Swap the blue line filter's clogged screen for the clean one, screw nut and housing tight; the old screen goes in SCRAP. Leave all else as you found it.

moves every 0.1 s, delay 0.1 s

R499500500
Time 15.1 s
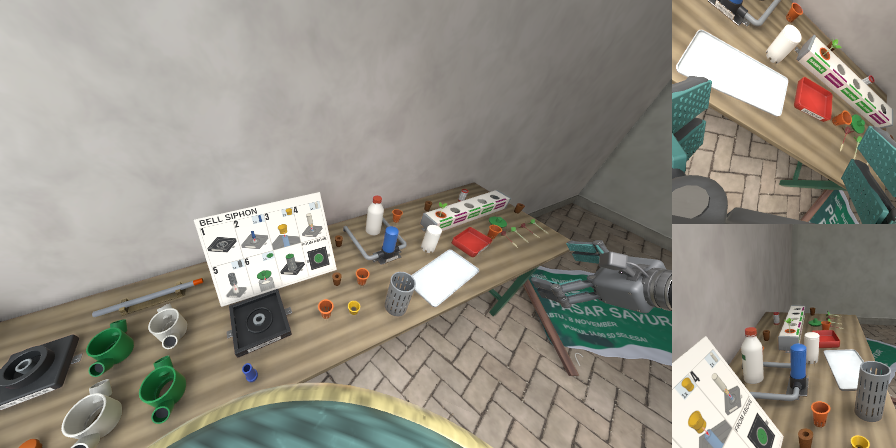C541 R619602332479563575579466551112e673589179 E517541

B500500504
B500500514
B500500528
R499500502 B500500541
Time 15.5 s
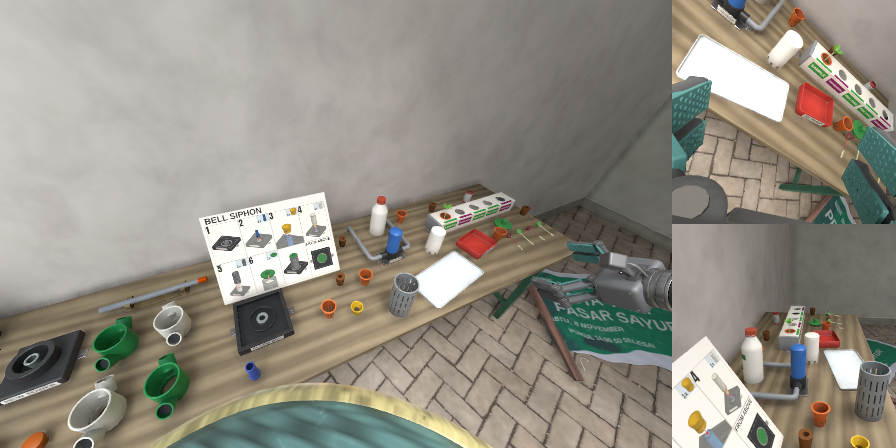C541 R619602332479563575579466551112e673589179 E517541

B500500552
B500500561
B500500568
R498499501 B500500573
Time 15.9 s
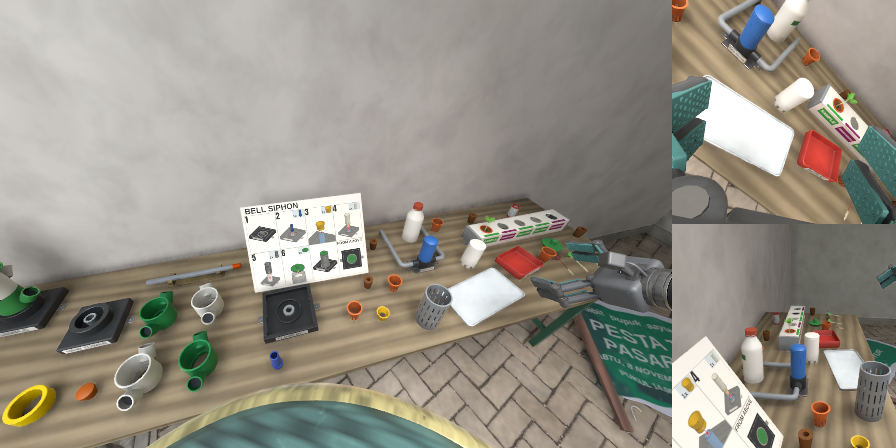C541 R619602332479563575579466551112e673589179 E517541

B500500574
B500500572
B500500567
B500500560
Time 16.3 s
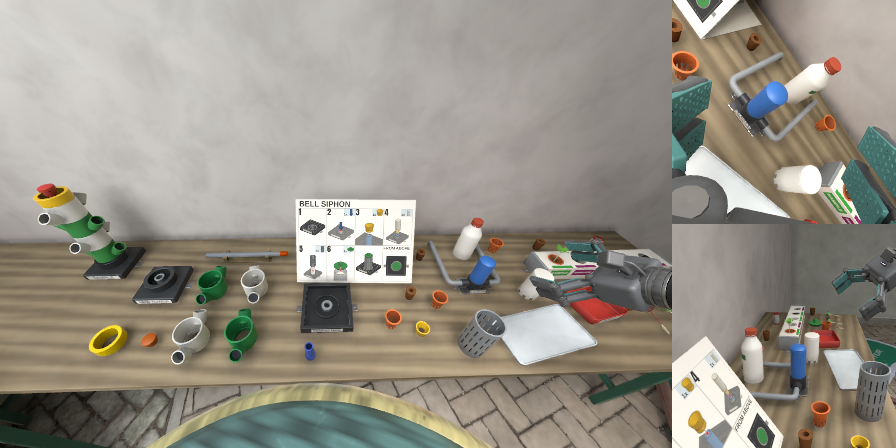C541 R619602333479563575579466551112e673588179 E517541

R500500499 B500500550
B500500539
B500500526
R500499499 B500500512
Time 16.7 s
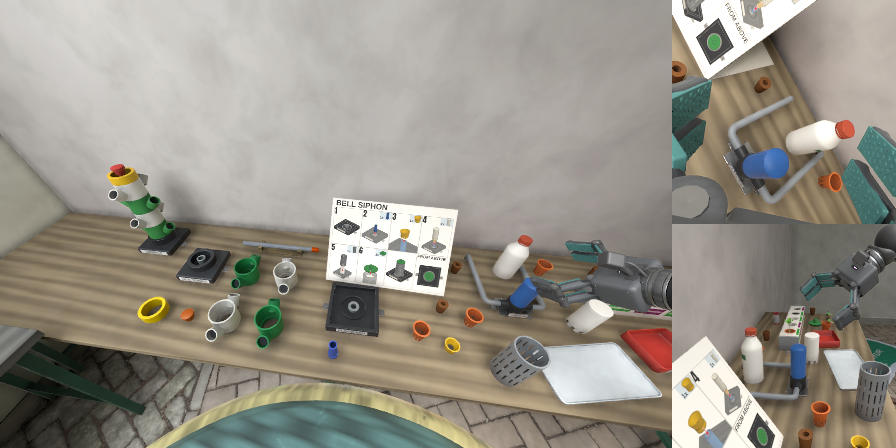C541 R619602332479563575579466551112e673588177 E517541

R501499498
hold
hold
hold
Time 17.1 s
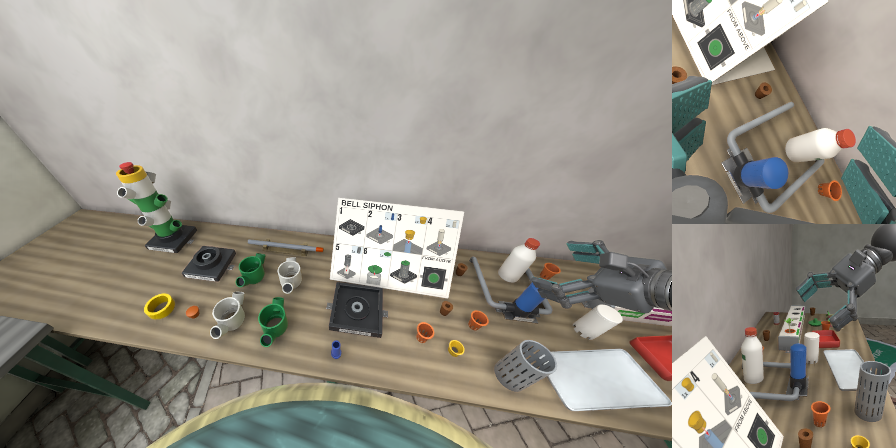C541 R619602332479563575579466551112e673589178 E517541

hold
R505503504489511509500
R510507507477522518500
R512508509473528519500
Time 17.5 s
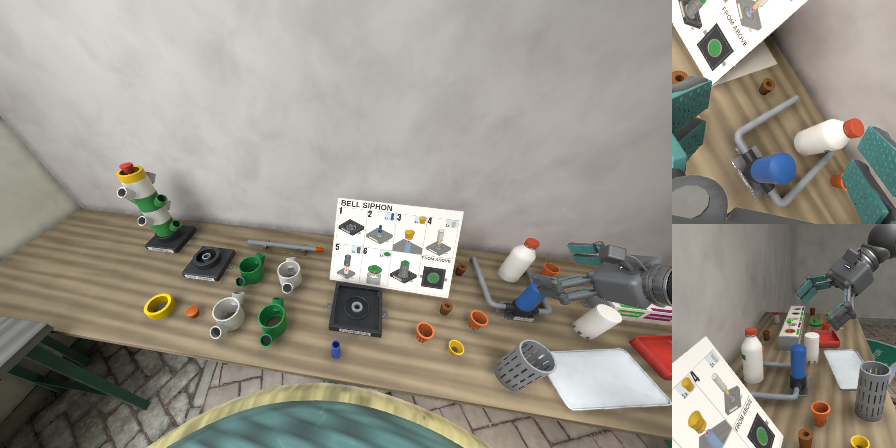C541 R621603334481571567590485541112e675578184 E517541

R512508509474530517500
R512508508475532515500
R513508508475533513500
R512507509476534510500
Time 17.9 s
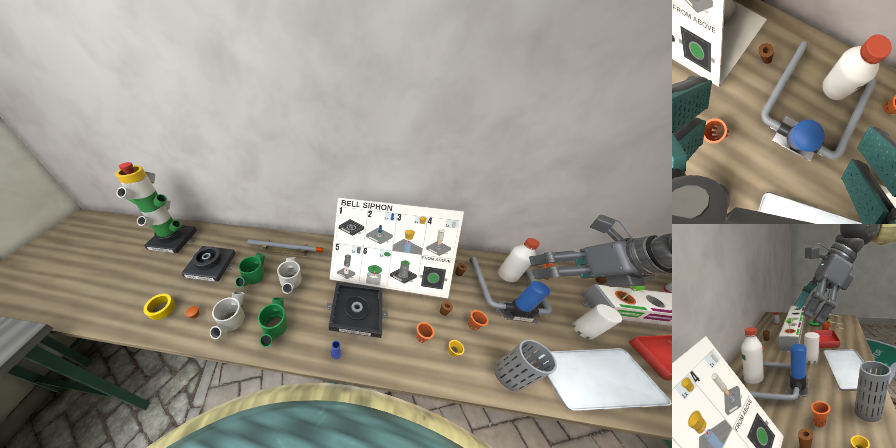C541 R628607337488589543598517494112e677550199 E517541

R511507509477536508500
R511507509478537505500
R512508508479537502500
R512507508480536500500
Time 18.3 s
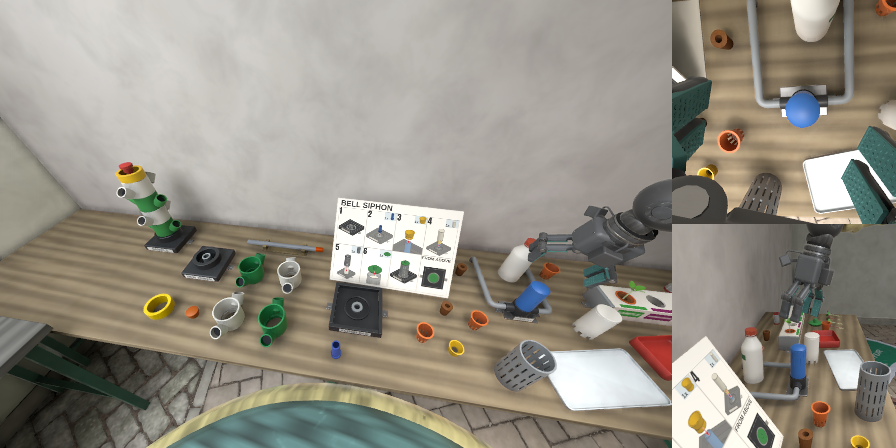C541 R633611341496599516577513438112e672527220 E517541

R511506507483533498500
R507503504490520498500
R502501500497507499500
R500500499
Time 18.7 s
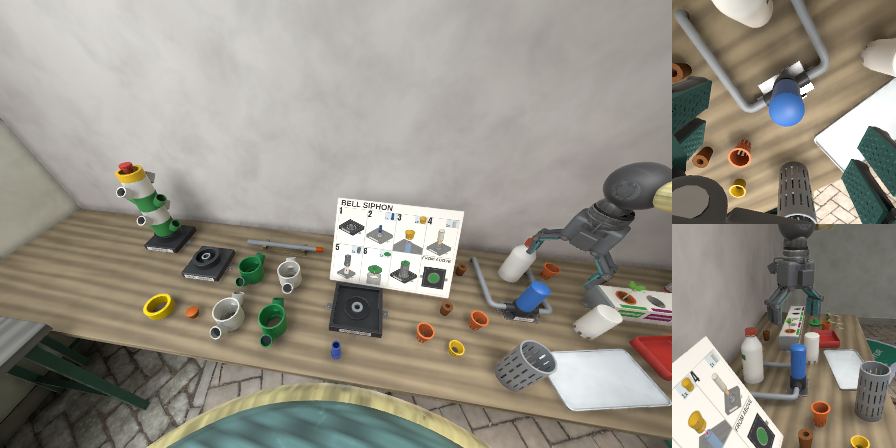C541 R637612342500600500553500415112e668518232 E517541

hold
hold
R499499500
R499499499
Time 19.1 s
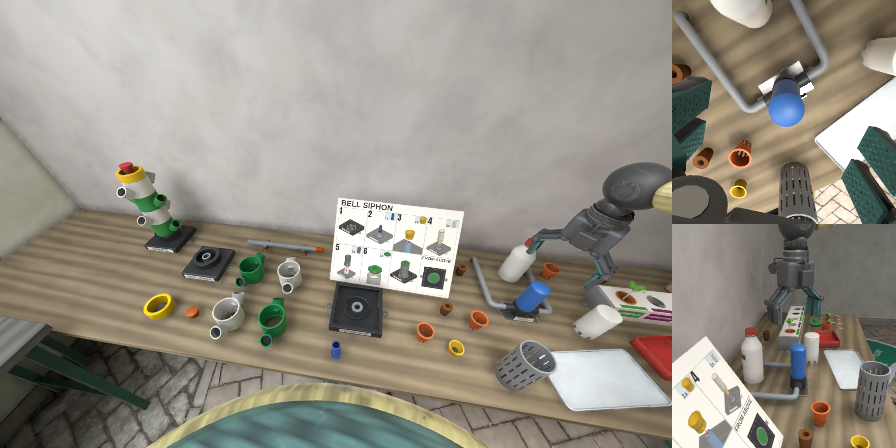C541 R636613342500600500553500415112e668518232 E517541

hold
hold
hold
E493500
R499499500 E471498
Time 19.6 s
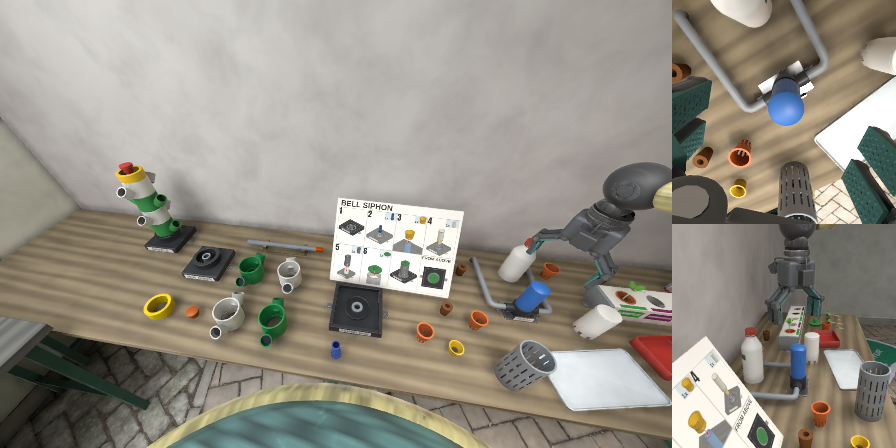C541 R636612343500600500554500416112e668518233 E516541

E439496
E406494
E379493
E365493
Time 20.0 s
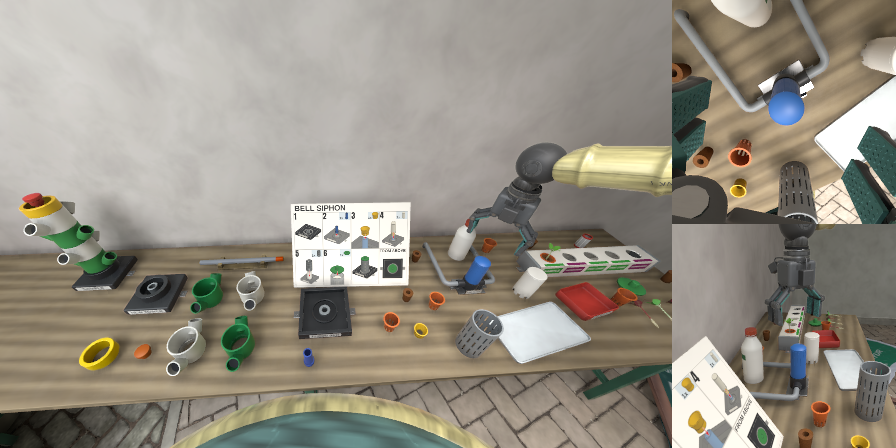C540 R590613383500600500579500438112e657518290 E497540

E364493
E377493
E403494
E439496
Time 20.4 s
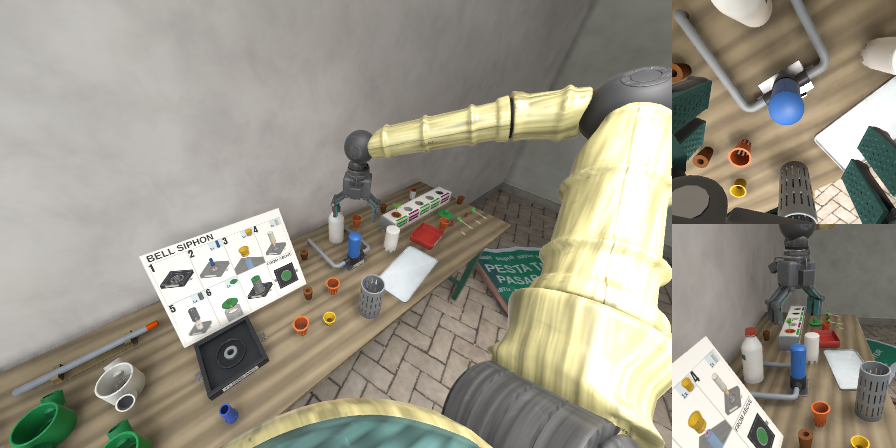C538 R496613409500600500599500489112e602519365 E465538

hold
hold
hold
hold
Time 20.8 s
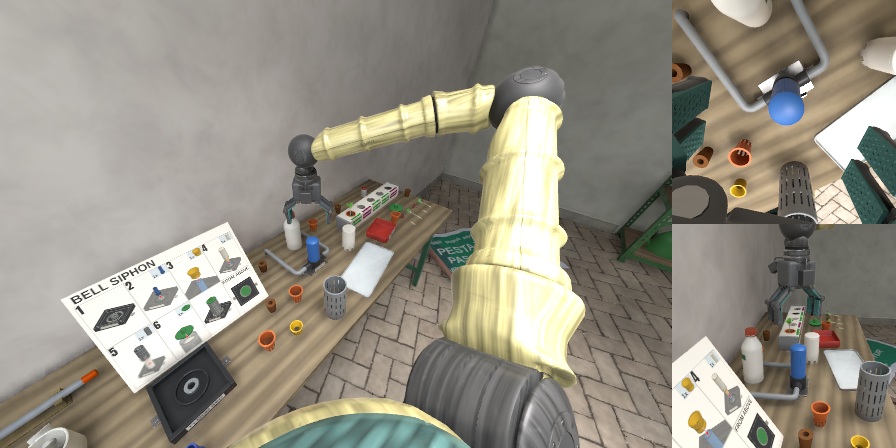C537 R478613408500600500600500499112e588519375 E459538

hold
hold
R500510499500518499460
R501522498500536500460
R501526497500543500460
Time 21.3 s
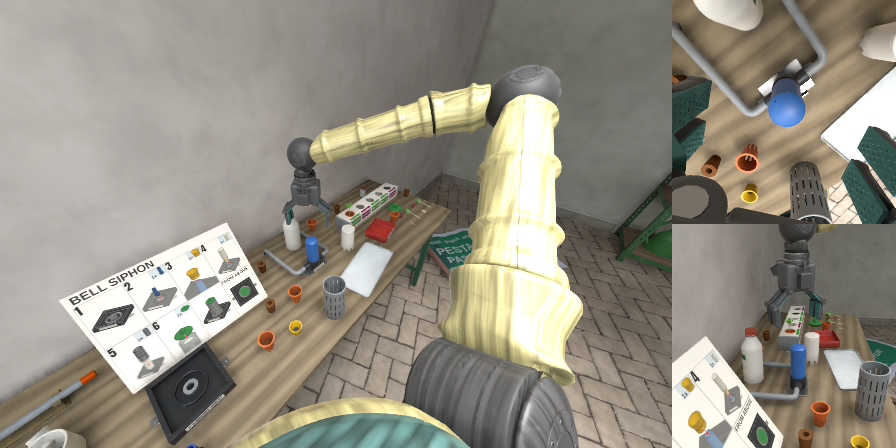C537 R477618408500600500596500473103e586518375 E459538

R502526497500544500460e491498503
R501526497500544500483
R501526497500544500500
R501524497500541500500
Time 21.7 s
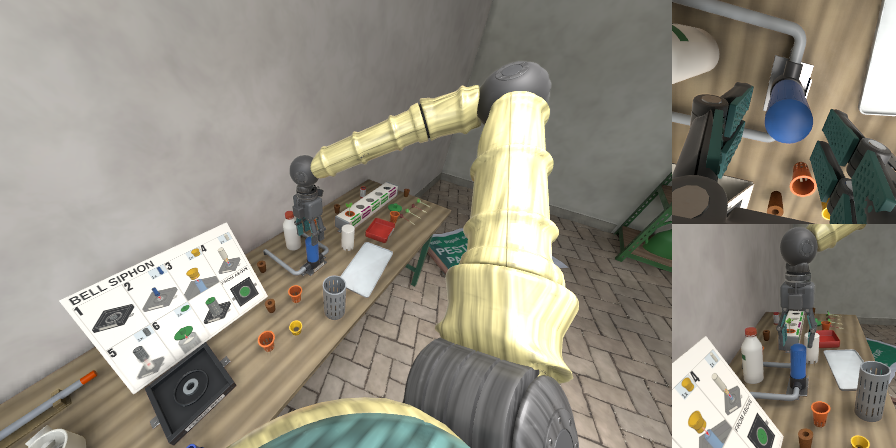C538 R478630406501600500558500419062e580516377 E459538

R501522497500538501500
R501519497500533501500
R501515498500526500500
R500508499500515500500
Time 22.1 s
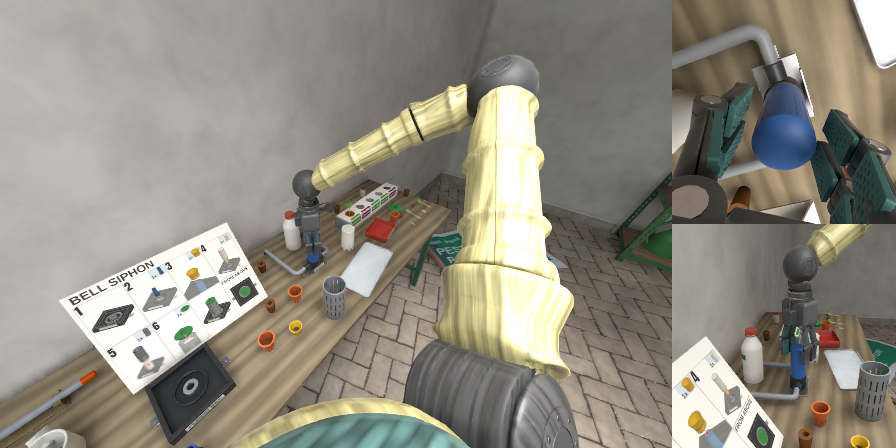C538 R479639405500600500512500401062e575515378 E459538

hold
hold
R500499499500500500500
hold
R500499500500500500460
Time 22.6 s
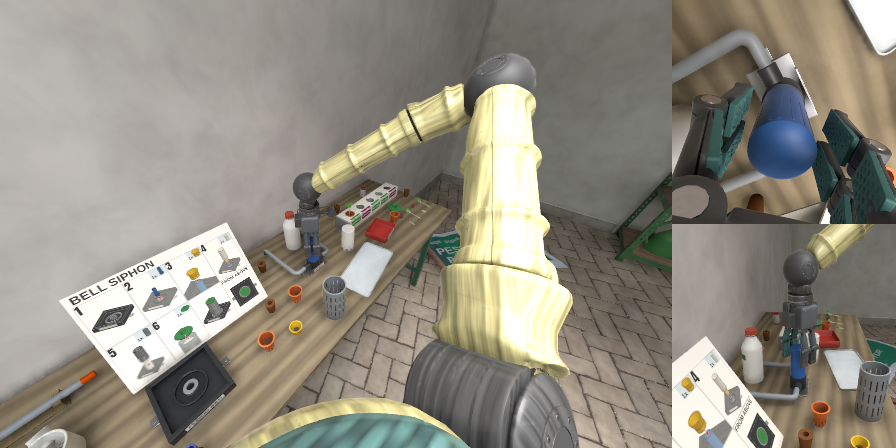C537 R479639405500600500507500400062e575514378 E459538

R499499501500500500460
R499499501500500500460
R499500500500500500460
R500500500500497500490
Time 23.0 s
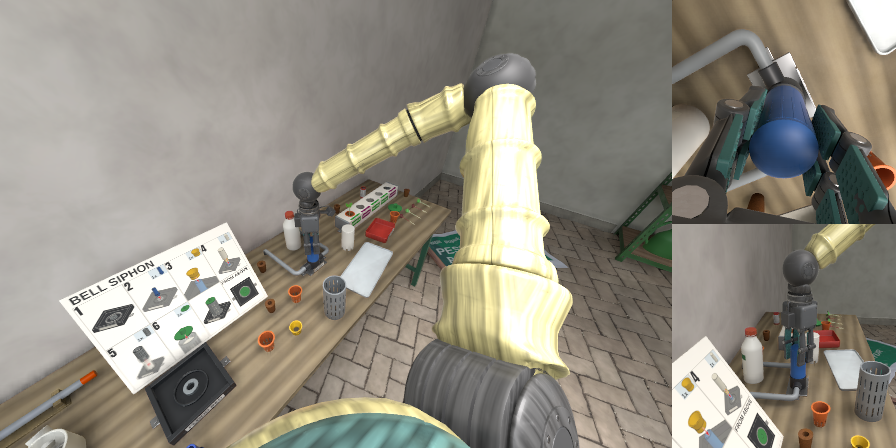C537 R479639406500600500507500400041e575515378 E459538

R500500500500485500490e505507502
R500500500501470500490
R500500500501457500500
R500500500501450500500
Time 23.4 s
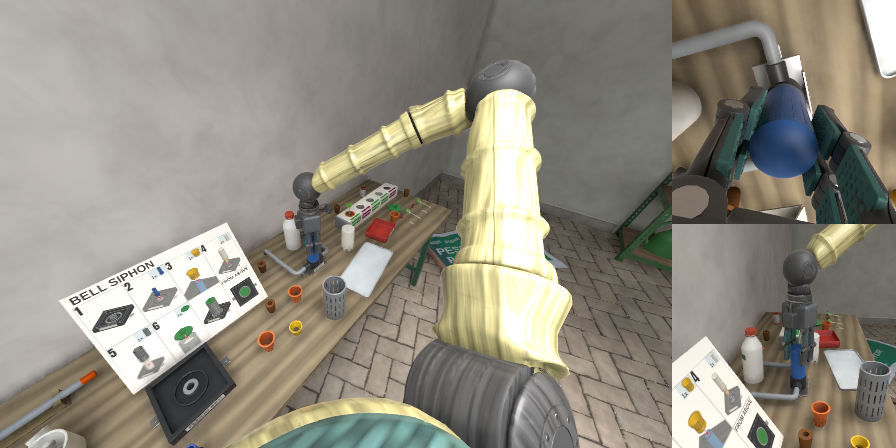C537 R479639406500600500537500407041e576517378 E459538

R500499500501448500500
R500499500501449500500
R500499500501450500500e508514503
R500499500501450500500
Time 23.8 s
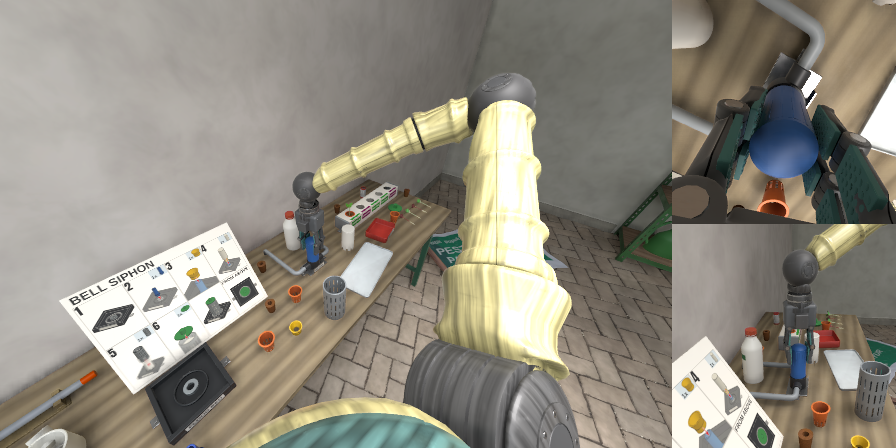C537 R479639406500600500595500468041e581524380 E459538

R500499500501449500500
R500499500501449500500
R500499500501450500500
R500499500501450500500
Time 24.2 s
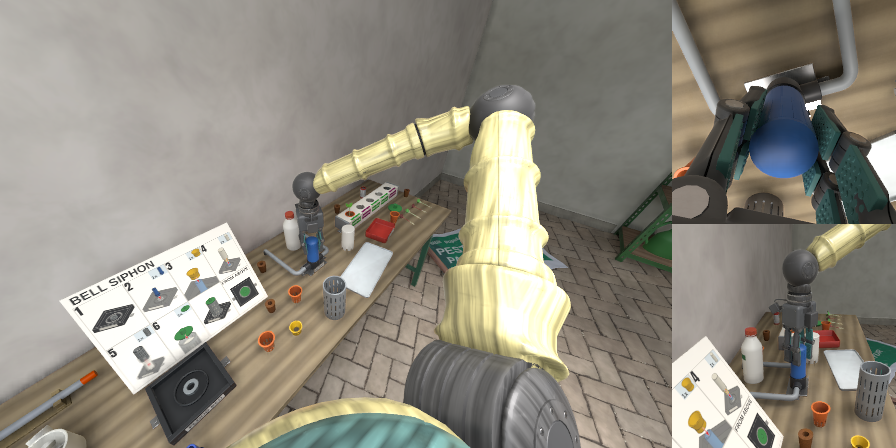C537 R479639406500600500590500543041e583528381 E459538

R500499500501450500500
R500499500501450500500
R500499500501450500500
R500499500501450500500e505510501
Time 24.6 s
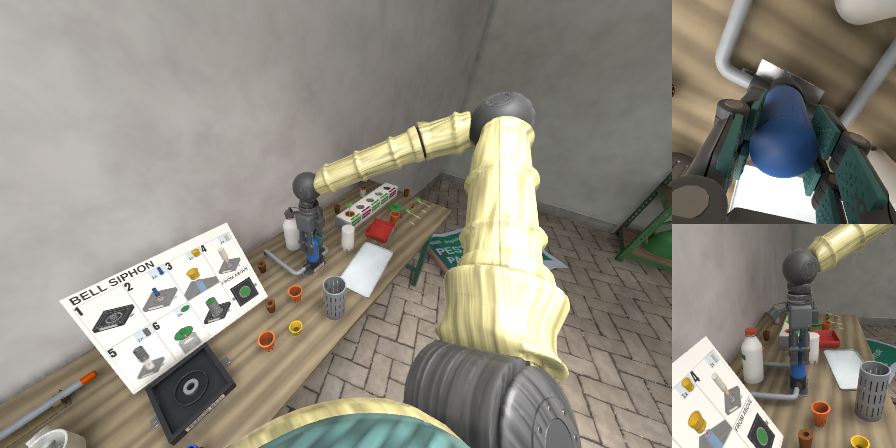C537 R479639406500600500536500593041e585531381 E459538

R500499500501449500500
R500499500501449500500
R500499500501450500500
R500499500501450500500
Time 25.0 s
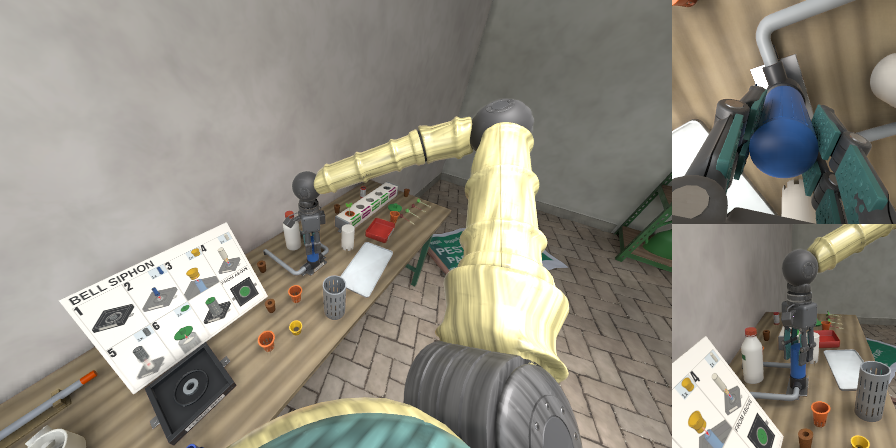C537 R479639406500600499461501592041e586534382 E459538

R500499500501450500500
R500499500501450500500
R500499500501449500500
R500499500501449500500
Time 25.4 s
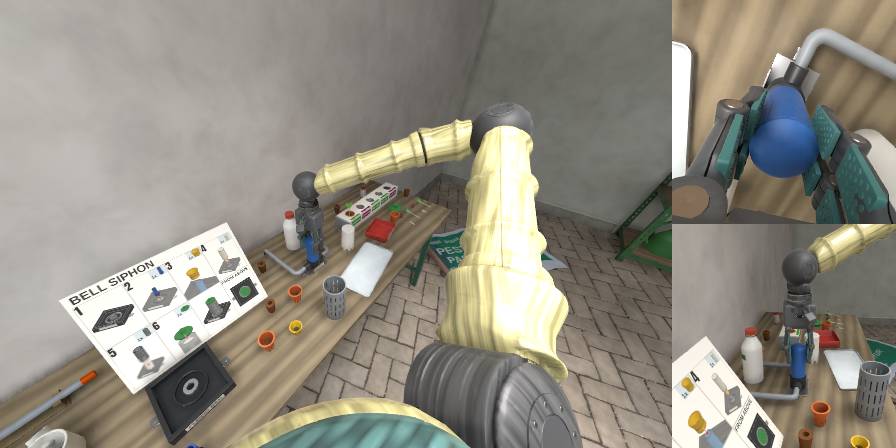C537 R479639405501600499408501539041e587536382 E459538

R500499500501450500500
R500499500501450500500
R500499500501450501500
R500499500501450500500
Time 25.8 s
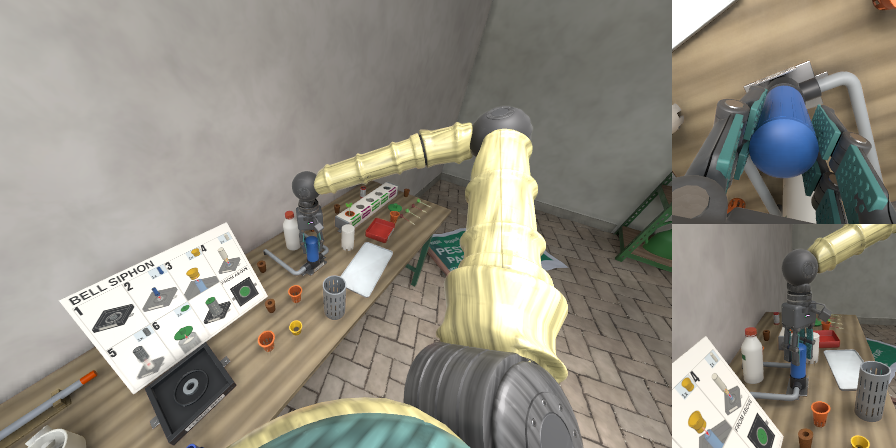C537 R479639406501600500406501465041e588537382 E459538

R500499500500450500500e504508501
R500499500500453500500
R500499500500458500500
R500499500500473500500
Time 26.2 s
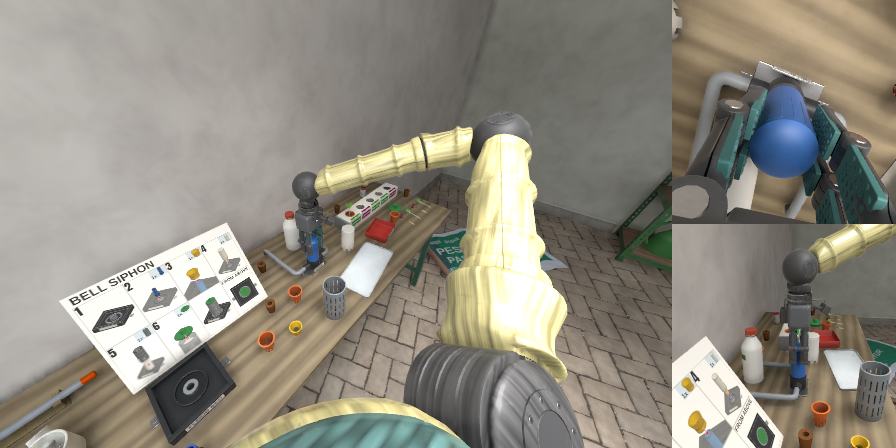C537 R479639405501600500451500413041e589540382 E459538

R500499500500490500500
R500499500500498500500
hold
R500499500500500500519
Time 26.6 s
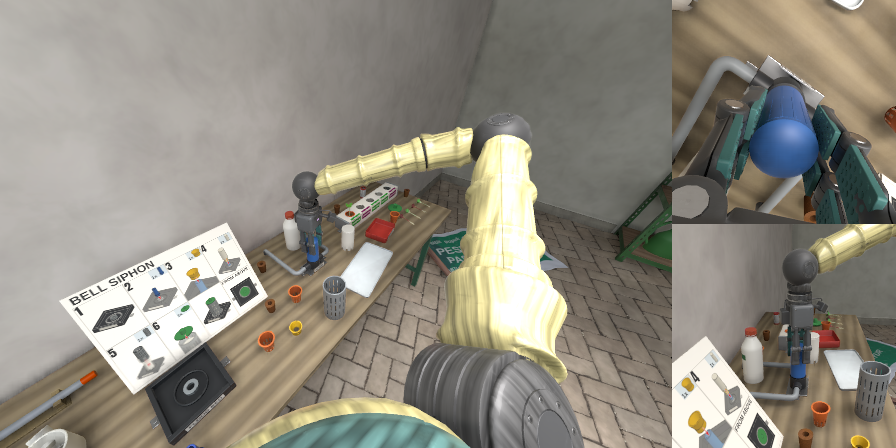C537 R479639406501600500460500408041e589540382 E459538

hold
hold
R500500499
R500500499500501500500
R500500500500512500500
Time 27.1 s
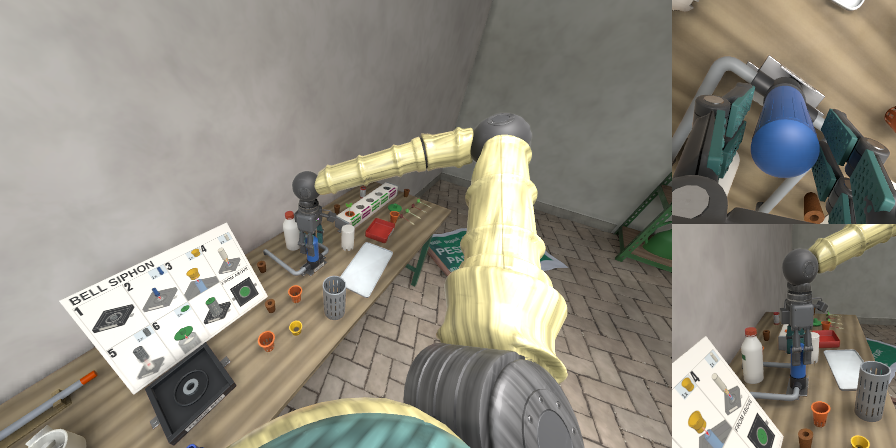C537 R479639406500600500460500408060e589540382 E459538

R499500500500527500500
R500499499500539500500
R500499499500547500500
R500499500500550500500
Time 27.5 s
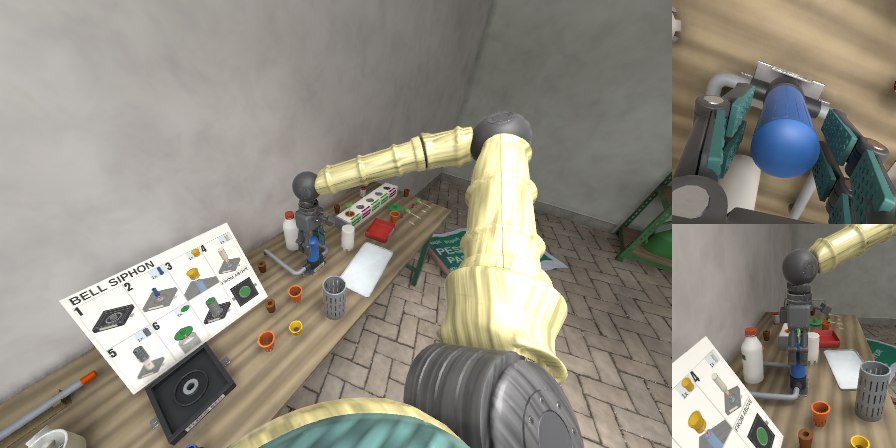C537 R479639406500600500424500435060e589539382 E459538

R499500500500550500500
R500500499500550500500
R500500499500550500500
R500499500500550500500e500498499
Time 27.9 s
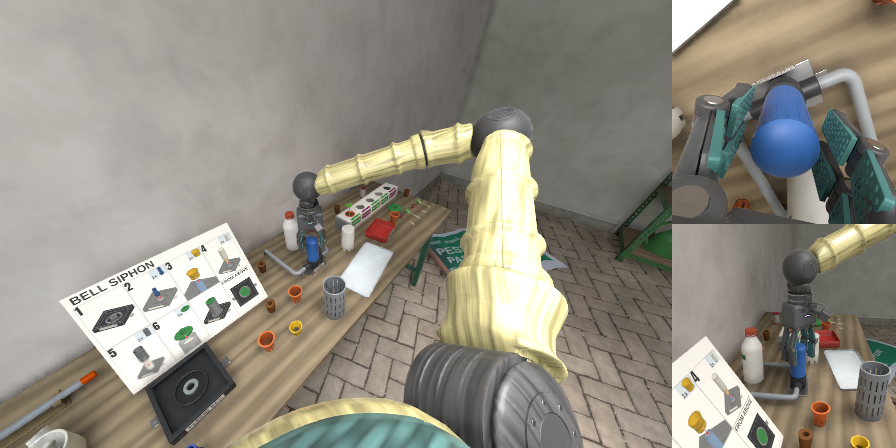C537 R479639406500600500400500506060e588537382 E459538

R499499500500550500500
R500499499500550500500
R500499499500550500500
R499500500500550501500
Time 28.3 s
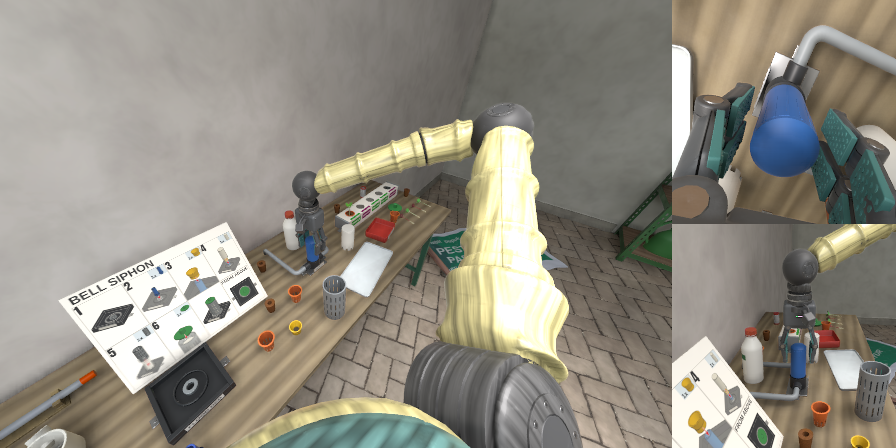C537 R479638406501600500432501573060e587534381 E459538

R499500500500550501500
R500499500500551500500
R500499499500551500500
R500500499500550500500e498496500
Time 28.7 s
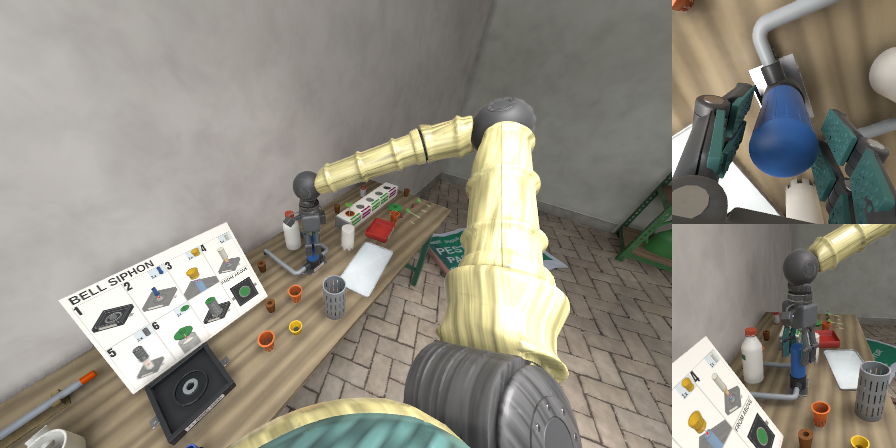C537 R479638406500600500502500600060e586531381 E459538

R500500500500550500500
R499499500500550500500
R499499499500550500500
R500499499500550500500
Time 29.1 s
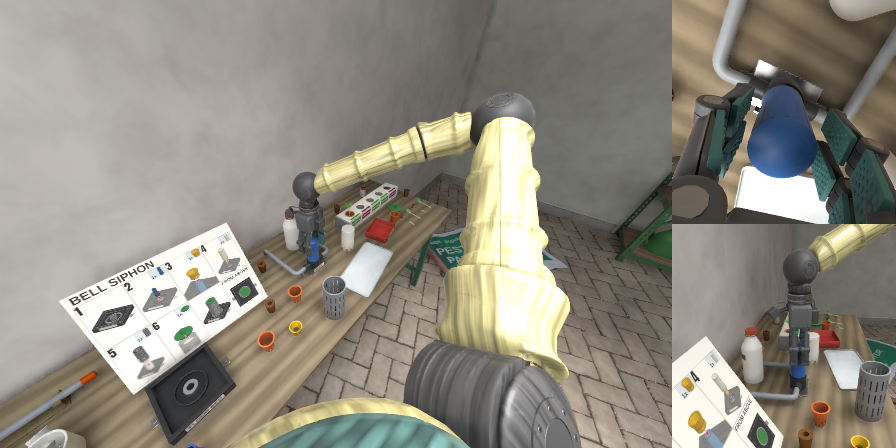C538 R479639406500600500564500577060e584530381 E459538

R500500500500550500500
R500500500500550500500
R500499499500550501500
R499499499500550501500e497493498
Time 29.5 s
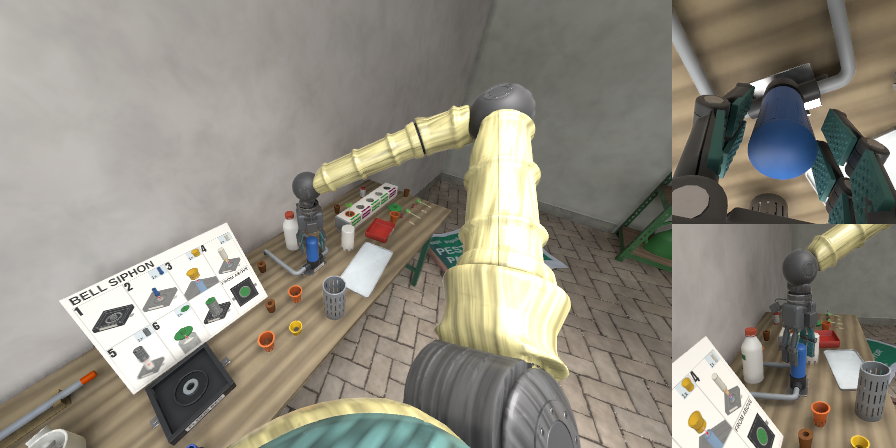C538 R479639406501600500599499512060e582526380 E459538

R499500500500550500500
R499500500500550500500
R500499499500551500500
R500499499499552500500
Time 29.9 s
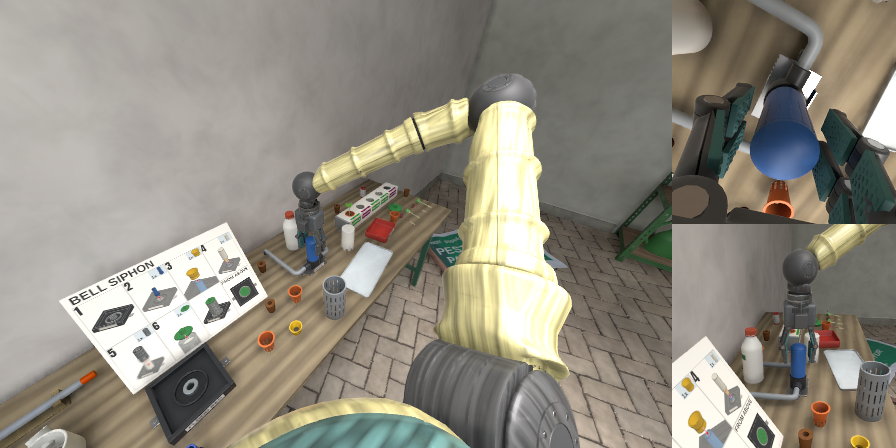C537 R479639406500600500574500432060e579520379 E459538

R500500500499549500500e493490498
R500499500500544500500
R500499499500531500500
R499499499500513500500
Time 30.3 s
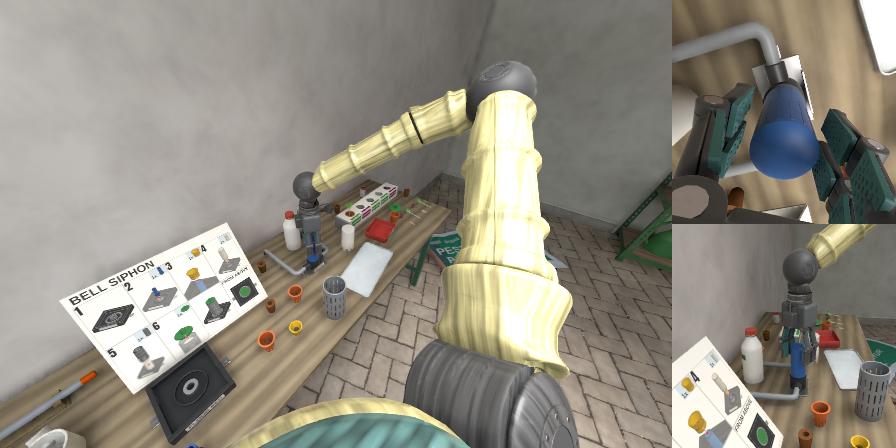C538 R479639406500600500513500401060e576516378 E459538

R500500500
hold
hold
hold
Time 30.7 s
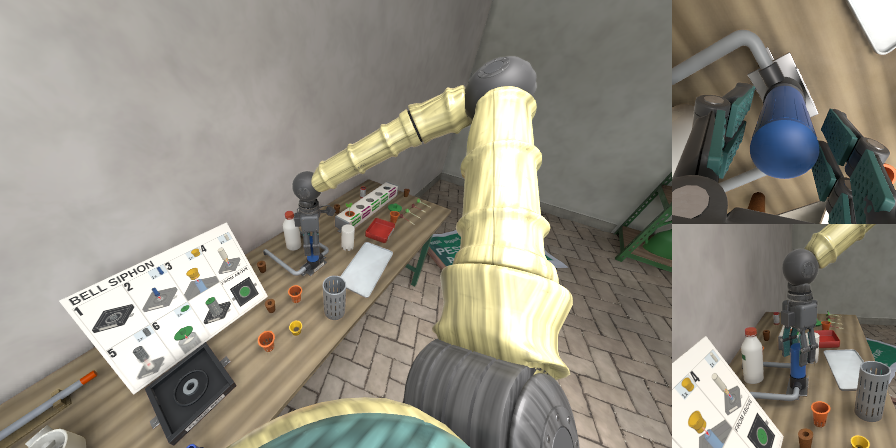C537 R479639406500600500507500400060e576516378 E459538

hold
R499500500
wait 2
R500500499500500500476
hold
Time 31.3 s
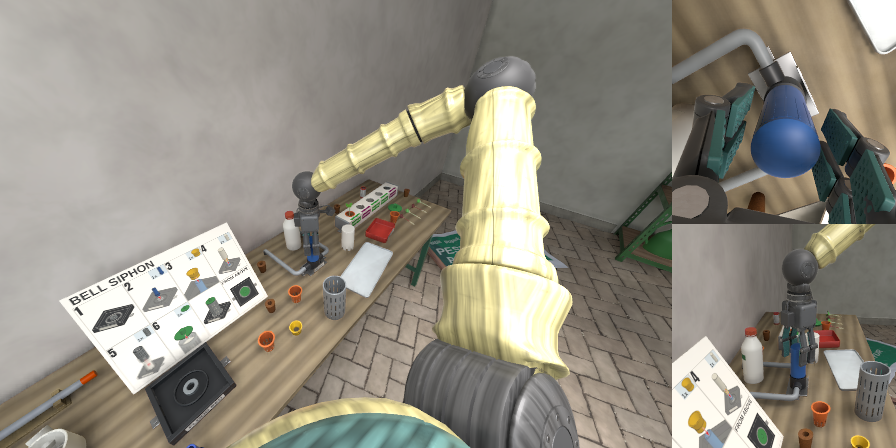C537 R478639406500600500507500400060e576516378 E459538

hold
hold
hold
hold
R500499500500500500493
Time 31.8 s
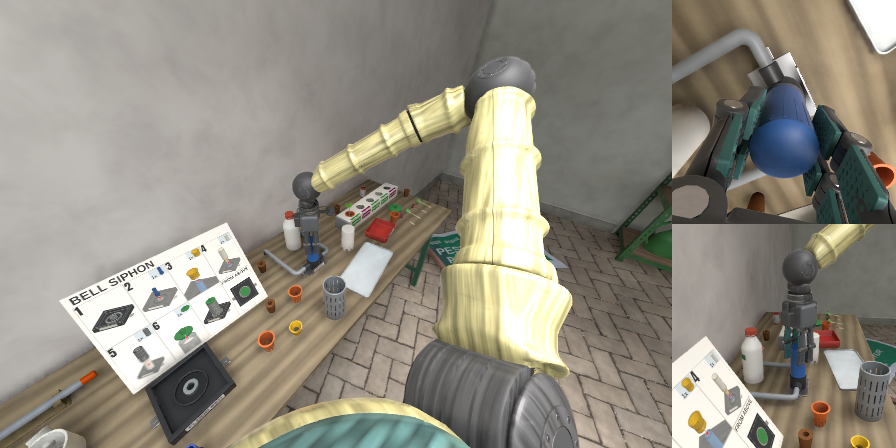C537 R478639406500600500507500400041e576516378 E459538

R500499500501491500500
R500499500501476500500
R500499500501463500500
R500499500501453500500
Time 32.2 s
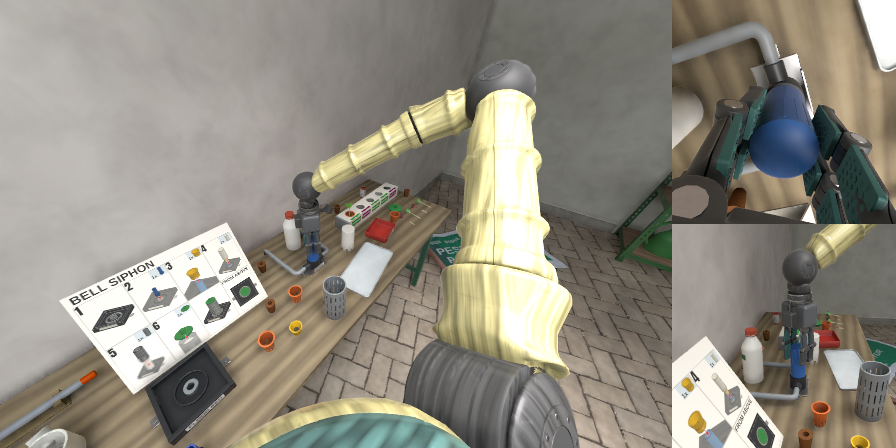C537 R479639406500600500531500405041e577517378 E459538

R500498500501449500500e510515503
R500498500501449500500
R500498500500449500500
R500498500500450500500
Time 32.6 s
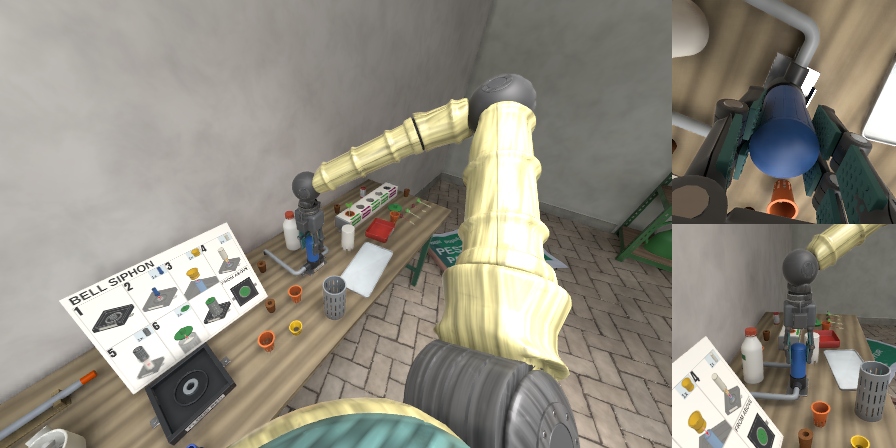C538 R479639405500600500592499461041e581524380 E459538

R500498501501450500500
R500498501501450500500
R499497501500450500500
R499497501500450500500
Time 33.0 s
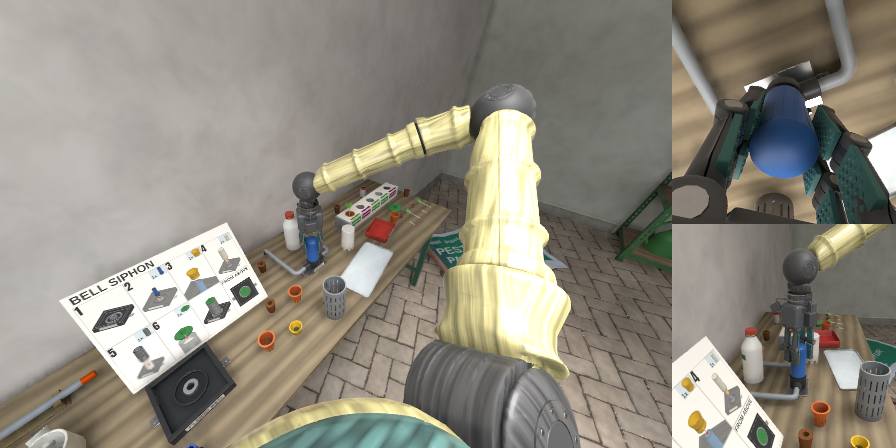C537 R479639405501600499594500535041e583527381 E459538

R499497501501449500500
R499497500501449500500
R499497500501450500500
R499496500501450501500e506508500
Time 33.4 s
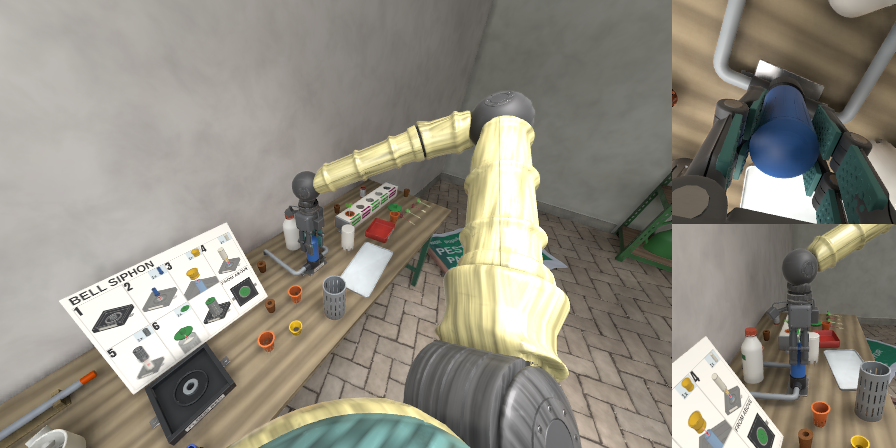C538 R479639405501600499551500586041e584530381 E459538

R499496500501449501500e505511501
R498496500501449500500
R498496500501450500500
R498496500501450500500
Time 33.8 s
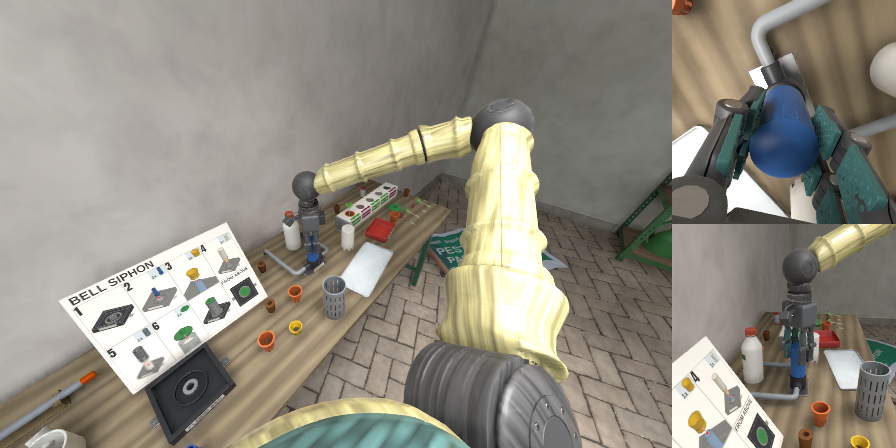C538 R479639405501600500477501597041e586533381 E459538

R499496500501450501500
R499495500500450501500
R499495500500449500500
R499495499501449500500
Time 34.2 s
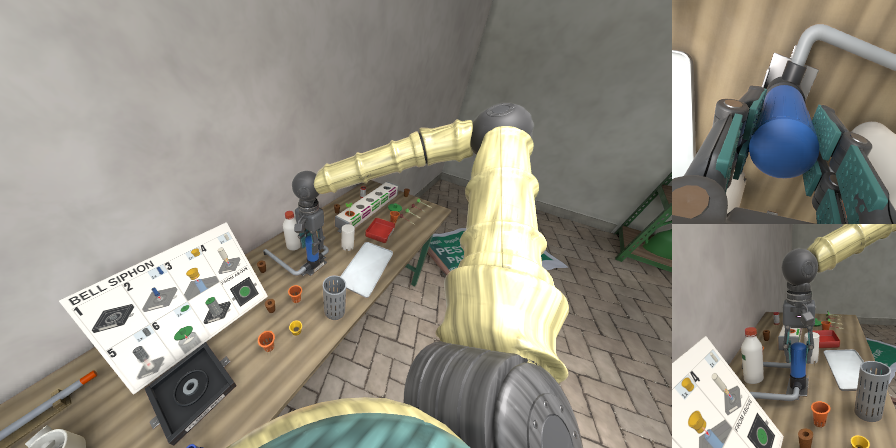C538 R479639405501600499411501546041e587536382 E459538

R500495499501450500500
R500495499500450500500
R500495499500450500500
R500494499500450500500
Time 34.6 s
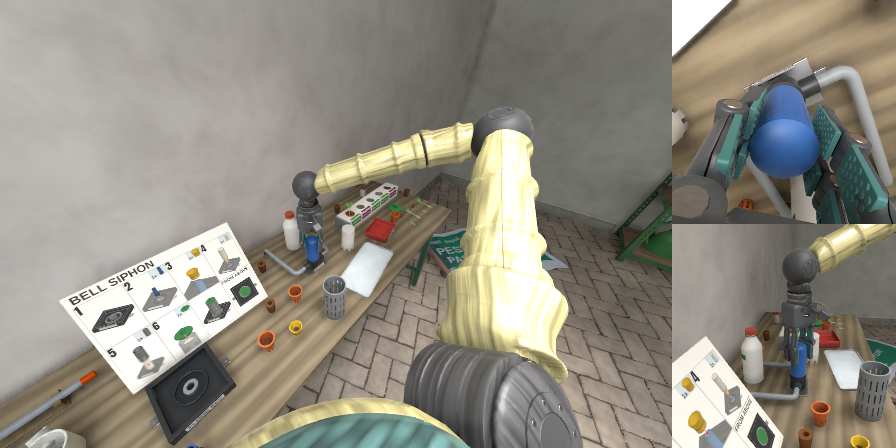C538 R479638405501600500404500472041e588538382 E459538

R500494499500450500500
R500494499500452500500e504506500
R500494500500456500500
R500494500500466500500
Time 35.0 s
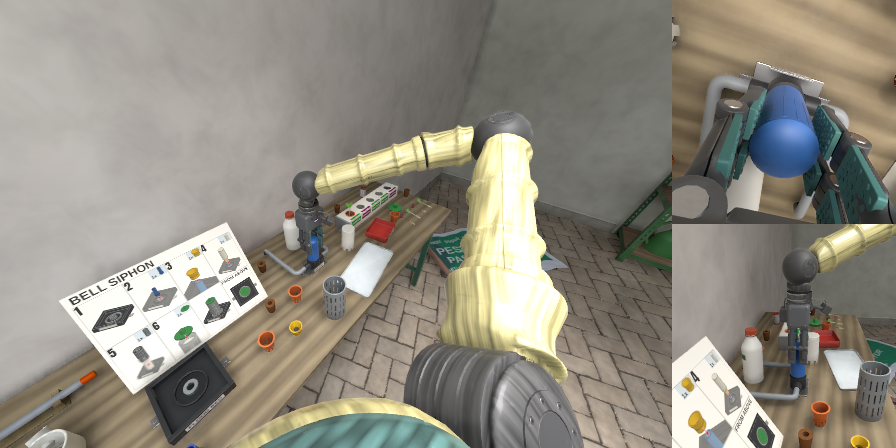C538 R478638405500600500446500416041e589540382 E459538

R500494500500483500500
hold
hold
R501494500500500500518
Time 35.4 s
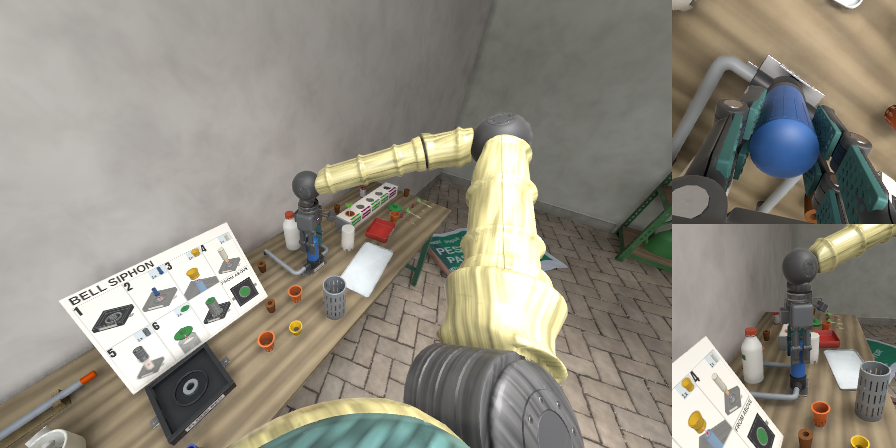C538 R478638405500600500459500409041e589540382 E459538

hold
hold
hold
R499501499500502500500
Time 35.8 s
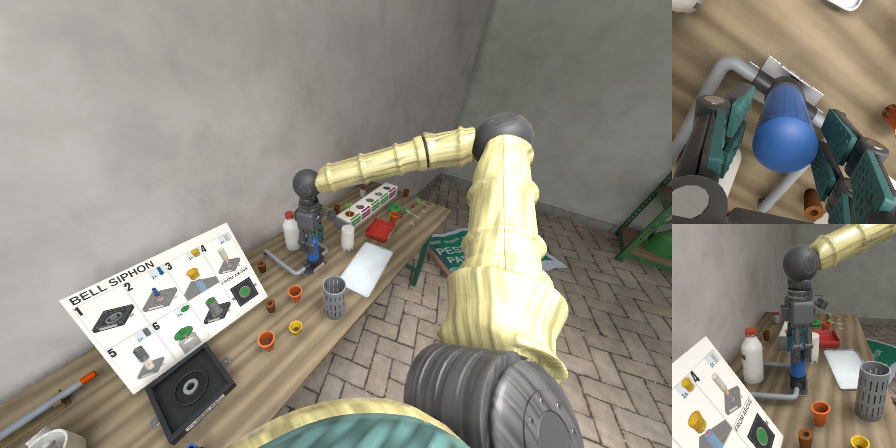C538 R479637406500600500460500409060e590540382 E459538

R498500499500513500500
R499500499500526500500
R500500499500538500500
R500500499500546500500
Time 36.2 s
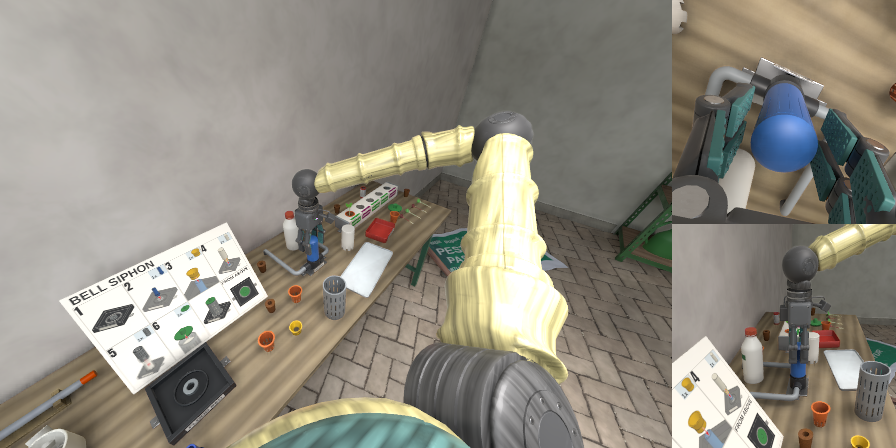C537 R478637406500600500430500429060e589539382 E459538

R500500500500549500500
R501500500500549500500
R501500499500549500500
R500500499500549500500e499499500
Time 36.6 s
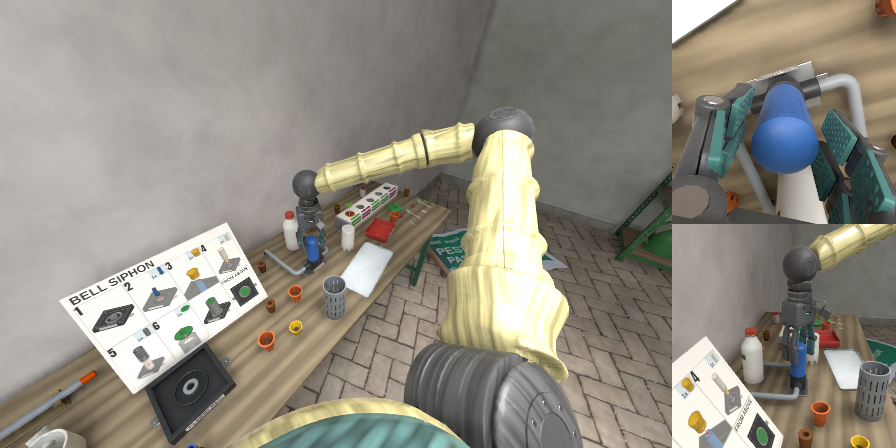C537 R479638406500600500400500495060e588537382 E459538

R499500500500549500500
R499500500500549501500
R499500500500549501500
R500500499500549500500
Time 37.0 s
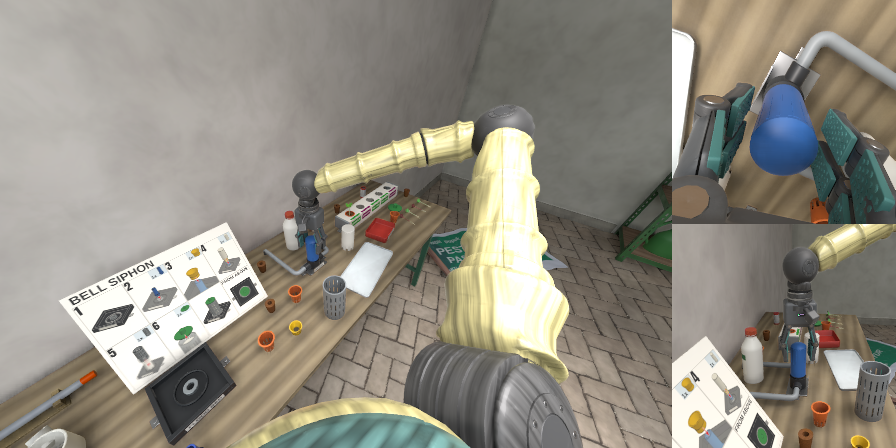C537 R478638406500600500424500564060e588536382 E459538

R500500499499549500500
R500500500500549500500
R500500500500549500500
R499500499500549500500
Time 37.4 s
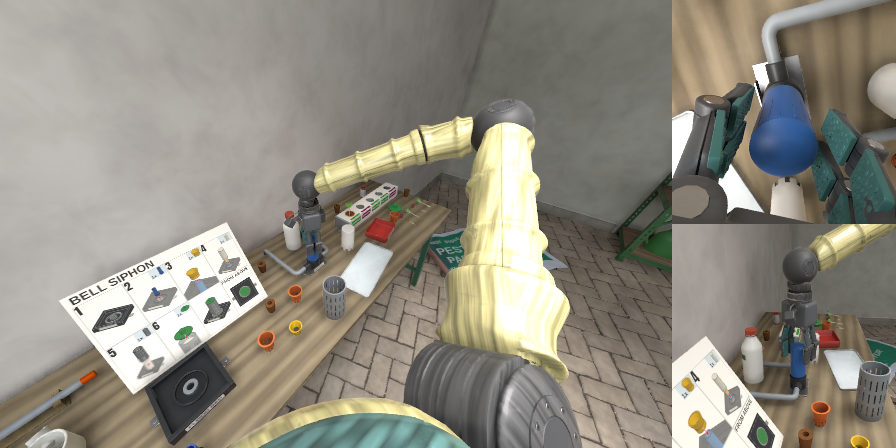C537 R479638406500600500488500599060e586533381 E459538

R499500499500549500500
R500500500500549500500e500496499
R500500500500545501500
R500500500500538501500
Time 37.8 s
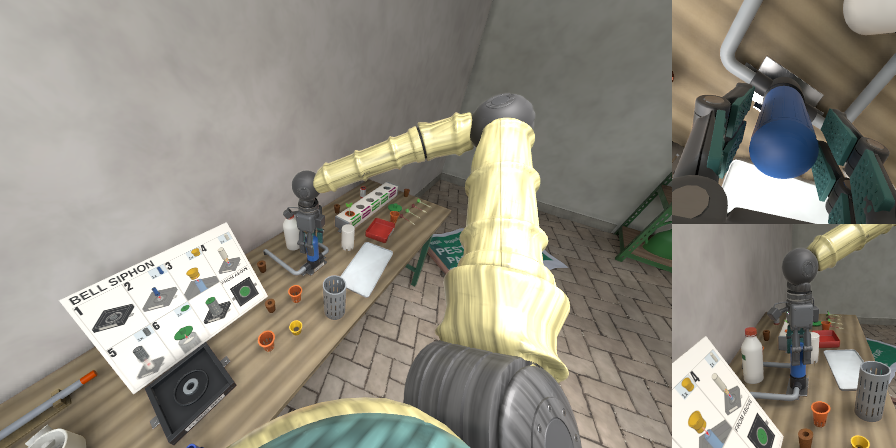C537 R478638406500600500557500582060e585531381 E459538

R500499499500523500500
hold
R500500500500501500500
hold
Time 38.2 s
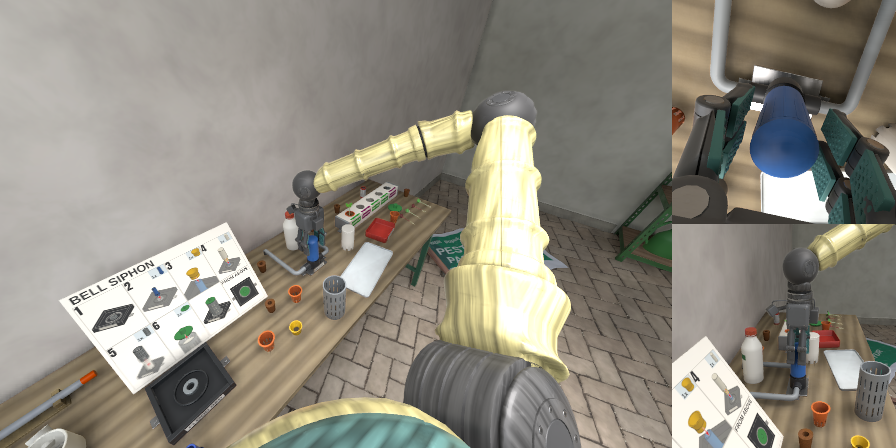C537 R479638406500600500572500569060e585530381 E459538

hold
hold
R499499499500500500476
hold
hold
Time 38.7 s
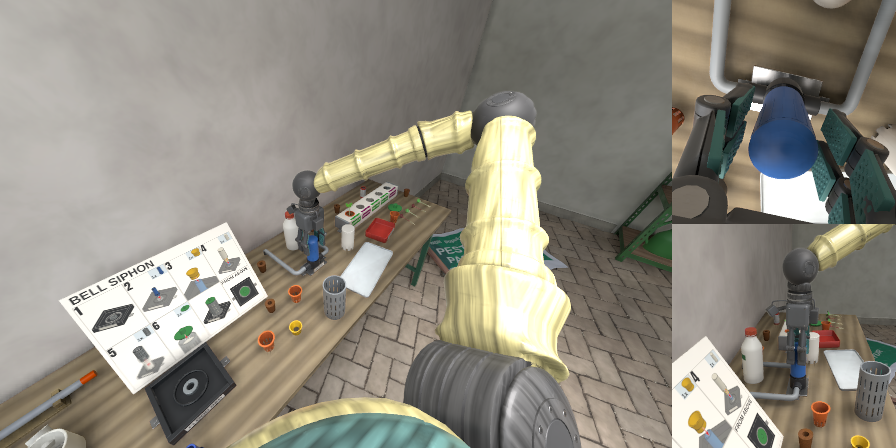C537 R478638406500600500572500569055e585530381 E459538

R499500498500497500500
R499499498500485500500
R499499499500471500493
R499498498501459499500
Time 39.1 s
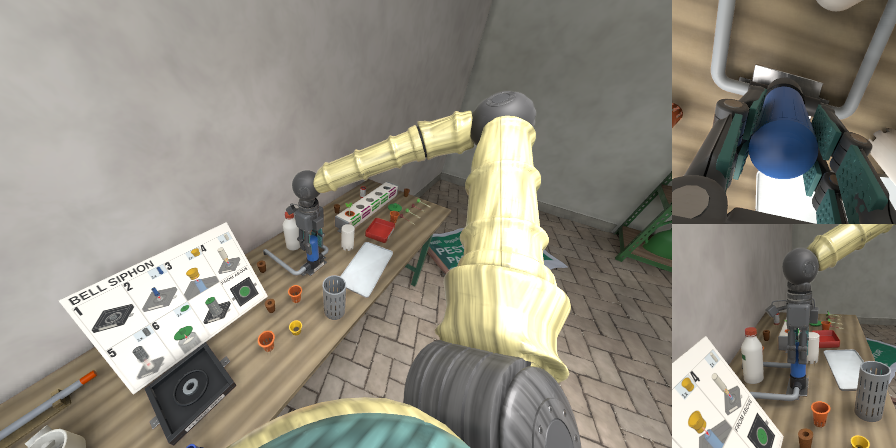C538 R478638406500600500566500575041e585530381 E459538

R499498498501452499500
R499497499501450500500
R500497499500449500500
R500496499501449500500
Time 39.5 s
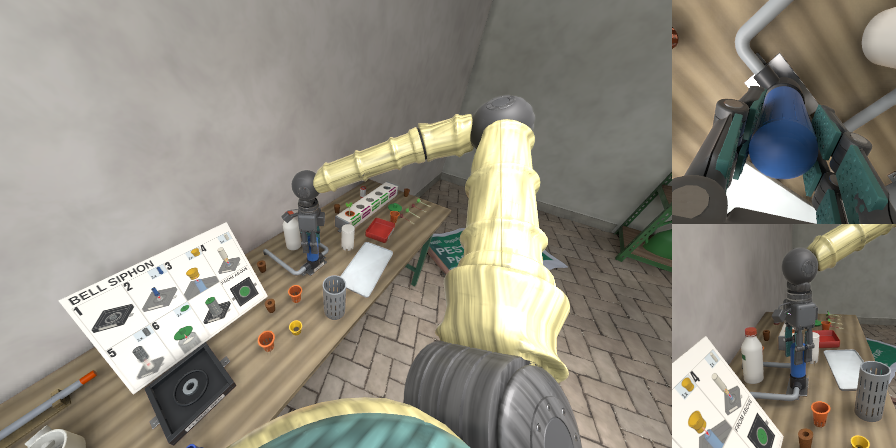C538 R478638405500600500504500600041e586532381 E459538

R500497499500450500500
R500498500500453500500
R500499500500458500500
R499499500500472500500
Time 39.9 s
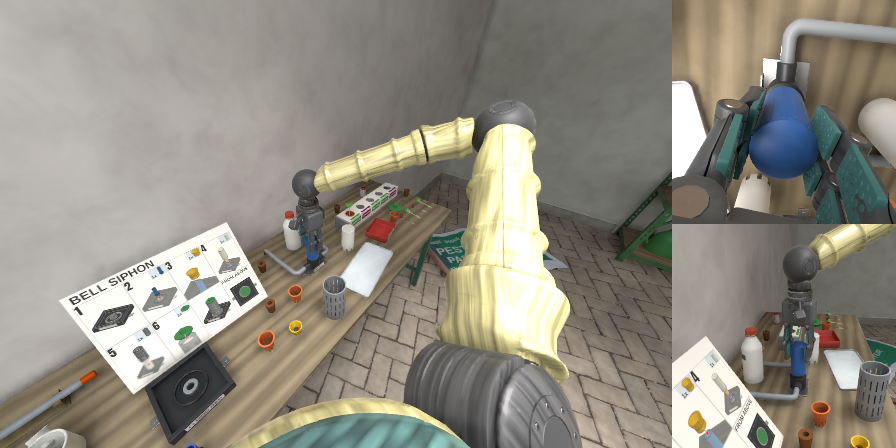C537 R478637405500600500434500576041e587534381 E459538

R499499500500488500500
R500499499
hold
hold
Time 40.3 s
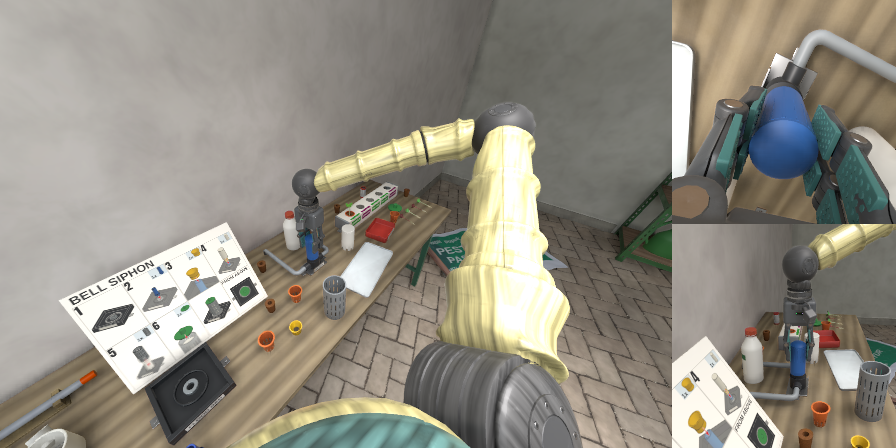C537 R478637405500600500417500556041e588535381 E459538

R500488500500508500500
R500474500500518500500e506493495
R499464499500524500500e506491494
R499463499500526499500e505489494
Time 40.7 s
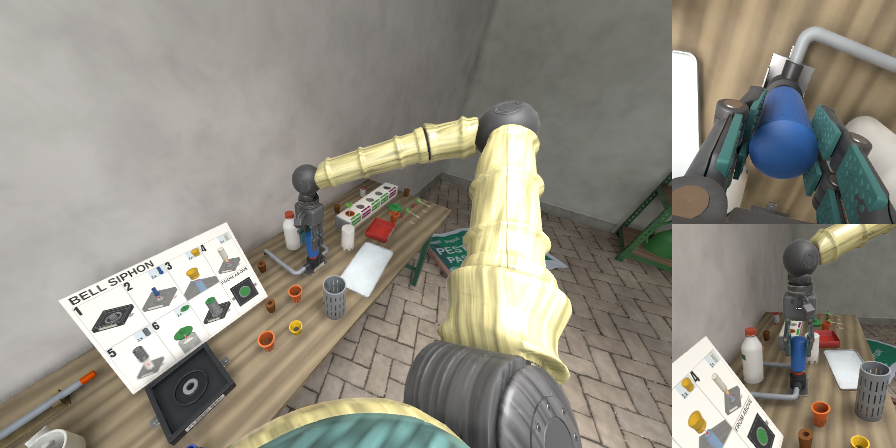C537 R478630405500600500429500570041e590533379 E459538

R500467501500523499500
R501473504500520500500
R506482516500522500500
R511490531500527500500
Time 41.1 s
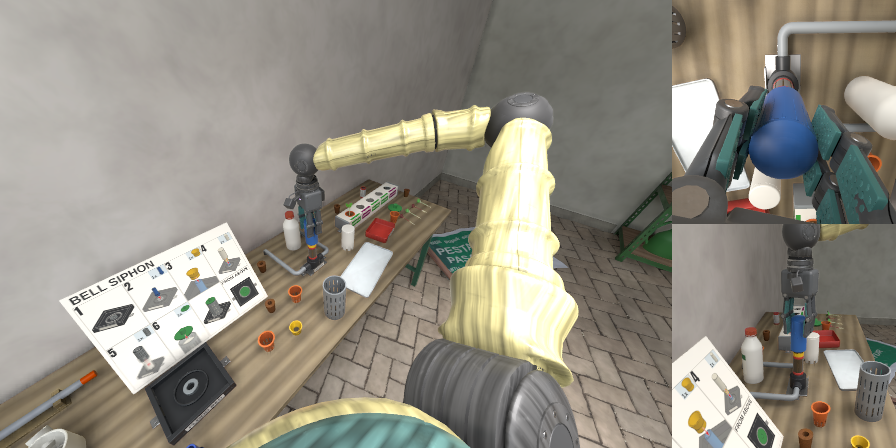C537 R479617407500600500457500590041e592529377 E459538

R515496541500532500500
R517499545500534500500
R516499544501533500500
R515500541501531500500
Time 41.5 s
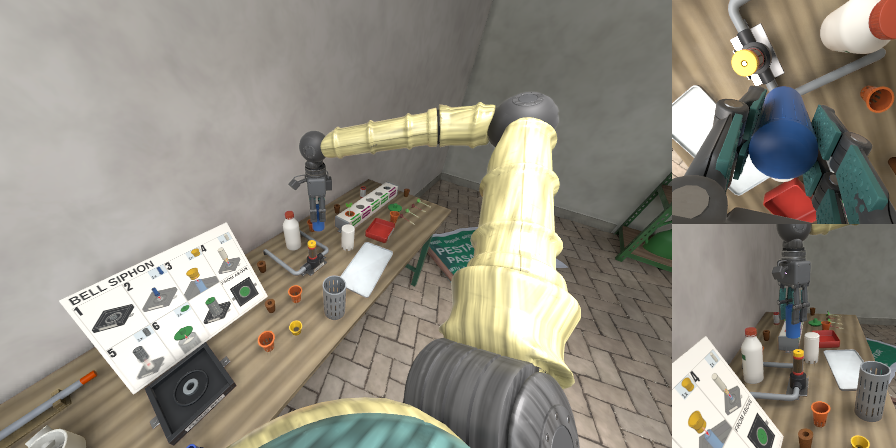C537 R486615425500600499504501600041e593530377 E459538

R512510535501530499500
R510523528501530499500
R507536520501532500500
R504544513501534501500
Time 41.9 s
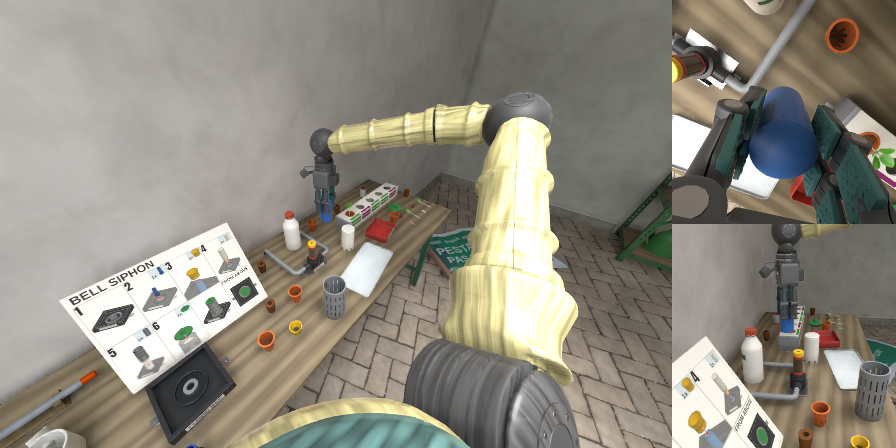C537 R491620438501600500544500590041e590530378 E459538

R502546506500533500500
R501543502500530500500
R500534500501520500500
R500526499501509500500
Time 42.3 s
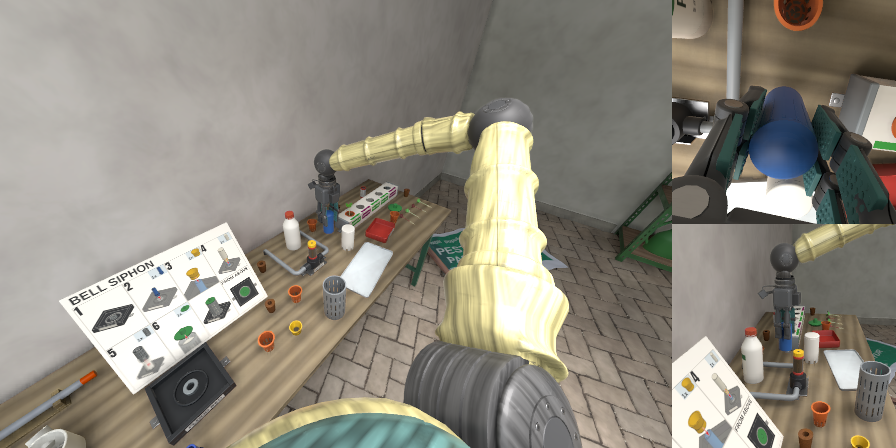C538 R493641442501600500583500555041e584534383 E459538

R499520499
R499515499
R500509499
hold
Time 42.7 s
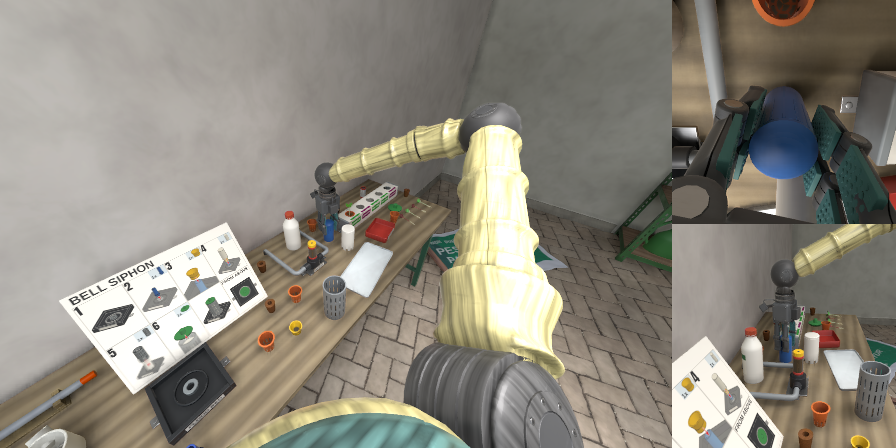C538 R493650442501600500586499552042e582536384 E459538

R499501499
hold
R499501499500500501516
hold
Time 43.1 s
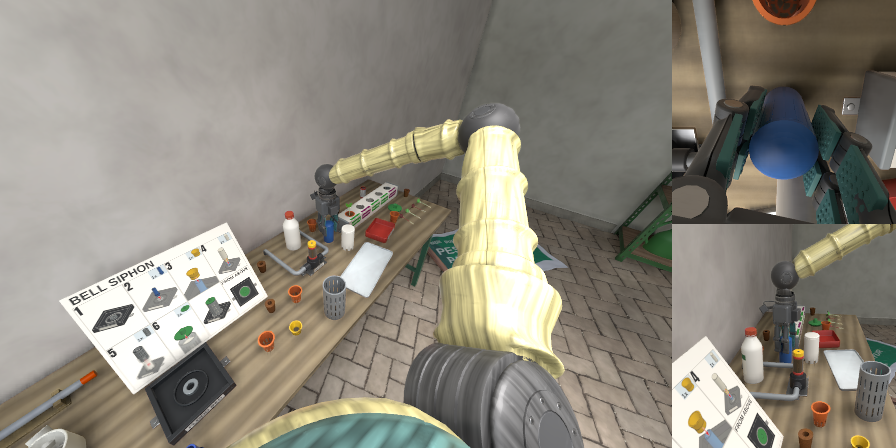C537 R493650442500600500586500552046e582536384 E459538

R500501500500500500500
hold
hold
R500483499500509500500
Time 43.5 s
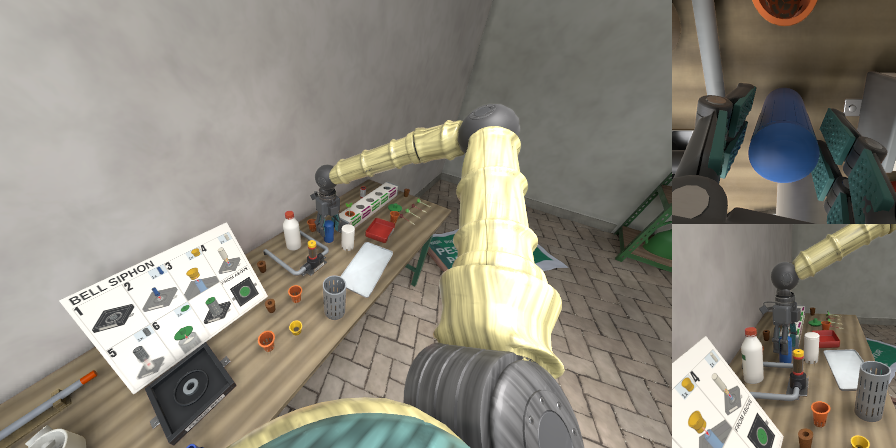C537 R493650442500600500586500552058e582536384 E459538

R500467499500519500500
R500455499500525500500
R500452498500529500500
R499449498500531500500
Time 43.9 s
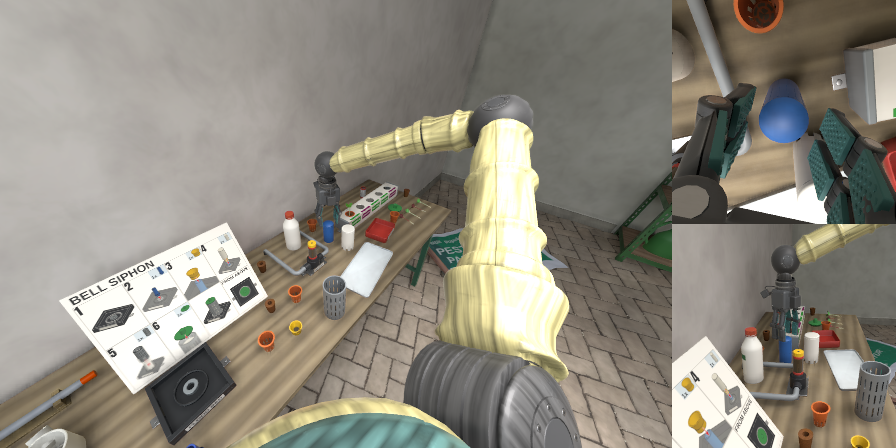C537 R493633442500600500598500518058e586529380 E459538

R498446496500532500500
R496445491499532500500
R495449486499531499500
R492463479499528499500
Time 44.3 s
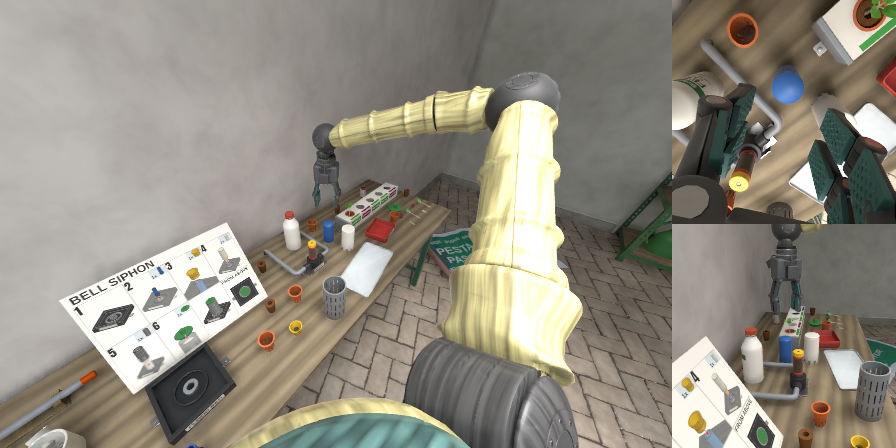C537 R491610438500600500596500470058e588518374 E459538

R489477471500526500500
R485489461500528500500e499482490
R483496453499530500500e496482491
R482501453499529500500e492481492
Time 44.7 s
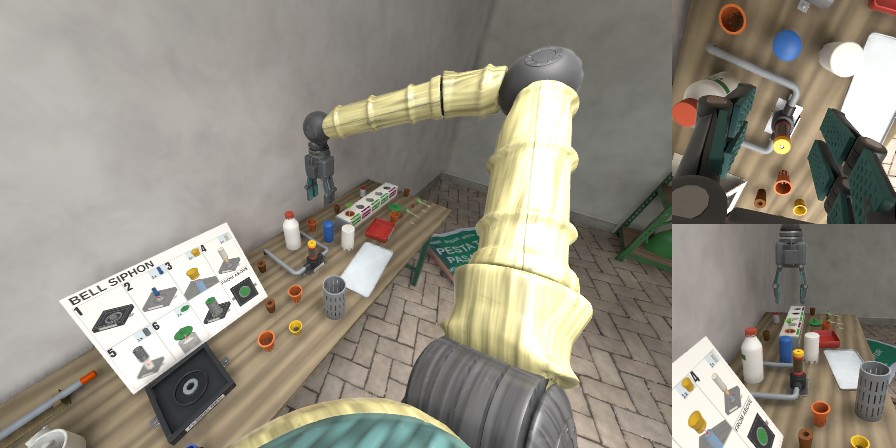C537 R485604422500600501574500433058e587510370 E459538

R484506458499527500500
R488522467499528500500
R491538476499530500500
R494546485499530500500
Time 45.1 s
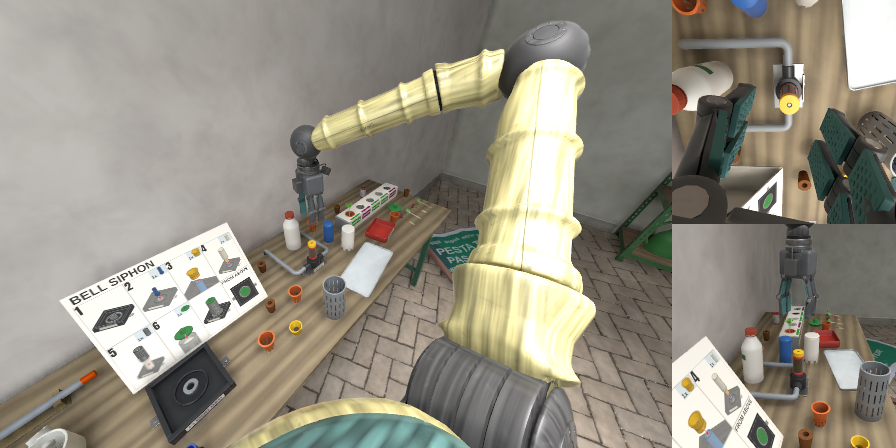C537 R479613408501600500539500408058e580503369 E459538

R497545492500528501500
R498538497500521501500
R500530498500514500500e487506509
R500522500500507500500
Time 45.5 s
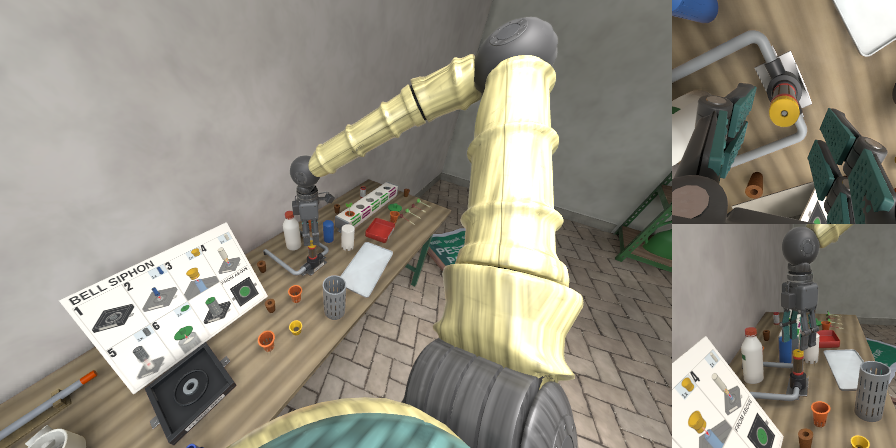C537 R478630405501600500507500400058e572504373 E459538

R499515500
R499508500
hold
hold
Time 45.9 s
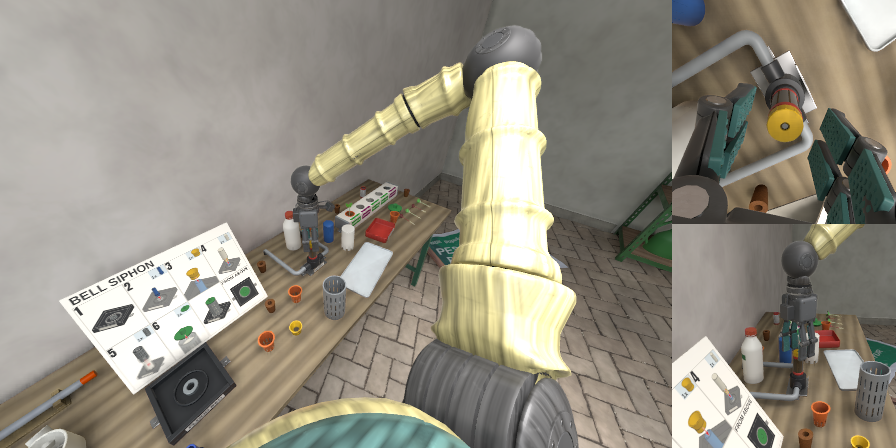C537 R478634406500600500506500400058e570505374 E459538

R501499499
R501499499500500500460
R500499500500500500460
R500499500500500500460
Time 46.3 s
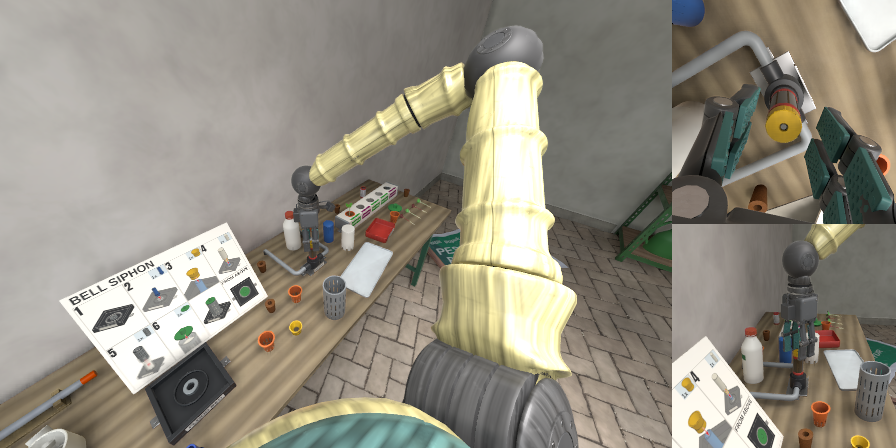C537 R478634406500600500506500400029e570505374 E459538

R500499500500500500471
hold
hold
R500499500500498500500
R500499500500485500500
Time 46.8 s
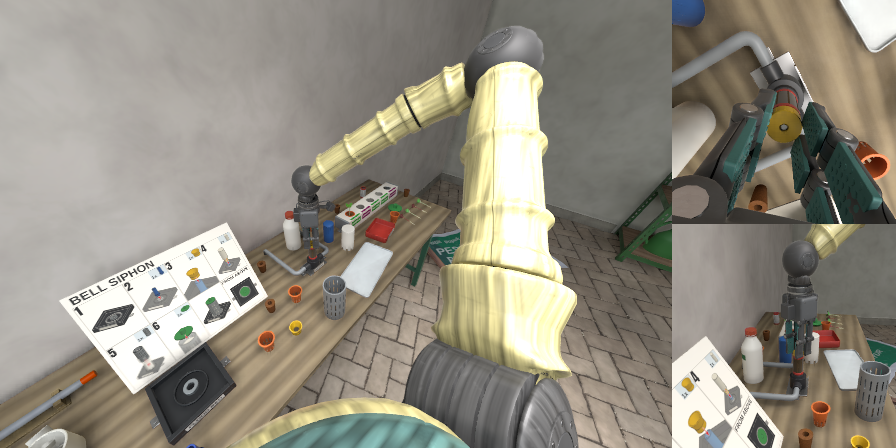C537 R479634406500600500506500400026e571505374 E459538

R500499500500469500500
R500499500501457500500
R500499500501451500500
R500499500501448500500
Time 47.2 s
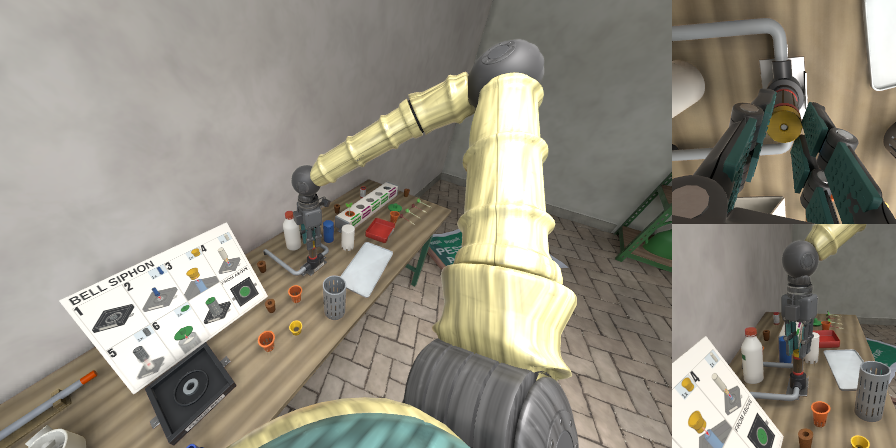C538 R479634406500600500561500421026e576511376 E459538

R500499500501447500500
R500499500501447500500
R500499500501447500500
R500499500501448500500
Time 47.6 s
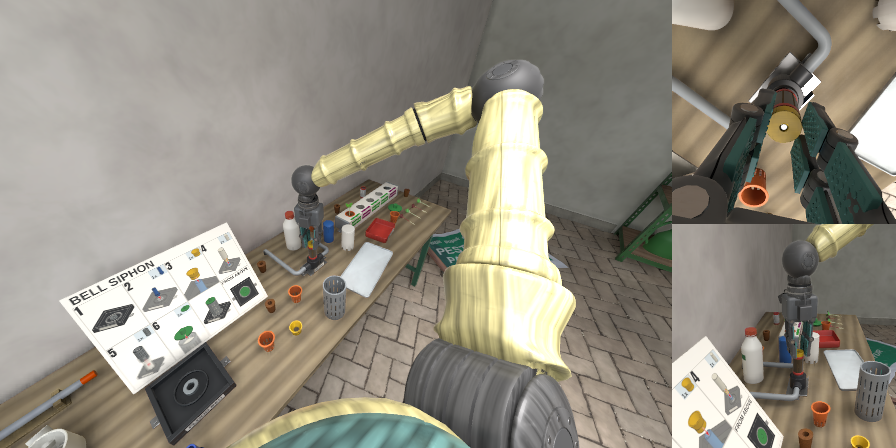C538 R479634405500600500599500489026e580518378 E459538

R500499500501449500500
R500499500501450500500
R500499500501450500500
R500499500501450500500
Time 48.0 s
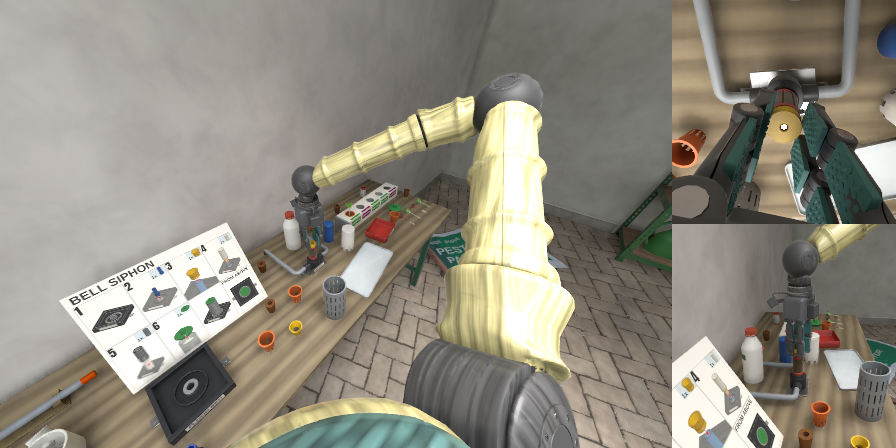C537 R479634405500600500585500553026e582522379 E459538

R500499500501450500500
R500499500501450500500e507512502
R500499500501449500500
R500499500501449500500
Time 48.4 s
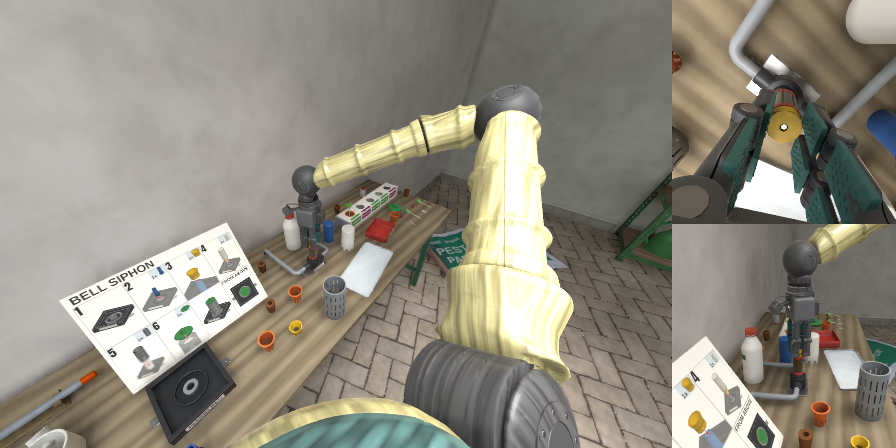C538 R479634405500600500515500599026e586528380 E459538

R500499500501450500500
R500499500501450500500
R500499500501450500500
R500499500501450500500
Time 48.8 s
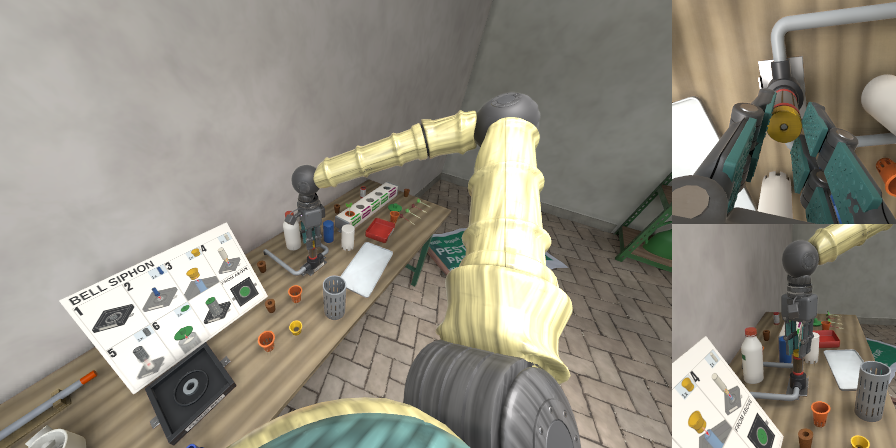C538 R479634406500600499442501582026e587531380 E459538

R500499499501449500500
R500499499501449500500
R500499499501450500500
R501499499501450500500
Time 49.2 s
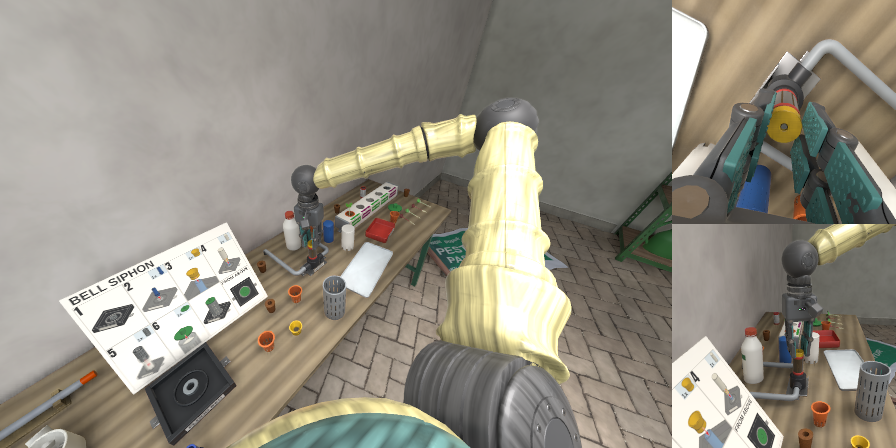C538 R479634405501600500404501528026e588533381 E459538

R501499500501449500500
R501499500500449500500
R500499500500450500500
R500499500500451500500
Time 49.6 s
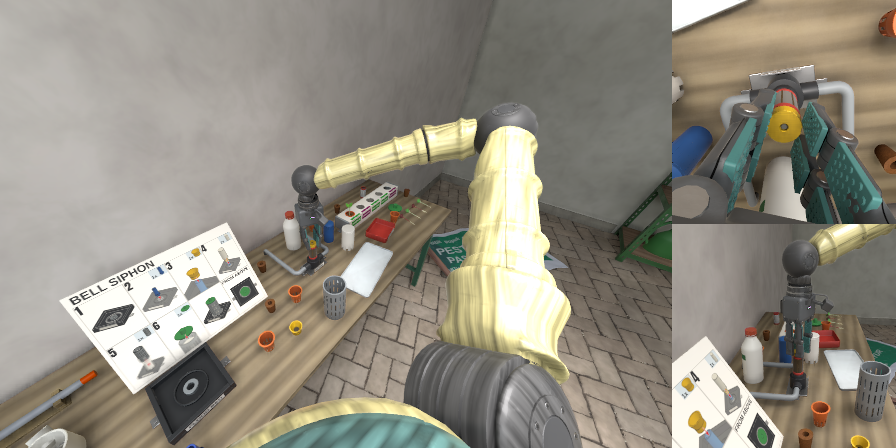C537 R479634406501600500411500453026e589535381 E459538

R501499500500454500500
R501499500500461500500
R501499500500477500500
R501499500500492500500
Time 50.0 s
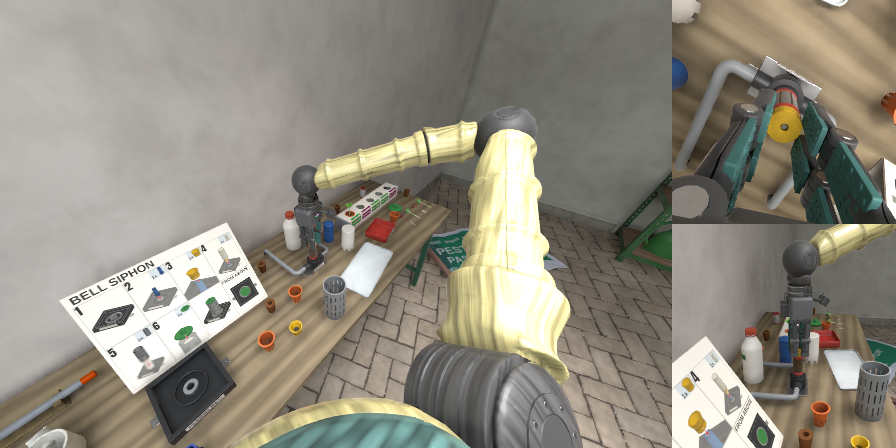C537 R479634406500600500457500410026e590537381 E459538

hold
hold
R501499500500500500517
hold
R500499499
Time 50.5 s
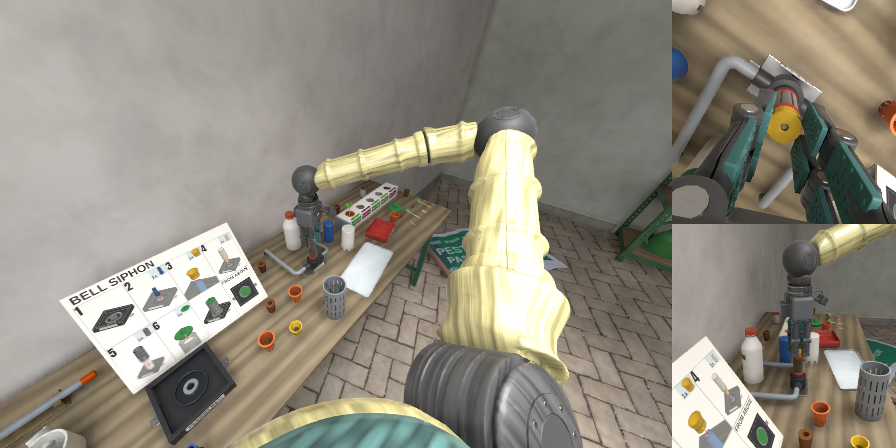C537 R479634406501600500459500409036e590537381 E459538

R499499499
R498499499500508500500e500503501
R499499500500523500500
R499500500500536500500
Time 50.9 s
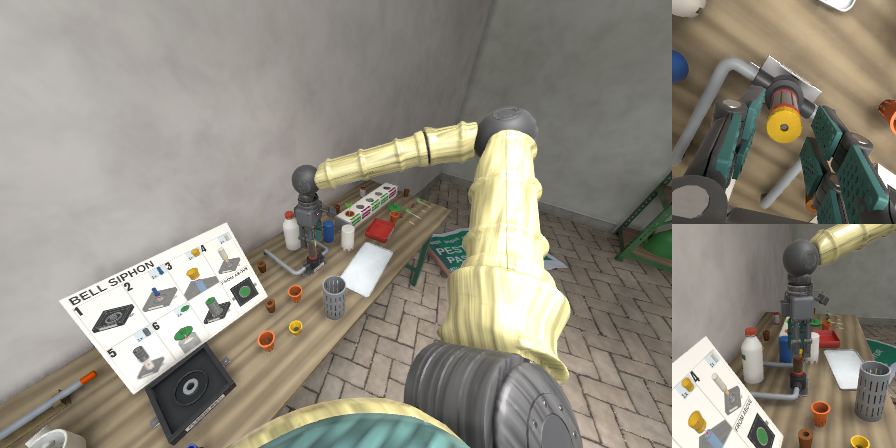C537 R478634406500600500450500413043e590538381 E459538

R499500499500545500500
R500499499500549500500
R500499500500550500500
R500500500500550500500
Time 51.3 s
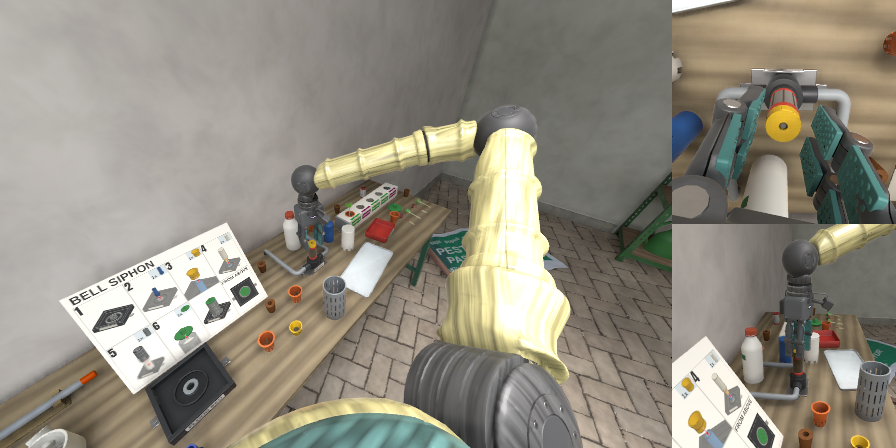C537 R478634406500600500407500464043e589535381 E459538

R500500499500550500500
R500499499500550501500
R500499500500550501500
R500500500500551500500
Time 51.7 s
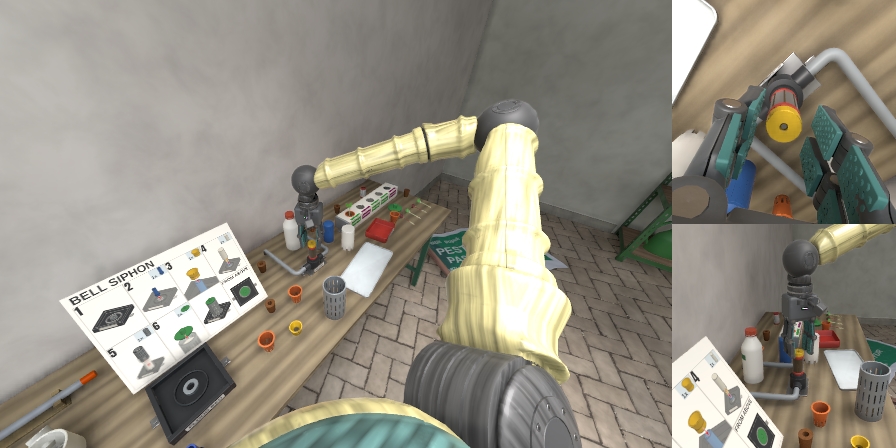C537 R479634406500600500408500539043e588533380 E459538

R500500499500551500500
R500499499500550500500e498496499
R500499500500550500500
R500500500500550500500
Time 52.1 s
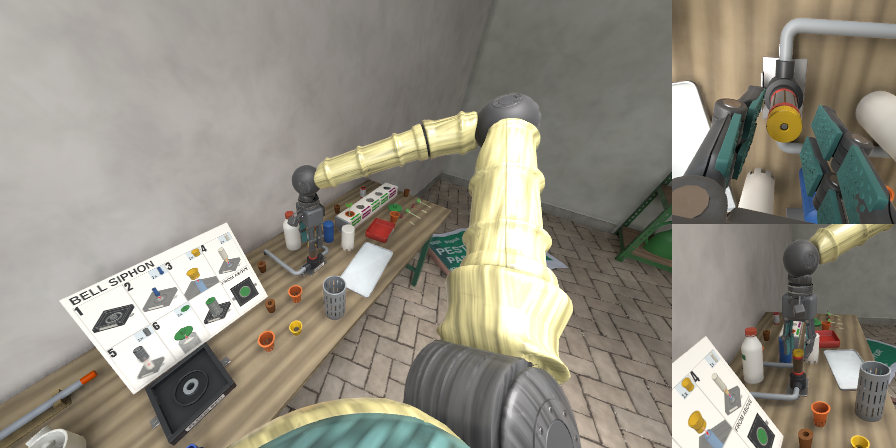C537 R479634406500600500461500592043e587530380 E459538

R499500500500550500500
R499499499500550501500
R500499499500550501500
R500499499500550500500
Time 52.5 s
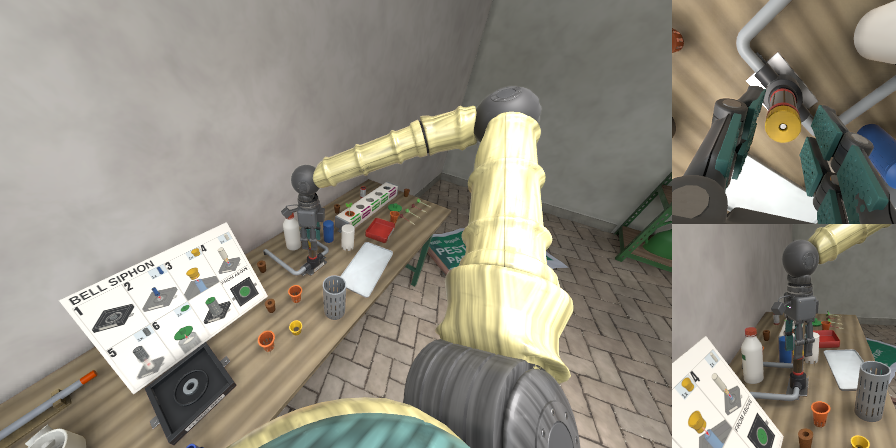C537 R479634406500600500535500594043e585526379 E459538

R500499500500551500500
R499500500500551500500
R500500500500550500500
R500500500500550500500
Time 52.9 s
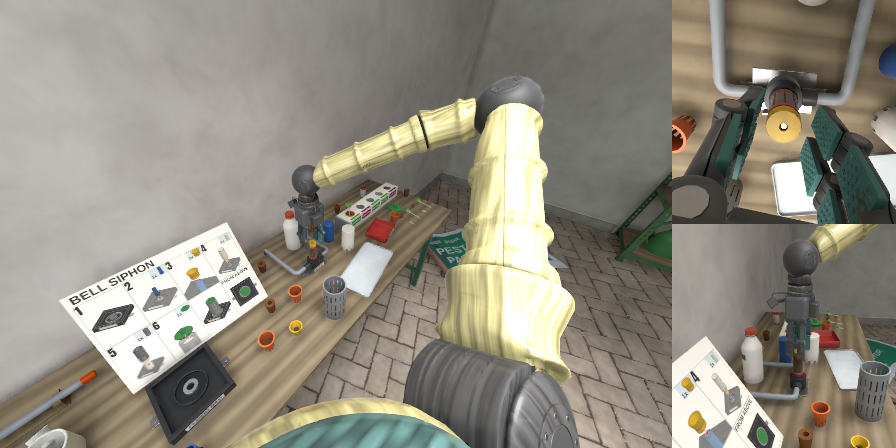C537 R479634406500600500590499543043e582521378 E459538

R499499499500551501500e495492498
R499499499500552501500
R500500499500552500500
R500500500500552500500
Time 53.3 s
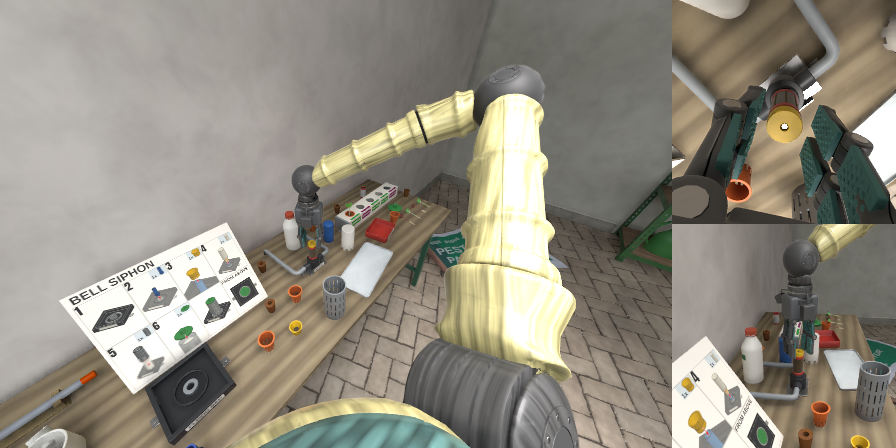C538 R478634406500600500594500467043e579516377 E459538

R500499500500553500500
R499499499500553500500
R499499499500550500500
R500499500500545501500
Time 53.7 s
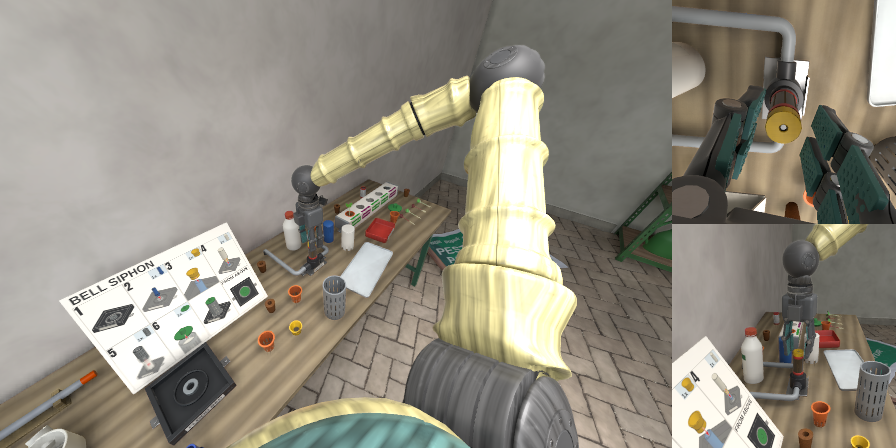C538 R478634405501600500542500409043e573508375 E459538

R500499500500532501500
R500500500499514500500
hold
R500500499500500500500
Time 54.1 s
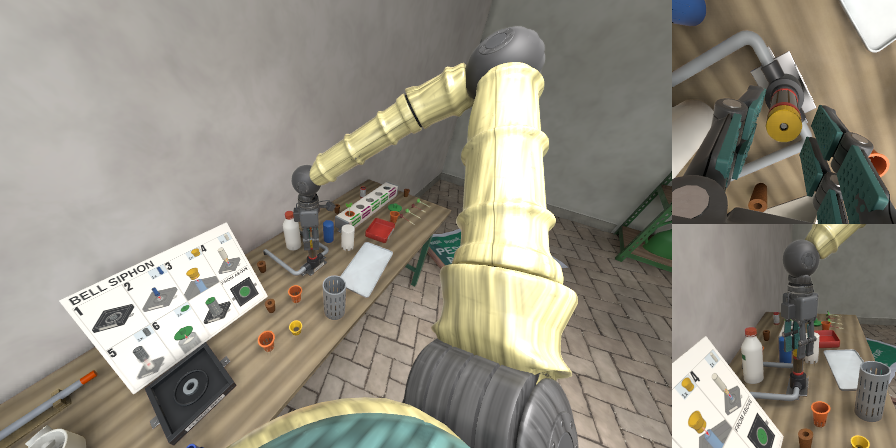C537 R478634406500600500506500400043e571506374 E459538

hold
hold
R500499500500500500478
hold
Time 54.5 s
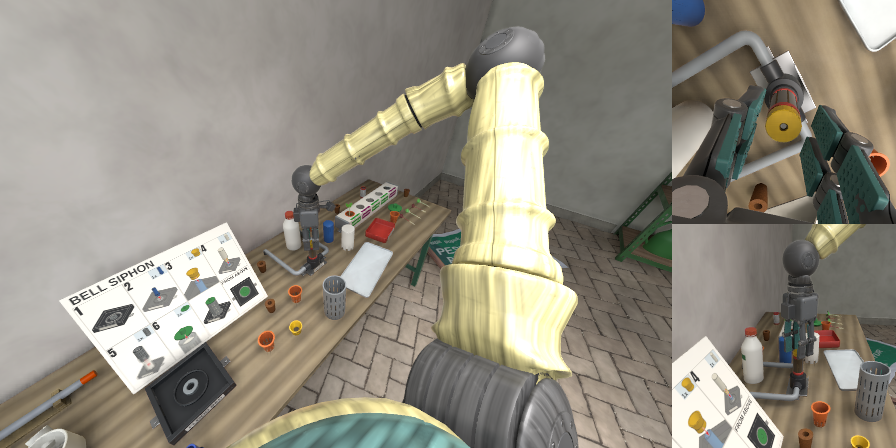C537 R479634406500600500506500400043e571506374 E459538

hold
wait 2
R500500500500500500494
hold
hold
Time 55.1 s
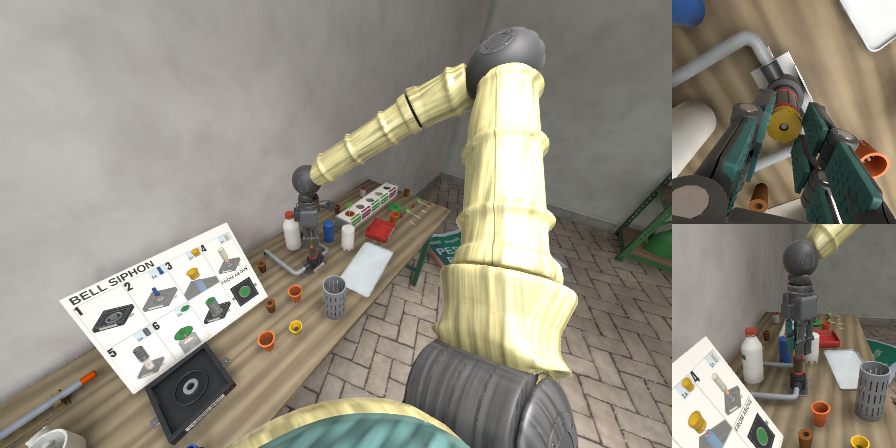C537 R479634406500600500505500400026e571506374 E459538

R500500500500492499500
R500500500501477499500
R500500500501464500500
R500500500500454500500
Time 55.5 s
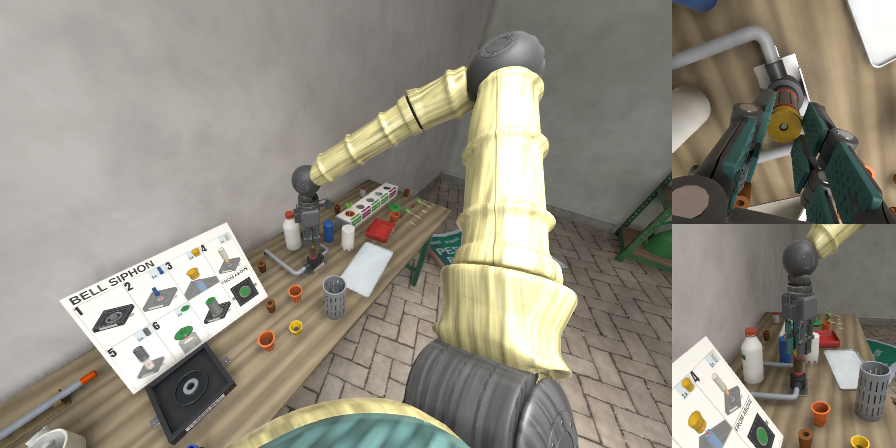C537 R479634406500600500536500407026e574509375 E459538

R500500500500449500500
R500500500500447500500
R500500500500447500500
R500500500500447500500
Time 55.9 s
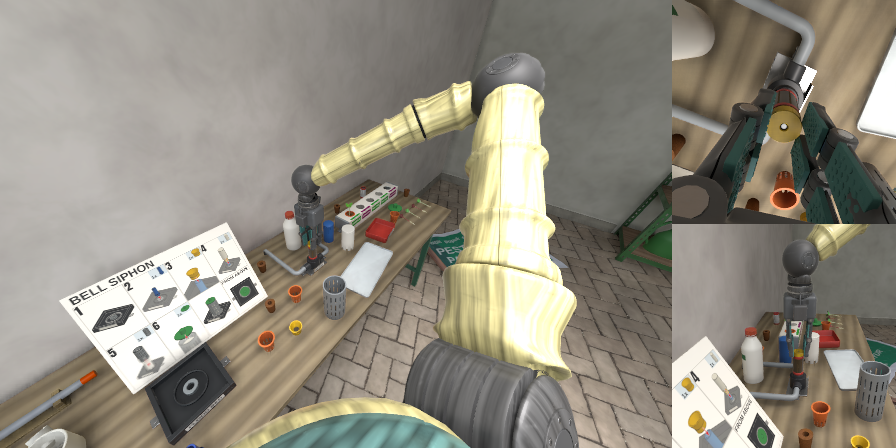C537 R479634406500600500592500460026e579516377 E459538

R500500500501448500500
R500500500501449500500e510516504
R500500500500450500500
R500500500500450500500
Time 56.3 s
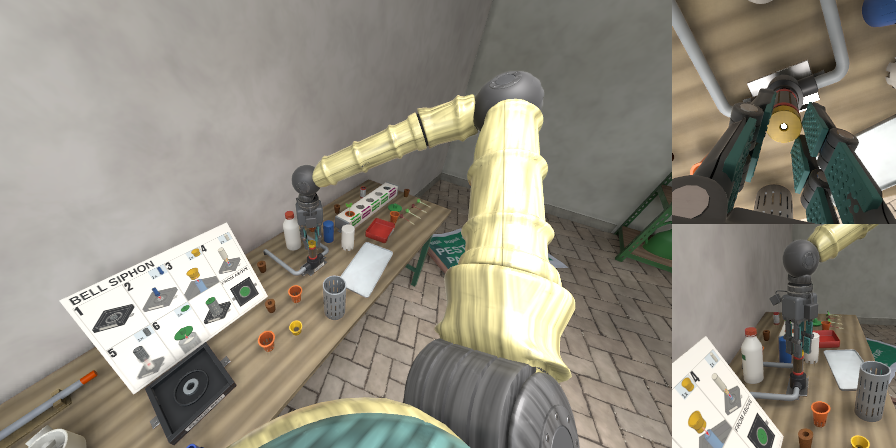C537 R479634406500600500593500536026e583523379 E459538

R500500500500449500500
R500500500501449500500
R500500500501450500500
R500500500501450499500
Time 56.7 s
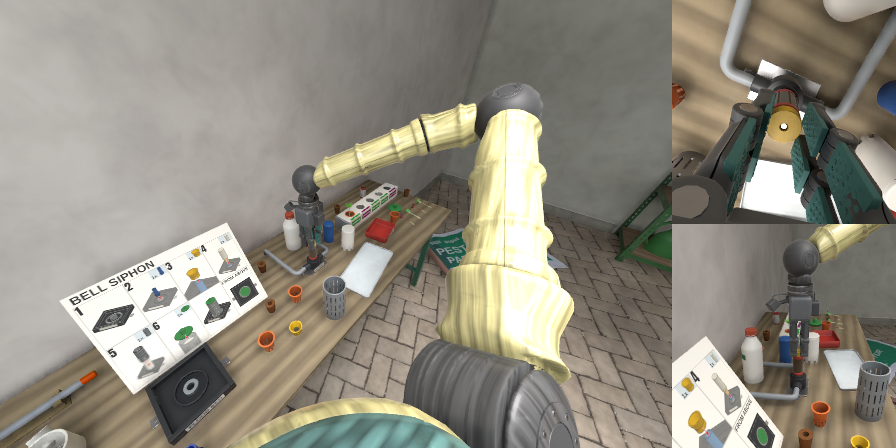C537 R479634406500600500542500591026e585527379 E459538

R500500500501450499500
R500500500501450500500
R500500500501449500500
R500500500501449500500
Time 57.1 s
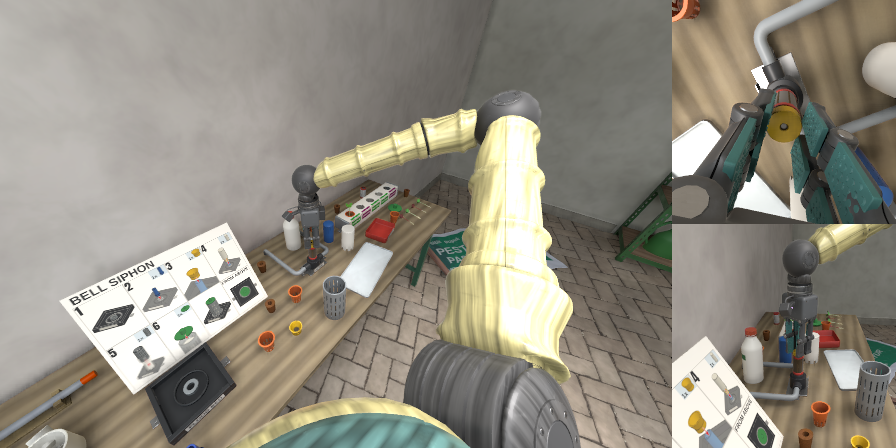C537 R479634406500600500468500595026e587530380 E459538

R500500500501450500500
R500500500501450500500
R500500500501450500500
R500500500501450500500e504509501
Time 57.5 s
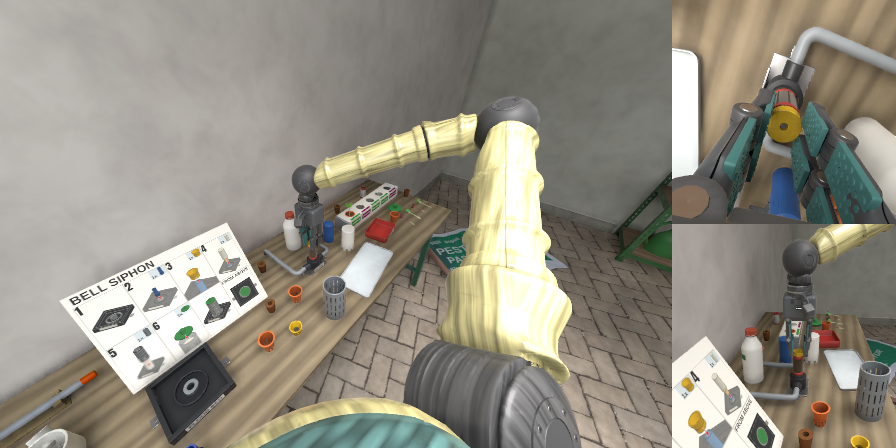C537 R479634406500600499411500546026e588533381 E459538

R500500500501449500500
R500500500501449500500
R500500500501450500500
R500500500501450500500
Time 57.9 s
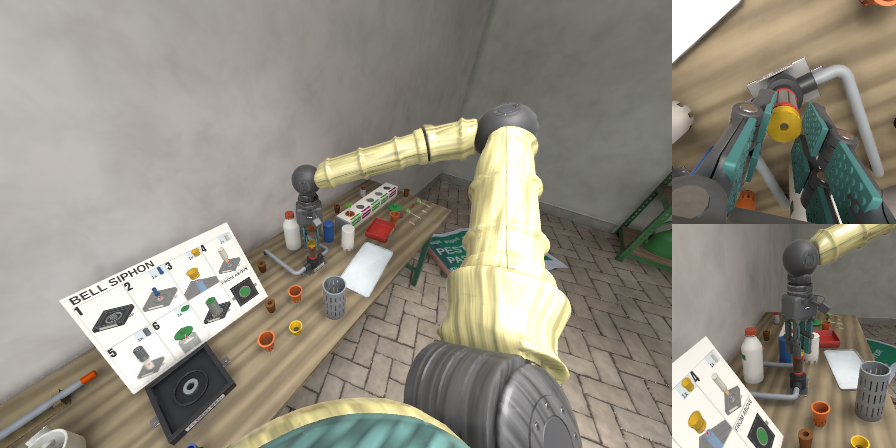C537 R479634406500600500404500472026e589536381 E459538

R500500500501450500500
R500500500501452500500
R500500500501456499500
R500500500501468499500
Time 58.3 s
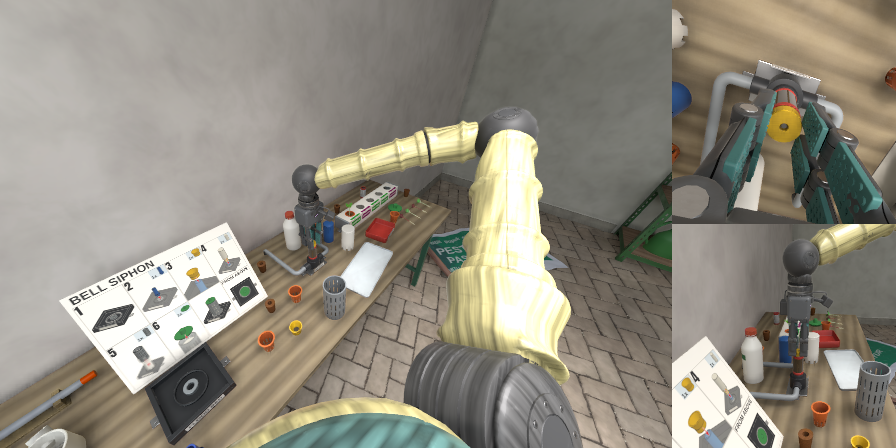C537 R479634406500600500447500415026e590537381 E459538

R500500500501485500500
hold
hold
R500500500500500500517
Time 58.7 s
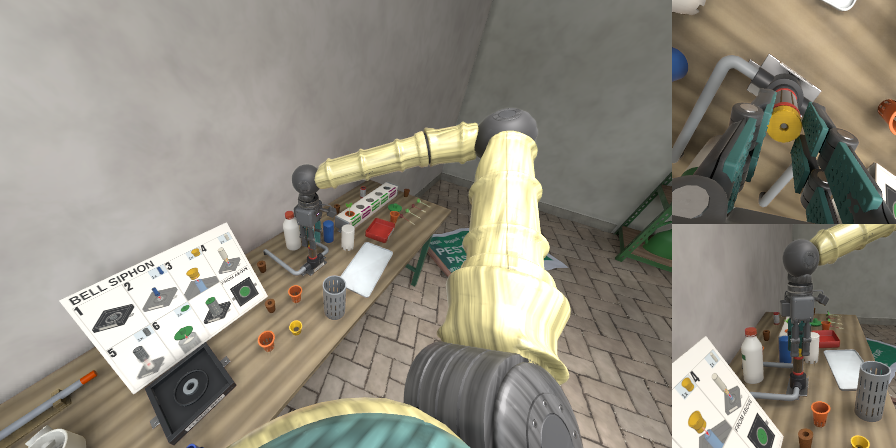C537 R479634406500600500458500409026e590538381 E459538

hold
hold
R500499499
R500499499501503500500
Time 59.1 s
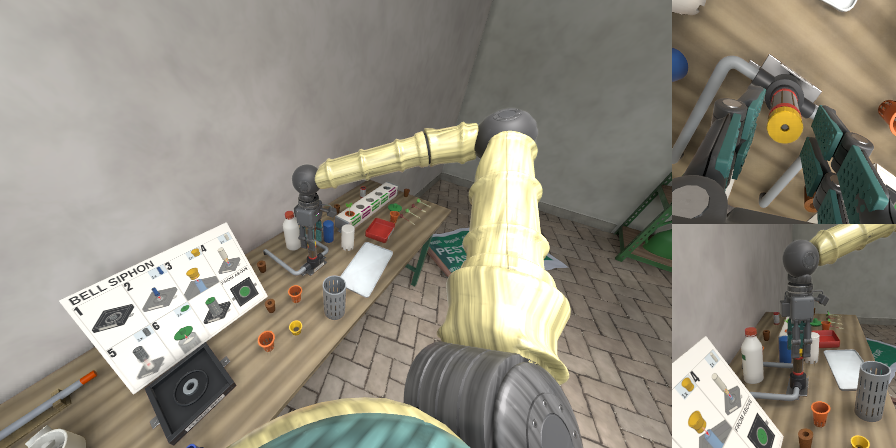C537 R479634406500600500459500409043e590538381 E459538

R500499499501516500500
R498500499500530500500
R498499500499540500500
R500499500499547500500e499498500
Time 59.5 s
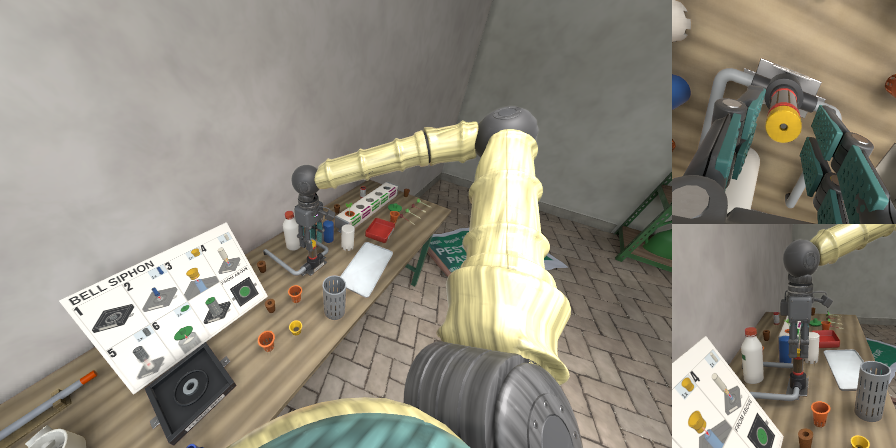C537 R478634406500600500426500432043e589536381 E459538

R501500500500550500500
R501501499500550500500
R500500499500550500500
R499498500500550500500
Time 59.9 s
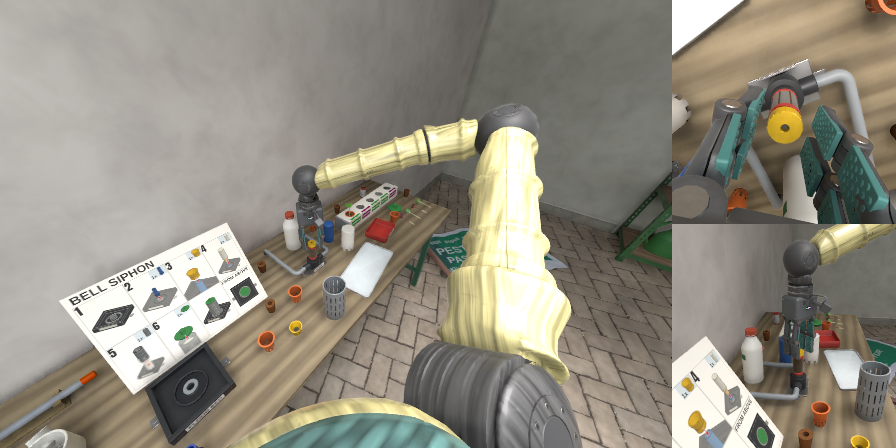C537 R479634405500600500400500502043e589535381 E459538

R499499500500551500500
R500500499500551500500
R500500499500550501500
R500499500500550501500
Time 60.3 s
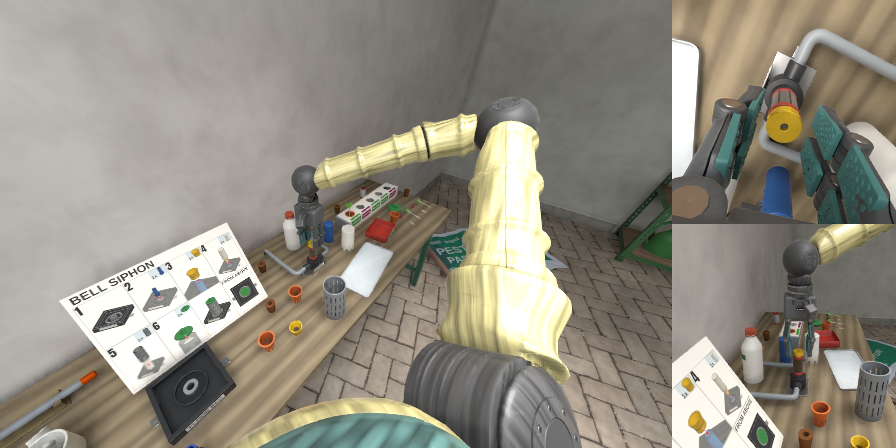C537 R479634405500600500423500564043e588532380 E459538

R499499500500550500500e498495499
R499499500500550500500
R500500499500550500500
R500499499500550501500
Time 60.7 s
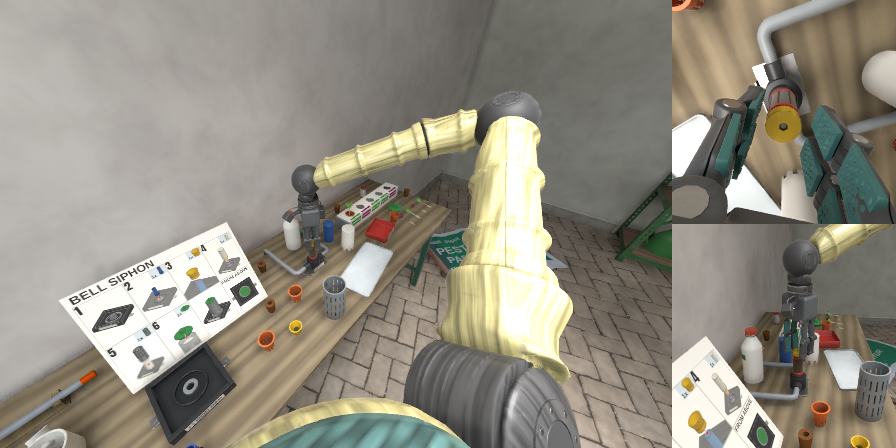C538 R479634406501600500498500600043e586529380 E459538

R500499500500551501500
R500500500499551500500
R499500499499550500500
R499499499500550500500
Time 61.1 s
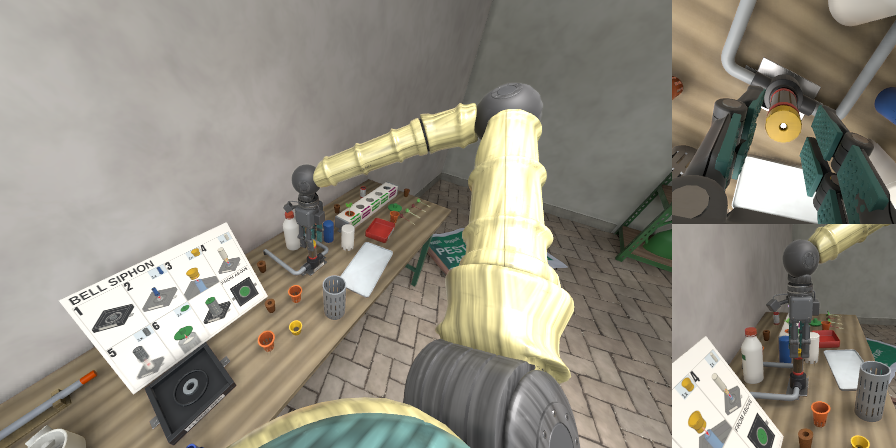C538 R479634406500600500568500573043e584525379 E459538

R500499499500550500500
R500500500500550500500e495491498
R500500500500550500500
R500499500500551500500
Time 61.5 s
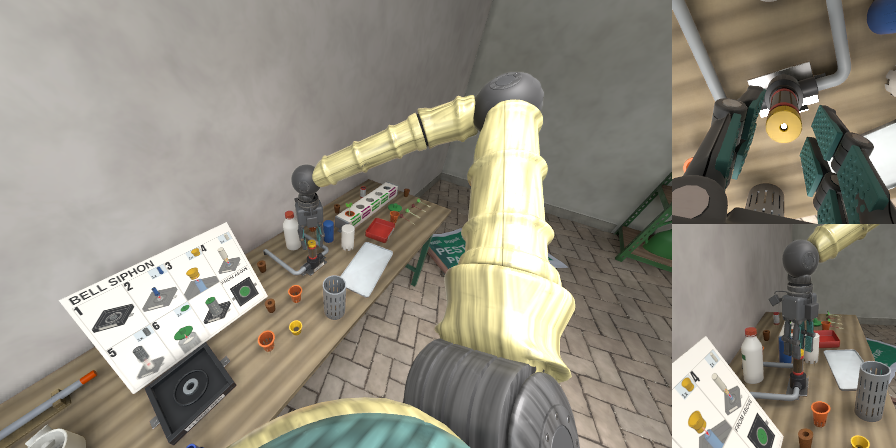C538 R479634406500600500600500506043e582520378 E459538

R499499499500553500500
R499499499500553500500
R499499500500553500500
R500500500500553500500e490486496
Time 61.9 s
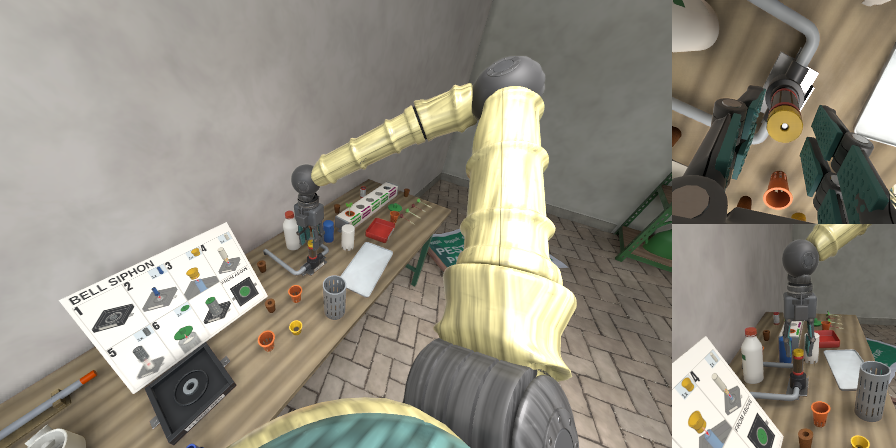C537 R478633406500600500573500432043e577513376 E459538

R500500500500552500500
R500499499500547500500
R500499499500539500500
R499500499500523500500
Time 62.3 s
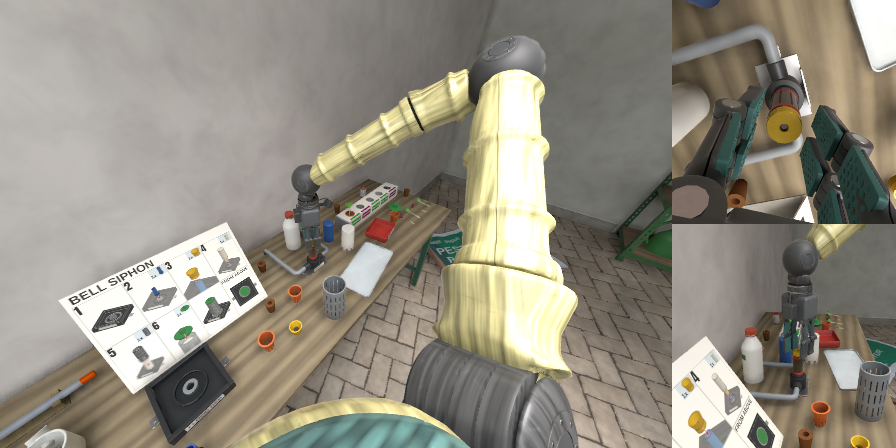C537 R478633406500600500512500401043e572507374 E459538

R500500500500508500500
hold
hold
R499499499500500500478
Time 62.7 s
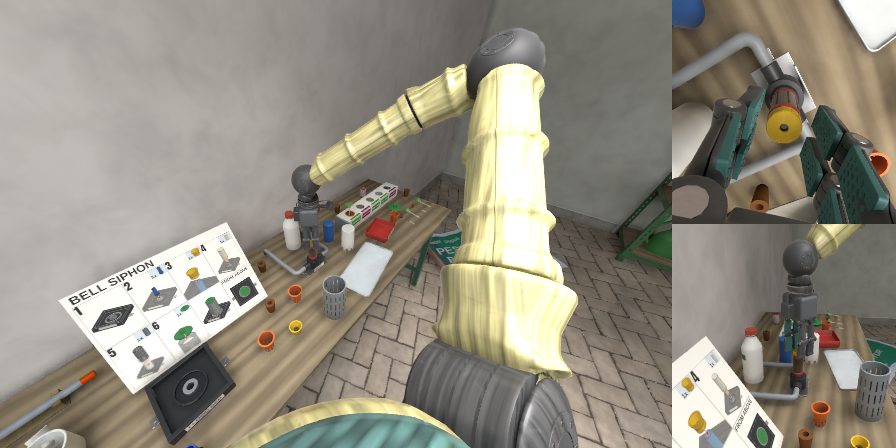C537 R479633406500600500505500400043e572506374 E459538

hold
R500500500
hold
hold
R500500500500500500493
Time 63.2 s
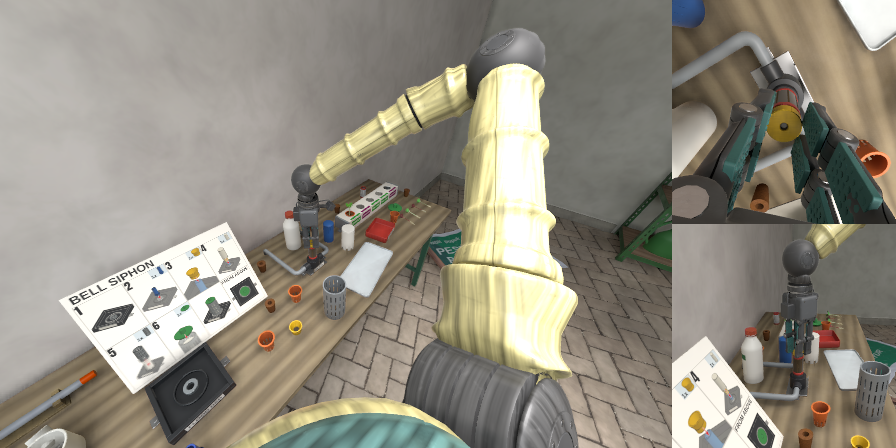C537 R478633406500600500504500400026e572506374 E459538

R500500500500497500504
R500500500500485500500
R500499500500470500500
R500499500500458500500
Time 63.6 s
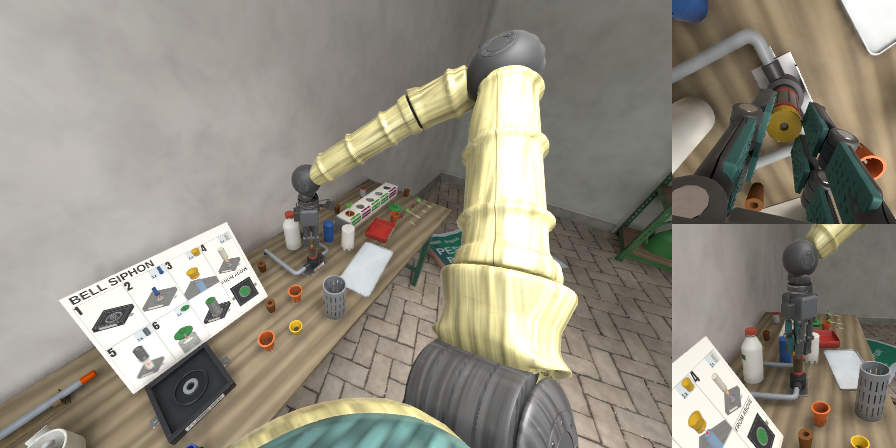C537 R478633406500600500521500402026e574509375 E459538

R500499500501451500500
R500499500501448500500
R500498500500447500500
R500498500500447500500
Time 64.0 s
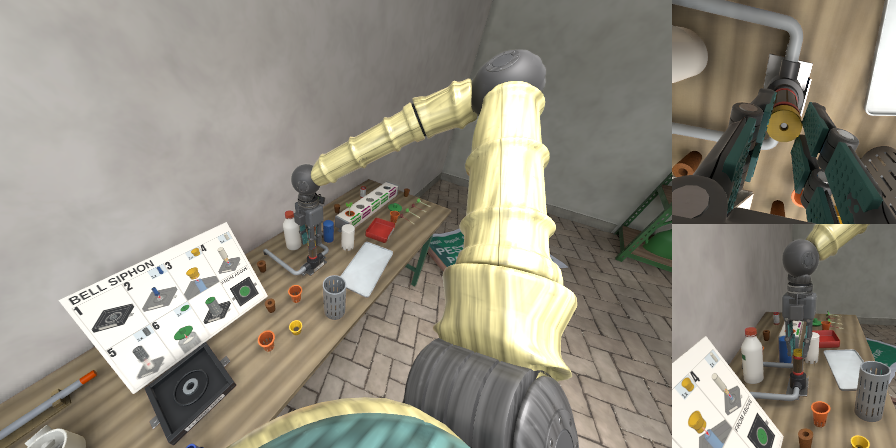C538 R479633405500600500575500434026e578514376 E459538

R500498500501447500500
R500498500501448500500
R500498500501449500500
R500498500501450500500
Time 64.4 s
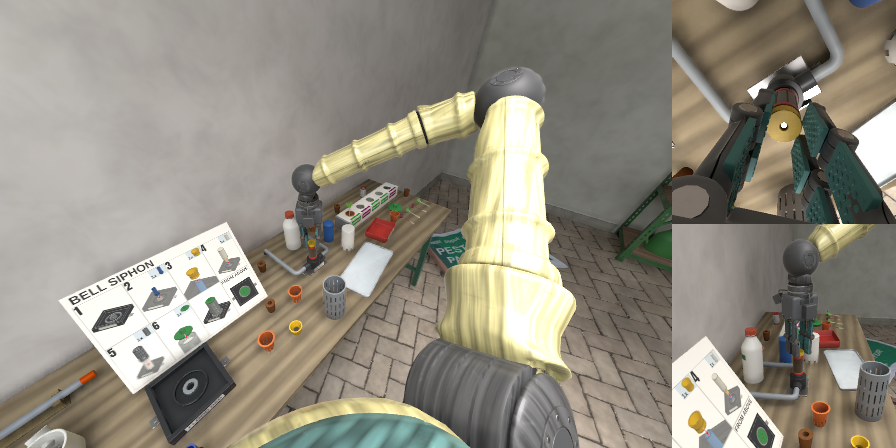C538 R479633405500600500598500517026e583521378 E459538

R500497500501450500500
R500497500501450499500
R499497500501450499500e506511503
R499497500501449500500
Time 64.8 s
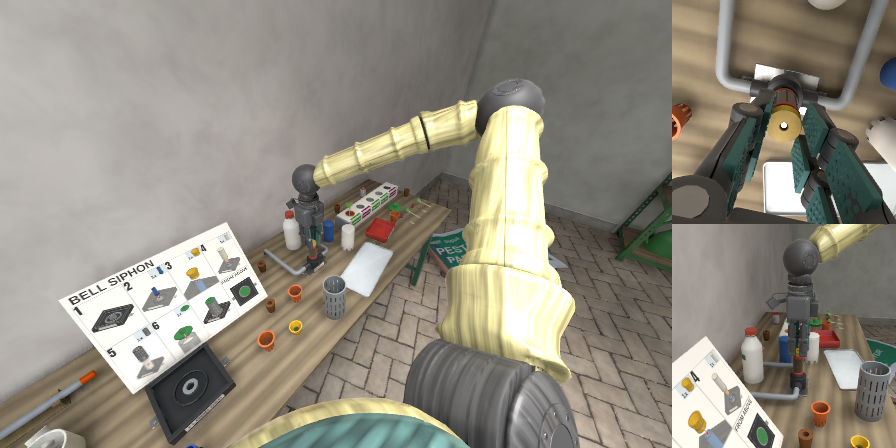C538 R479633405500600500567500575026e585525379 E459538

R500497500500449500500
R500497500500450500500
R499496499501450500500
R500496499501449500500
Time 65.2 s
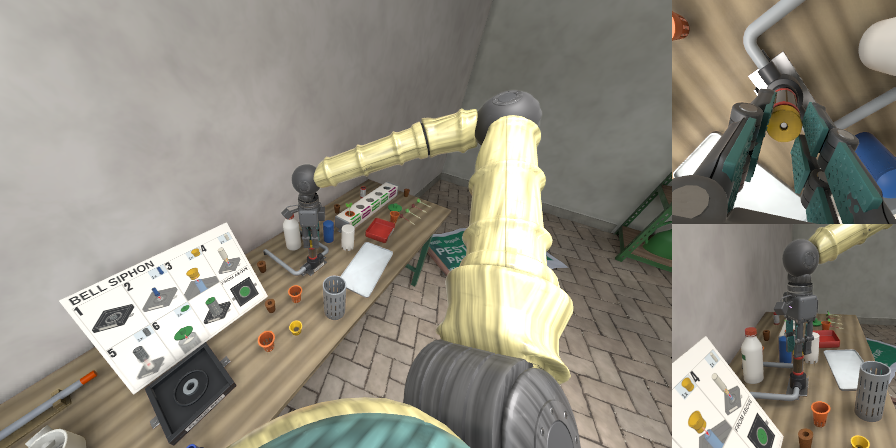C538 R479634406500600500496500600026e587530380 E459538

R500496499500449500500
R500496499500450500500
R500496499501450500500
R500496499501450500500
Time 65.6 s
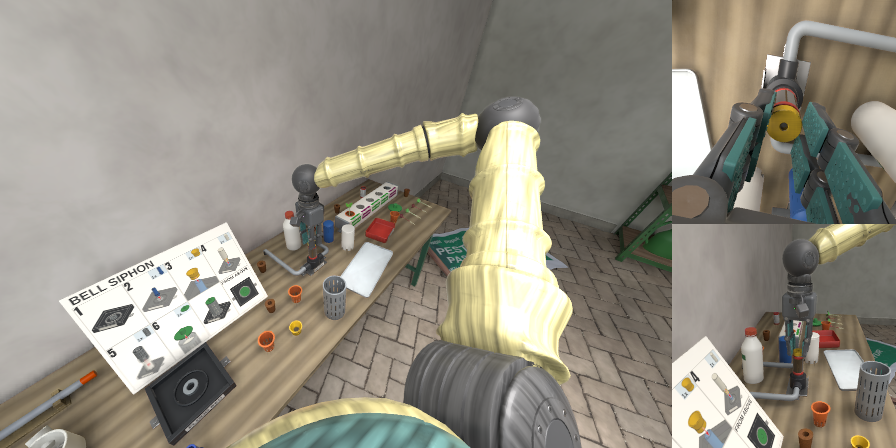C538 R479633405500600500422500562026e588533380 E459538

R500495499500450500500
R500495499500449499500
R500495499501449499500
R500495499501450500500
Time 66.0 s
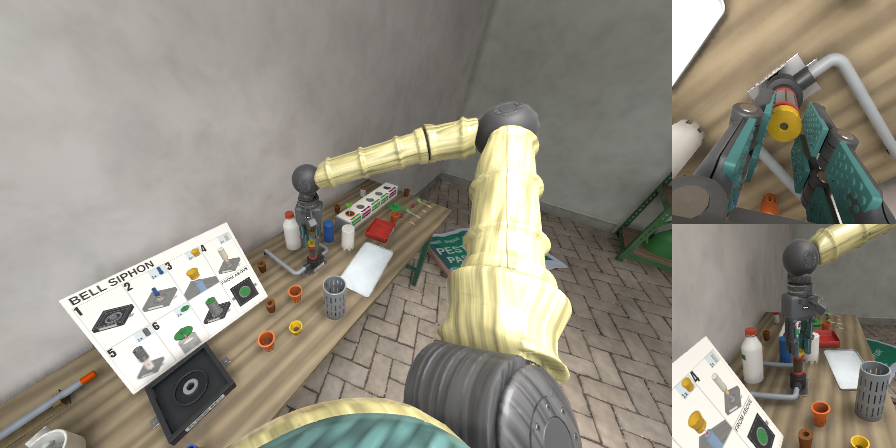C538 R479633405500600500400500500026e589535380 E459538

R500495499500450500500
R501495499500450499500
R501494499501454499500
R501494499501461499500
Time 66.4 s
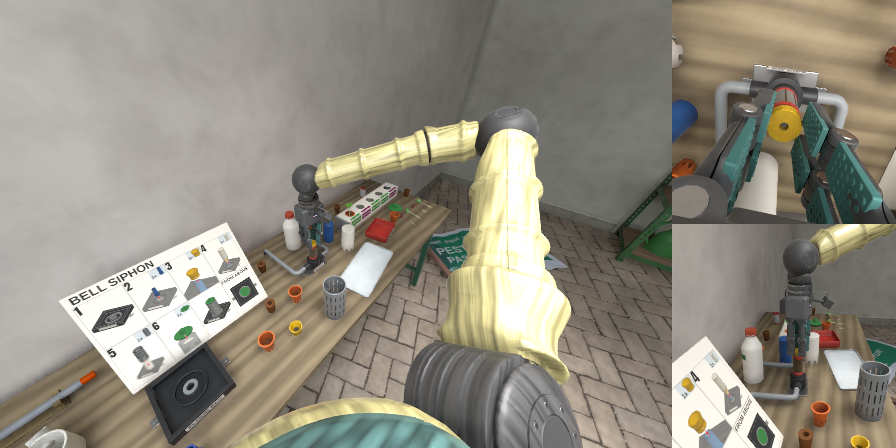C538 R479633405500600500428500431026e590537381 E459538

R501494499500476499500
hold
hold
hold
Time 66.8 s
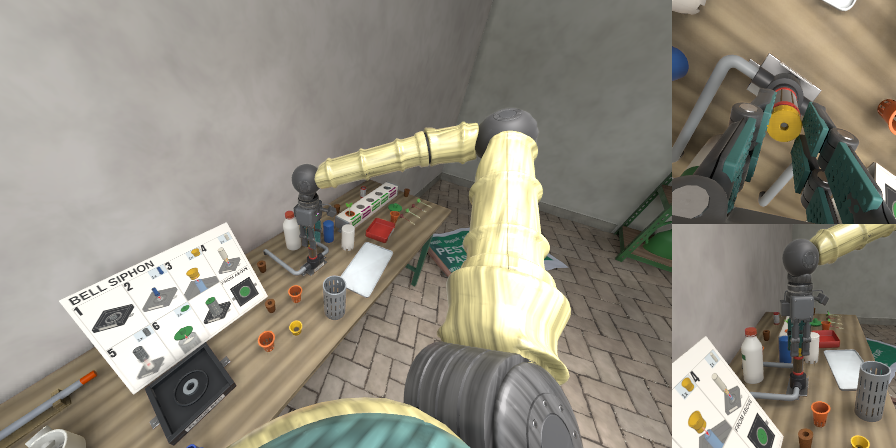C538 R479633405500600500459500409026e590538381 E459538

R501494499500501500516
hold
R500496499
R499501500500500499500
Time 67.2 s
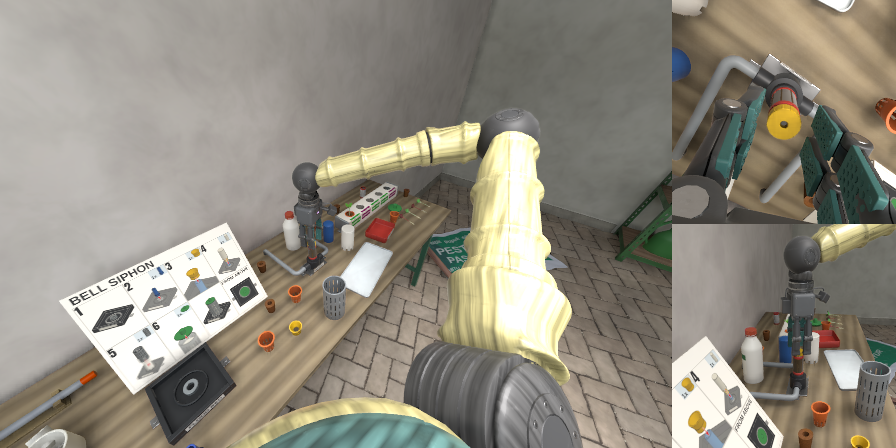C537 R478632406499600500458500409042e591538381 E459538

R499501500500508499500
R499500499500523500500e498502501
R499500499500536500500
R500500500500545500500
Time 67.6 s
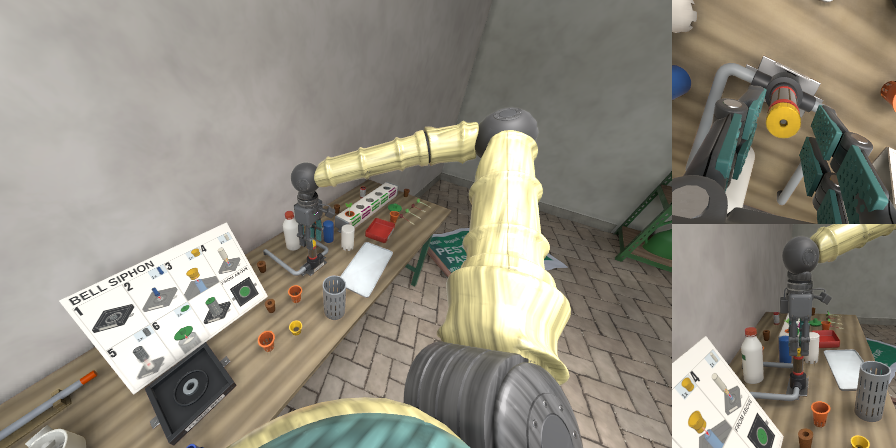C537 R478632405500600500432500426042e590537381 E459538

R500499500500549500500
R500500499500551500500
R500500499500551500500
R501500500500551500500
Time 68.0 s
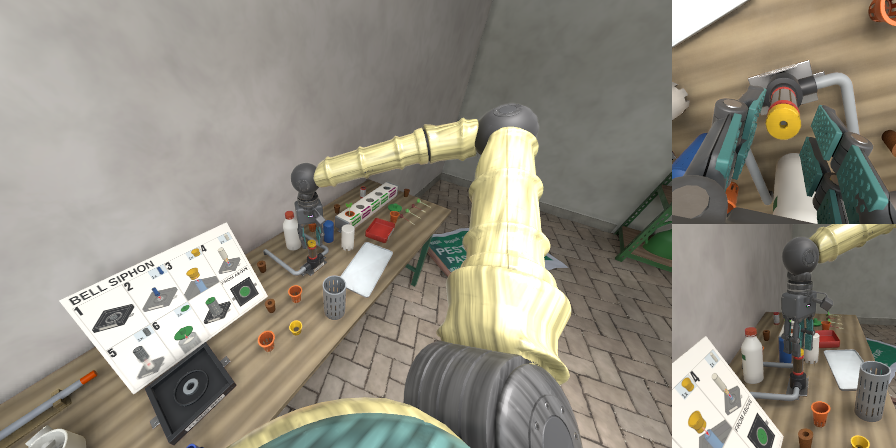C537 R478633405501600500400501493042e589535381 E459538

R500499500500551501500
R500499499500551501500
R500500499500551500500
R499500500500551500500
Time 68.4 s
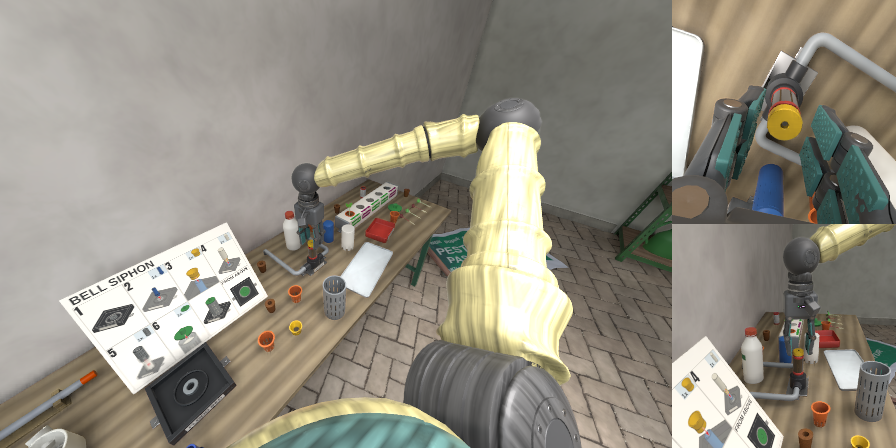C537 R479633405500600500424500565042e588532380 E459538

R499500500500551500500
R500500500500551501500e499497499
R500500500500551501500
R500500499499551500500
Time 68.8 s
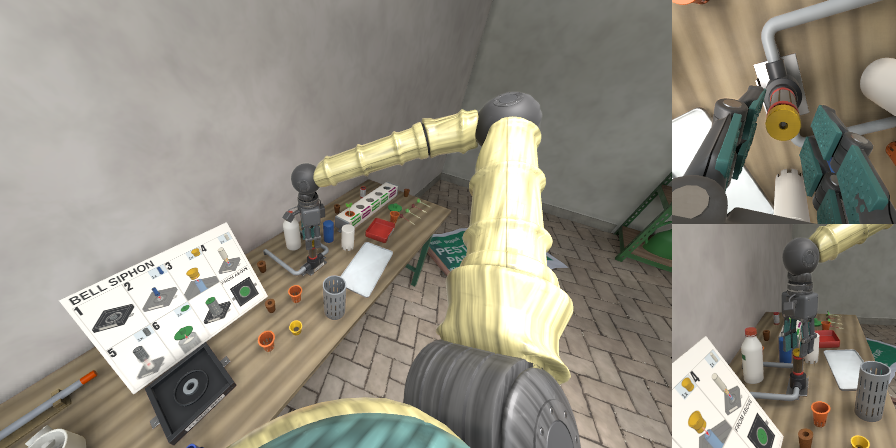C537 R479633406500600500492500600042e587530380 E459538

R499499499500551500500
R499499499500551500500
R500500499500551500500
R500500500500550500500
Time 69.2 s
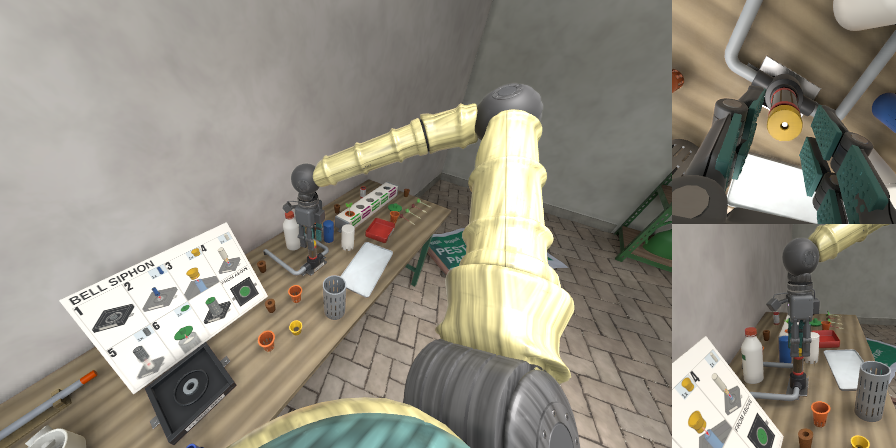C537 R478633405500600500564500577042e584525379 E459538

R500500500500550500500
R500500500500551501500e497493498
R500500500500551501500
R500500499500551500500
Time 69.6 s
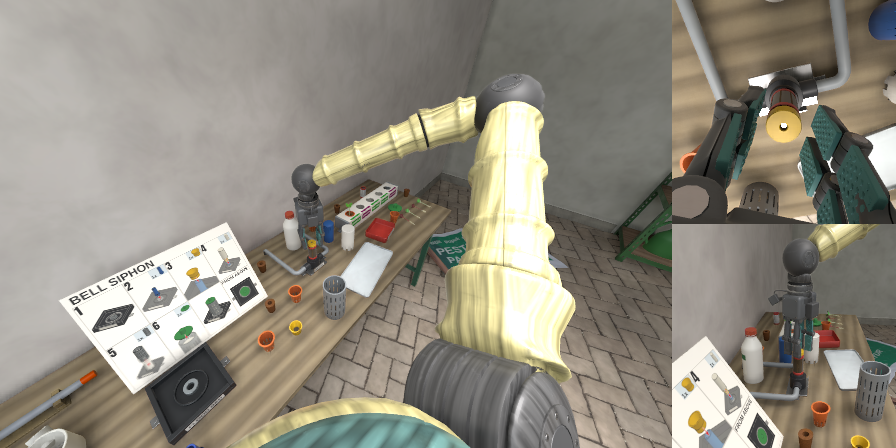C538 R479633406500600500599500511042e583521378 E459538

R499499499500551500500
R499500499500551500500
R500500500500551500500
R500499500500549500500
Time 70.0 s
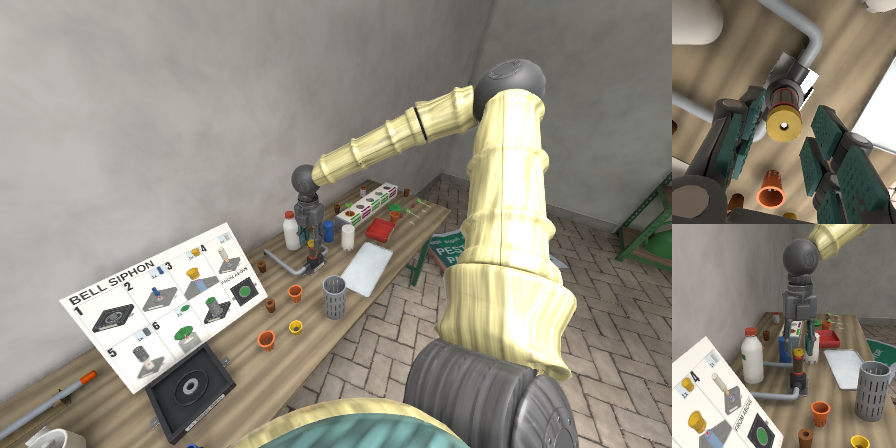C538 R478633406500600500578500438042e578515377 E459538

R500499499500545500500e492489497
R500500500500536500500
R499500500500518500500
R499499500500505500500
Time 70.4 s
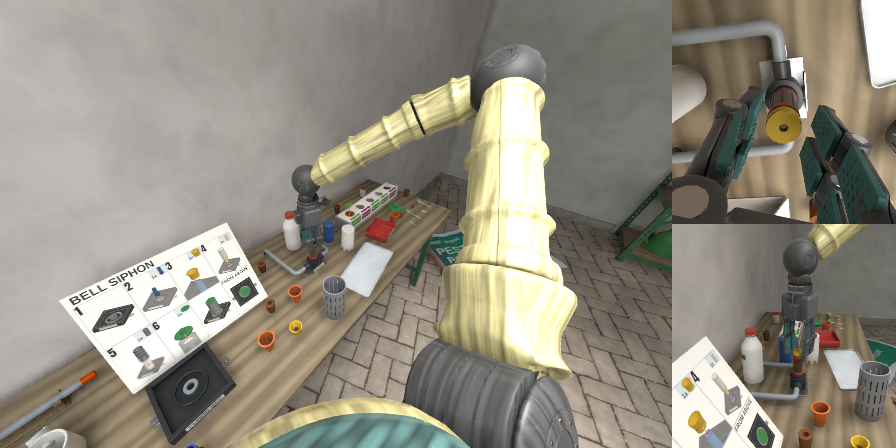C538 R478633406500600500538500408042e575511376 E459538

hold
hold
R500500499500499500478
hold
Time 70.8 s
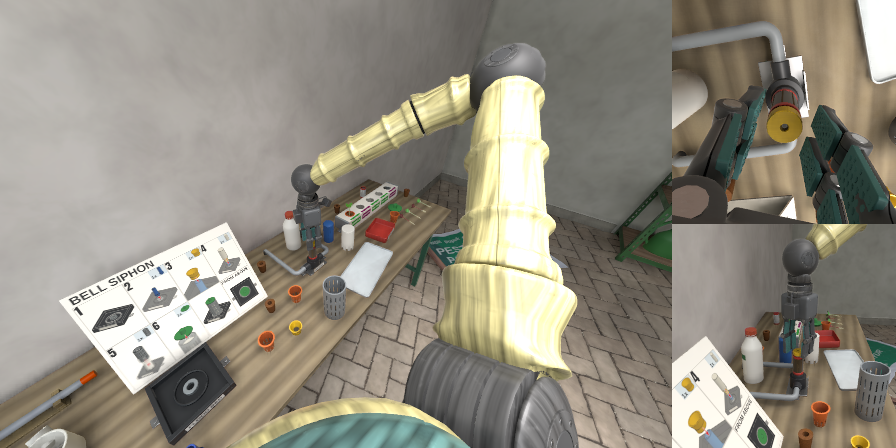C537 R479633406500600500538500407042e576511376 E459538

R500500499500500500500
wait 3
R500500500500500500494
hold
R500500500500495500500
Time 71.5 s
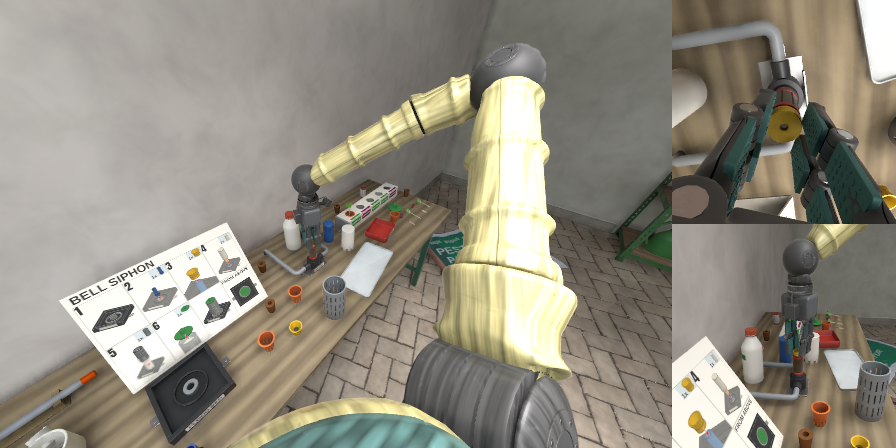C537 R479633406500600500538500407026e576511376 E459538

R500499500500481500500
R500499500500466500500
R500498500500455500500
R500498500500450500500
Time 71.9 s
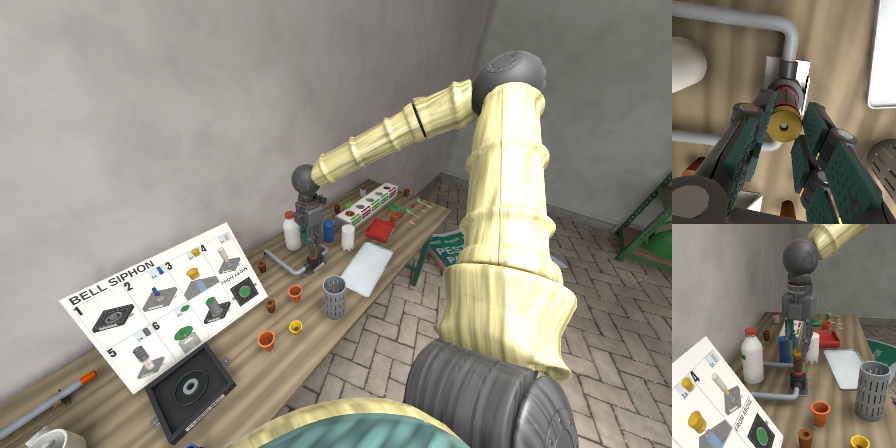C538 R479633405500600500575500434026e579515377 E459538

R500497500500448500500
R500496500501447500500
R499496500501448500500
R499495500501451499500
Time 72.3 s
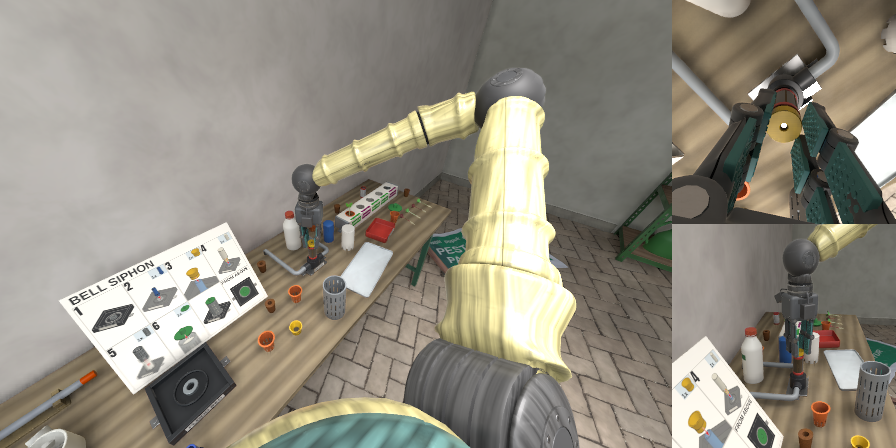C538 R479633405500600500600500507026e582521378 E459538

R500495500501455500500
R500495500500463500500
R500495500500480500500
hold
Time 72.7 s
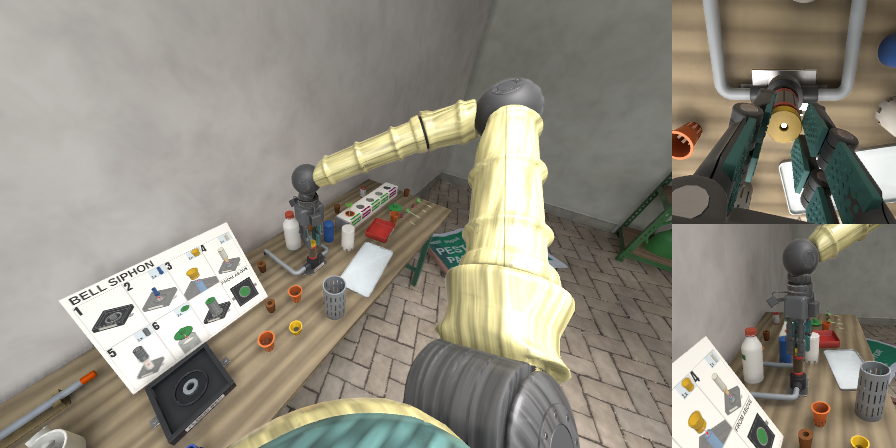C538 R479633405500600500583500556026e584524378 E459538

hold
R500495500501485500500
R500495500501469500500
R500495500501459500500
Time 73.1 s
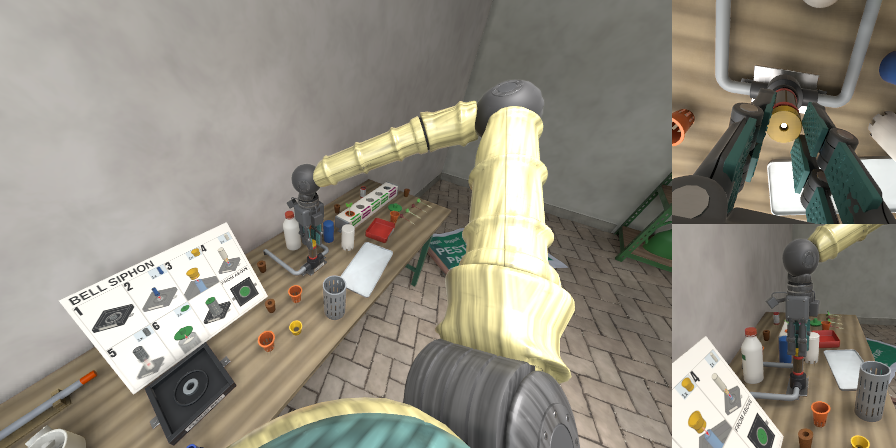C538 R479633405500600500567500574026e585525379 E459538

R500495499501453500500
R499499499500451499500e504512503
R499500500500450499500
R500500500500450500500
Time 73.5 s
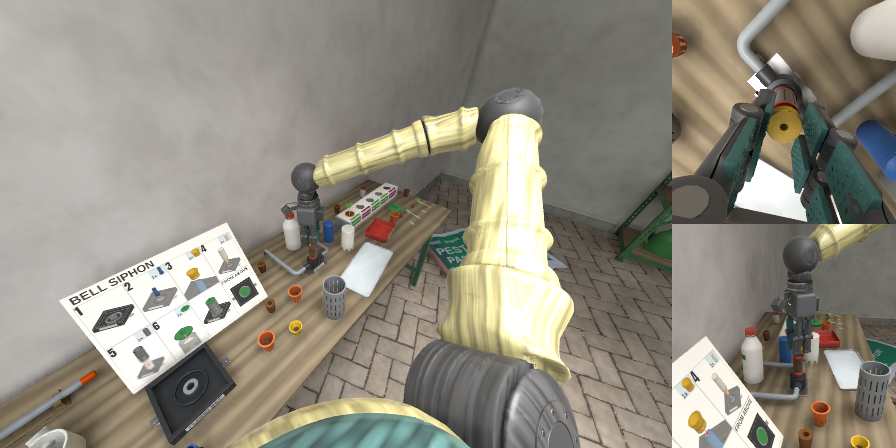C538 R478632405500600500501500600026e587530380 E459538

R499499499500450500500
R499499499500453499500
R500500500500457499500
R500500500500471500500
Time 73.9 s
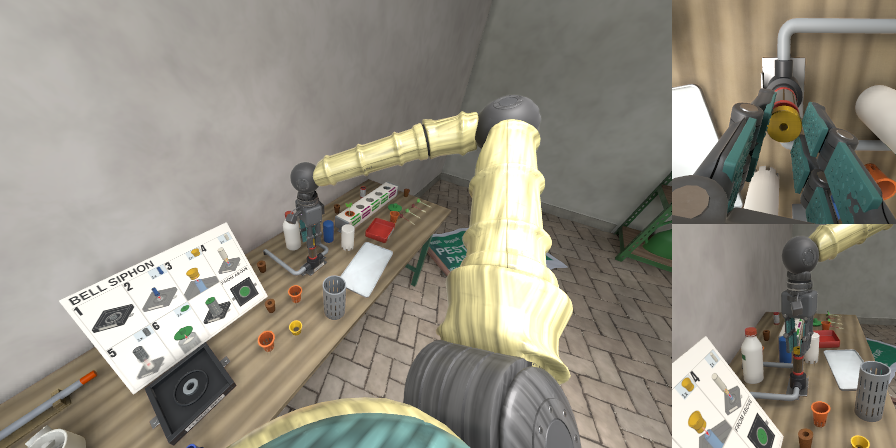C537 R478632406501600500435501576026e588532380 E459538

R500500499500488501500
R499499499
R500499500
hold
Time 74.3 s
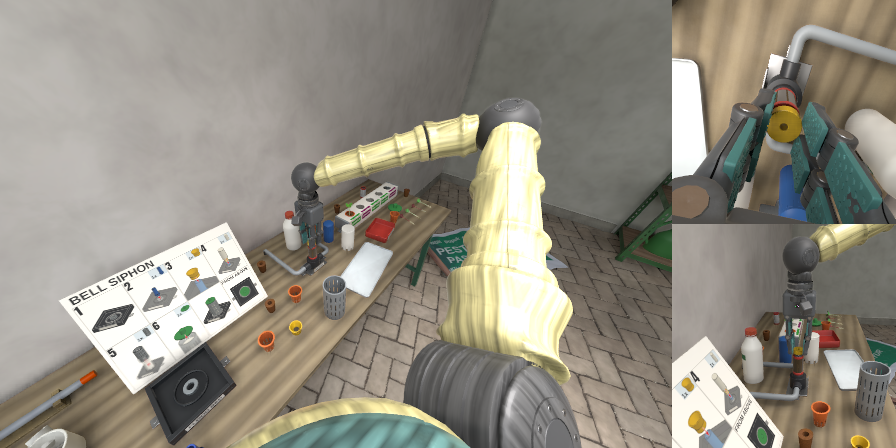C537 R478632405500600500427500569026e589533380 E459538

R501493498500501500500
R501484496500502500500
R503482486500503500500
R507488473500503499500
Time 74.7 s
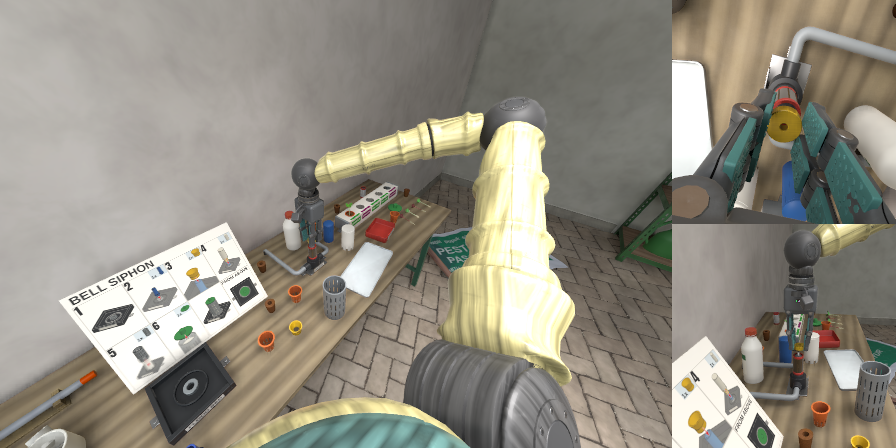C537 R479627403500600500429500571026e591532379 E459538

R509496465500503499500
R510502464500504500500
R509512469500504500500
R507522474499504500500
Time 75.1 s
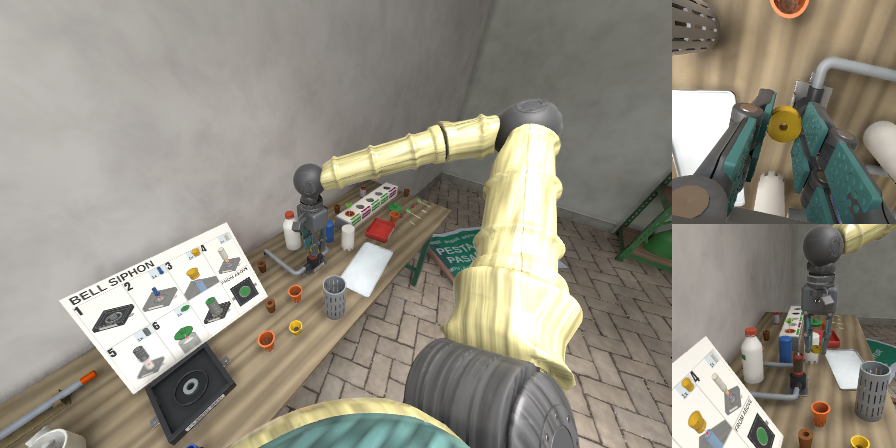C537 R483628388500600501433499575026e597533376 E459538

R504534481499504500500
R503543487500504500500
R502545491500504500500
R501541495500504500500
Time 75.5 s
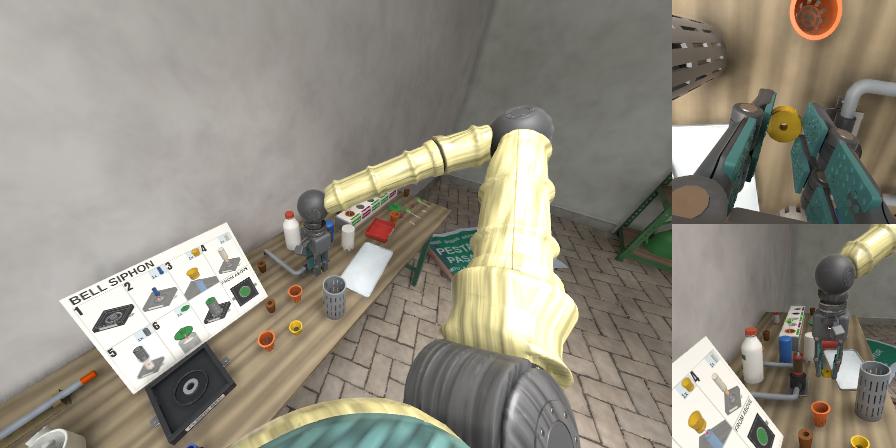C537 R485645382501600500438500579026e593537379 E459538

R501534498500503501500
R500527499e493510506
R500521499e494509505
R499516499500500500500e493506505
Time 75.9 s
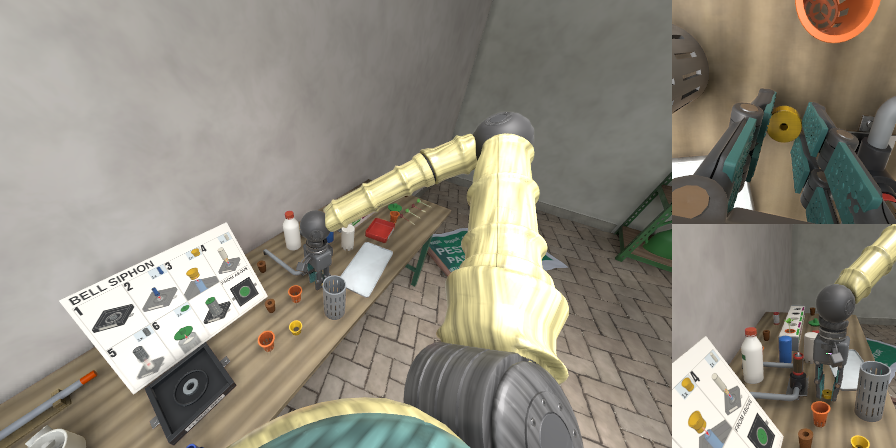C537 R485657381500600500440500580026e590540382 E459538

R499508500
R499502500
hold
R500502500
R500502500500500500517
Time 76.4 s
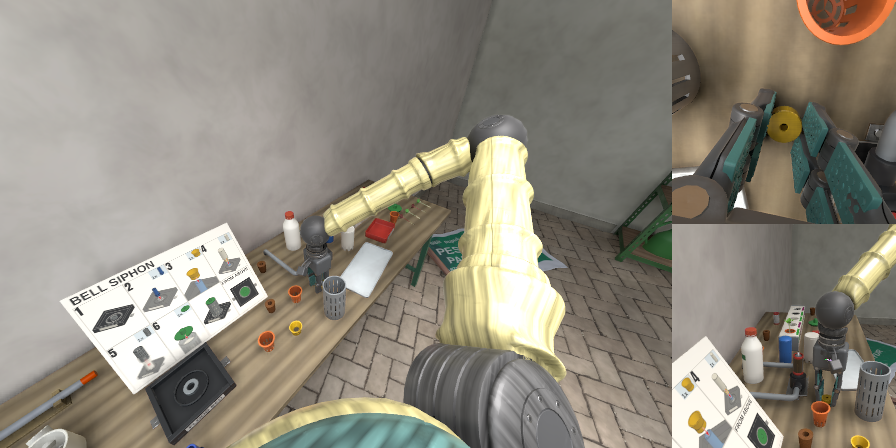C537 R485661381500600500440500580026e588541383 E459538

hold
R500502500
hold
hold
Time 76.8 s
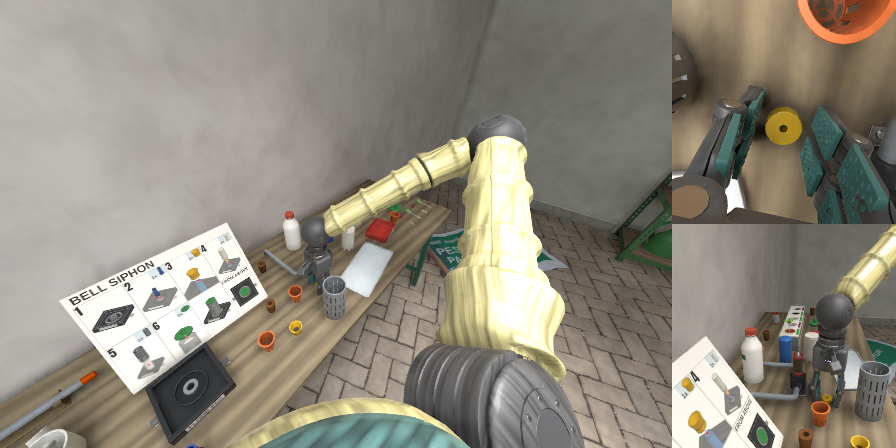C537 R485661381500600500440500580043e588542383 E459538

hold
R500484500501504500505
R500467500503510501500
R500455500505519504500
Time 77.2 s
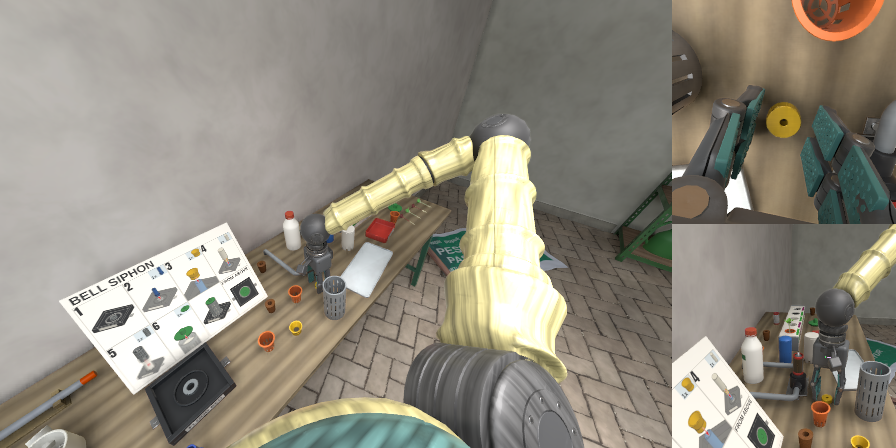C538 R485654381499600502446498584048e591540381 E459538

R500451501507527505500
R499449502507531506500
R497448503507532507500e522499487
R498448506507533509500e521500487
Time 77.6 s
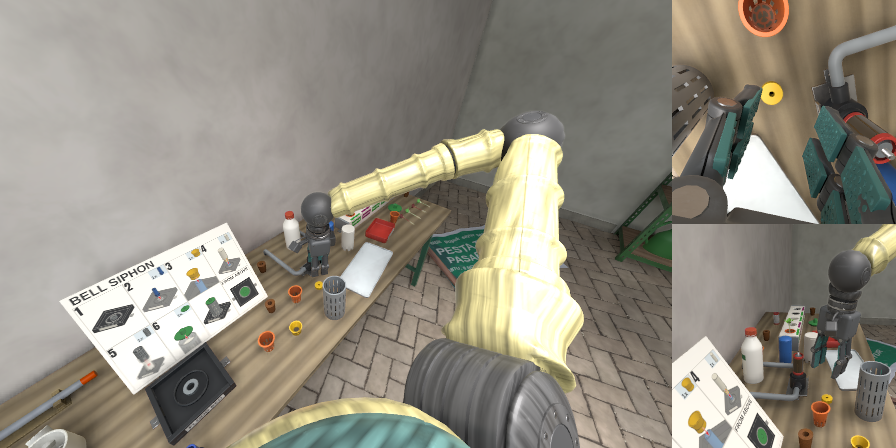C537 R484632383494599515488485598048e603538374 E459538

R498450509507532510500e517497488
R497454512506529510500
R495461516505527510500
R493475524504524510500
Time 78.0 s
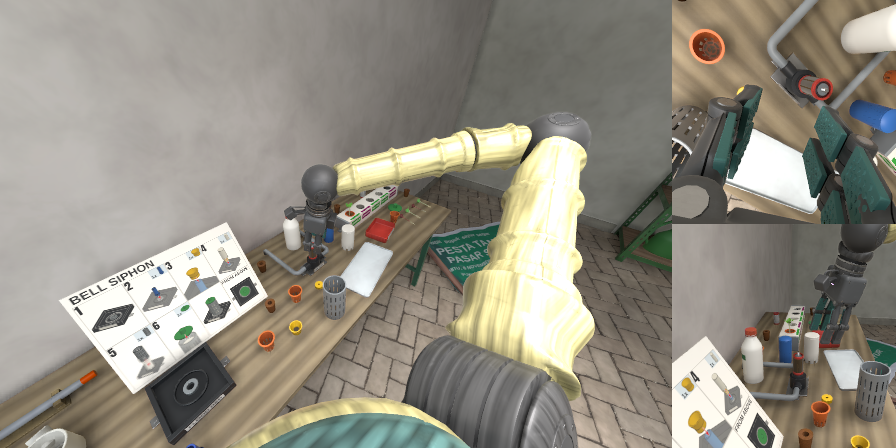C537 R483614387489596527529478593048e608537370 E459538

R491490530503522509500
R491507532503522511500
R492522529504524513500
R494536522504526515500
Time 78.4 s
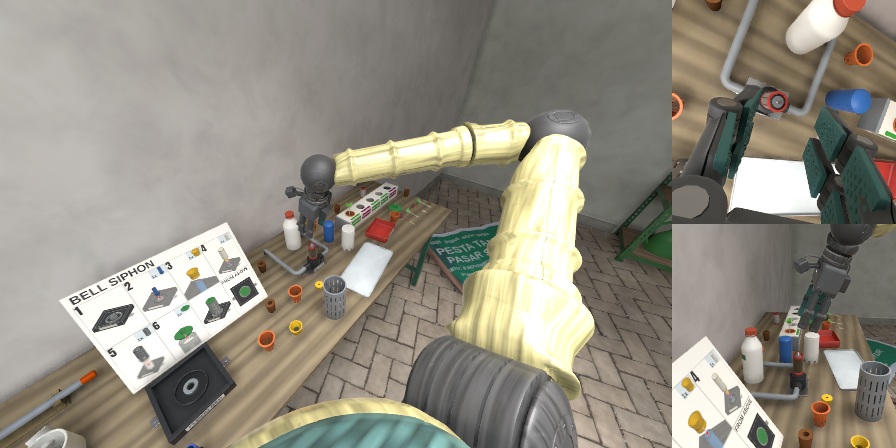C537 R480614401484591538567482572048e606537371 E459538

R495545514503527516500
R498547506503525516500
R499542502503521515500
R499534500502512509500
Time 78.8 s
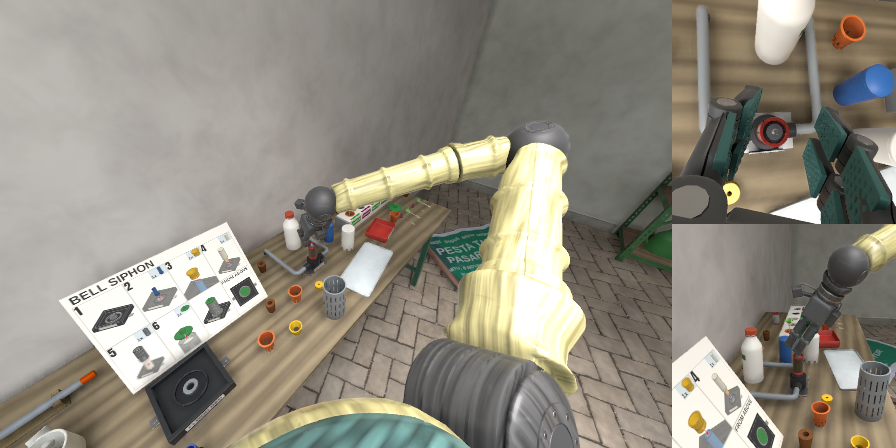C537 R479633405480585549591498541048e604544375 E459538

R500527499
R500520499500500501500
R500515499
R500508499
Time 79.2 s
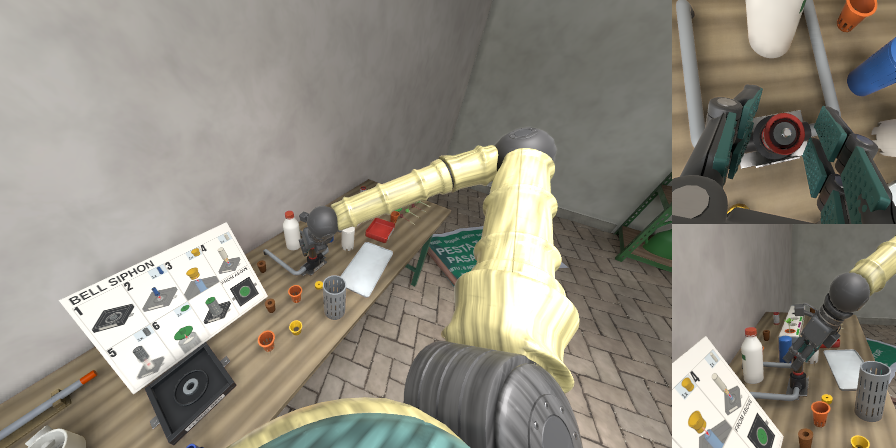C537 R479642405479584550593500538048e601547377 E459538

hold
hold
hold
R500501499500500500472
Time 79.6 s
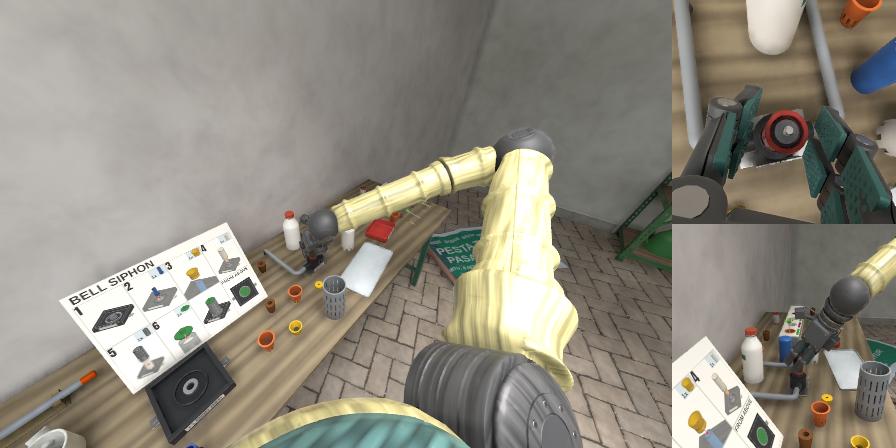C537 R479643405479584550592500538048e601547378 E459538

R499501498
hold
R500497499
R500487499
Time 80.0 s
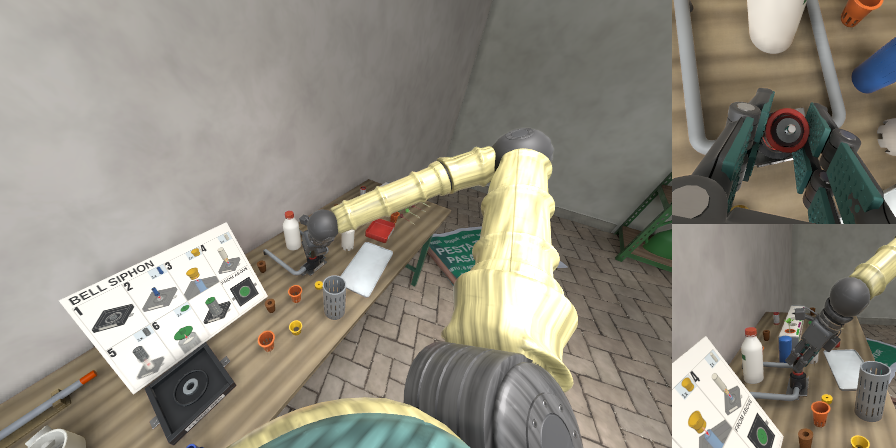C538 R479643405479584550592500538029e601547378 E459538

R500476499
R499469499e509498494
R500466499
R500467499
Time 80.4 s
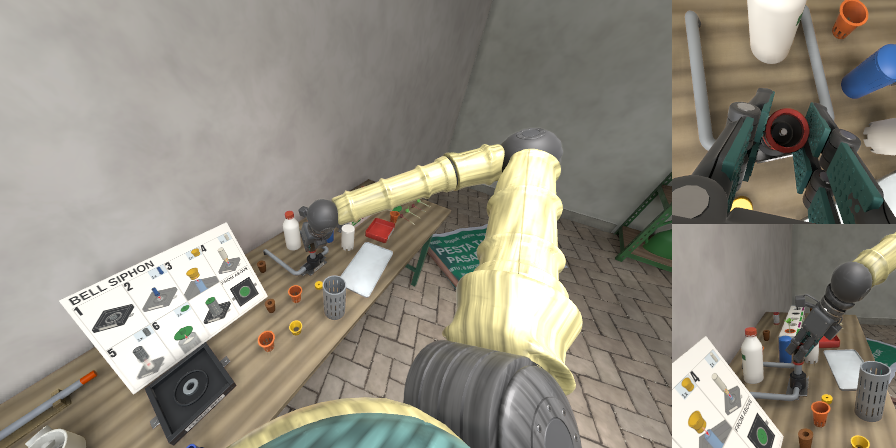C538 R479632405479584550592500538029e605546375 E459538

R501469500
R506476504500498499500
R514485510500497499500
R526491518500495500500
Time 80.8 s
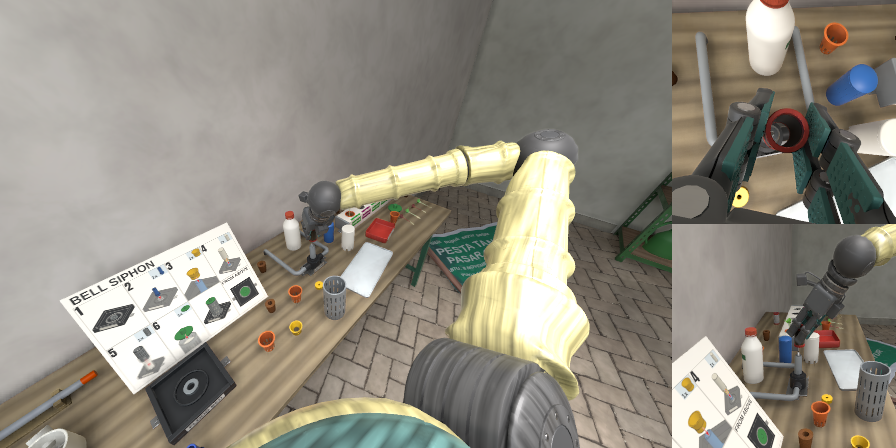C537 R482621407479585549591500541029e612548371 E459538

R536494526499492500500
R541497529499491499500
R542499529500491499500
R542499529500491499500
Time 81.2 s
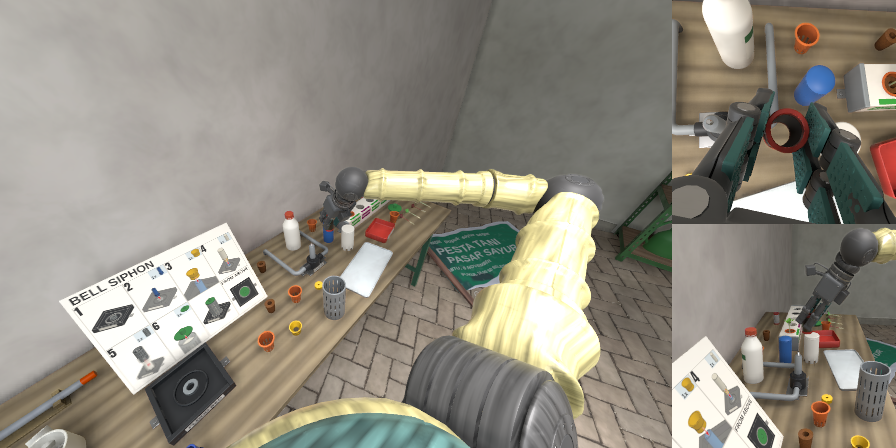C538 R499620418472585544585501552029e630574358 E459538

R543499530500491499500
R543499530501492499500
R543501529501492499500
R542503529501491499500
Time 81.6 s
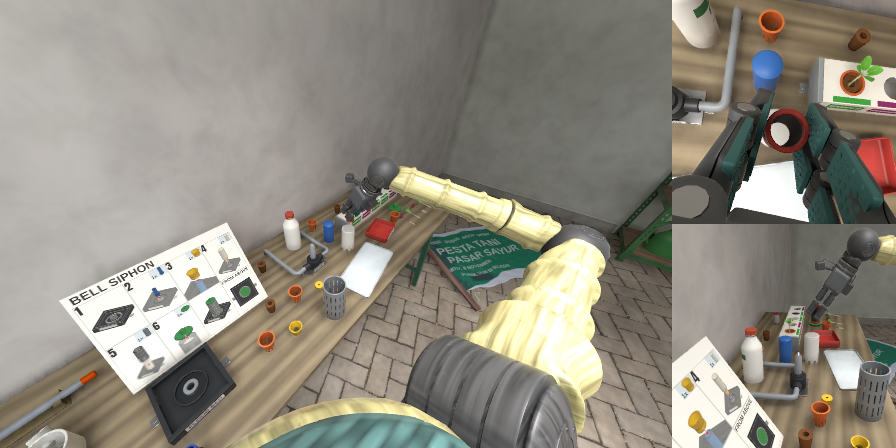C537 R518620431467585540577500563029e637596346 E459538

R542506529500491499500
R541510529501491500500
R539514528501491500500
R536521525501492500500
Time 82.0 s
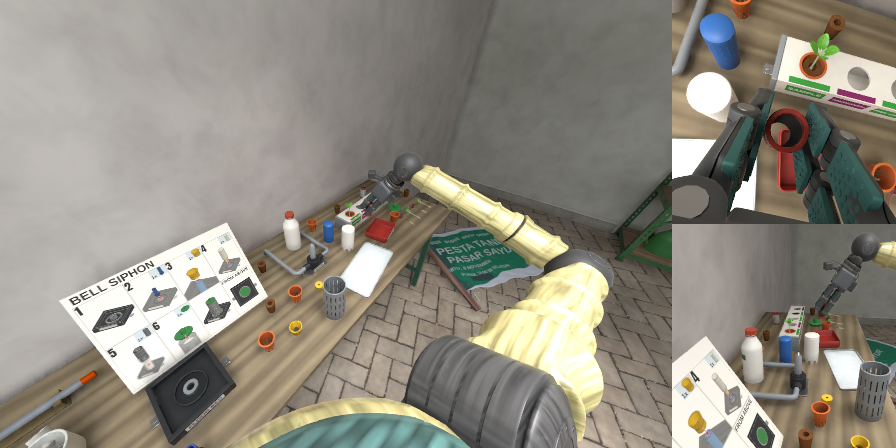C537 R537624443461585535567501574029e639606339 E459538

R531527522501492500500
R522531515501493500500
R513531509501494500500
R505525503501495500500
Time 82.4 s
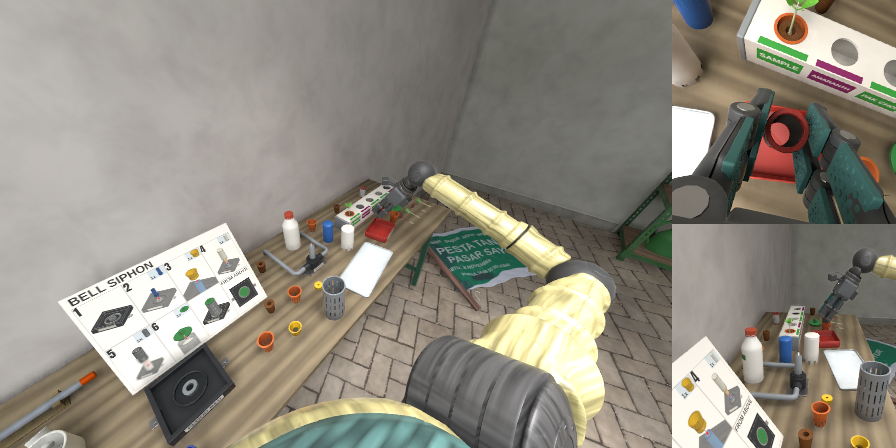C538 R546638450456585531558501581029e639610335 E459538

R500517500501497500500e499509497
R499507498
R498501497501499499500
R497497497
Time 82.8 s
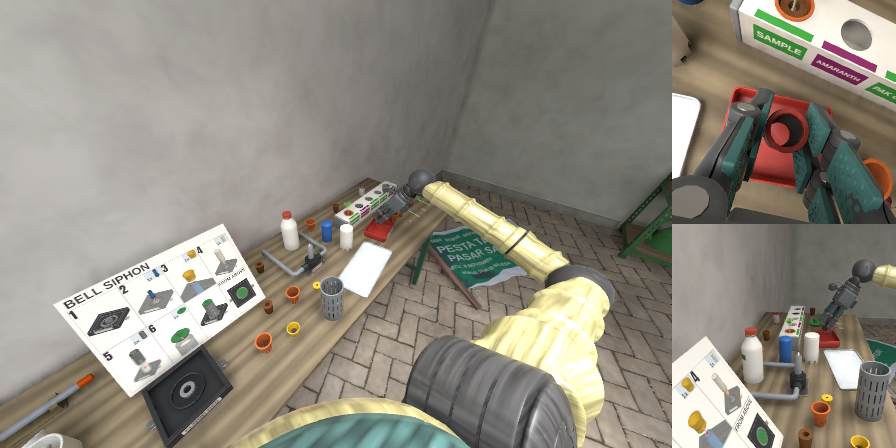C538 R545643448455584530556500583029e636612332 E459538

hold
R497499499
hold
R500506499
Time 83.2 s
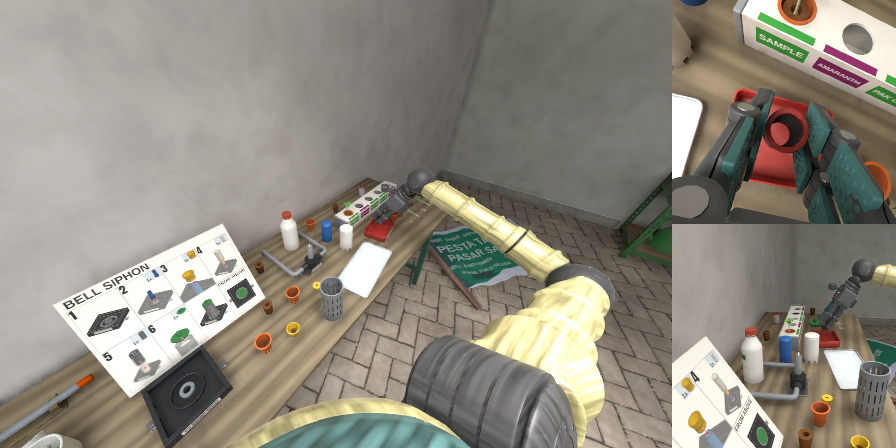C538 R544643448456585530556499583029e637611333 E459538

R503516500
R504523502
R504523502
R503520501
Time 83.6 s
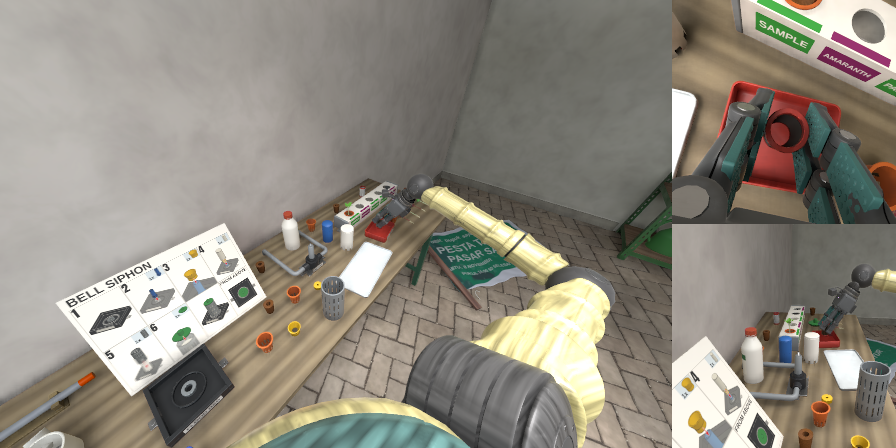C538 R547649450456585530556500583029e638613333 E459538

R503516501
R502511501
hold
R500501500
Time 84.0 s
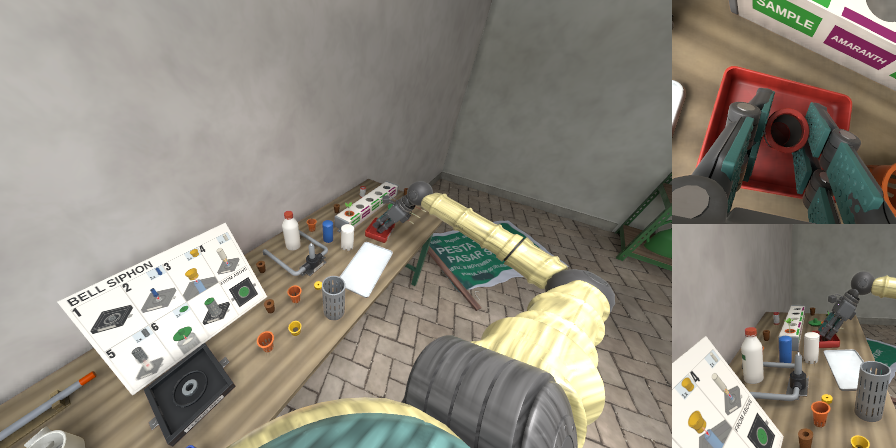C538 R548655451456584530556500583029e639614333 E459538

hold
hold
R499501499500500500515
R499502499
hold
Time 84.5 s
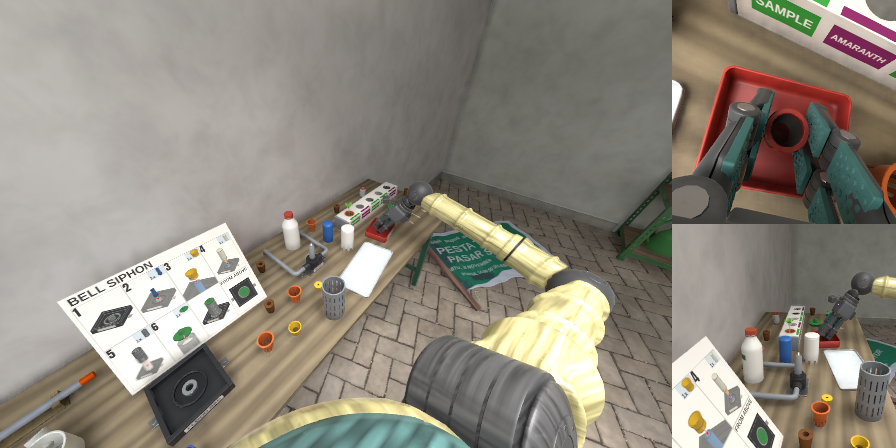C538 R548655451455584530556500583031e639614333 E459538

R500500500
hold
hold
hold
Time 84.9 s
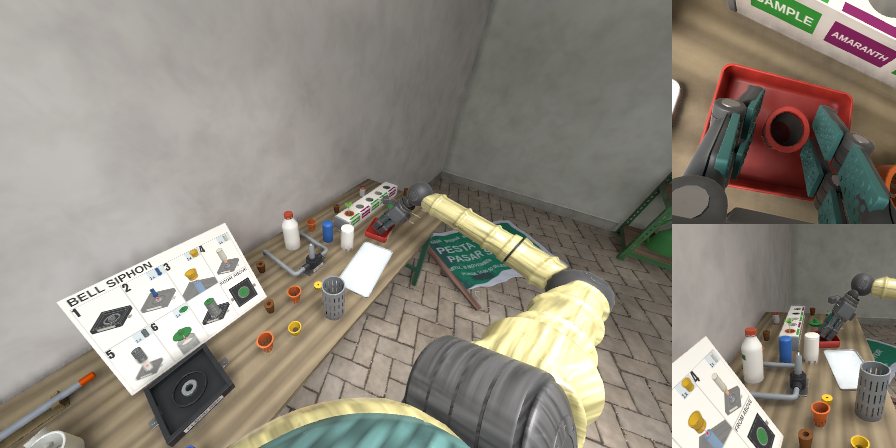C538 R548656450455584530556500583044e639614332 E459538

hold
hold
hold
R498499499
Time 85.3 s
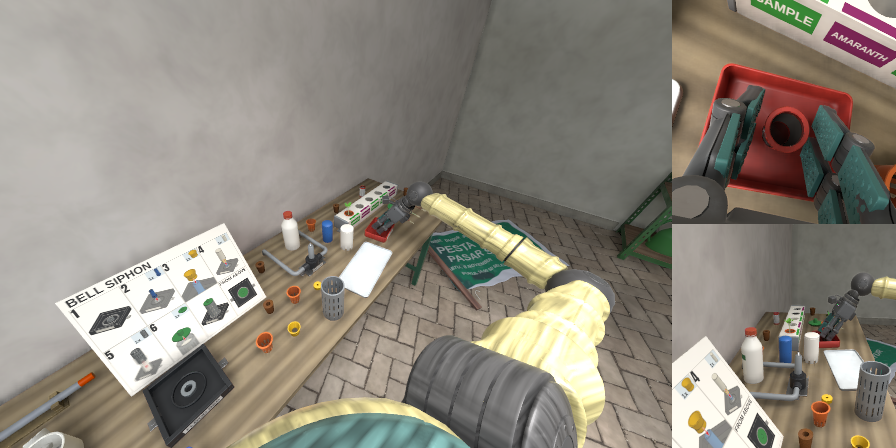C538 R547656450455584530556500583044e638614332 E459538

R498499499
hold
hold
hold
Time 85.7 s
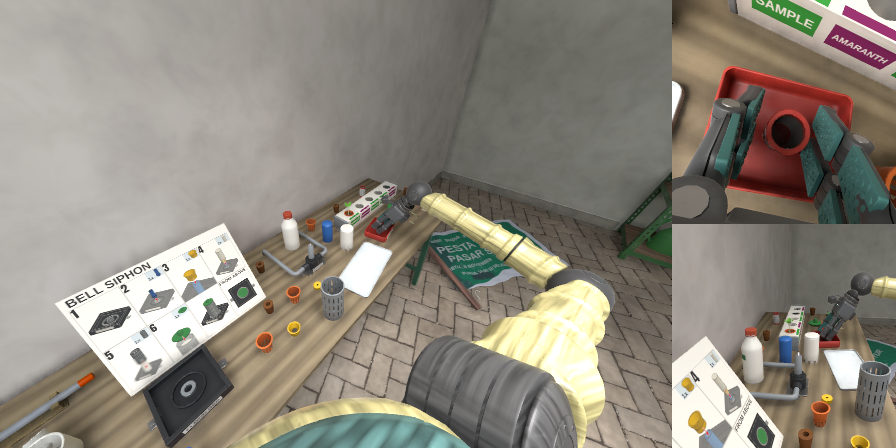C538 R547655450455584530556500583044e638614332 E459538

R500486499500500500503
R500472499500500500503
R499467500500500500503
R498470503e498493507
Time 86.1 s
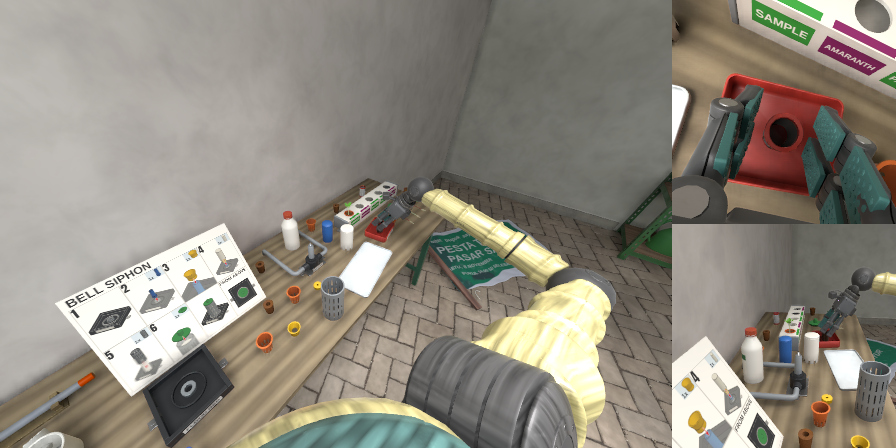C538 R547647450455584530556500583047e638612333 E459538

R496475516500501499500e494485517
R493482530500502499500
R490489541499503500500
R490494545499503500500
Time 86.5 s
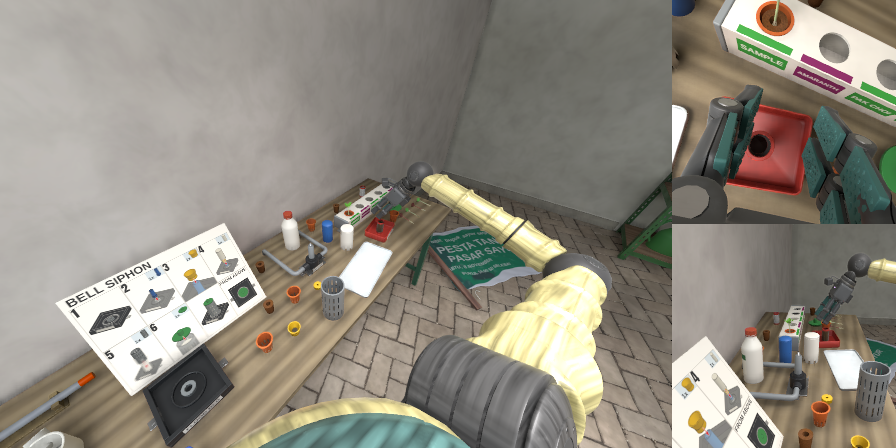C538 R545637459457585530557500582047e635599344 E459538

R492497541500502499500
R493498534501502499500
R494499530501502500500
R494499530500502500500
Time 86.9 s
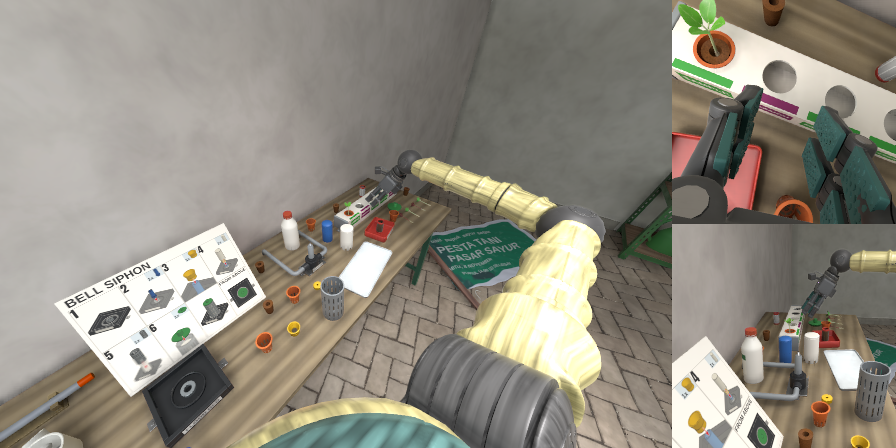C538 R542637475458585530560501580047e628580354 E459538

R493499530500502499500
R490497530501502499500e459452529
R490497530501502499500
R490497531501502499500
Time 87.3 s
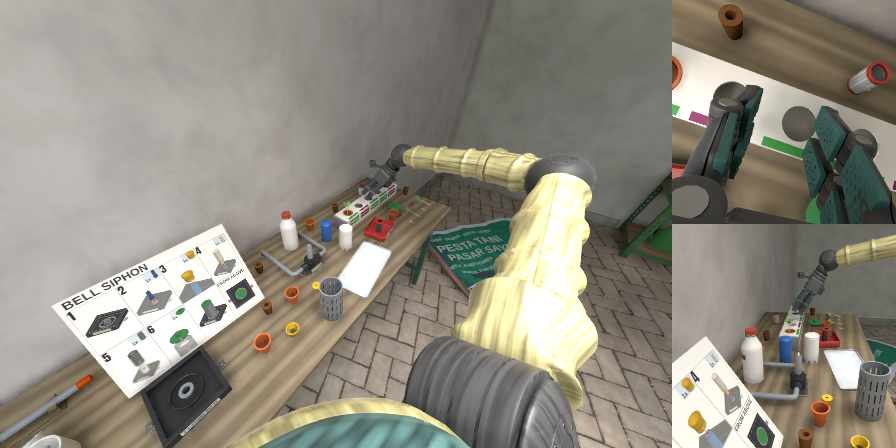C538 R538637488459586531562501579047e613554364 E459538

R491500531500502499500
R491501534500503499500
R491502537
R491503537500502499500
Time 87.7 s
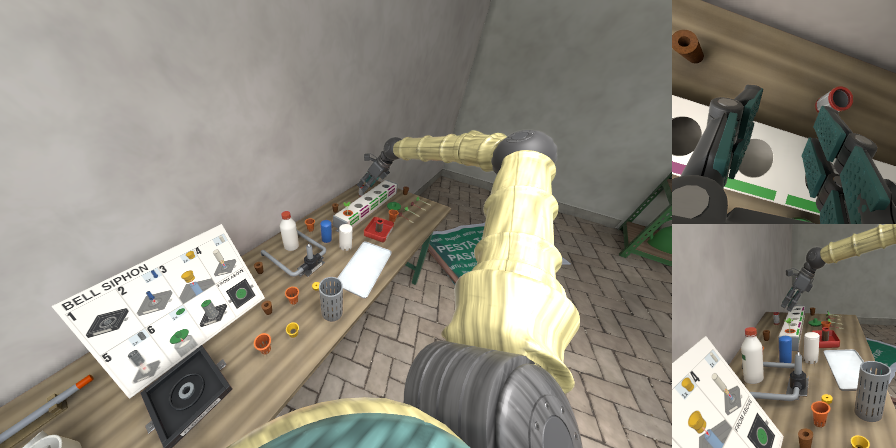C538 R535636506461586532565500576047e591548378 E459538

R494505534500503499500
R495507529
R496509520501502500500
R498509512e480528511
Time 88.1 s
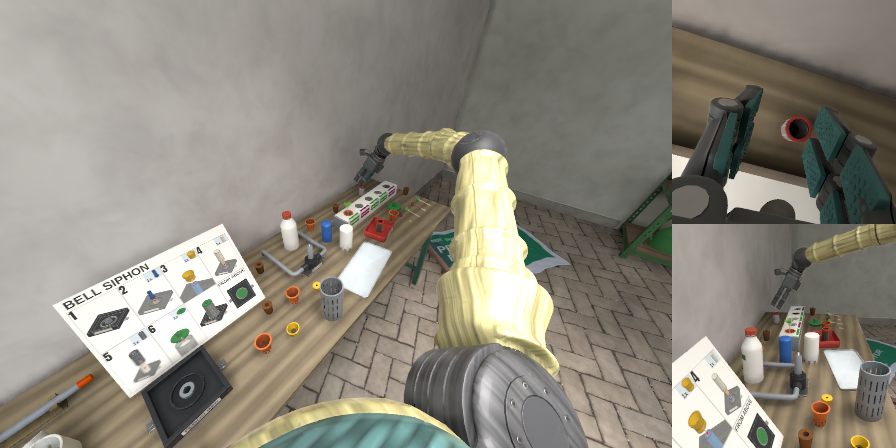C538 R533638521463587533566500575047e576554386 E459538

Re491522506
hold
R500500498
hold
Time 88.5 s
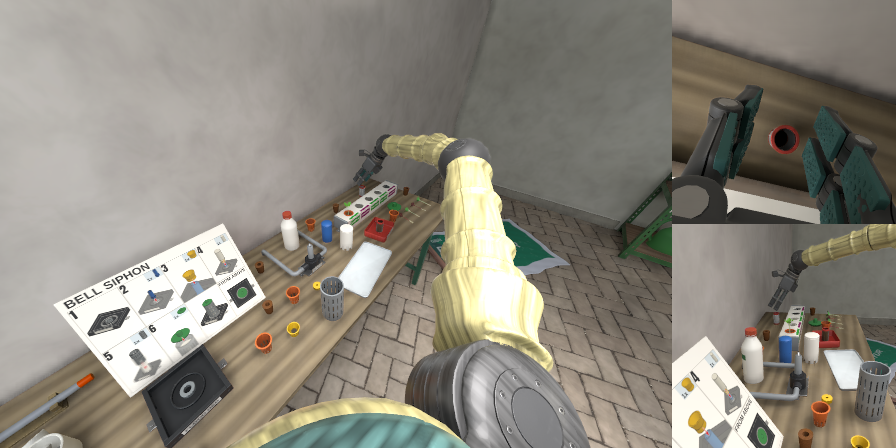C538 R533639523463587534567500574047e575556388 E459538

R501502499
R505507501e494523505
R506514502e493530506
R504523501
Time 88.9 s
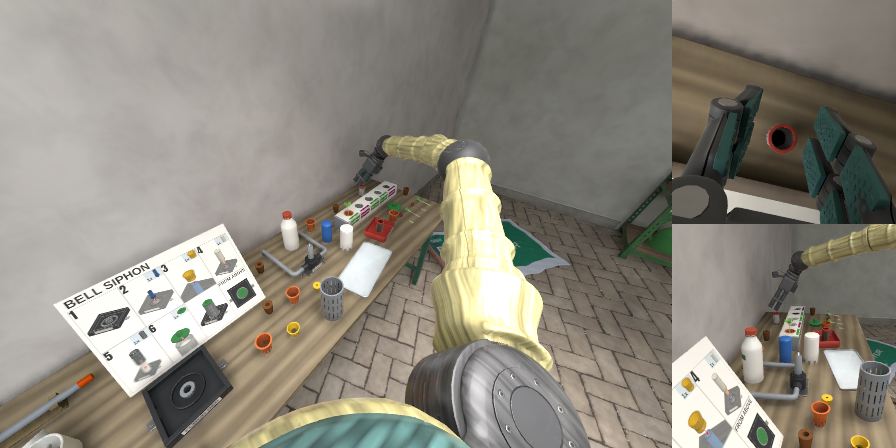C538 R535642524463587534567500574047e575561388 E459538

R501525499
R499522498
R499517498
R499512497
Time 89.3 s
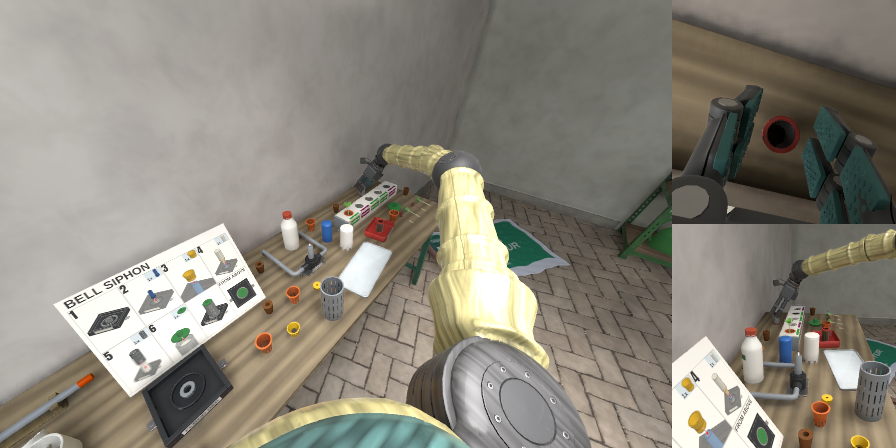C538 R535652525463587534567500574047e573566389 E459538

R499508497e495522503
R499502497e494518503
Re493514503
R498497497500500500500
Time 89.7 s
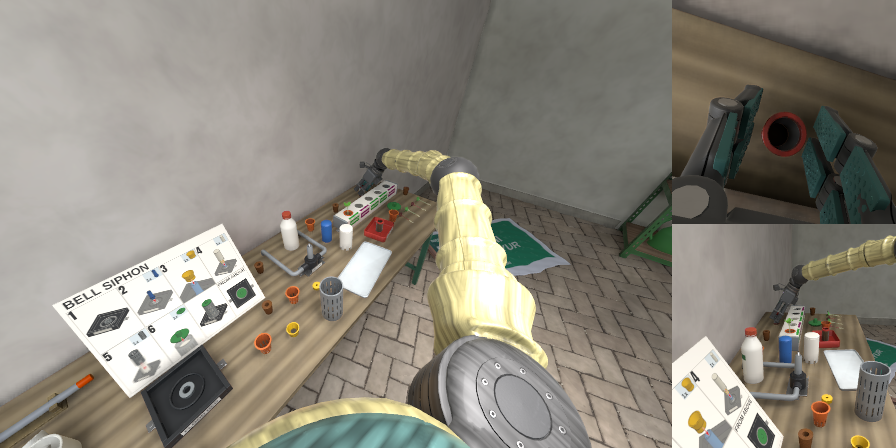C538 R535656524463587534567500574047e573569388 E459538

hold
hold
R499500497500500500476
hold
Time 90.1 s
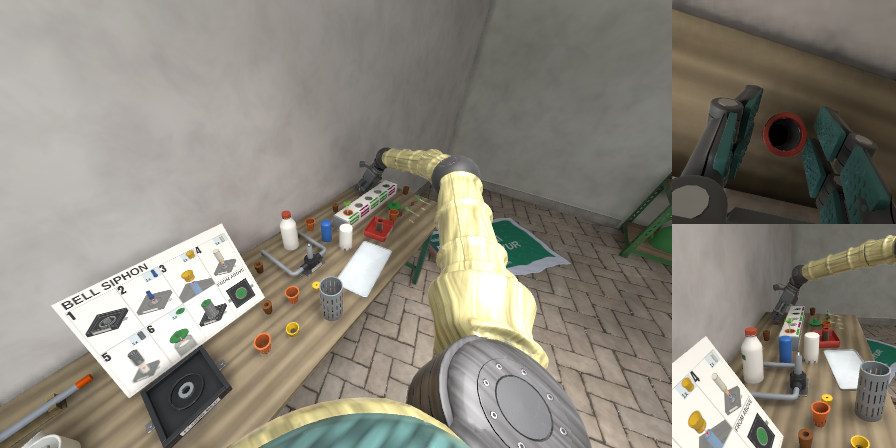C538 R534655524463586534567500574047e573568388 E459538

R499500497
R499497497
R499483497
R499467497500501499493
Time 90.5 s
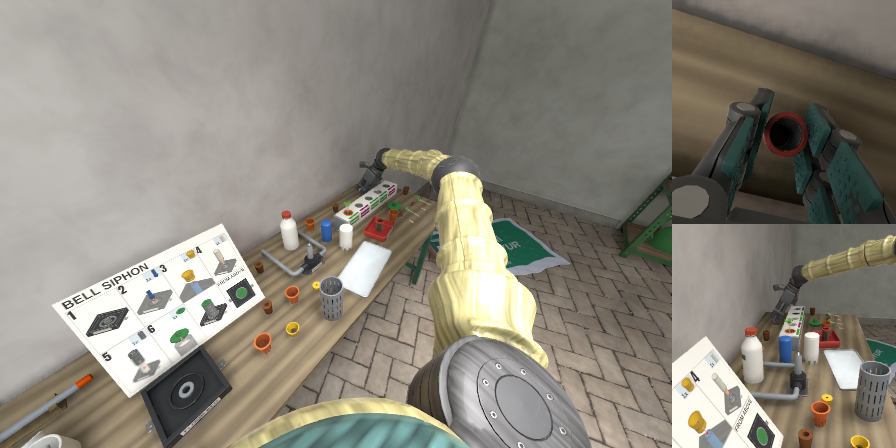C538 R534655524463586534567500574029e573568388 E459538

R499452494500503499504
R496447490500504499500
R492447483499504500500e517485492
R488452476499504500500e523491490
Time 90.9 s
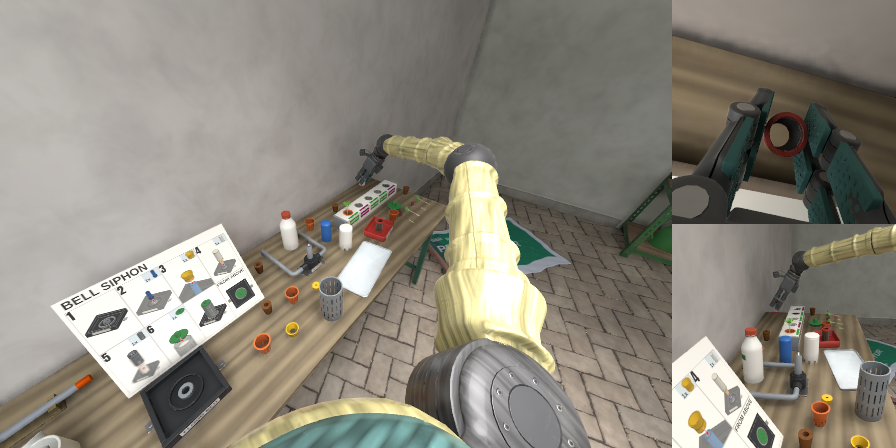C538 R533634521465587536571500571029e581555383 E459538

R485462466499504500500e529495487
R481473458499504500500
R478485452499503500500
R477494449499503500500
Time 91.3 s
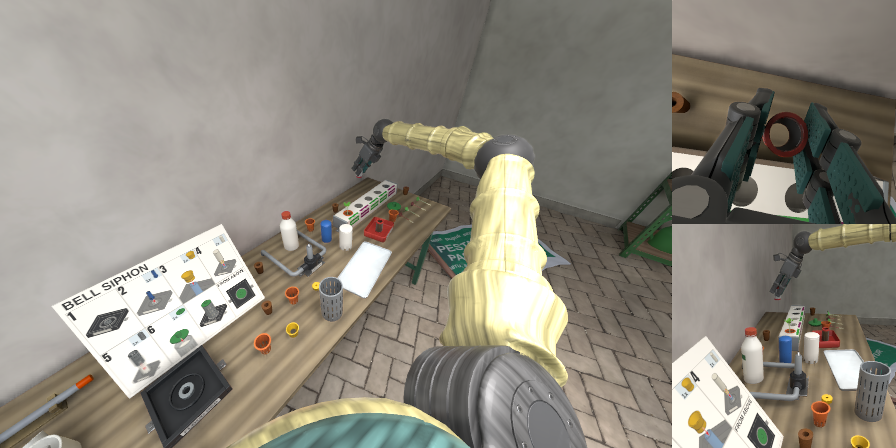C538 R526619507467587538575500566029e597551375 E459538

R477501448499504500500
R477503449498504500500
R477504449498504500500
R477504449499504500500
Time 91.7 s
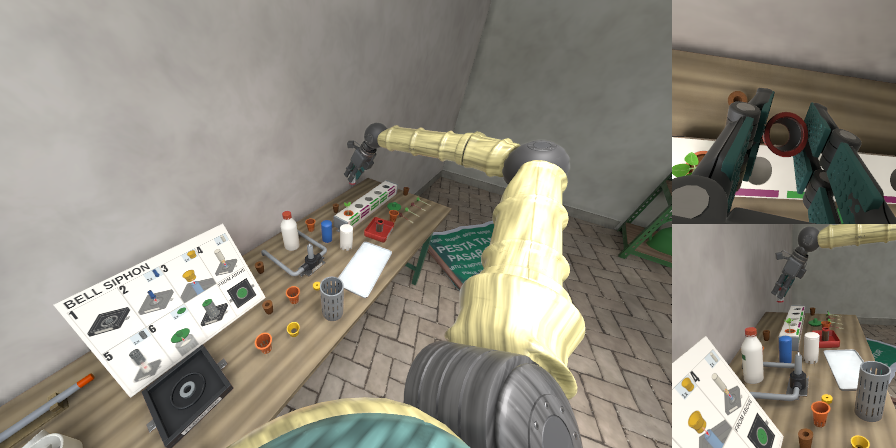C538 R517618489470587540579499562029e607553370 E459538

R477504449499504500500
R477504450498503500500
R477505450498503500500
R478504450499504500500
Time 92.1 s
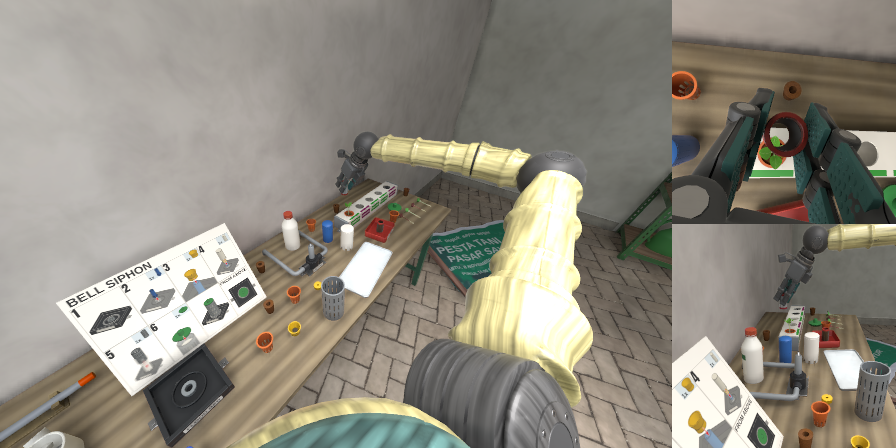C538 R507618465473587541583499556029e617557367 E459538

R478504451499504500500
R478504451499504500500
R479503451499504501500
R478502450499504501500
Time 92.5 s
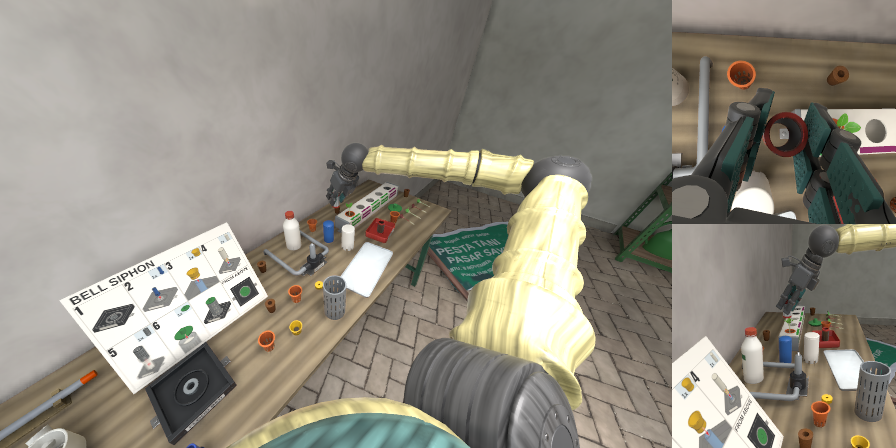C537 R498618445476587543586499550029e619558367 E459538

R476500449499504500500
R475500449499504500500
R476502450500504500500
R478504452500503500500e485487509
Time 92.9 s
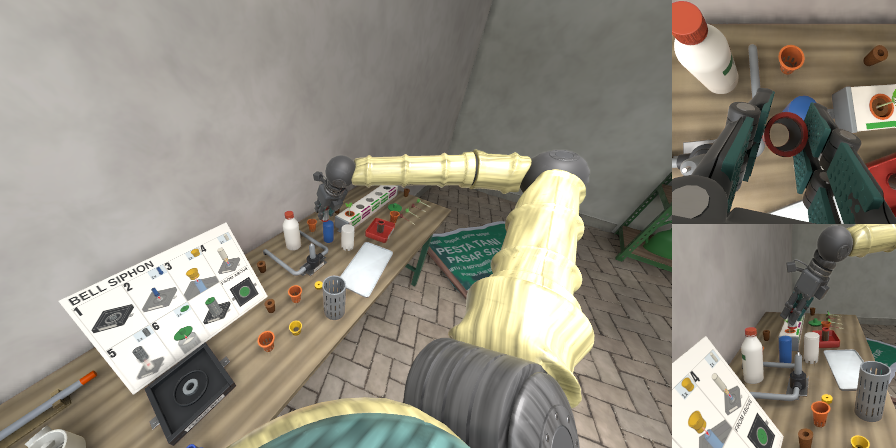C537 R487619423478587545590500544029e615553369 E459538

R481507459499503500500e483488510
R484510466499503500500
R489512478
R494513489500501500500
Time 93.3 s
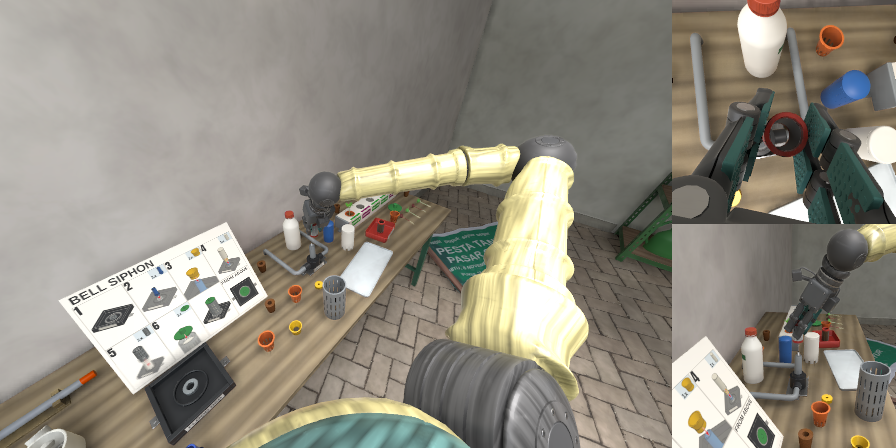C537 R480621408480587546592500540029e609548373 E459538

R497509496
hold
R500500499
hold
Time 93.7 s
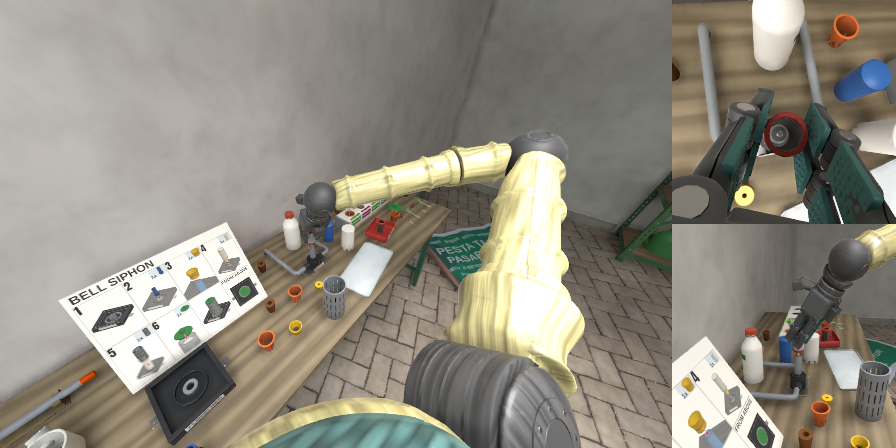C537 R478625405480587546592500540029e606547374 E459538

hold
hold
R501499500
R501500501
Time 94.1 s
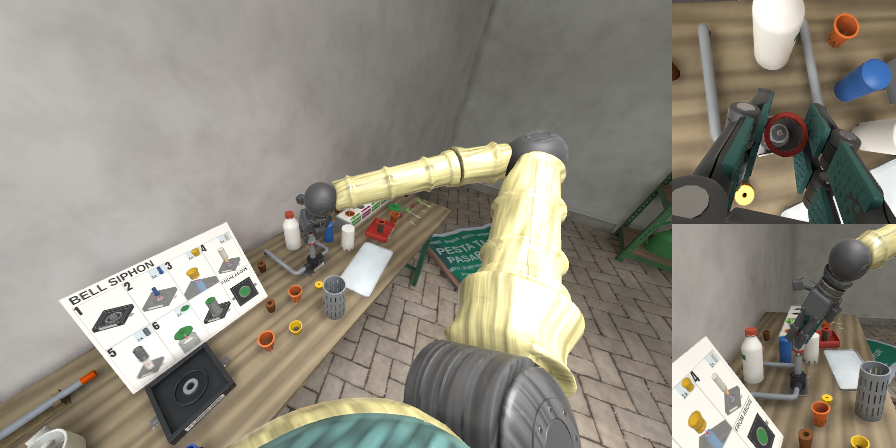C537 R478625405480587546592500540029e606547374 E459538

hold
R500500500
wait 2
R500505501
R500510502
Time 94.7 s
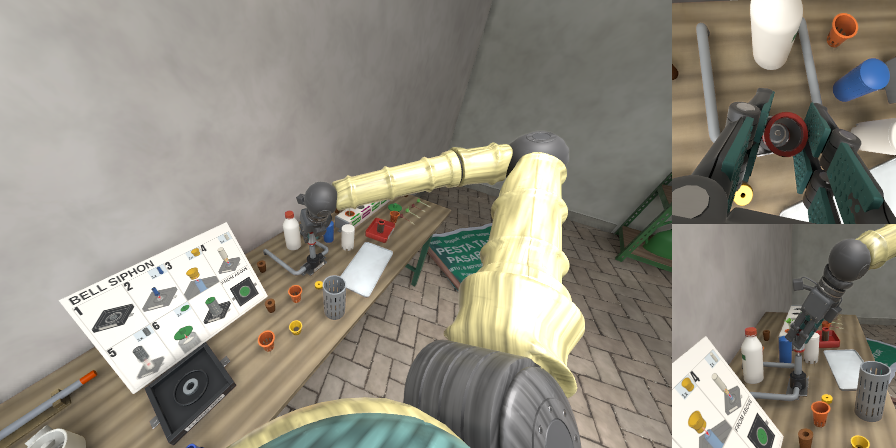C537 R478625405480587546592500540029e607548374 E459538

R499512501
R499513500
R500518500
R500523500
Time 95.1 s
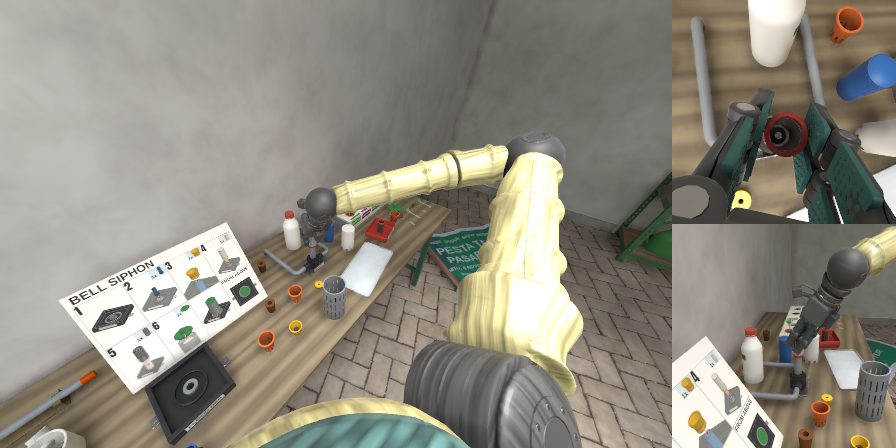C537 R478630406481587546592500539029e605548375 E459538

R499523500
R500521499
R500517500
R500513500
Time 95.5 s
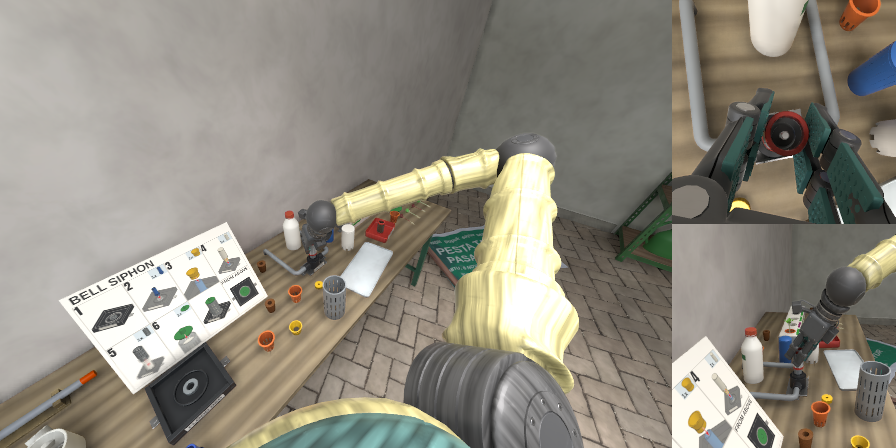C537 R479641406480586546592500539029e603550377 E459538

R500506500
R500502499
hold
hold
R500502500499500500517
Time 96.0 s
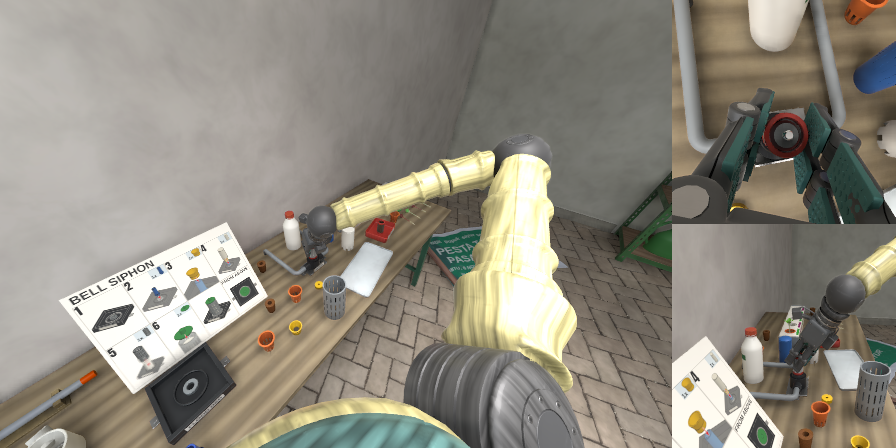C537 R478643406480586546592500540029e602550378 E459538

hold
hold
hold
hold
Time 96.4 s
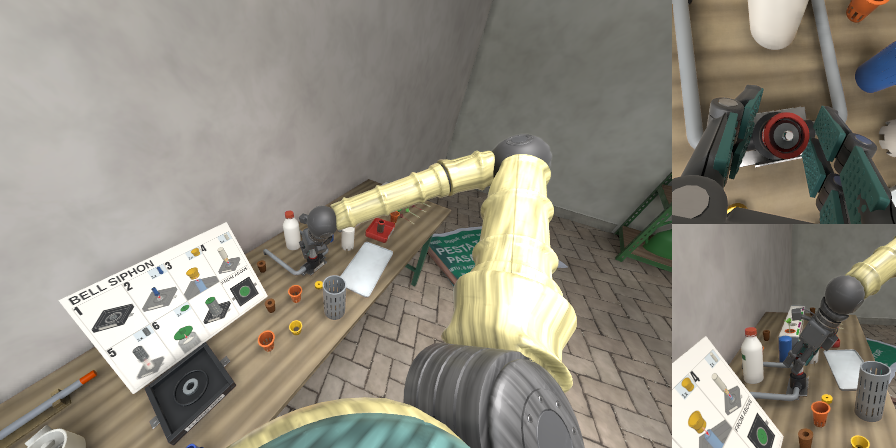C538 R479644406480587546592500540046e602550378 E459538

hold
hold
R500485499499487492500
R500471499499474484500
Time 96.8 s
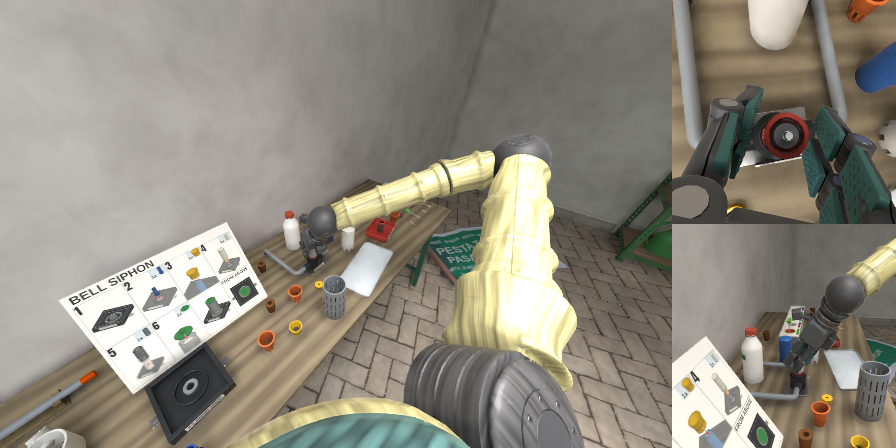C538 R479642406481588544588496547046e602549377 E459538

R500467498498471483500
R501473495497473485500
R504481483496470485500e501488496
R507489470496466484500e502493497
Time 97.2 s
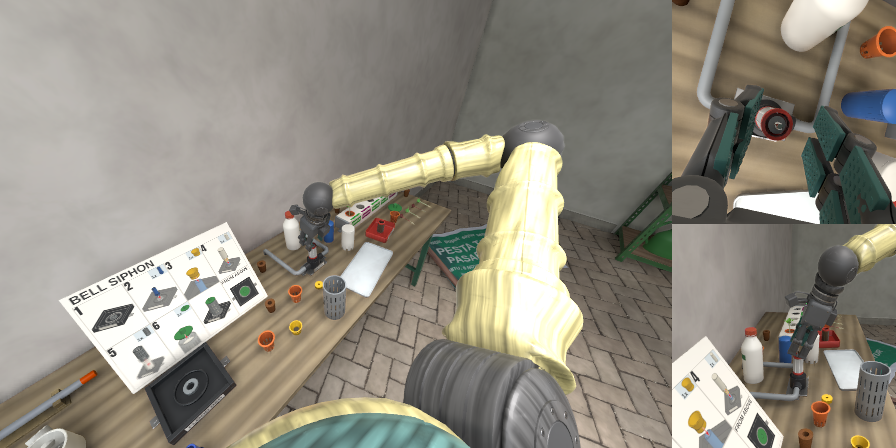C538 R479630402486594532557482580046e603542375 E459538

R509496463495463484500e501495498
R509503463494462485500
R508514468493462487500
R507523473493462489500
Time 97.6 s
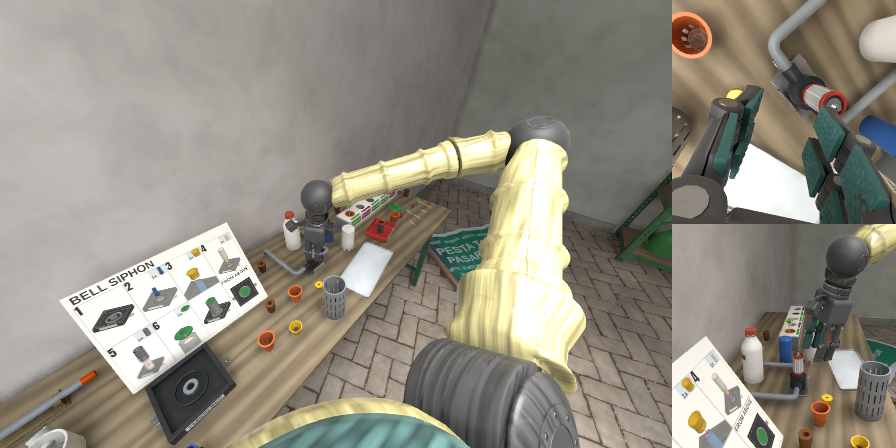C537 R483632387492598517500483599046e602540375 E459538

R505531481492463490500
R503533489492464492500
R501529494493470494500
R500521497494478497500
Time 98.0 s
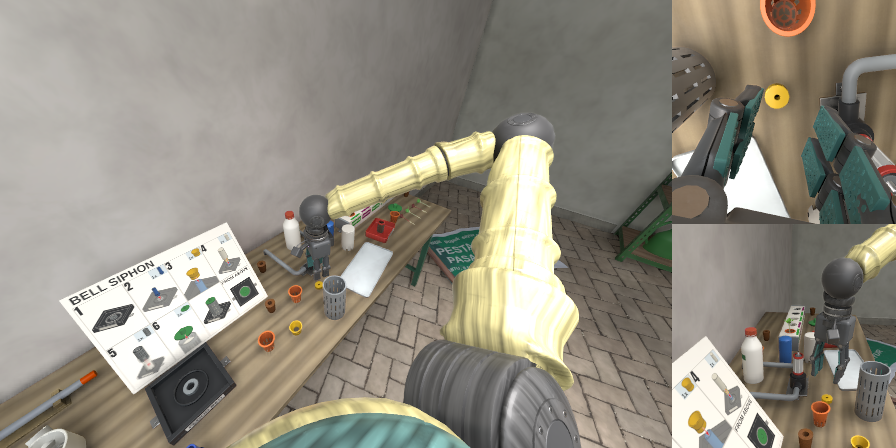C538 R485644382498600504453495588046e598539378 E459538

R500510499497488499500
hold
R500499500500500500500
R499499500
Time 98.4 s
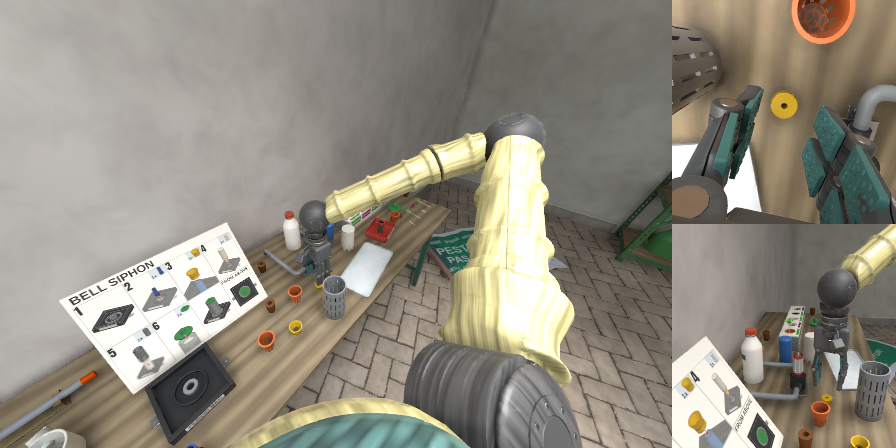C537 R485648381500600500441500580046e594540380 E459538

R499502500
R499511499
R500520499
R501522500e494508505
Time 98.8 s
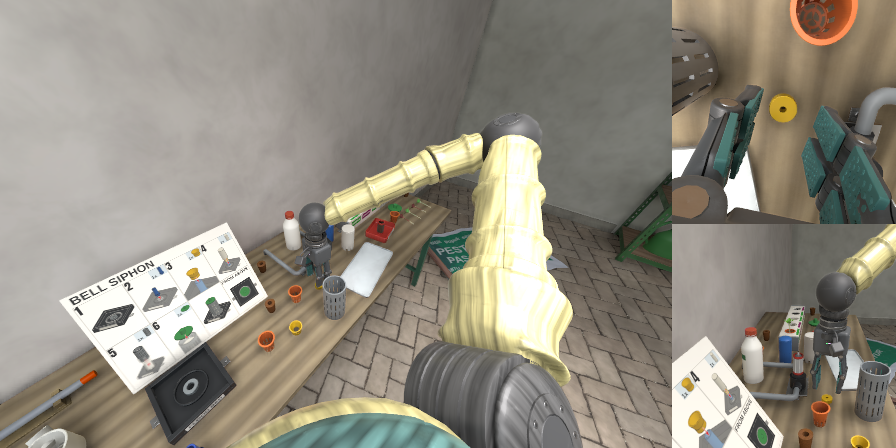C537 R484651381500600500441500580046e593540380 E459538

R500519500e493509505
R500515499
R499512499
R500506500
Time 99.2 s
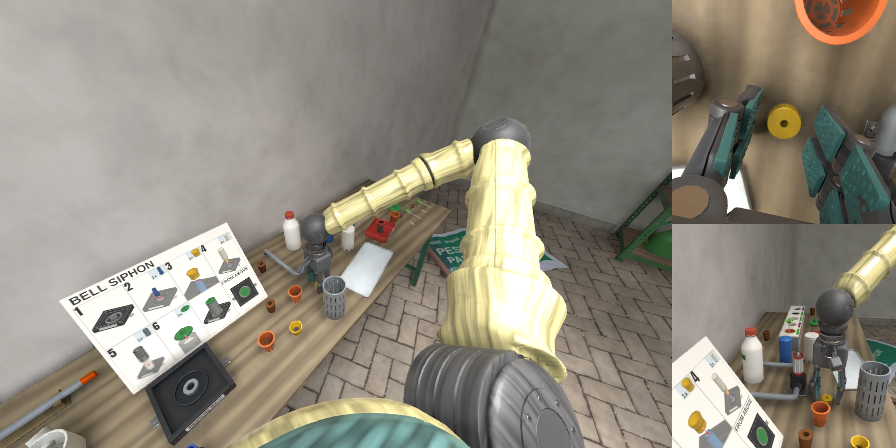C537 R484660381500600500441500581046e589543383 E459538

hold
hold
hold
R499500499500500500475
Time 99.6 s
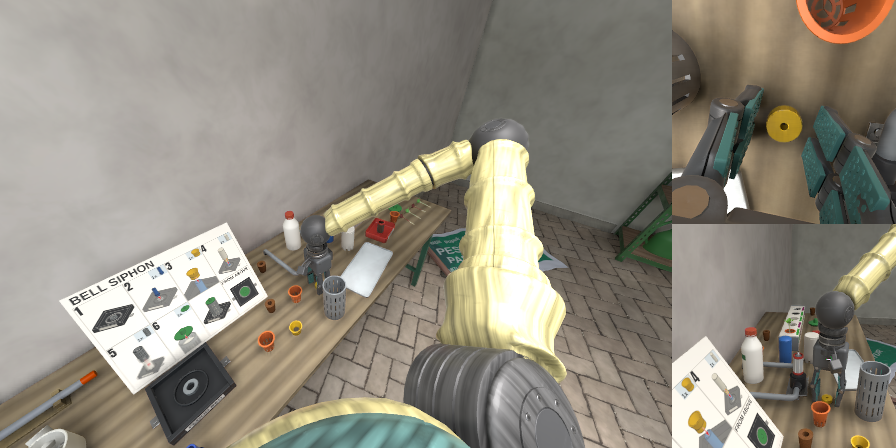C537 R485660381500600500441500581046e590543383 E459538

hold
hold
hold
hold
R500499500500500500494
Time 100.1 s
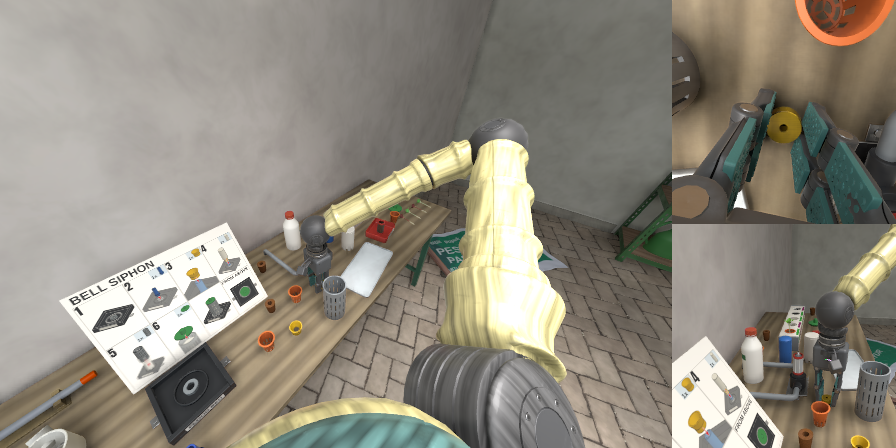C537 R484660381500600500441500581026e589543383 E459538

R500497500500498500500
R500484500500489500500
R500470500500480500500
R500458500501472499500
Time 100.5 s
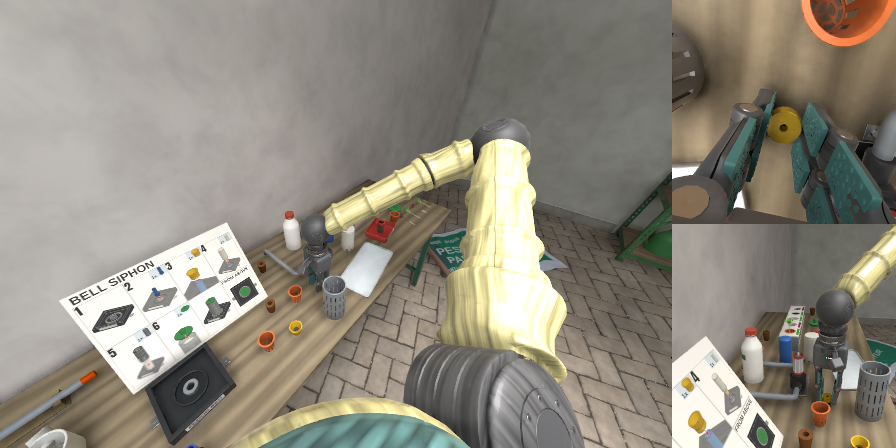C538 R485658381500600500435500576026e591543382 E459538

R499452501501467499500
R498449505500465499500
R498450508500466499500
R497455512500468499500e508495494
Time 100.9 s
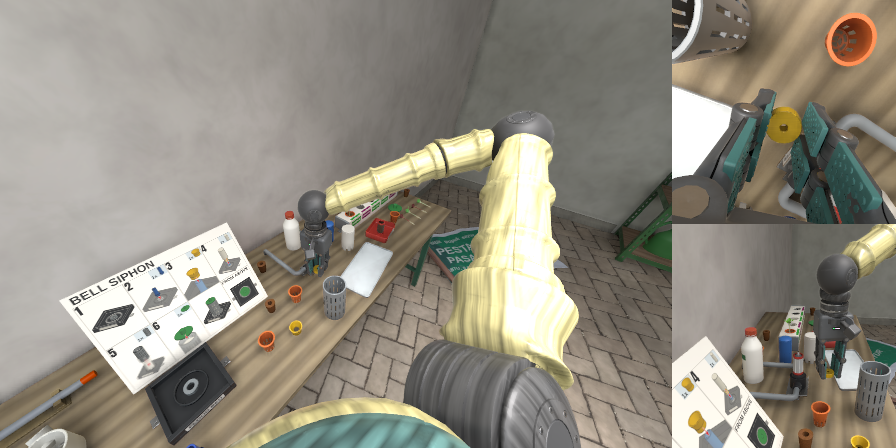C537 R484635383500600500405500532026e598537376 E459538

R496461515500470499500e503495496
R494472521500473500500
R492482526500476500500
R491495532500475499500
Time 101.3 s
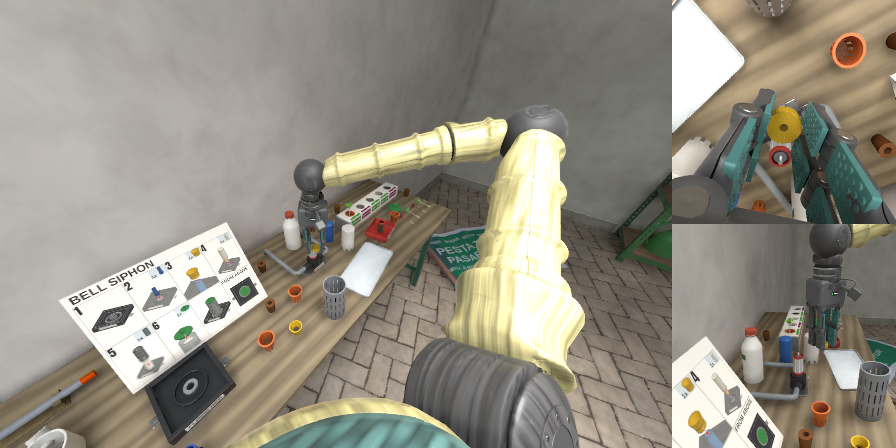C537 R482620391499600500401499489026e598534376 E459538

R490507536501472500500
R491517530501474500500
R494522520501477500500
R497521509501483500500
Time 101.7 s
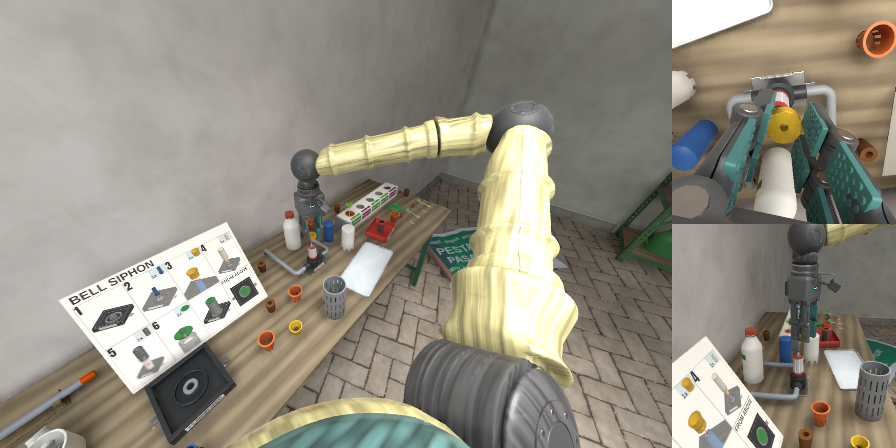C538 R479624404501600499412500452026e591534379 E459538

R499517503501490501500
R499509500501495501500
R499503499
hold
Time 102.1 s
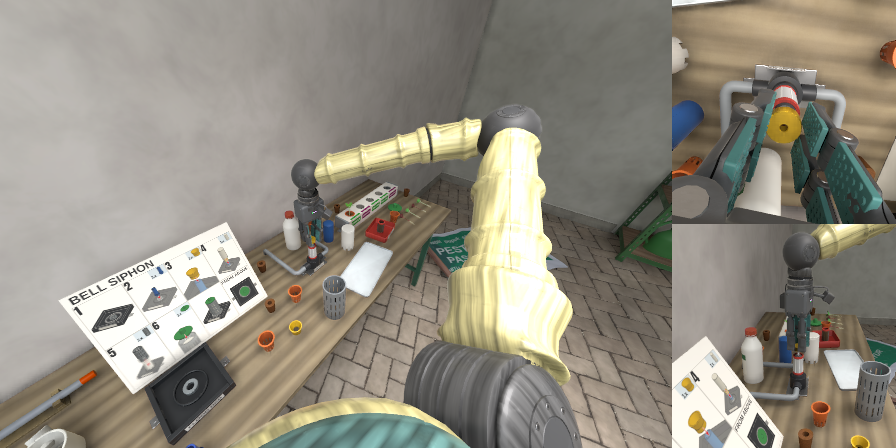C538 R478630406500600500420500440026e590536380 E459538

hold
R501499500
hold
R500501499500496500500
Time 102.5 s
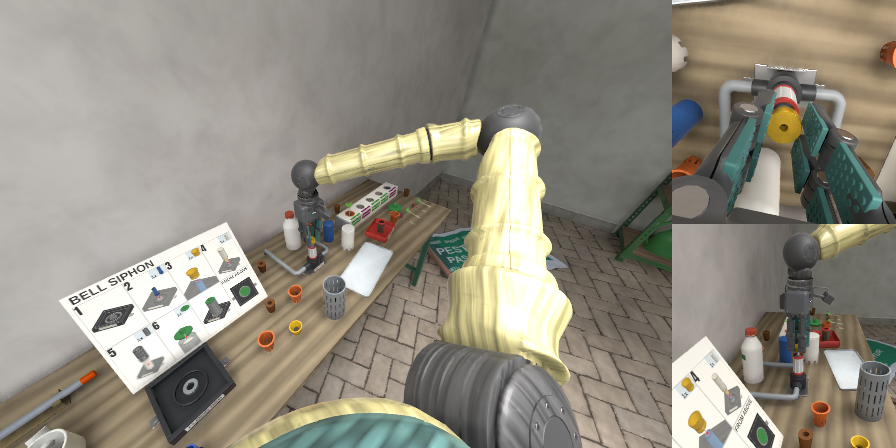C537 R479630406500600500420500440026e591536380 E459538

R499503499500487500500
R499505499500481500500
R500505499500479500500
R500505499500479500500
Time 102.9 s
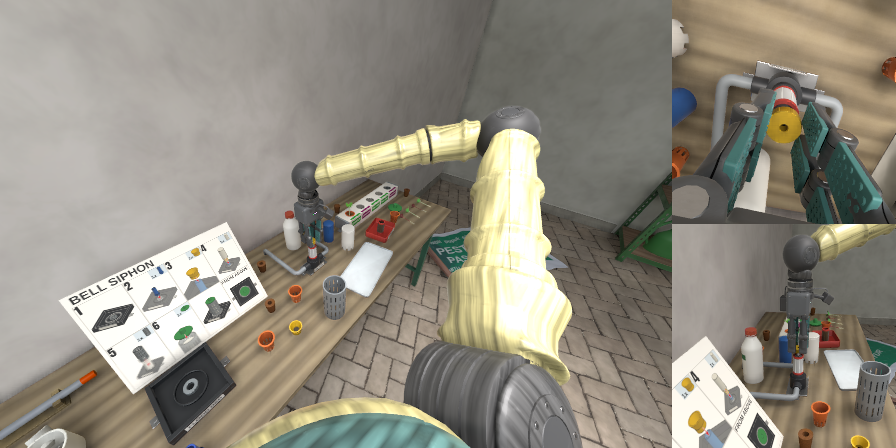C537 R478632405500600500434500425026e591537381 E459538

R500506500500479500500
R499505500500484500500
R499502499501492500500
hold
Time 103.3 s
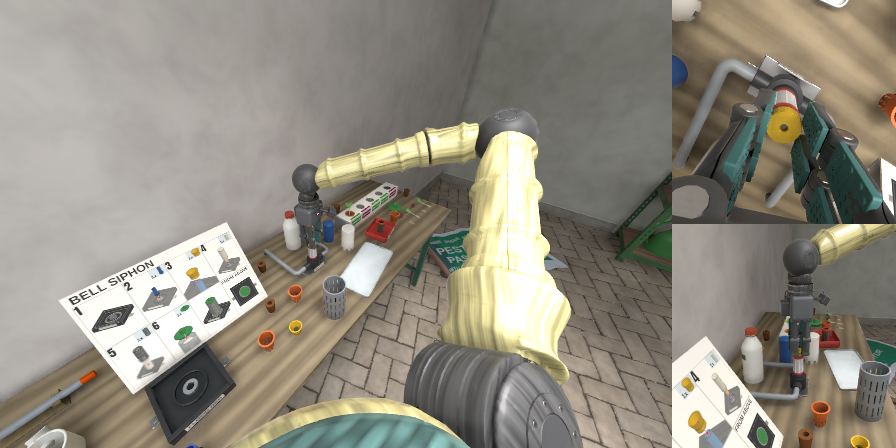C537 R479633406500600499455499411026e590538381 E459538

hold
R499501499499515500500
R499501499499531500500
R499501499500541500500
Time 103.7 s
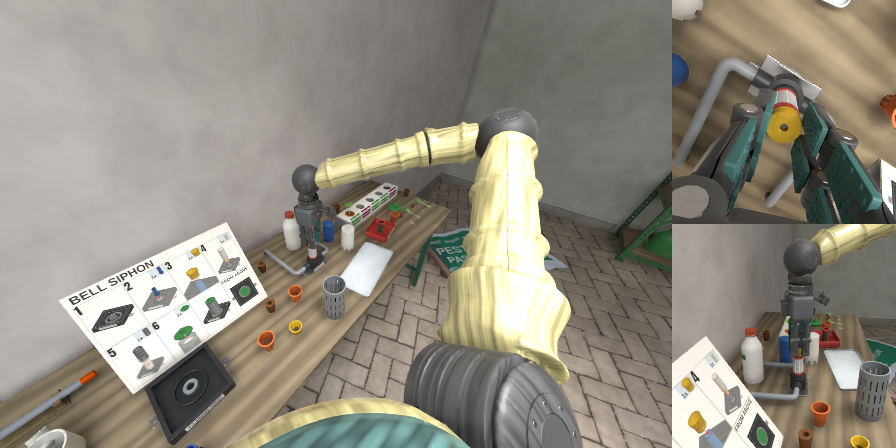C537 R478633406500600500443500418026e590537381 E459538

R499502499500548500500
R499502499499551501500
R500502499499551501500
R499502499499551501500e498498500
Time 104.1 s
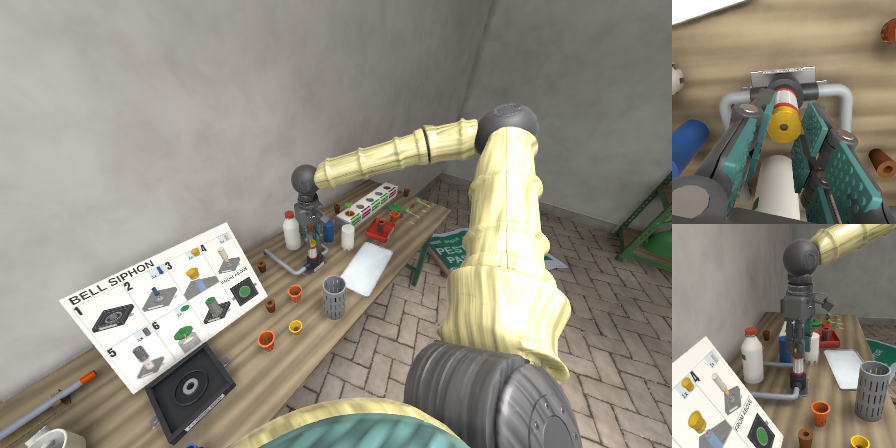C537 R478633406500600500404500474026e589535381 E459538

R499502499499551501500
R499502499499552501500
R500502500499552501500
R500501499500551501500
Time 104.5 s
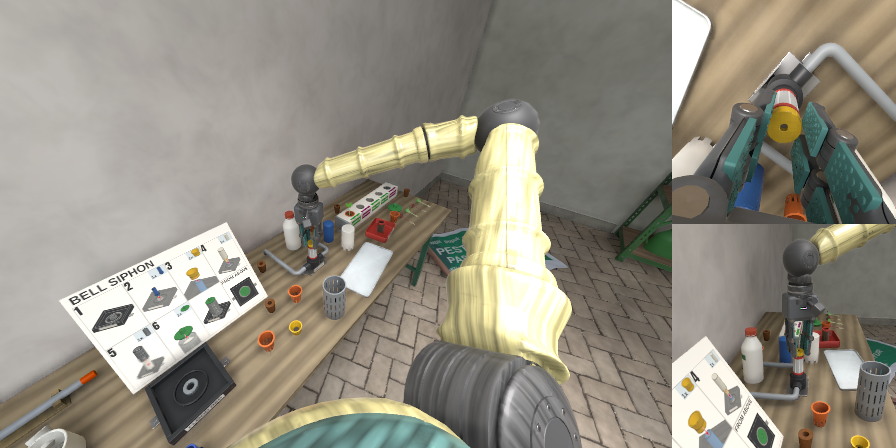C537 R478633406500600500412500548026e588533381 E459538

R500501499500551500500
R499501499500551500500e498496500
R499501499500552500500
R500501499499552501500
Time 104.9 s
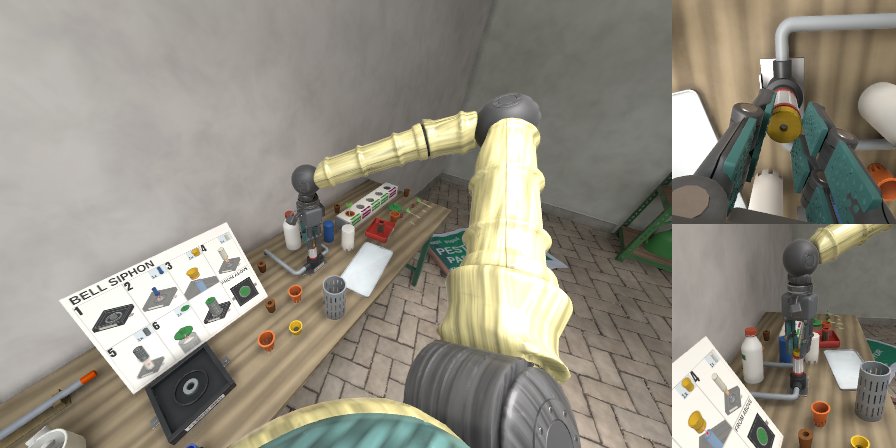C537 R478634406500600500469500595026e587530380 E459538

R500500499500551501500
R500500499500551500500
R499500499499551500500
R499499499499551500500
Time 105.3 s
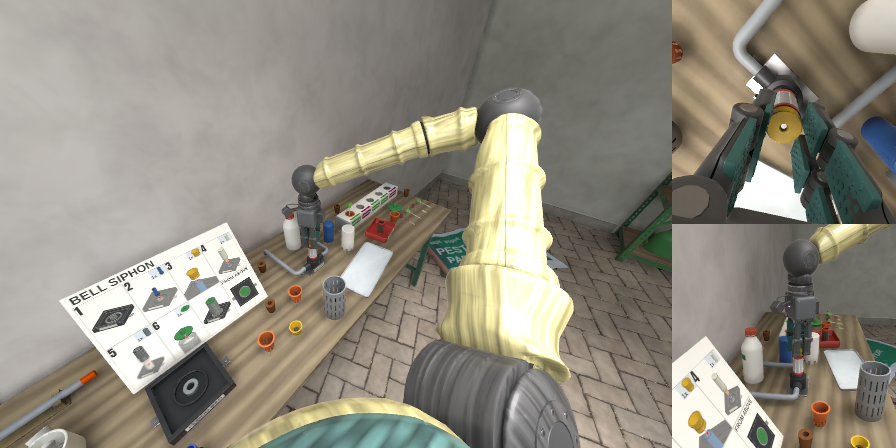C537 R478634406500600500544500590026e585527379 E459538

R499499499499551500500
R500499499499551501500
R500498499500552501500
R499498499500552500500
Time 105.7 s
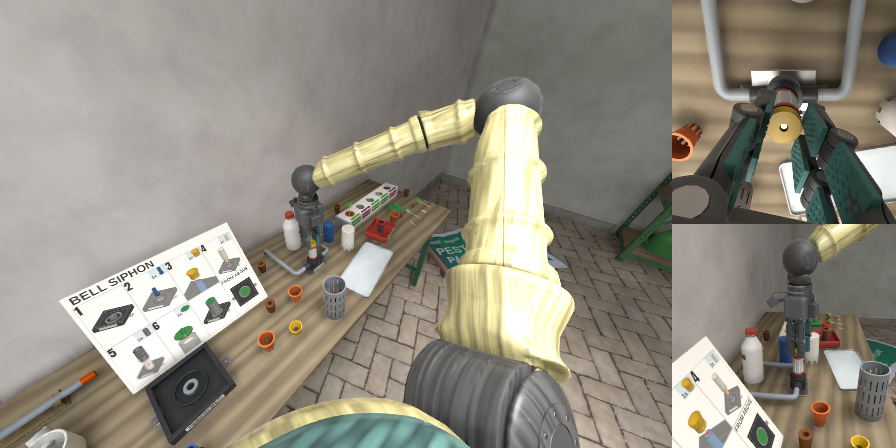C537 R479634406500600500594500534026e583522378 E459538

R499498499499552500500
R499497499500553501500e495490497
R499497499500553500500
R498497499500552501500
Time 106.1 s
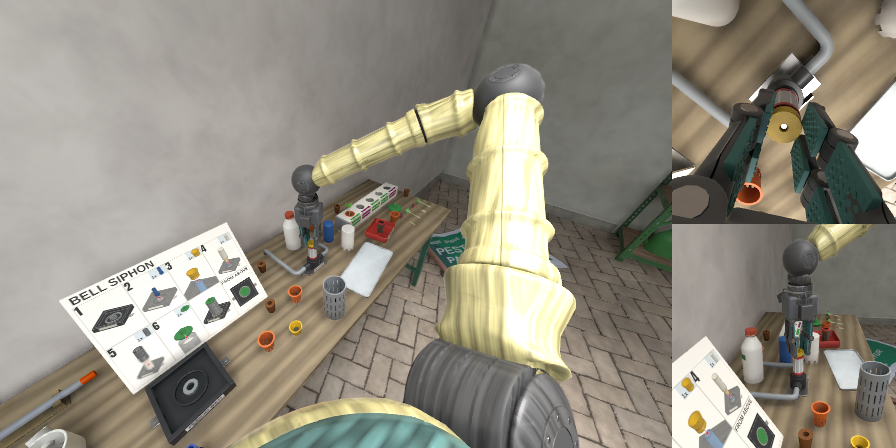C538 R478634405500600500590500456026e579516377 E459538

R498496499500552501500
R499496499500552501500
R498496499500547500500
R498496499500538500500
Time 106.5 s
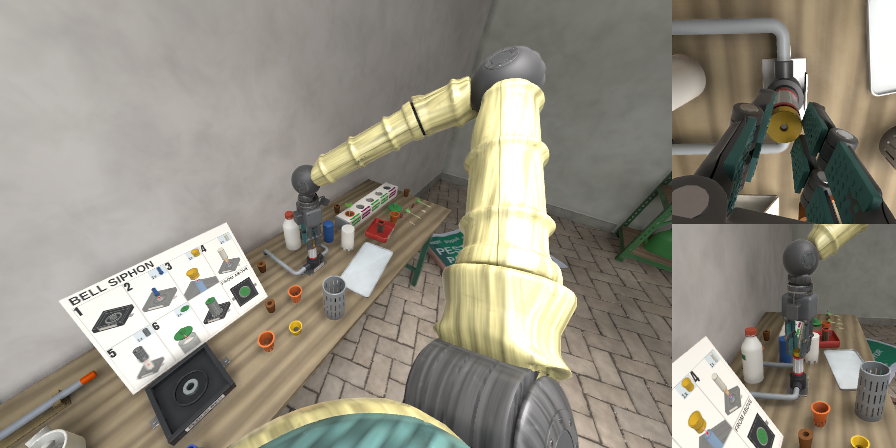C538 R479634405500600500533500405026e574509375 E459538

R498495499500521501500
R498495499500507501500
hold
hold
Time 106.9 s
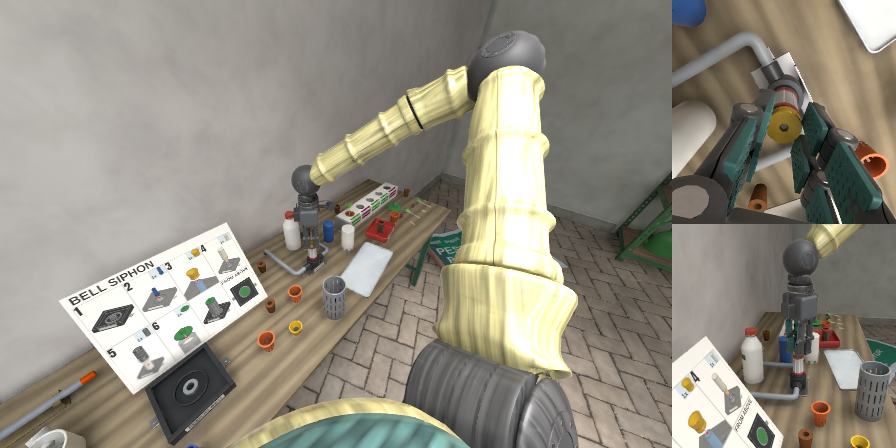C538 R478634405500600500506500400026e572507374 E459538

R498495499500499500517
R499495500
hold
hold
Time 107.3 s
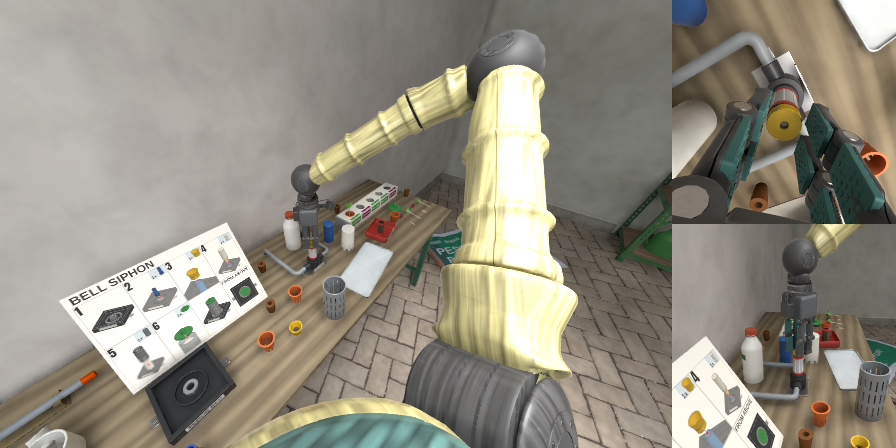C537 R478633406500600500506500400042e572506374 E459538

R500501500500496500500
R500500500500483500500
R500500500500469500500
R500501500500458500500
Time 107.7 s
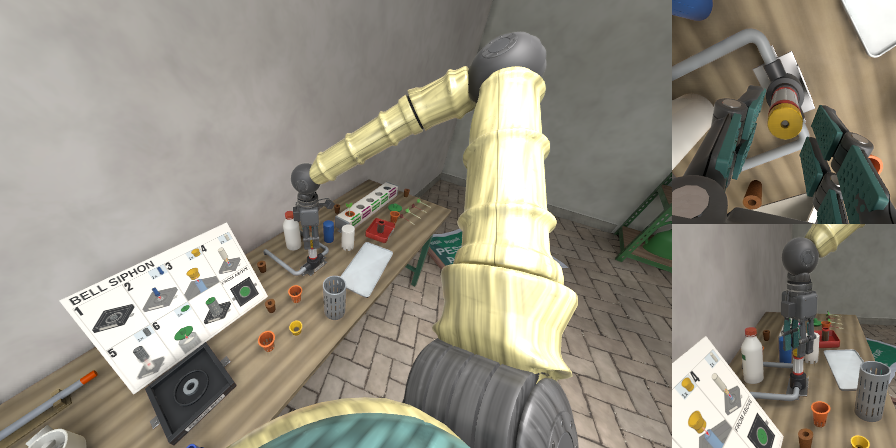C537 R478632406500600500524500403043e575509375 E459538

R500500499500451500500
R500500499500448500500
R500500500501447500500
R500500500501447500500
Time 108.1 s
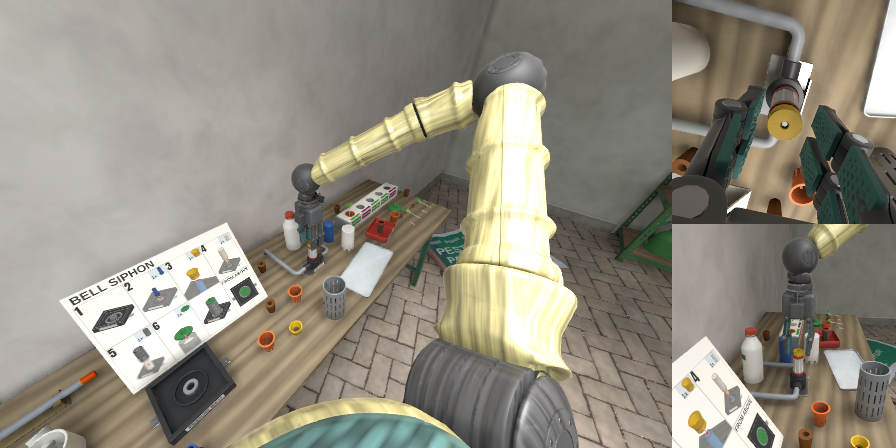C537 R478633406500600500583500444043e580516377 E459538

R500500499500447500500e510517504
R499499500500448500500
R500500500500450500500
R500500499501450500500
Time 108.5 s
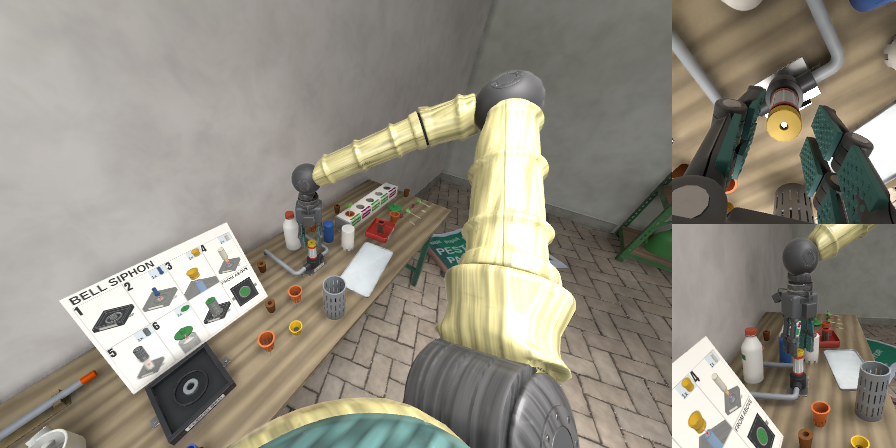C538 R478633406500600500598500520043e583523378 E459538

R500500499501449500500
R500500499500450500500
R500500500500450500500
R500500500501450499500
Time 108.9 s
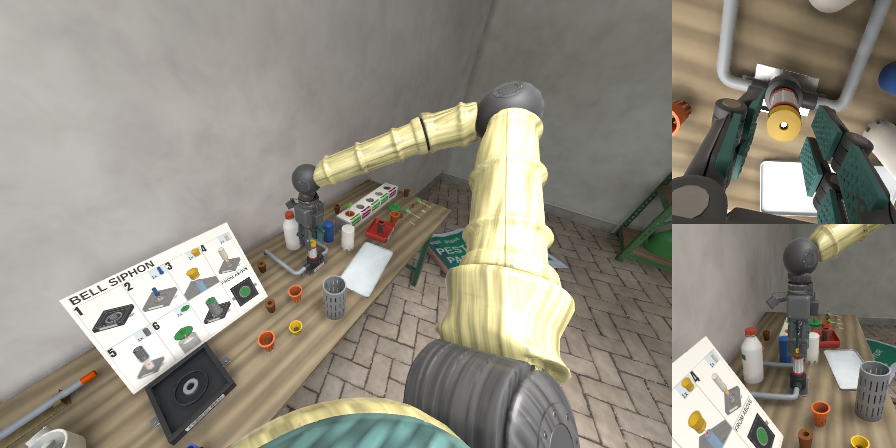C537 R479633406500600500557500582043e586527379 E459538

R499500500501450500500
R499500499500450500500
R500500500500450500500
R500499500500450500500
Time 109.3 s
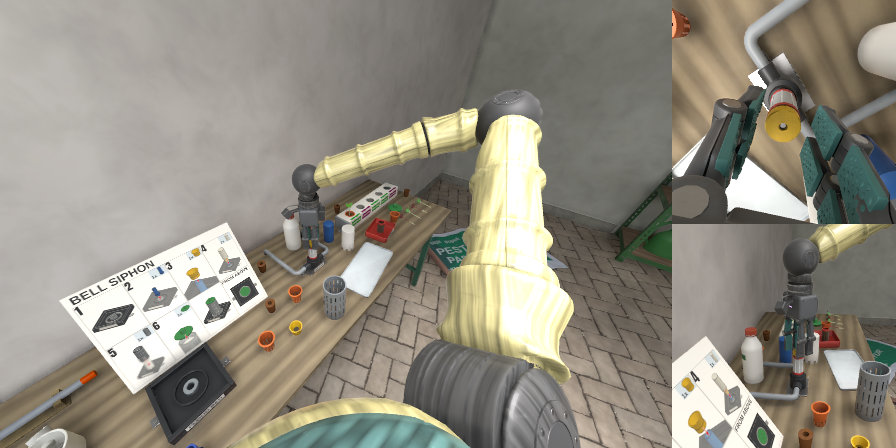C537 R478633406500600500484500599043e587530380 E459538

R500500499501449499500
R500500499501449499500e503509502
R500500500500450500500
R500500500500450500500
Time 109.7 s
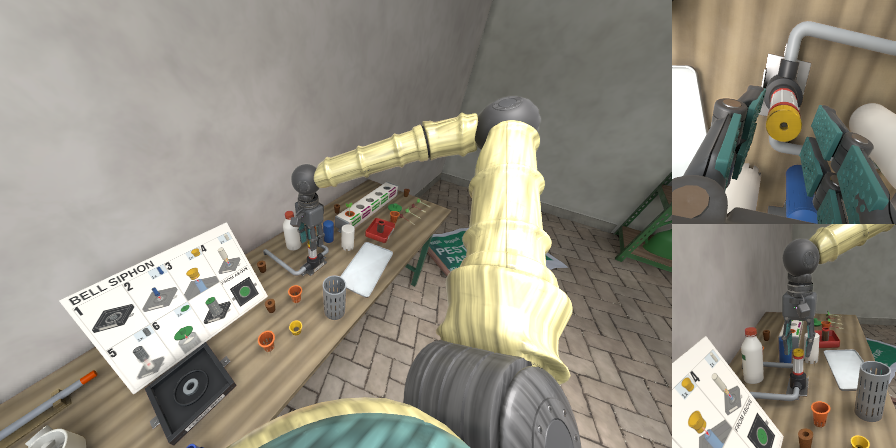C537 R479633406500600500426500567043e588533380 E459538

R499500499500450500500
R499500499500450500500
R500500500501450500500
R500500500501450500500
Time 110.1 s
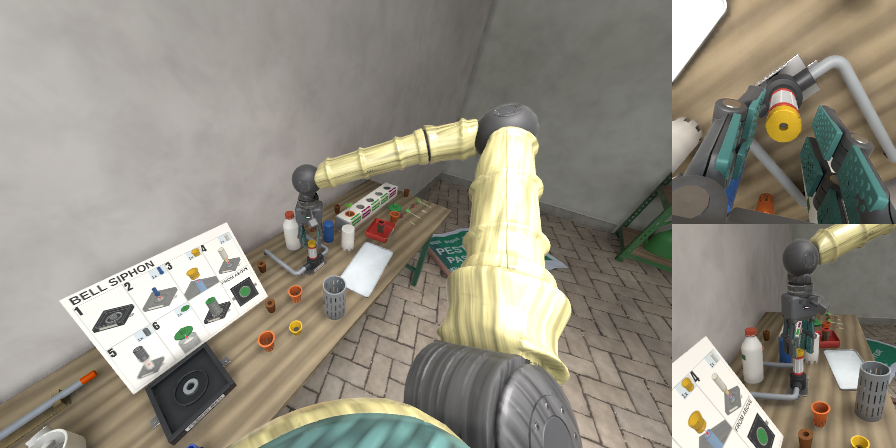C537 R479633406500600500400500497043e589536381 E459538

R500500499500450499500
R500500500500450499500
R500500500501454500500
R500500500501462500500
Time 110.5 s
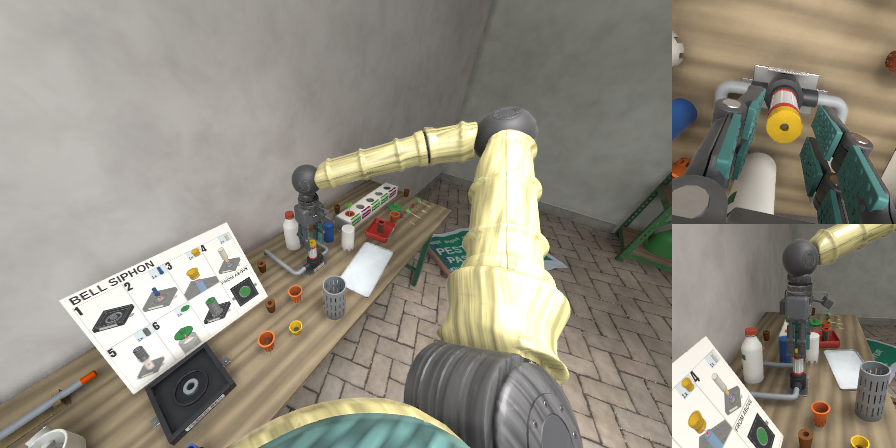C537 R479634406500600500436500423043e590538381 E459538

R500499499500479500500
R499499499500493500500
hold
hold
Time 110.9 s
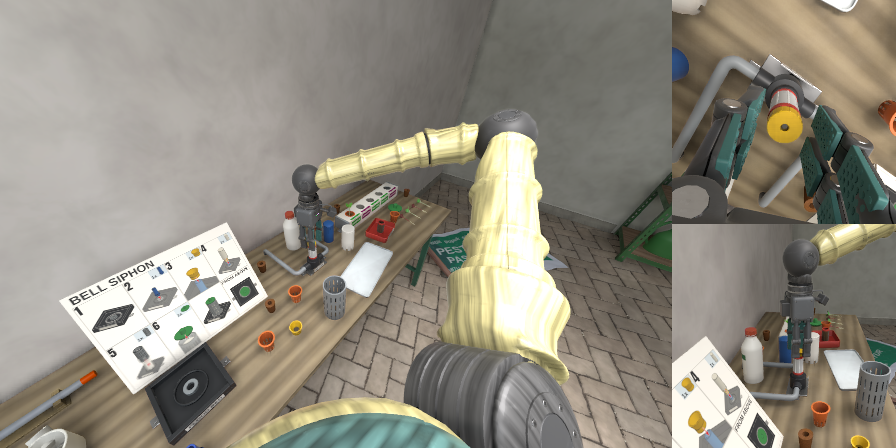C537 R479634406500600500460500409043e590538381 E459538

R500500500500501500478
hold
hold
hold
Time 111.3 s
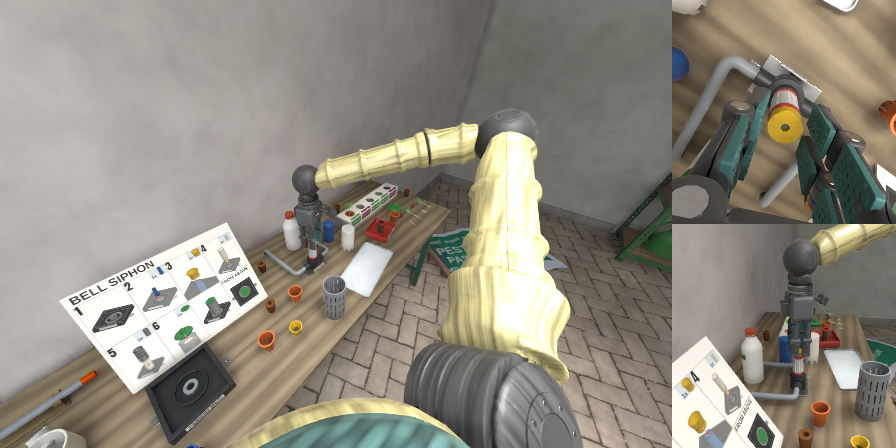C537 R479634406500600500459500409026e590538381 E459538

hold
R500499500500500500494
R500499500500503500500
R500499500500516500500
R500499500500531500500
R500499500500542500500
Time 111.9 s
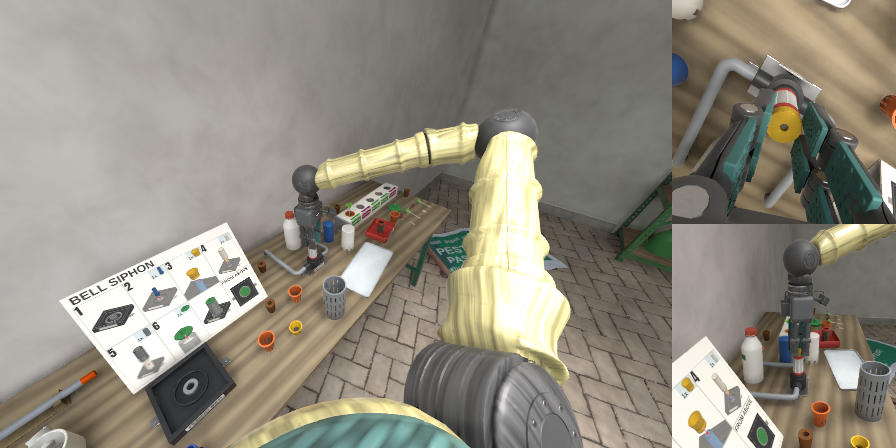C537 R479634406500600500444500417026e590537381 E459538

R500500500499548500500e499499500
R500500500499551500500
R500500500500551501500
R500500500500551501500
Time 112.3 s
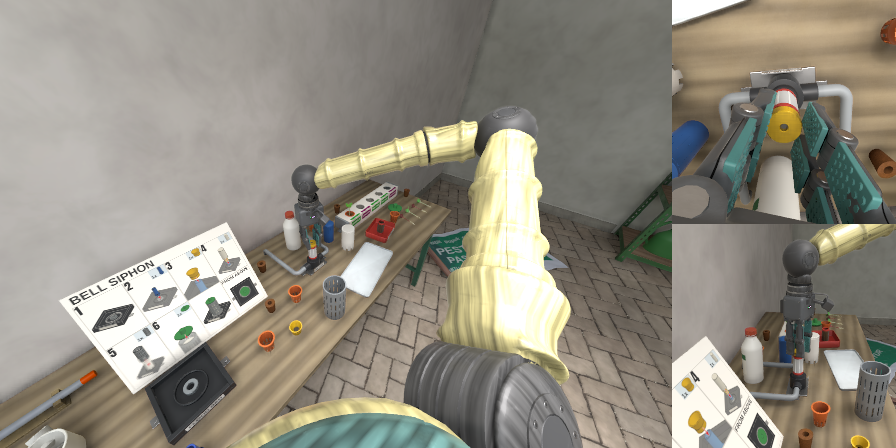C537 R479634405500600500403500475026e589536381 E459538

R500500500500550501500
R500500500499550500500
R500500500499551501500
R500500500500551501500
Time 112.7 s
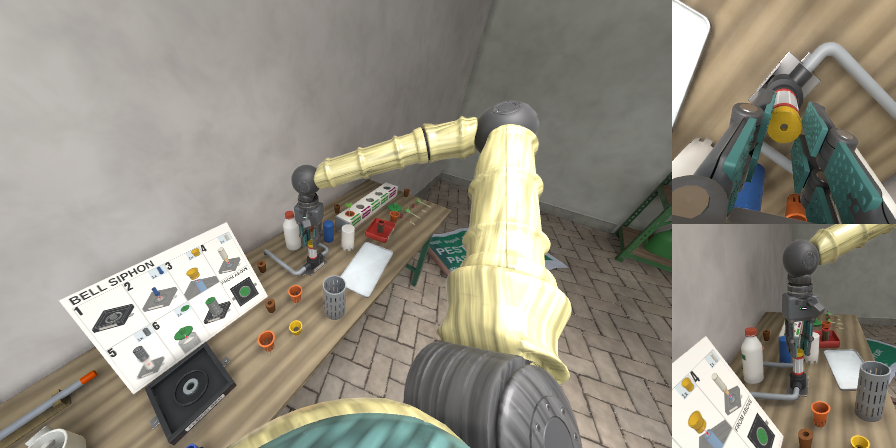C537 R479634406500600500413500549026e588533381 E459538

R500500500500550500500
R500500500500550500500
R500500500500550500500e499495499
R500500500500551500500
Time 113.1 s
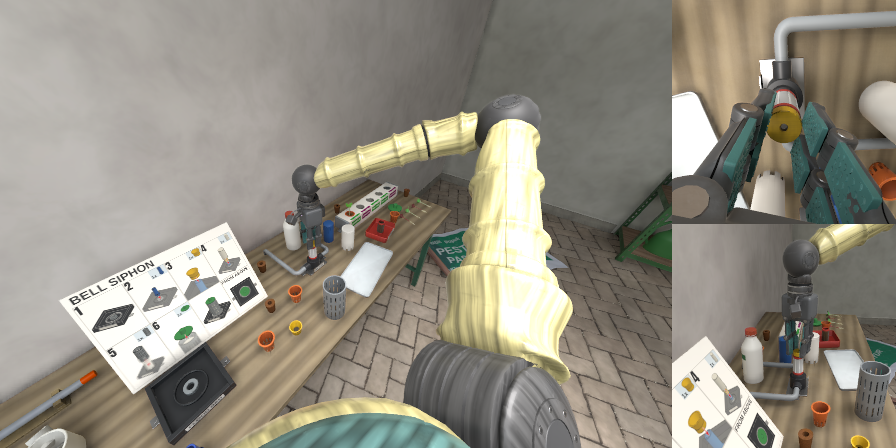C537 R479634406500600500471500596026e587530380 E459538

R500500500500551500500
R500500500500550500500
R500500500500550500500
R500500500500551500500
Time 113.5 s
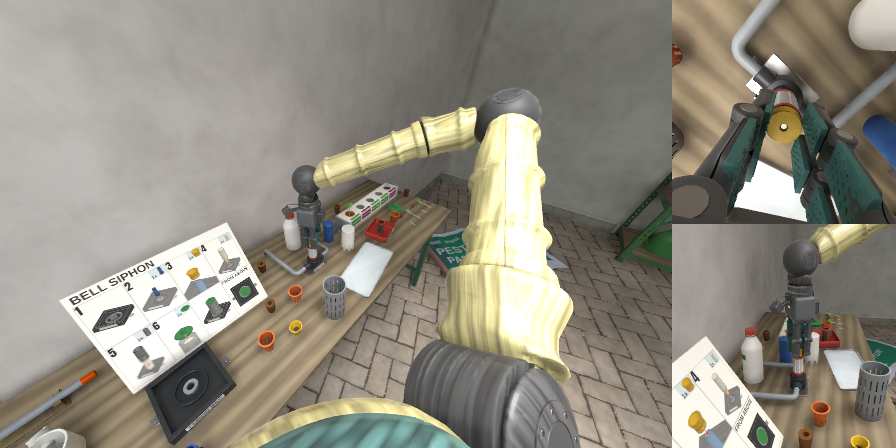C537 R479634406500600500545500589026e585527380 E459538

R500500500499551501500
R500500500499550501500e498494498
R500500500500550500500
R500500500500551500500
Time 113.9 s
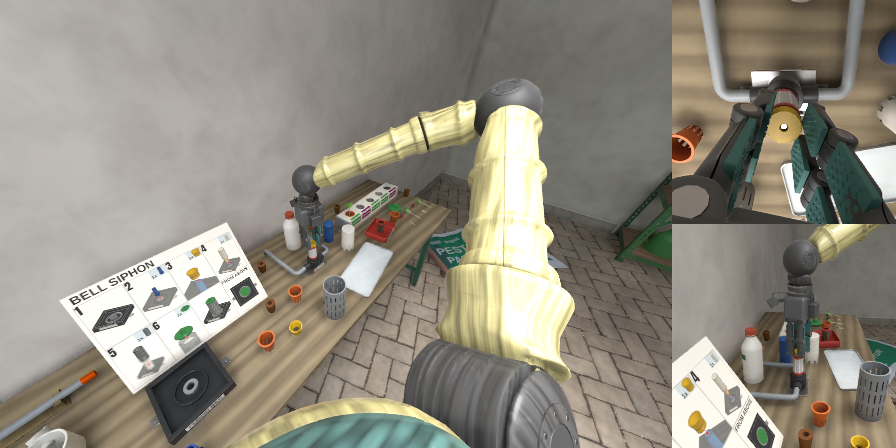C537 R478634406500600500595500533026e583523379 E459538

R499500500500551500500
R500500500500550500500
R500500500500551501500e494490497
R500500500500553501500
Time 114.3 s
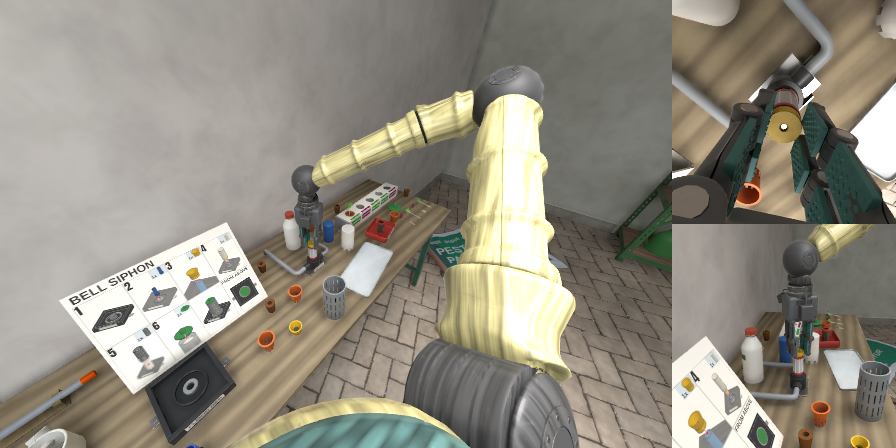C537 R478634406500600500594500467026e580518378 E459538

R500500500500553500500
R499500500500552500500
R499500500500547500500
R499500500500540500500e492489497
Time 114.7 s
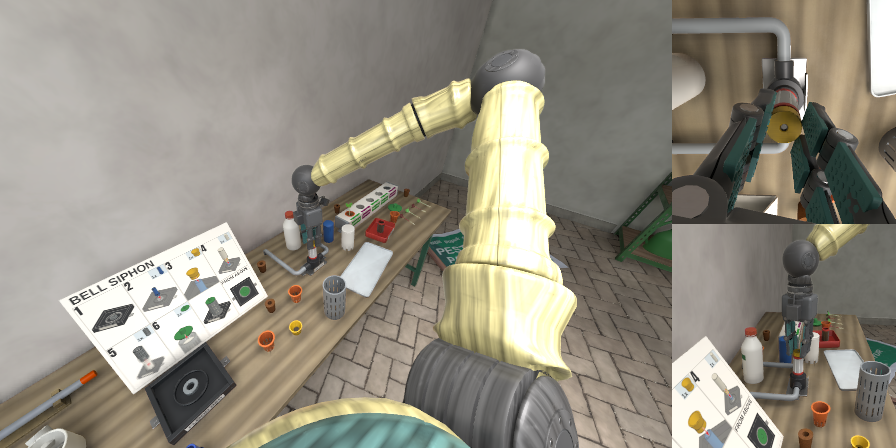C537 R479634406500600500542500409026e576512376 E459538

R499500500500524500500
hold
hold
hold
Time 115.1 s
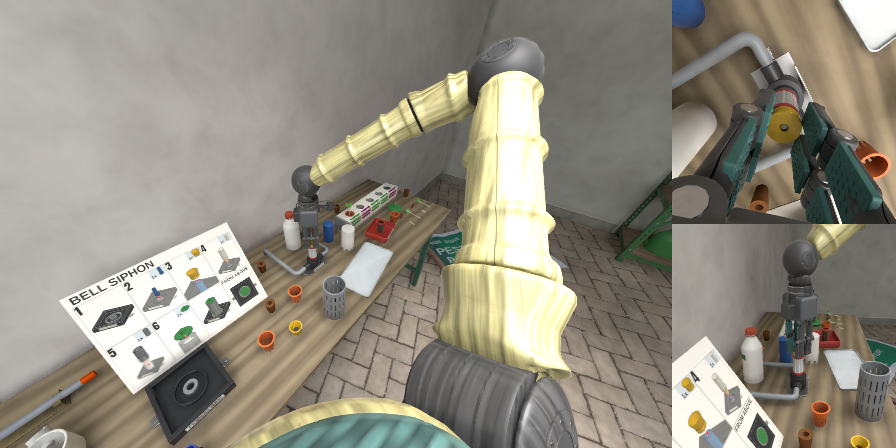C537 R479634406500600500505500400026e574509375 E459538

R499500500500500500517
hold
hold
hold
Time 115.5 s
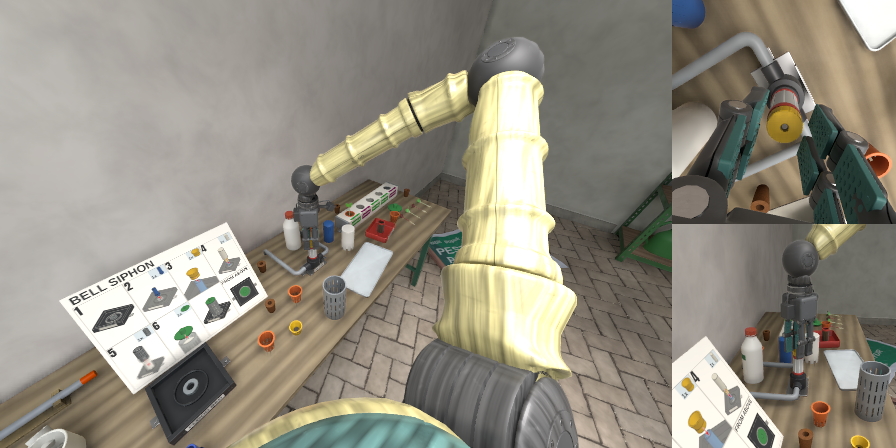C537 R478634406500600500504500400043e574509375 E459538

R500499500500491500500
R500499500500477500500
R500500500500464500500
R500500499500454500500
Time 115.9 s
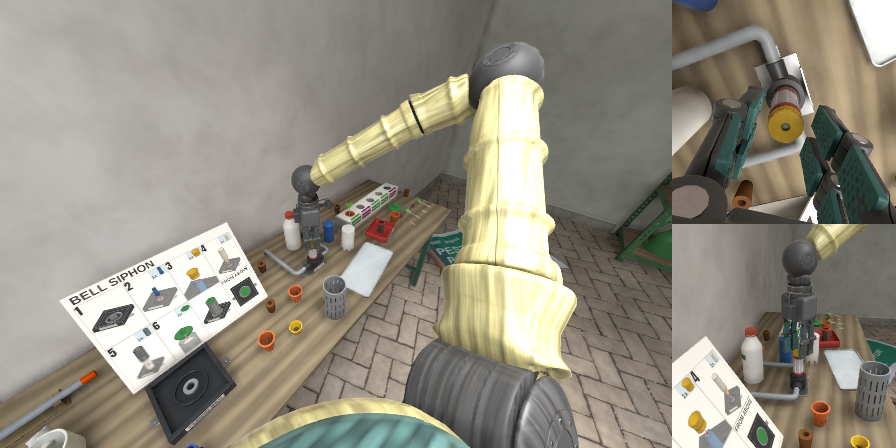C537 R478634406500600500535500406043e576512376 E459538

R500499499500449500500
R500500499500447500500
R500500500500448500500
R500500500501449500500
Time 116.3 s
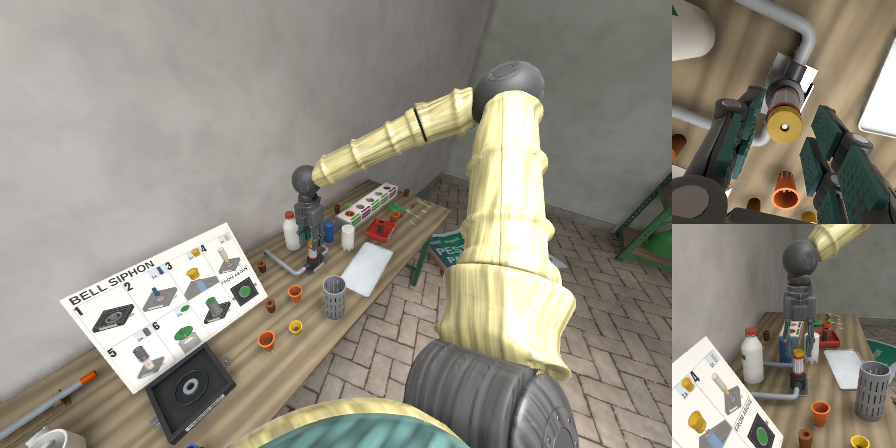C538 R478634406500600500591500459043e581519378 E459538

R500500499501449500500
R500499499500449500500
R500499500500450500500
R500500500500450500500
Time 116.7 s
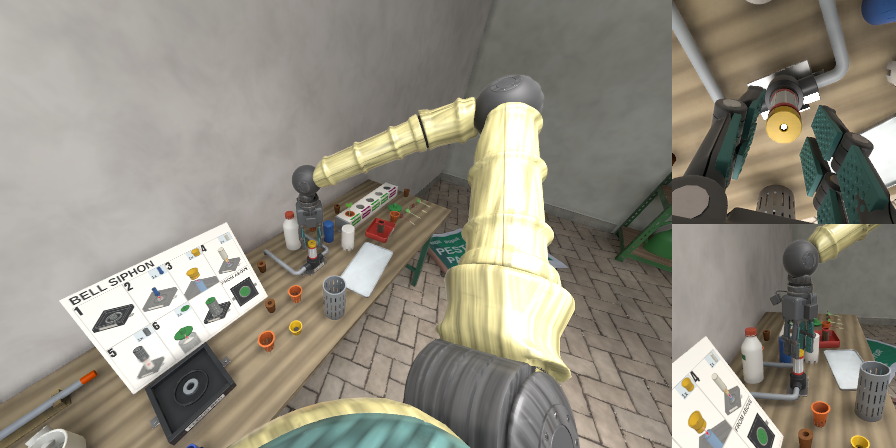C537 R479634406500600500594500534043e584524379 E459538

R499500499501450500500
R499499500501450500500
R500499500500450500500
R500500500500449499500
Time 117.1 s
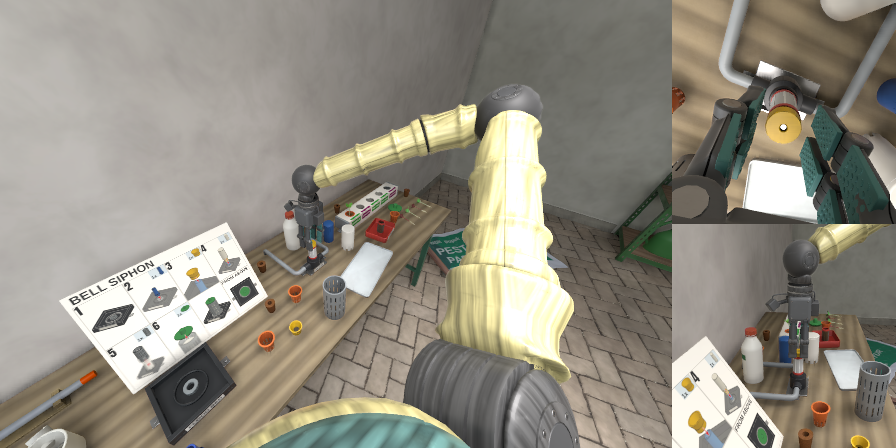C537 R479634406500600500544500590043e586528380 E459538

R500500499501449500500
R500500499500450500500
R500499500500450500500e504510502
R499500500501450500500
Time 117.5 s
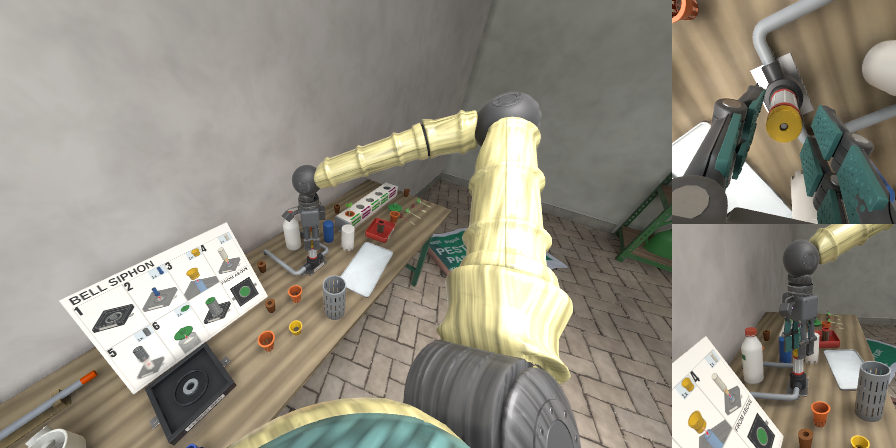C537 R478634406500600500479500598043e587530380 E459538

R500500499501450500500
R500499499500450499500
R500499500500450499500
R499500500500449500500
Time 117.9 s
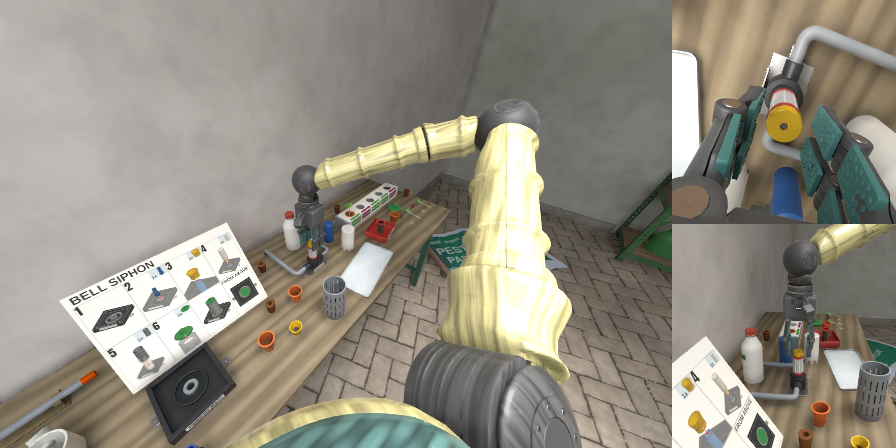C537 R479634406500600500412500548043e588534381 E459538

R500500499500449500500
R500500499501450500500
R499499500501450500500
R500499500500450500500
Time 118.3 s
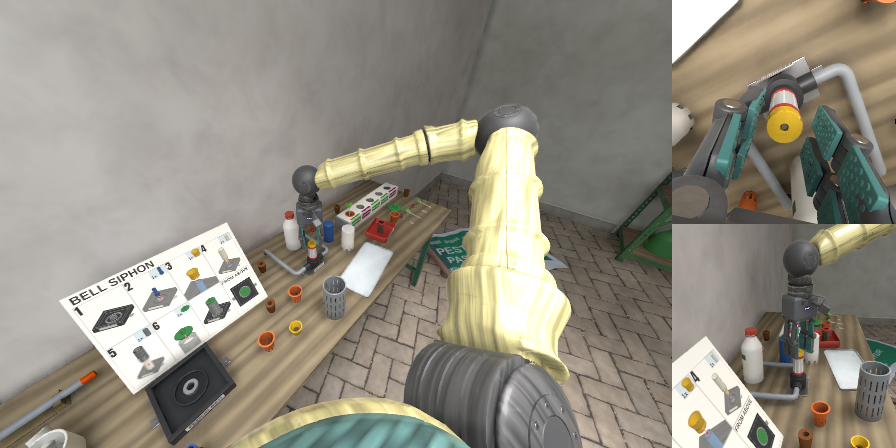C537 R478634406500600500404500473043e589536381 E459538

R500500500500450499500
R500500499501451500500e502508501
R499499499501455500500
R500500500500467500500
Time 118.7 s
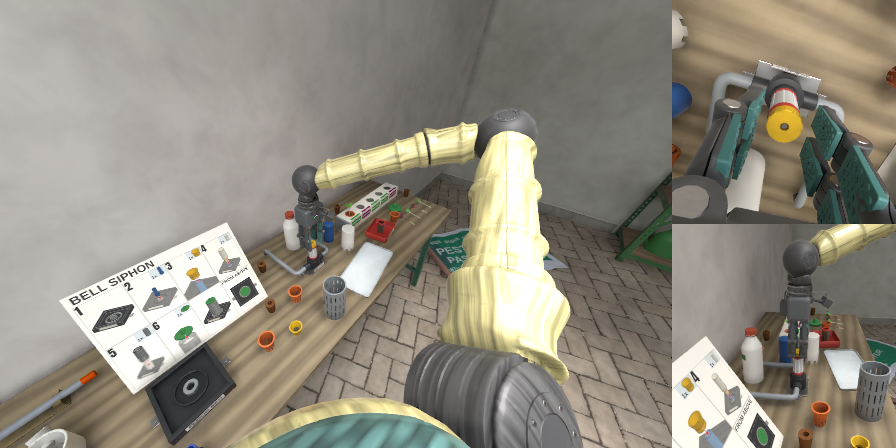C537 R479634406500600500440500420043e590538381 E459538

R500500500500484500500
hold
hold
hold
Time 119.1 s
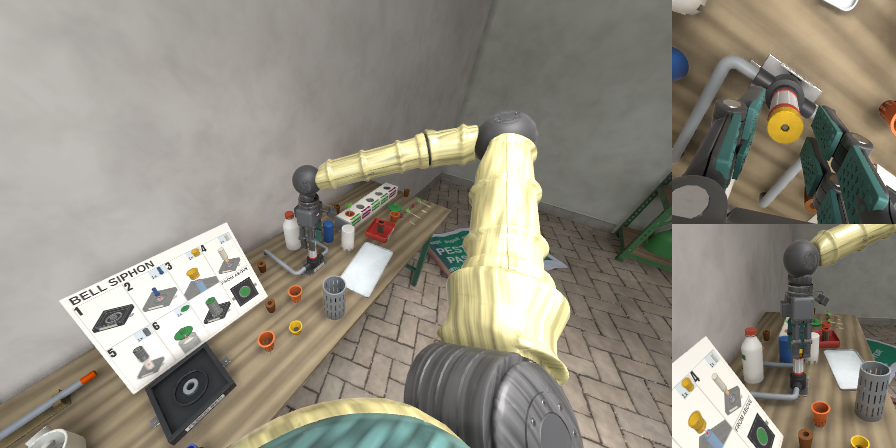C537 R479634406500600500459500409043e591539381 E459538

R499499499500500500478
hold
hold
R500500500
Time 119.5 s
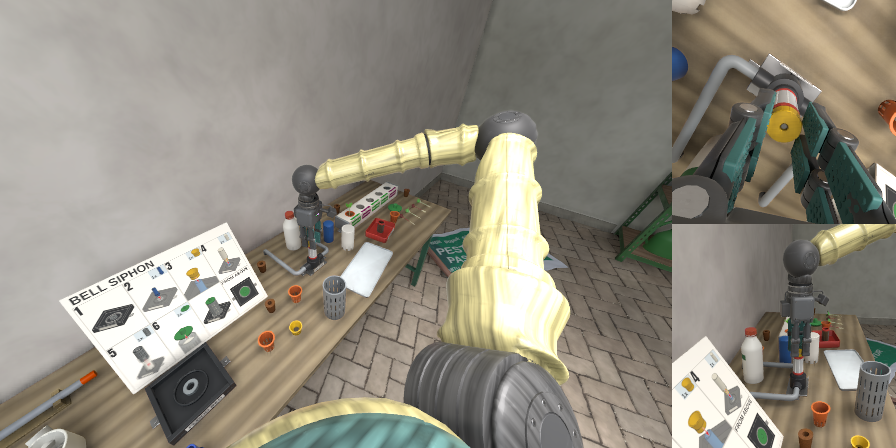C537 R479634406500600500459500409026e591539381 E459538

hold
R500500500500500500494
R500500500500507500500
R500500500500521500500
R500500500500534500500
R500500500500544500500
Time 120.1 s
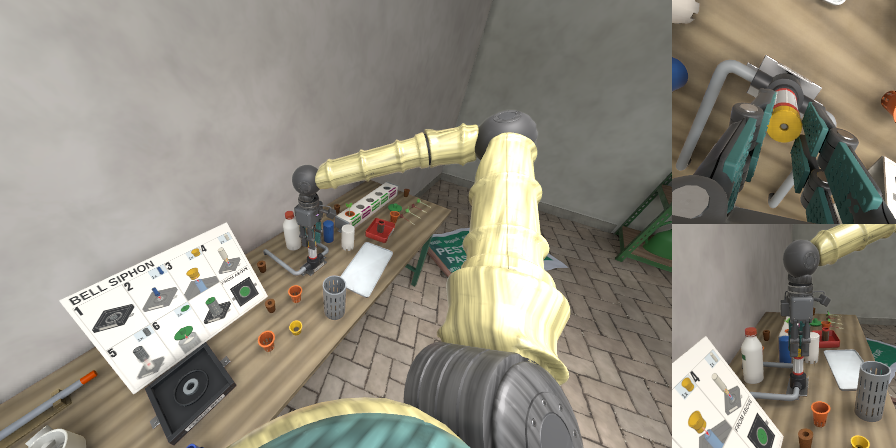C537 R479634406500600500440500420026e590538381 E459538

R500500500499549500500
R500500500499550500500
R500500500499550500500
R500500500500550500500
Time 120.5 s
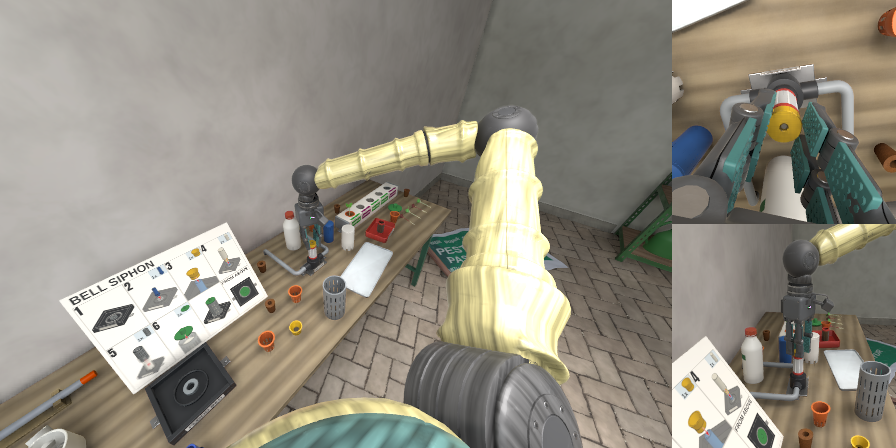C537 R479634406500600500402500480026e589535381 E459538

R500500500500550500500e499498500
R500500500500551500500
R500500500500551501500
R500500500500550501500
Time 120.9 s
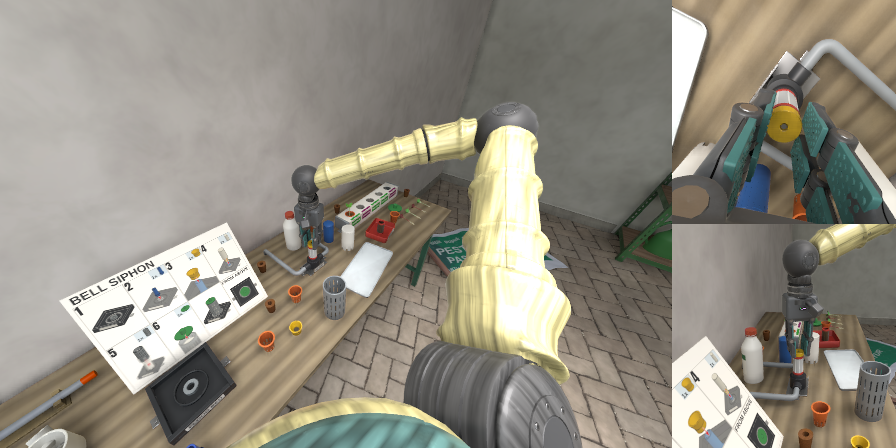C537 R479634406500600500416500554026e588534381 E459538

R500500500500550501500
R500500500500550500500
R500500500500551500500
R500500500500551500500
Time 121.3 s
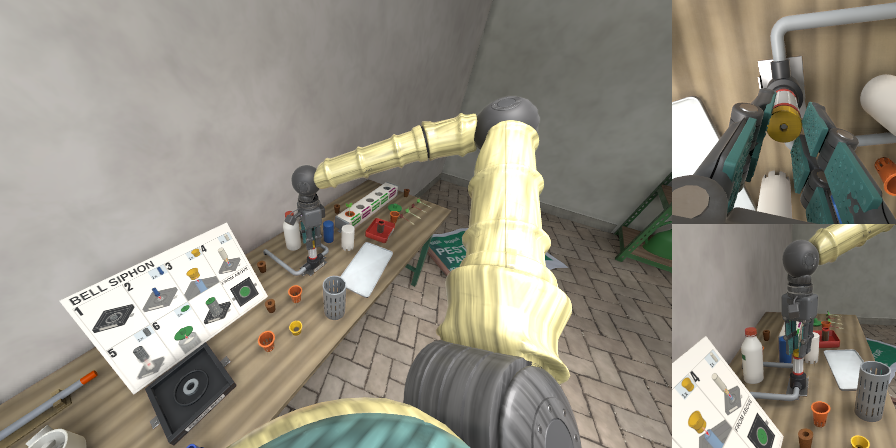C537 R479634406500600500477500597026e587531380 E459538

R500500500500550501500
R500500500500550501500
R500500500500550500500
R499500500499551500500
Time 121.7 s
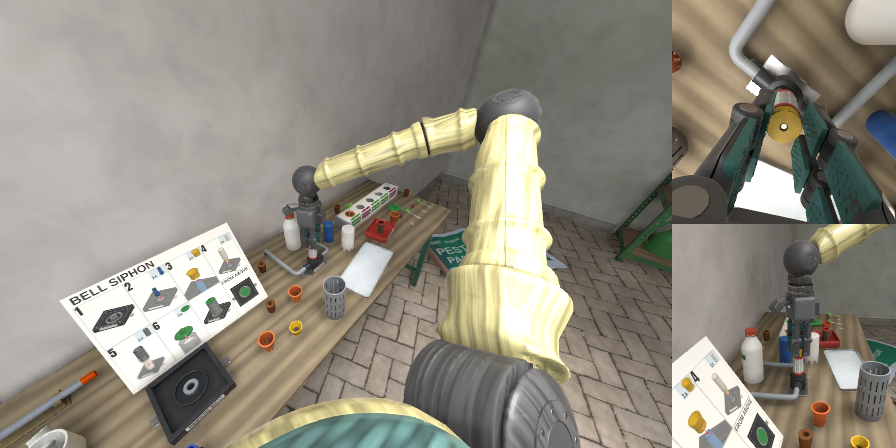C537 R479634406500600500542500591026e586528380 E459538

R499500500499551500500e496494499
R500500500500550500500
R499500500500550500500
R499500500500550501500
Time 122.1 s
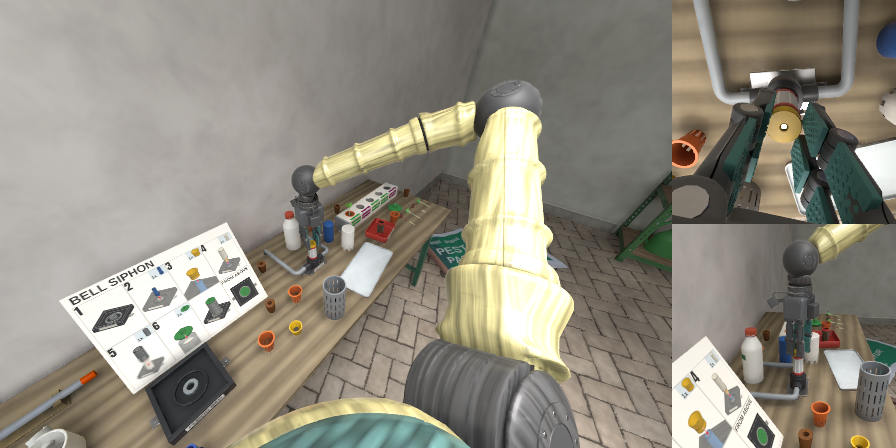C537 R478634406500600500596500527026e583523379 E459538

R499500500500550501500
R499500500500551501500
R499500500500552501500
R499500500500553501500
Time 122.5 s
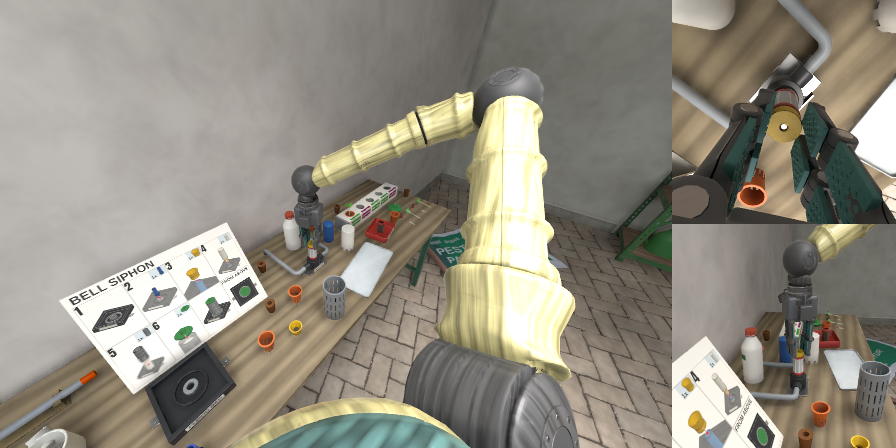C537 R478634406500600500588500452026e579517378 E459538

R499500500500553501500
R499500500500551501500e491487496
R499500500500546501500
R499500500500535501500
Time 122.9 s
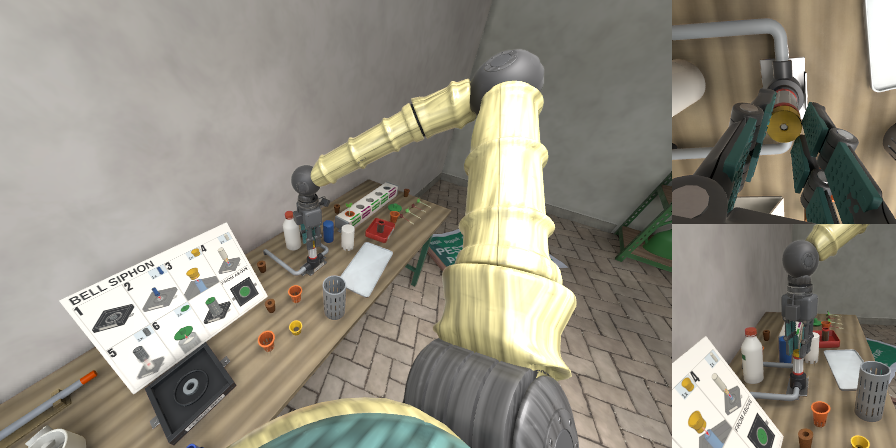C537 R478634406500600500529500404026e575511376 E459538

R499500500500518500500
R499500500500505500500
hold
hold
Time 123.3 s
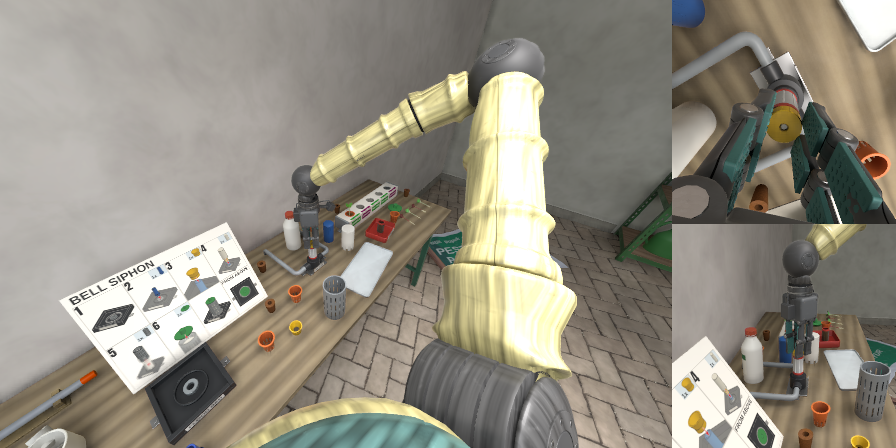C537 R478634406500600500505500400026e574509375 E459538

R499500500500500500517
hold
hold
R500500500
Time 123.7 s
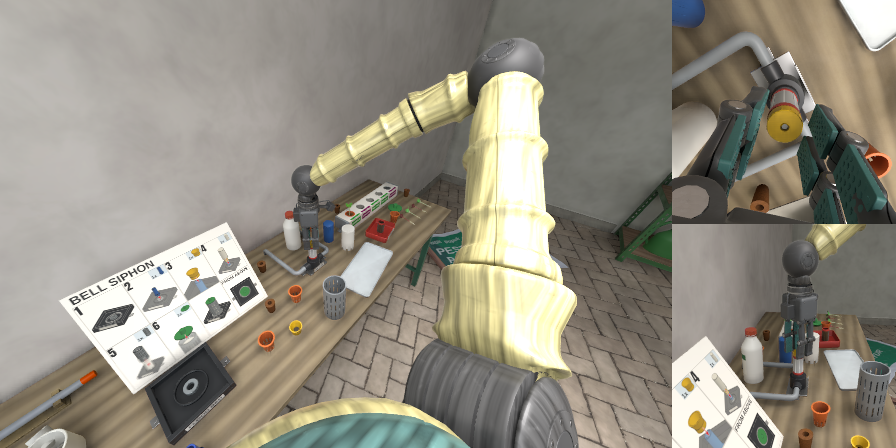C537 R478634406500600500505500400043e574509375 E459538

R500500500500494500500
R500500499500481500500
R500499499500467500500
R500499500500457500500
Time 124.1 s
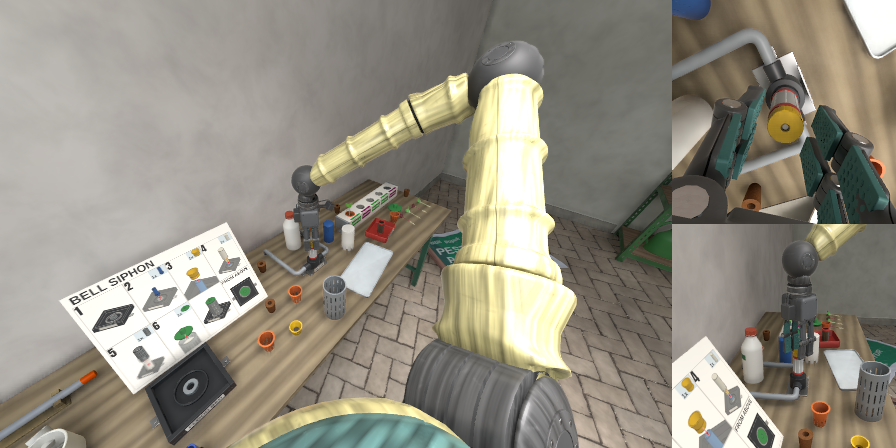C537 R478634406500600500518500402043e575511376 E459538

R500500500500451500500
R500500499501449500500
R500500499501449500500e511517504
R500500500500449500500
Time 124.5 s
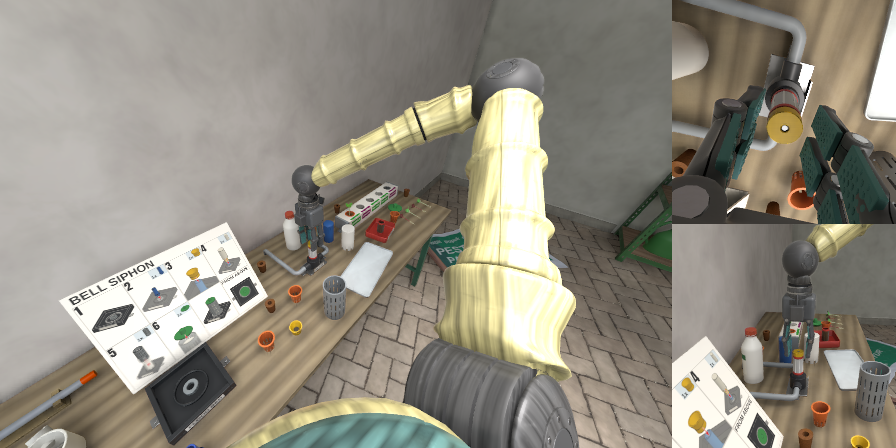C537 R478634406500600500583500445043e581519378 E459538

R500500500500449500500
R500499500500449500500
R499499499501449500500
R499500499501449500500
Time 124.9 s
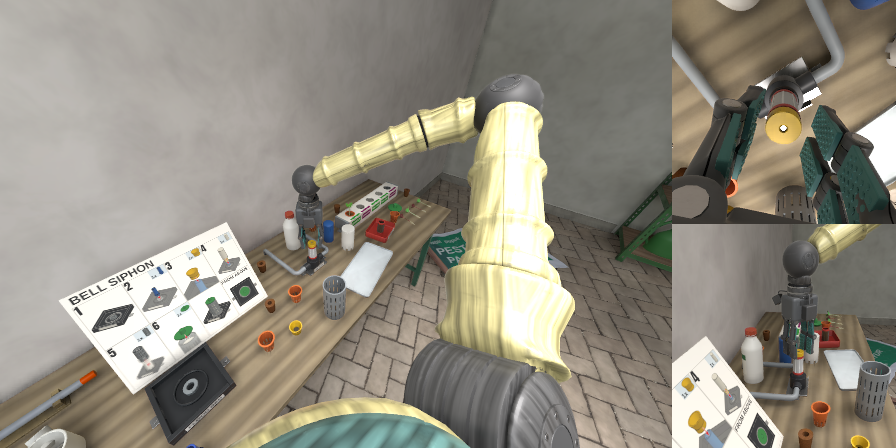C537 R478634406500600500598500519043e584524379 E459538

R500500499500449499500
R500499500500449500500
R500500500500449500500
R500500500500449500500
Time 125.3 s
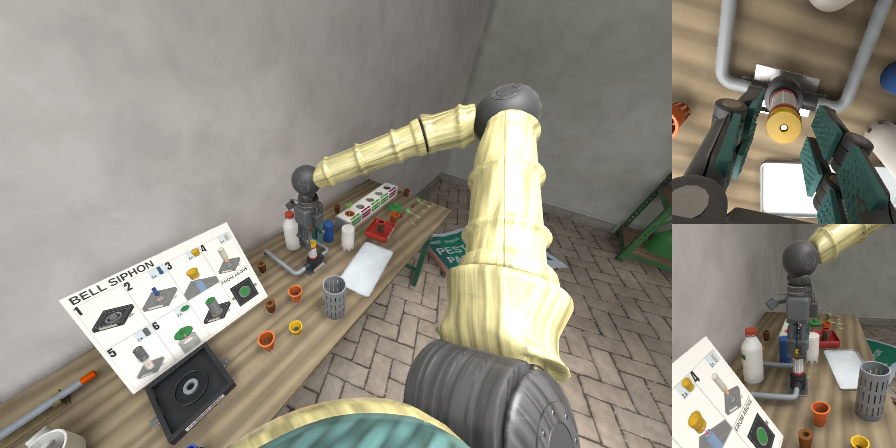C537 R479634406500600500557500582043e586528380 E459538

R500500500501449500500
R500499499501449500500
R500499499500449500500
R499500500500449499500
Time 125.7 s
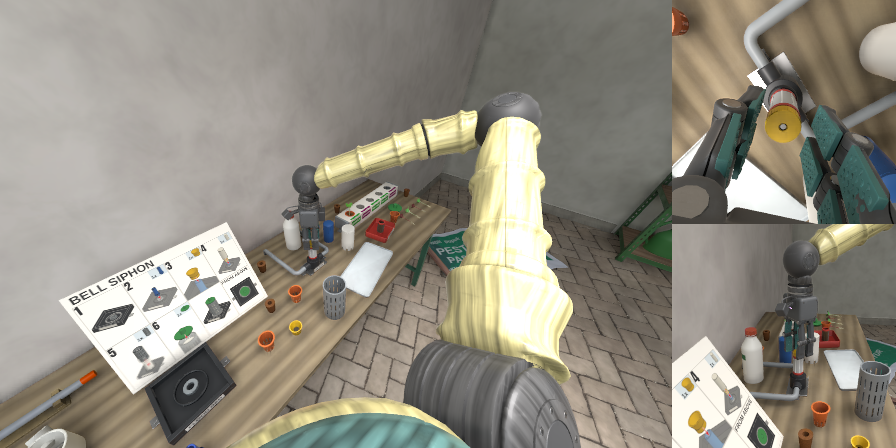C537 R479634406500600500492500600043e587530380 E459538

R499500500500449500500
R500499499501449500500
R501500499501451500500
R500500500500456500500e503507501
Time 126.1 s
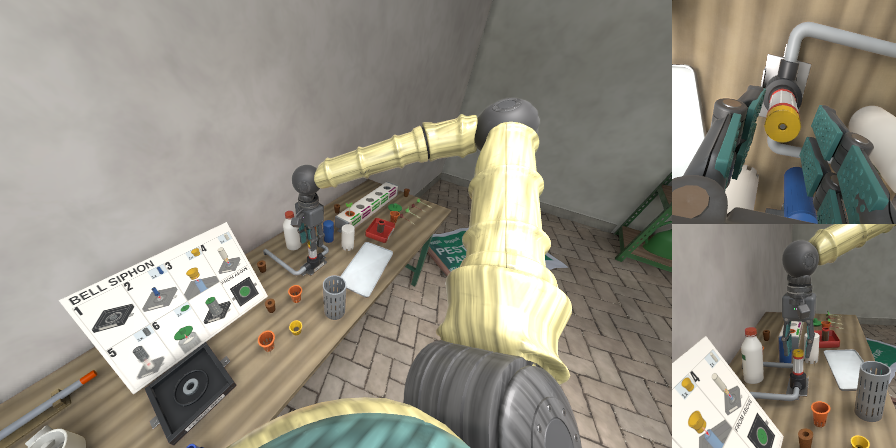C537 R479634406500600500425500566043e588533380 E459538

R499500500500466500500
R500500499500482500500
R499499499
R499499500
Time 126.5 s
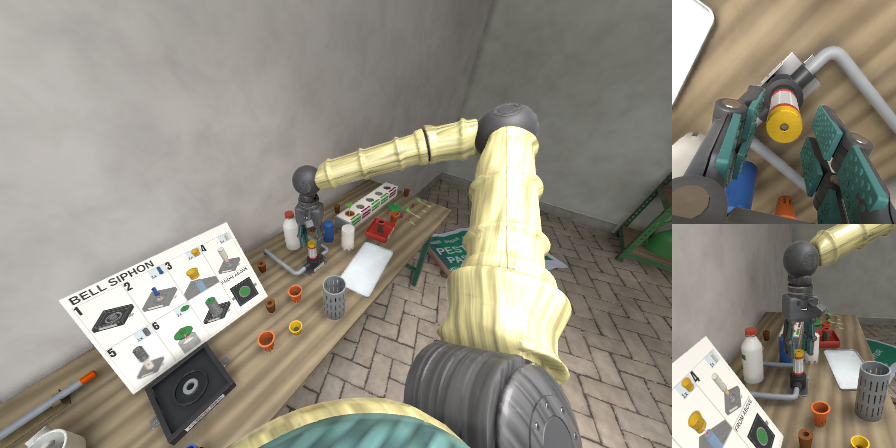C537 R479634406500600500402500521043e589535381 E459538

hold
R500499500500500500460
R500499499500500500460
R500499499500500500463
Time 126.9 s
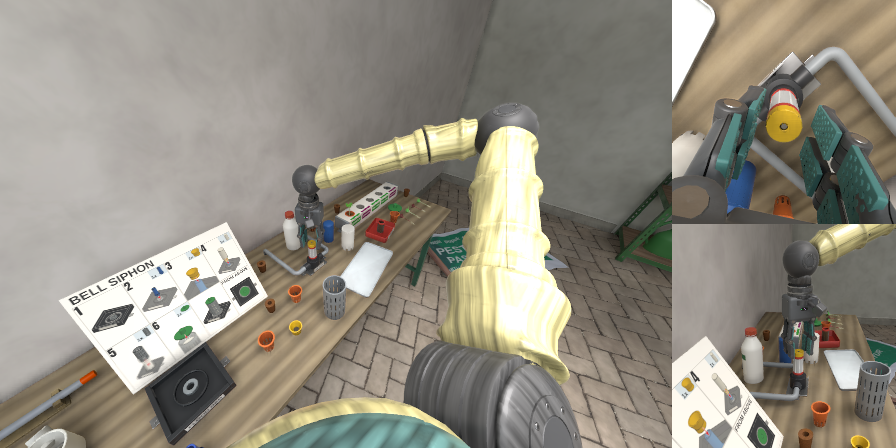C537 R479634406500600500402500521028e589535381 E459538

hold
hold
hold
R499500499500506500500
R499500499500520500500
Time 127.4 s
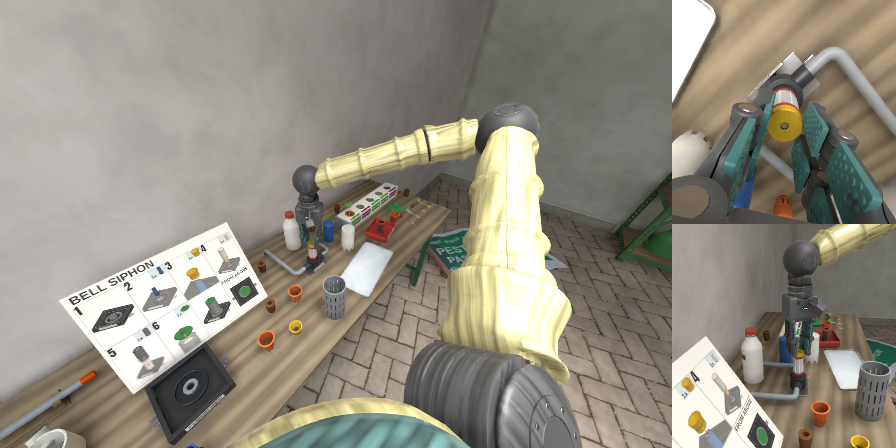C538 R479634406500600500403500522027e589535381 E459538

R499500499500534500500
R499500499500545500500
R498500499500551500500e497496500
R498500499499552500500
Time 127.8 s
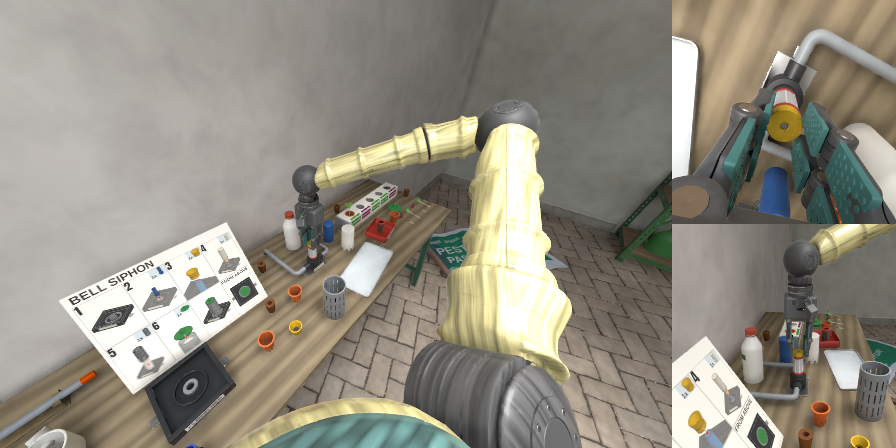C537 R479634406500600500428500570026e588533381 E459538

R498500499499552500500
R498500499499553501500e491482497
R498500499500553501500e479462493
R498500499500552500500e478461492
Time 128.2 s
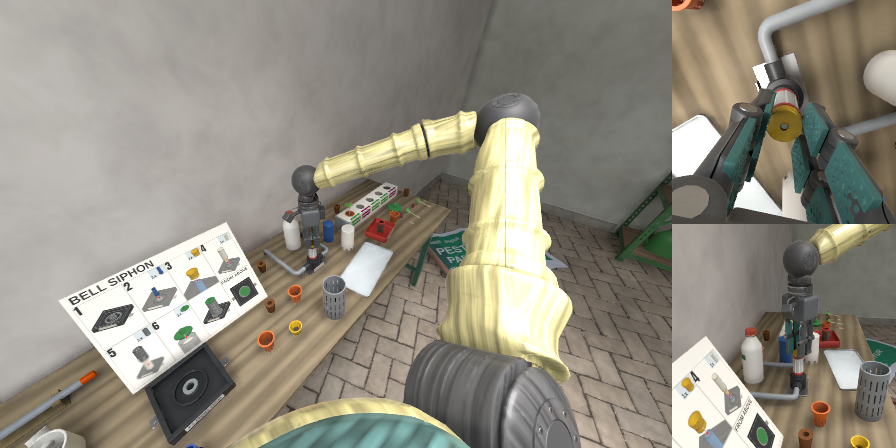C537 R478634405500600500499500600026e583524379 E459538

R498500500500552500500
R498500500500553501500
R498500500500553501500
R498500500500550500500
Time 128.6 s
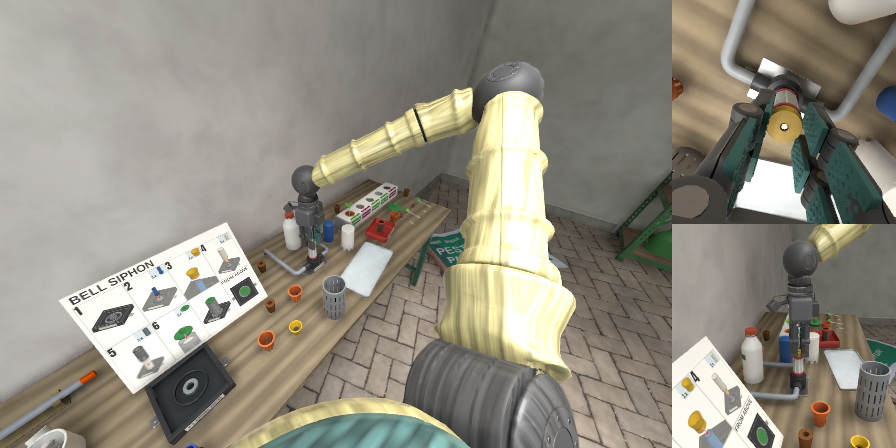C537 R478634406500600500569500572026e578515377 E459538

R499500500500547500500
R499500500500541501500
R499500499500535501500
R500500498500529500500
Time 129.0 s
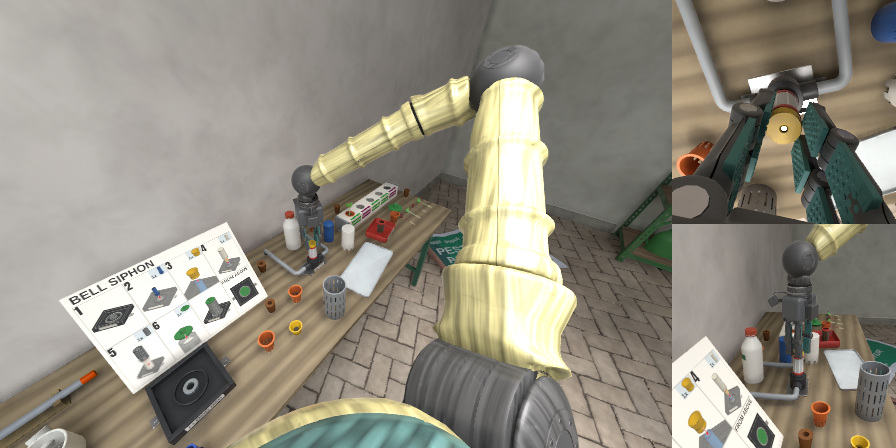C538 R479634406500600500598500519027e575510375 E459538

R499500499500524500500
R499500500499517500500
hold
hold
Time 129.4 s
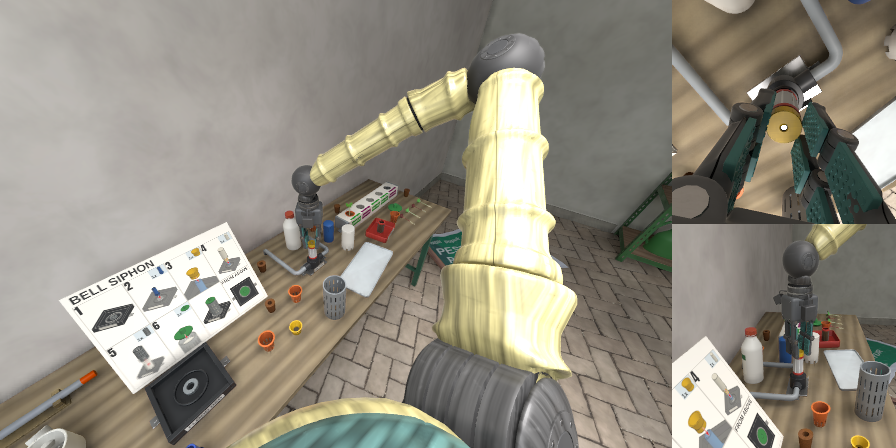C537 R479634406500600500600500492026e573508375 E459538

R499500499500511500500
R499500499500520500500
R499500499500526500500
R499500499500528500500
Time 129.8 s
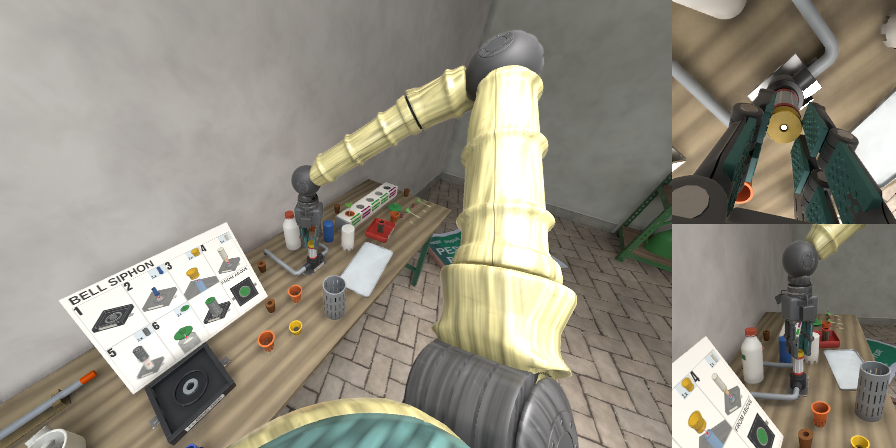C537 R479634406500600500597500476026e570505374 E459538

R499500499500525500500
R499500499500521500500
R499500499500517500500
R499500499500514501500
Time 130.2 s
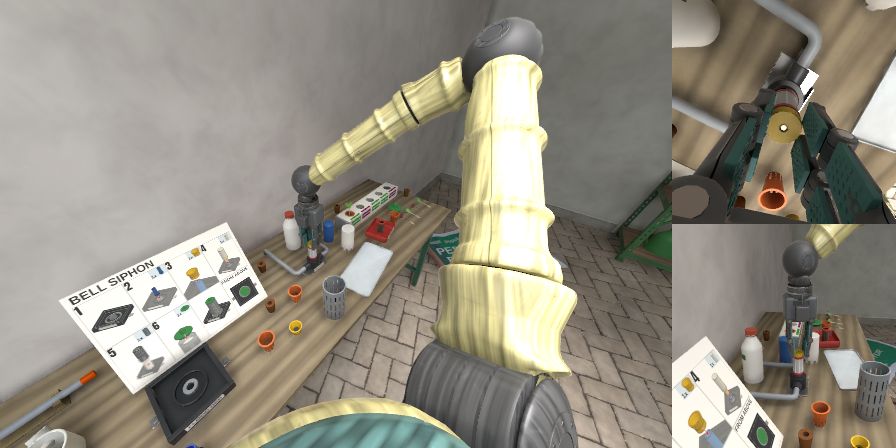C537 R479634406501600500585500448026e567502373 E459538

R499500499500510501500
hold
hold
R499500500500502500533
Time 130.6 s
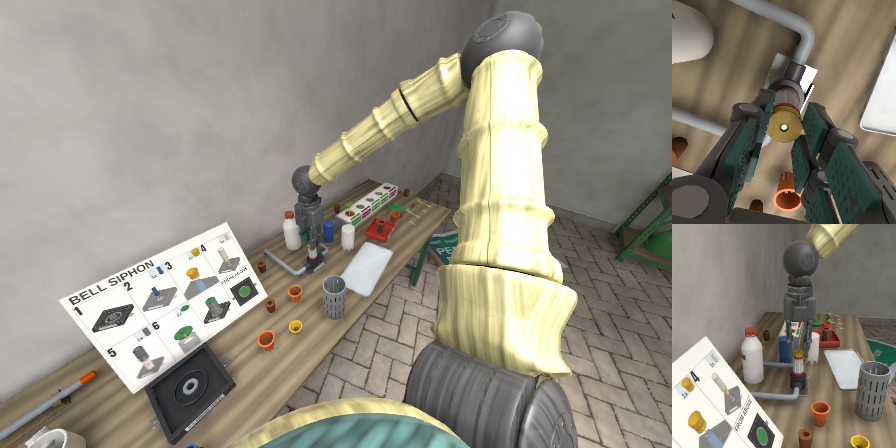C537 R479634406500600500580500439026e567501372 E459538

hold
hold
hold
hold
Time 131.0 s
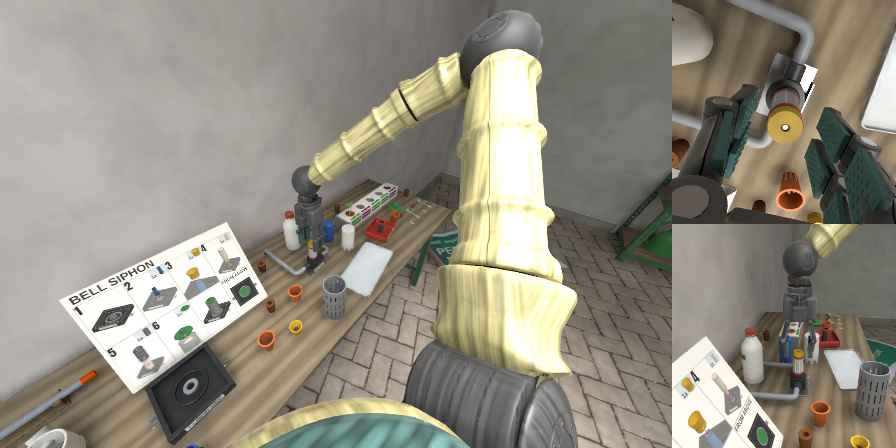C537 R478634406500600500579500439059e566501372 E459538

R500499499
hold
hold
R500500500
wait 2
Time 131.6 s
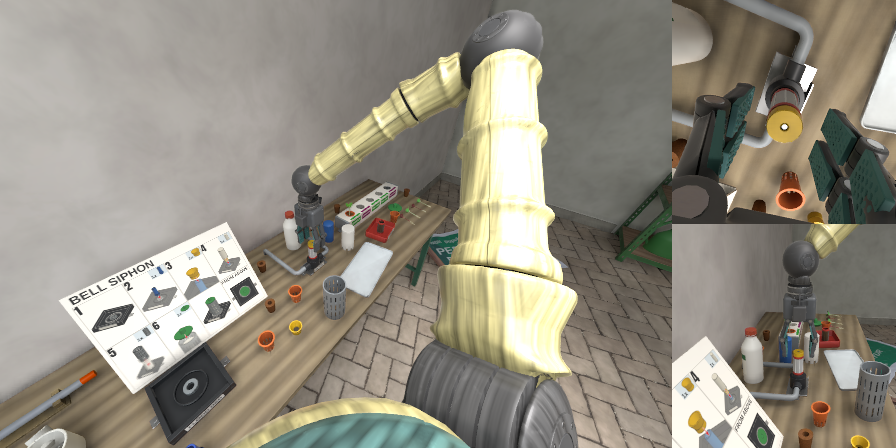C537 R478634406500600500579500438059e566501372 E459538

R501491502500485500500
R502483507500470500500
R506485515500462500500
R509492523500457499500
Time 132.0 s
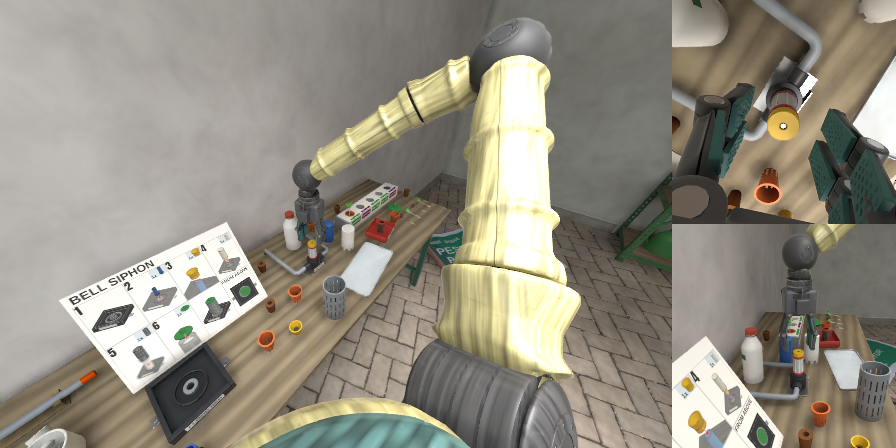C537 R480629409500600500596500472059e574505373 E459538

R509497528501455499500
R509498528501455500500
R511498528500456500500
R512499529500456500500
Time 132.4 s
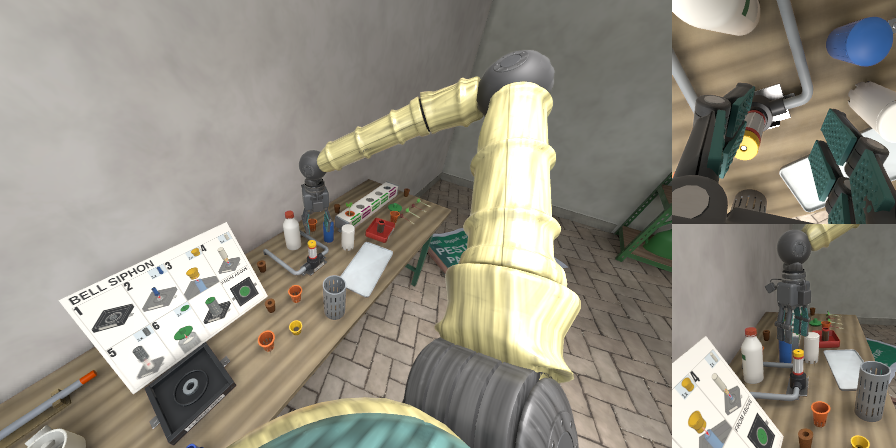C537 R485628421500600500592500538059e582516376 E459538

R510501528501455500500
R509501528501455500500
R510502528501456500500
R510503527501456500500
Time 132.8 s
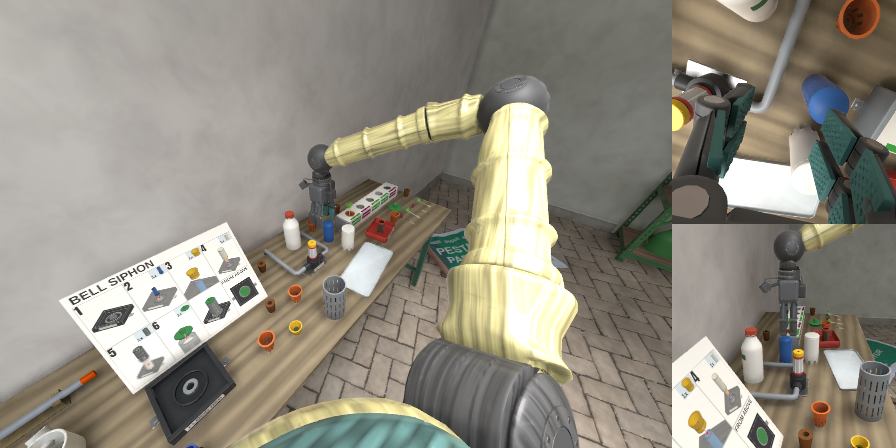C537 R489629434500600500548500588059e586525378 E459538

R509506523501460499500
R506509517501466499500
R502507510500477500500
R501503504500490500500
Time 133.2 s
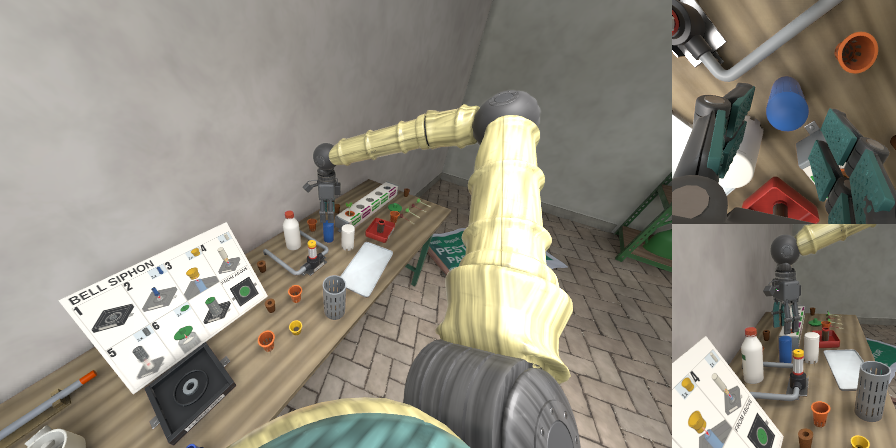C538 R493632442500600499500501600059e586530380 E459538

R500500500
hold
hold
hold
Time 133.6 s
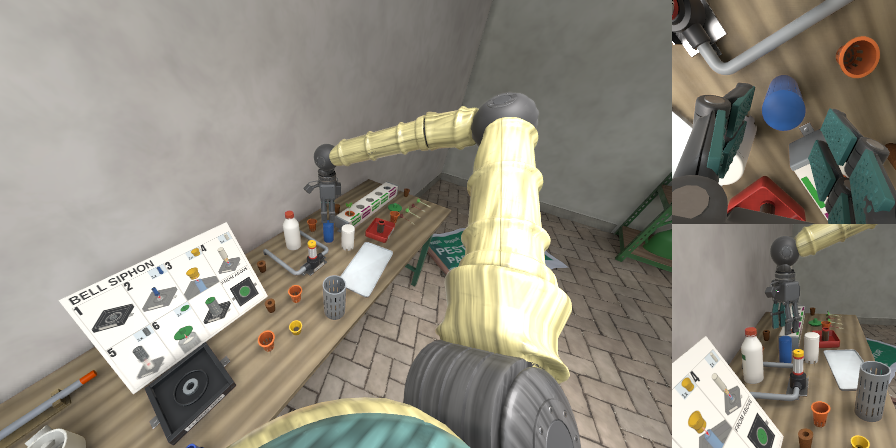C537 R493632442500600500498500600059e586530380 E459538

R500515499
R500530499
R500533500
R500527500
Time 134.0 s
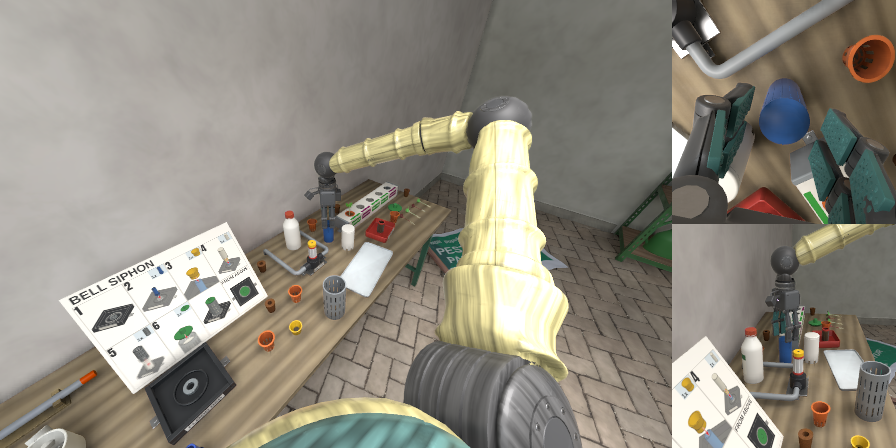C538 R493642442501600500498500600059e584533382 E459538

R500520499
R500515499
R500508500
R500502500
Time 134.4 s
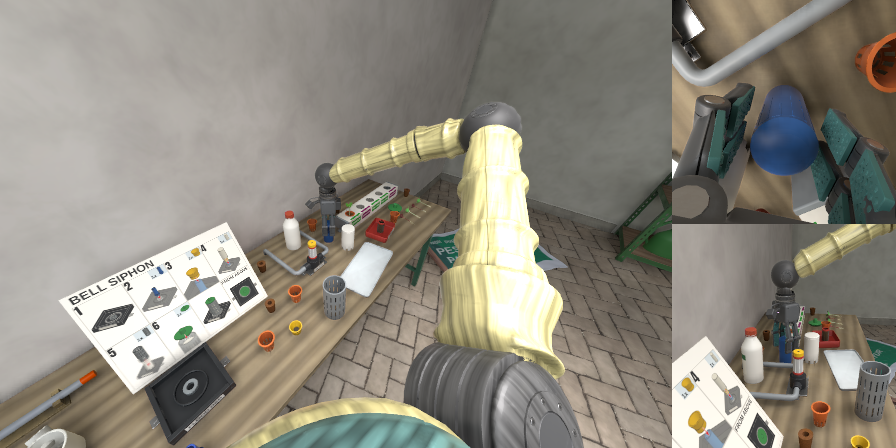C538 R493650442500600500498500600059e582536384 E459538

hold
hold
R500499499500500500476
hold
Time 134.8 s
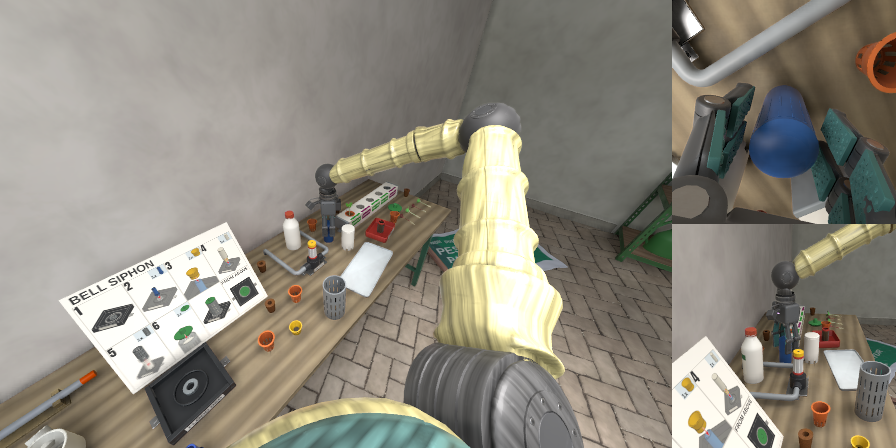C538 R493649442500600500498500600059e582536384 E459538

hold
R499500499
hold
R500499499500500500493
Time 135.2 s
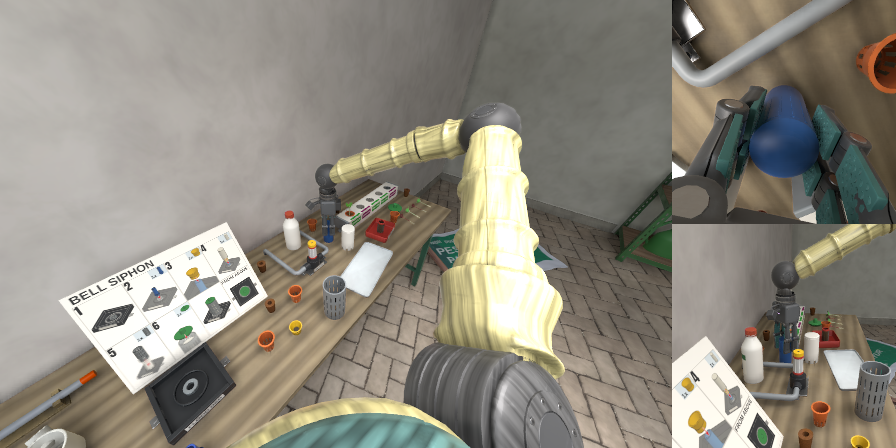C537 R493649442500600500498500600041e582536384 E459538

R500497500500498500504
R500484500500487500500
R499469499501473500500
R499457498501463500500
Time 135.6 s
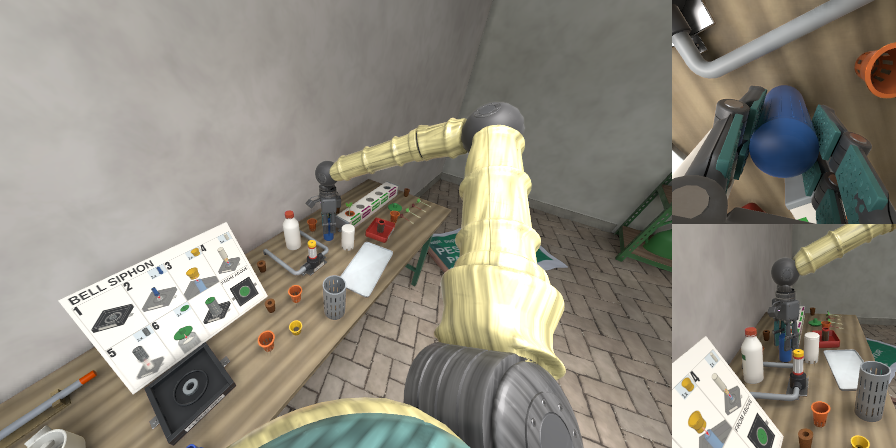C538 R493643442500600500477500597041e585535382 E459538

R499451497500457500500
R498450493500456499500
R496453489500457499500
R493462483500461499500
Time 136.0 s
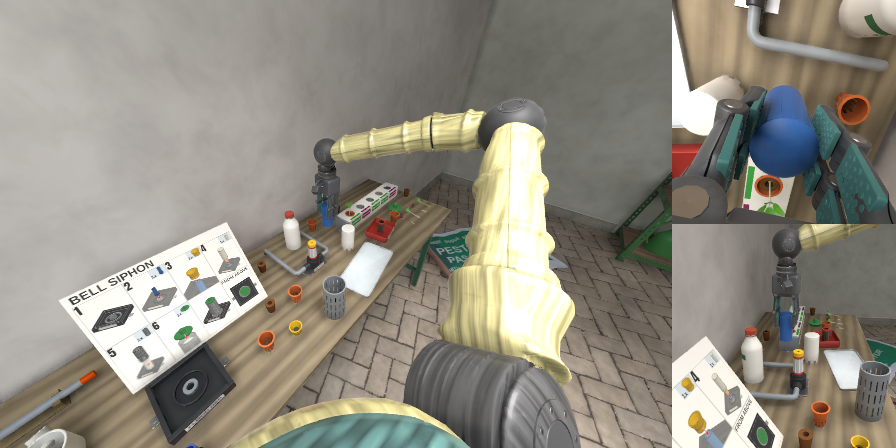C538 R492624440500600501428499570041e590533379 E459538

R491473476500464499500
R487486468500463499500
R485495460499460500500
R483499455499458500500
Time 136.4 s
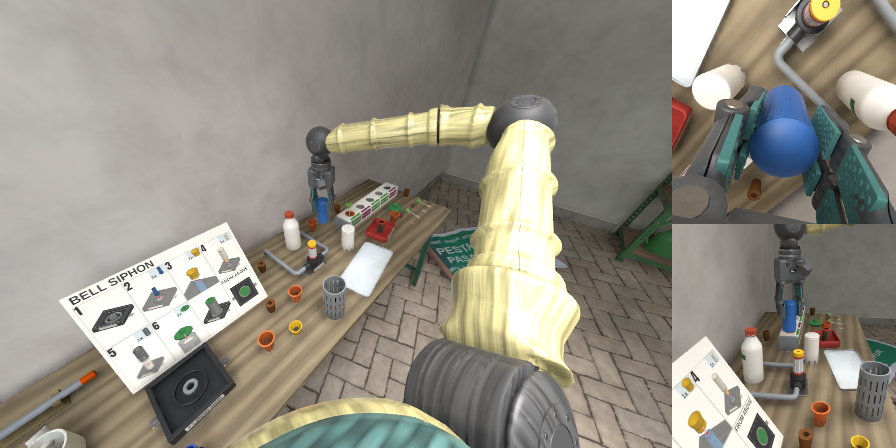C537 R486615426500600500401500511041e594531377 E459538

R483500454500457500500
R485502459500462500500
R488504467499469500500
R492509479499478500500
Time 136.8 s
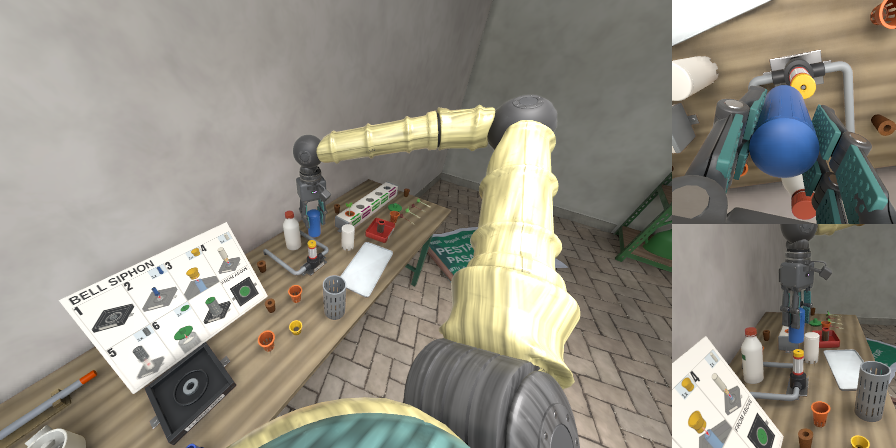C537 R480615409500600500411500455041e593531377 E459538

R495511489499486500500
R498507496
R500502498500498500500
R499499499
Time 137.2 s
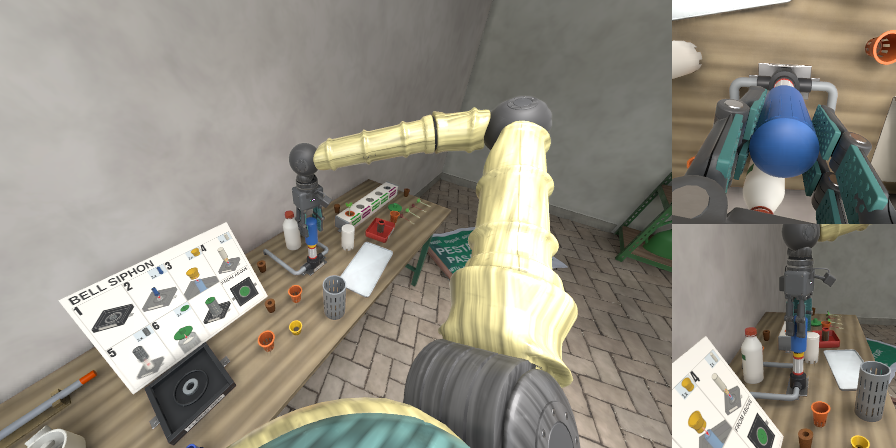C538 R479619406500600500417500444041e592532378 E459538

hold
R499502500500499500500
R500512500500492500500
R500523500500484500500
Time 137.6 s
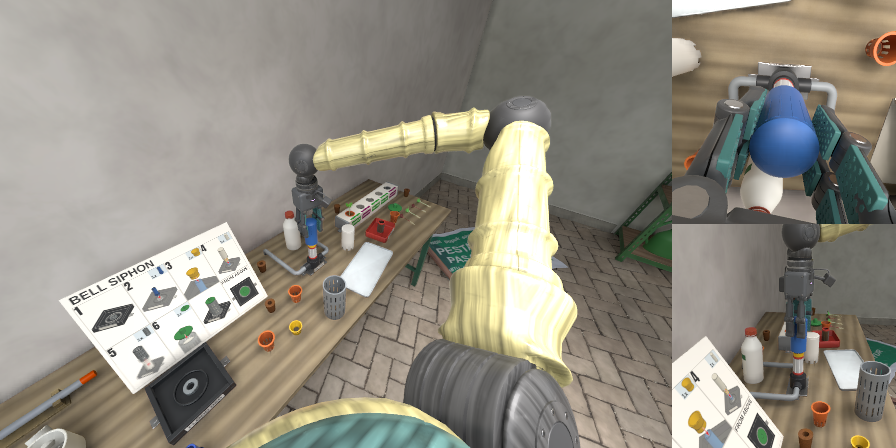C537 R478621406500600500421500439041e591532379 E459538

R499529500500480500500
R499528500501480500500
R499523500501483501500
R500517499500487500500
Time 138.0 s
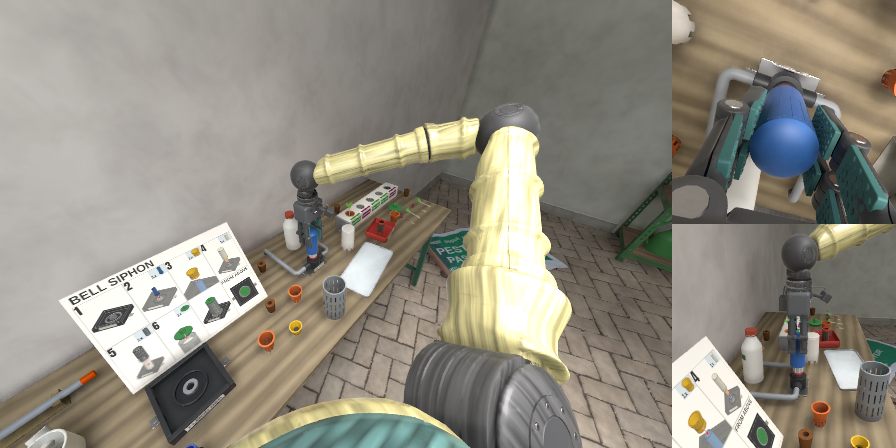C537 R478633406500600500441500419041e589536381 E459538

R500512499500491500500
R500508500500494500500
R500506500500495500500
R500506499500495500500
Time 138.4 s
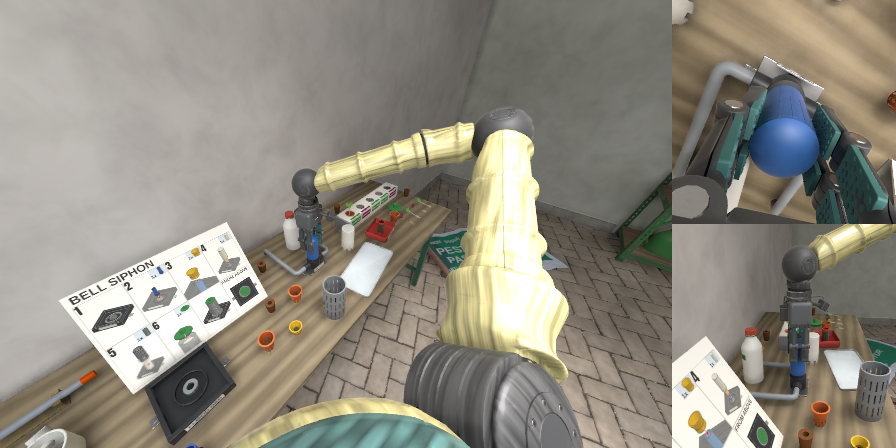C537 R478637406500600500451500413041e588538382 E459538

R500504499
hold
hold
R499502500500515500500
R499502500500530500500
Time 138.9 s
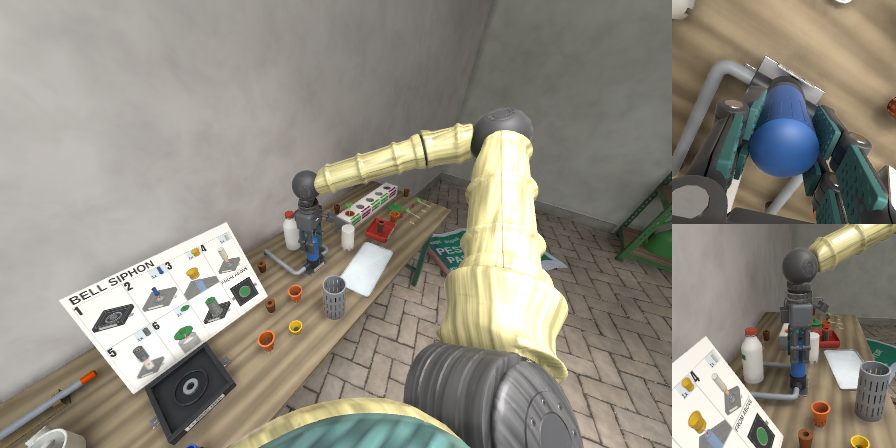C537 R478638406500600500450500413041e588537382 E459538

R499502500500541501500
R499502500500547501500
R498502500500550500500
R498502500500551501500
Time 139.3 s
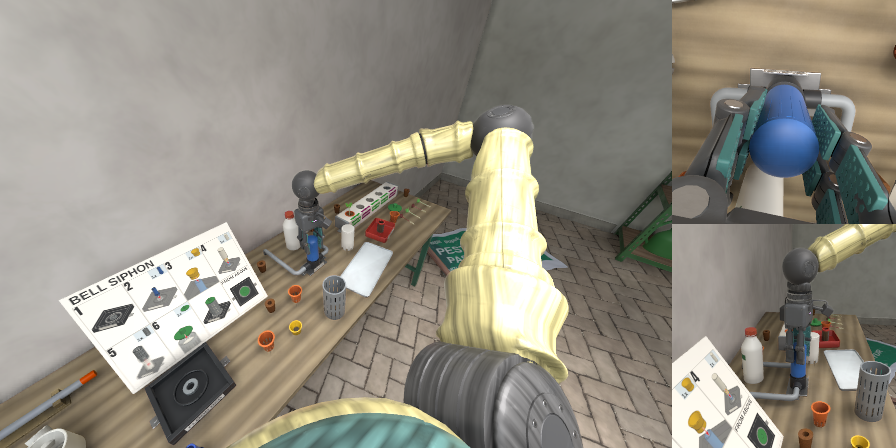C537 R478638406501600500409501459041e587535382 E459538

R498502500500551501500
R498502500500550501500
R498502500500550501500
R498502500500551501500
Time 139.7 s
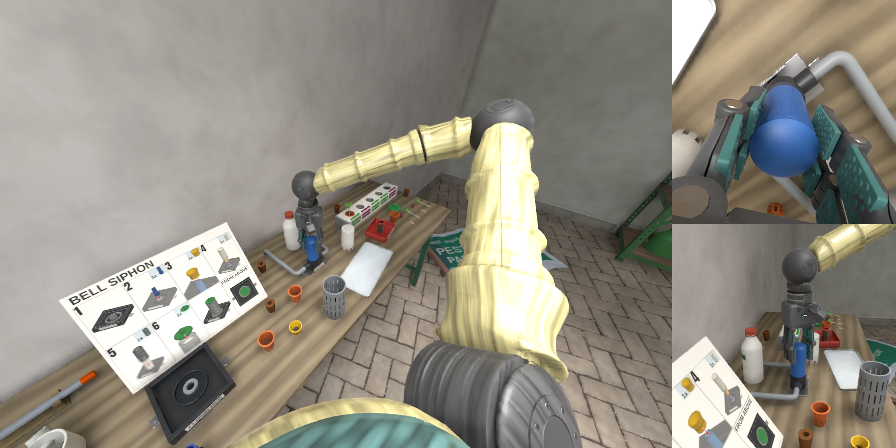C537 R478638406501600500403501524041e586533382 E459538

R498502500500552501500
R498502500500552501500
R497502500500553501500e498497500
R497501500500553501500
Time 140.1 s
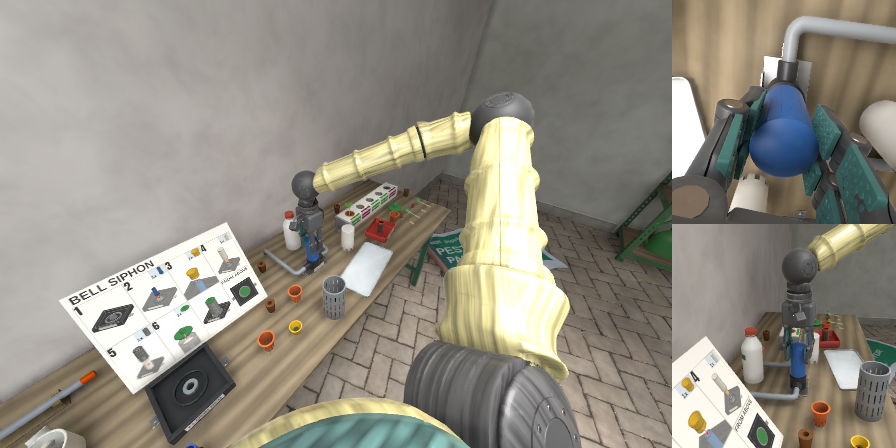C537 R478638406501600500447501585041e584530381 E459538

R497501500500553501500
R497501500501553501500
R497500500501553501500
R497500501501553501500
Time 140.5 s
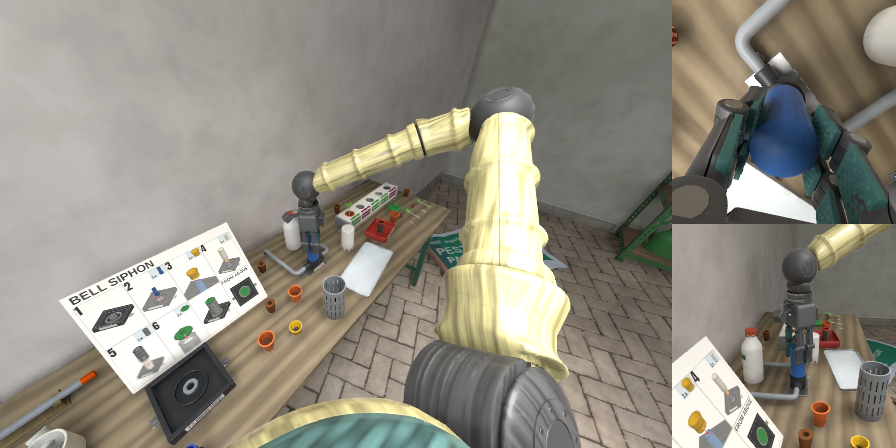C537 R478638406501600500523500597041e583527381 E459538

R497499501500553501500
R497499501500553501500
R498499501501553501500
R498498501501553501500
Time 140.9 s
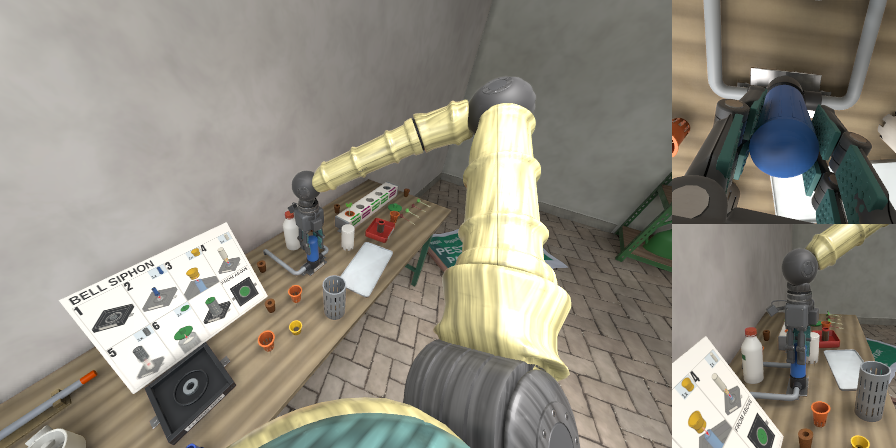C537 R478638406501600499585500552041e580523380 E459538

R498498501501553501500
R498498501500553501500e493488497
R498497501500553501500
R498497501501553500500
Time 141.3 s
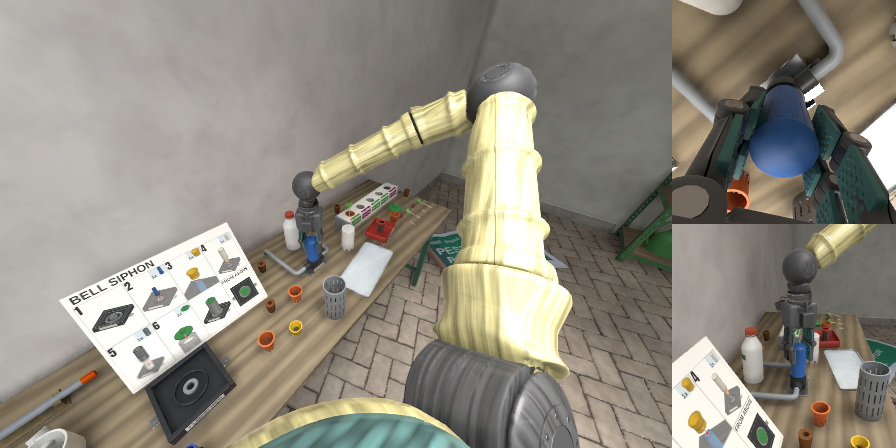C537 R479639405500600499594499466041e576516378 E459538

R498497501501554500500
R498496501501553500500
R498496501500550500500e488485495
R498496501500545500500e489486495
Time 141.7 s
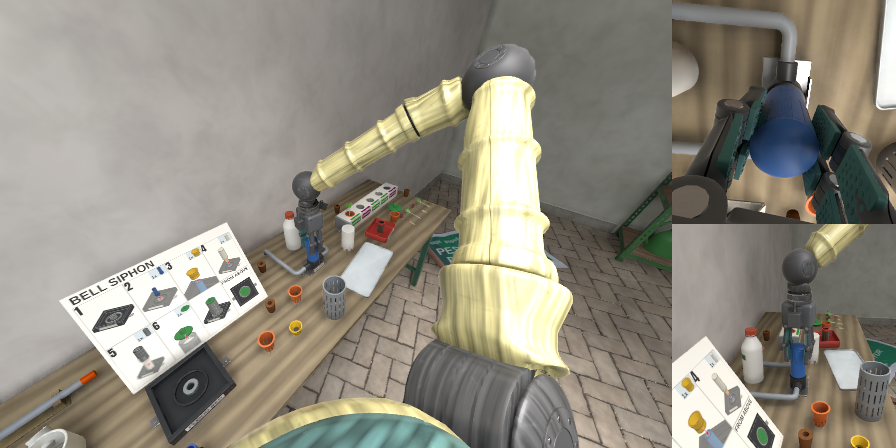C538 R478639405500600500542499409041e570509376 E459538

R499495501500531500500e490487495
R499495500500514500500e495492497
Re499496498
hold
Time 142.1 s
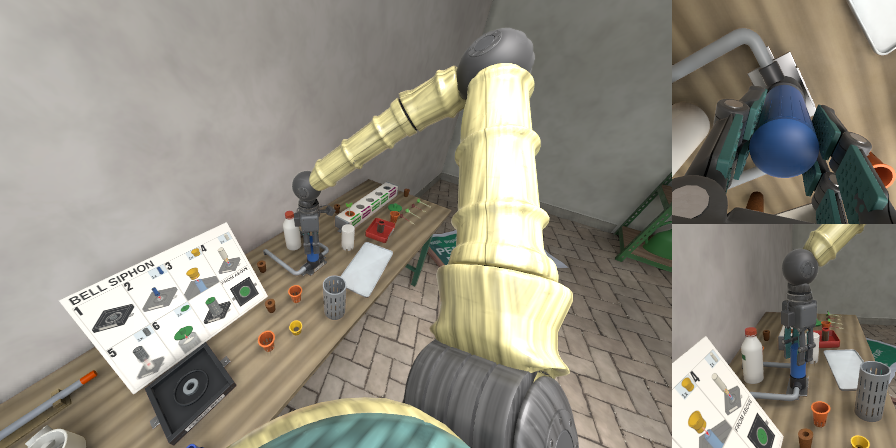C538 R479639406500600500507500400041e568506375 E459538

R498495500500500500518
R499495500
hold
R501499499500491500500
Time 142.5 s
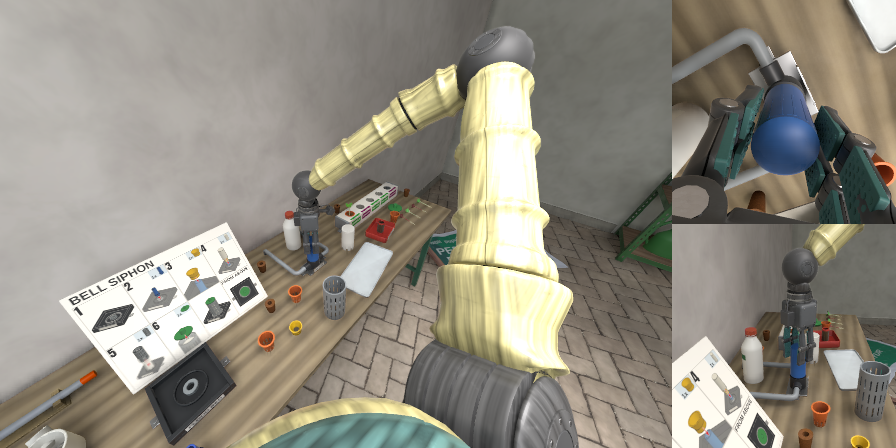C537 R478637406500600500507500400059e568505375 E459538

R501501500500476500500
R501501500500463500500
R500501500501453500500
R499500499501448500500
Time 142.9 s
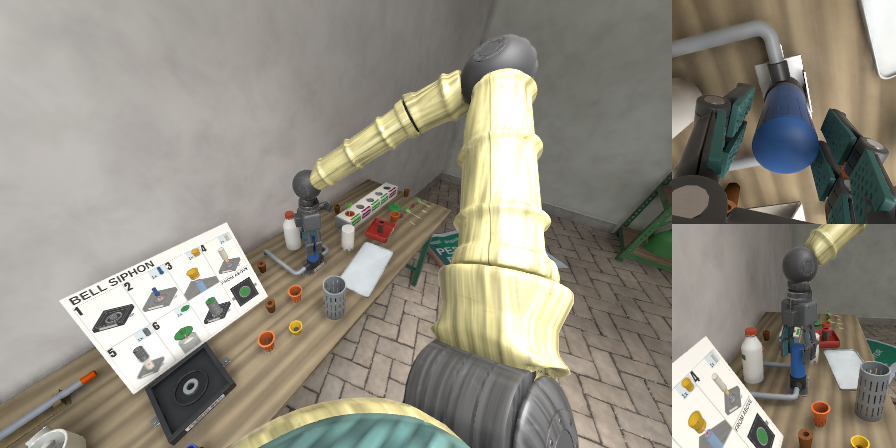C537 R478638406500600500547500412059e573511376 E459538

R500500499500448499500
R500500500500448499500
R500500500500447500500
R500500499500447500500
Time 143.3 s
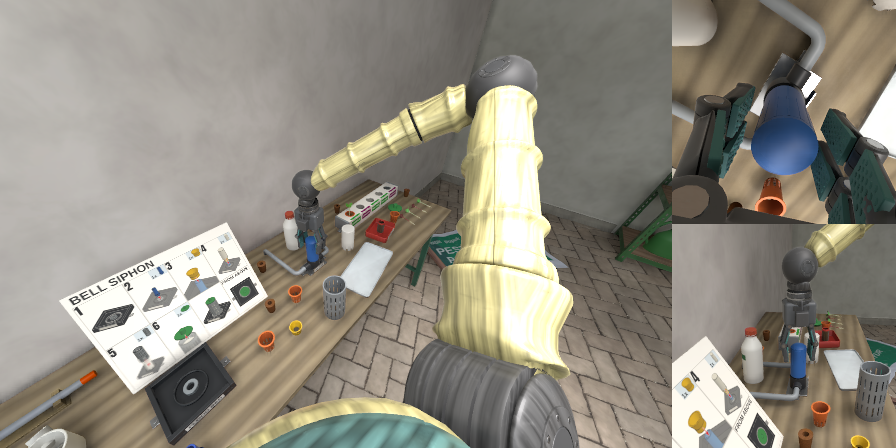C537 R478638406501600500596499472059e578518378 E459538

R500500499500447500500
R499500500500448500500
R500500500500449500500
R500500500500450500500
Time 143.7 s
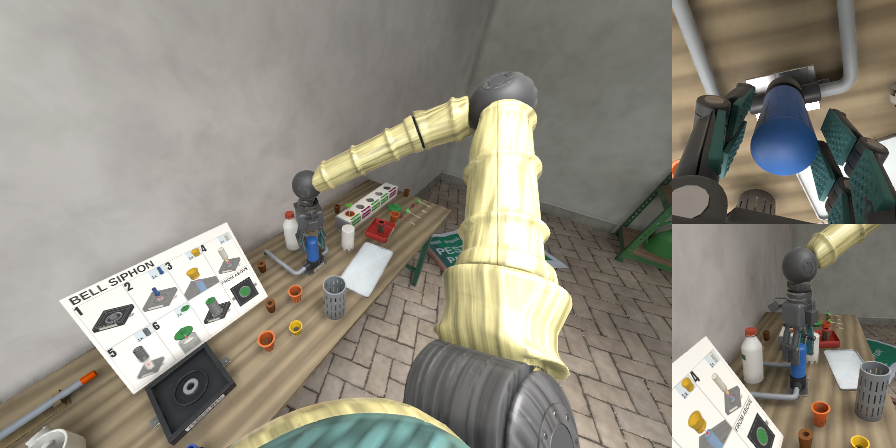C537 R479638406501600500591500541059e580522379 E459538

R500500499500450500500
R500500499501450500500
R500500500501450500500
R500500500500450500500
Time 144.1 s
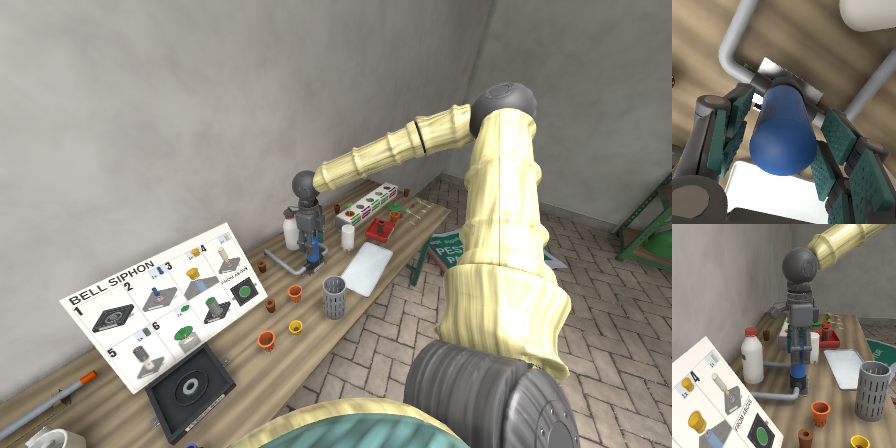C537 R479638406500600500537500593059e583526380 E459538

R500500500500450500500
R499500499500450500500
R499500499500450500500
R500500500500450500500
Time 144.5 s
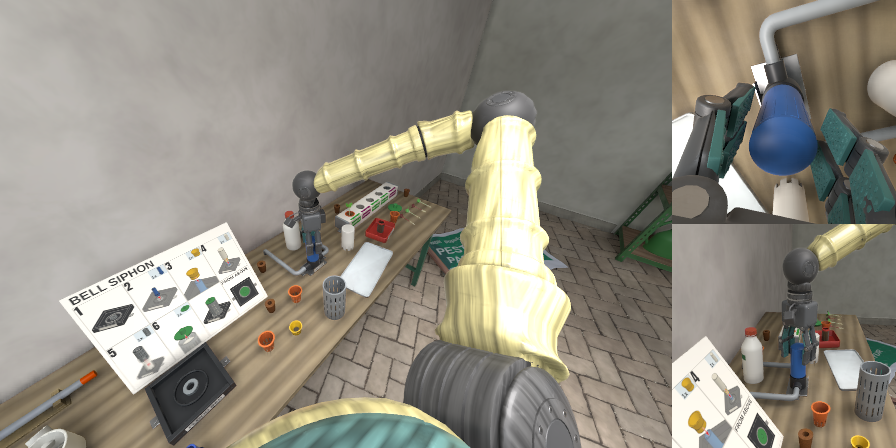C537 R478638406500600500454500589059e585531381 E459538

R500499500500450500500
R500500499501450500500
R500500499501449500500e503508501
R500500500500449499500
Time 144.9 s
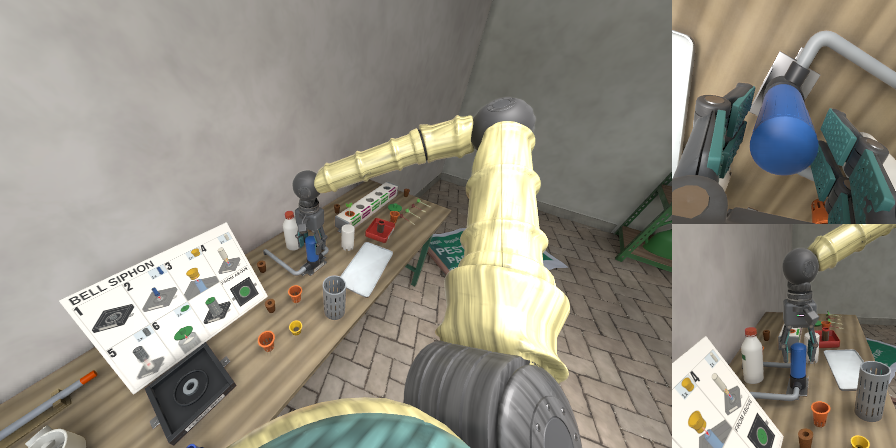C537 R479639406500600500405500532059e587534381 E459538

R500500500500450499500
R499500499500450500500
R499500499500450500500
R500500500501450500500
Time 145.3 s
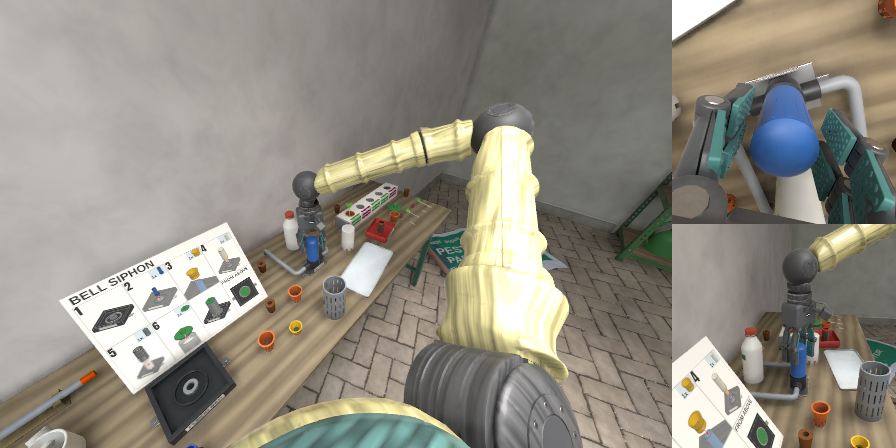C537 R478638406500600500409500458059e587536382 E459538

R500500500501453500500
R500499499500458500500
R500499500500472500500
R500500500500488500500
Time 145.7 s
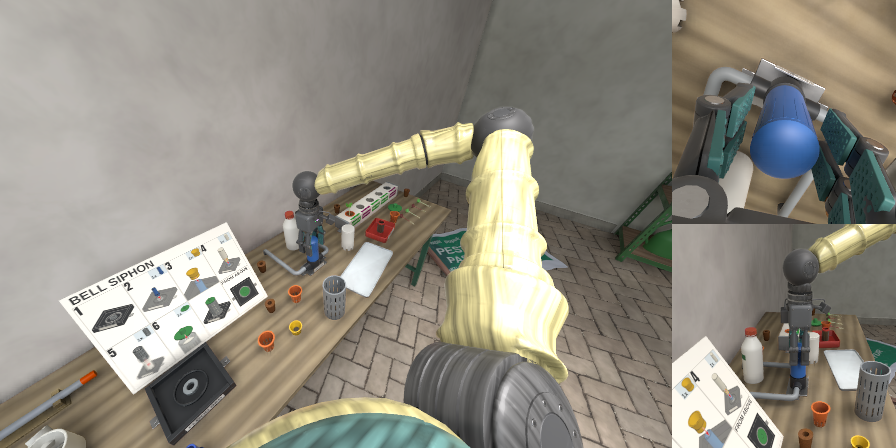C537 R479639406500600500455500411059e588538382 E459538

hold
hold
R499499499500501500460
R500499499500501500460
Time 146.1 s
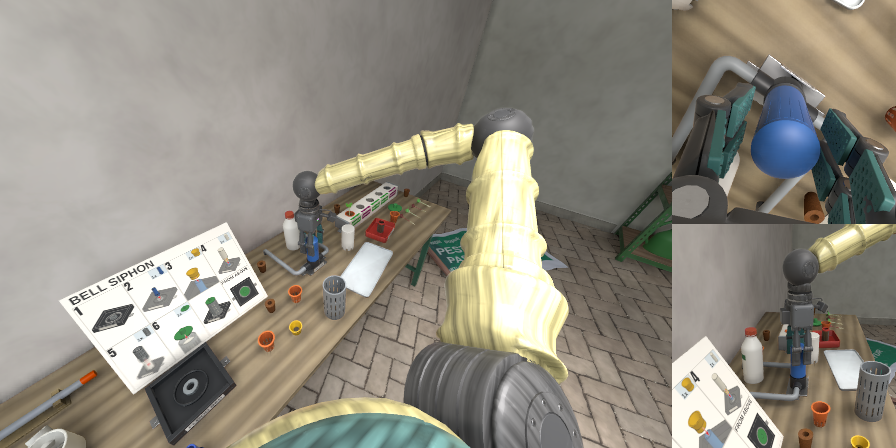C537 R479639406500600500460500408059e588538382 E459538

R500500500500500500460
R500500500500500500490
R500500500500500500490
R500500500500500500490
hold
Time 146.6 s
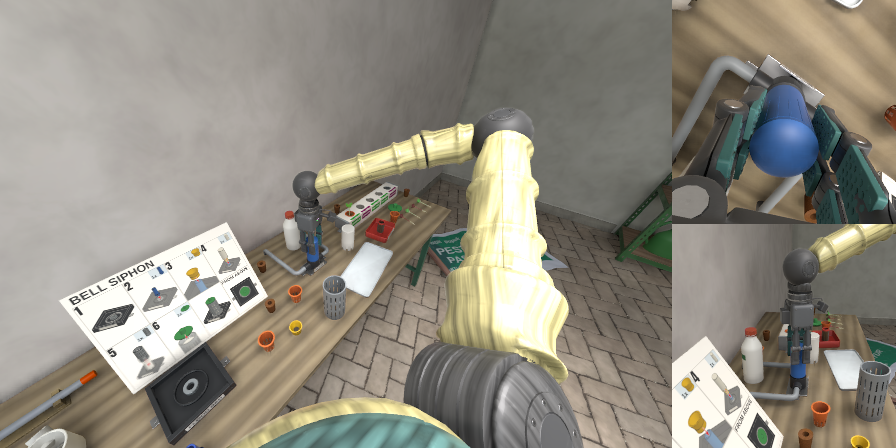C537 R479639406500600500459500409041e589538382 E459538

R500500500500511500500
R500500500500526500500
R500500500500538500500e499500500
R500500500500546500500
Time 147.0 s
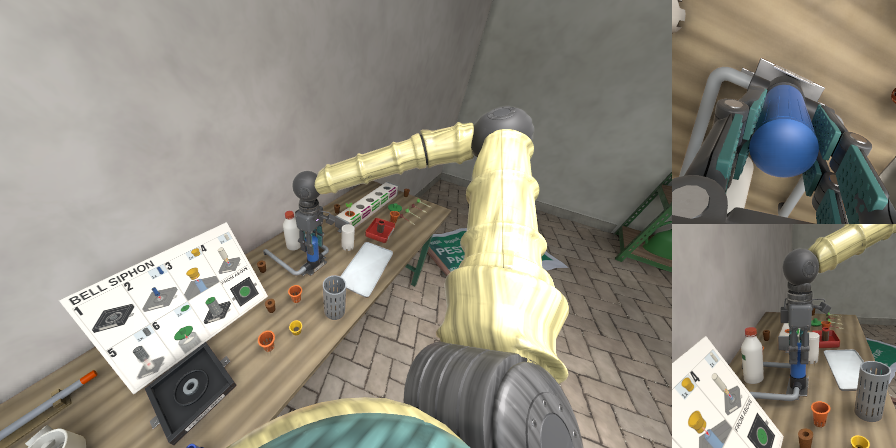C537 R479638406500600500431500428041e588537382 E459538

R500500500500550500500
R500500500500551500500
R500500500499551500500
R500500500499551500500
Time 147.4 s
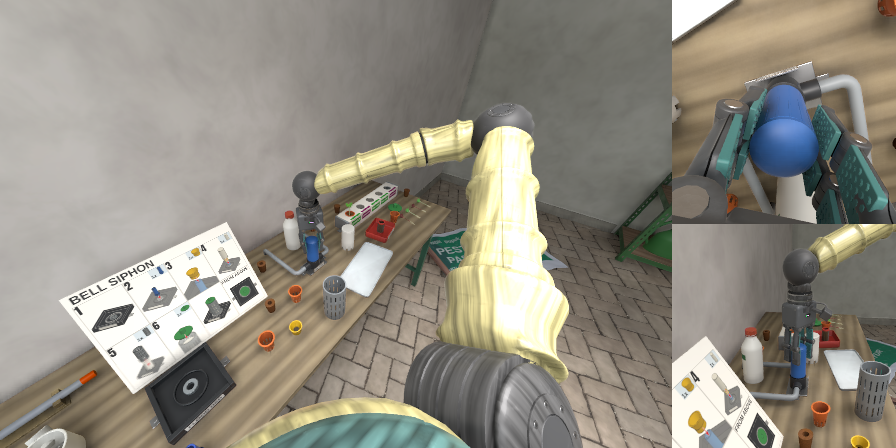C537 R479638406500600500400500496041e587535382 E459538

R500500500500551500500
R500500500500551500500
R500500500500551500500
R500500500500550501500e499496499
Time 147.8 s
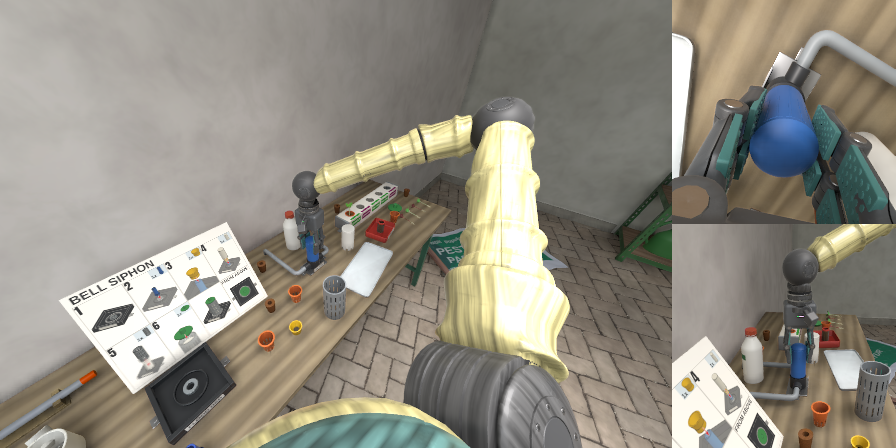C537 R479639406501600500426500567041e585532381 E459538

R500500500500550501500
R500500500500551501500
R499500500500551500500
R499501500500551500500
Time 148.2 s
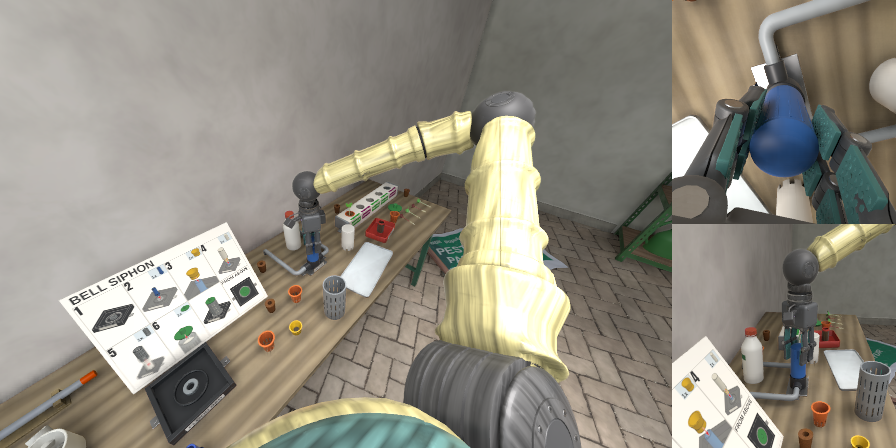C537 R479639406500600500493500600041e584529381 E459538

R499501500500551501500e498495499
R500501500500551501500
R499501500500550501500
R499501500500550500500
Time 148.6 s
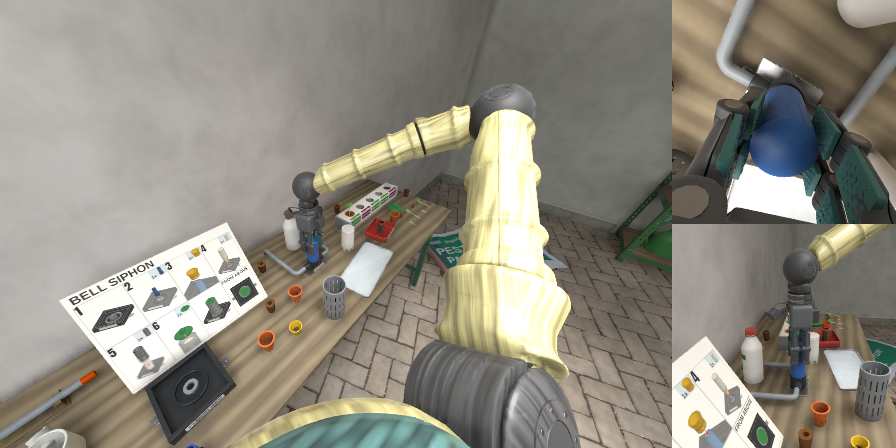C537 R479639406500600500557500582041e583527381 E459538

R499501500500551501500
R499501501500551501500
R500501501500551501500
R499501500500551501500
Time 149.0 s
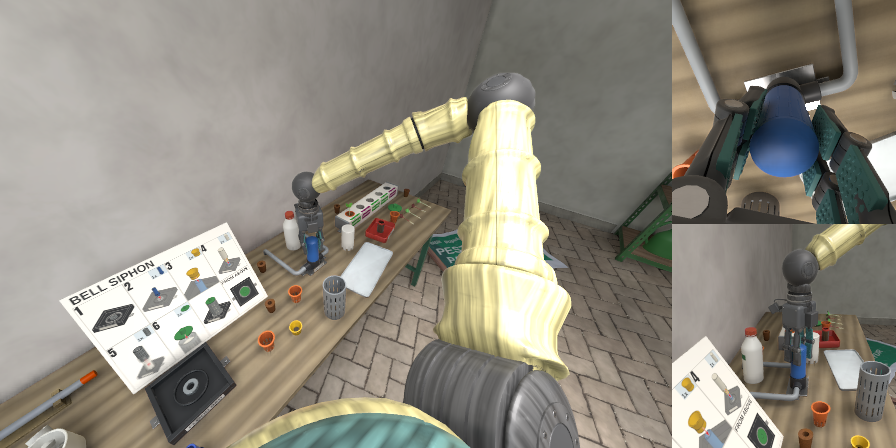C537 R479639406501600500600499509041e579520380 E459538

R499501501500551501500e495491498
R499501501500551501500
R499501501500551501500
R500501500500548501500
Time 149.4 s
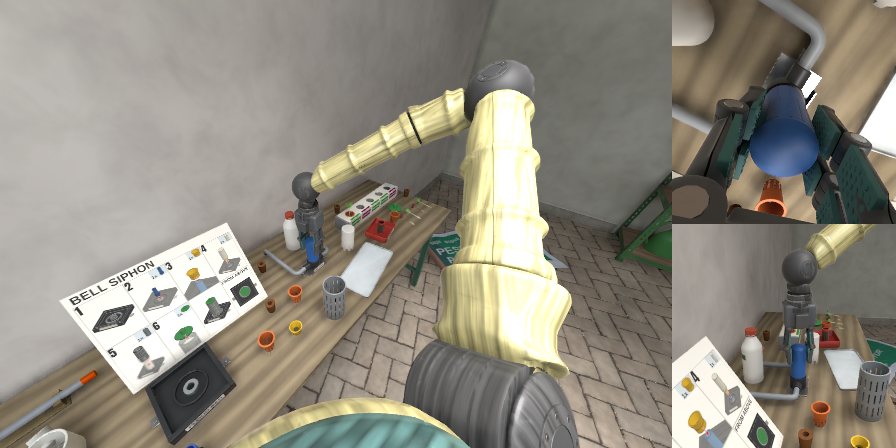C537 R478639406501600499578499437041e575516378 E459538

R500501500501544501500
R500501500501538500500
R499501500501532500500
R499501500501526500500
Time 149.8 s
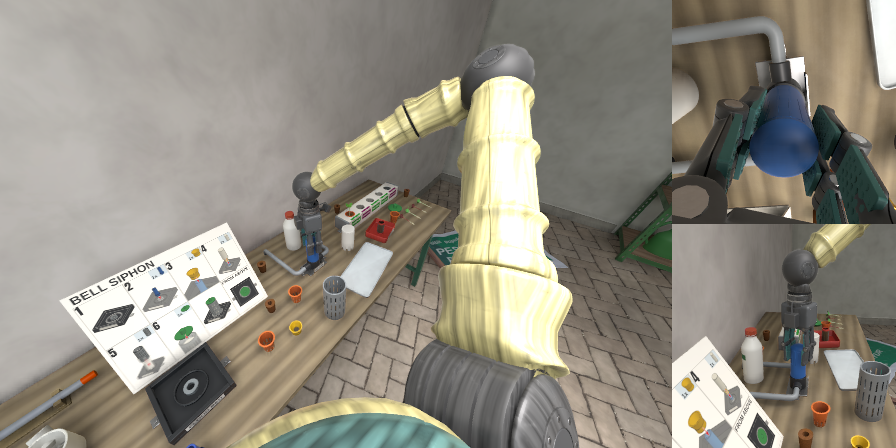C537 R479639406500600499529499404041e571510377 E459538

R500501500501522500500
R500501500501516500500
hold
R500501500500502500500
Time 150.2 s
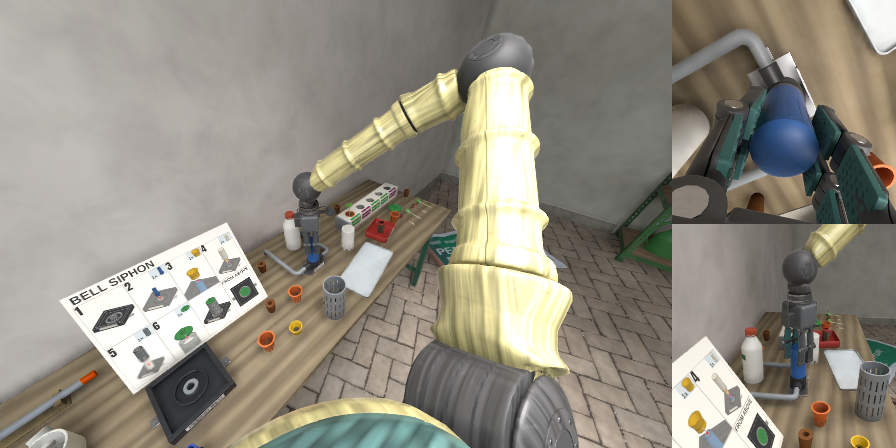C537 R479639406500600500506500400041e569507376 E459538

hold
hold
R500501500501499500518
hold
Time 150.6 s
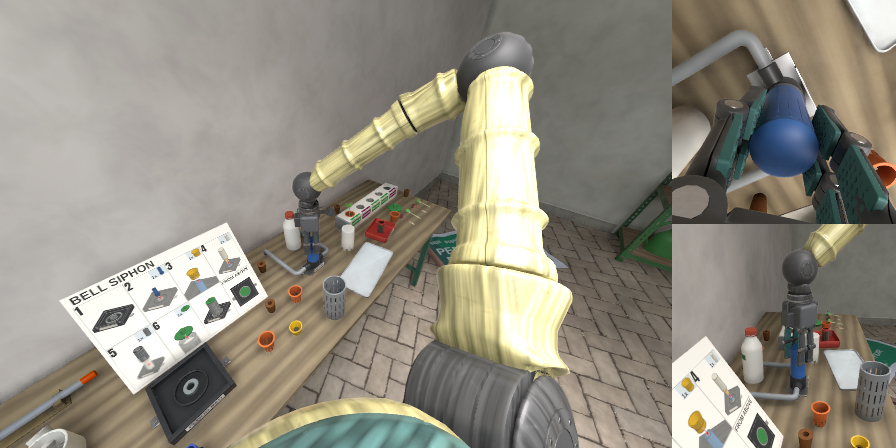C537 R479639406500600500505500400042e568507376 E459538

hold
hold
R499499500500493500500
R499499500500480500500
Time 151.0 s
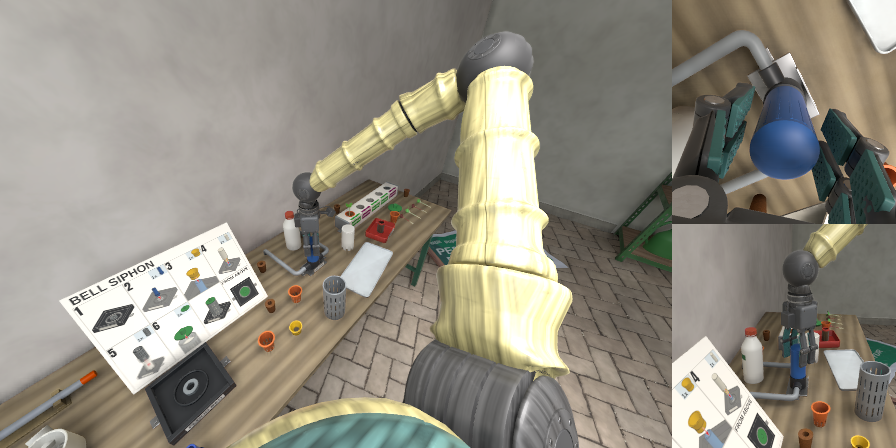C537 R479639406500600500507500400059e568507376 E459538

R500500499500467500500
R500500499500458500500e515518505
R500499500500453500500
R500499500500452500500
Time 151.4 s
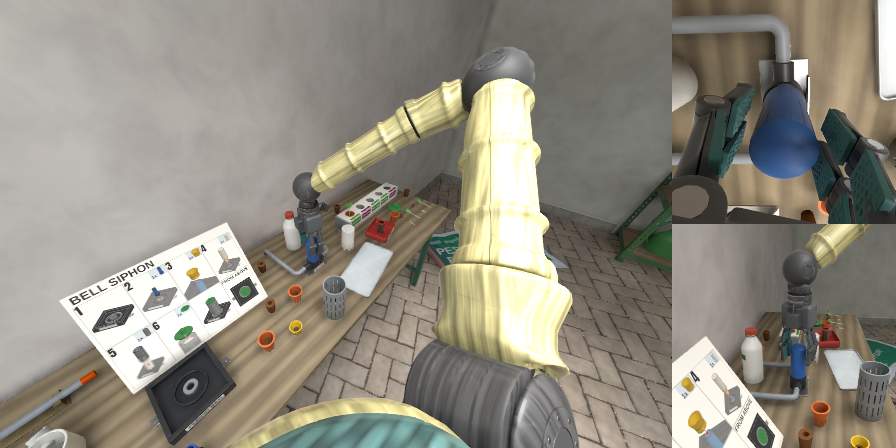C537 R479639406500600500564500423059e574514378 E459538

R499500500501452500500
R499500499501452500500
R500499499500453500500
R500500500500453500500
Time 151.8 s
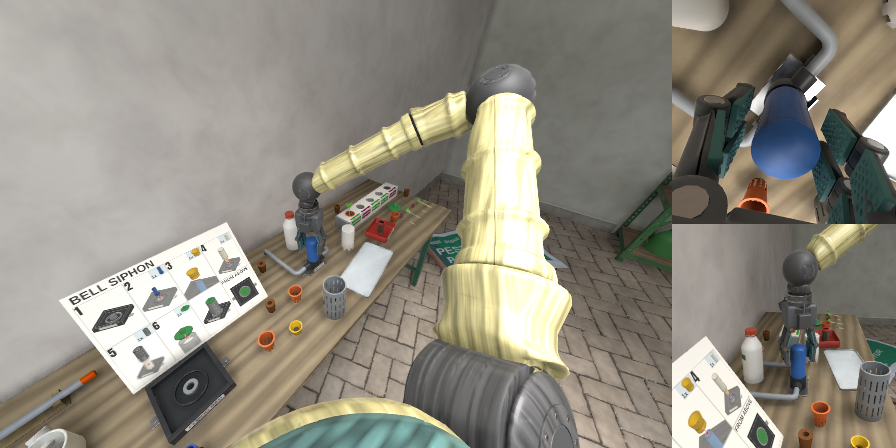C537 R478639406500600500597500477059e578518379 E459538

R500500500500452500500
R500500500500452500500
R500499499501452500500
R500500499501452500500
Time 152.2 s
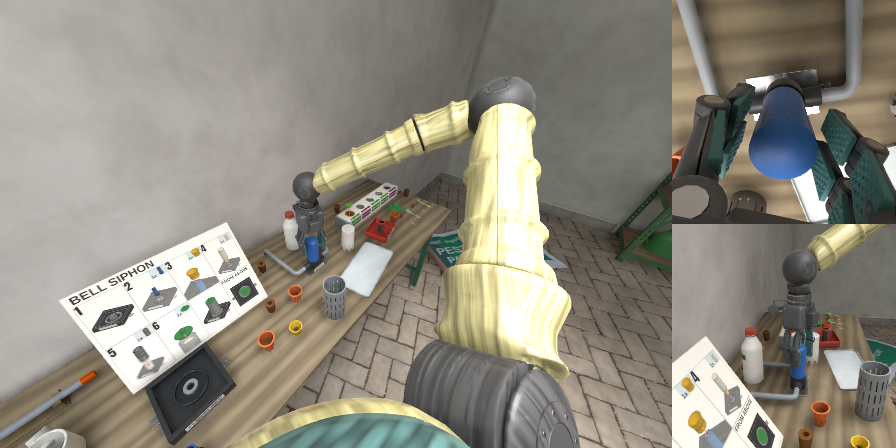C537 R479639406500600500583500555059e582524380 E459538

R499500500500455500500
R500500500500460500500
R500499499500471500500
R500499499500487500500
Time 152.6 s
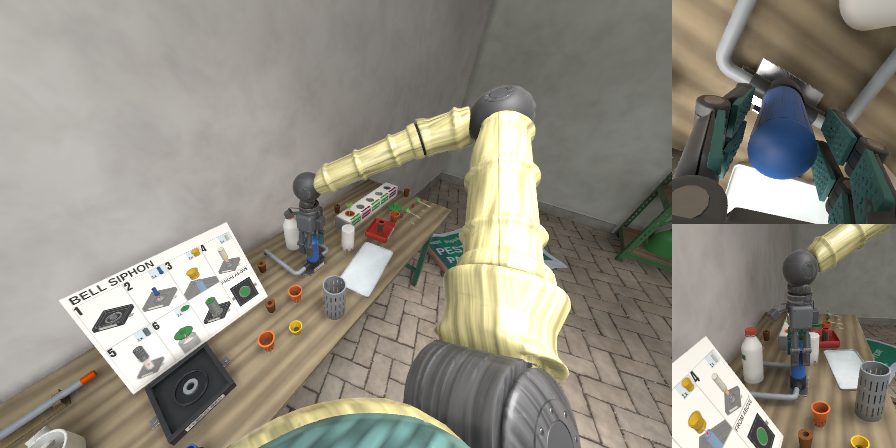C538 R479639406500600500542500591059e583527380 E459538

hold
hold
hold
R499499499500500500460
R499499499500500500460
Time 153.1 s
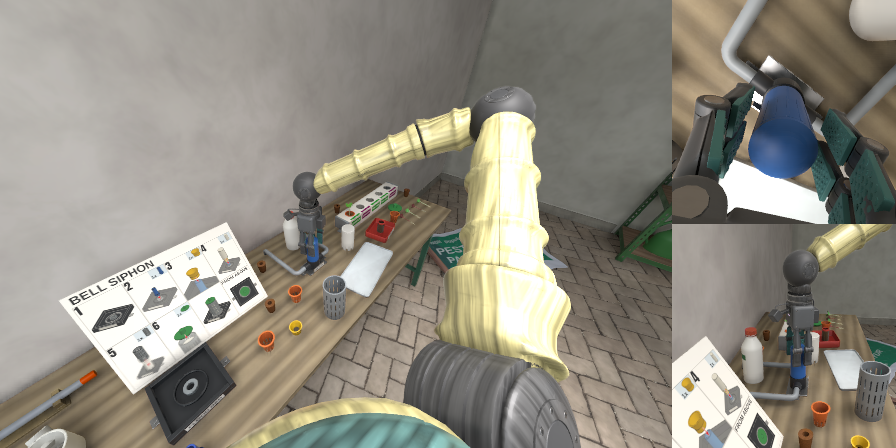C537 R479639406500600500537500593059e583528381 E459538

R499500499500500500460
R500500500500500500460
R500500499500500500490
R500500499500500500490
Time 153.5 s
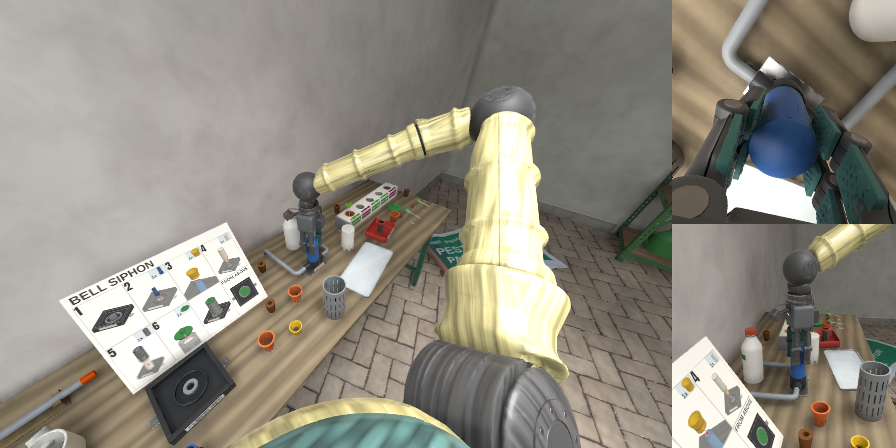C537 R478639406500600500537500593041e583528381 E459538

R499500499500500500490
hold
R499500499500508500500
R500500499500522500500
R499500499500535500500
R499500499500545500500e494492499
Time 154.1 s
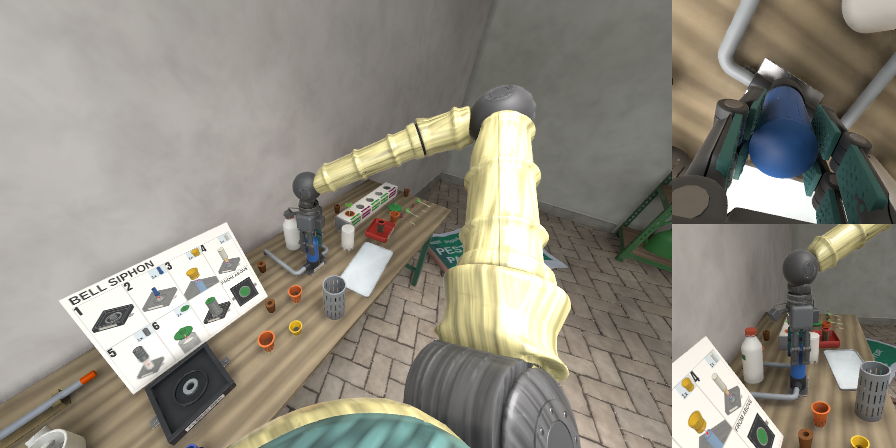C537 R478639406500600500556500583041e582526380 E459538

R499500499500547500500
R499500499500544500500
R498500499500538500500
R498500499499532500500
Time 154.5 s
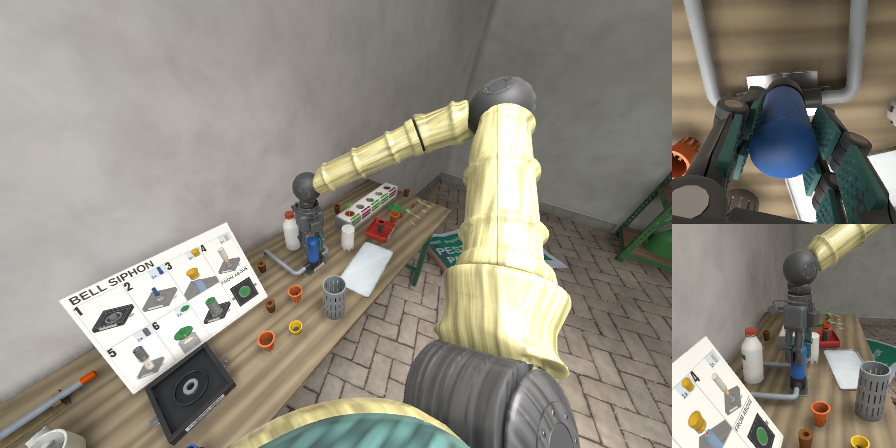C537 R478639406500600500595500532042e580522380 E459538

R498500499500529500500e497497500
R498500499500525501500
R498500499500519501500
hold
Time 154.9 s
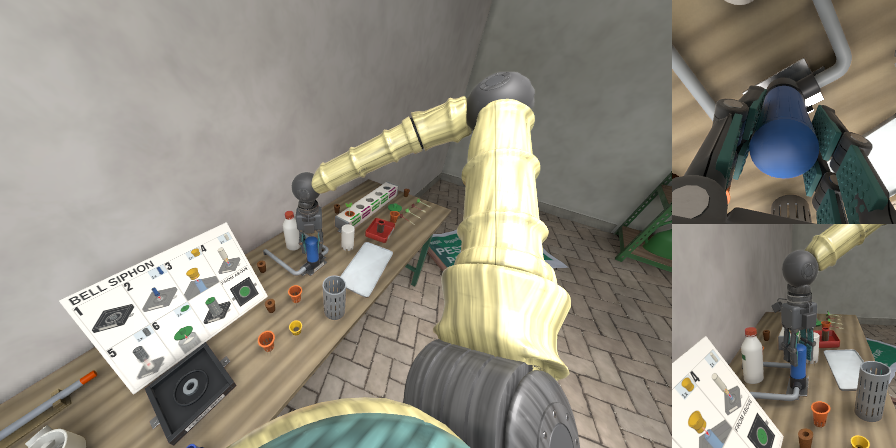C537 R478639406500600500600500497042e579521380 E459538

hold
hold
R498500499500512501500
R498500499500521501500
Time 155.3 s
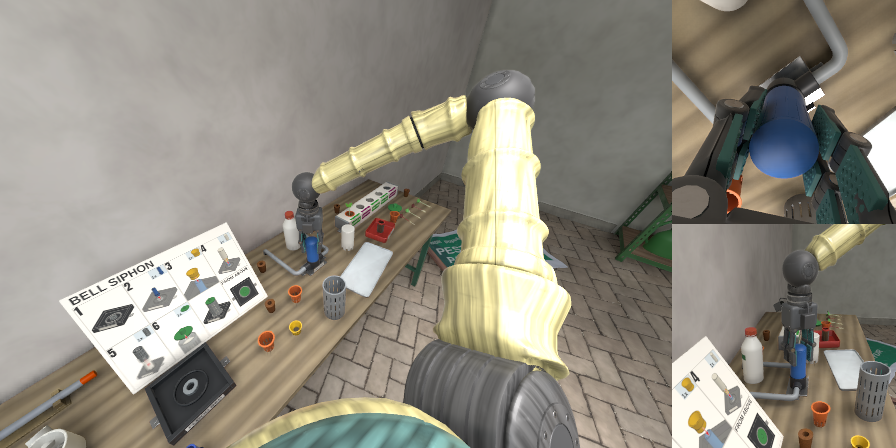C537 R478639406501600500600499492041e579521379 E459538

R498500499500526500500
R498500500499525500500
R499500500499523501500
R499500499500521501500
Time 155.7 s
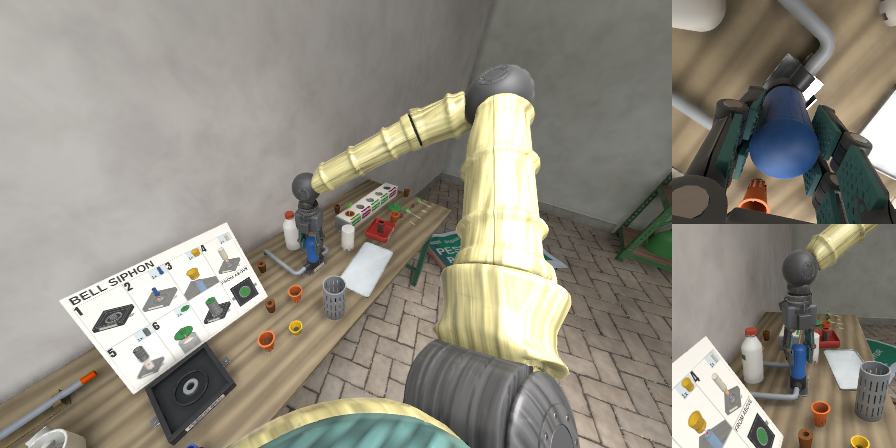C537 R479640406501600500592499460042e577518379 E459538

R499500499501519500500
R499500499500516500500
hold
R499499500500505501500
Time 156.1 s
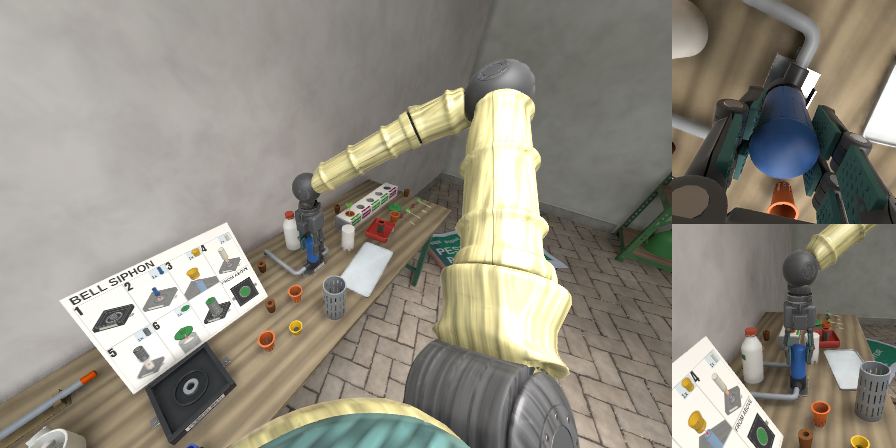C537 R479640406501600500582500442041e576517379 E459538

hold
hold
R499499500500502500528
hold
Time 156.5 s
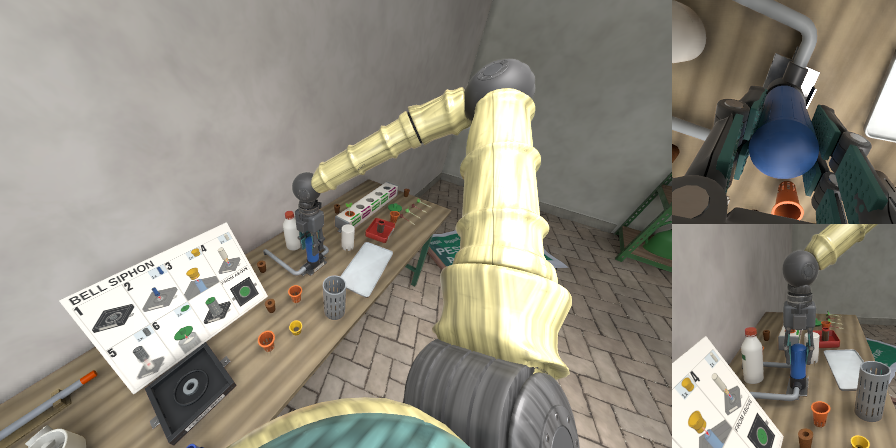C537 R479639406500600500580500440041e576516378 E459538

hold
hold
hold
hold
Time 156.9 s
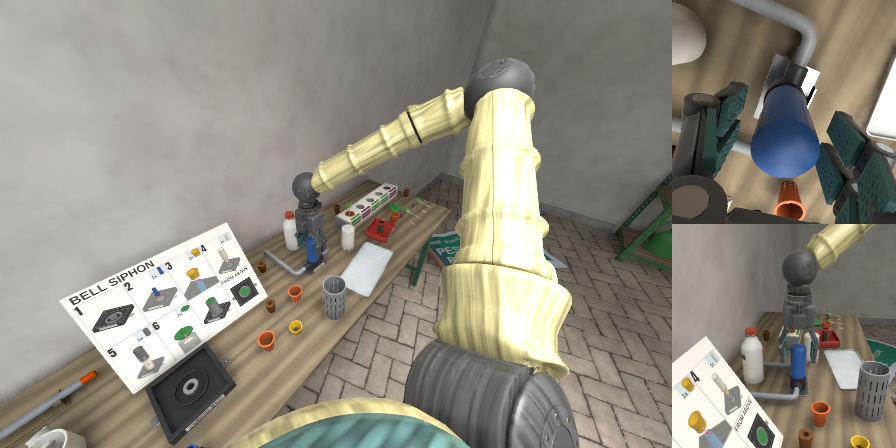C537 R478639406500600500579500439069e576516378 E459538

R500497499
R500484499
R500470499501499500500
R500458499504496502500
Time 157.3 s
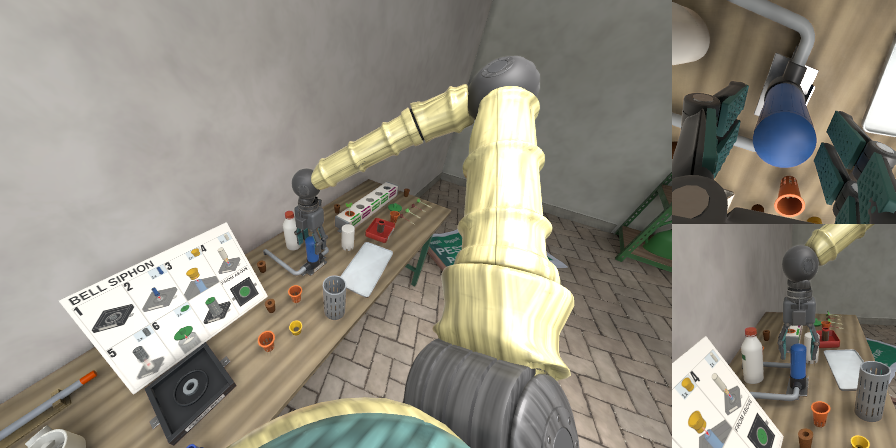C538 R478635405500600500579500439069e577515377 E459538

R500453499508493503500
R501450496512490504500
R501450493515488504500
R505455488515488503500
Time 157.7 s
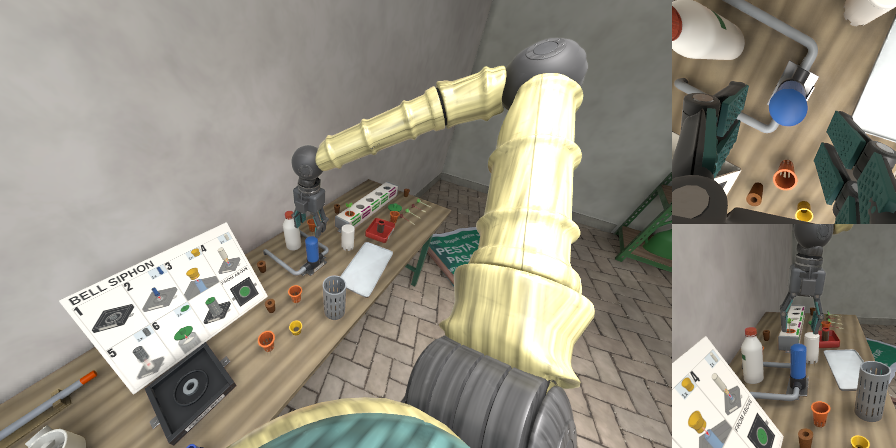C537 R479611404493598517587514453069e590507367 E459538

R507463484513489502500e532499480
R509475478512490502500e536519489
R512486473511491501500e539538498
R514495469511492501500e537550503
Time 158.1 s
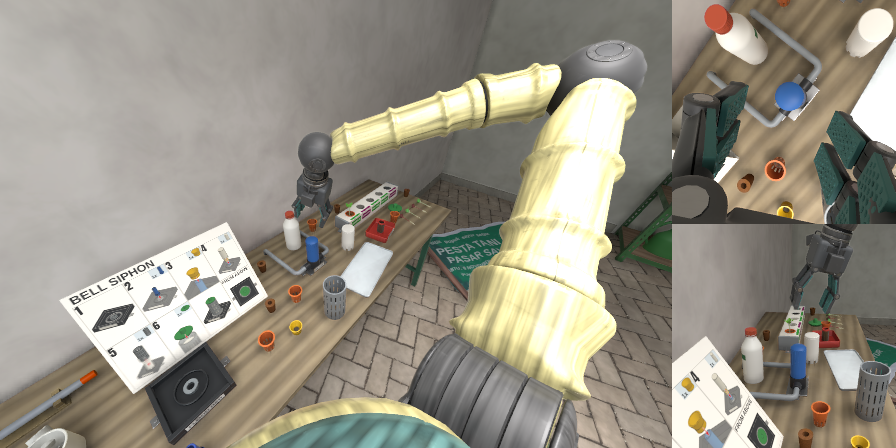C537 R483599395486593534593524471069e606515361 E459538

R513502469512492501500e532556505
R510507475510493500500e522550506
R507509484507495500500e513537504
R503506492e505521503
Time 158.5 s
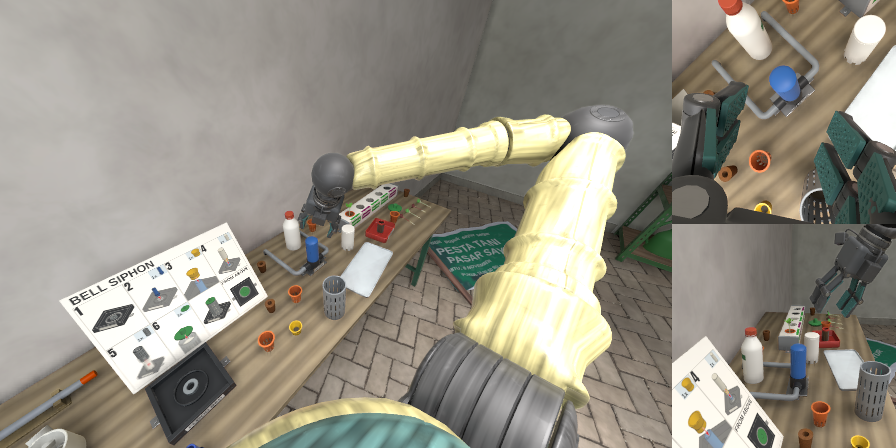C538 R487601384481587546595529485069e617536362 E459538

hold
hold
hold
hold
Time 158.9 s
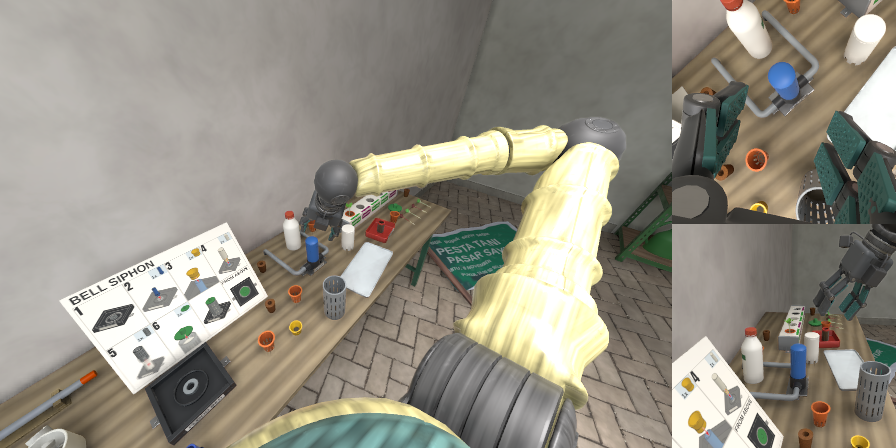C537 R487602383481587546595529485069e617538363 E459538

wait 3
R499500499
R500500499
hold
R500500500
hold
hold
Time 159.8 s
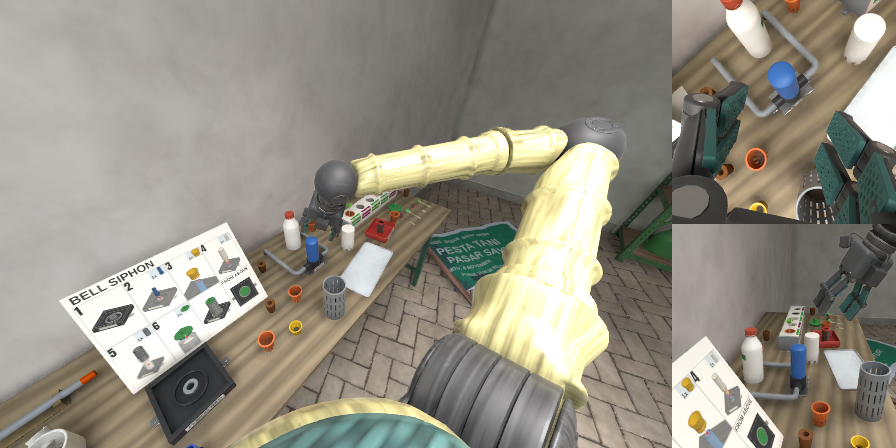C537 R487602383481587546595529485069e617538363 E459538

hold
hold
hold
hold
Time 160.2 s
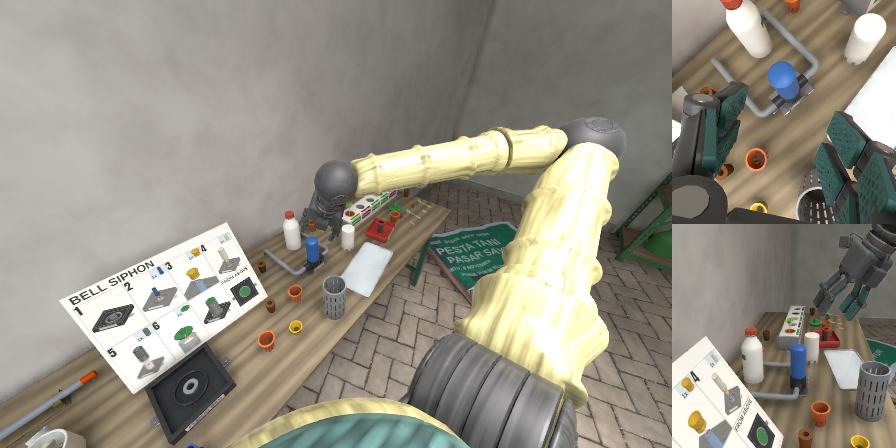C537 R487602383481587546595529485069e617538363 E459538

done
